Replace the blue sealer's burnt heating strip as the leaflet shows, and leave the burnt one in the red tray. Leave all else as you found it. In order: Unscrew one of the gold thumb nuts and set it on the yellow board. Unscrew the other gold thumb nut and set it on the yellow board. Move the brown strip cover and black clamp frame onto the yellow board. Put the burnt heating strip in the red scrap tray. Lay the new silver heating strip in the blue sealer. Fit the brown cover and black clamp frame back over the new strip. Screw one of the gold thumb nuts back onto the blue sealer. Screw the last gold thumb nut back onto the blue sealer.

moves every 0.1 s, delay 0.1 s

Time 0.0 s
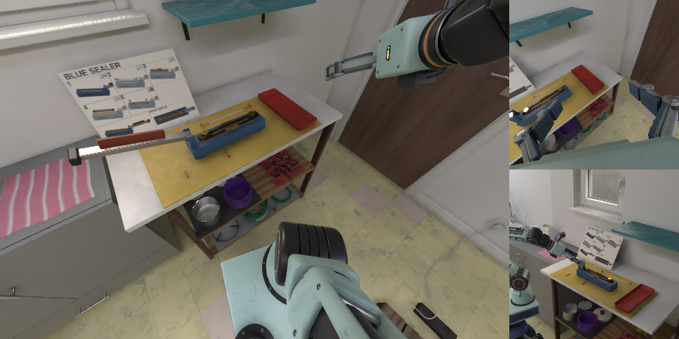C553 R562546354499557582599488509138e523514217

hold
B501498501
B504494505
B508489510
B513484514
B517479518
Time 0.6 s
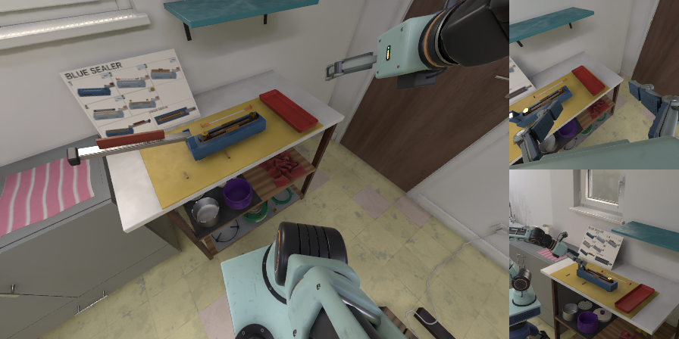C553 R562546354499557582599488509138e523514217

B520474523
B523470526
B525468528
B526466529
B527465530
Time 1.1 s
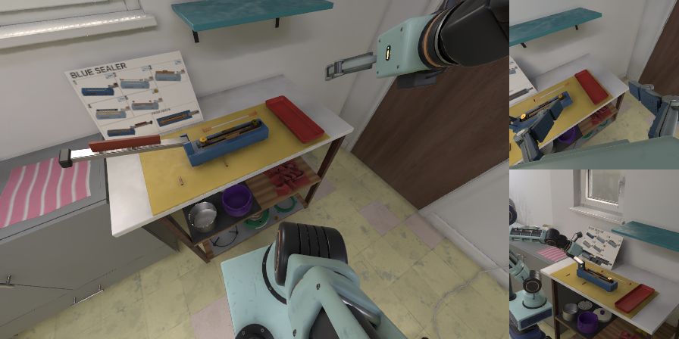C553 R562546354499557582599488509138e521514215

B527465530
B527466530
B525468529
B523471526
B520473523
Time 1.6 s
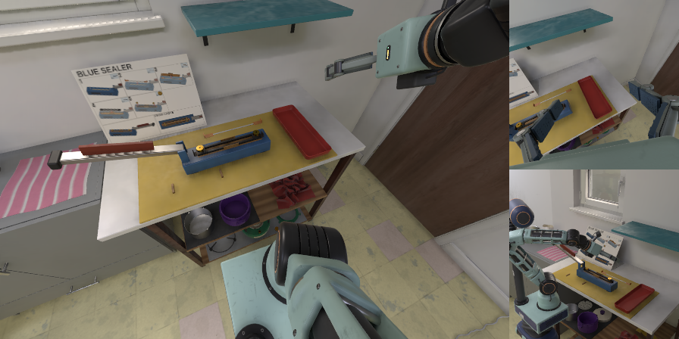C553 R562547354499557582599488509138e523513217

B517477519
B514482516
B510488511
B506493506
hold
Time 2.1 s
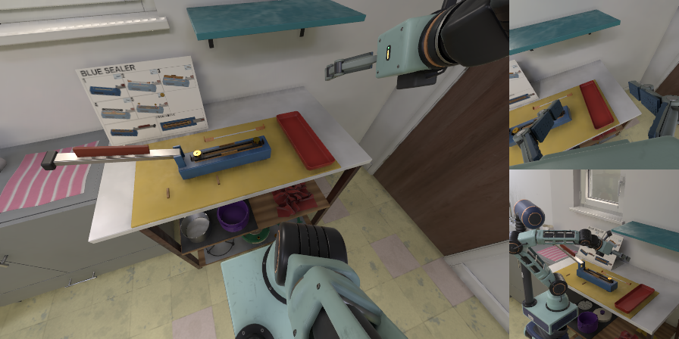C553 R562547354499557582599488509138e523513217

hold
hold
hold
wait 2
R498501501499499500500
R496504502498498501500
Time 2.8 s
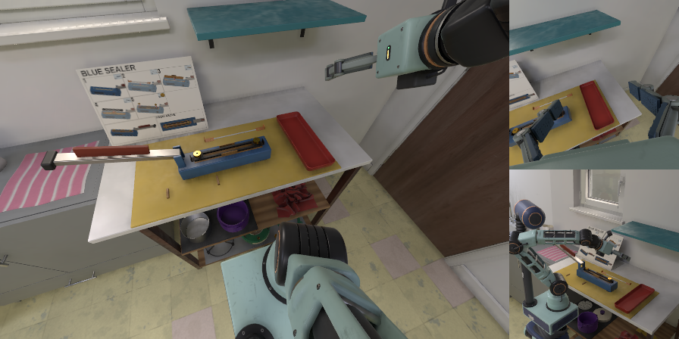C553 R562546354499557582599488509138e523514217

R493508504496497502500e510496506
R489512505493496503500e514494509
R485515506491495504500e517492513
R482517506490493505500e519491516
R479520506487492504500e520489520
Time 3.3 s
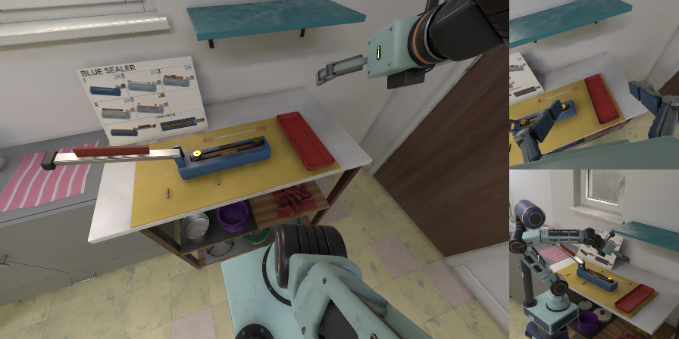C553 R556552356490566575598495518138e531510223

R478523505485492503500e520489525
R475525503483492503500e519488528
R474525501482492502500e518488531
R474525499481492500500e515488535
R475525496480493498500e511489538
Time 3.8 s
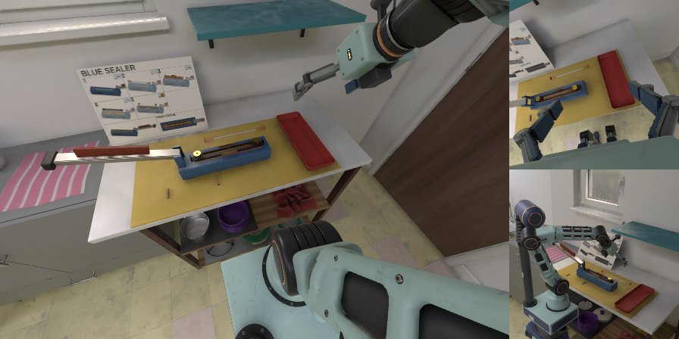C553 R543565358477584549594507532138e540503239

R476523494479493496500e506490540
R477520492479494494500e501491541
R479518490479495492500e496492540
R482514490480495490500e490494538
R484510490482496487500e485495536
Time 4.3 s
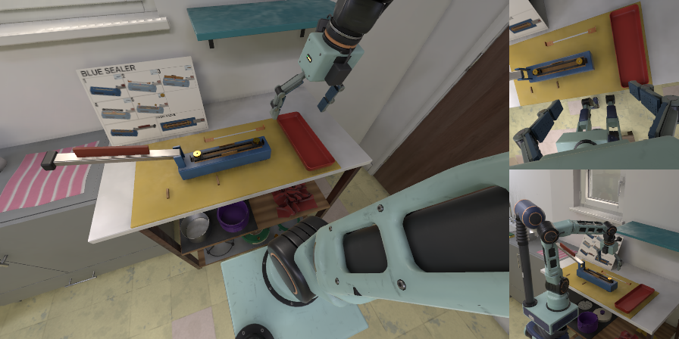C553 R530577354485598510592510538138e540499261

R480511504489495488500e476496533
R473519524498493492500e467497533
R471528535503491496500
R472532534503491498500
R475533530503492499500e476505531
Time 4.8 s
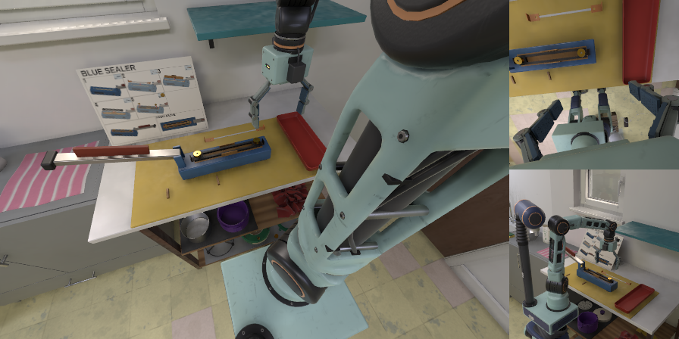C553 R519585361501600498588500548138e527498276

R478533527502493500500e483506529
R482531522502495501500
R484528518501495502500
R487522513501496502500
R492517510501497502500e498504512
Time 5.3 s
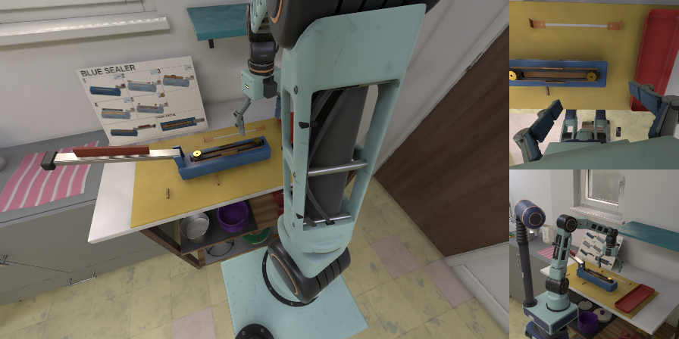C553 R507604375501600499581500559138e514502294

R495511506
R498505503
hold
hold
R500500500
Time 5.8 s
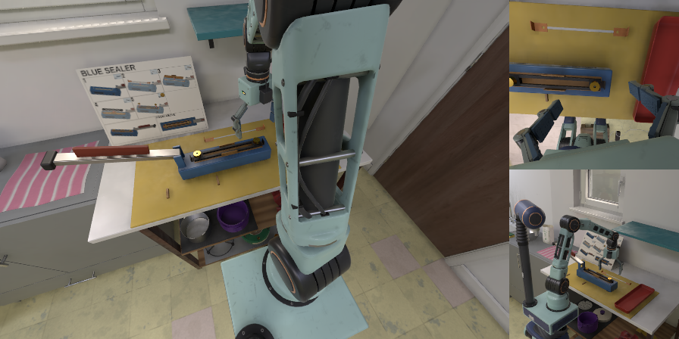C553 R505608377500600500580500560138e514503296

hold
R500502500500500500460
R500507500501500500460
R501511500501500499460
R501512500500500499460
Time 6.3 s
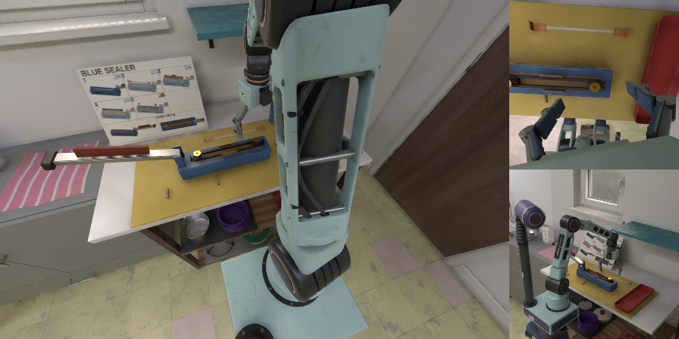C553 R505611377500600501580499560119e514503297

R501512500500500500460
R500513500500500500460
R500512500500500500460
R500511500500500500462
R500508500
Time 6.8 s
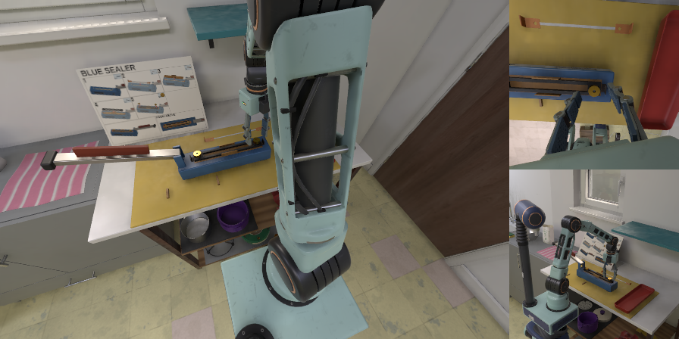C553 R505616377501600500580499560054e513504299

R500504500
hold
R500500500501500500478
hold
hold
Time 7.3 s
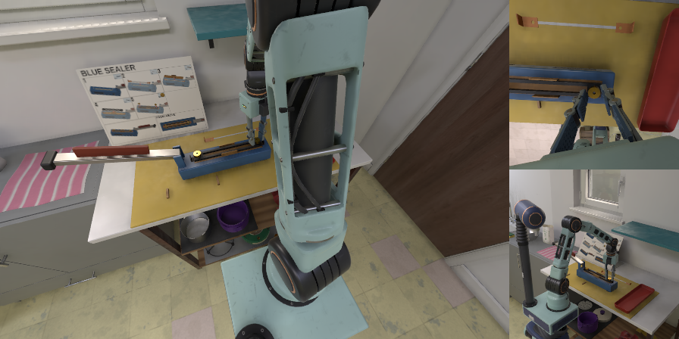C553 R505618377501600501580499560026e512504300

hold
hold
hold
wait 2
R500499500500475499500
R500499500500450499500
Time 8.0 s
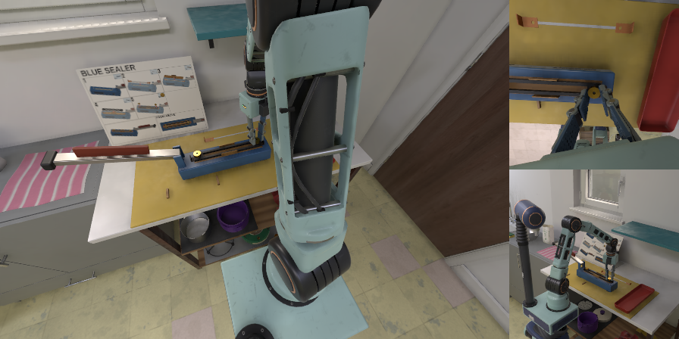C553 R505618377501600501577499564025e513504300

R500499500500441499500
R500499500500440499500
R500499500500440499500
R500499499500441499500
R500499499500441500500
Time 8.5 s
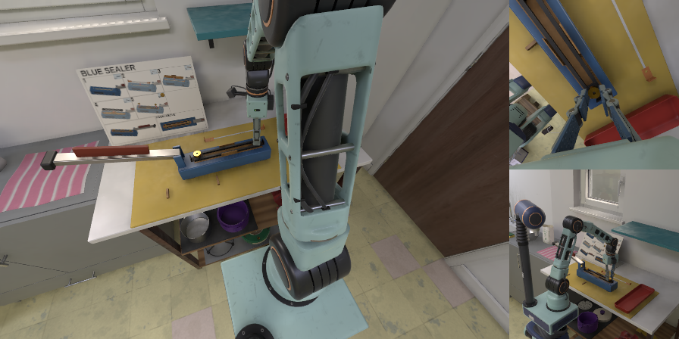C553 R505618377501600501488499599025e516504300

R500499499500441500500
R500499499500440499500
R500499499500441499500
R500499499500441499500
R500499499499440498500
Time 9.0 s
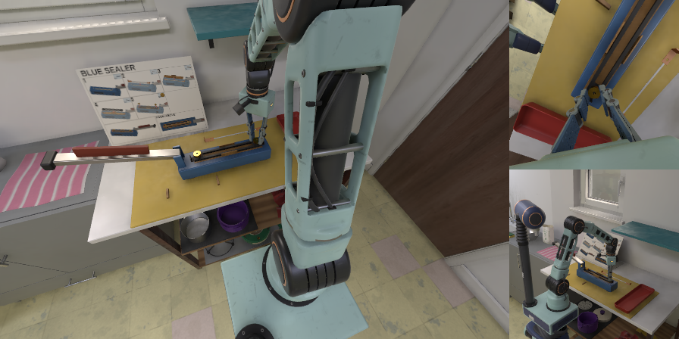C553 R505618377500600501406500533025e519504301

R500499499500441498500
R501499499500441499500
R501499499500440499500
R501499499500441498500
R501499499500441498500
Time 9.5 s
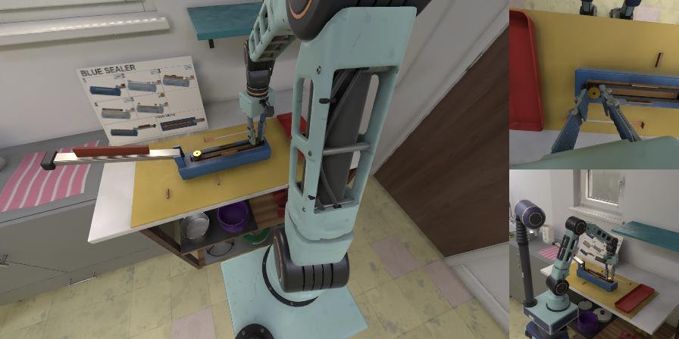C553 R505618377500600500438500422025e523504302

R501499499500440499500e510500502
R501499499500441499500
R501499499500441499500
R501499499500440499500
R501499499500441499500
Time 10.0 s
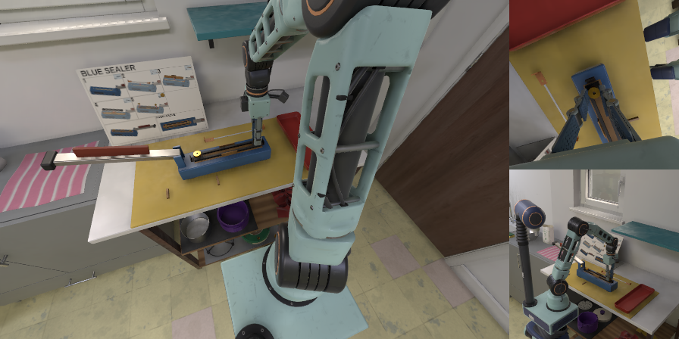C553 R505618377500600500543500410025e528504303

R501499499500441499500
R501499499500445499510
R501499499500466499500
R501499500500488499500
hold
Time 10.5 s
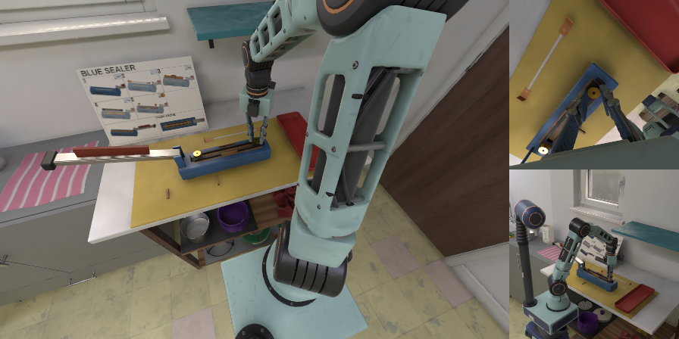C553 R505618377501600501597500474035e530505303

R500500500500504500500
R500500500500525500500
R500500500500547501500
R500500500500557501500
R500500500500560500500
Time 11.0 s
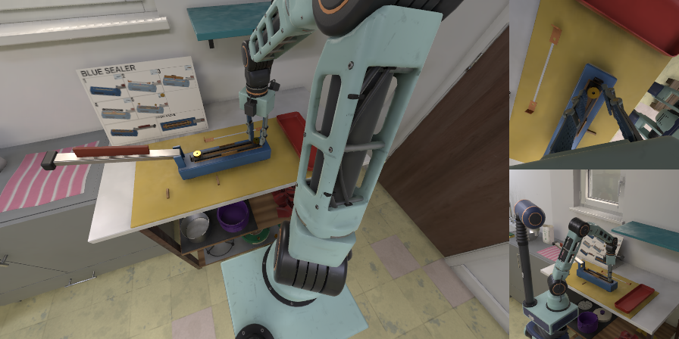C553 R505618377501600501582500442035e529504303

R499500500500560500500
R500500500500560501500
R500500500500559501500
R500500500500559500500
R500500501500559500500
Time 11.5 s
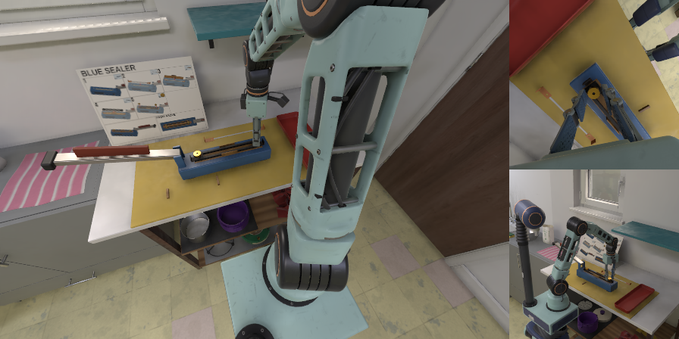C553 R505618377501600500483500401035e525504302

R500500500501559501500
R500500500501559501500
R500500500500559501500
R500500500500560501500
R500500500500559501500
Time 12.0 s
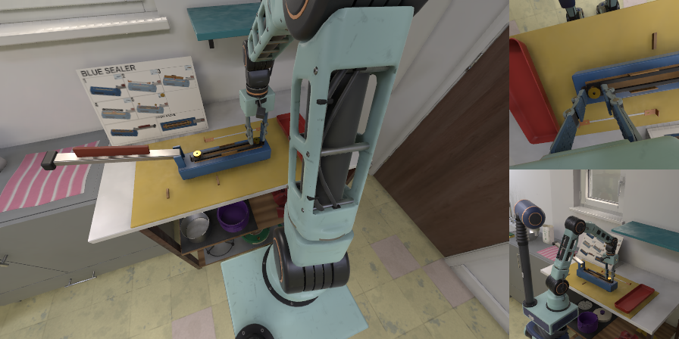C553 R505618377501600501401501484035e520504301

R500500500500559501500
R500500500500559501500
R500500500500559501500
R500500500500560501500
R500500500499559501500
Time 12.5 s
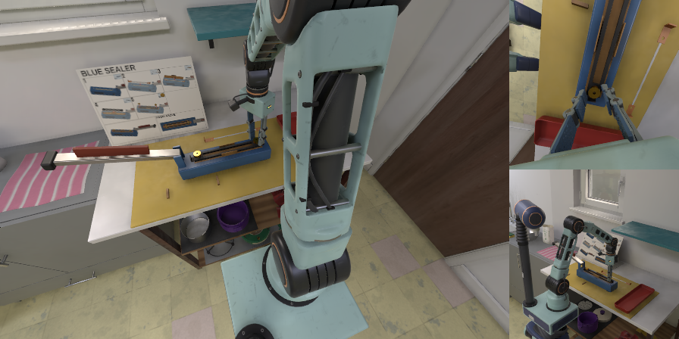C553 R505618377501600501442500581035e517504300

R500500500499560501500
R500500500500559500500
R500500500500559500500
R500500500500559501500
R500501500500555501481
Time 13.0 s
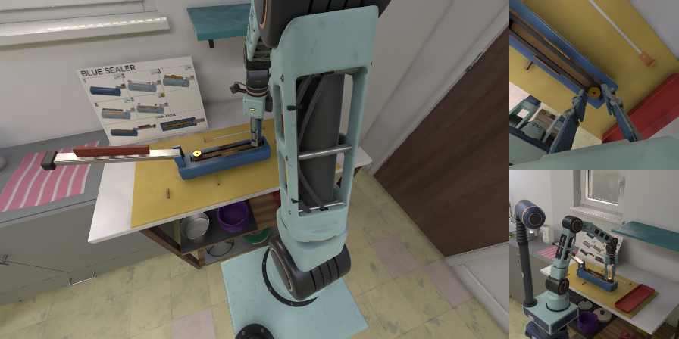C553 R505618377501600500548499588035e513504300

R500501500500535500500
R500500500
hold
hold
hold
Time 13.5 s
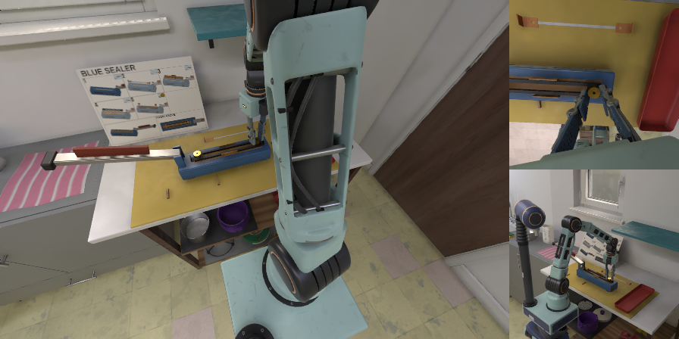C553 R505618377501600501580499560026e512504300

R500499500500496500500
R500499500500475500500
R500499500500453499500
R500499500500443499500
R500499500500441499500
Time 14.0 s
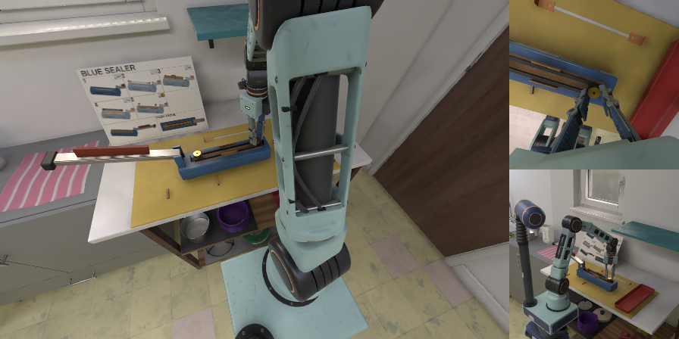C553 R505618377501600500543499590025e514504300

R500499499501441499500
R500499499501441499500
R500499499500441499500
R500499499500440500500
R500499499500441500500
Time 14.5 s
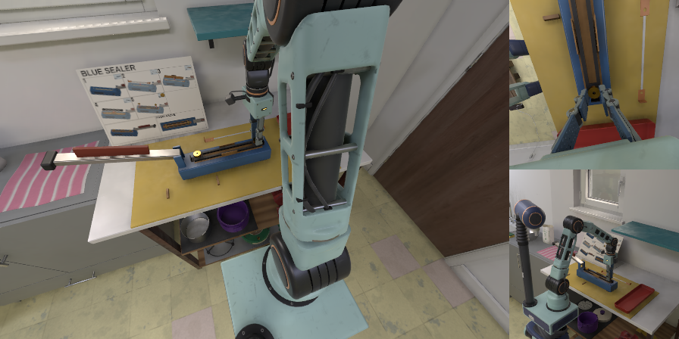C553 R505618377501600501438500578025e518504300

R500499499500440499500
R500499499500441499500
R500499499500441499500
R500499499499441498500
R500499499500441498500e509501503
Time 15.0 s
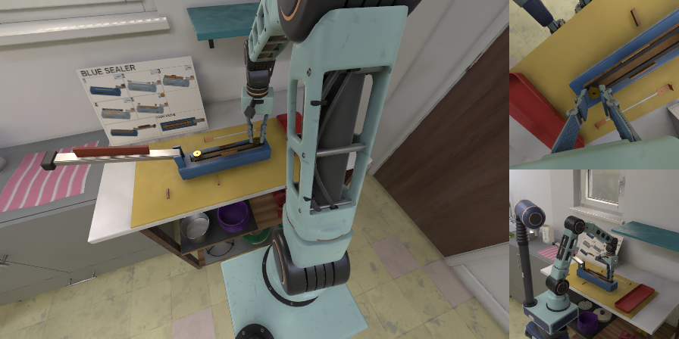C553 R505618377500600501403500478025e521504301

R501499499500441498500
R501499499500440499500
R501499499500440499500
R501499499500441498500
R501499499500441498500
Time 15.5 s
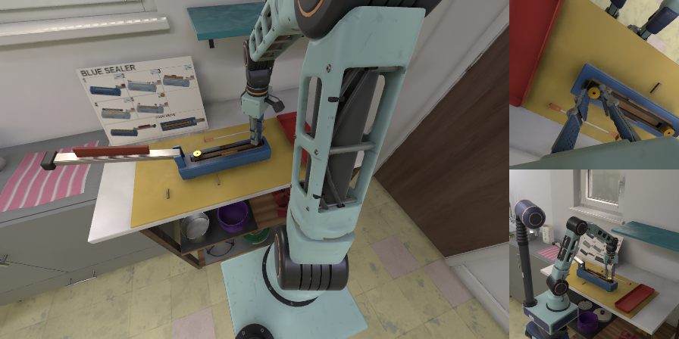C553 R505618377500600500478500403025e525504302

R501499499500441499500
R501499499500440499500
R501499499500440499500
R501499499500440499500
R501499499500445499500
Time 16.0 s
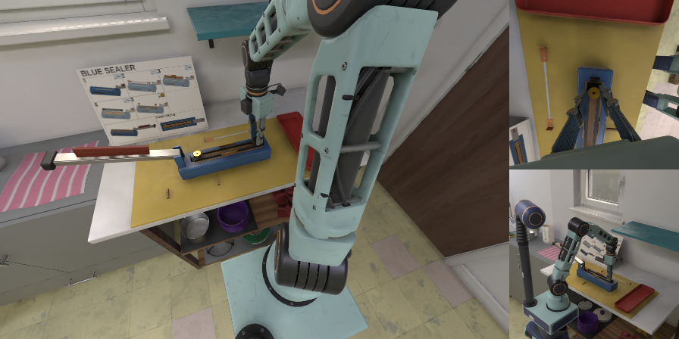C553 R505618377501600501578500437025e529504303

R501499500500466499500
R501499500500488499500
hold
hold
R501499500500500499510
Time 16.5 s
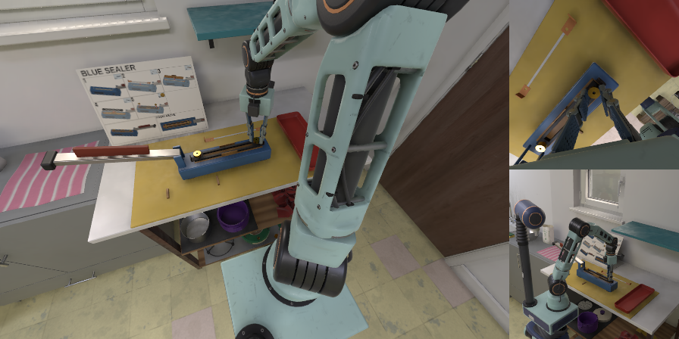C553 R505618377500600501597500475025e530505303

hold
hold
hold
R499500500500504500500
R500500500500525500500
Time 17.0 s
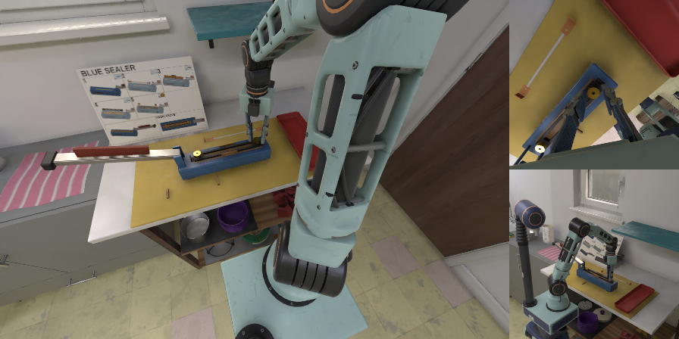C553 R505618377501600501597499475035e530505303

R500500500500547501500
R500500500500558501500
R500500500500559501500
R500500500500560501500
R500500500500559501500
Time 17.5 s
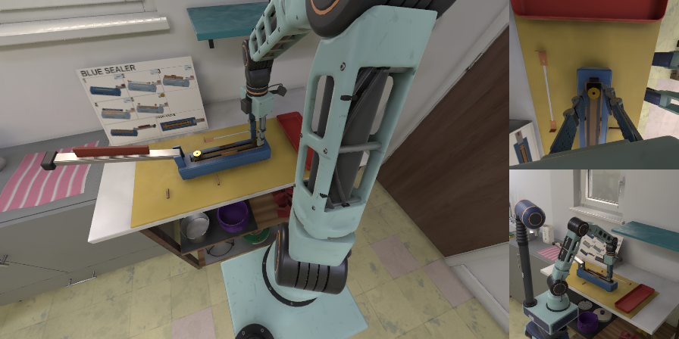C553 R505618377501600501548500412035e527504303

R500500500500559500500
R500500500500559500500
R499500500500559501500
R500500500500559501500
R500500500500559501500
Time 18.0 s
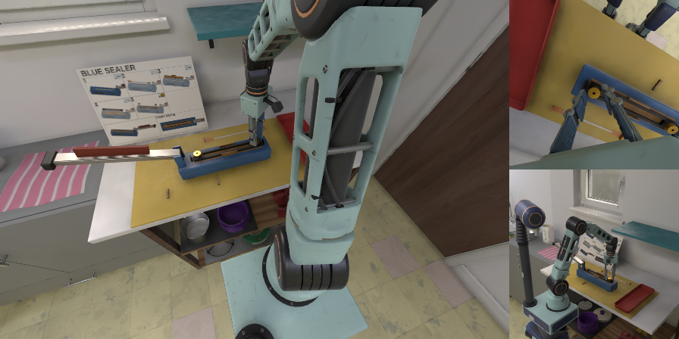C553 R505618377501600501442501419035e523504302

R500500500500559501500
R500500500500559500500
R500500500500559500500
R500500500500559501500
R500500500500559501500
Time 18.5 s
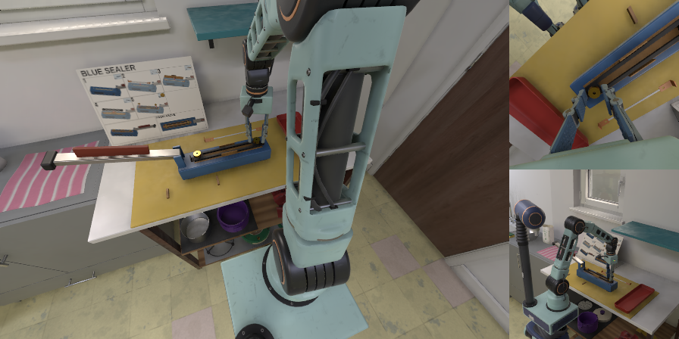C553 R505618377501600500404501528035e519504301

R500500500500559501500
R500500500500559501500
R500500500500559500500
R500500500500558500500
R500500500500558501500
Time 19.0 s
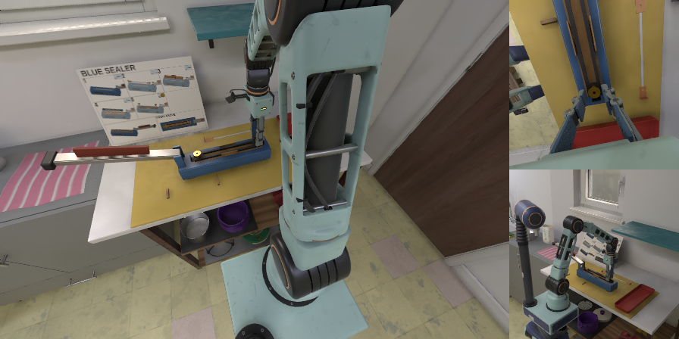C553 R505618377501600500483500599035e515504300

R500500499500560501500
R500500500500560500500
R500501500500555500481
R500501500500534500500
R500500500500512500500
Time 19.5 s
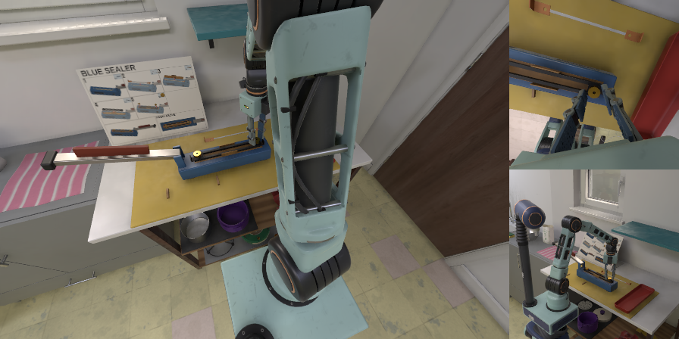C553 R505618377501600501577499564035e512504300

hold
hold
hold
hold
hold
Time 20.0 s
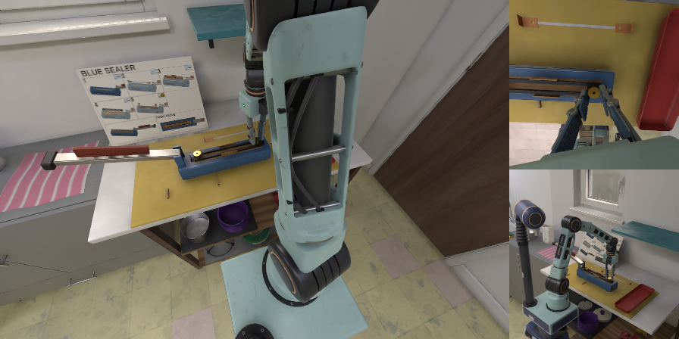C553 R505618377501600501580499560026e512504300

R500500500500495500500
R500500500500475500500
R500500500500453500500
R500500500500442500500
R500500500500440499500
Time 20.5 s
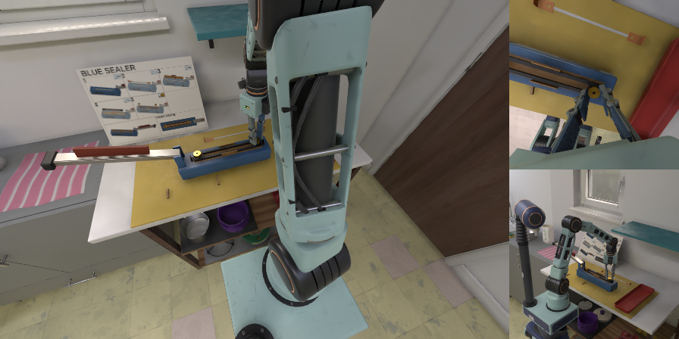C553 R505618377501600501543499590026e514504300

R500500500500440499500
R500500499500441499500
R500499499500441499500
R500499499500441500500
R500499499500441500500
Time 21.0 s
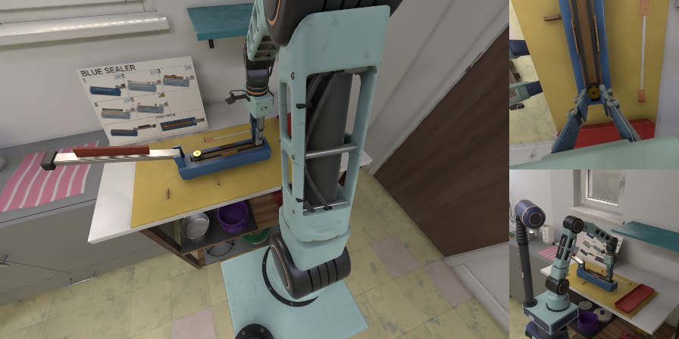C553 R505618377501600501437500578026e518504300

R500499499500441499500
R500499499500441499500
R500499499500441499500
R500499499499441499500
R501499499500441498500e509501503
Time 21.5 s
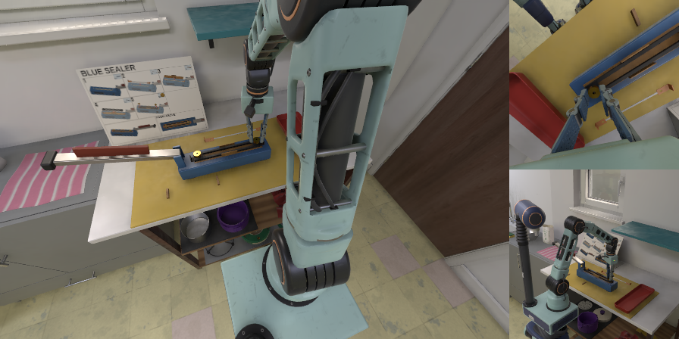C553 R505618377500600501402500478026e521504301

R501499499500440498500
R501499499500440499500
R501499499500441498500
R501499499500441498500
R501499499500441499500
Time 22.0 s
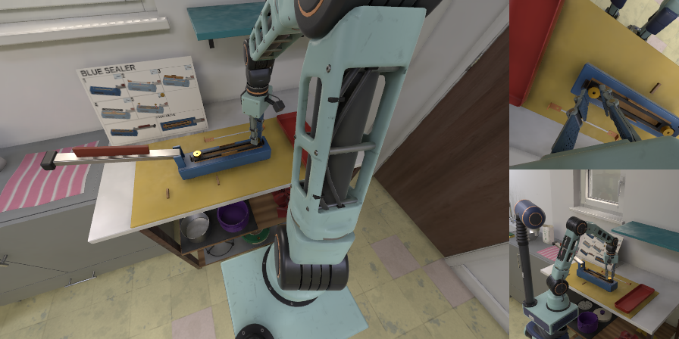C553 R505618377501600500478501402026e525504302

R501499499500442499500
R501499499500441499500
R501499499500440499500
R501499499500441499500
R501499499500445499510
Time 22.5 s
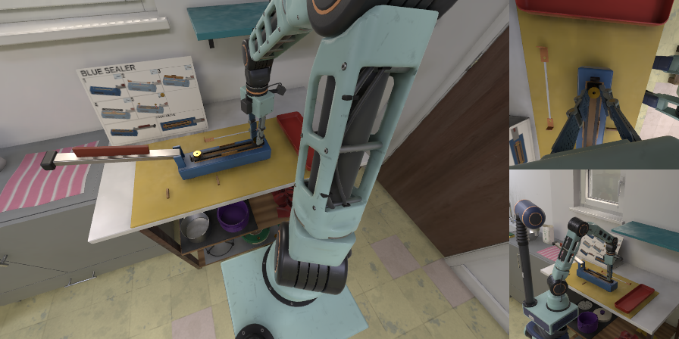C553 R505617377501600501571500429026e528504303

R501499500500466499509
R500499500500488499500
R500500500
R500500500500504500500
R500500500500525501500
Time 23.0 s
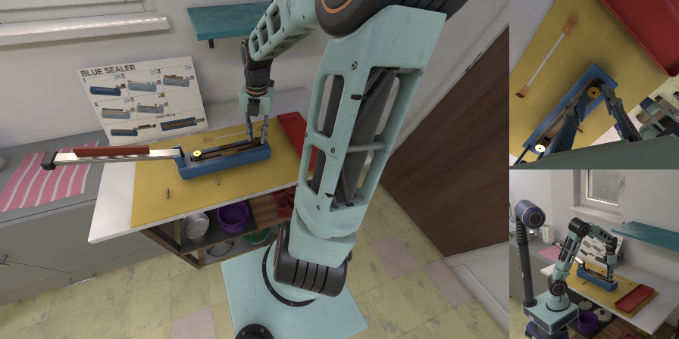C553 R505617377501600501597499474035e530504303

R500500500500548501500
R500500500500557501500
R500500500500558501500
R500500500500560501500
R500500500500559500500
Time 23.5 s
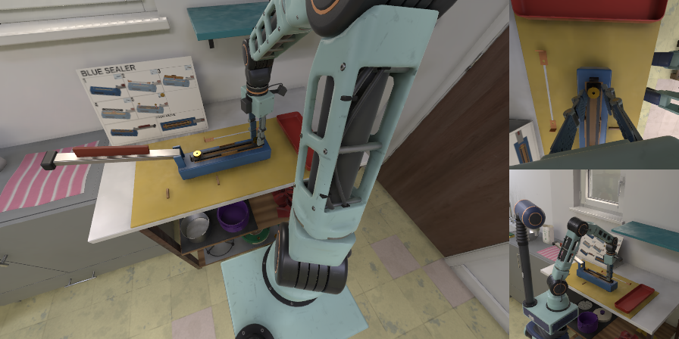C553 R505617377501600501538500408035e526504302

R500500500500559500500
R499500500500560501500
R499500500500560501500
R500500500500559501500
R500500501500559501500
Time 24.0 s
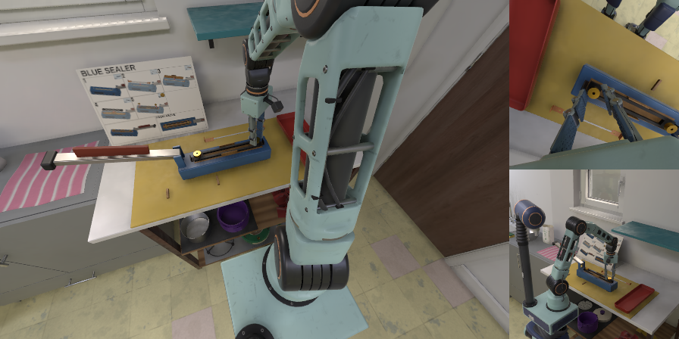C553 R505617377501600500442501419035e523504301

R500500500500559500500
R500500500500559500500
R500500500500559501500
R500500500500559501500
R500500500500559501500
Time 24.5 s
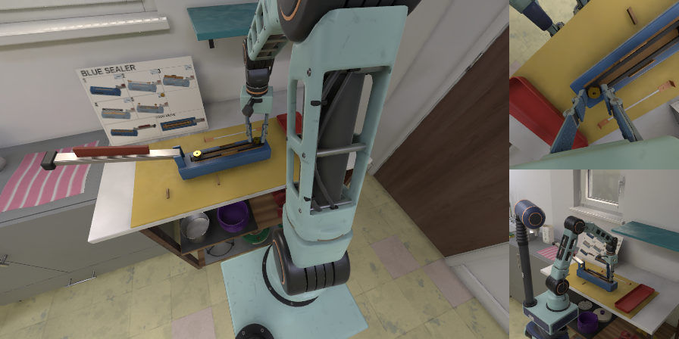C553 R505617377501600500404501527035e519504301

R500500500500560500500
R500500500500559500500
R500500500500559501500
R500500500500559501500
R500500500500560501500
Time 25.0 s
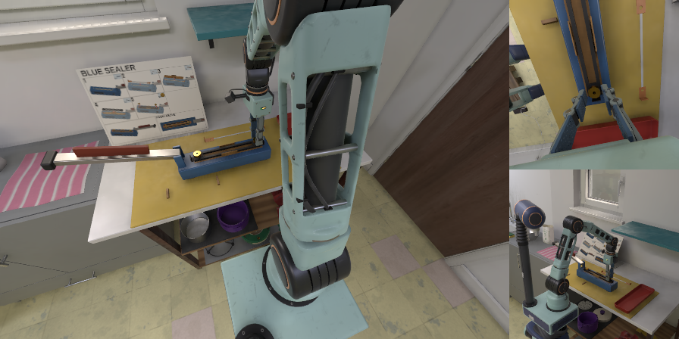C553 R505617377501600500483500598035e516504300

R500500500500560500500
R500501500500559500500
R500501500500555501500
R500500500500534500500
R500500500500512500500
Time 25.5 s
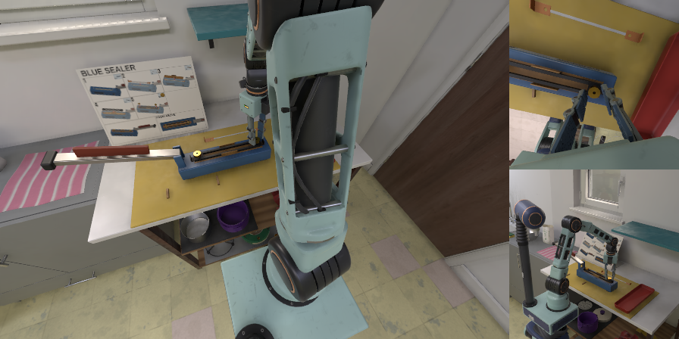C553 R505617377501600501577499564035e512504300

R500500500
hold
R500500500500499500481
R500500500
hold
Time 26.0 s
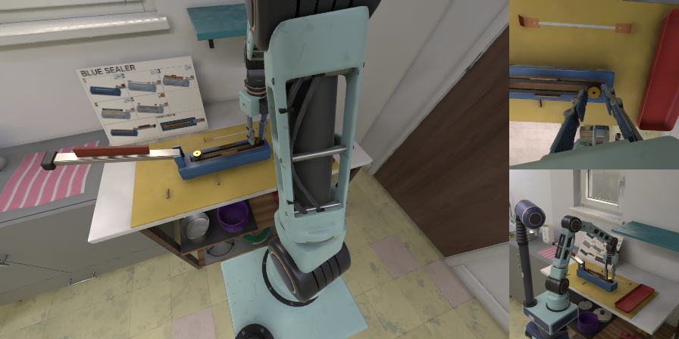C553 R505617377501600500580499561031e512504300

hold
hold
hold
R500500500500496500500
R500500500500475499500
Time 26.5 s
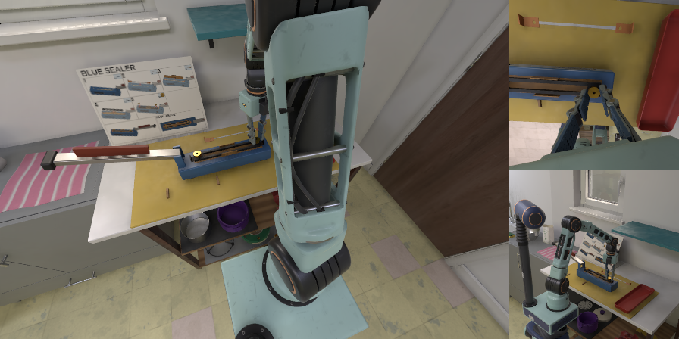C553 R505617377501600500579499561025e512504300

R500500500500453499500
R500499500500443499500
R500499500500441499500
R500499500500441500500
R500499499500440500500
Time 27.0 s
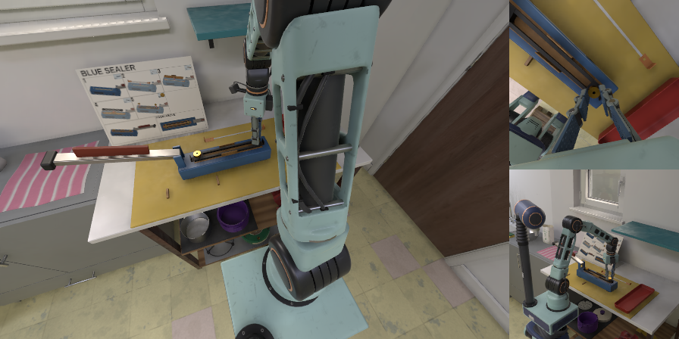C553 R505617377501600500500500600025e515504300

R500499499501440500500
R500499499500442499500
R500499499500442499500
R500499499500440499500
R500499499500441499500
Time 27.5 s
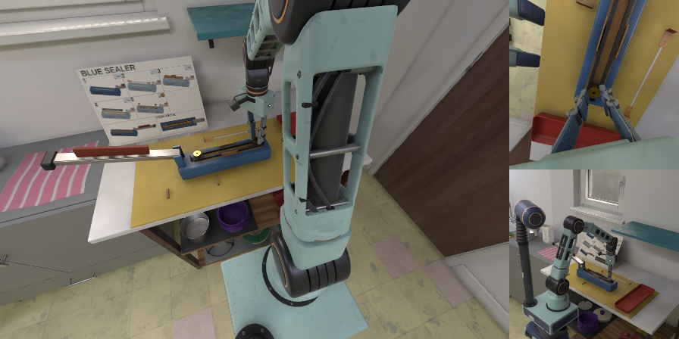C553 R505617377501600501410500543025e519504300

R500499499499441499500
R500499499499440499500
R501499499499440499500e510500503
R501499499500441499500
R501499499500441498500
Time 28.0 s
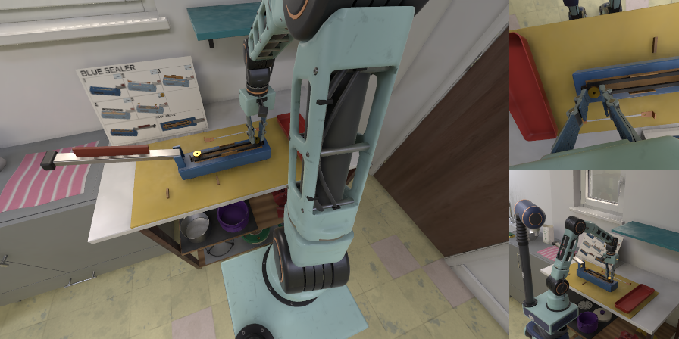C553 R505617377500600501422500437025e523504301

R501499499500441498500
R501499499500441499500
R501499499500441499500
R501499499500441499500
R501499499500440499500
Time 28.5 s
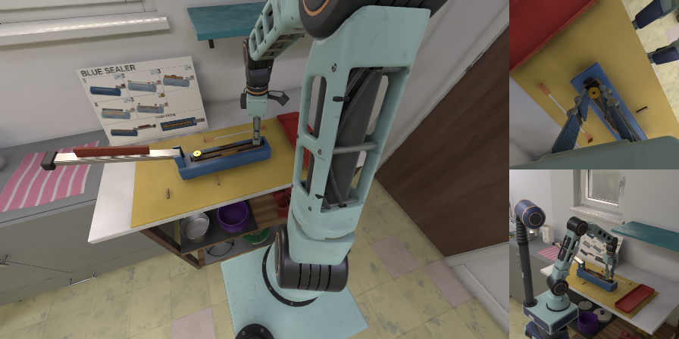C553 R505617377500600500510500401025e526504302

R501499499500441499500
R501499499500441499500
R501499499500445499510
R501499500500465499500
R500500500500488500500
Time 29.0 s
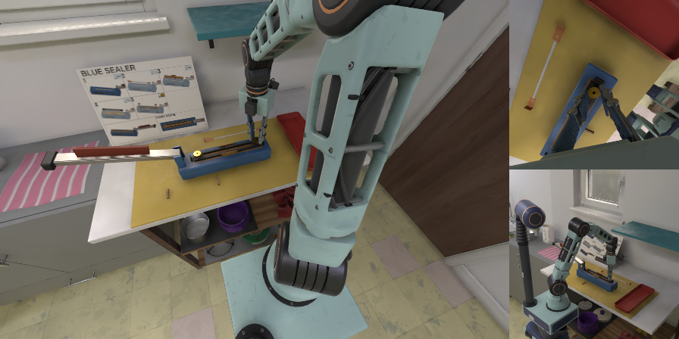C553 R505617377501600500593500464029e530504303

R500500500500498500500
R500500500500504500500
R500500500500525500500
R500500500500548501500
R499500500500558501500
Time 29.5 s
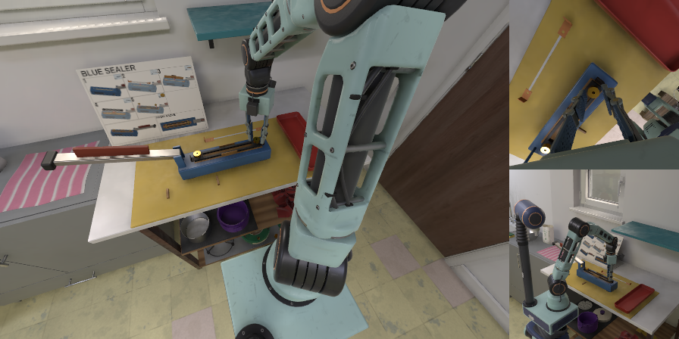C553 R505617377501600500587499451035e529504303

R500500500500559500500
R500500501500559500500
R500500500500560501500
R500500500501560501500
R500500500500559500500
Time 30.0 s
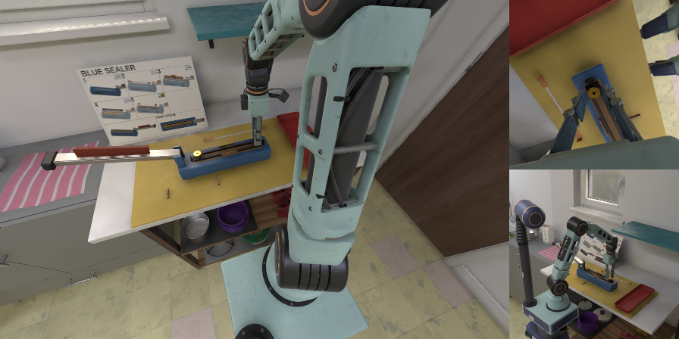C553 R505617377501600500494500400035e525504302

R499500500500559501500
R500500500500559501500
R500500500500559501500
R500500500500559500500
R500500500500559500500
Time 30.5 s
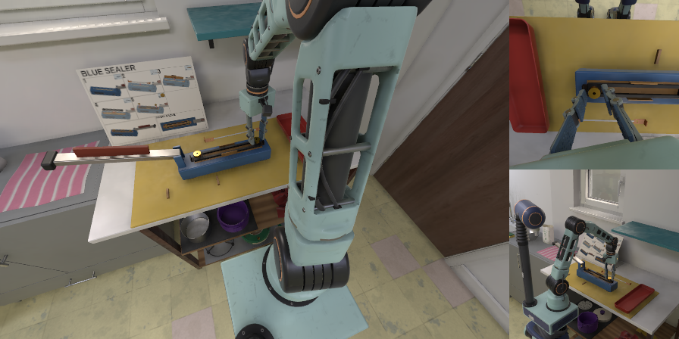C553 R505617377501600501408501462035e521504301

R500500500500559501500
R500500500500559501500
R500500500500560501500
R500500500500559500500
R500500500500559500500
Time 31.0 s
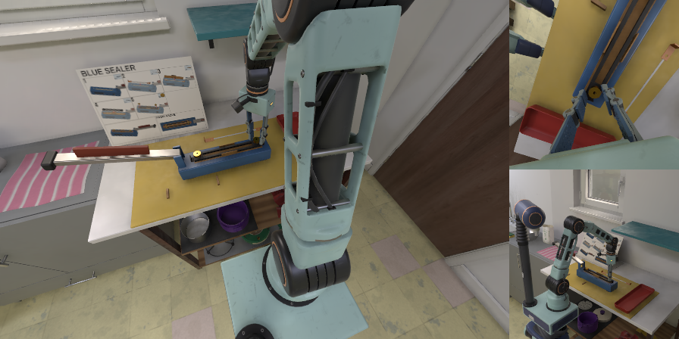C553 R505617377501600500426500567035e518504300

R500501500500559501500
R500501500500559501500
R500500500500559500500
R500500500500560500500
R500500500500559501500
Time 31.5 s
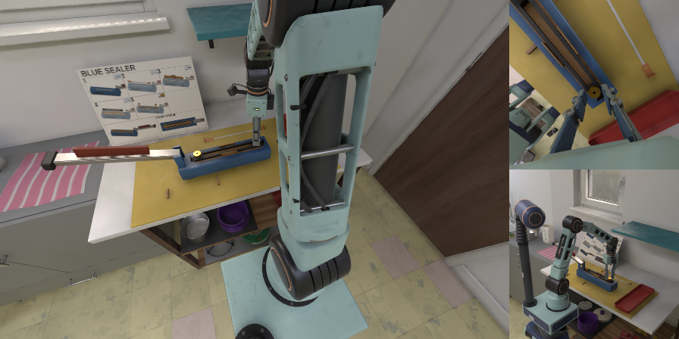C553 R505617377501600500527499596035e514504300

R500500500500555501481
R500500500500534500500
hold
hold
R500501500500500500500
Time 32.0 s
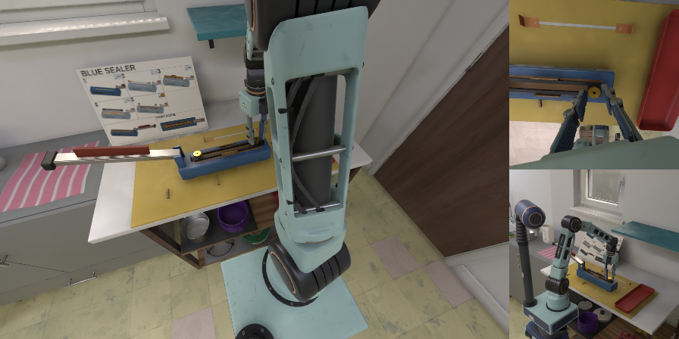C553 R505617377501600500580499561035e512504300

hold
R500500500
hold
hold
hold
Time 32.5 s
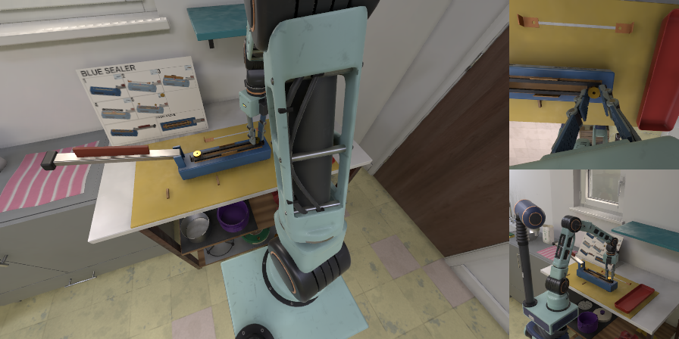C553 R505617377501600500580499560026e512504300

R500499500500496500500
R500499500500475500500
R500499500500453499500
R500499500500443499500
R500499500500440499500
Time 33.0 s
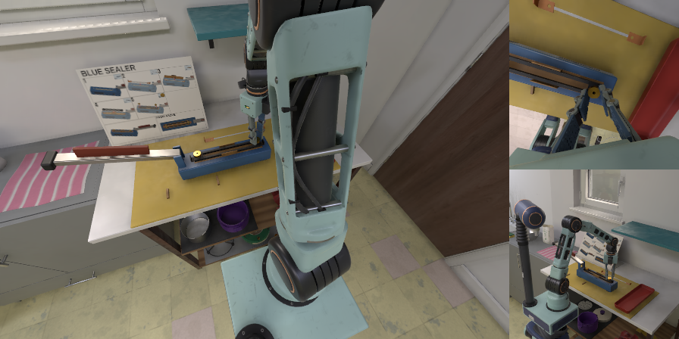C553 R505617377501600500543499590025e514504300

R500499500500440500500
R500499499500440500500
R500499499501441499500
R500499499500441499500
R500499499500440499500
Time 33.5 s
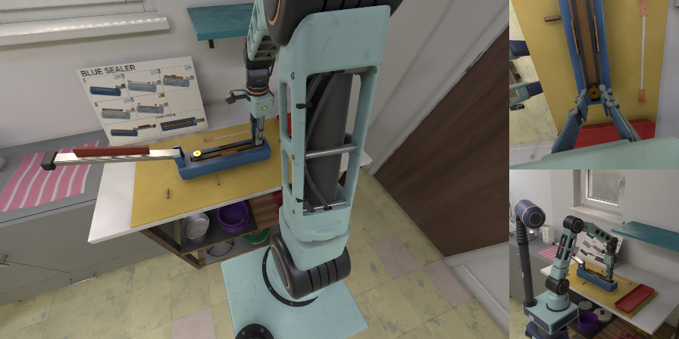C553 R505617377501600501438500578025e517504300

R500499499500440500500
R500499499499441499500
R500499499499441499500
R500499499500441499500e510500502
R501499499500441499500
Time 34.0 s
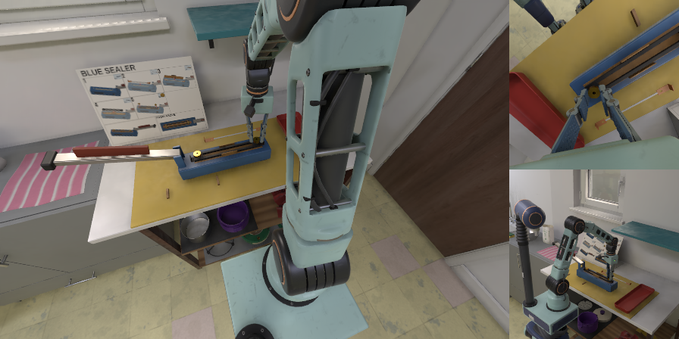C553 R505617377500600501402500478025e522504301

R501499499500440498500
R501499499500440498500
R501499499500441499500
R501499499500441499500
R501499499500441498500
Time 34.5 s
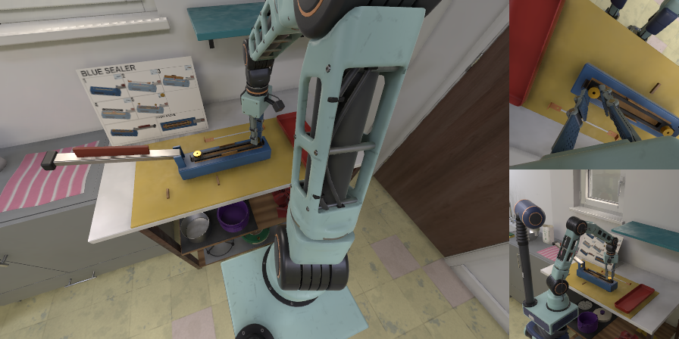C553 R505617377500600500478500403025e525504302

R501499499500441499500
R501499499500441499500
R501499500500441499500
R501500500500441499500
R501500500500445499500
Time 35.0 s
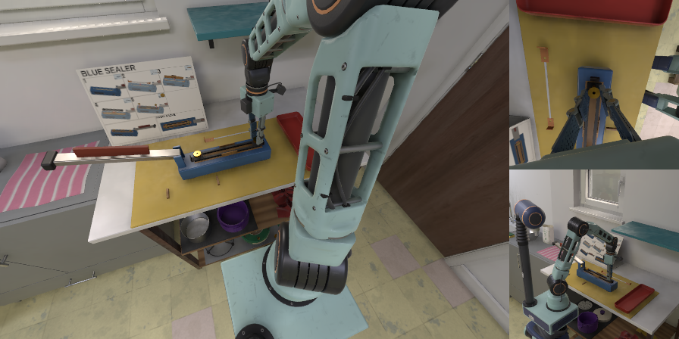C553 R505617377501600501578500437025e529504303

R501498500500465499500
R501496500
R500496500500498500500
R500498500500500500500
hold
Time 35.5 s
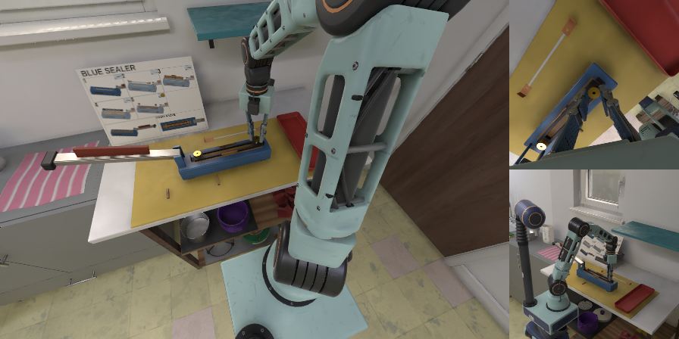C553 R505616377501600501597499475025e530504302

hold
R500495500
R501491500500501500500
R502487501500509500500
R503486502500519500500
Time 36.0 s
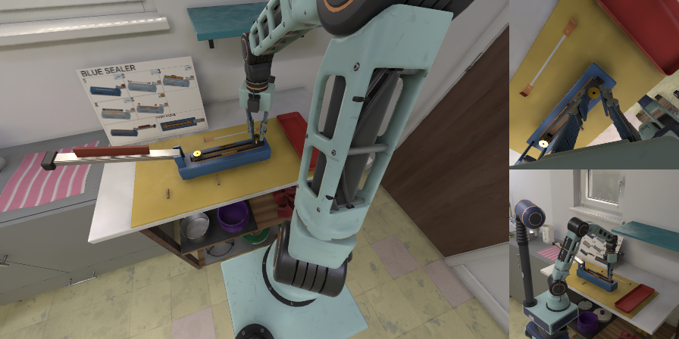C553 R505612377501600501595499469025e530504301

R505492504500532500500
R507499505500543501500
R507504506500549501500
R508504507500550500500
R508504506500550500500
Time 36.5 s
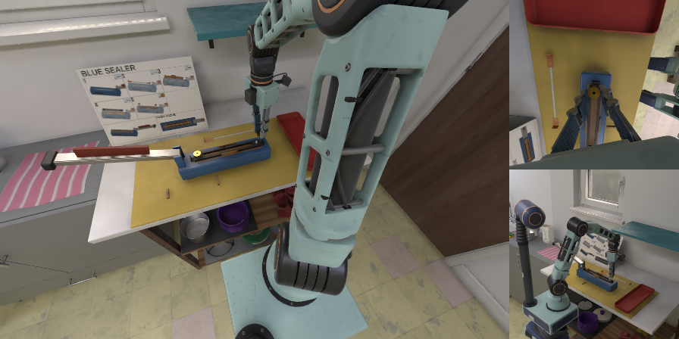C553 R509612380501600500545500411025e528504302

R508504506501551501500
R508504506501551501500
R508504506500552500500
R508504506500551500500
R509504506500551501500
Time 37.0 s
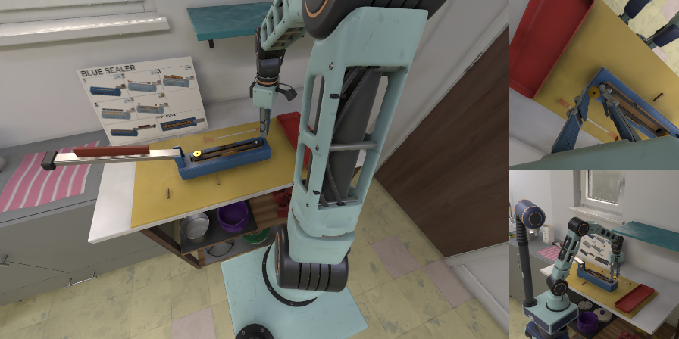C553 R513614383501600500451501413025e526505304

R509503507501551501500
R508504507501551501500
R508504506500550500500
R508504506500551500500
R508504506500552501500
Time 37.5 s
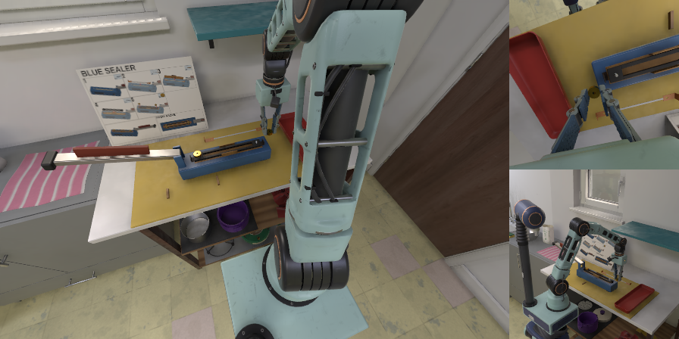C553 R518616386501600500402501481025e524506307

R508504506500551501500
R508506506500551501500
R508510506500550500500
R507521505501544500500
R505533504501535500500
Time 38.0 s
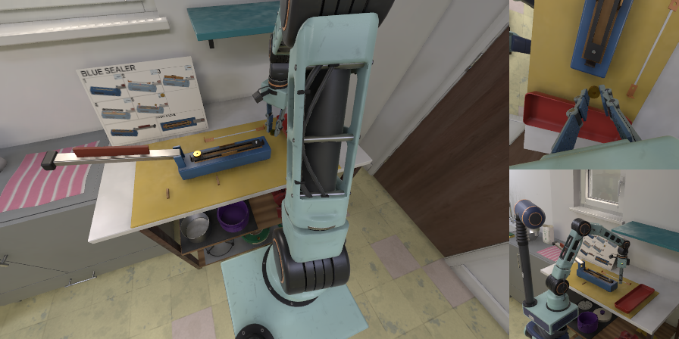C553 R522622390501600500432500573025e520509312

R504534503501520500500
R502528501500508500500
R501519500
R500512500
R500507500
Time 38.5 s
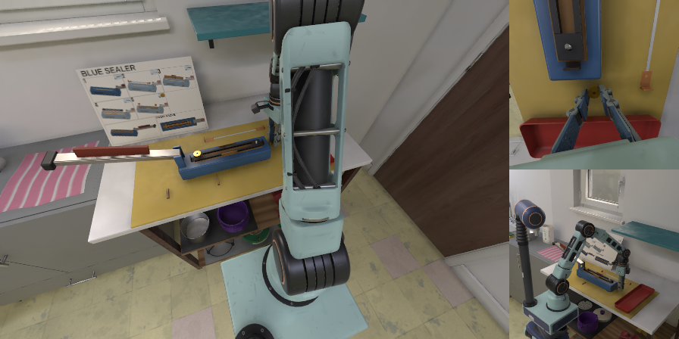C553 R523635391501600500447500585025e518513319

R500504500
R500502500
R500501500500501500500
hold
hold
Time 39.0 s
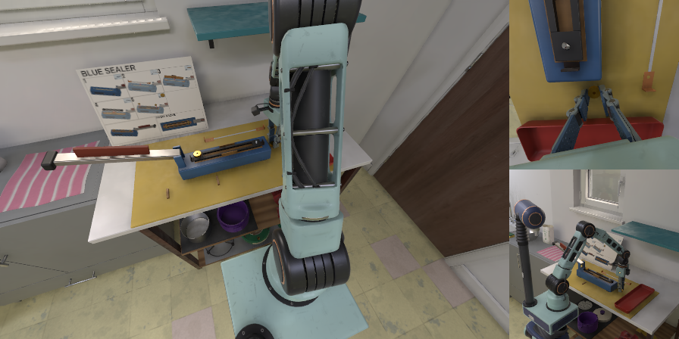C553 R523636391501600500448500585025e518514319

R500501500500500500513
hold
hold
hold
R500498500
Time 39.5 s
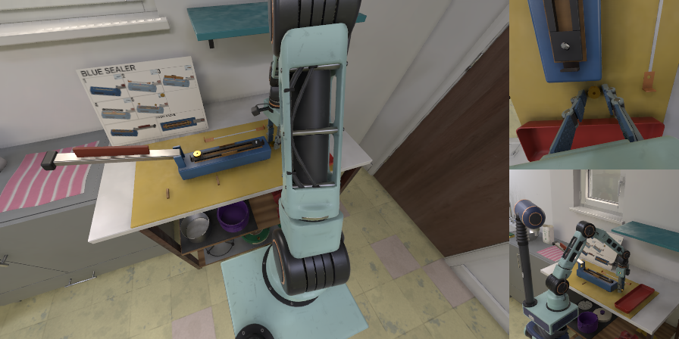C553 R523637391501600500448500585038e518514319

R500490500
R499480500
R498470499
R496465497500501500500
R487460494500505500500
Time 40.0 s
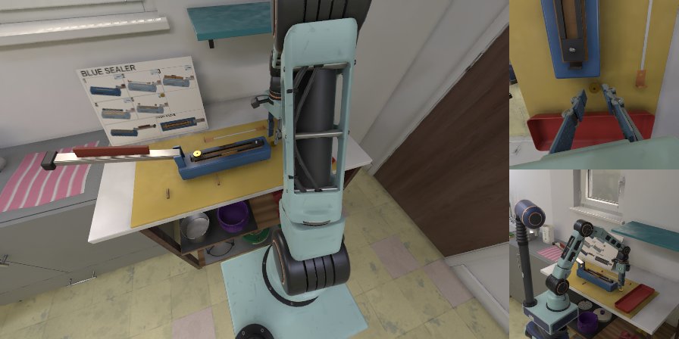C553 R522625390501600501449500586038e519510313

R476460490500509500500
R465469484499514500500
R457481480499517501500
R452492479499519501500
R451498479499519500500
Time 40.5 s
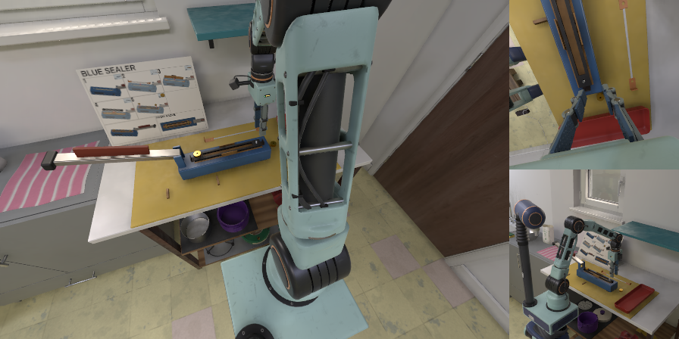C553 R506611383501600501470499595038e516505303

R451501478499519500500
R450501478500519501500
R451500478500520501500
R451500478499520501500
R451501478499519501500
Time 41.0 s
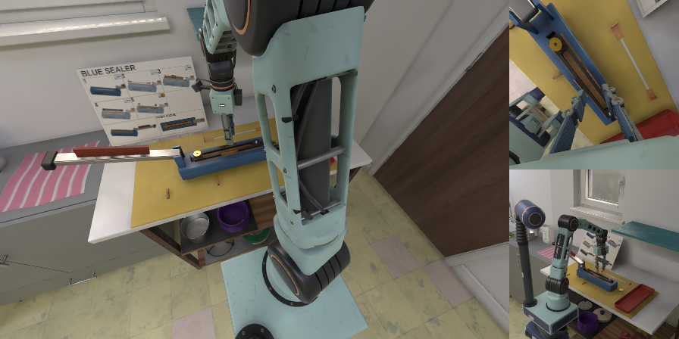C553 R476611370501600501509499600038e508504295

R452501478500519501500
R457500481500517500500
R463500484500515500500
R472500488500511501500
R481500491500507501500
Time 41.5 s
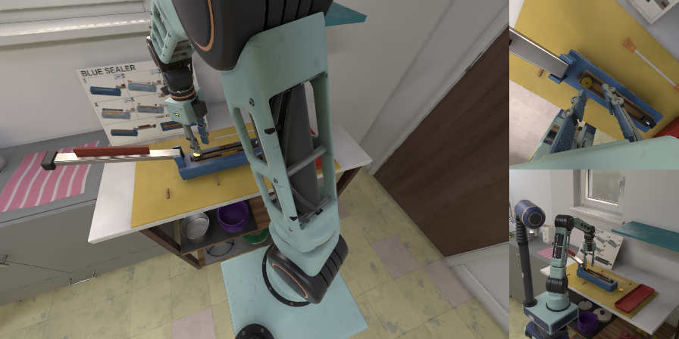C553 R455611360502600501538498592038e501505293

R491500496499504501500
R497500499
hold
hold
R500509501501500500500
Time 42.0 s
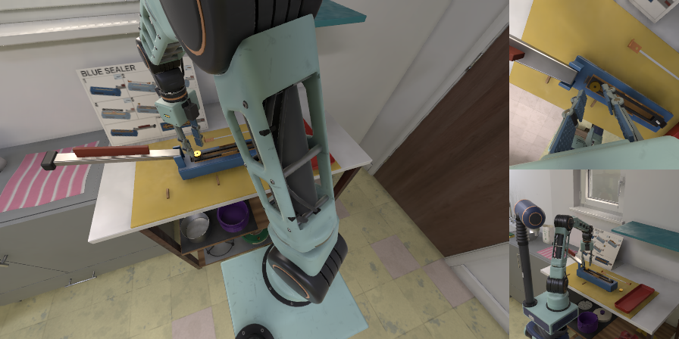C553 R452611359501600500541499591038e500505293

R500517503
R500518503
R500514502
R500507500
hold
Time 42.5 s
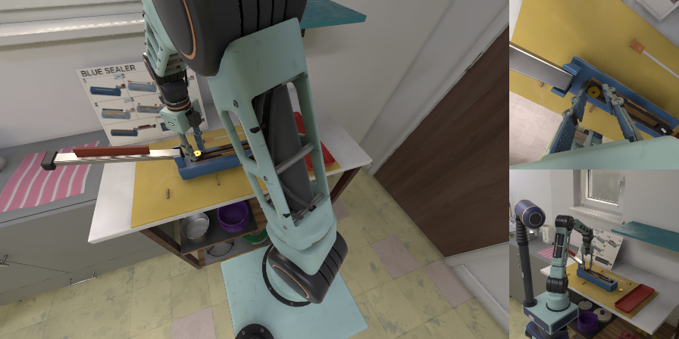C553 R452618360501600501541499591038e497507296

hold
R500500500500500500478
hold
hold
hold
hold
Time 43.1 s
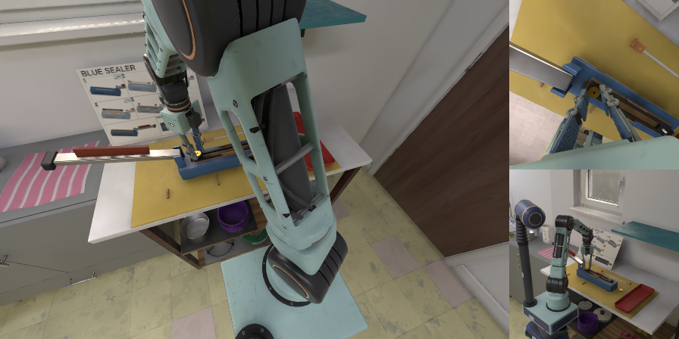C553 R452618360501600501542499591026e497507296

hold
hold
hold
R500500500501475500500
R500500500501450500500
R500500500500441499500
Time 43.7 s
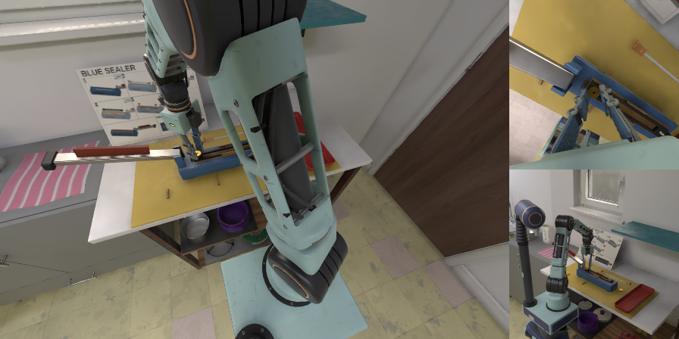C553 R452618360501600501528499596025e498507296

R500500500501441499500e510500507
R500500500501441499500
R500500499500441499500
R500500499500440499500
R500500499500440499500
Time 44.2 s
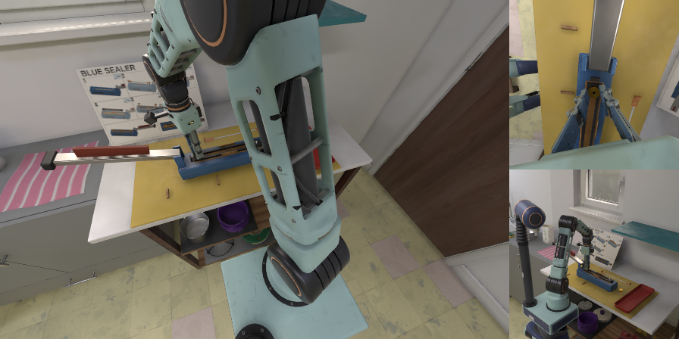C553 R452618360501600502419499559025e503506300

R500500499500441499500
R501500499500441498500
R501500499500440498500
R501500499500440498500
R501500499500441498500
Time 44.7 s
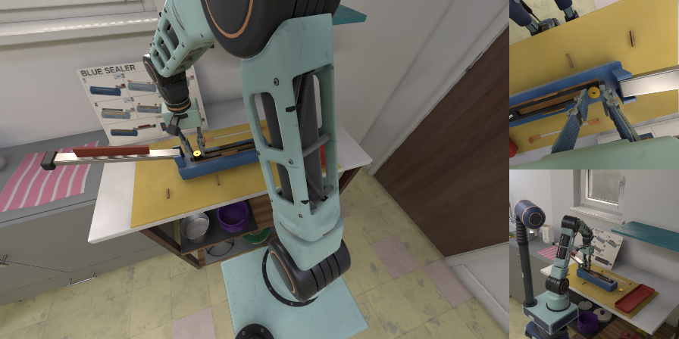C553 R452618360499600502412500453025e507506303

R501500499500440498500
R501500499500441498500
R502500499501441498500
R502500499501441498500
R502500500501442498500
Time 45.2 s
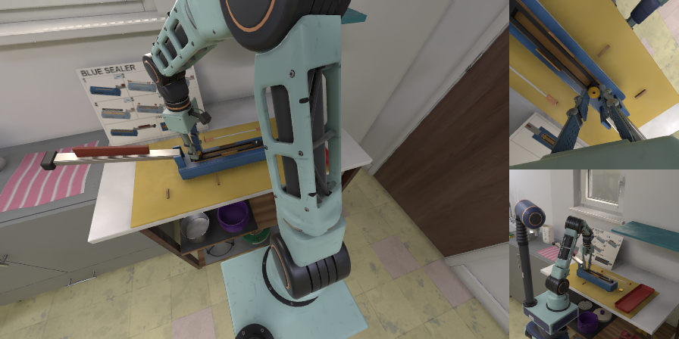C553 R452618360500600501505501400025e511507306

R502500500500441498500e511503510
R502500500500440499500
R502500500500440499500
R502500500500441498500
R502500500500441498500
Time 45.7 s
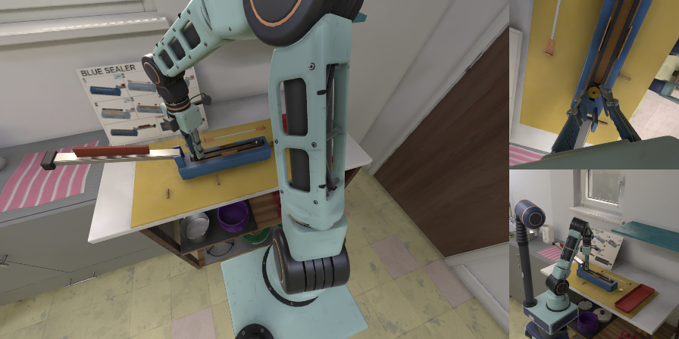C553 R452618359500600501592501461025e516509312

R502500500500445498510
R501500500500466499500
R501500500500488499500
hold
R499500500500505500500
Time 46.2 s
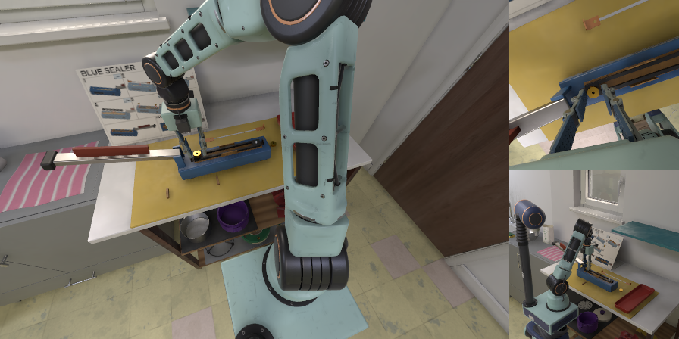C553 R452618359500600502597499524035e519510314

R500500501500526500500
R500500500500547501500
R499500500500557501500
R500500500500559501500
R500499500500560501500
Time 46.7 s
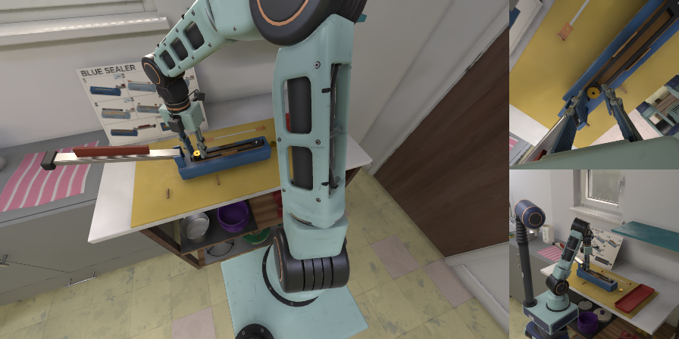C553 R452618360501600502590500456035e514509310

R500500500500560501500
R500500500500559501500
R500500500500558501500
R500500500500559501500
R500500500500560501500
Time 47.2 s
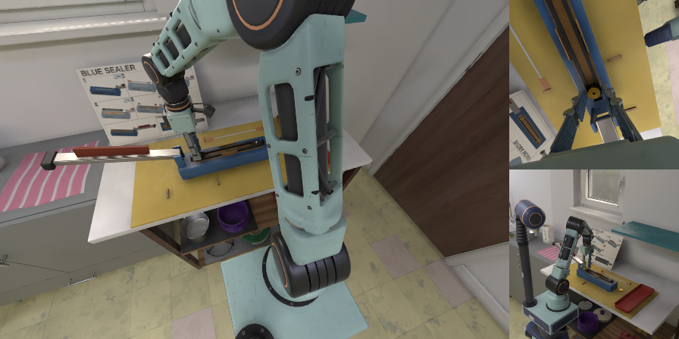C553 R452618360501600501499501400035e509507305

R500500500500559501500
R500500500500559501500
R500500500500559501500
R500500500500559501500
R500500500500559501500
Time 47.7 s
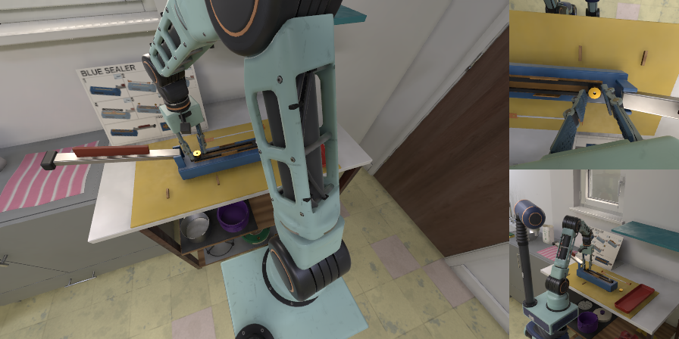C553 R452618360501600502409501457035e505506302

R500500500500560501500
R500500500500559501500
R500500500500559501500
R500500500500560501500
R500500500500559501500
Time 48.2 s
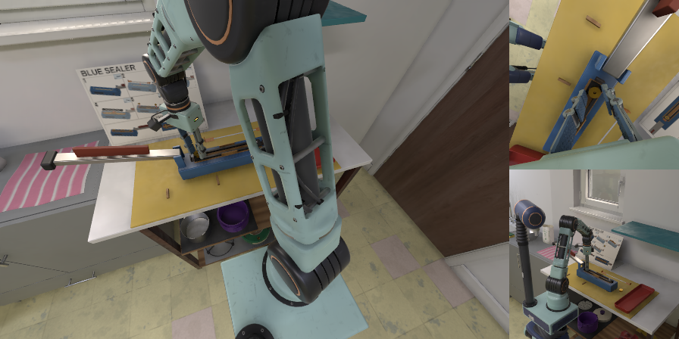C553 R452618360501600502422500563035e502506299

R500500500500559501500
R500500500500559501500
R500500500500559501500
R500500500500555501481
R500500500500534501500
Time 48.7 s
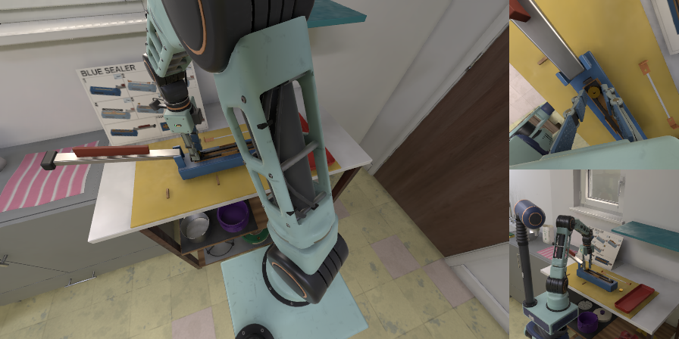C553 R452618360501600502522498598035e498506296

hold
R500500500500502500500
hold
hold
R500500500500495500500
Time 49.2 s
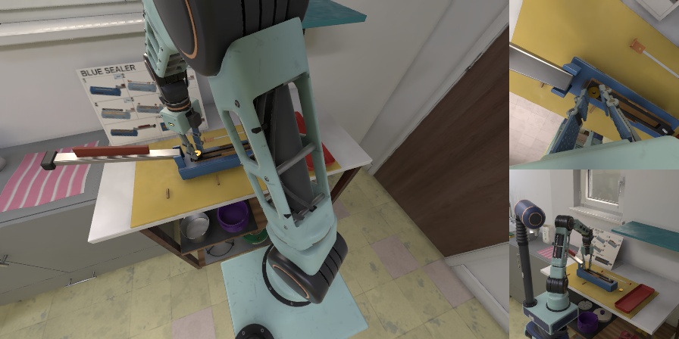C553 R452618360500600502542498591025e498506295

R500500500500475499500
R500500500500453499500
R500500500500443499500
R500500500500441499500
R500500500500441499500
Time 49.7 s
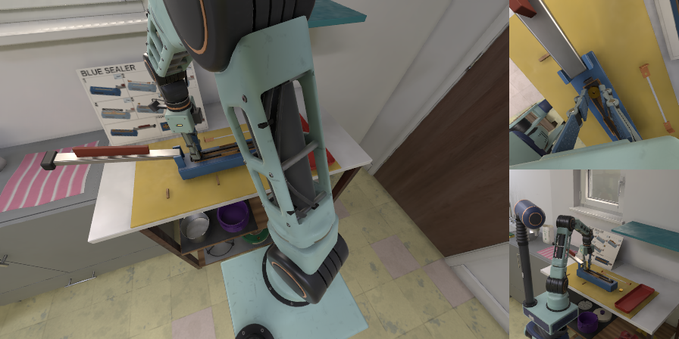C553 R452618360501600501473499596025e500506298

R500500499500440499500
R500500499500440499500e510500507
R500500499500441499500
R501499499500441499500
R501499499500441499500
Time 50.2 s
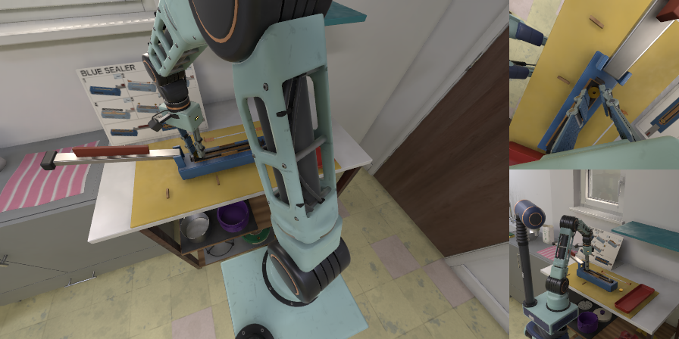C553 R452618360500600501402500518025e505506301

R501499499500440498500
R501499499500441498500
R501499499500441498500
R501500499500441498500
R501500499501441498500
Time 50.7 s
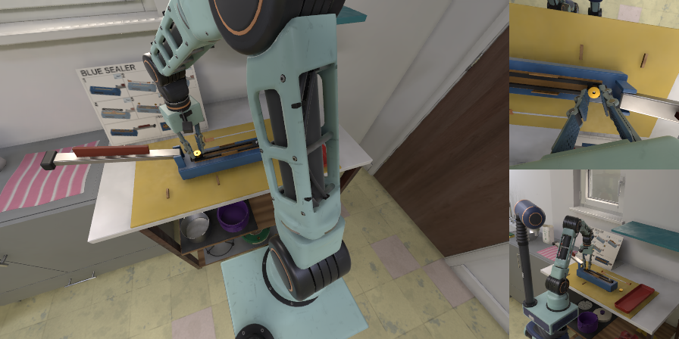C553 R452618360500600501442501419025e508507304

R501500499501441498500
R502499499500441498500
R502499500500441499500
R502499500500440499500
R502499500500441498500e511503511
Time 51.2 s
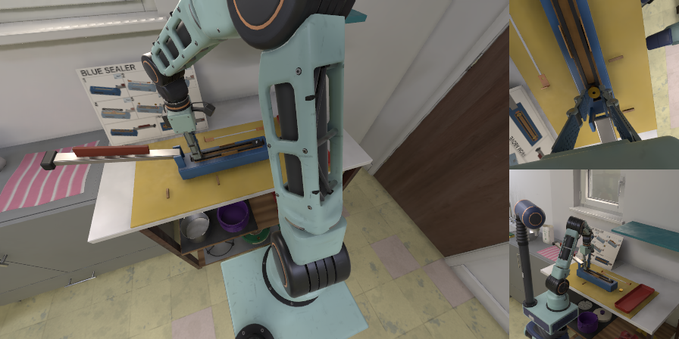C553 R452618360500600501548501412025e513508308

R502499500500441498500
R502499500500441499500
R502500500500440499500
R501499500500444498500
R501499500500466499500
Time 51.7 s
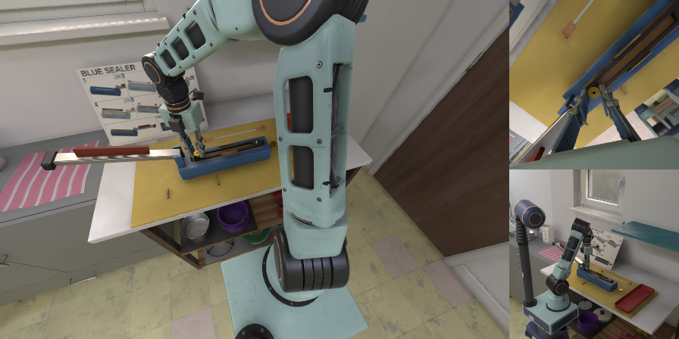C553 R452618359500600501600500493025e517510313

R501500500500488499500
hold
hold
R501500500500501499510
hold
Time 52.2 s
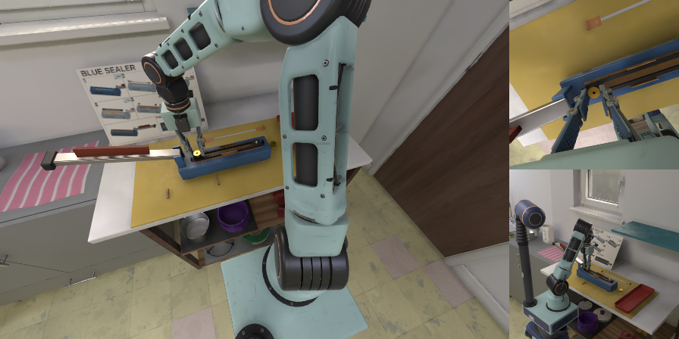C553 R452618360500600501597500524025e519510315

hold
R500500500500500500500
R500500500500504500500
R500500500500525501500
R499499500500547501500
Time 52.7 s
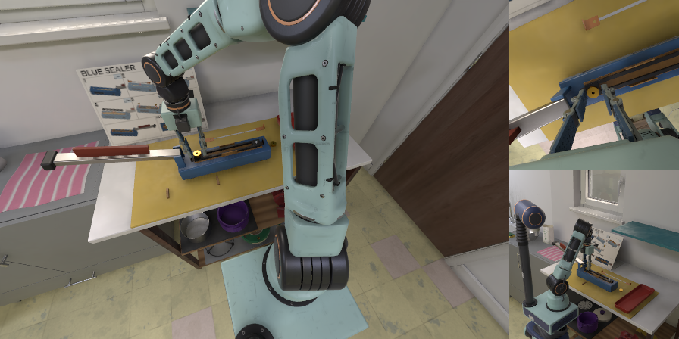C553 R452618359501600501599499517035e518510314

R499499500500557501500
R500500500500559501500
R500500500500559501500
R500500500500559501500
R500500500500559501500
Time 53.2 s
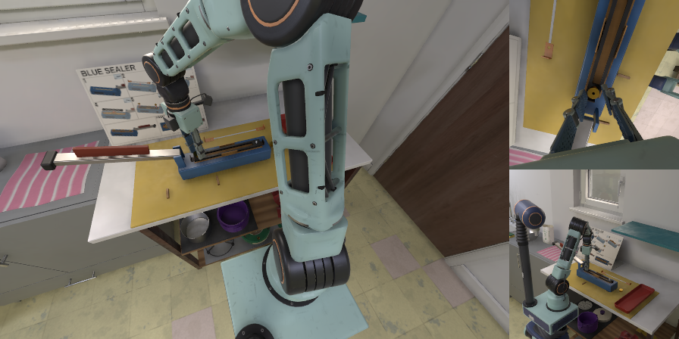C553 R452618360500600501561501421035e512508308

R500500500500559501500
R500500500500559501500
R500500500500560501500
R500500500499560501500
R499500500499559501500
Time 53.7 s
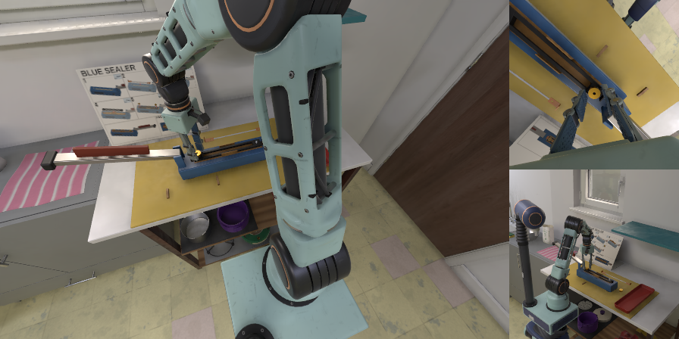C553 R452618359500600502455502411035e508507304

R500500500500559501500
R500500500500559500500
R500500500500558501500
R500500500500558501500
R500500499500560501500
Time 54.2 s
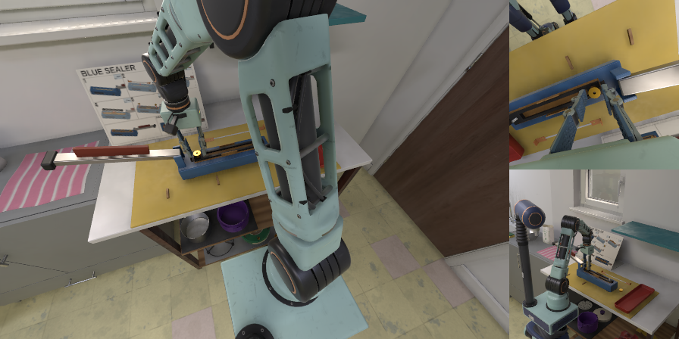C553 R452618360501600501401501489035e505506301

R500499500500560501500
R500500501500559501500
R500500500500558501500
R500500500500560501500
R500500500500560501500
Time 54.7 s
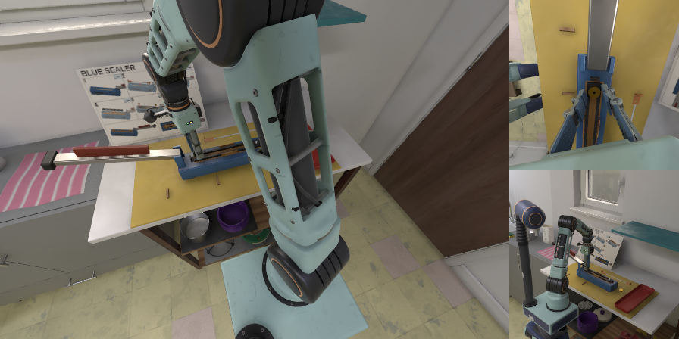C553 R452618360501600502457499590035e500506297

R500500500499559501500
R500500500499555501481
R500500500500535500500
hold
hold
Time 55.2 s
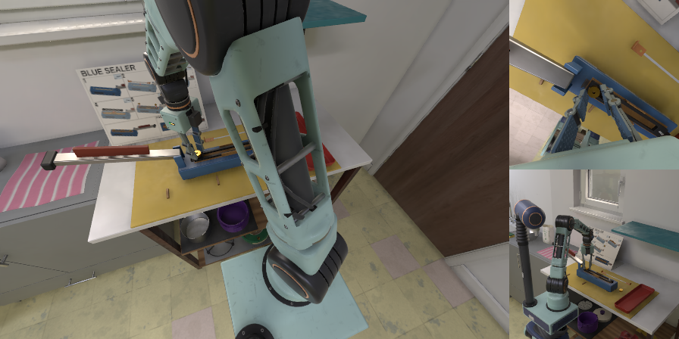C553 R452617360501600501541499591026e498506295

R500501500500500500500
hold
R500500500500496500500
R500500500500475500500
R500500500500452499500
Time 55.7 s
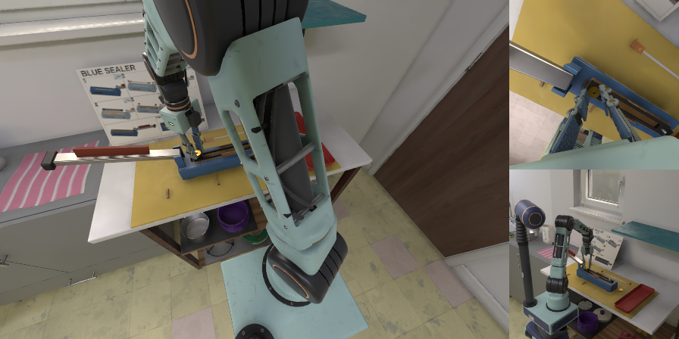C553 R452617360501600501535499594025e499506296

R500500500501443499500
R500500500501441499500
R500500500500441499500
R500500500500440499500
R500500499500441500500
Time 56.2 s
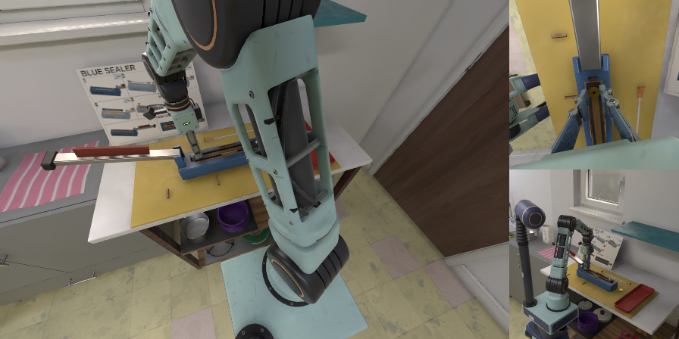C553 R452617360501600501443499582025e501506298

R500500499500440499500e510500507
R500500499500440499500
R501500499500441499500
R501500499500441498500
R501500499500441498500
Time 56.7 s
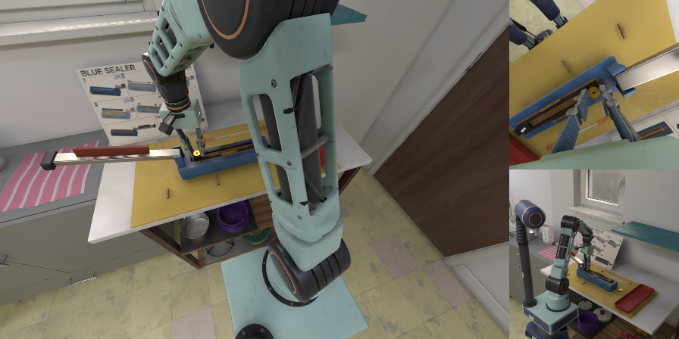C553 R452617360500600502404500473025e506506302

R501500499499441498500
R501500499500441498500
R501500499500441498500
R501500499500440498500
R501500500500440498500
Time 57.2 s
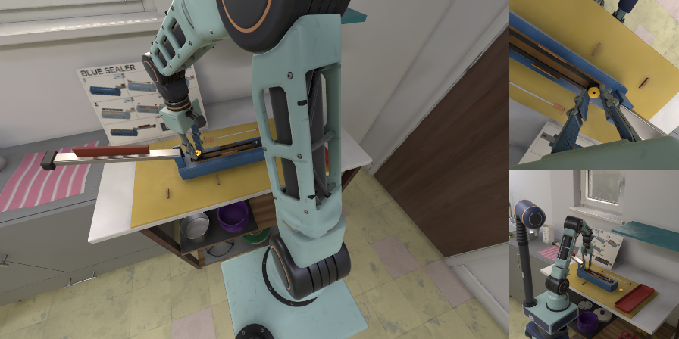C553 R452617360500600501482501402025e510507305

R501500500500441499500
R502500500500441499500
R501500500501440499500
R501500500501441499500e511503510
R501500500500441499500
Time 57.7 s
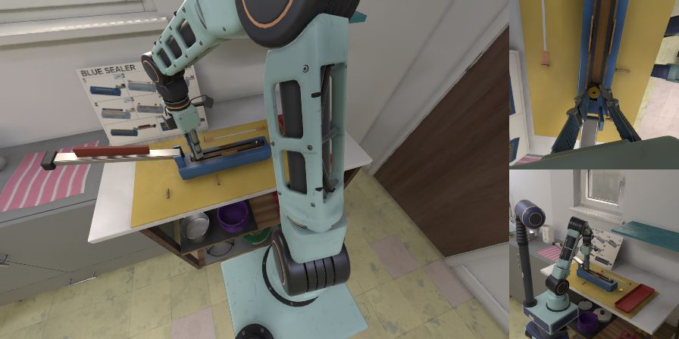C553 R452617360500600501574501433025e513508309

R501500500500441499500
R501500500500445499510
R501500500500465499500
hold
hold
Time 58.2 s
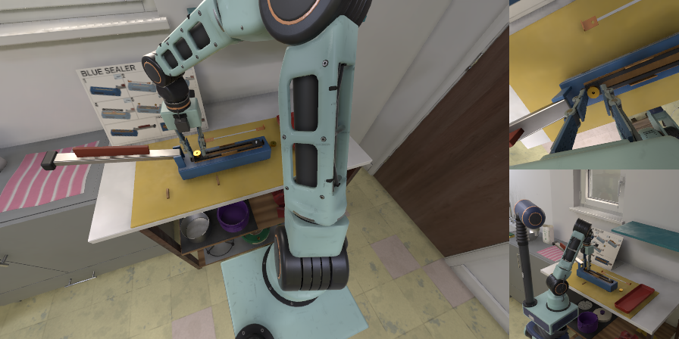C553 R452617359500600502597499524036e519510314

R500499500500504500500
R500500500500525500500
R500500500500547501500
R499500500500557501500
R500500500500559501500
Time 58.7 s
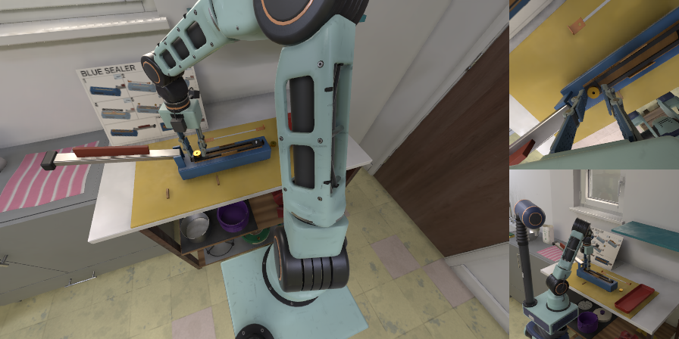C553 R452617360500600501597500476036e515509311

R499500500500559501500
R500500500500560501500
R500499500500560501500
R500500500500559501500
R500500500500559501500
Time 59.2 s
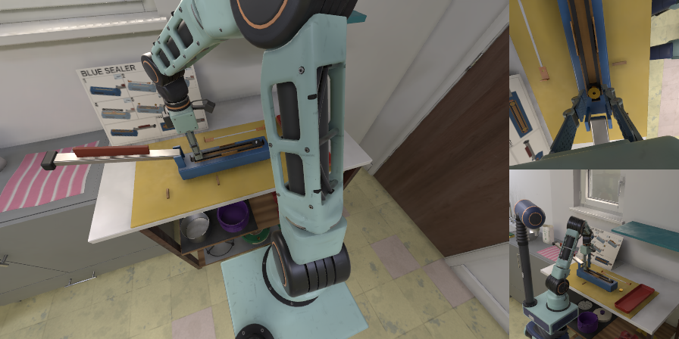C553 R452617360501600502531501405036e511507307

R500500500500559501500
R500500500500559501500
R500500500500559501500
R500500500500559501500
R500500500500558501500
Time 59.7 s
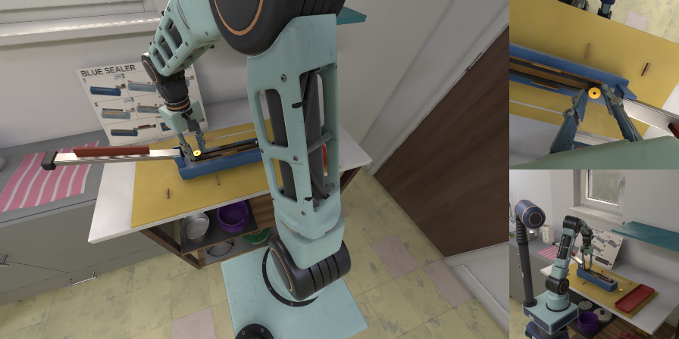C553 R452617360501600502421502439036e506506302

R500500500499559501500
R500500500500560501500
R500500500500560501500
R500500500500559501500
R500500500500558501500
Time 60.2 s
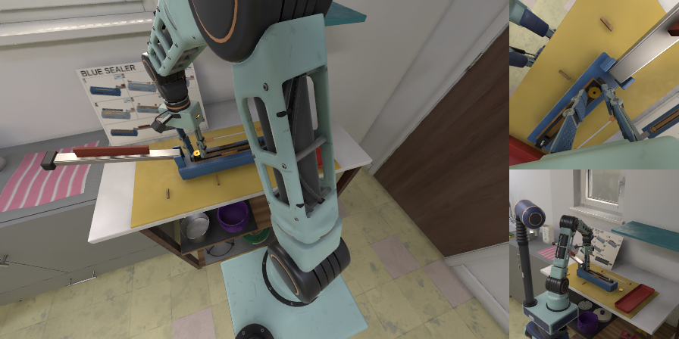C553 R452617360501600501411500545036e503506299

R500500500500559501500
R500500500500559501500
R500500500500559501500
R500500500500559501500
R500500500500555501500
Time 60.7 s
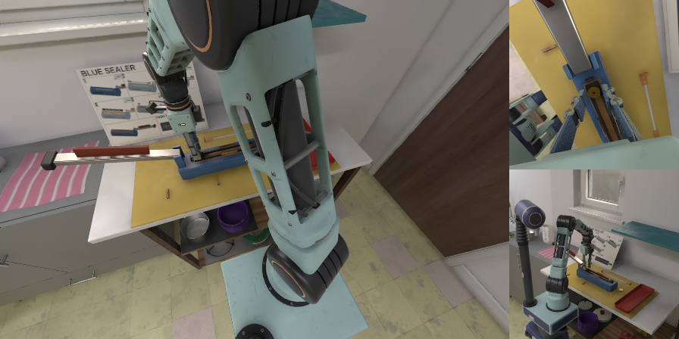C553 R452617360501600501490499599036e500506297

R500500500500534500500
R500500500500512500500
R500500500
hold
R500500500500500500480
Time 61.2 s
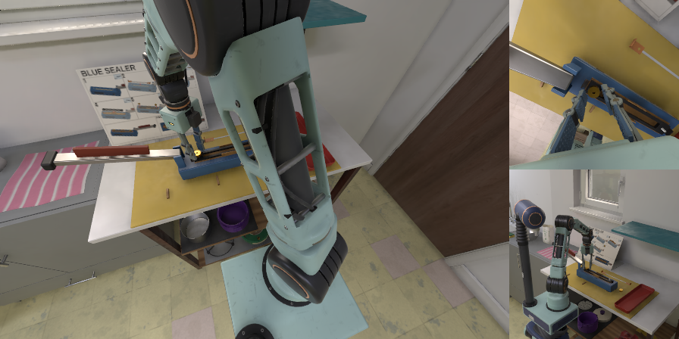C553 R452617360501600502541498591036e498506295

hold
R500500500
hold
hold
hold
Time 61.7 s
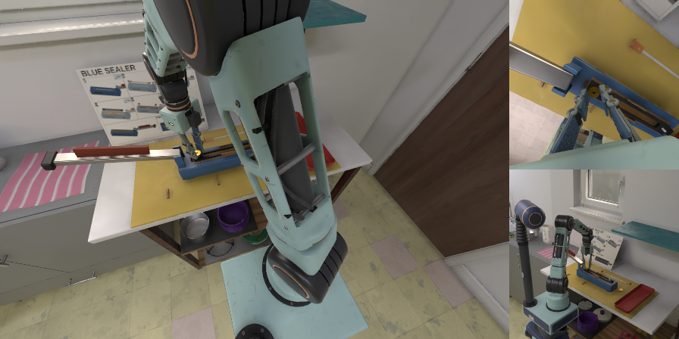C553 R452617360501600502542498591025e498506295

R500500500500495500500
R500500500500475500500
R500500500500453499500
R500500500500443499500
R500500500500441499500
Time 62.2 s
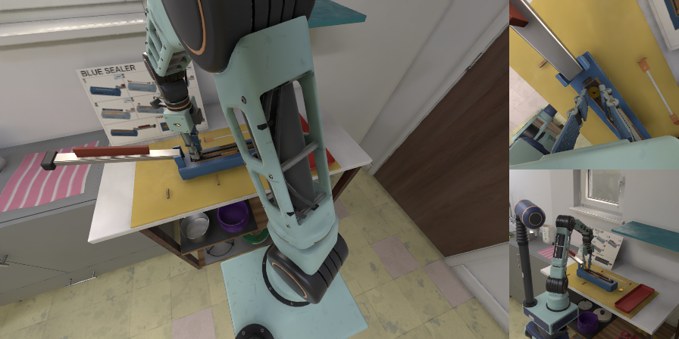C553 R452617360501600501495499600025e499506296

R500500500500441499500
R500500499501441499500
R500500499501440499500
R500500499500441499500e509501508
R500500499500441499500
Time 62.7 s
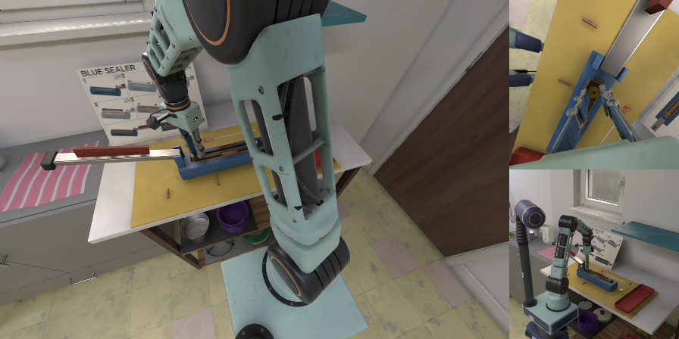C553 R452617360500600502404500528025e504506300

R501500499500441499500
R501500499500441498500
R501500499500440498500
R501499499500440498500
R501499499500441498500
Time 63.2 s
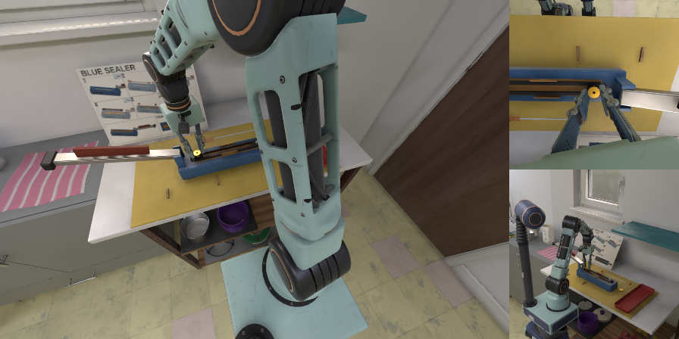C553 R452617360499600501433501426025e508506303

R501499499500441497500
R502499499501440498500
R502499499501440498500
R502499500501441498500
R502499500500441498500
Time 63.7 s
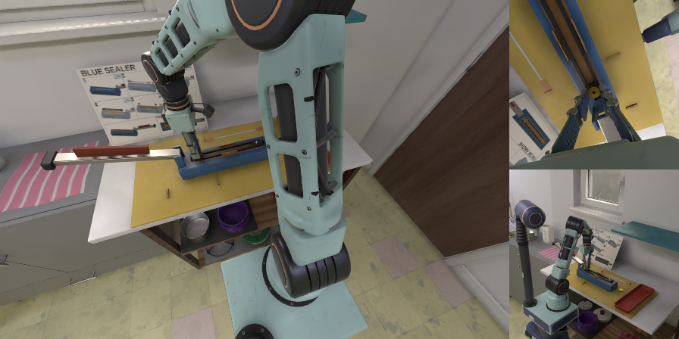C553 R451617359500600501527501404025e511507306

R502500500500441499500
R502500500500441499500e511503511
R502500500500440498500
R502500500500441498500
R501500500500445498510
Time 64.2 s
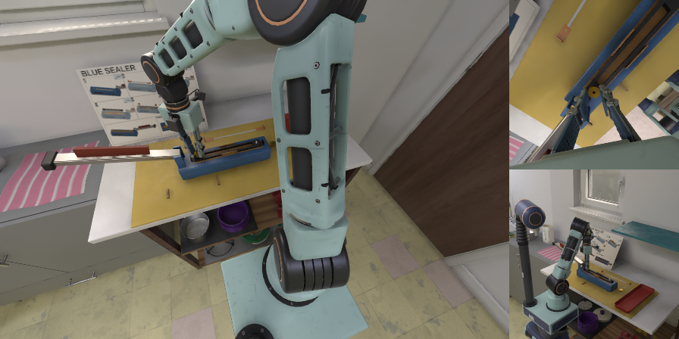C553 R452617359500600502600500493025e517509312

R501500500500466499500
R501500500
R500500500500498500500
R500500500500504500500
R500500500500525500500
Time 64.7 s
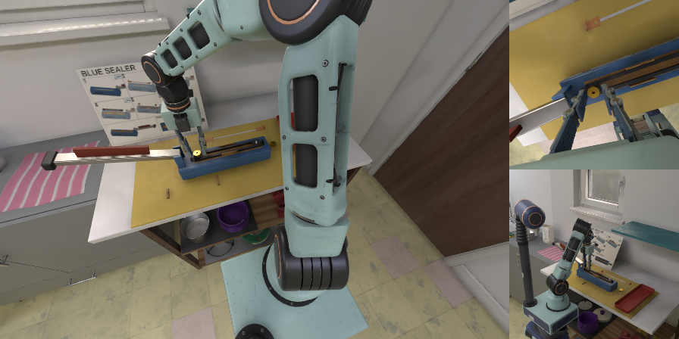C553 R452617359500600502598499522035e518510313

R499500500499547500500
R499500500500557501500
R500500500500560501500
R500499500500559501500
R500500501500559501500
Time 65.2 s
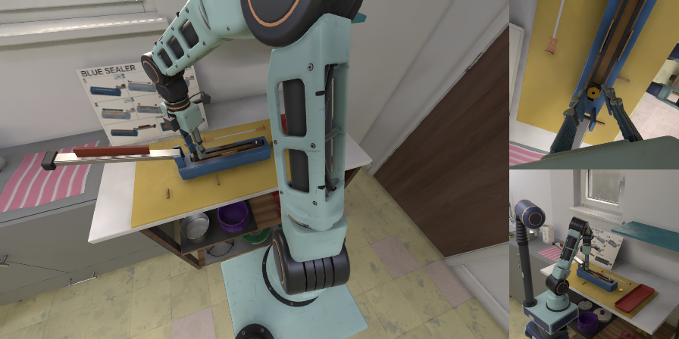C553 R452617360501600501570500429035e513508309

R500500500500560501500
R500500499500559501500
R500500500500559501500
R500500500500559501500
R500500500500559501500
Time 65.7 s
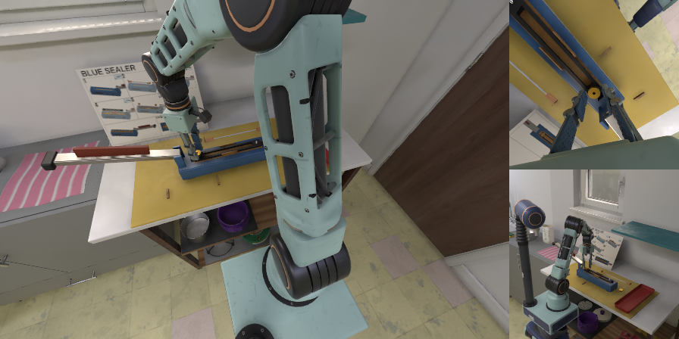C553 R452617360500600501466501406035e509507304

R500500500500559501500
R500500500500559501500
R500500500500560501500
R500500500499559501500
R500500500499558501500
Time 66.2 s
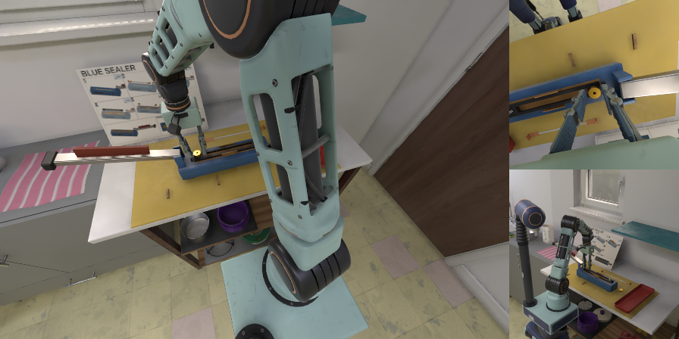C553 R452617359501600501401501490035e505506301

R500500500500559501500
R500500500500559501500
R500500500500559501500
R499500500500560501500
R500500500500560501500
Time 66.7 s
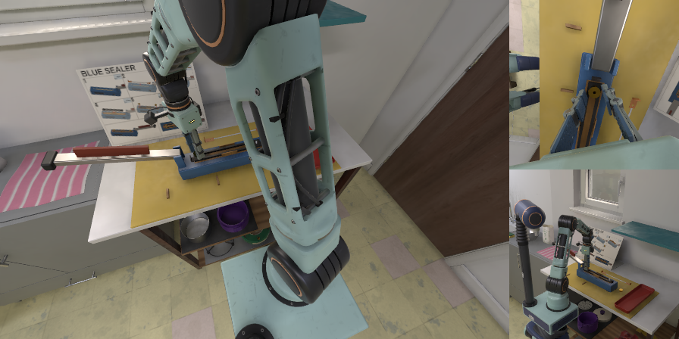C553 R452617359500600501447499585035e501506298

R500500500499559501500
R500501500499559501500
R500501500500555500481
R500500500500534500500
R500500500500512500500
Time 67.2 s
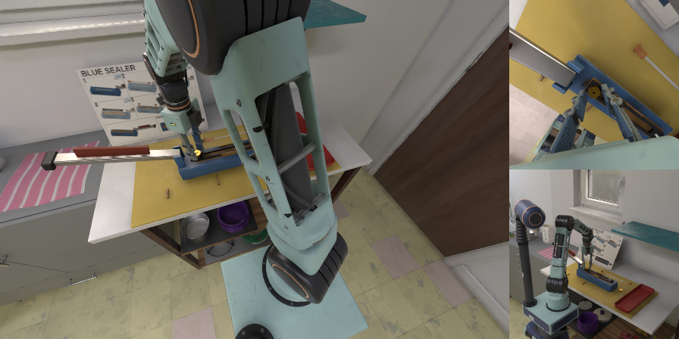C553 R452617359501600501537499593032e498506296

R500500500500502500500
R500500500
hold
R500500500500496500500
R500500500500475499500
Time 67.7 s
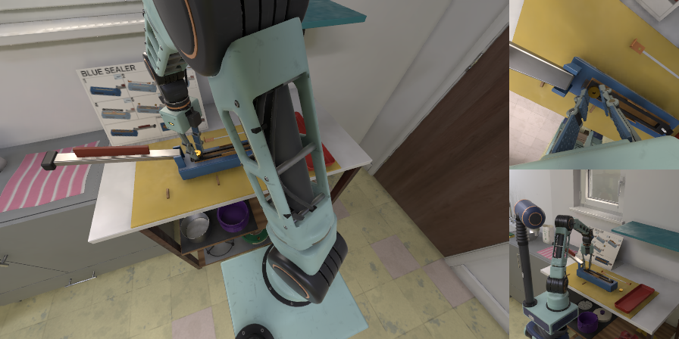C553 R452617360500600501540499592025e498506295

R500500500500452499500
R500500500500442499500
R500500500501441500500
R500500500500441499500
R500500500500442499500
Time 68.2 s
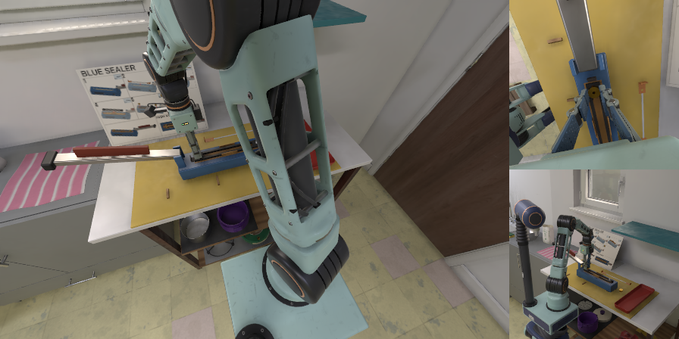C553 R452617360501600501443500582025e501506298

R500500499501441499500
R500500499500441499500e510500507
R501500499500441499500
R501500499500441499500
R501500499500440498500
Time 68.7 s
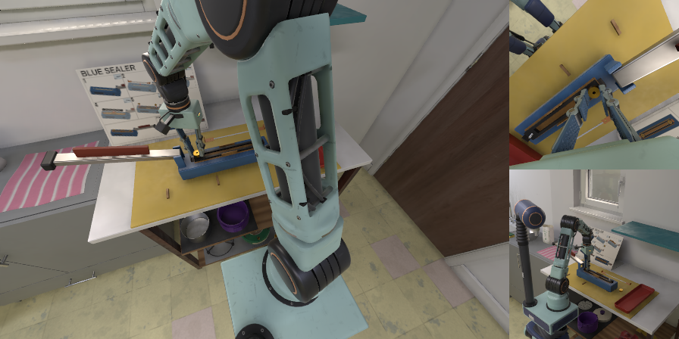C553 R452617360500600502401500484025e506506301

R501500499500441498500
R501500499500441498500
R501500499500441498500
R501500499500441498500
R501500499501441498500
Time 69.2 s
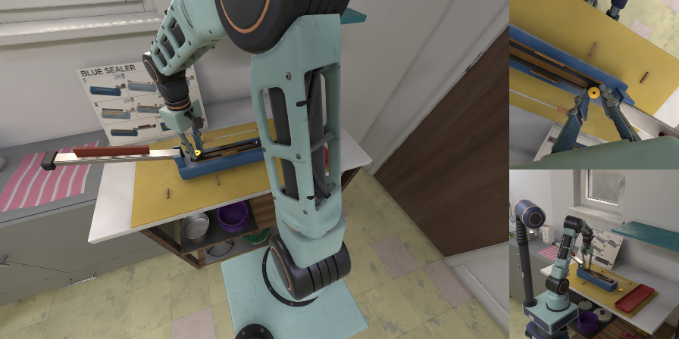C553 R452617360500600501471501404025e509507304

R501500499501440498500
R501500500500441498500
R501500500500441498500
R502500500500440499500
R502500500500441499500
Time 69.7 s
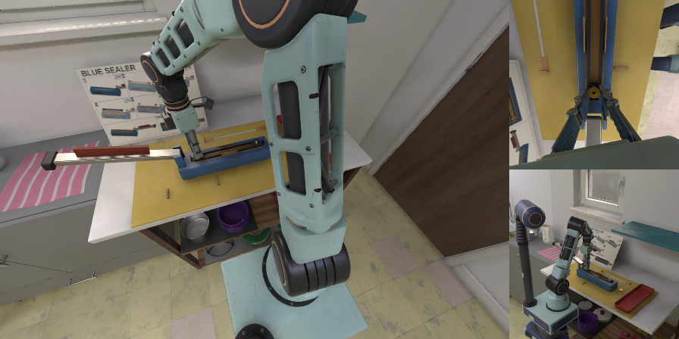C553 R452617360501600501566501425025e512508308

R501500500500441499500
R501500500500441499500e512505512
R501499500500445499500
R501497500500466499500
R501496500500488499500
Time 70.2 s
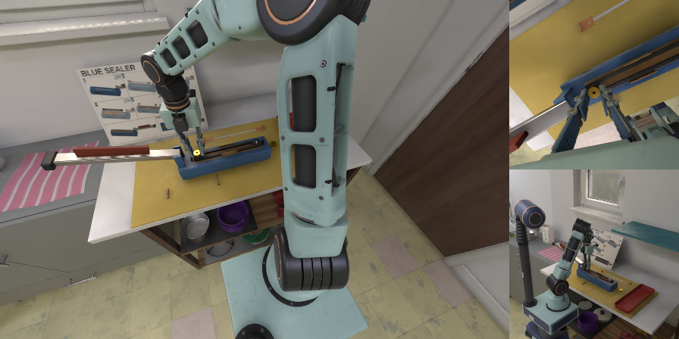C553 R452617359500600501598499522025e518510313

R501497500
hold
hold
R501495500
R501490500500502500500
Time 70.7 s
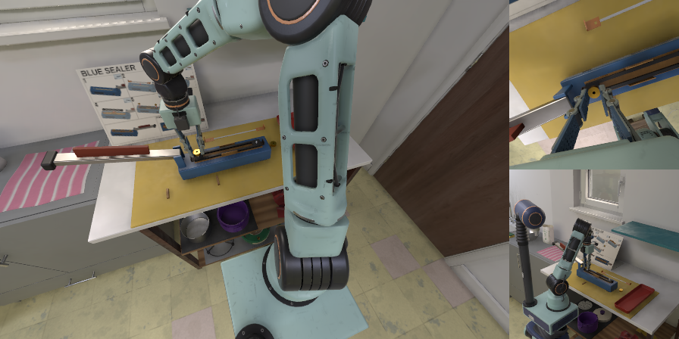C553 R452615359501600501597499524025e519510313

R501486498500509500500
R500486495500519500500
R500493492500532500500
R501501490500543501500
R501505489500549501500
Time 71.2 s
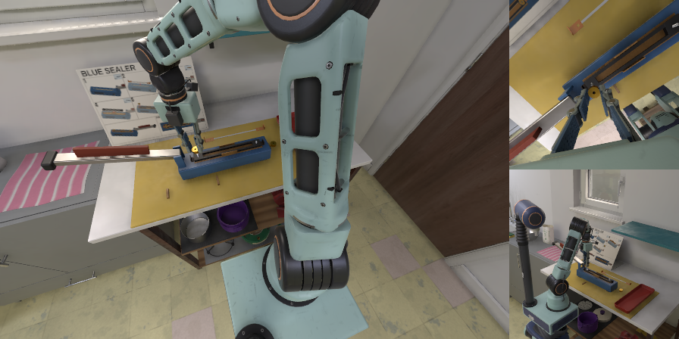C553 R452611356501600501598500478025e517506306

R501505488500550501500
R501505488500550501500
R502505488500551501500
R502505487500551500500
R501505488500551500500
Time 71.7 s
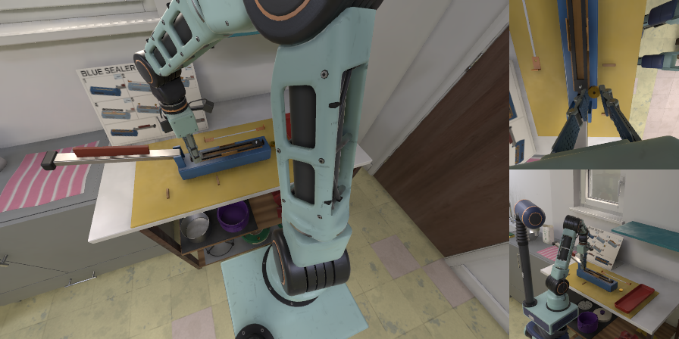C553 R453614350501600502538501408025e514504299

R501505488500551501500
R502504488500551501500
R502505487499551501500
R501506488499551501500
R501507488500551501500
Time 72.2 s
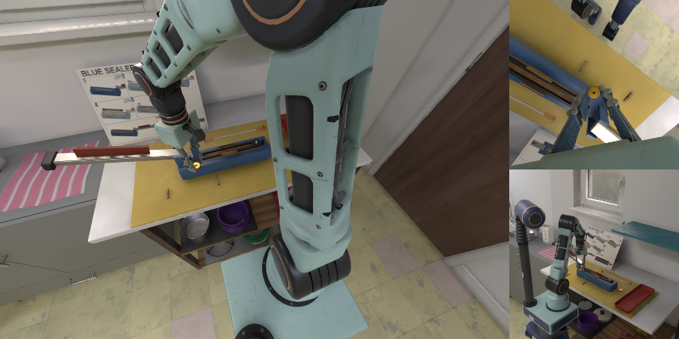C553 R454617343501600501446501416025e512502293

R502510488500550501500
R502522490500543501500
R502533493500533500500
R500534496500519500500
R500528498500508500500
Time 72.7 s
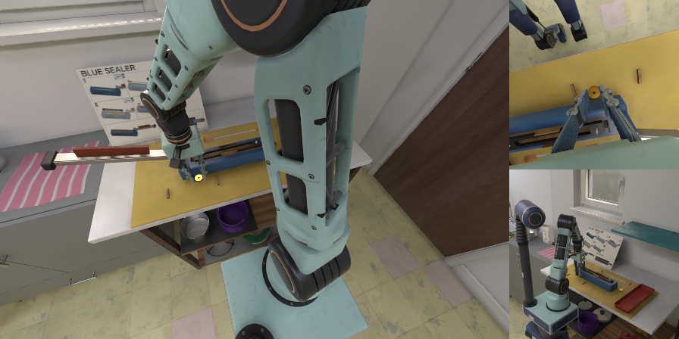C553 R455630338501600501405501470025e508504295

R500519499
R500512499500501501500
R500507500
R500504501500500500500
R500502501
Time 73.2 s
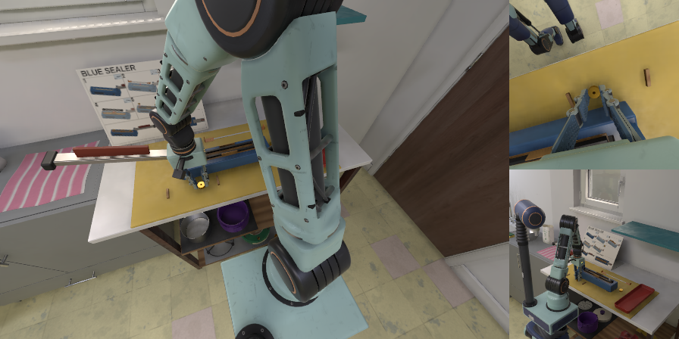C553 R455636338501600501404501472025e505505299

hold
hold
R500500500
hold
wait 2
R500500500500500500513
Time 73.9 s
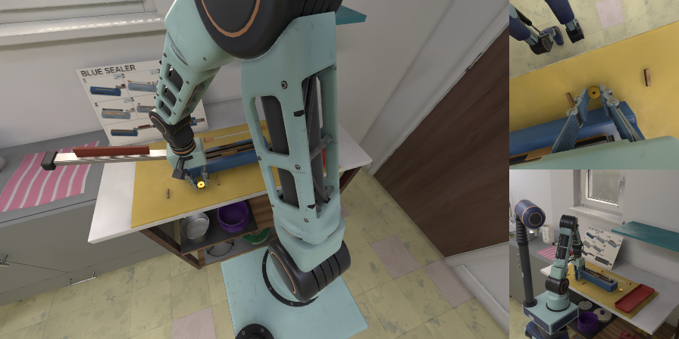C553 R455636338501600501404501472025e506505298

hold
hold
hold
R500497500
R500489500
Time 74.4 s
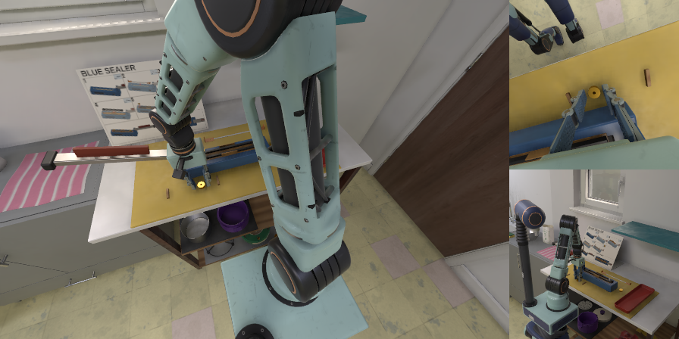C553 R455636338501600501404501472038e506505298

R502480501500502501518
R506473503499506503500
R514473507497513506500
R525480513494524511500
R534486519490532515500
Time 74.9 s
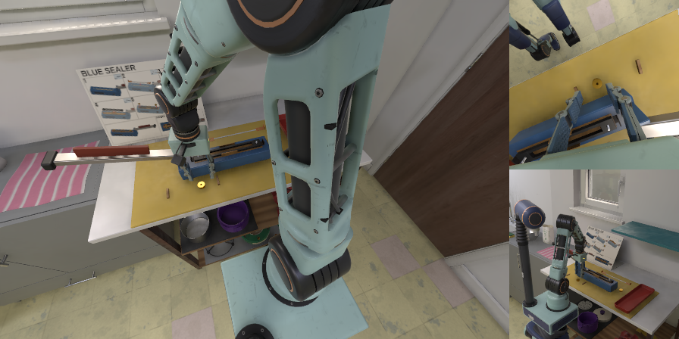C553 R459624340494600499401494487056e512502292

R538488523487536516500
R536489525485536515500
R532490527483535514500
R529490530480534514500
R527490534478533513500
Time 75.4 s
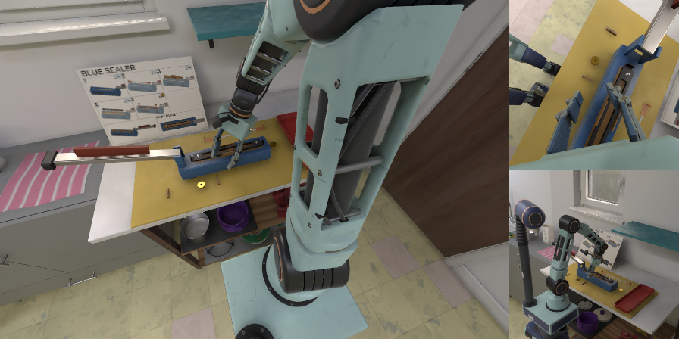C553 R478618354461591487421474555056e522501292

R523490536477530512500
R519491533477526510500
R515493527480521508500
R512495520484515506500
R507497513490509504500
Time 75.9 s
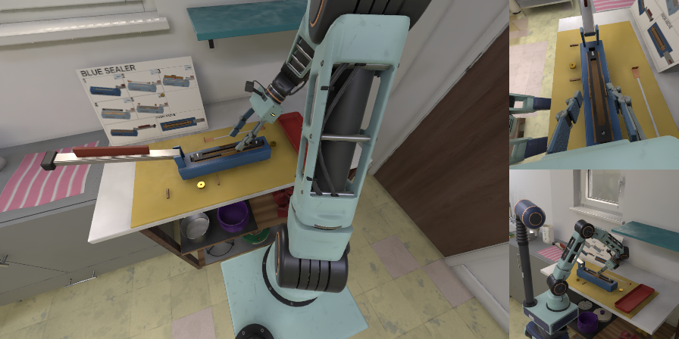C553 R489613370436574479462494592056e529508311

R503499506496504502500
hold
R499500499500500500500
hold
R500500500
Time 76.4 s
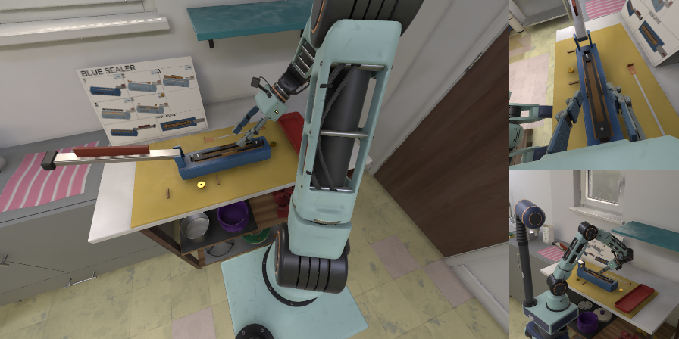C553 R490612373433571478468499595056e531511316

R499503499
R494510497
R490516495
R490520495
R492520496500501500500
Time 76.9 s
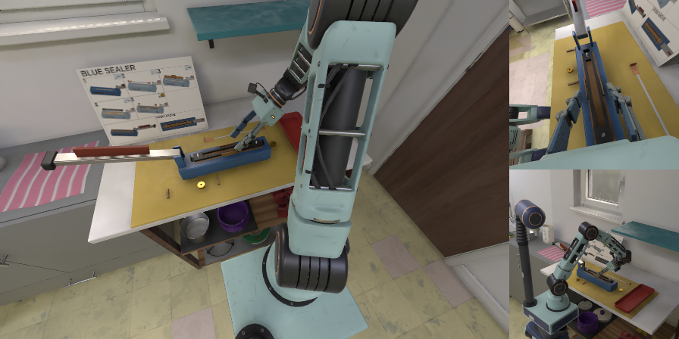C553 R487618371433571478467499595056e530512318

R493517497
R496511498
R498505499
hold
hold
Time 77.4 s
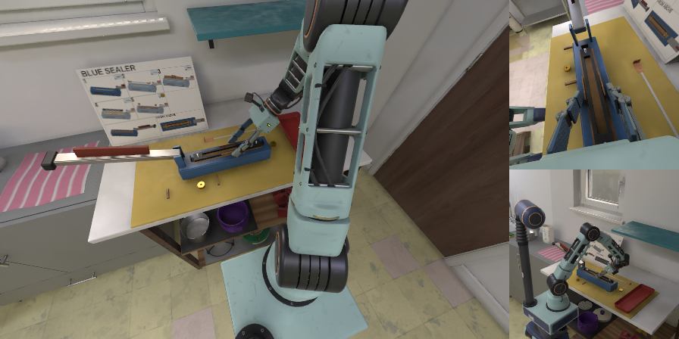C553 R485623370433571478468499595056e530514320

R499501500
R499499500500500500476
hold
hold
hold
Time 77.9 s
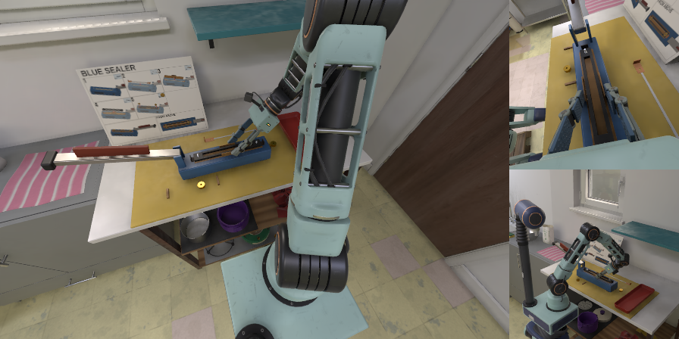C553 R485623370433571478468499595044e530514320

hold
hold
hold
R500497500
R500494500
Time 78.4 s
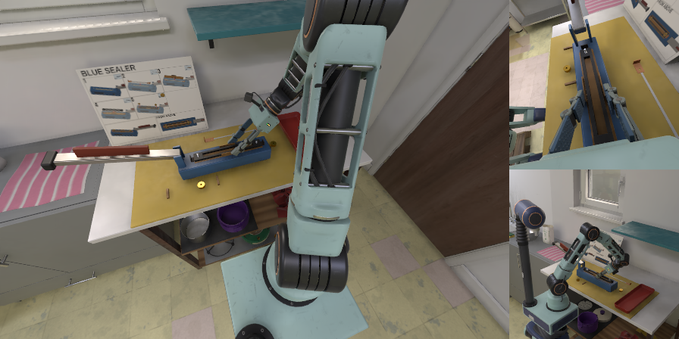C553 R485622370433571478468499595043e530513319

R500490500
R500487500
R501484500
R501484499
R500488500
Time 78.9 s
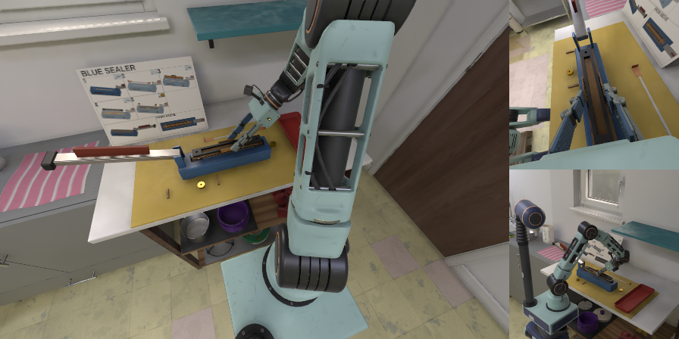C553 R485615370433571478468499595043e529511315

R500492500
hold
hold
hold
R506501496
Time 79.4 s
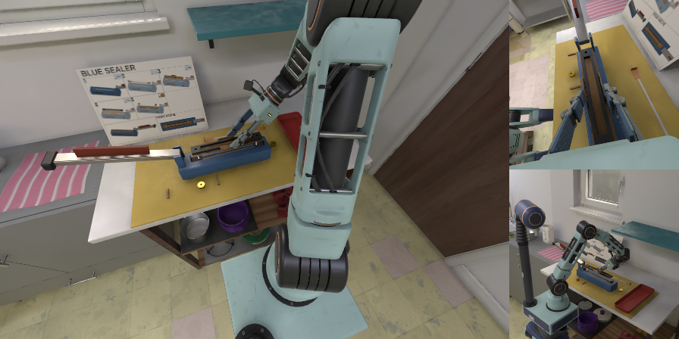C553 R485613370433571478468499595043e529510314

R512503492
R519504487
R524506484
R529507481
R532507478500499499500
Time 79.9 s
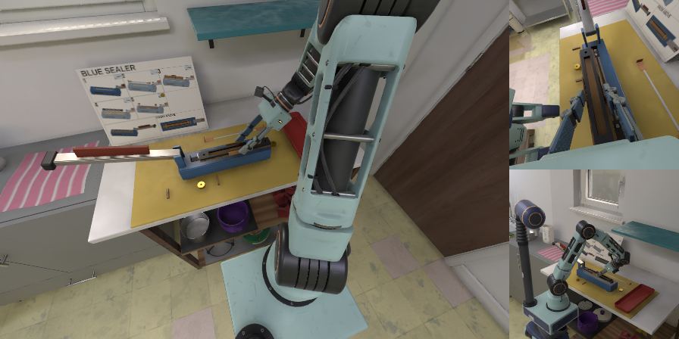C553 R496616363433571478468499595043e533508311

R535508477
R535511476
R530516479
R525521483
R518526489
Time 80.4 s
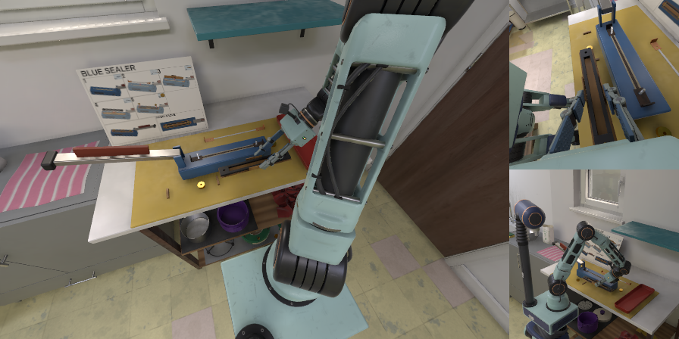C553 R513623351433571478468499595043e538508310

R512528493
R506526496
R503522498
R501516499
R500512500
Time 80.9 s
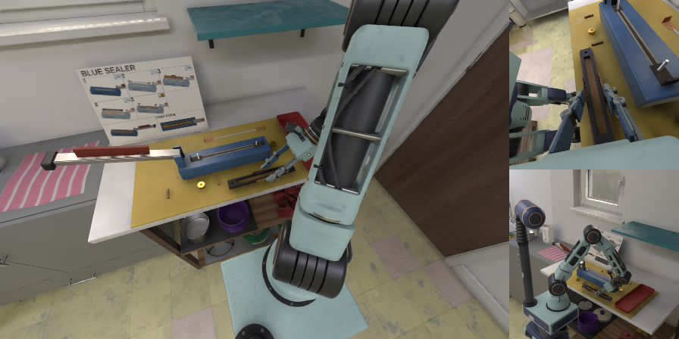C553 R517636349433571478468499595043e542514318

R500508500
R500506500
hold
hold
R500500500500500500500
hold
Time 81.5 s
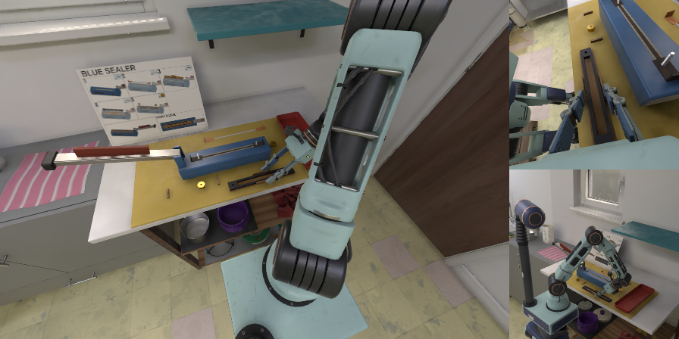C553 R517638349433571477468500595043e543515320

hold
hold
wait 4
R500500500500500500513
hold
hold
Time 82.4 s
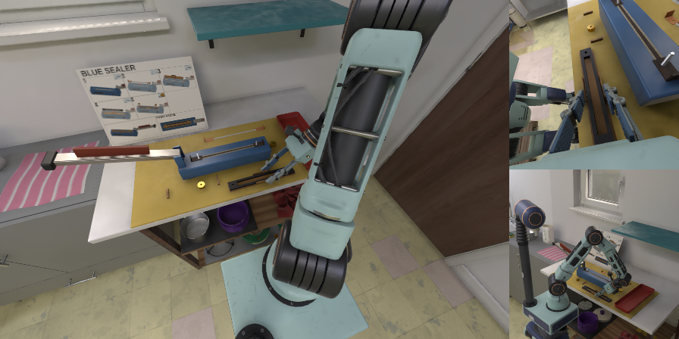C553 R517638349433571477468500595045e542515319

hold
R500498500
R500492500502500499500
R500484500502500499482
R499474502
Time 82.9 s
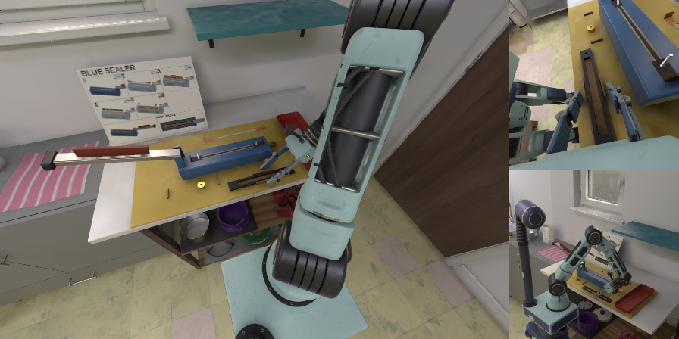C553 R517635349434572478468499595056e541512316

R500466508
R501464519
R501466532
R502476543499500501500
R502486547
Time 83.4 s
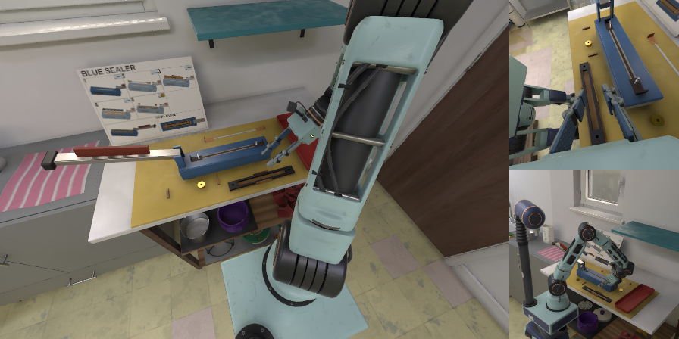C553 R517619357434572479468499595038e539509311

R502491545
R501493539
R500495529
R500497520
R501499510
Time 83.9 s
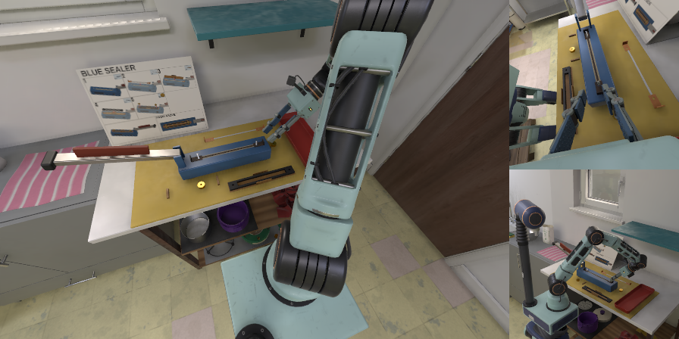C553 R518613379434572477467500595038e540518324

hold
R500500500
hold
R499502500500500501500
R495508498
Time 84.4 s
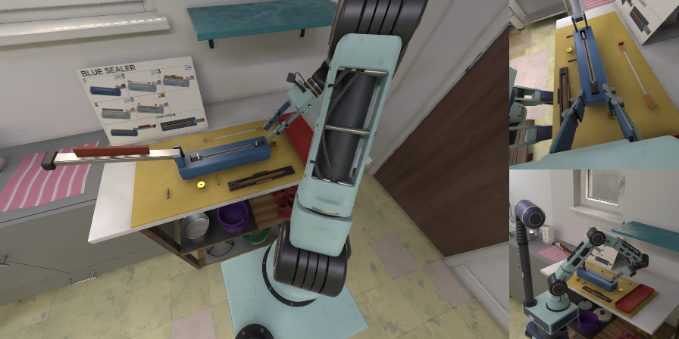C553 R518613381434571478468499595038e540518324

R491514496500500501500
R490518496
R491520496501501501500
R493517497
R496512498500500500500
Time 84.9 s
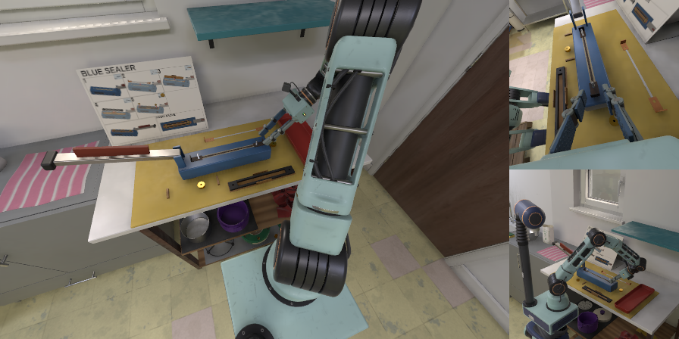C553 R513622379432570479468498595038e540520326

R498506500
hold
hold
R499503500
R499501500501500500474
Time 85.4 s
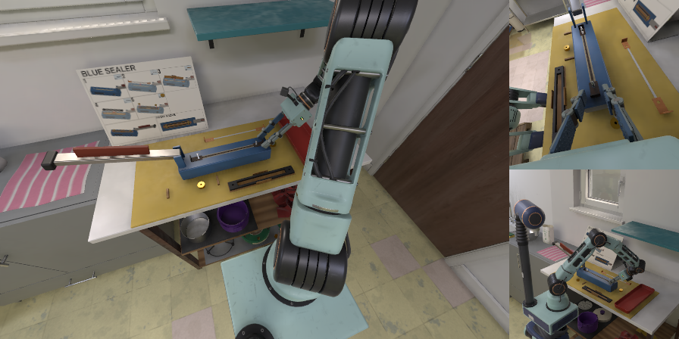C553 R513623379432570478468499595038e540520327

hold
hold
hold
hold
hold
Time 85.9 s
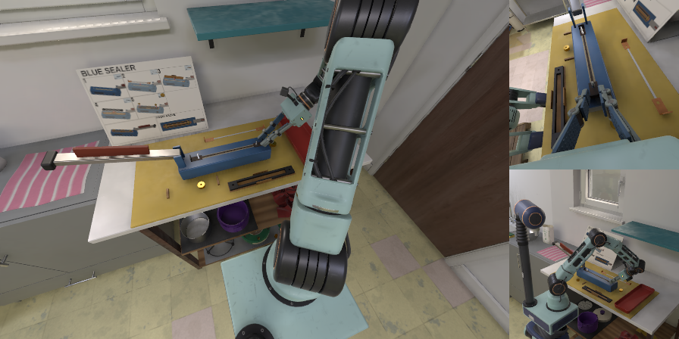C553 R513623379432570478468498595021e540520327

hold
R499499500
R499495500
R499490500499500501500
R500486500
R500485500
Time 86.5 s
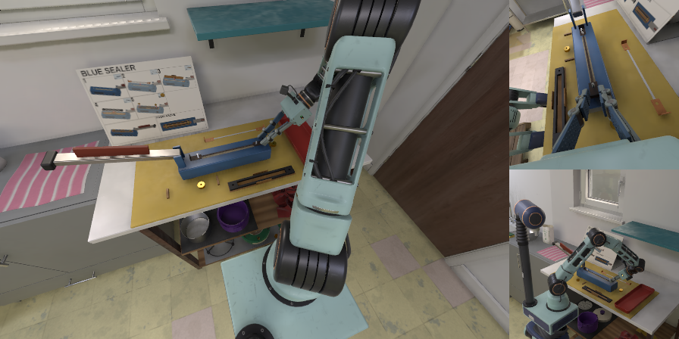C553 R513620379432570478468499595021e540519325

R500485500500500501500
R500488500
R500491500
hold
hold
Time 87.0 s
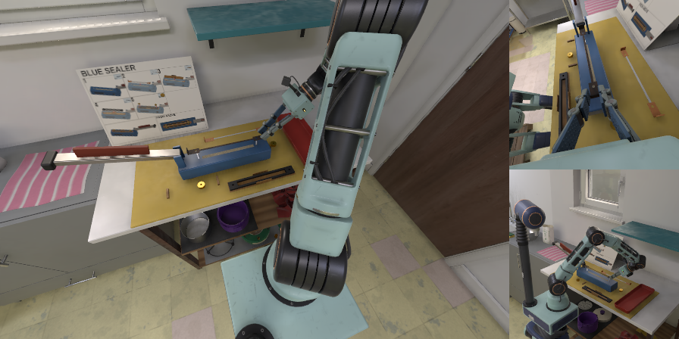C553 R513614379431569478468498595021e539517323

hold
R503492499500503501500
R509486497500508501500
R520492494500517500500
R530504493499525500500
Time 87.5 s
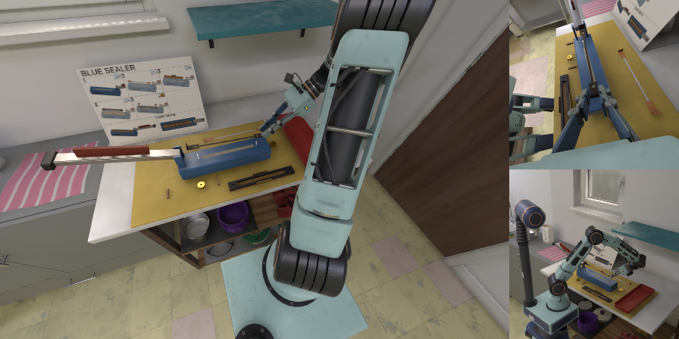C553 R515610378429569484476498597021e540513317

R536511491499530501500
R539513491499532500500
R539513490499533500500
R539513490499532500500
R540513490499532500500
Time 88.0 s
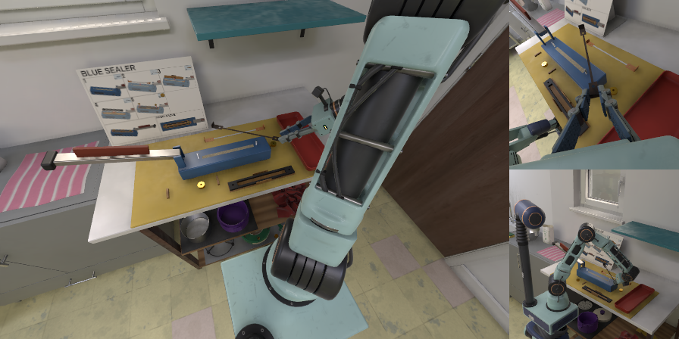C553 R535616373431568526535499594021e544507304

R541513490499533500500
R540513490499533500500
R539513490498532500500
R535512491498529500500
R530509492499524499500
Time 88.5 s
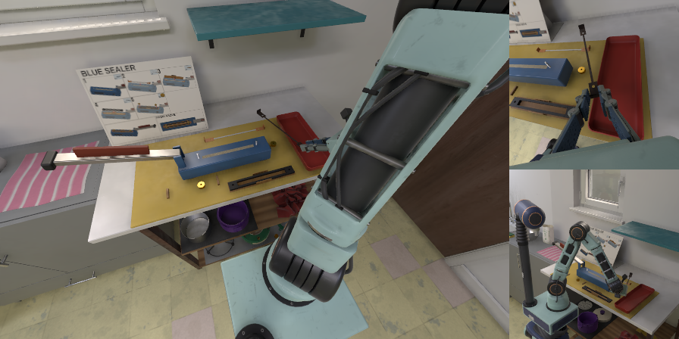C553 R555623369455568558580501560021e545504296

R523507493499519499500
R516505495500513500500
R508503498500507500500
hold
R500500500
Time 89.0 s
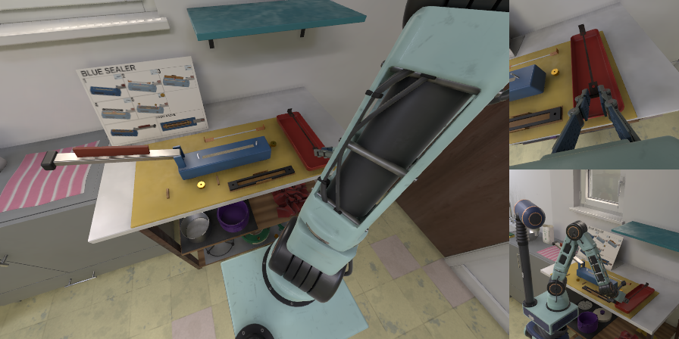C553 R566626365476569568595501532021e544503292

hold
R500501500
R499507499
R498513498
R498518499500501500500
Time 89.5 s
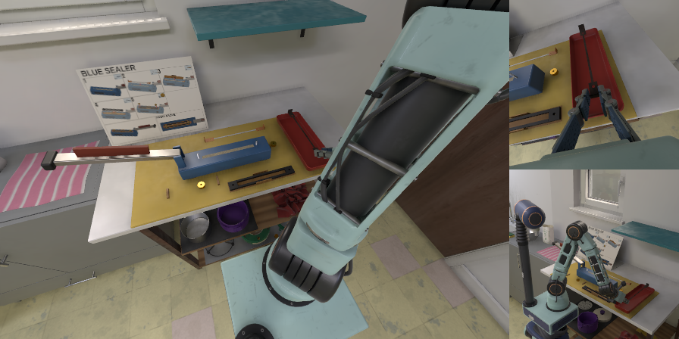C553 R566628365476569568595501532021e546504295

R499519500
R500517500
R500512499
R500506499
R500502500500500499517
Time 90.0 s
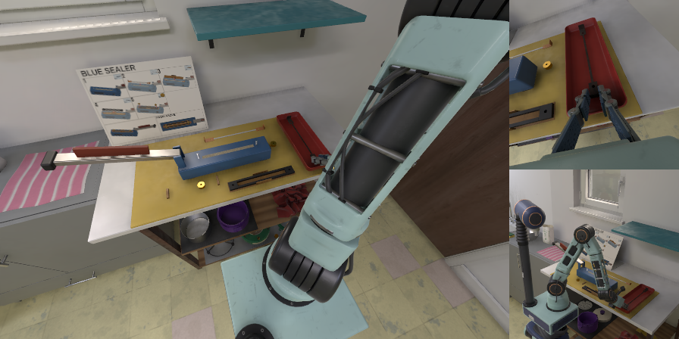C553 R565636365476569568595501532021e550507302

hold
hold
hold
hold
hold
R500490500
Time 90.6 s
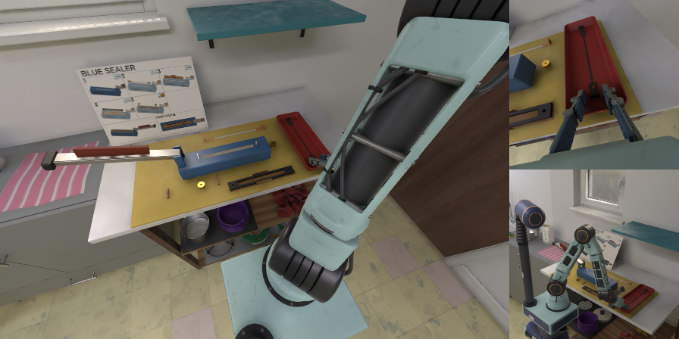C553 R565637365477569568595500532038e550507302

R499481501500499500500
R495479505500495500500
R490483512500490500500
R481490525500481500500
R473497535500473500500
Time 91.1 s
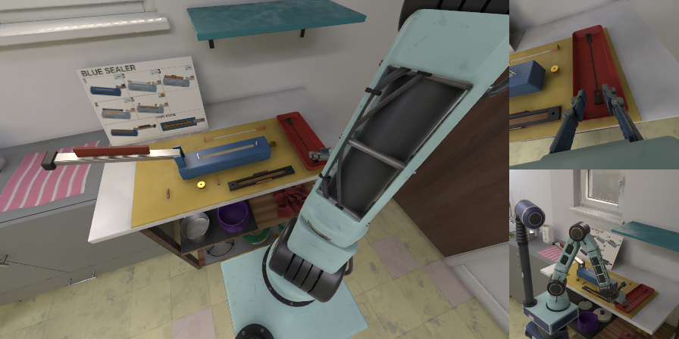C553 R562628369470569566591500542038e546505298

R468500540500469500500
R467500541501468500500
R467500541501467499500
R467501541501468499500
R467500541501468500500
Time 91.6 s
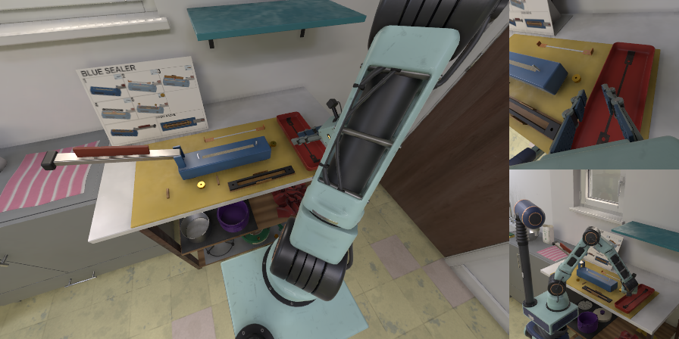C553 R545628390439570536551500586038e549517320

R468499541501468500500
R469499540502469500500
R470500539502470500500
R473500535502473500500
R477500531501477500500
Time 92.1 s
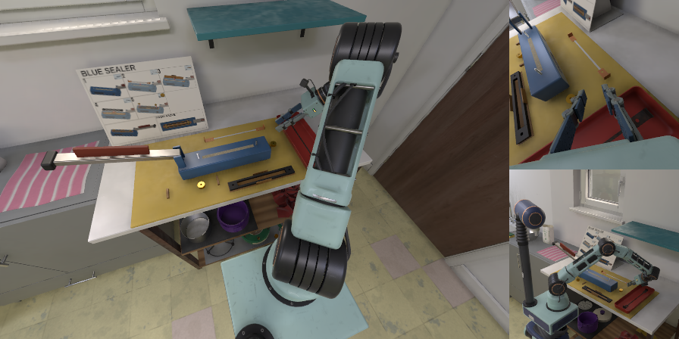C553 R529628410429570499498500600038e548536339

R482499525501483500500
R488499518502488500500
R493498510502493501500
R498499504501498501500
hold
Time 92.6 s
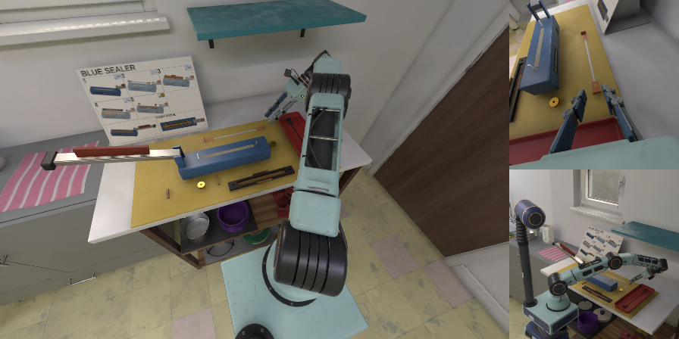C553 R520628421433571477467499594038e546562353

hold
R500500501
hold
R496505500
R492512498500500499500
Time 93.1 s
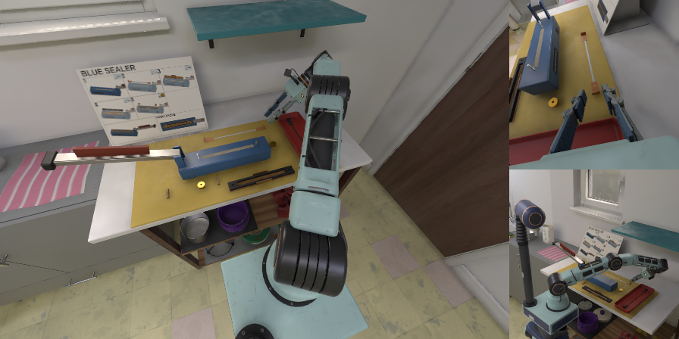C553 R520629421432570478468499595038e545561353

R489517497
R490518497501500499500
R492516498
R495512499
R498508500
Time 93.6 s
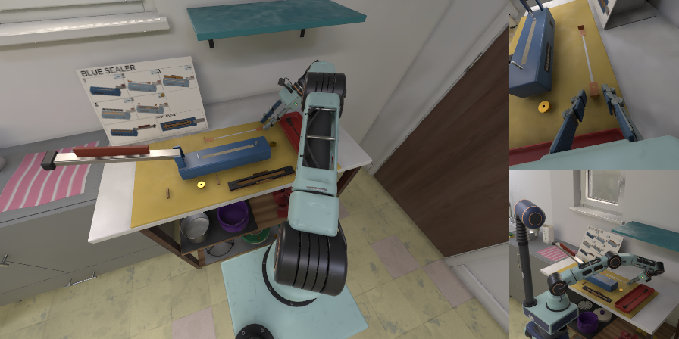C553 R515638420433571478468498595038e543560353

R499503500
hold
hold
R500501500500500500474
hold
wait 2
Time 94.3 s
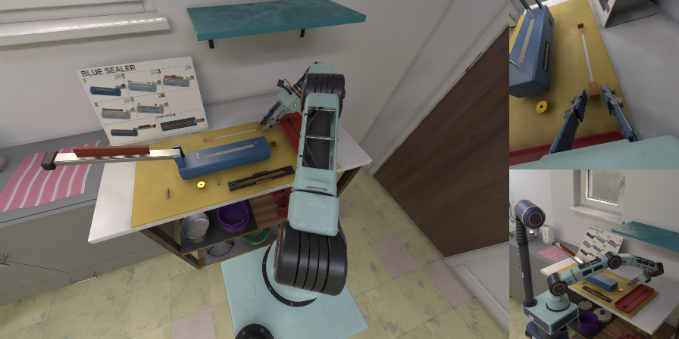C553 R515638419433571478468499595026e543561353

hold
hold
R500498500
R500493500
R500486498
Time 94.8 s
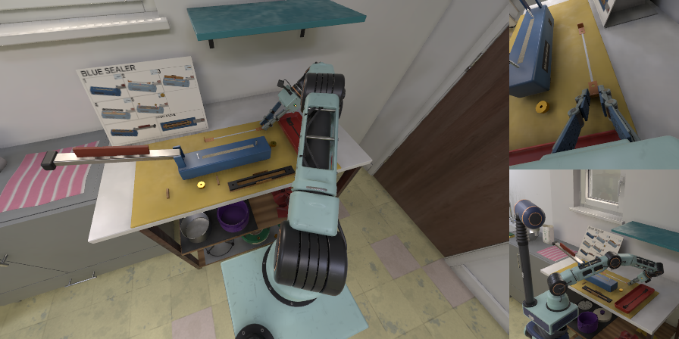C553 R515638419433571478468498595021e543559353

R500480492
R501476483
R504476470
R505477459499500500500
R505477455
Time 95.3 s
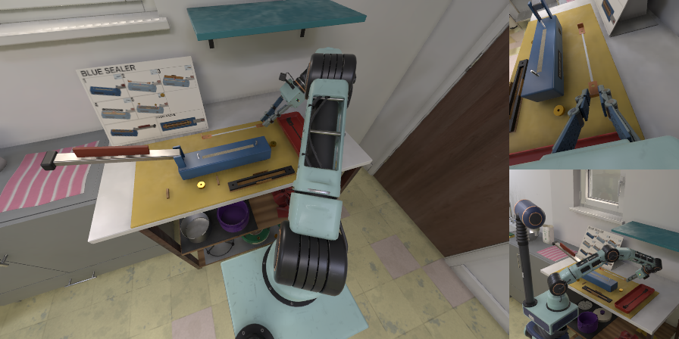C553 R516627410433571479468498595021e542540343

R505478456
R505481461499499501500
R504484468
R503488477
R502493485
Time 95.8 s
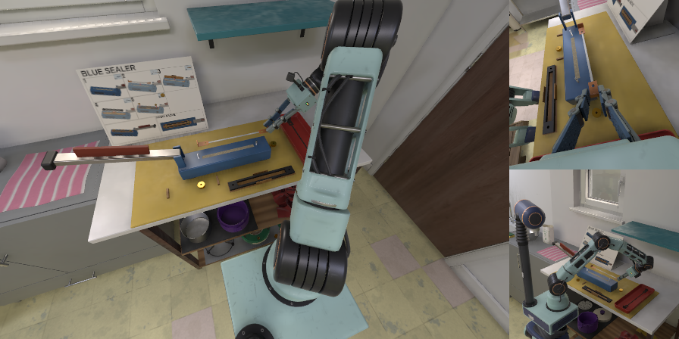C553 R518617390432571480469498595021e541524331

R501497493
hold
hold
hold
R495500495
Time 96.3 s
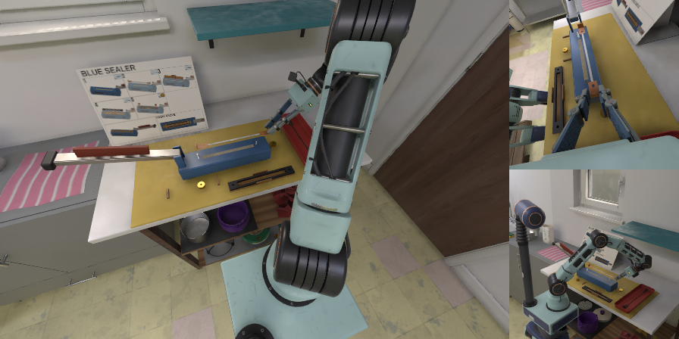C553 R519615386432570478468498595021e541522328

R491499489
R488499486500500499500
R488499486
R491503489
R495505494499499500500
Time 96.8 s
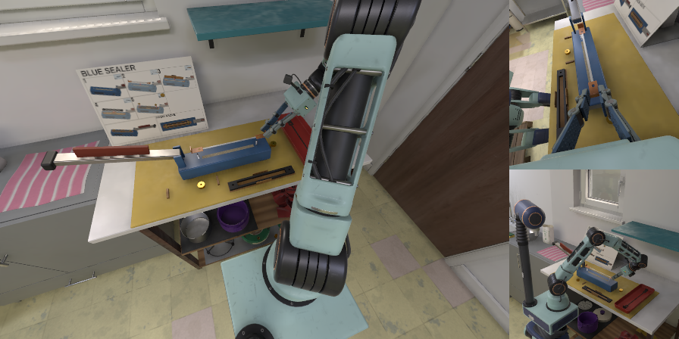C553 R514614380433571479468498595021e538517324

R498504498
hold
hold
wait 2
R500501500
R500502500501500500500
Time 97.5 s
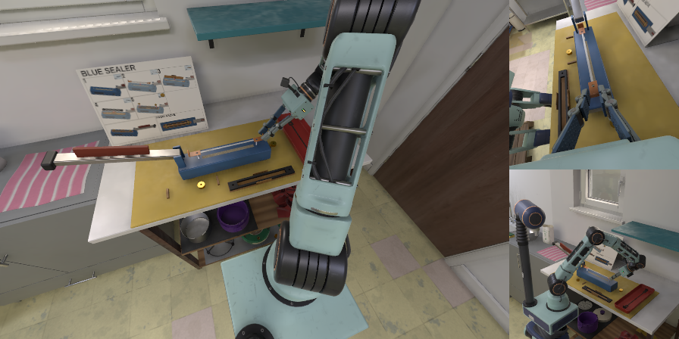C553 R513616379433571478468499595021e538518324

R500503500
R500503500
R500503500
R500503500
R500504500
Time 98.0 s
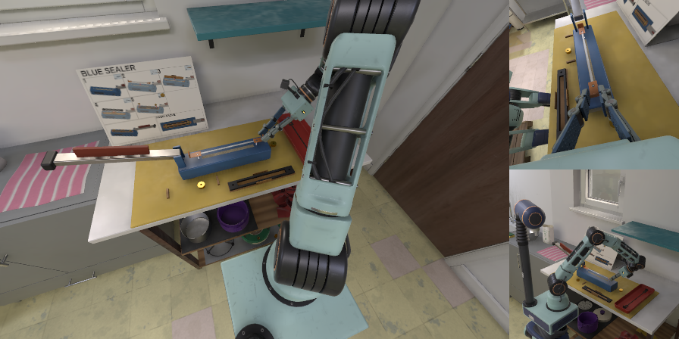C553 R513617379433571478468499595021e538518324

R500505500
R500505501
R500505501
R500505500
R500505499
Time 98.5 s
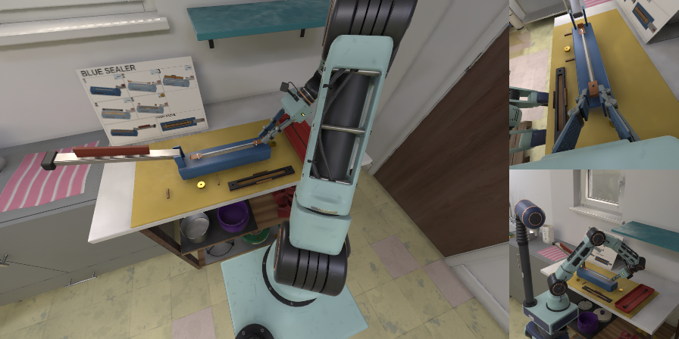C553 R513620379433571478468499595021e538519326

R500505500
R500505500
R500505500
R500504500
hold
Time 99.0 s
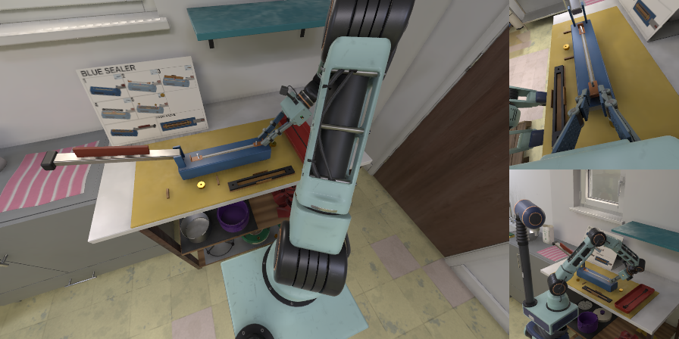C553 R513623379433571478468499595021e539520327

R501501500
hold
hold
R501502501500500500517
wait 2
R501502499
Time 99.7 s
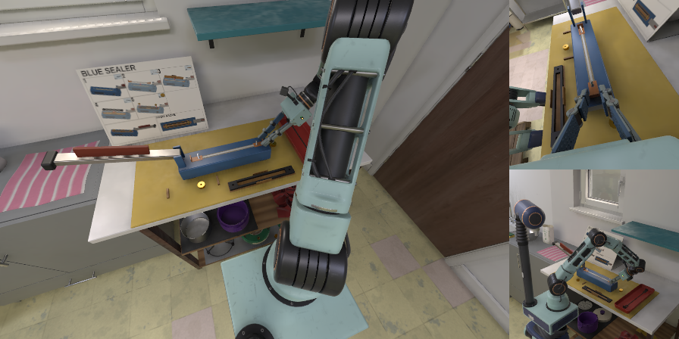C553 R513623380433571478468498595036e539520327

hold
hold
R500496500
R500487500
R501478496500500500518
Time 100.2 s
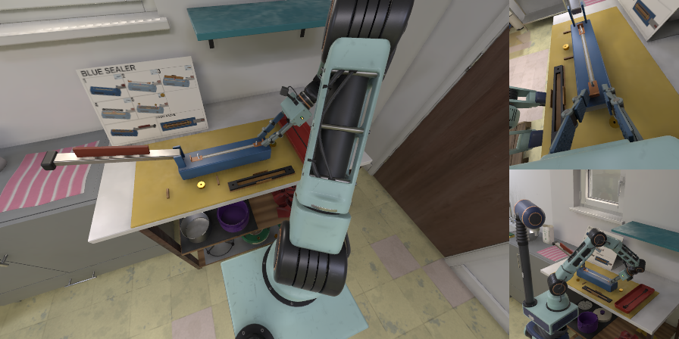C553 R513622379433571478468499595038e539519326

R503476491
R506485482
R509501469
R512512460
R514517456
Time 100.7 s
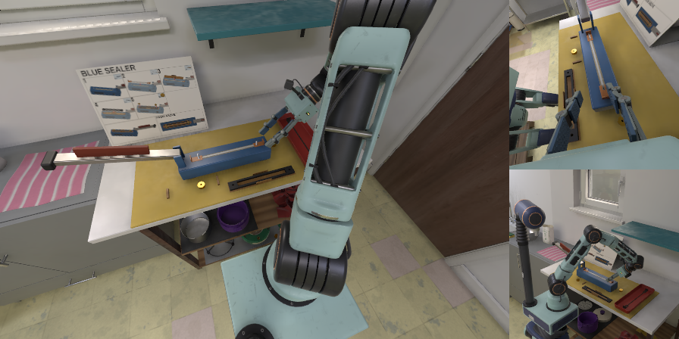C553 R516615371433571478468498595056e538514318

R513518459
R510519465
R508519476
R505518488
R502513496
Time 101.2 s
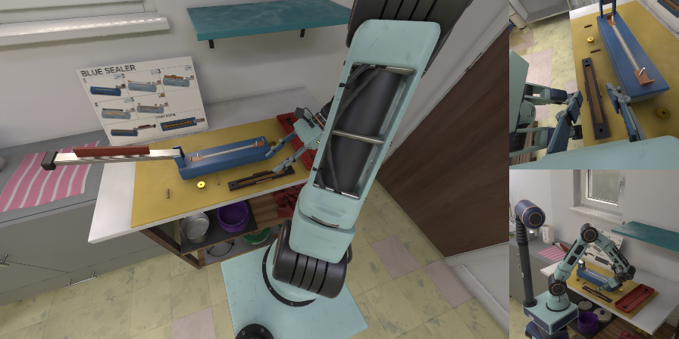C553 R522625351432570479468498595056e542511314

R500506499
hold
hold
R495507499500500499500
R491514497
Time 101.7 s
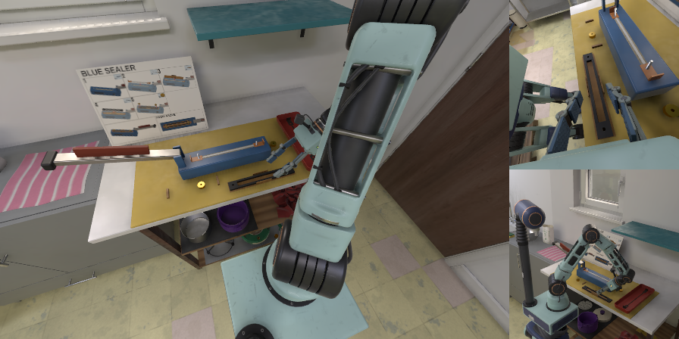C553 R522628351433571478468499595056e541512315

R489517497
R490517497500500499500
R493516498
R495512498
R498506499
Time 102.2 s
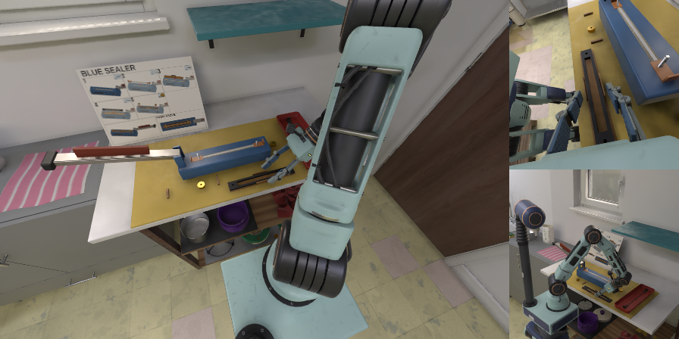C553 R517637349434572478468499595056e541515319

hold
hold
R499502500500500500477
hold
hold
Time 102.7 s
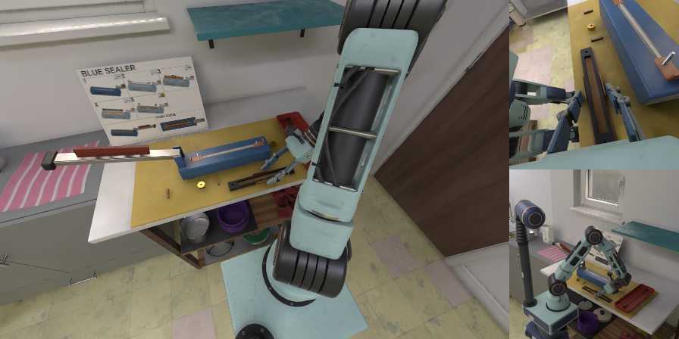C553 R517638348434571477467500594046e541515320

hold
hold
hold
R499499502
R499493502
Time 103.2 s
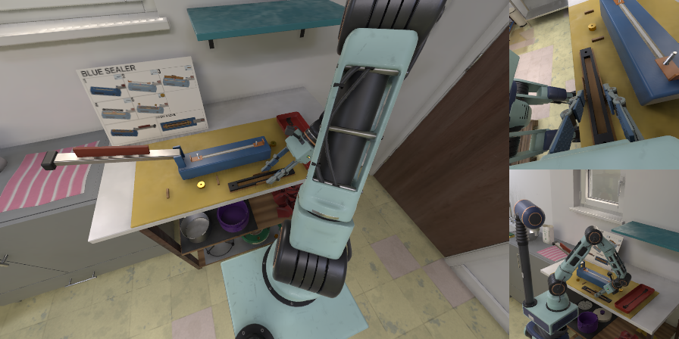C553 R517637349434571477467500594043e541515319

R498485501
R497479501
R494477504
R490479507
R484482510
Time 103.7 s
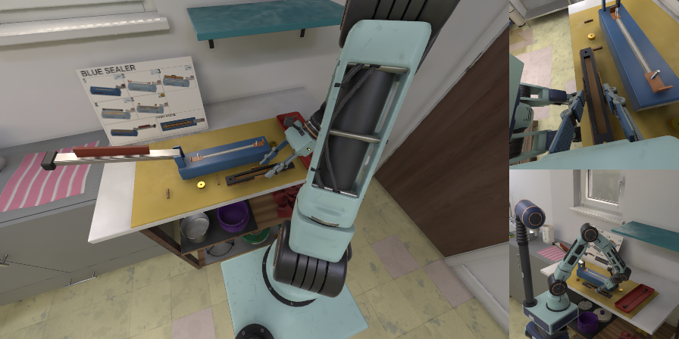C553 R515628350434572478468499595043e539511314

R477483515
R475485516
R475486516
R476486515
R478487514
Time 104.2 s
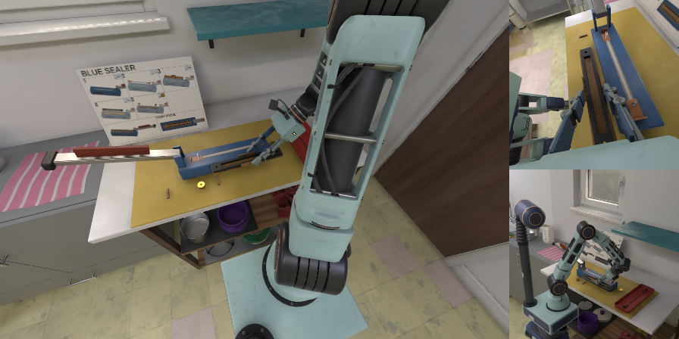C553 R501619359434572477467500594043e533508311

R481488512
R484490511
R487492508
R490494507
R493496504
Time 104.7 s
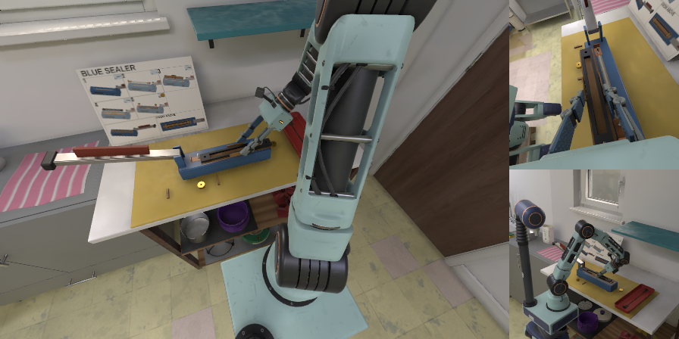C553 R493614364434572478468499595043e530508311

R497498501500500501500
hold
R500500500
hold
R497500503
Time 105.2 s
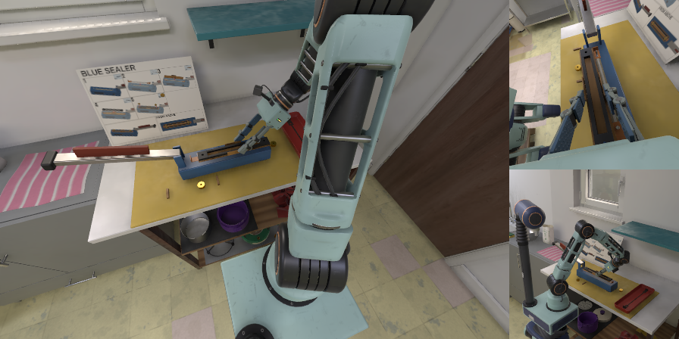C553 R492614364433571478468499595043e530508311

R492500507
R487500511
R486500512500501500500
R488502510
R493505506
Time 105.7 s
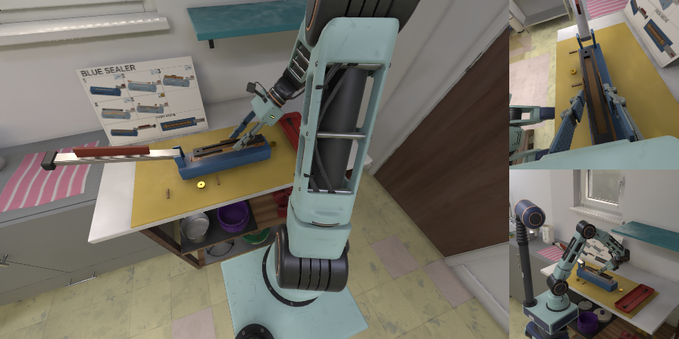C553 R486614369434571478468500595043e528510315

R497505503
R499503501
hold
hold
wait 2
R500501500499499500500
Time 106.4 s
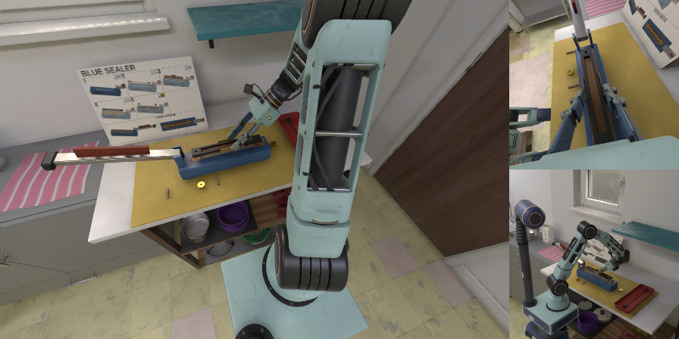C553 R485616370433571478468499595043e528511316

R500502501
R500502501
R500502500
R500503499
R500503500
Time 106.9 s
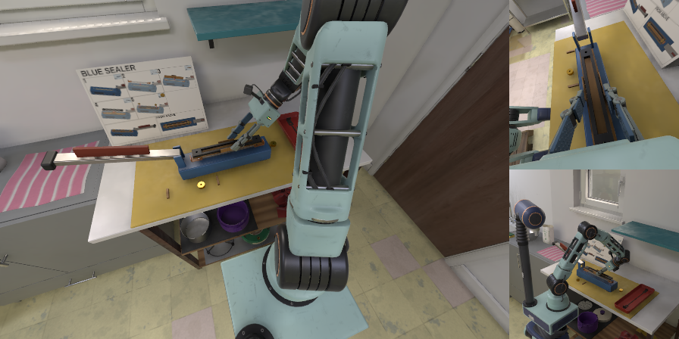C553 R485617370434571477467500595043e528512317

R500504500
R500504500
R500505500
R501505500
R501505500
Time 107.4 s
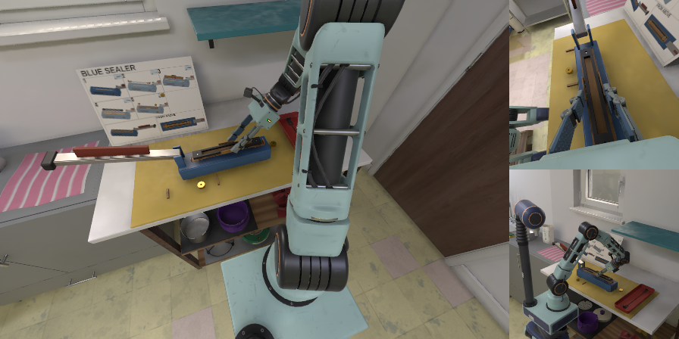C553 R485619370434571477467500595043e528512318

R500504500
R500504500
R500504500
R500505500
hold
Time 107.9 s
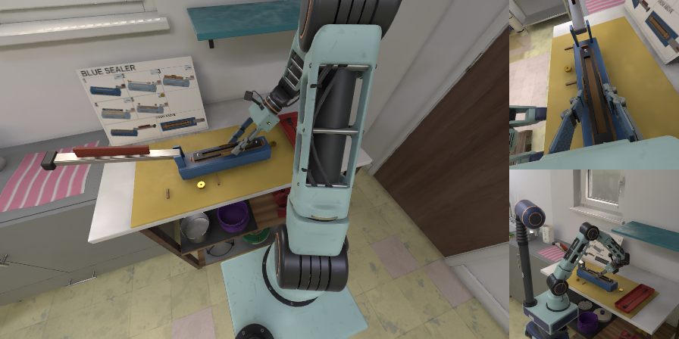C553 R485622370434571477467500595043e528513320

R500501500
hold
hold
R500501500500500500513
hold
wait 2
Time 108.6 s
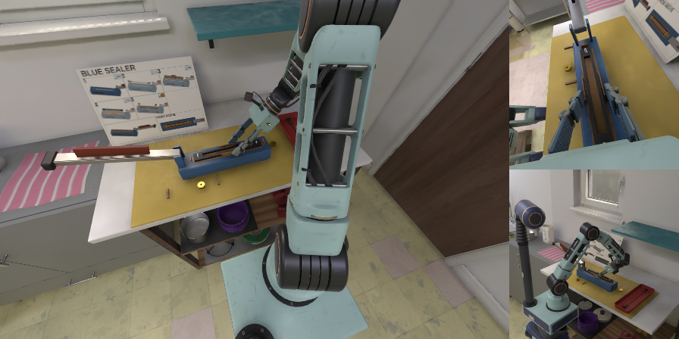C553 R485623370434571477467500595056e528514320

R500495500
R500486500
R498480498502498499482
R494481494507495497500
R488488488513488495500
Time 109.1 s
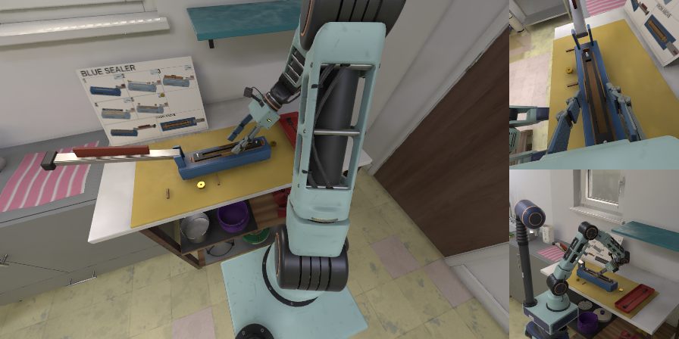C553 R485617370435573478465498594049e527510314

R482496481519481493500
R478503477522475491500
R477505475522472489500
R476504475521471488500
R476504474520469488500
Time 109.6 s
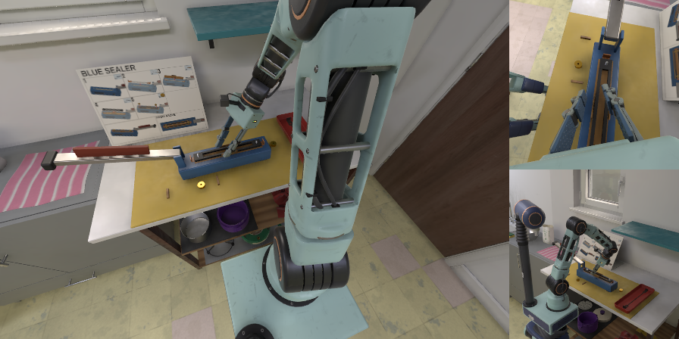C553 R474616359456588485429476566038e521502297

R477504474518468487500
R476504475516467486500
R476504475513467486500
R476505475511467486500
R480510479508471487500
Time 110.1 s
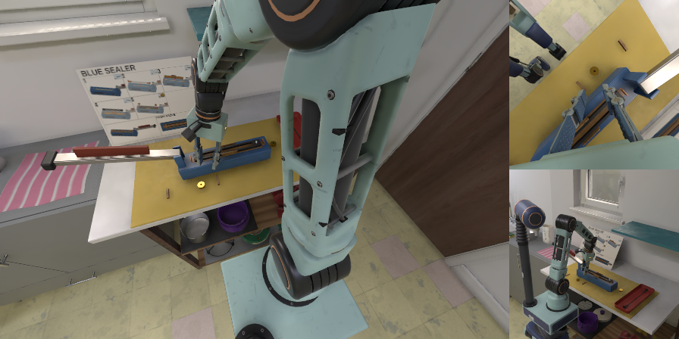C553 R461618345486599495401486504038e515500289

R484520483505477489500
R490525489503486493500
R495522494501493497500
R499514498
R501506500500500500500
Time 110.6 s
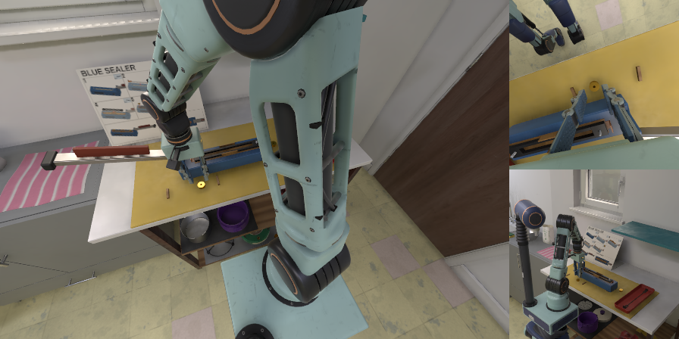C553 R455628338501600501404501473038e508503293

hold
R500499500
hold
hold
R499508500
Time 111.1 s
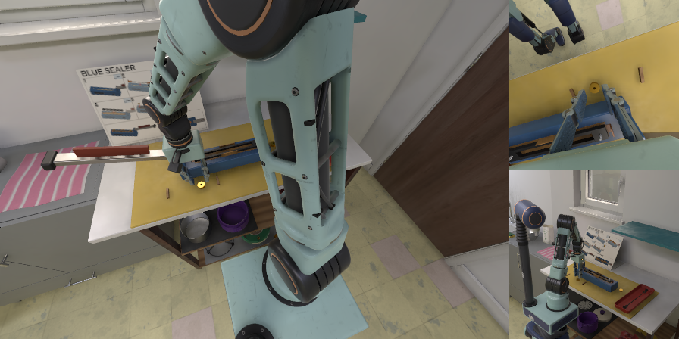C553 R455629338501600501404501473038e507503294

R499516500
R499518500
R499513500500500501500
R500507500
hold
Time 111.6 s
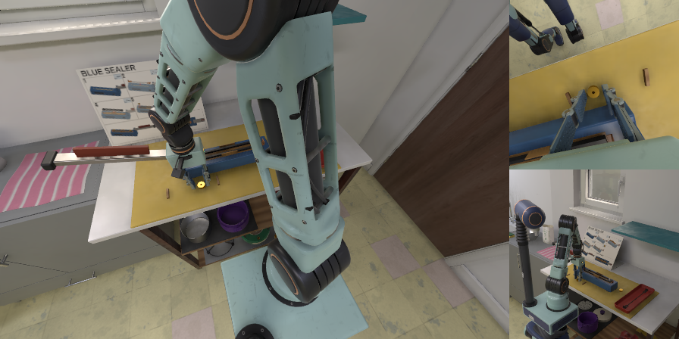C553 R454636338500600501404501473038e505505298

hold
R500500500500500500478
hold
hold
hold
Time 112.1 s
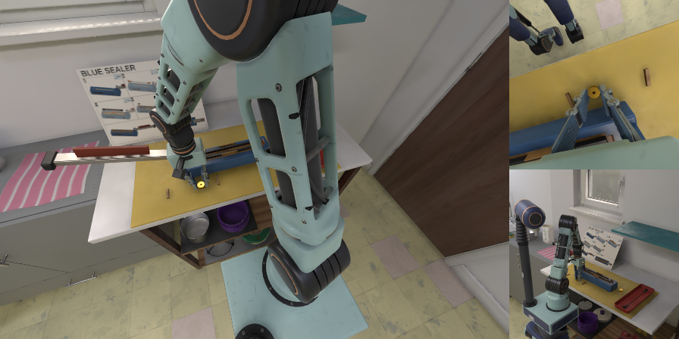C553 R454636338500600501404501473026e505505298

hold
hold
hold
hold
R500494500
R500487500
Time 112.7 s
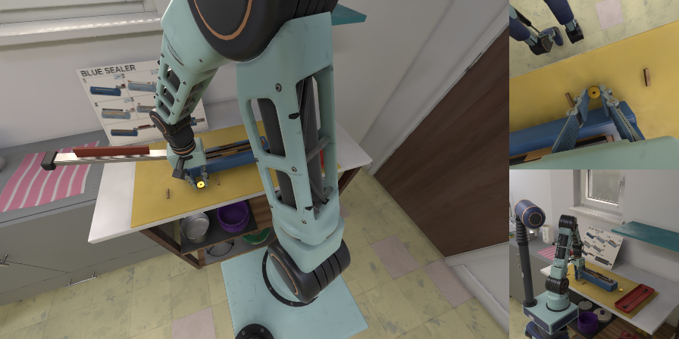C553 R455636338500600501404501473025e505505298

R500476500501496500500
R500469501500489500500
R500471503500474499500
R499480507500459499500
R498488507500452499500
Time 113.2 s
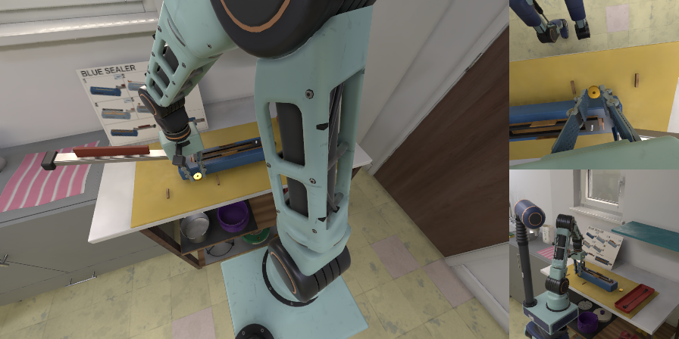C553 R454622340500600501421501439025e510502292

R498493507500451499500
R499495507500450499500
R498495507500450499500
R498494507500450499500
R498494507501450500500
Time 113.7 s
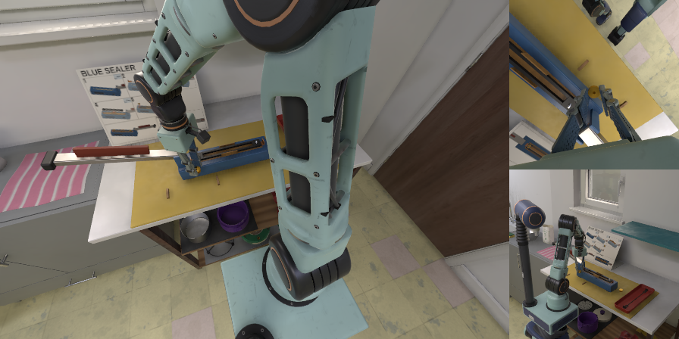C553 R453619343501600501493501400025e511503294

R499495506500451500500
R499495506500451499500
R498495507500450499500
R498495507500450499500
R499494507500451499500
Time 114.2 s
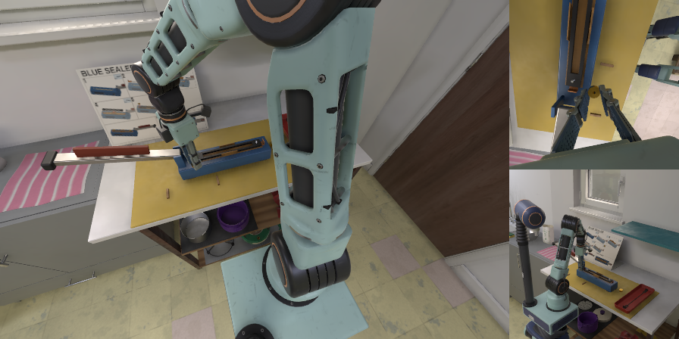C553 R452616347501600501582500443025e514504299

R499494506500452500500
R498496505500457500500
R499496505501463500500
R499497504500472500500
R499498503500481500500
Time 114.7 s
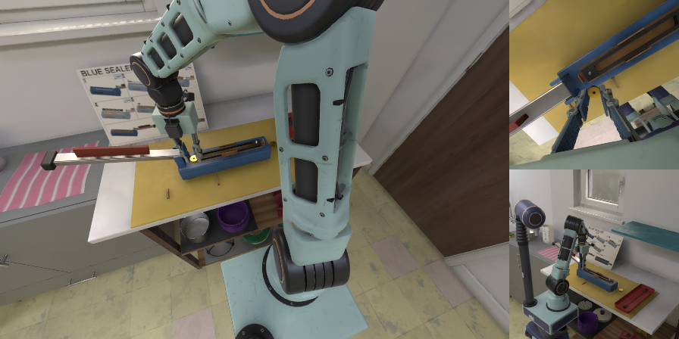C553 R452613350500600501599500514025e516505302

R499499502500490500500
hold
hold
hold
R501500507
R501500513
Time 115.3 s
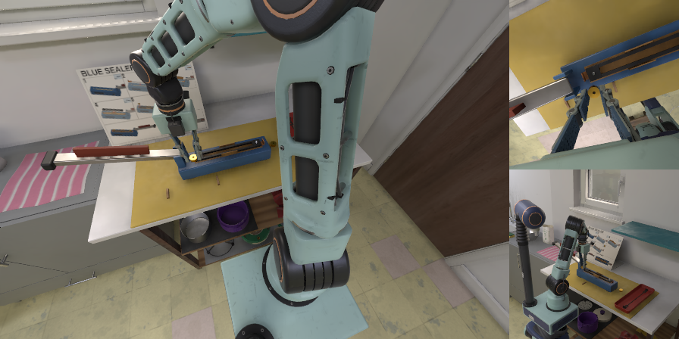C553 R451613351500600501597500523025e516505303

R500501518
R500501518e501507515
R500502513
R500504508
R500503503
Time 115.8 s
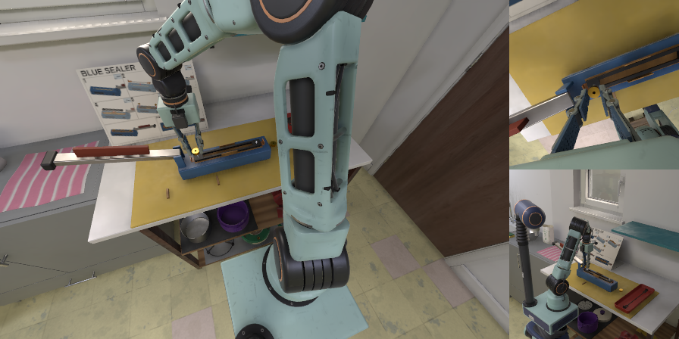C553 R452614359500600501597500522025e516508310

hold
hold
R500500500
R500502500
R500503500
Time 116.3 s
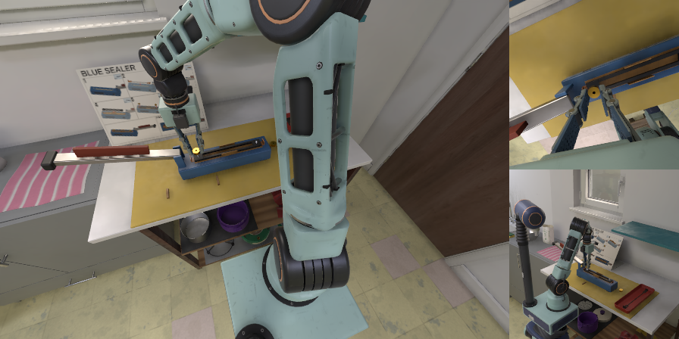C553 R452614359500600501597500522025e516508310

R499504500
R499505500
R500505500
R501505500
R500505500
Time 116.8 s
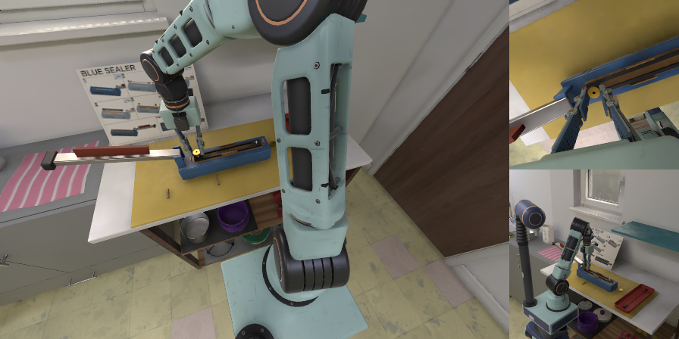C553 R452617359500600501597500522025e516509311

R500504500
R500500500
hold
hold
hold
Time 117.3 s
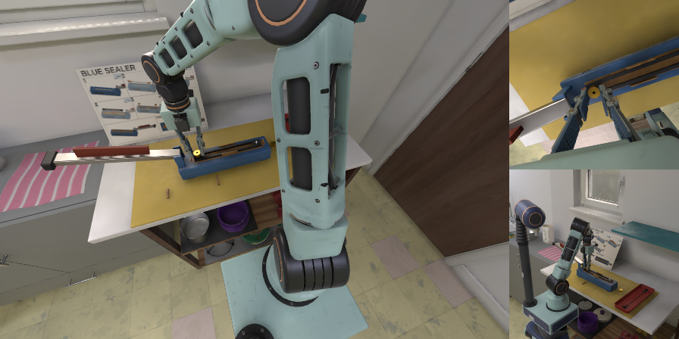C553 R452617359500600501597500522025e516509311

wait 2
R500500500500524500500
R500501500500549500500
R500501500500558501500
R500501500500560501500
R500501500500560501500
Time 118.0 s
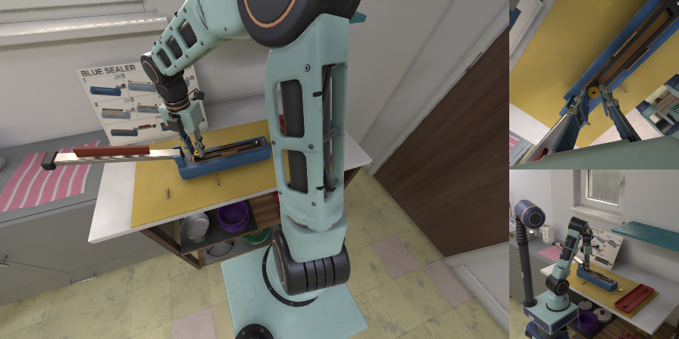C553 R452617359501600501594500466025e513508309

R501501500500560501500
R501501500500559501500
R501501500500560501500
R501501499500559501500
R501501499500559501500
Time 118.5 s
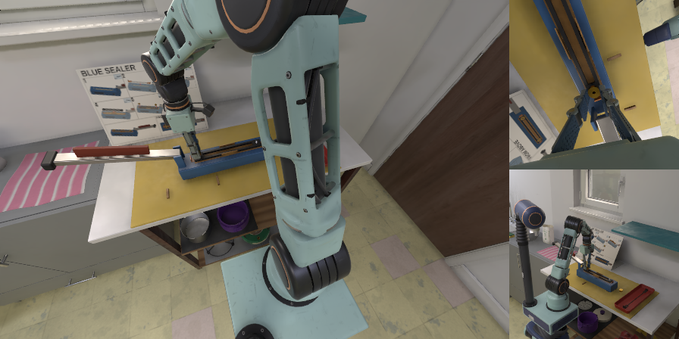C553 R451617360501600501509501400025e508507304

R501501499500559501500
R501501499499559501500
R501501499499559501500
R500501498499559501500
R500501498499560501500
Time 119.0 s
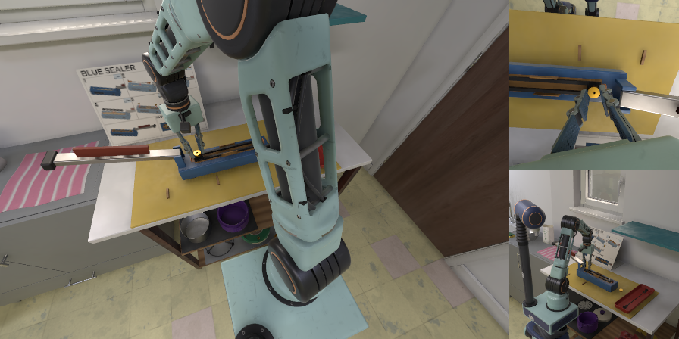C553 R452617360500600502409501458025e504506300

R500501498499559501500
R500501498499559501500
R500501498499559502500
R500501498500559502500
R499501498500559501500
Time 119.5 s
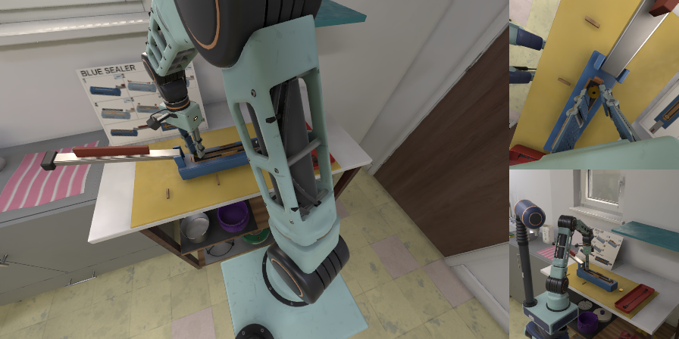C553 R452617360501600501423500564025e500506297

R499501499500559501500
R499501499500559501500
R499501499500559501500
R499501499500555501510
R499501499500534501500
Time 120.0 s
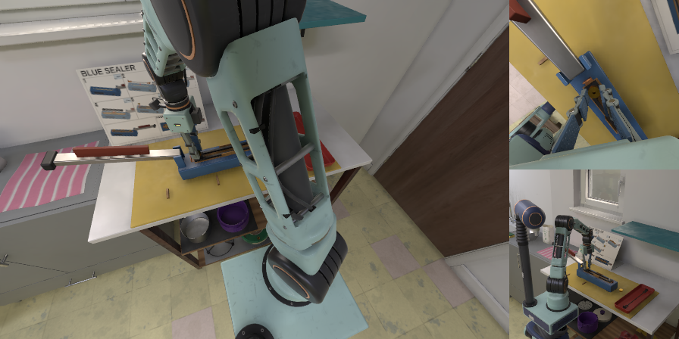C553 R452617360501600501523499597026e496507294

R500501500500512501500
hold
R500500500500496500500
R500500500500475500500
R500499500500452499500
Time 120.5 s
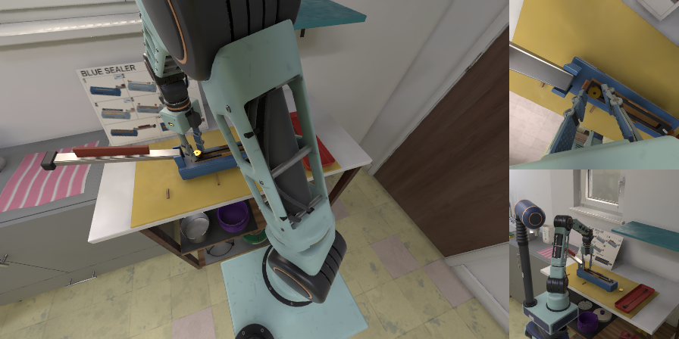C553 R452618359500600501536499593035e497507295

R500499501501442499500
R499499500501441500500
R500500500500440499500
R501500500500440499500
R500500500500440499500
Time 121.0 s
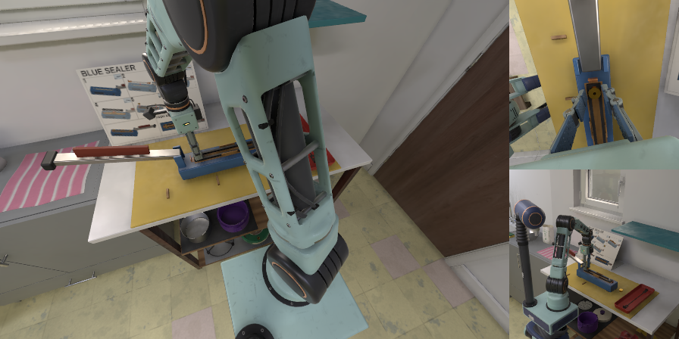C553 R451618359501600501434500575035e500506297

R500500500500442499500
R500500500500441500500
R500500500500441500500
R500500500500440499500
R500500500500440499500
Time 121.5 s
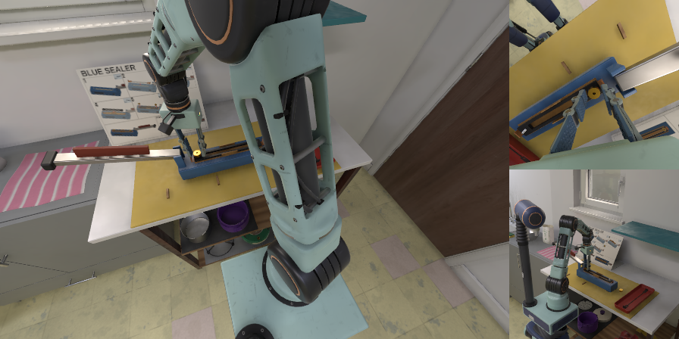C553 R452618359500600501401500485035e503506300

R500500500500441499500
R501500500501442499500
R500500500500441499500
R500500500500441499500
R500500500500441499500
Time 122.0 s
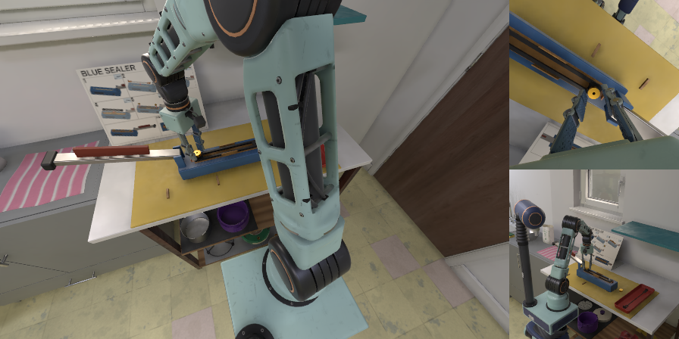C553 R452617359501600501482501402035e507507304

R500500500500441499500
R500500500500441499500
R500500500500441500500
R501500500500441499500
R501500500500441499500
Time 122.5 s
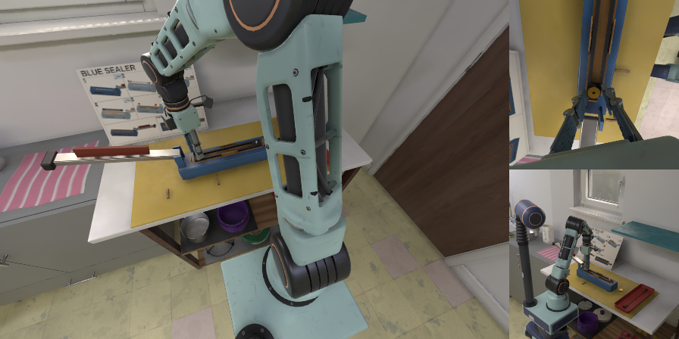C553 R452617359500600501574501432035e511507306

R500501500500441499500
R500501500500446499481
R499500500500466500500
R499500500500488500500
R500500500500498500500
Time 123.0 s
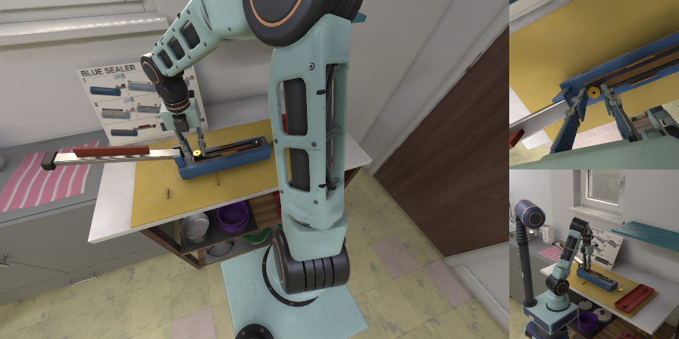C553 R452618359501600501597499522026e515509311

hold
hold
R500500500500504500500
R500500500500525501500
R500500500500547501500
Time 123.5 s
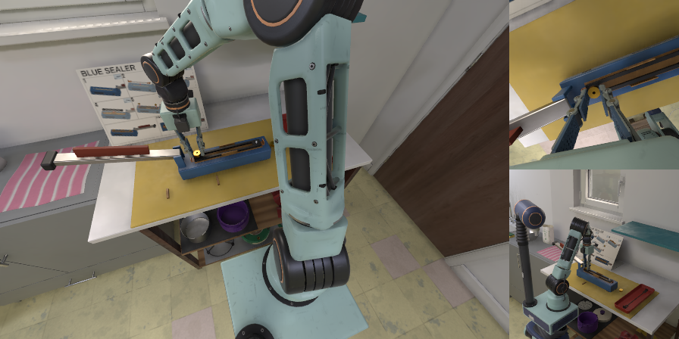C553 R452618359501600501599499517025e514508310

R500500500500558501500
R500500500500560501500
R500500500500559501500
R500500500500560501500
R501500500500559501500
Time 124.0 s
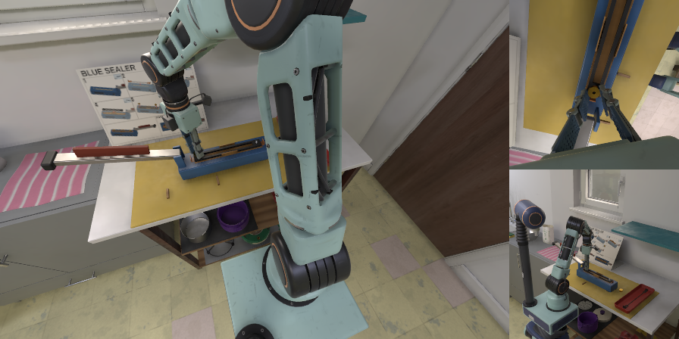C553 R451618359501600501561500420025e509507306

R501500499501559501500
R501500499501559501500
R501500499500559501500
R501500499499559500500
R500500499499559500500
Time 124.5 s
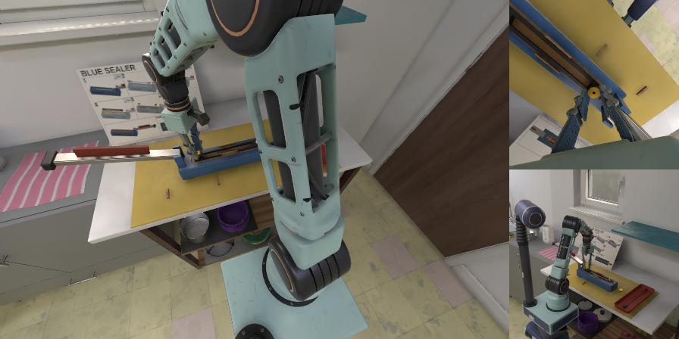C553 R452618360500600502455501411025e506506302

R500500499499560501500
R500500499500559501500
R500500499500559501500
R500500499499560502500
R500500499499559502500
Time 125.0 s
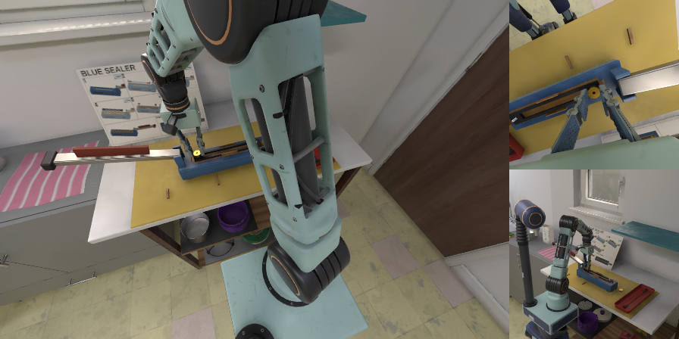C553 R452618360501600501400501502025e502506299

R500500498500559501500
R500500498500560501500
R499501499500559501500
R499501499500559501500
R499501499500559501500
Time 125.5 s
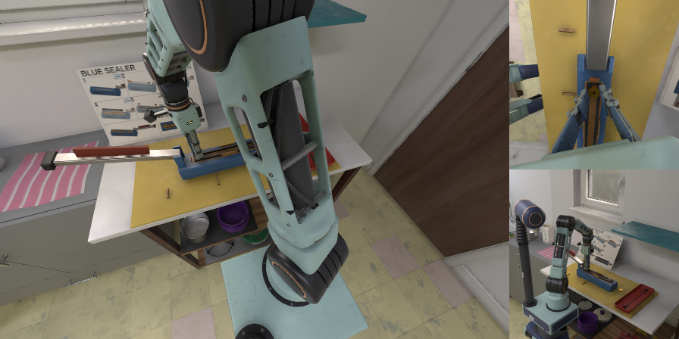C553 R452618360501600501458500591025e498507296

R499501499500558501500
R499501499500555501500
R499501499500534501500
R499501499500512501500
hold
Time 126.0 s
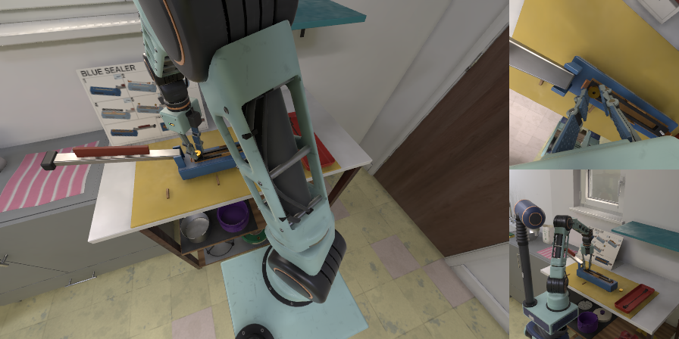C553 R452618360501600501541499591025e496507294

hold
R499501500500500500510
hold
hold
R500500500
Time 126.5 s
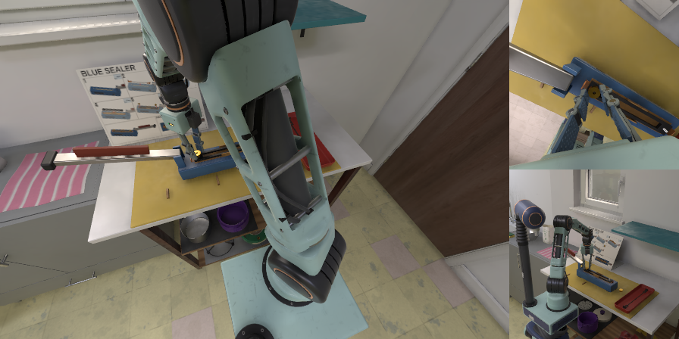C553 R452618359500600501542498591035e496507294

R500499500500486500500
R500500500500462499500
R501500500500446499500
R500500500500441499500
R500499500500441500500
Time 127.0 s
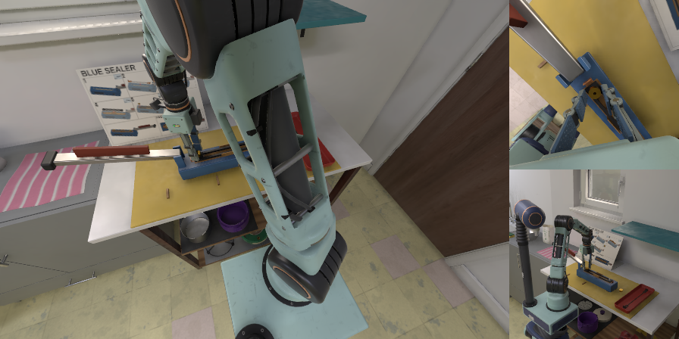C553 R452618359501600501495499600035e497507295

R500500500500441500500
R500500500500441499500
R500500500501440499500
R500500500501441500500
R501500500500441499500
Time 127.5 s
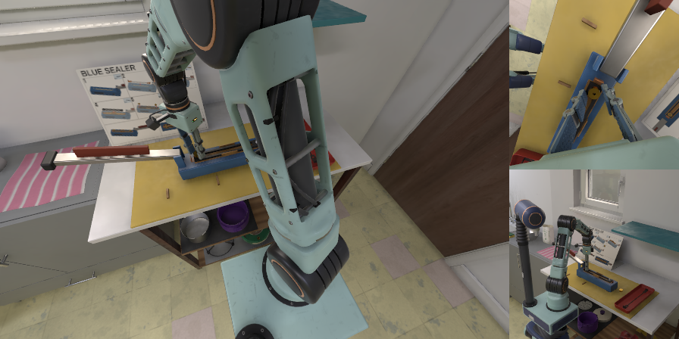C553 R452618359501600502404500529035e502506298

R500500500500441499500
R499500500500441499500
R500500500500441499500
R500500500500440499500
R500500500500441499500
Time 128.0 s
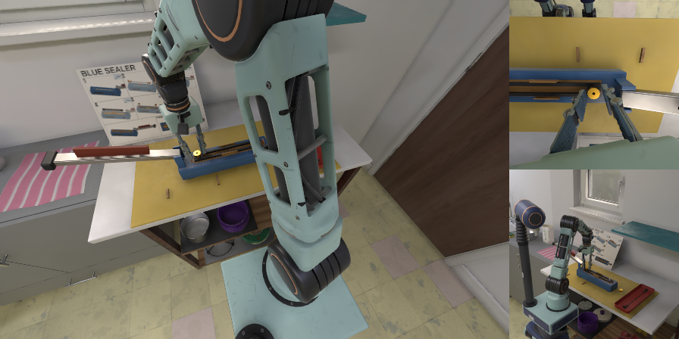C553 R451618359501600501432501427035e505506302

R500500500500441499500
R501500501500441499500
R501500500500441499500
R500500500500441500500e511502509
R500500500500441499500
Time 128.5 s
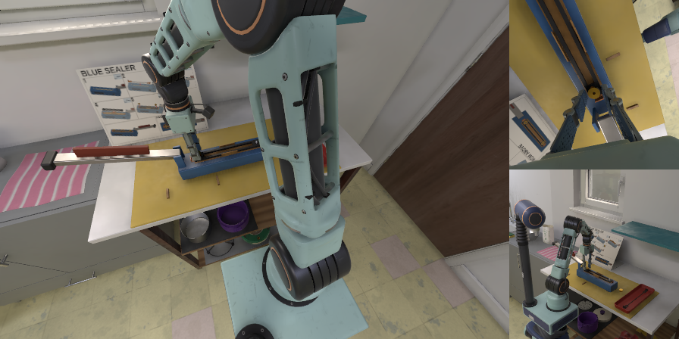C553 R452618359501600501537501407035e510507306

R500500500500442499500
R499500499500440499500
R501501500500441499500
R501500500500441499500
R500500500500454500481
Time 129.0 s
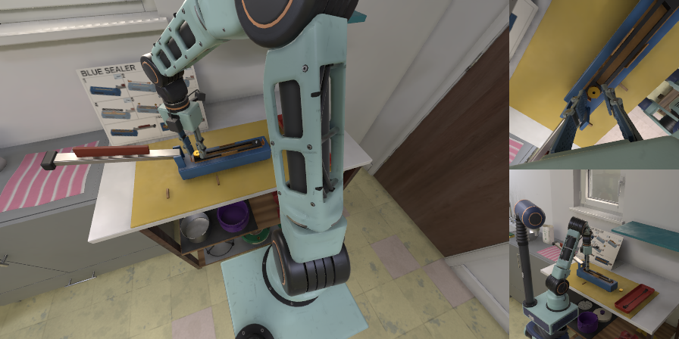C553 R452618359501600501600499492035e514509310

R499500500500478500500
hold
R500500500500500500500
hold
hold
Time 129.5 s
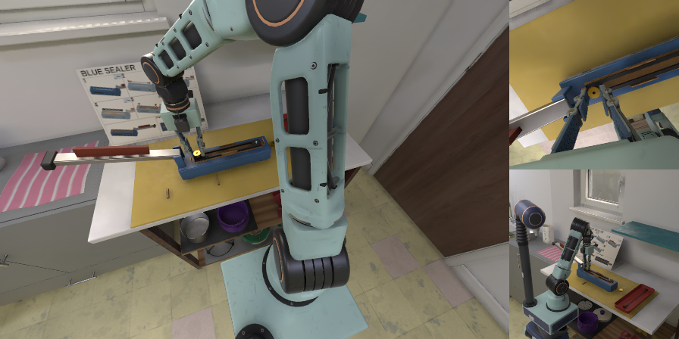C553 R452618359501600501597499523026e515509311

R500500500500513501500
R500500500500537501500
R500500500500554501500
R500500500500559501500
R500500500500559501500
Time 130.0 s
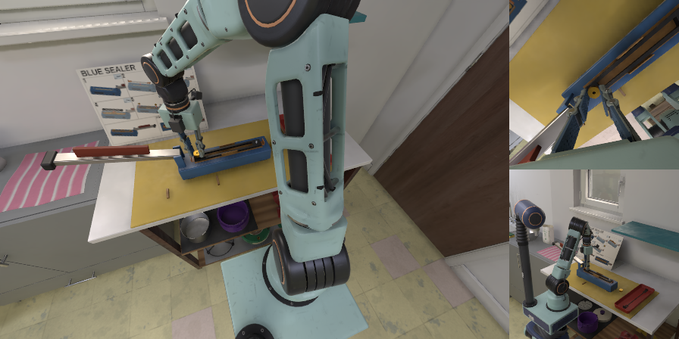C553 R452618359501600501594500465025e512508308

R501500500500559501500
R501500500500560502500
R501500500500559501500
R501500499500558501500
R501500499500560500500
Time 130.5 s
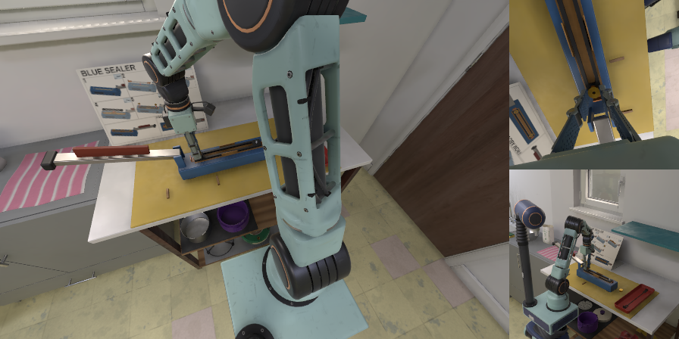C553 R451618360500600501510501401025e508507304

R501500499500560500500
R501500499500559500500
R501500499500559501500
R501500499499559501500
R500500499499559501500
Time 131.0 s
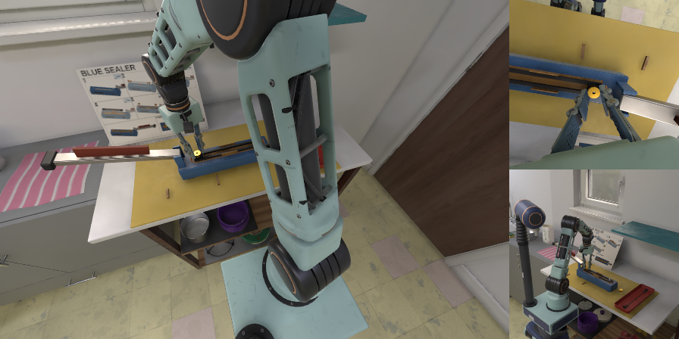C553 R452618360501600502421501439025e505506301

R500500498499559501500
R500500498500559501500
R500500499500559501500
R500500499499559501500
R500500499499559502500
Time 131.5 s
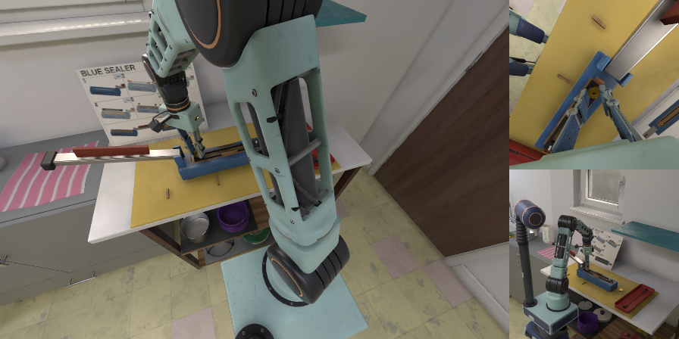C553 R452618360501600501416500554025e500506298

R499500499500559501500
R499500499500559501500
R499500499500559501500
R499500499500559501500
R499500499500545501510
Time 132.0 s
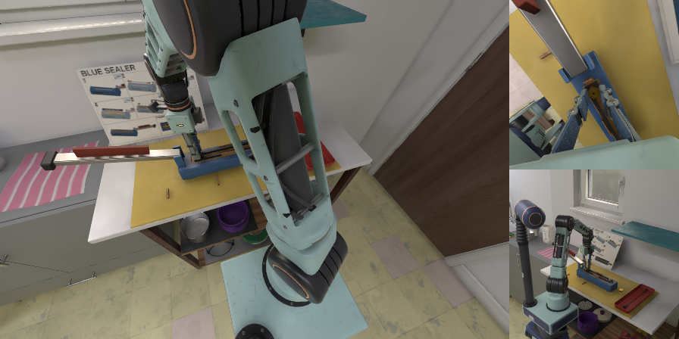C553 R452618360501600501513499599025e496507295

R499500499500522500500
R500500500500506500500
hold
R501500500500486500500
R500500500500463500500
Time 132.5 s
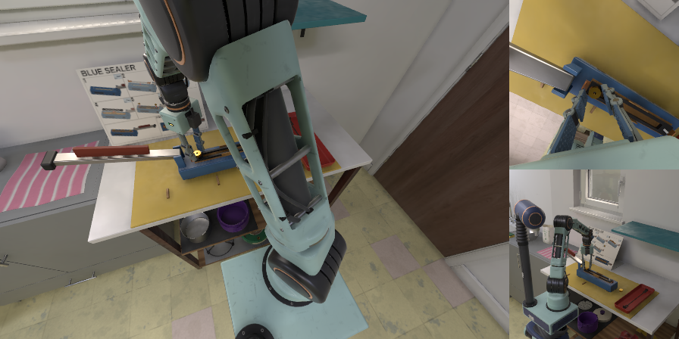C553 R452618359500600501540499592035e496507294

R500500500501446499500
R500500501501441499500
R500500500500440499500
R500500500500441499500
R500500500500442500500
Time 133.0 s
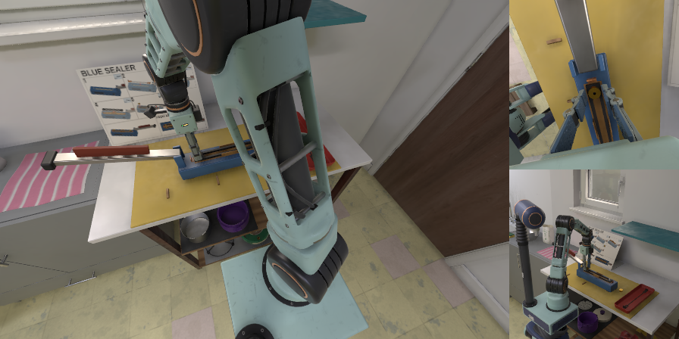C553 R452618359501600501452499588035e499506297

R500500500500440500500
R501500500500440499500
R500500500500440499500
R500500500500441499500
R500500500500441499500
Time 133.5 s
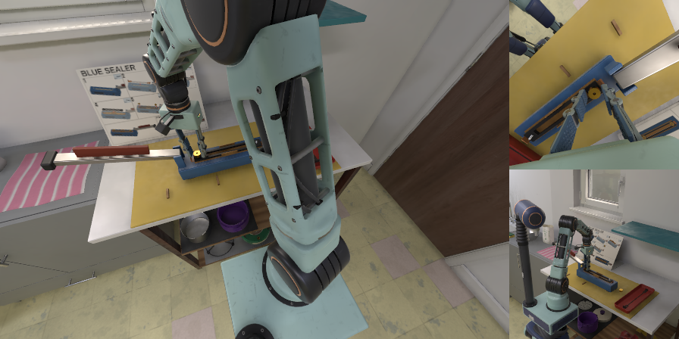C553 R452618359501600501401501484035e503506300

R500500500501441500500
R500500500500440500500
R501500500500441499500
R500500500500441499500
R500500500500441499500
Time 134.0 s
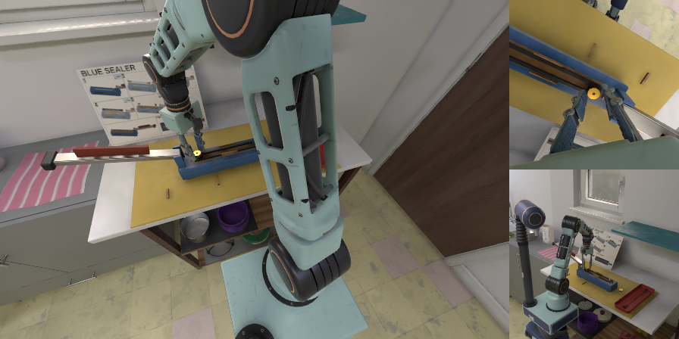C553 R452618359500600501460501408035e506507303

R500500500501441499500
R500500500501441499500
R500500500500440499500
R500500500500440499500
R500500500500441499500
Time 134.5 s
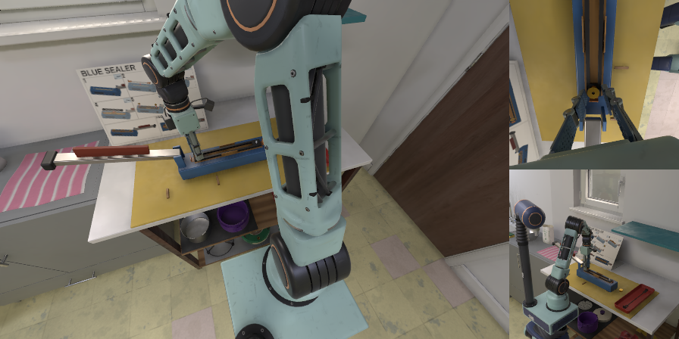C553 R452618359501600501573500432035e511507307

R500500500500441499500
R500500500500441499500e512504512
R500500500500454500500
R500500500500478500500
hold
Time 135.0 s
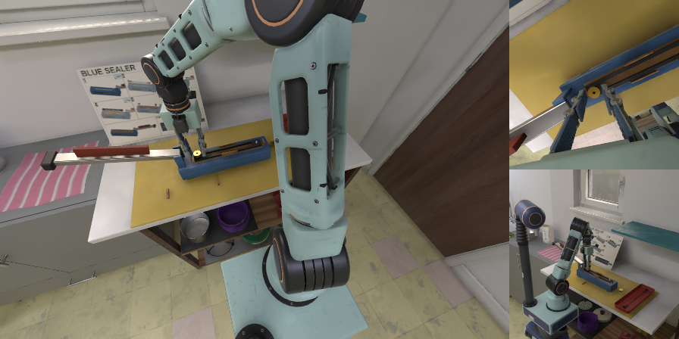C553 R452618359500600501598499522035e515509311

hold
hold
R500500500500500500481
hold
hold
hold
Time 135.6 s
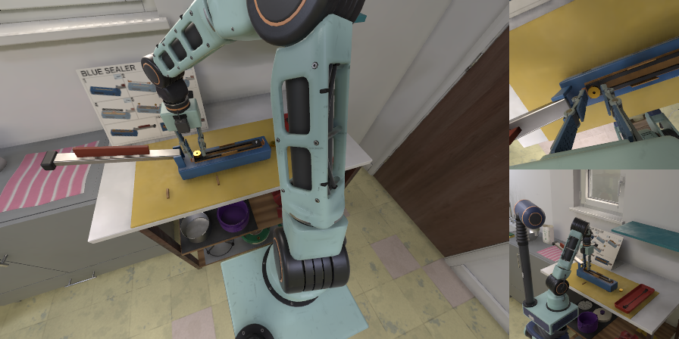C553 R452618359501600501597499523026e515509311

hold
hold
R500500500500514500500
R500500500500537501500
R500500500500554501500
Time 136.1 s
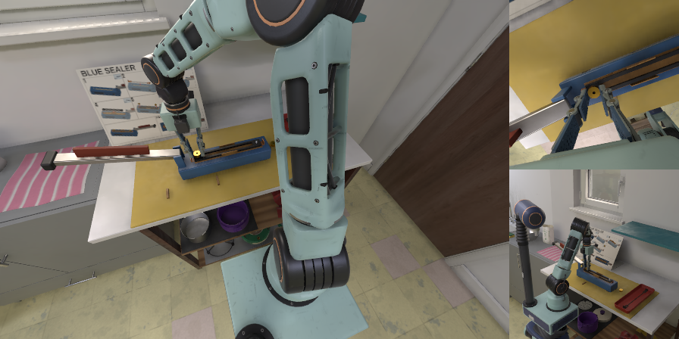C553 R452618359501600501600499507025e514509310

R500500500500559501500
R500500500500559501500
R501500500500559501500
R501500500500559501500
R501500500500560501500
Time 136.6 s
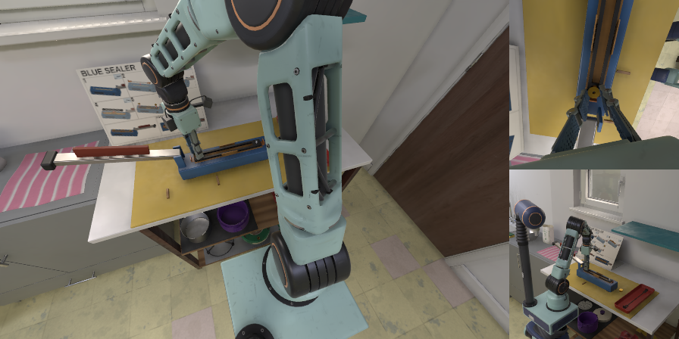C553 R451618359501600501552500414025e509507306

R501500500500559501500
R501500499500559501500
R501500499500559501500
R501500499500560501500
R501500499500559501500
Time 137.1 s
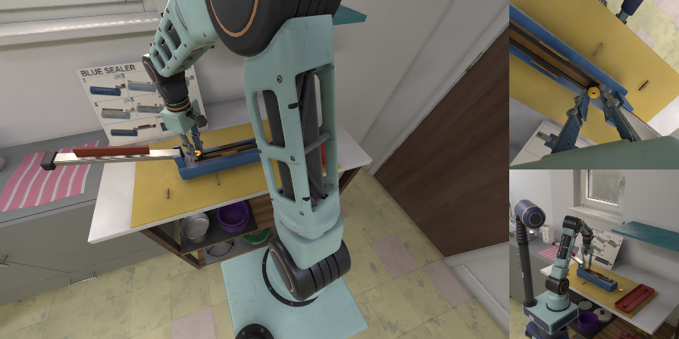C553 R451618360500600501445501416025e506507302

R501500498499559500500
R501500498499559501500
R500500498499559501500
R500500498499560501500
R500500498499559501500
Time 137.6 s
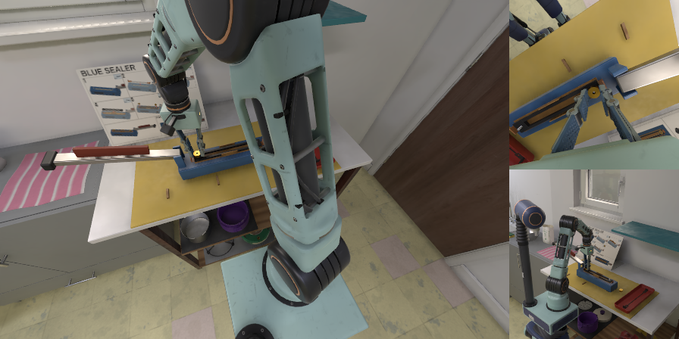C553 R452618360501600502401501513025e502506299

R500500498499559501500
R499501498500559502500
R499501498500559502500
R499501499500559501500
R499501499499559501500
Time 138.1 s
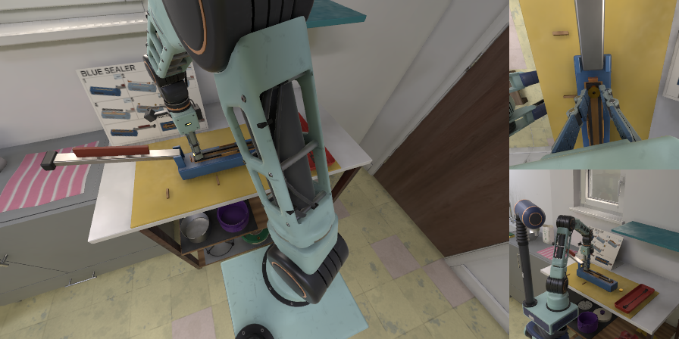C553 R452618360501600501469499595025e498507296

R499501499500559501500
R499501499500546501510
R499501499500522500500
hold
R500500501
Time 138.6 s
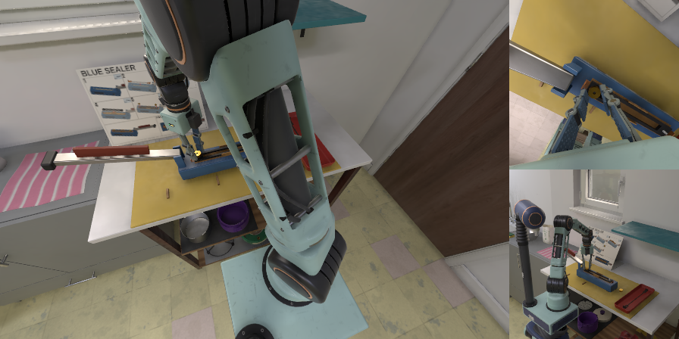C553 R452618359501600501542498591036e496507294

R500500501500487500500
R500500500500463500500
R500499500500446500500
R501499500500442499500
R500500500500441499500
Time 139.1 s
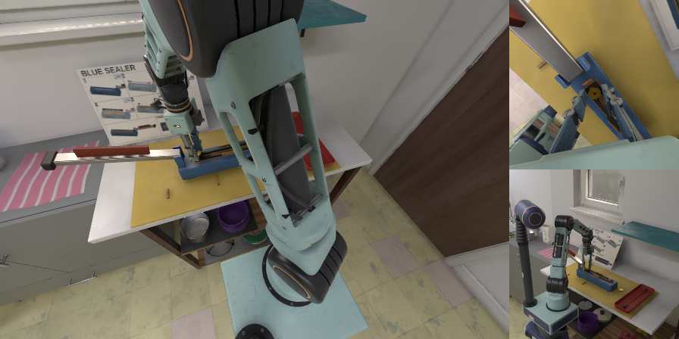C553 R452618359500600501485499599035e498507296

R500500500500440500500
R500500500501440500500
R500500500501440499500
R500500500500441499500
R500500500500442499500
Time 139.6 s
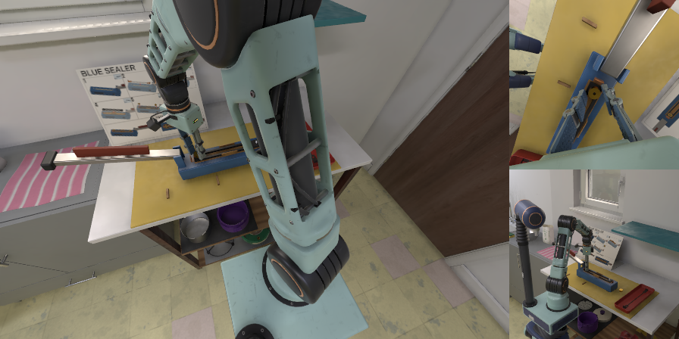C553 R452618359501600502408500539035e501506298

R501500500500441499500
R500499500500440499500
R500500500500441499500
R500500500500440499500
R500500500500441499500
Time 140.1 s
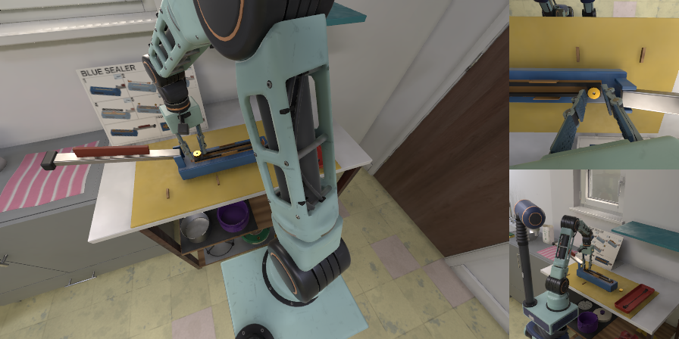C553 R452618359501600501432501427035e505507302

R500500500500441499500
R500500500500441500500
R500500500500440500500
R500500500500441499500
R500500500501441499500
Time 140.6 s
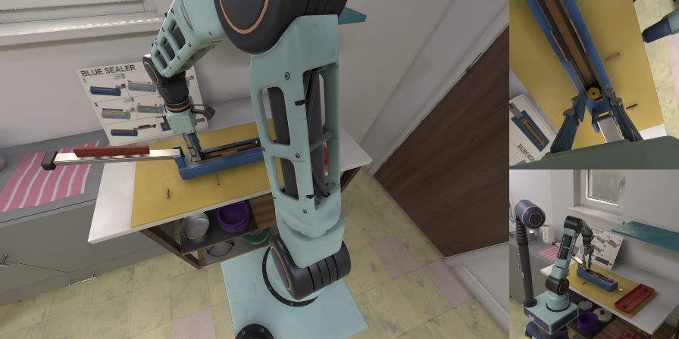C553 R452618359500600501526501404035e509507305

R500500500500441499500
R500500500500441499500
R500500501500441499500
R500500500500441499500
R500500500500454500481
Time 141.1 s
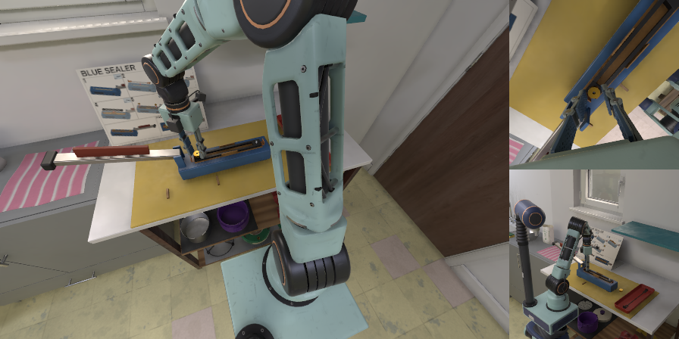C553 R452618359501600501600499493035e514509310

R500500500500478500500
hold
hold
hold
hold
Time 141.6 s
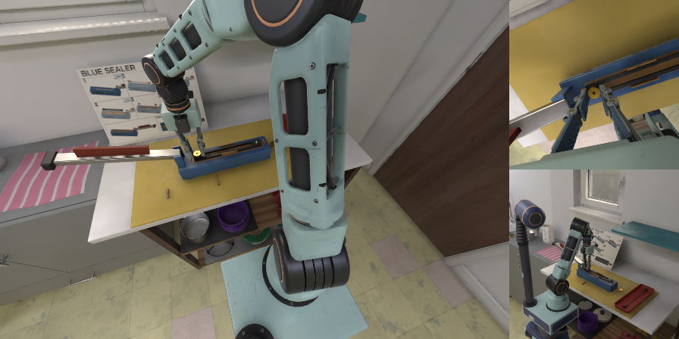C553 R452618360501600501597499523026e515509311

hold
hold
R500500499500524500500
R500500499500549501500
R500500499500557501500
R500500500500558501500
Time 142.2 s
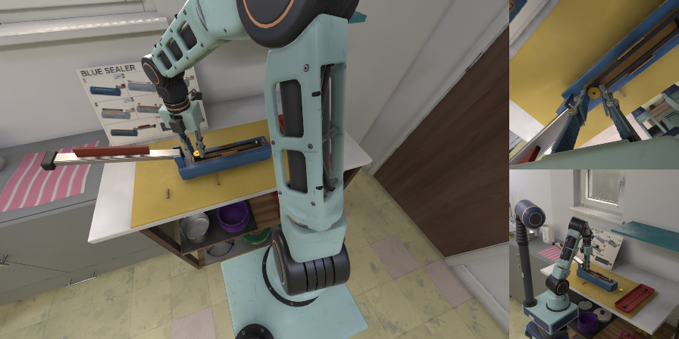C553 R452618359501600501594500467025e512508308

R500500500500558501500
R500500500500558501500
R500500499500557502500
R500500499500558502500
R500500499500558501500
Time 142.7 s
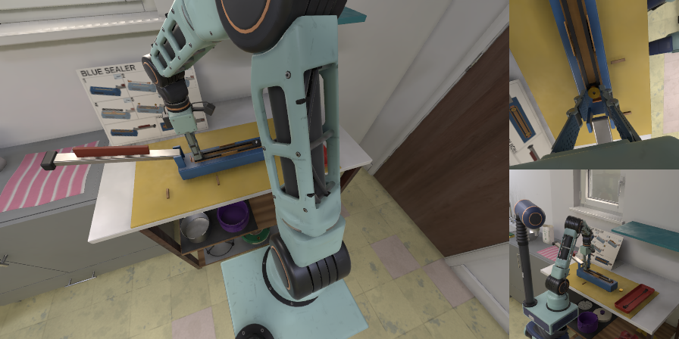C553 R451618359500600501513501401025e508507304

R500500499500557500500
R500500499500558501500
R500500499500558501500
R500500499499557501500
R500500499499557501500
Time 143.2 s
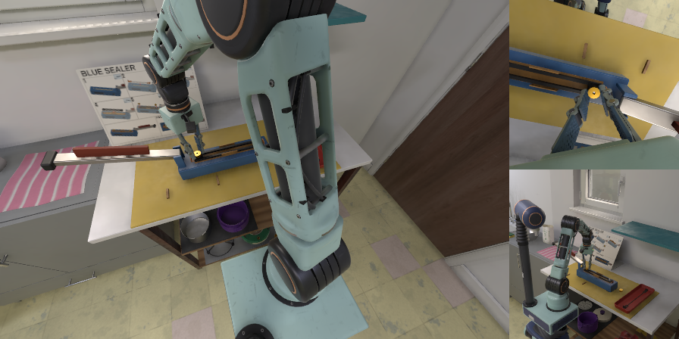C553 R452618360500600501419501442025e504506301

R500500499499558501500
R500500499499556501500
R500500499500545501500
R500500499500534501500
R500500499499528501500
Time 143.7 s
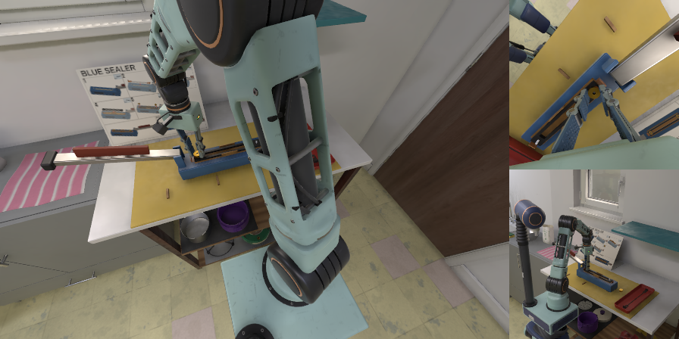C553 R452618360501600502404500529025e501506298

R500500499499527501500
R500500499500527501500
R500500499500527500500
R500500499500527500500
R500500499500527501500
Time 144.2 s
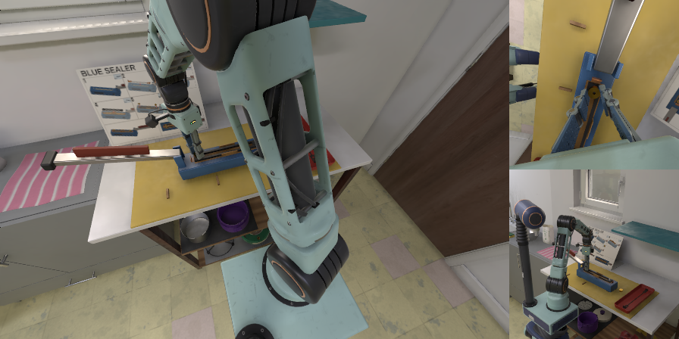C553 R452618359501600501431500572025e499506297

R500500499500527501500
R500500499500527501500
R500500499500527500500
R500500499499526500500
R500500500499520500500
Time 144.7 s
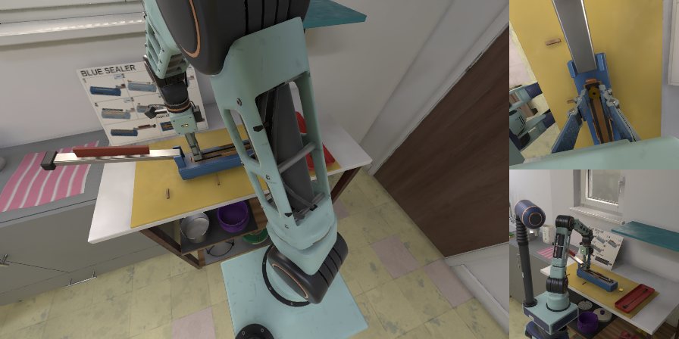C553 R452618359501600501473499596025e498507296

R500500500500492500500
R500500500501485500500
hold
hold
hold
R500500500500508500500
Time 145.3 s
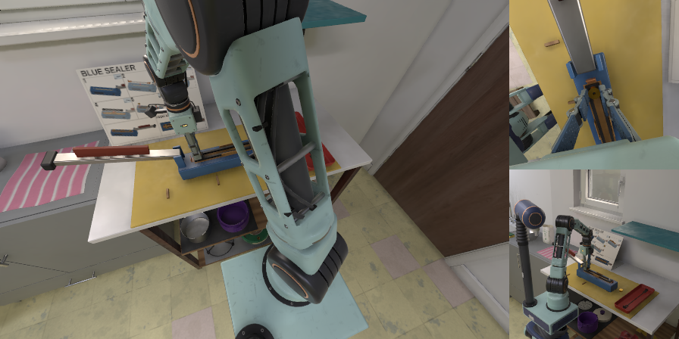C553 R451618360500600501467499594025e498507296

R500500500500517500500
R500500500500522500500
R501500500500522500500
R501500500500515500500
hold
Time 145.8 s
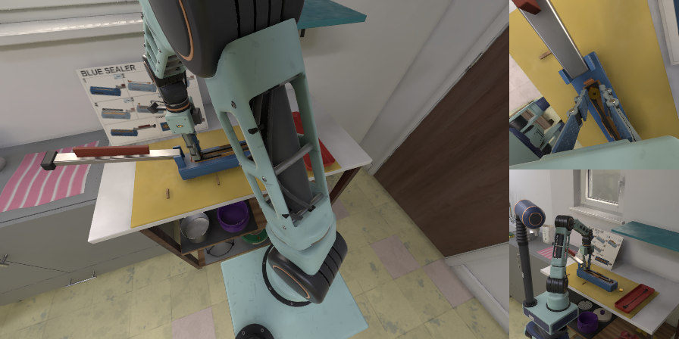C553 R452618360501600501495499600026e497507295

hold
R500500500500501500512
hold
hold
hold
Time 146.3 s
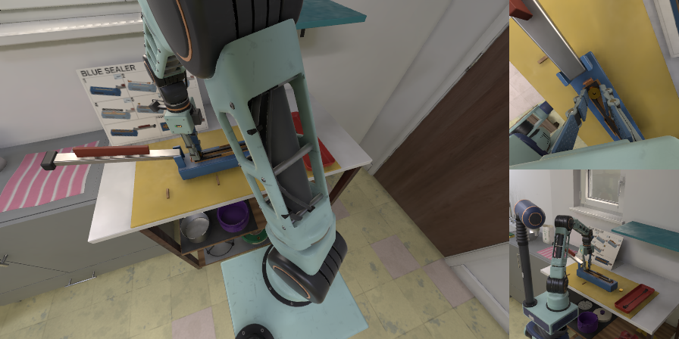C553 R452618360501600501498499600037e497507295

R500498500
R500490499
R501482500
R507480503500499500500
R516483507500497500500
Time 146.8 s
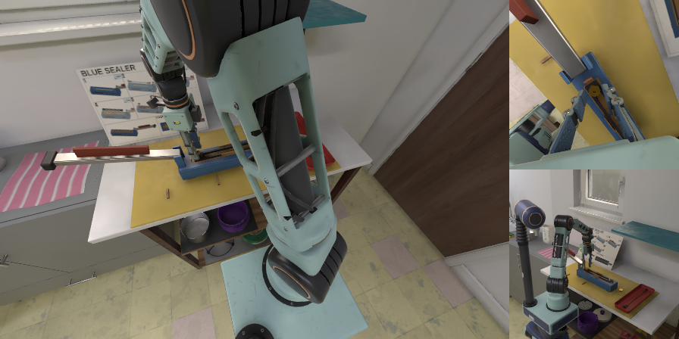C553 R452613360501600502498498600038e499505293

R529491513500493500500
R541498519500490500500
R548502522500489500500
R549503523500489500500
R550502523501489499500
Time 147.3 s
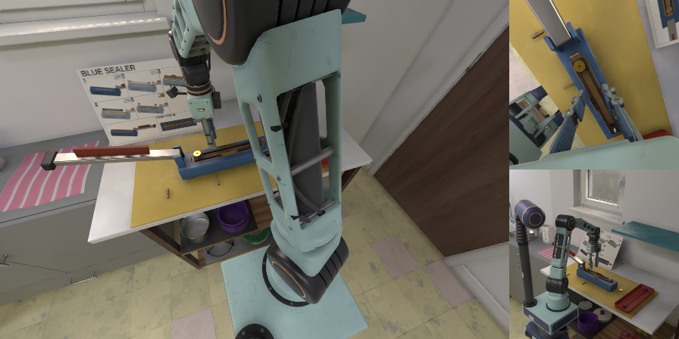C553 R472610369500600501483499598038e507504295

R550503522501490499500
R550503522500489499500
R550502523500489499500
R550502523501489499500
R550504523501489499500
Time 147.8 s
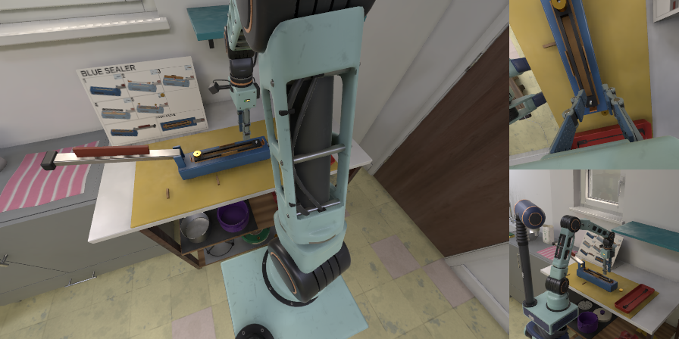C553 R499612381500600501463499593038e513505301

R549510522500489499500
R544518520500490499500
R531527515501493499500
R519532509501496499500
R509530504
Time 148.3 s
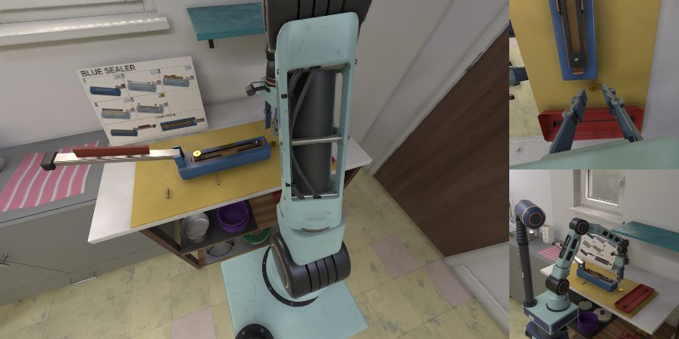C553 R521621391501600501448499585038e516510313

R502521501
R500511500501500500500
hold
R500500500
hold
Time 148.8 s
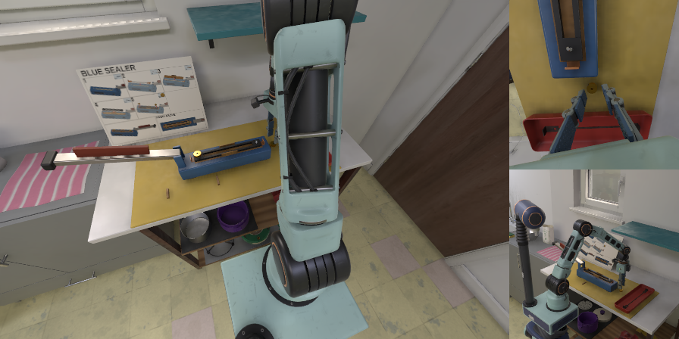C553 R523629392501600502447499585038e516512316

R500501500
R501508498
R502515497499501500500
R502517497
R501514499
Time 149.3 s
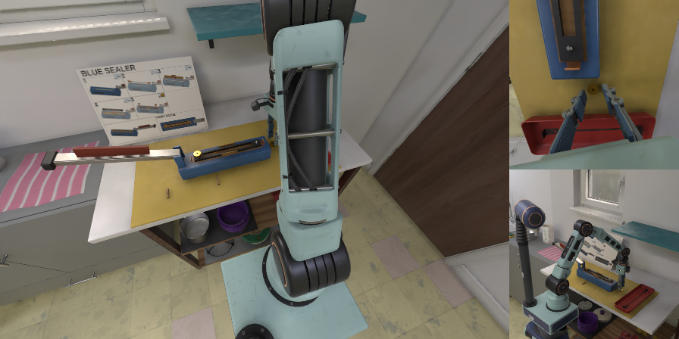C553 R523633391501600501447499585038e516513318

R500507499
R500502500
hold
R500500500500500500478
hold
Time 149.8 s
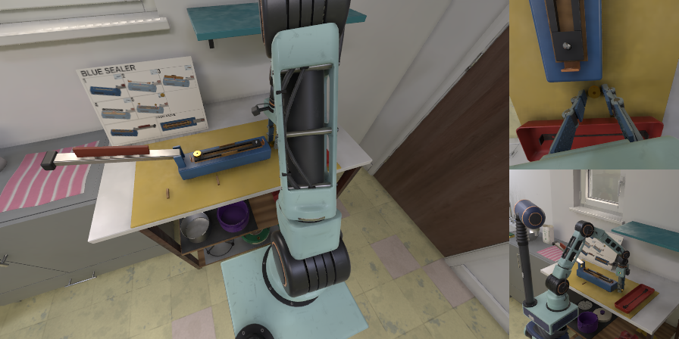C553 R523636390501600501447499585038e516513319

hold
hold
hold
hold
hold
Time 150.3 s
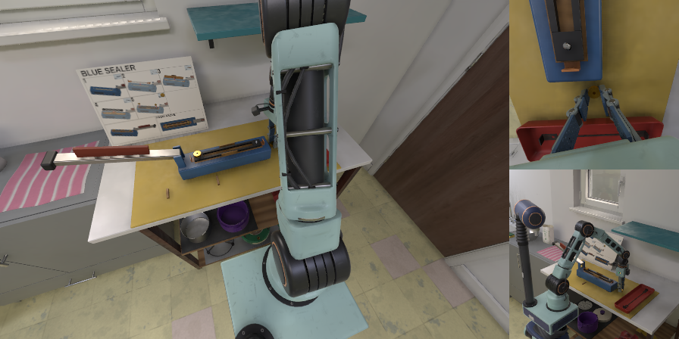C553 R523636390501600501447500585025e516513319

hold
R500494500
R500487500
R499475500500498500500
R499465499500494500500
R496457496500482500500
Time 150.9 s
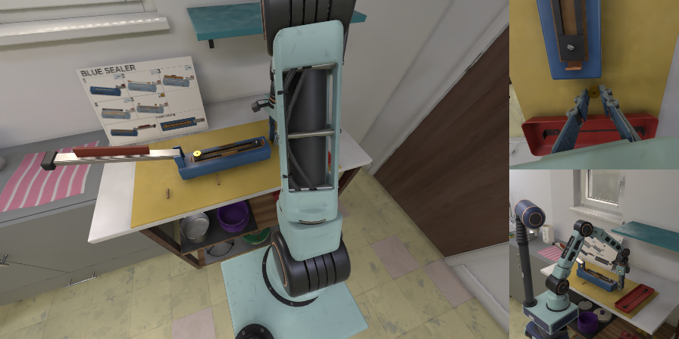C553 R523628390501600502445499584025e517510313

R493457493500469500500
R491469492499458499500
R490484491499451499500
R489495491499449499500
R489499489500448499500
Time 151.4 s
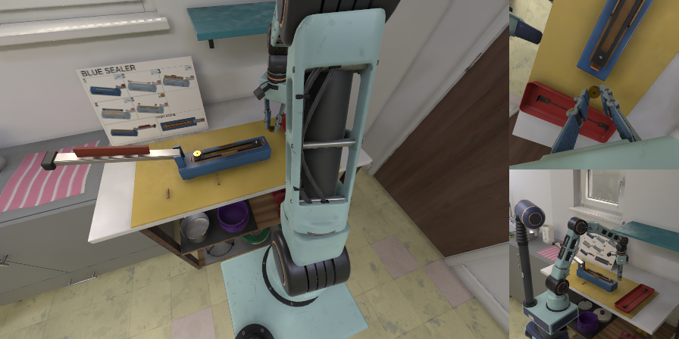C553 R519612387500600501404500528025e520505304

R489501489500448499500
R490500490500448499500
R489500491499448499500
R489501491499448499500
R489501490500448499500
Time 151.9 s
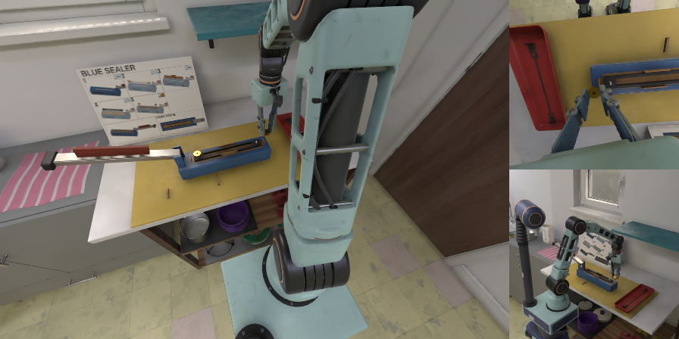C553 R513612381501600501424501436025e522504301

R489500490500447500500
R489500490500448500500
R489501490500448499500
R489500490500448499500
R489500490499448499500
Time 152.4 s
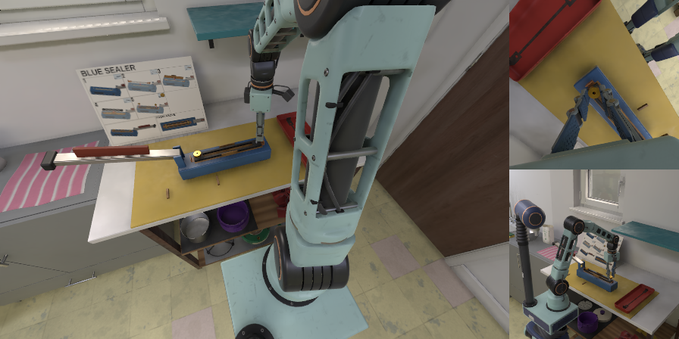C553 R507613376501600501512501401025e524502297

R490500490499448500500
R490501490499449500500
R491500491500454500500
R491500493500460500500
R494500495500470500500
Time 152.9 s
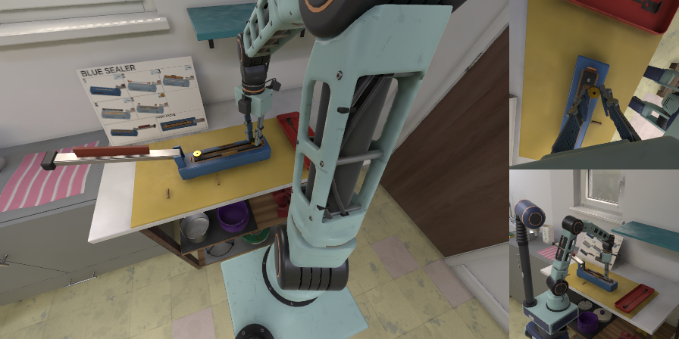C553 R501613371501600500587500450025e524502295

R496500496500479500500
R498500498500489500500
hold
hold
R500500500500500500500
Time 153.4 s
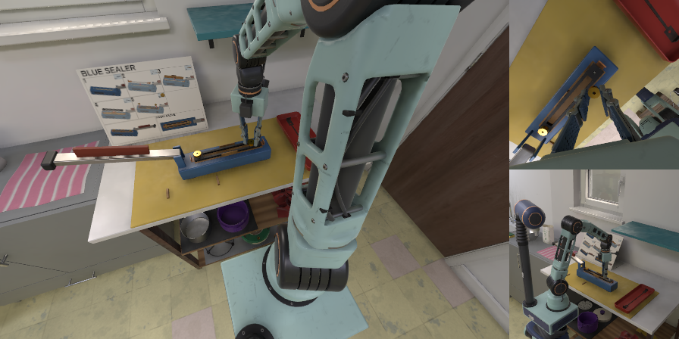C553 R500613369501600500597500475025e524501295

R501500501
R504500506
R507500512
R509500515
R510500516
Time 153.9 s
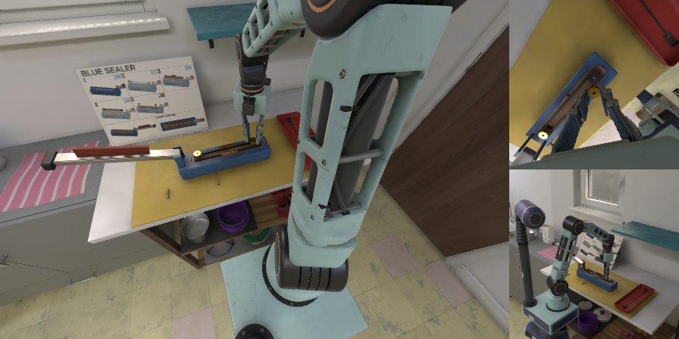C553 R502613373501600500597499475025e525502298

R507502511
R504504507
R502503503
hold
hold
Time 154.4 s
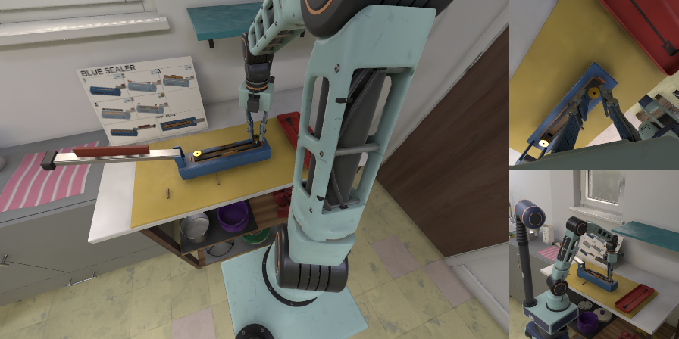C553 R505614377501600500597499475025e526504301

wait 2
R500501500
R500503500
R500505500
R500505501
R500505500
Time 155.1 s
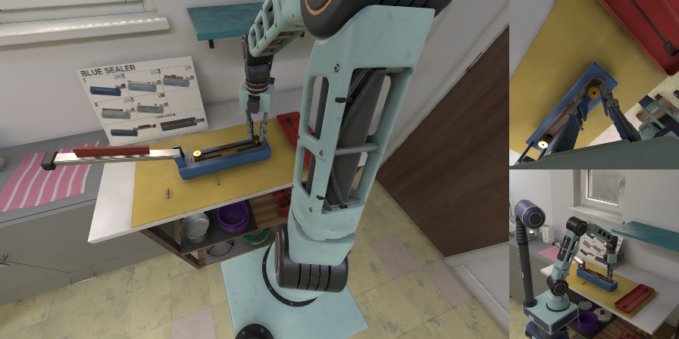C553 R505616377501600500597499475025e526504302

R500505500
R500505500
R500505501
R500500500
hold
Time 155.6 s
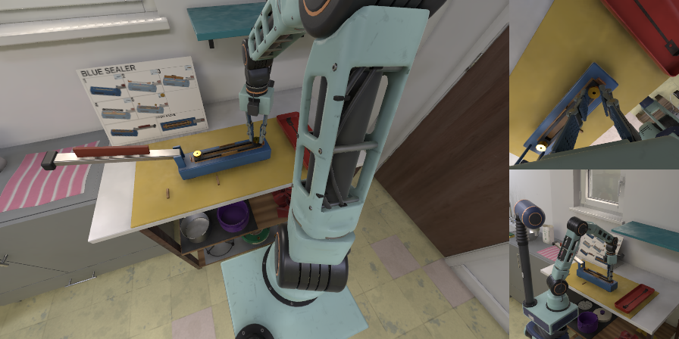C553 R505617377501600500597499475025e526504303

hold
hold
hold
hold
R500500501500525500500
R500501501500549501500
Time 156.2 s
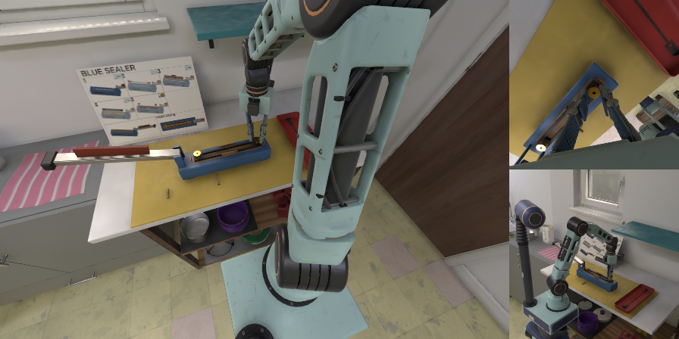C553 R505617377501600500592499461025e525504303

R500501501501558501500
R500501501501560501500
R500501501501559501500
R500501501500559501500
R500501501500559501500
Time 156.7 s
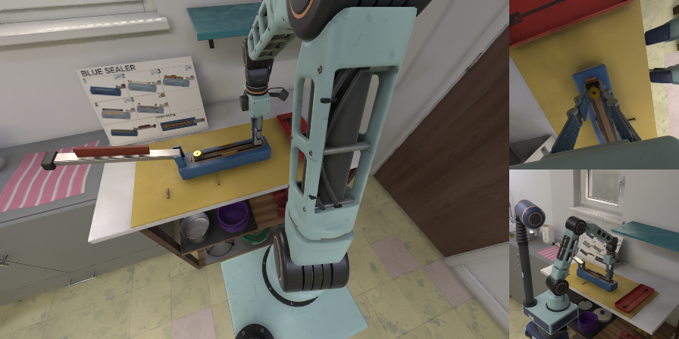C553 R505617377501600500506500400025e522504302

R500501500501559501500
R500501500501559501500
R500501500500559501500
R500501500500560500500
R500501500500560501500
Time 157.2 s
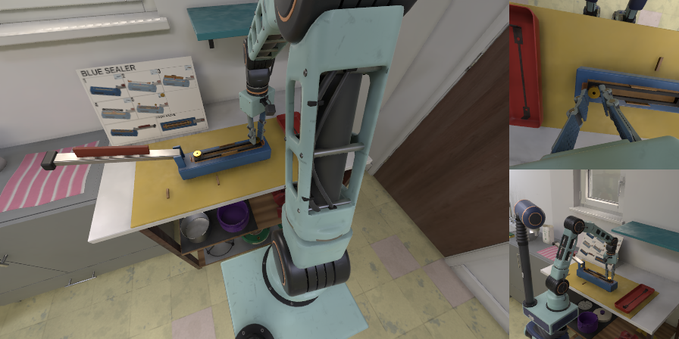C553 R505617377501600501412501452025e518504301

R500501500500559501500
R499501500500560501500
R499501500500559501500
R499501500500559501500
R499501500500559502500
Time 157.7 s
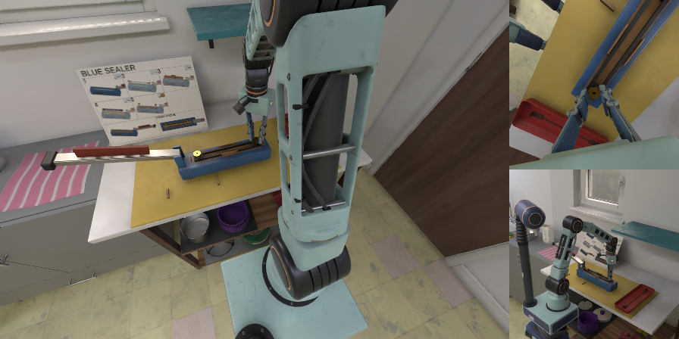C553 R505617377502600500418501558025e515504300

R499502500500559502500
R499502500500560501500
R499502500500559501500
R499502500500559501500
R499502500500559501500
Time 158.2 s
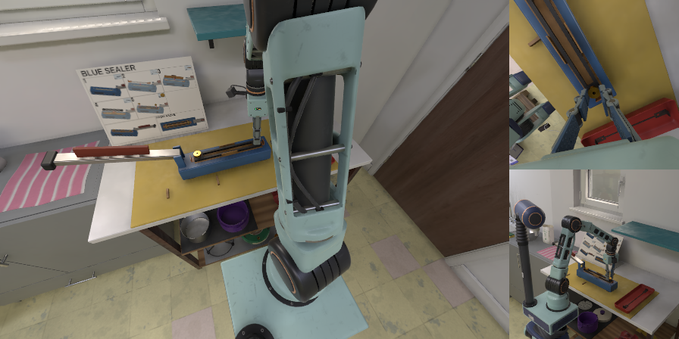C553 R505617377501600500517500599025e511505300

R499502500500559501500
R499502501500555500510e487502499
R499502501500534500500
R499502500500512500500
hold
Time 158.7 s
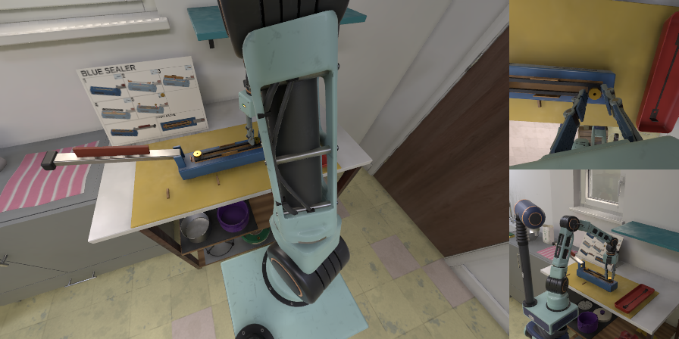C553 R505618377501600500580499561035e507505299

R500499500500496500500
R500499500500475500500
R500499500500453500500
R501499500500443500500
R500500501501441500500
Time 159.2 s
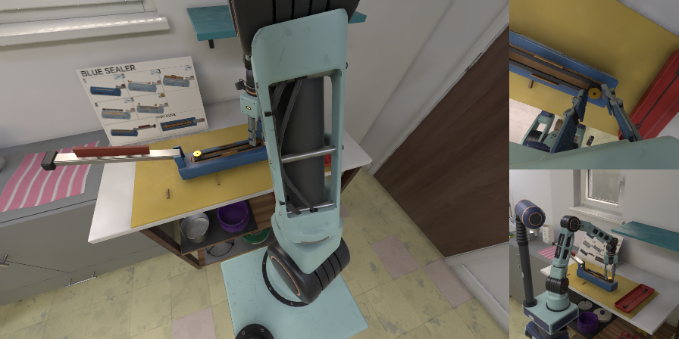C553 R505618377501600500532500595035e510505300

R500500500501441499500
R500500500500440499500
R500500500500441499500
R500500500500441500500
R500500500500440500500
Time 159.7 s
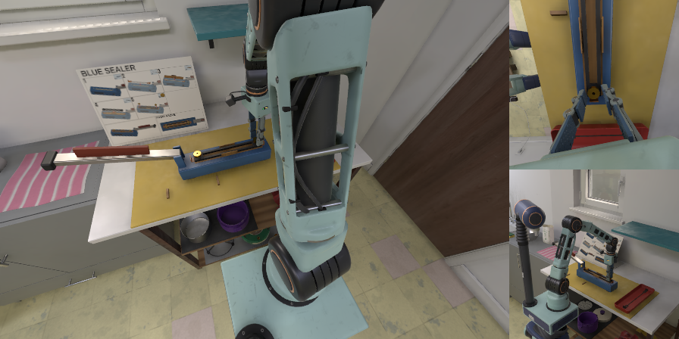C553 R505618377501600501429500570035e514504300

R500500500500441499500
R500500500500441499500
R500499500500441500500
R500499500500441500500
R500500500500441499500
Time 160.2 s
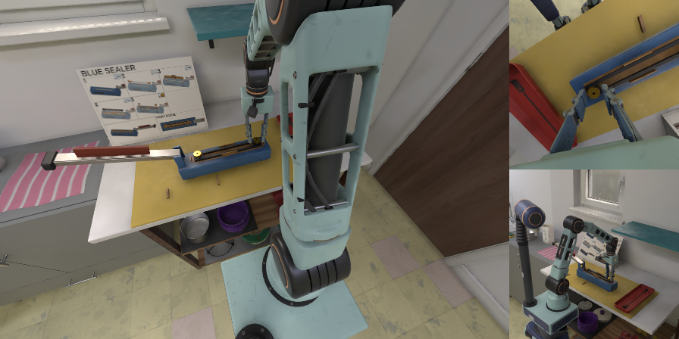C553 R505618377501600501406501466035e518504301

R500500500500441499500
R500500500500441499500
R500500500500441499500
R500500500500440499500
R500500500500440499500
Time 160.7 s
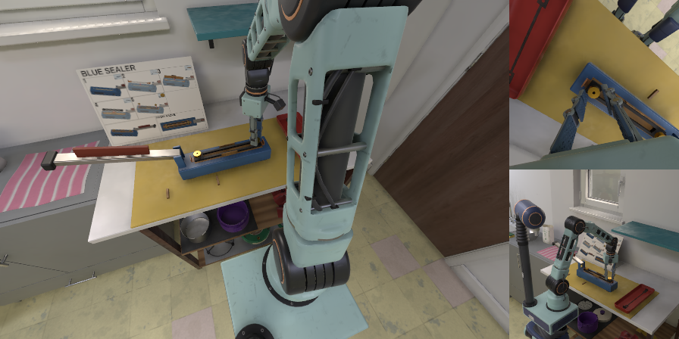C553 R505618377501600501489501401035e521504301

R500500500499441500500
R500500500499441500500
R500500500500441499500
R500500500500441499500
R501500500500446500481
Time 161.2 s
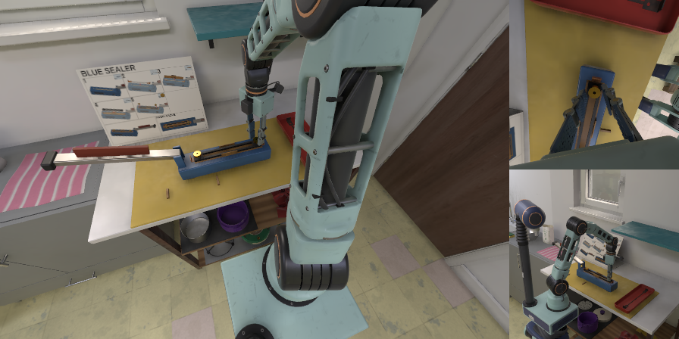C553 R505617377501600500578499438035e524504302

R501501500500466500500
R500501500500488500500
R499500500
hold
hold
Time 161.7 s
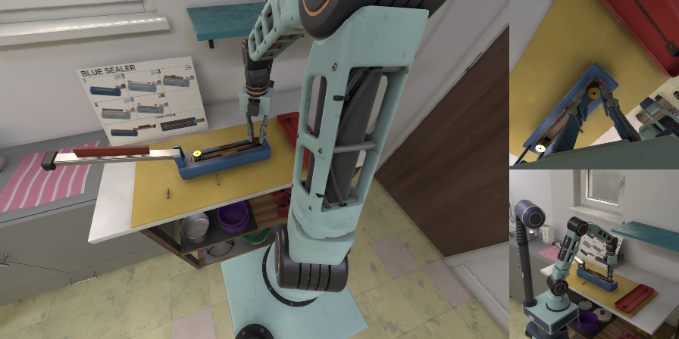C553 R505618377501600500597499475025e526504303

R500500500500504500500
R500500500500525500500
R500500500500547501500
R499500500500557501500
R499500500500560501500
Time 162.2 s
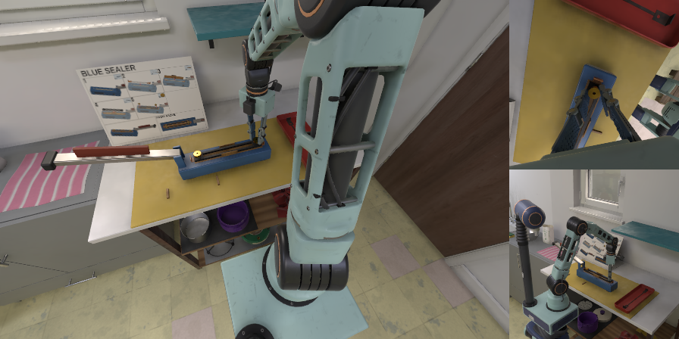C553 R505618377501600500567499425025e524504302

R499500500501559501500
R499500500501559501500
R499500500501559501500
R499500500501560501500
R499500501500559501500
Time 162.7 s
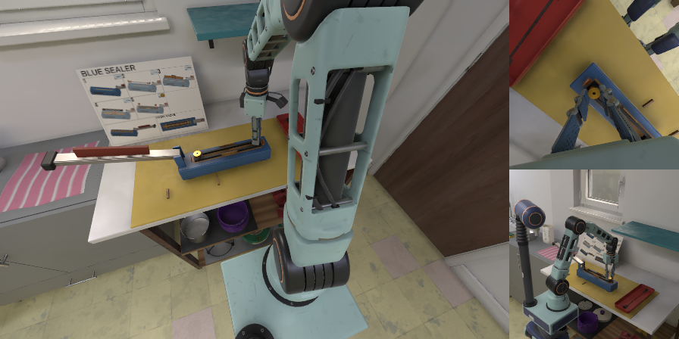C553 R505618377501600500472500404025e521504302

R499500501500559501500
R499500501501559501500
R499500501501559501500
R499500501500560501500
R499500501500559501500
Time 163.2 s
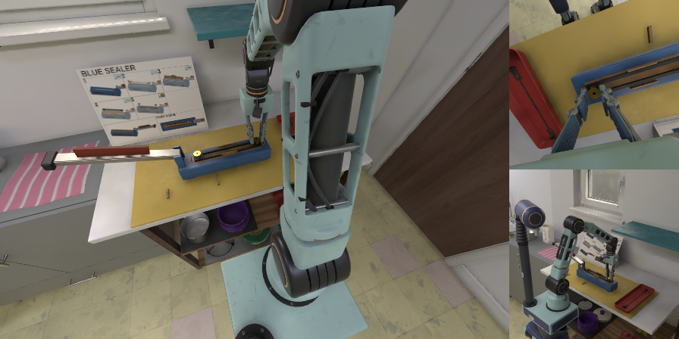C553 R505618377501600500400501494025e517504301

R499501501500560501500
R499501501500559501500
R500501501501559501500
R500501501501559501500
R500501501501559501500
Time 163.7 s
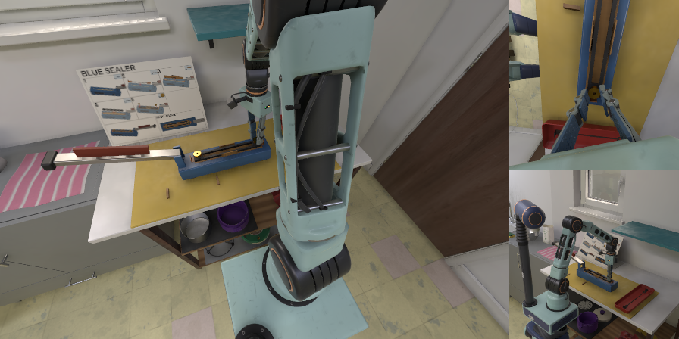C553 R505618377501600500451501587025e513504301

R500501501501559501500
R500501501501560501500
R500501500500559501500
R500501500500558500500
R500501500500555500500
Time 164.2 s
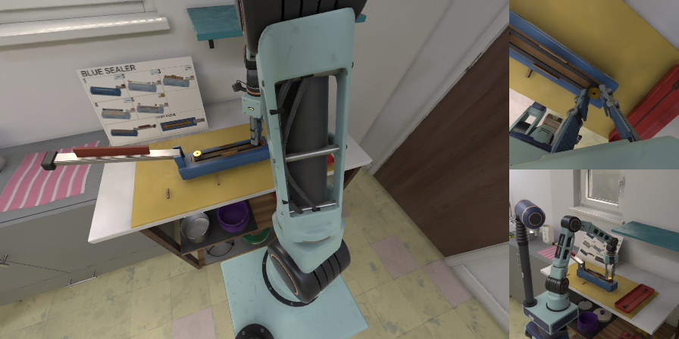C553 R505618377501600500557499582025e509505300

R500501500500535500500
R500501500500512500500
R500501500500502500500
hold
R499501500500500500510
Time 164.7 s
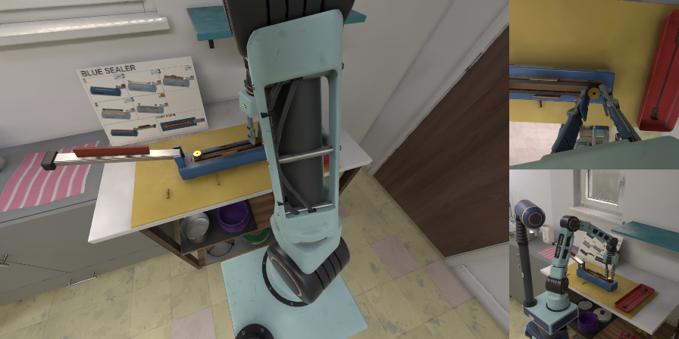C553 R505618377501600500580499560025e508505300

hold
hold
hold
R501500500500496500500
R501500500500475500500
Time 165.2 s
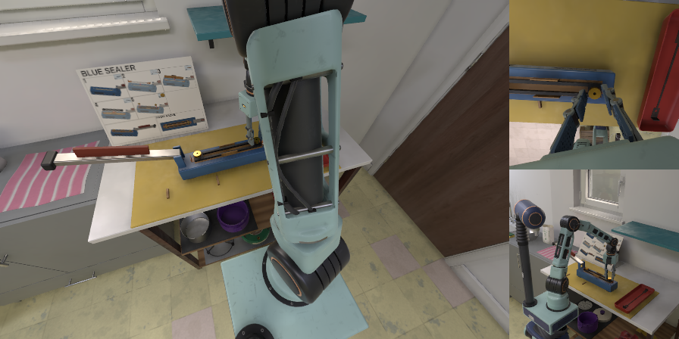C553 R505618377501600500578499562035e508505300

R500500500500453500500
R500500500500442499500
R500499501500441499500
R500499500500441500500
R501500500500441500500
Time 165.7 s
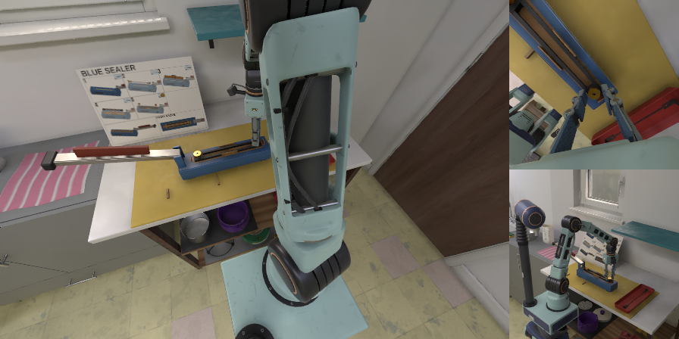C553 R505618377501600500488500599035e512504300

R501500500500441500500
R500500500500441500500
R500500500500441500500
R500500500500442499500
R500500500500442499500
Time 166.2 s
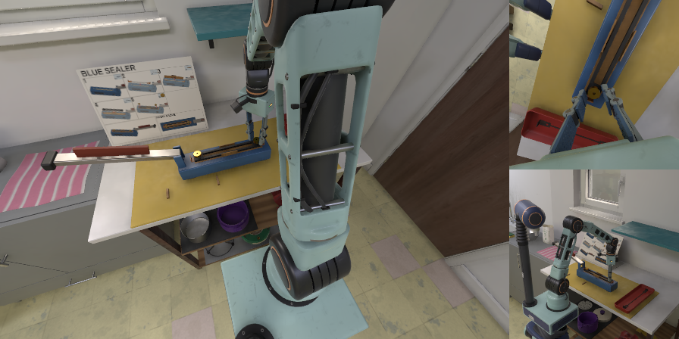C553 R505618377501600500405501533035e516504301

R500500500500441500500
R500500500500440500500
R500500500500440500500
R500500500500441499500
R500499500500442499500
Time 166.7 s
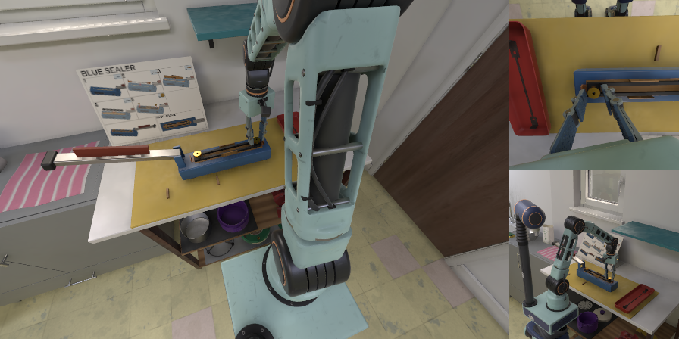C553 R505618377501600500430501429035e520504301

R500499500500442499500
R500500500500441500500
R500501500500441500500
R500500500500441499500
R500500500500440499500
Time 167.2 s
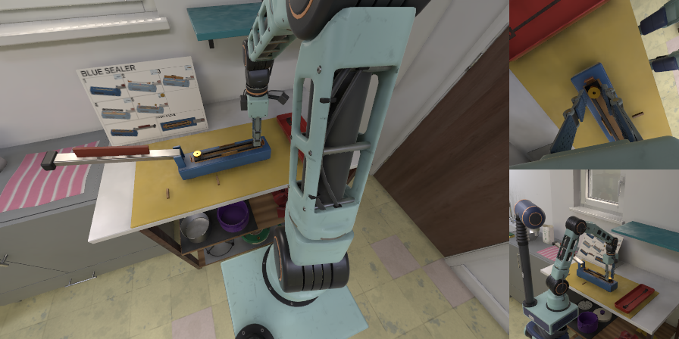C553 R505618377501600500533500405035e523504302

R500500500500440499500
R501500500500441500500
R500500500499445500481
R500500500500466499500
R500500500500488500500
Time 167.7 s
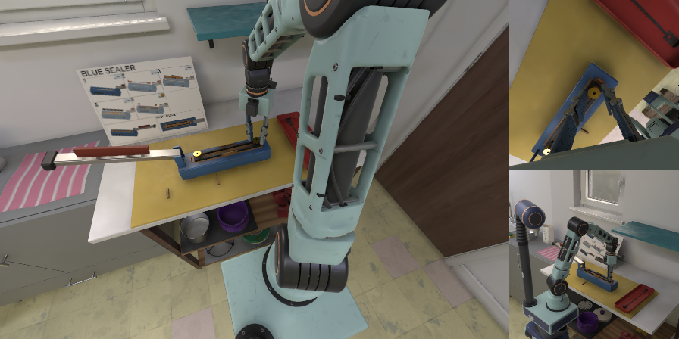C553 R505618377501600500596499474027e526504303

hold
hold
hold
R499500500500504500500
R499500500500525500500
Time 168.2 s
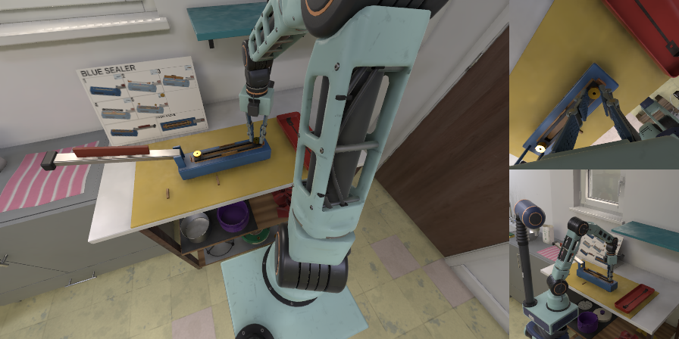C553 R505618377501600500597499474026e526504303

R499500500500547500500
R499500500500558501500
R499500500501560501500
R499500500501560501500
R499500500501559501500
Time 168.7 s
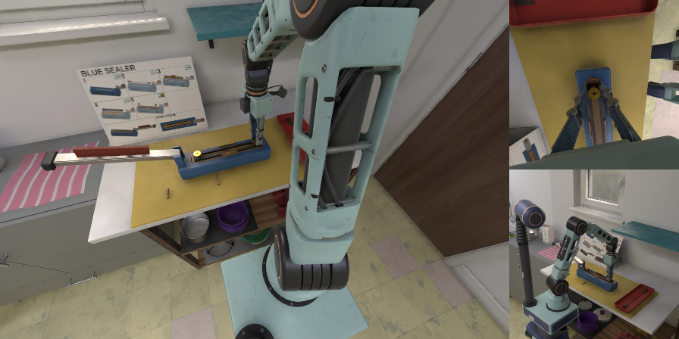C553 R505618377501600500528500404026e523504302

R499500500500559501500
R499500500501559501500
R499500501501559501500
R499500501501559501500
R499500501500560501500
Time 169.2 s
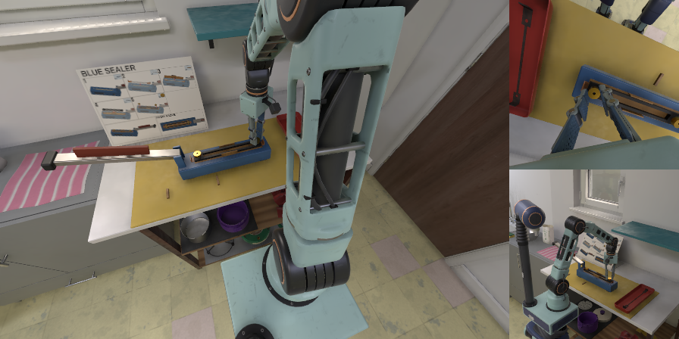C553 R505618377501600500426501433026e519504302

R499500501500559501500
R499500501501559501500
R499500501501559501500
R499500501500559501500
R500501501500559501500
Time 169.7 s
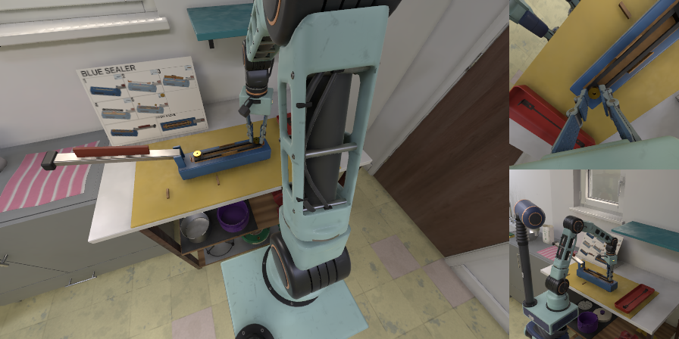C553 R505618377502600500407501538026e516504301

R500501501501560501500
R500501501501559501500
R500501501501559501500
R500501501501559501500e489501498
R500501501501559501500
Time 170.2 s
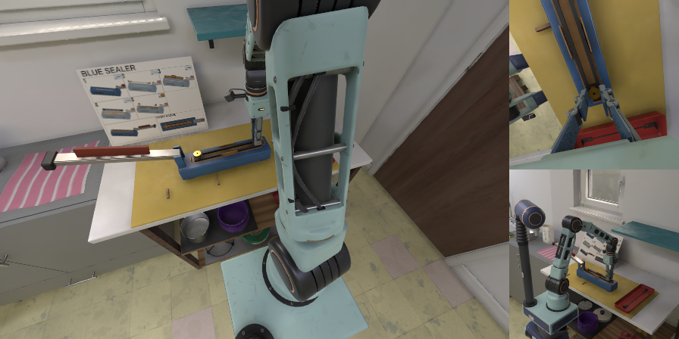C553 R505618377501600500493500600025e511505300

R500501500500560501500
R500501500500559500500
R500501500500555500510
R500501500500534500500
R500501500500512500500
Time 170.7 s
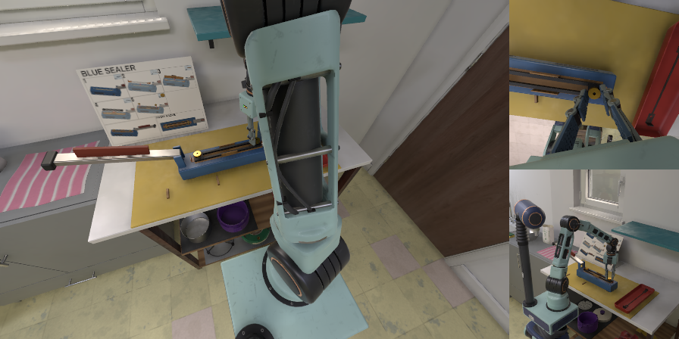C553 R505618377501600500577499564034e507505300

hold
R500500500500496500500
R500500500500475500500
R500499500500452499500
R500499500500442499500
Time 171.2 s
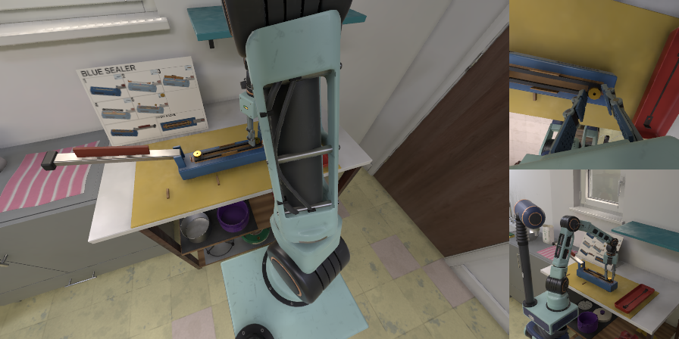C553 R505618377501600500553499585036e508505300

R500500500500440500500
R500500500500440500500
R500500500500441500500
R500500500500441500500
R500500500500441500500
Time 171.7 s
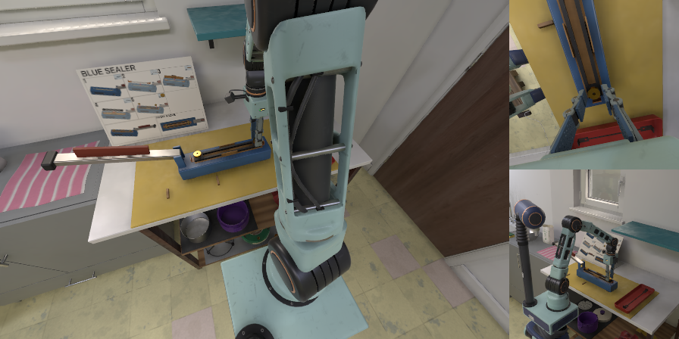C553 R505618377501600500446500584036e513504301

R500500500500441500500
R500500500500440499500
R500500500501441499500
R500500500500441500500
R500499500500441500500
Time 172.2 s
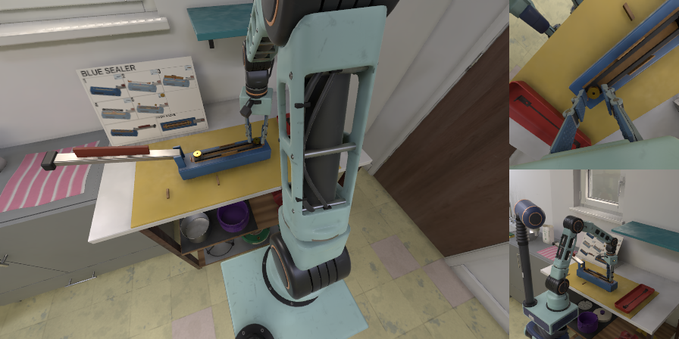C553 R505618377501600500401501489036e517504301

R500500501500440499500
R500500500500441499500
R500500500500441499500
R500500500500440500500
R500500499500441499500
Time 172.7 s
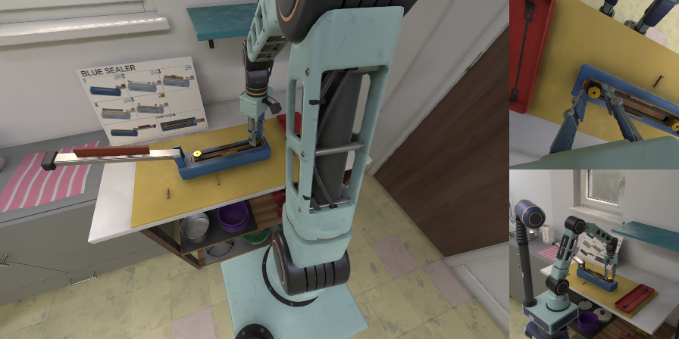C553 R505618377501600501457501410036e520504302

R501500500500441499500
R500500500499440499500
R500500500499441499500
R500500500500441500500
R500500500500441500500
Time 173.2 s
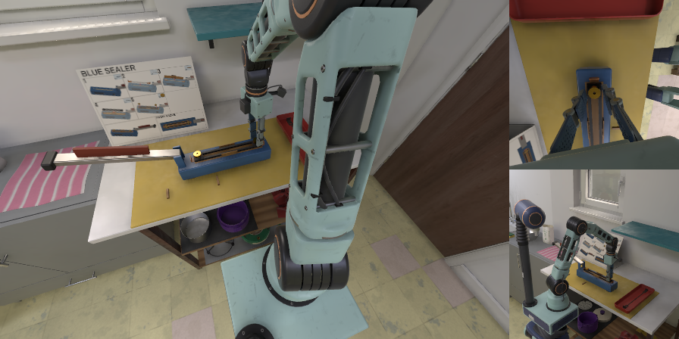C553 R505618377501600500562499422036e523504303

R500500500500444500500
R500500500500465500500
hold
R500500500500499500500
hold
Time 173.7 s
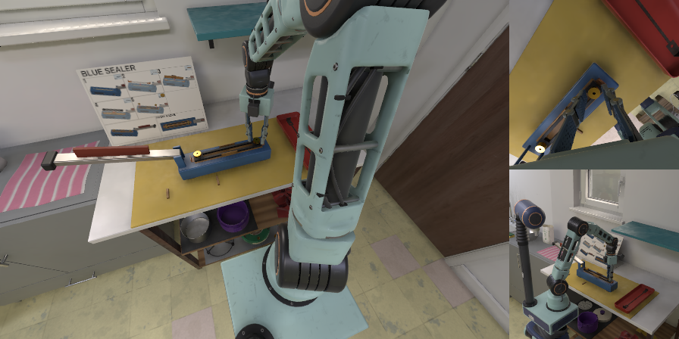C553 R505618377501600500597499475036e526504303

R500500500500500500480
hold
hold
hold
hold
hold
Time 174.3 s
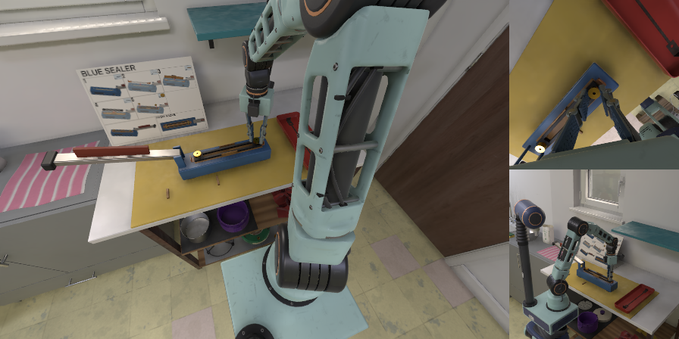C553 R505618377501600500597499475026e526504303

R500500500500504500500
R500500500500525500500
R500500500500547500500
R500500500500557500500
R499500500500559501500
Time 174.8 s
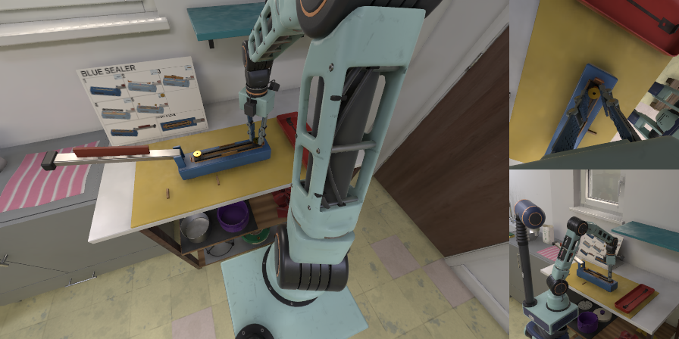C553 R505618377501600500575499434025e524504303

R499500500501560501500
R499500500501559501500
R499500500501559501500
R499500500501559501500
R499500501501559501500
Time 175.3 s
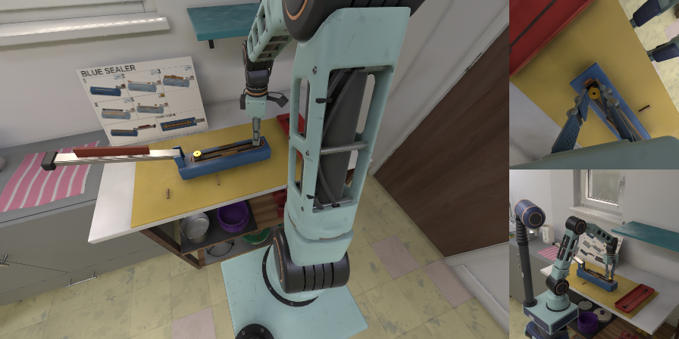C553 R505618377501600500483500401025e521504302

R499500501500560501500
R499500501500559501500
R499501501501559501500
R499501501501559501500
R499501501500560501500
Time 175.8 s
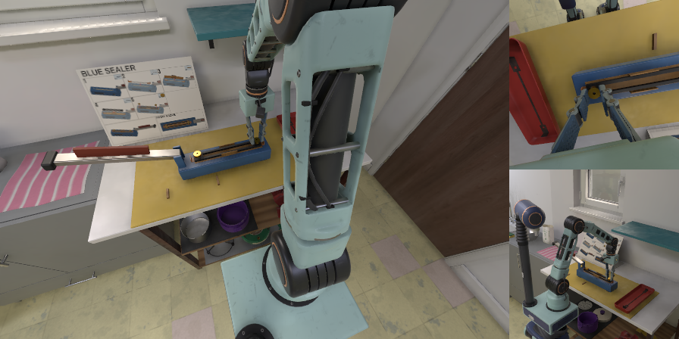C553 R505618377501600500404501472025e517504301

R499501501500559501500
R500501501500558501500
R500501501501559501500
R500501501501560501500
R500501501501559501500
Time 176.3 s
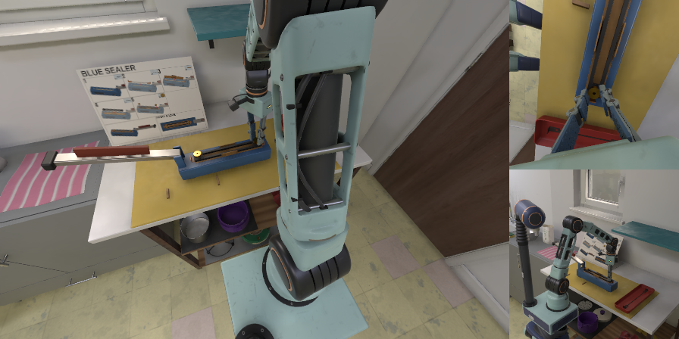C553 R505618377502600500442501582025e513505301

R500501501501559501500
R500501500501559501500
R500501500501559501500
R500501500500559500500
R499501500500556500510
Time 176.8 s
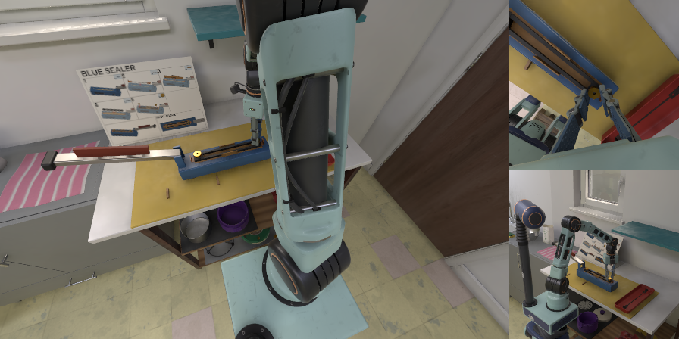C553 R505618377501600500547500588025e509505300

R499501500500535500500
R500501500500512500500
hold
R500500500500496500500
R500500500500475500500
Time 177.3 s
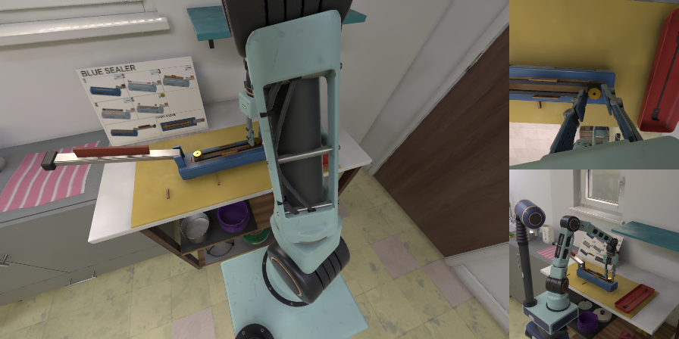C553 R505619377501600500579499561035e507505300

R500500500500453500500
R501500500500443499500
R500499500500441499500
R500499500500440500500
R500500500500441500500
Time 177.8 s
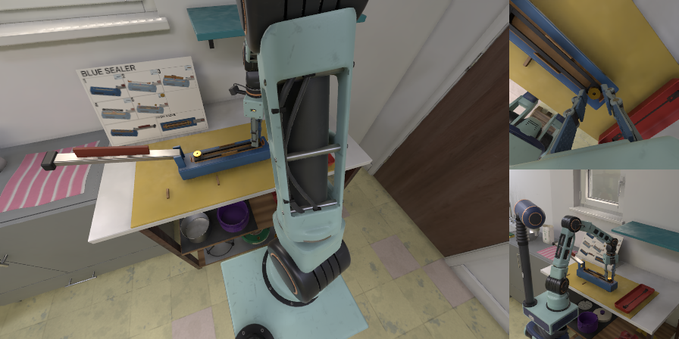C553 R505618377501600500500500600035e512505300

R500500500500440500500
R500500500500441500500
R501500500500441500500
R500500500500441499500
R500499500500440499500
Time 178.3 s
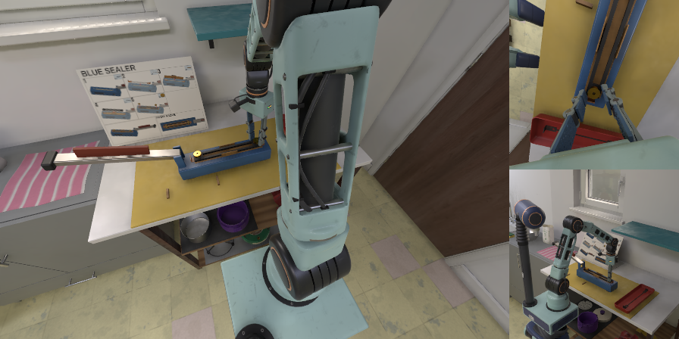C553 R505619377501600500410501543035e516504301

R500499500500441500500
R500500500500441500500
R500500500500441499500
R500500500500441499500
R500500500500441500500
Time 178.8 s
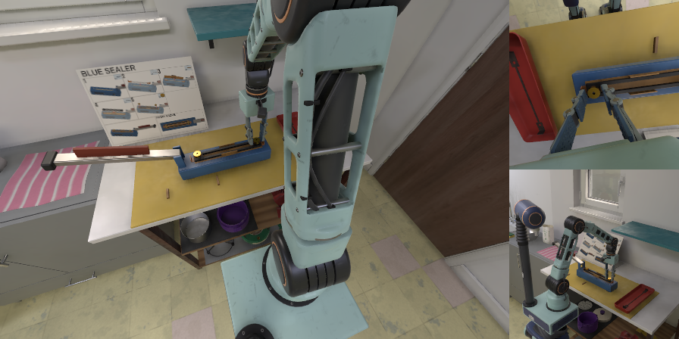C553 R505618377501600500422501438035e520504302

R500500500500441500500
R501500500500441499500
R500500500500441499500
R500500500500441499500
R500500500500440499500
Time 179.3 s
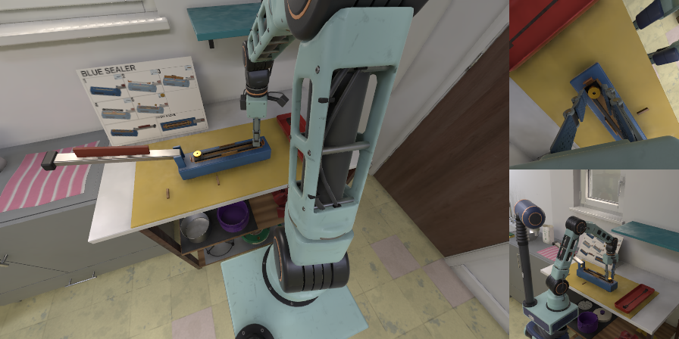C553 R505618377501600500522500402035e523504302

R500500500500440500500
R500500500499441500500
R500500500500445499481
R500500500500465499500
R500500500500488500500
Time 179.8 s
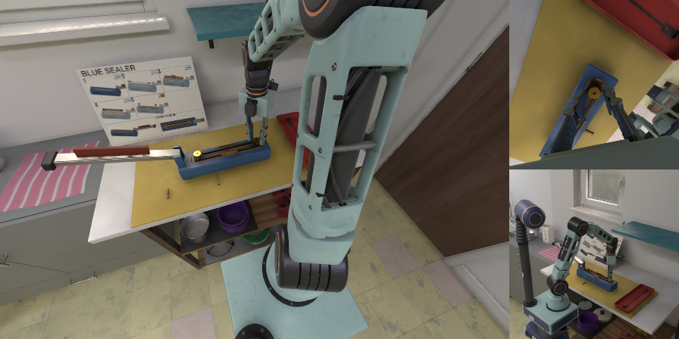C553 R505618377501600500596499471032e526504303

hold
hold
hold
hold
hold
R500500501500525501500
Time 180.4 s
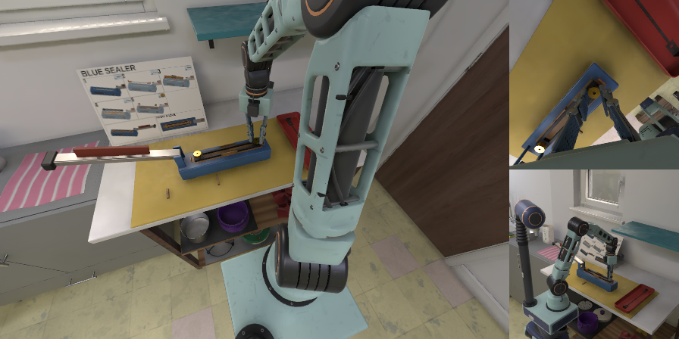C553 R505618377501600500597499475025e526504303

R500500501500549501500
R500500501501557501500
R500500501501557500500
R500500501501558501500
R500500500501558501500
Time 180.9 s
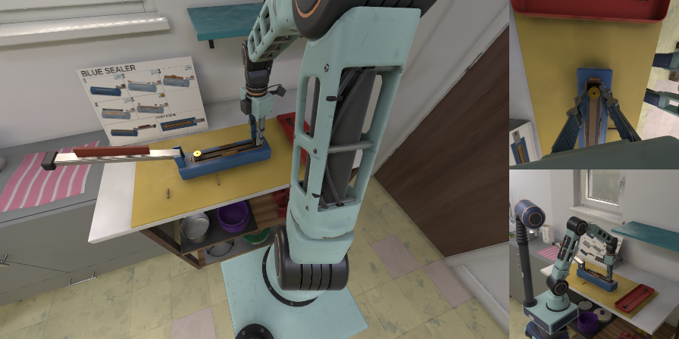C553 R505618377501600500550499414025e524504303

R500500500501558501500
R500500500501558500500
R500500500500558500500
R500500500500558501500
R500500500500557501500
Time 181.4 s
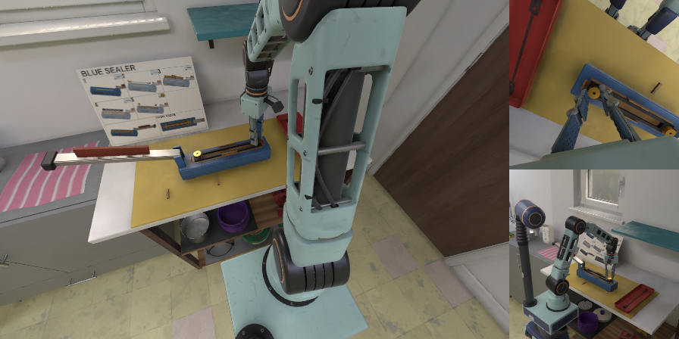C553 R505618377501600500437501422025e520504302

R500500500500557501500
R500500500500558500500
R500500500500558501500
R500501500500558501500
R499501500500556501500
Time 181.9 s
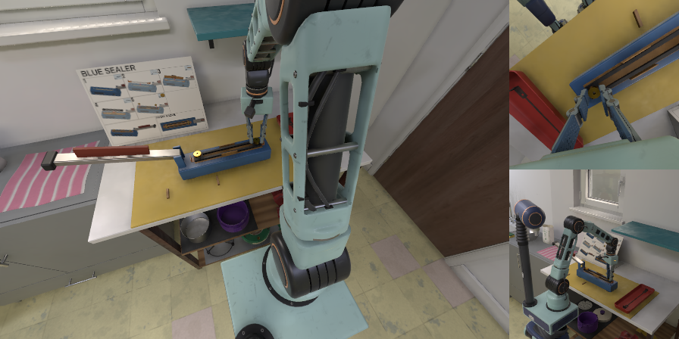C553 R505618377501600500402501519025e516504301

R499501500500545501500
R499501500500534501500
R499501500501528501500
R499501500501527501500
R499501500500527501500
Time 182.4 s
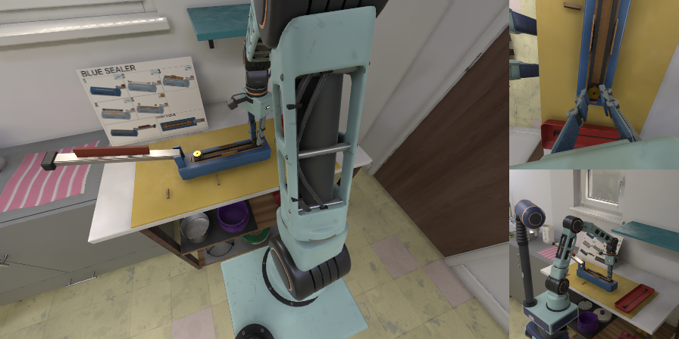C553 R505618377501600500440501580025e514504301

R499501500500527501500
R499501500500527501500
R499501500500527500500
R499501500500527500500
R499501500500527501500e493501498
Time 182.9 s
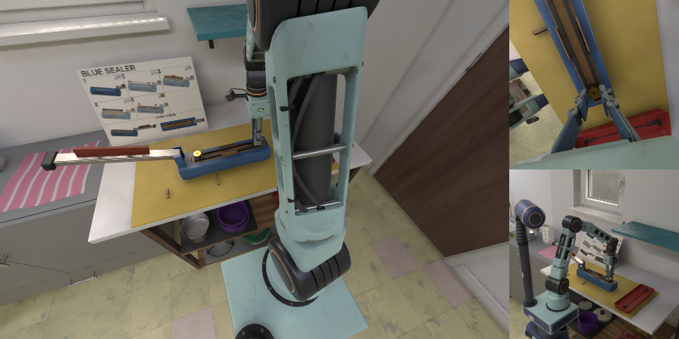C553 R505618377501600500487500599025e512505301

R499501500500527501500
R499501500500526500500
R499501500500520500500
R500500500500496500500
hold
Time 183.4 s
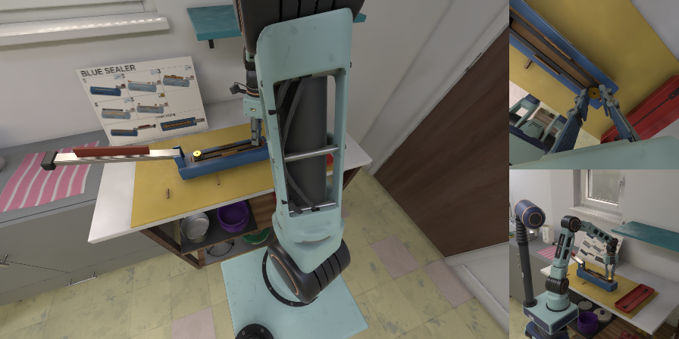C553 R505618377501600500527500596025e510505300

hold
hold
hold
R500500500500508500500
R500500500500517500500
R500500500500522500500
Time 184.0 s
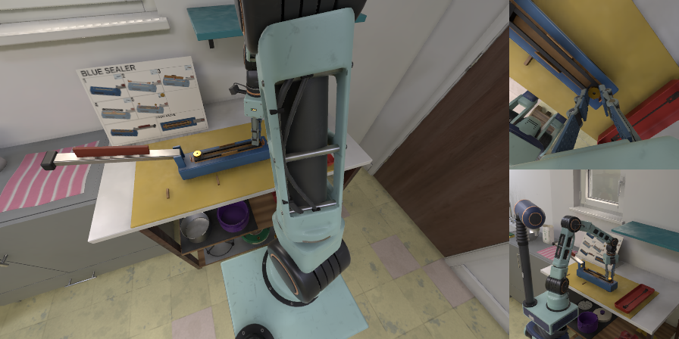C553 R505618377501600500527500596025e509505300

R500500500500522500500
R500500500500515500500
hold
hold
R500500500500501500512
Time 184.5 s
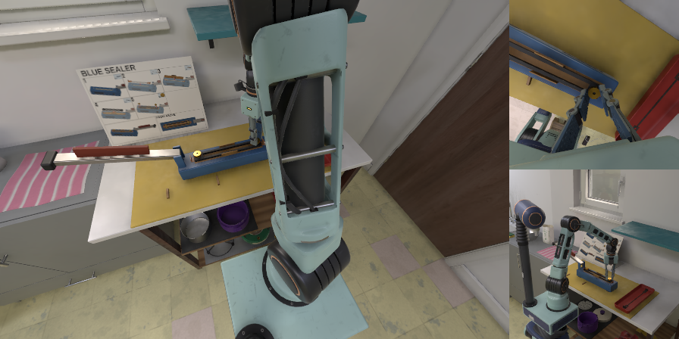C553 R505618377501600500548499588026e509505300

hold
hold
hold
R500499500
R500490500
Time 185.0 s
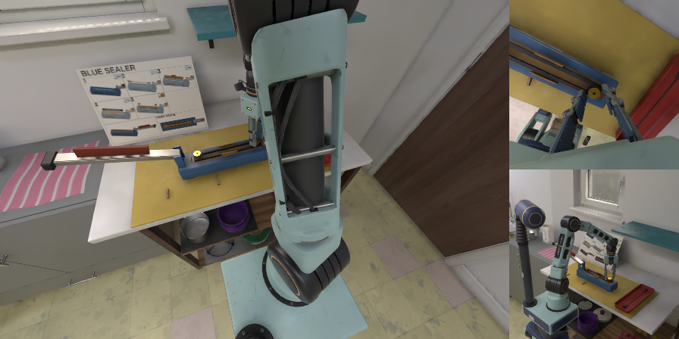C553 R505618377501600500549499587038e509505300

R501479499500500500540
R501467497504500501540
R501460495508500502540
R501460492512500503500
R502465491514500503500
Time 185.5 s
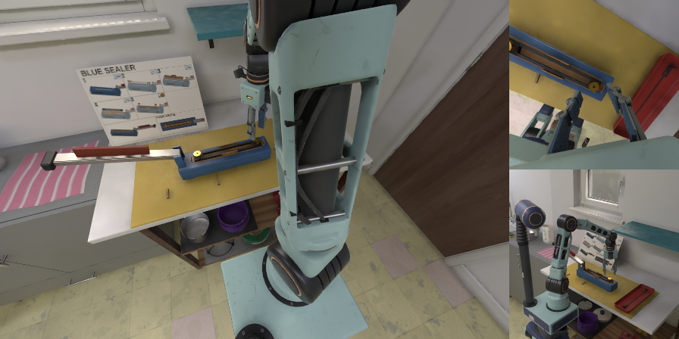C553 R505603376499600509549493587070e518499285

R502473492512500502500
R501481495509500502500
R500491498
hold
hold
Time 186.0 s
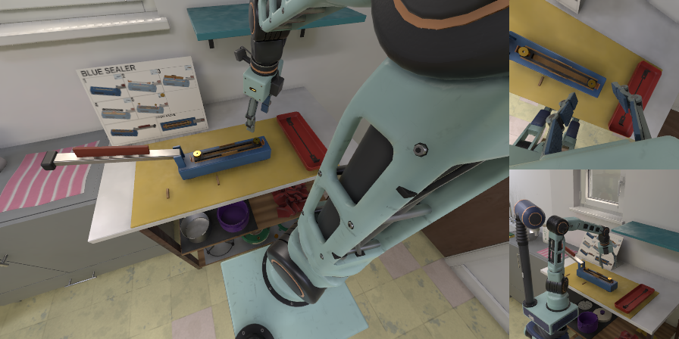C553 R506592373495597525550480584080e528498273

hold
hold
hold
hold
hold
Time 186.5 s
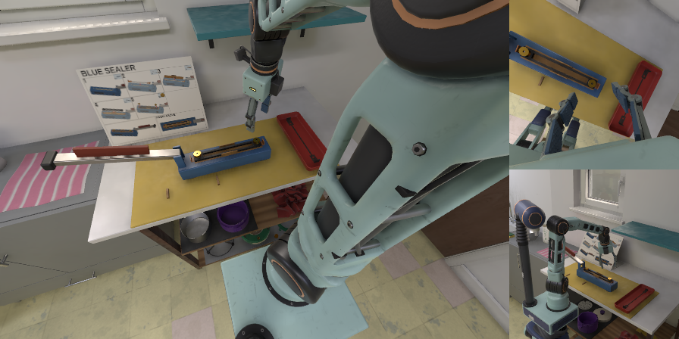C553 R506592373495597525550481585080e528498273

hold
hold
hold
hold
hold
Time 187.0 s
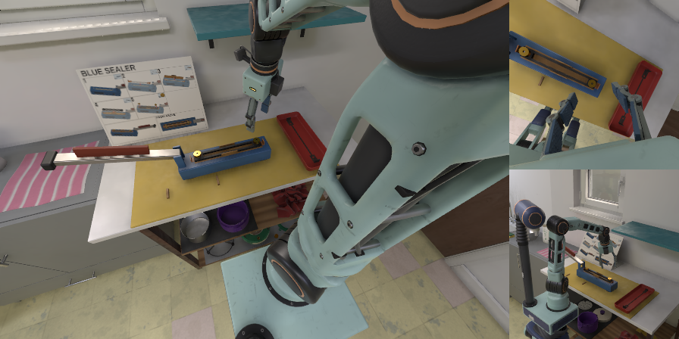C553 R506592373495597525550481585080e528498273

done
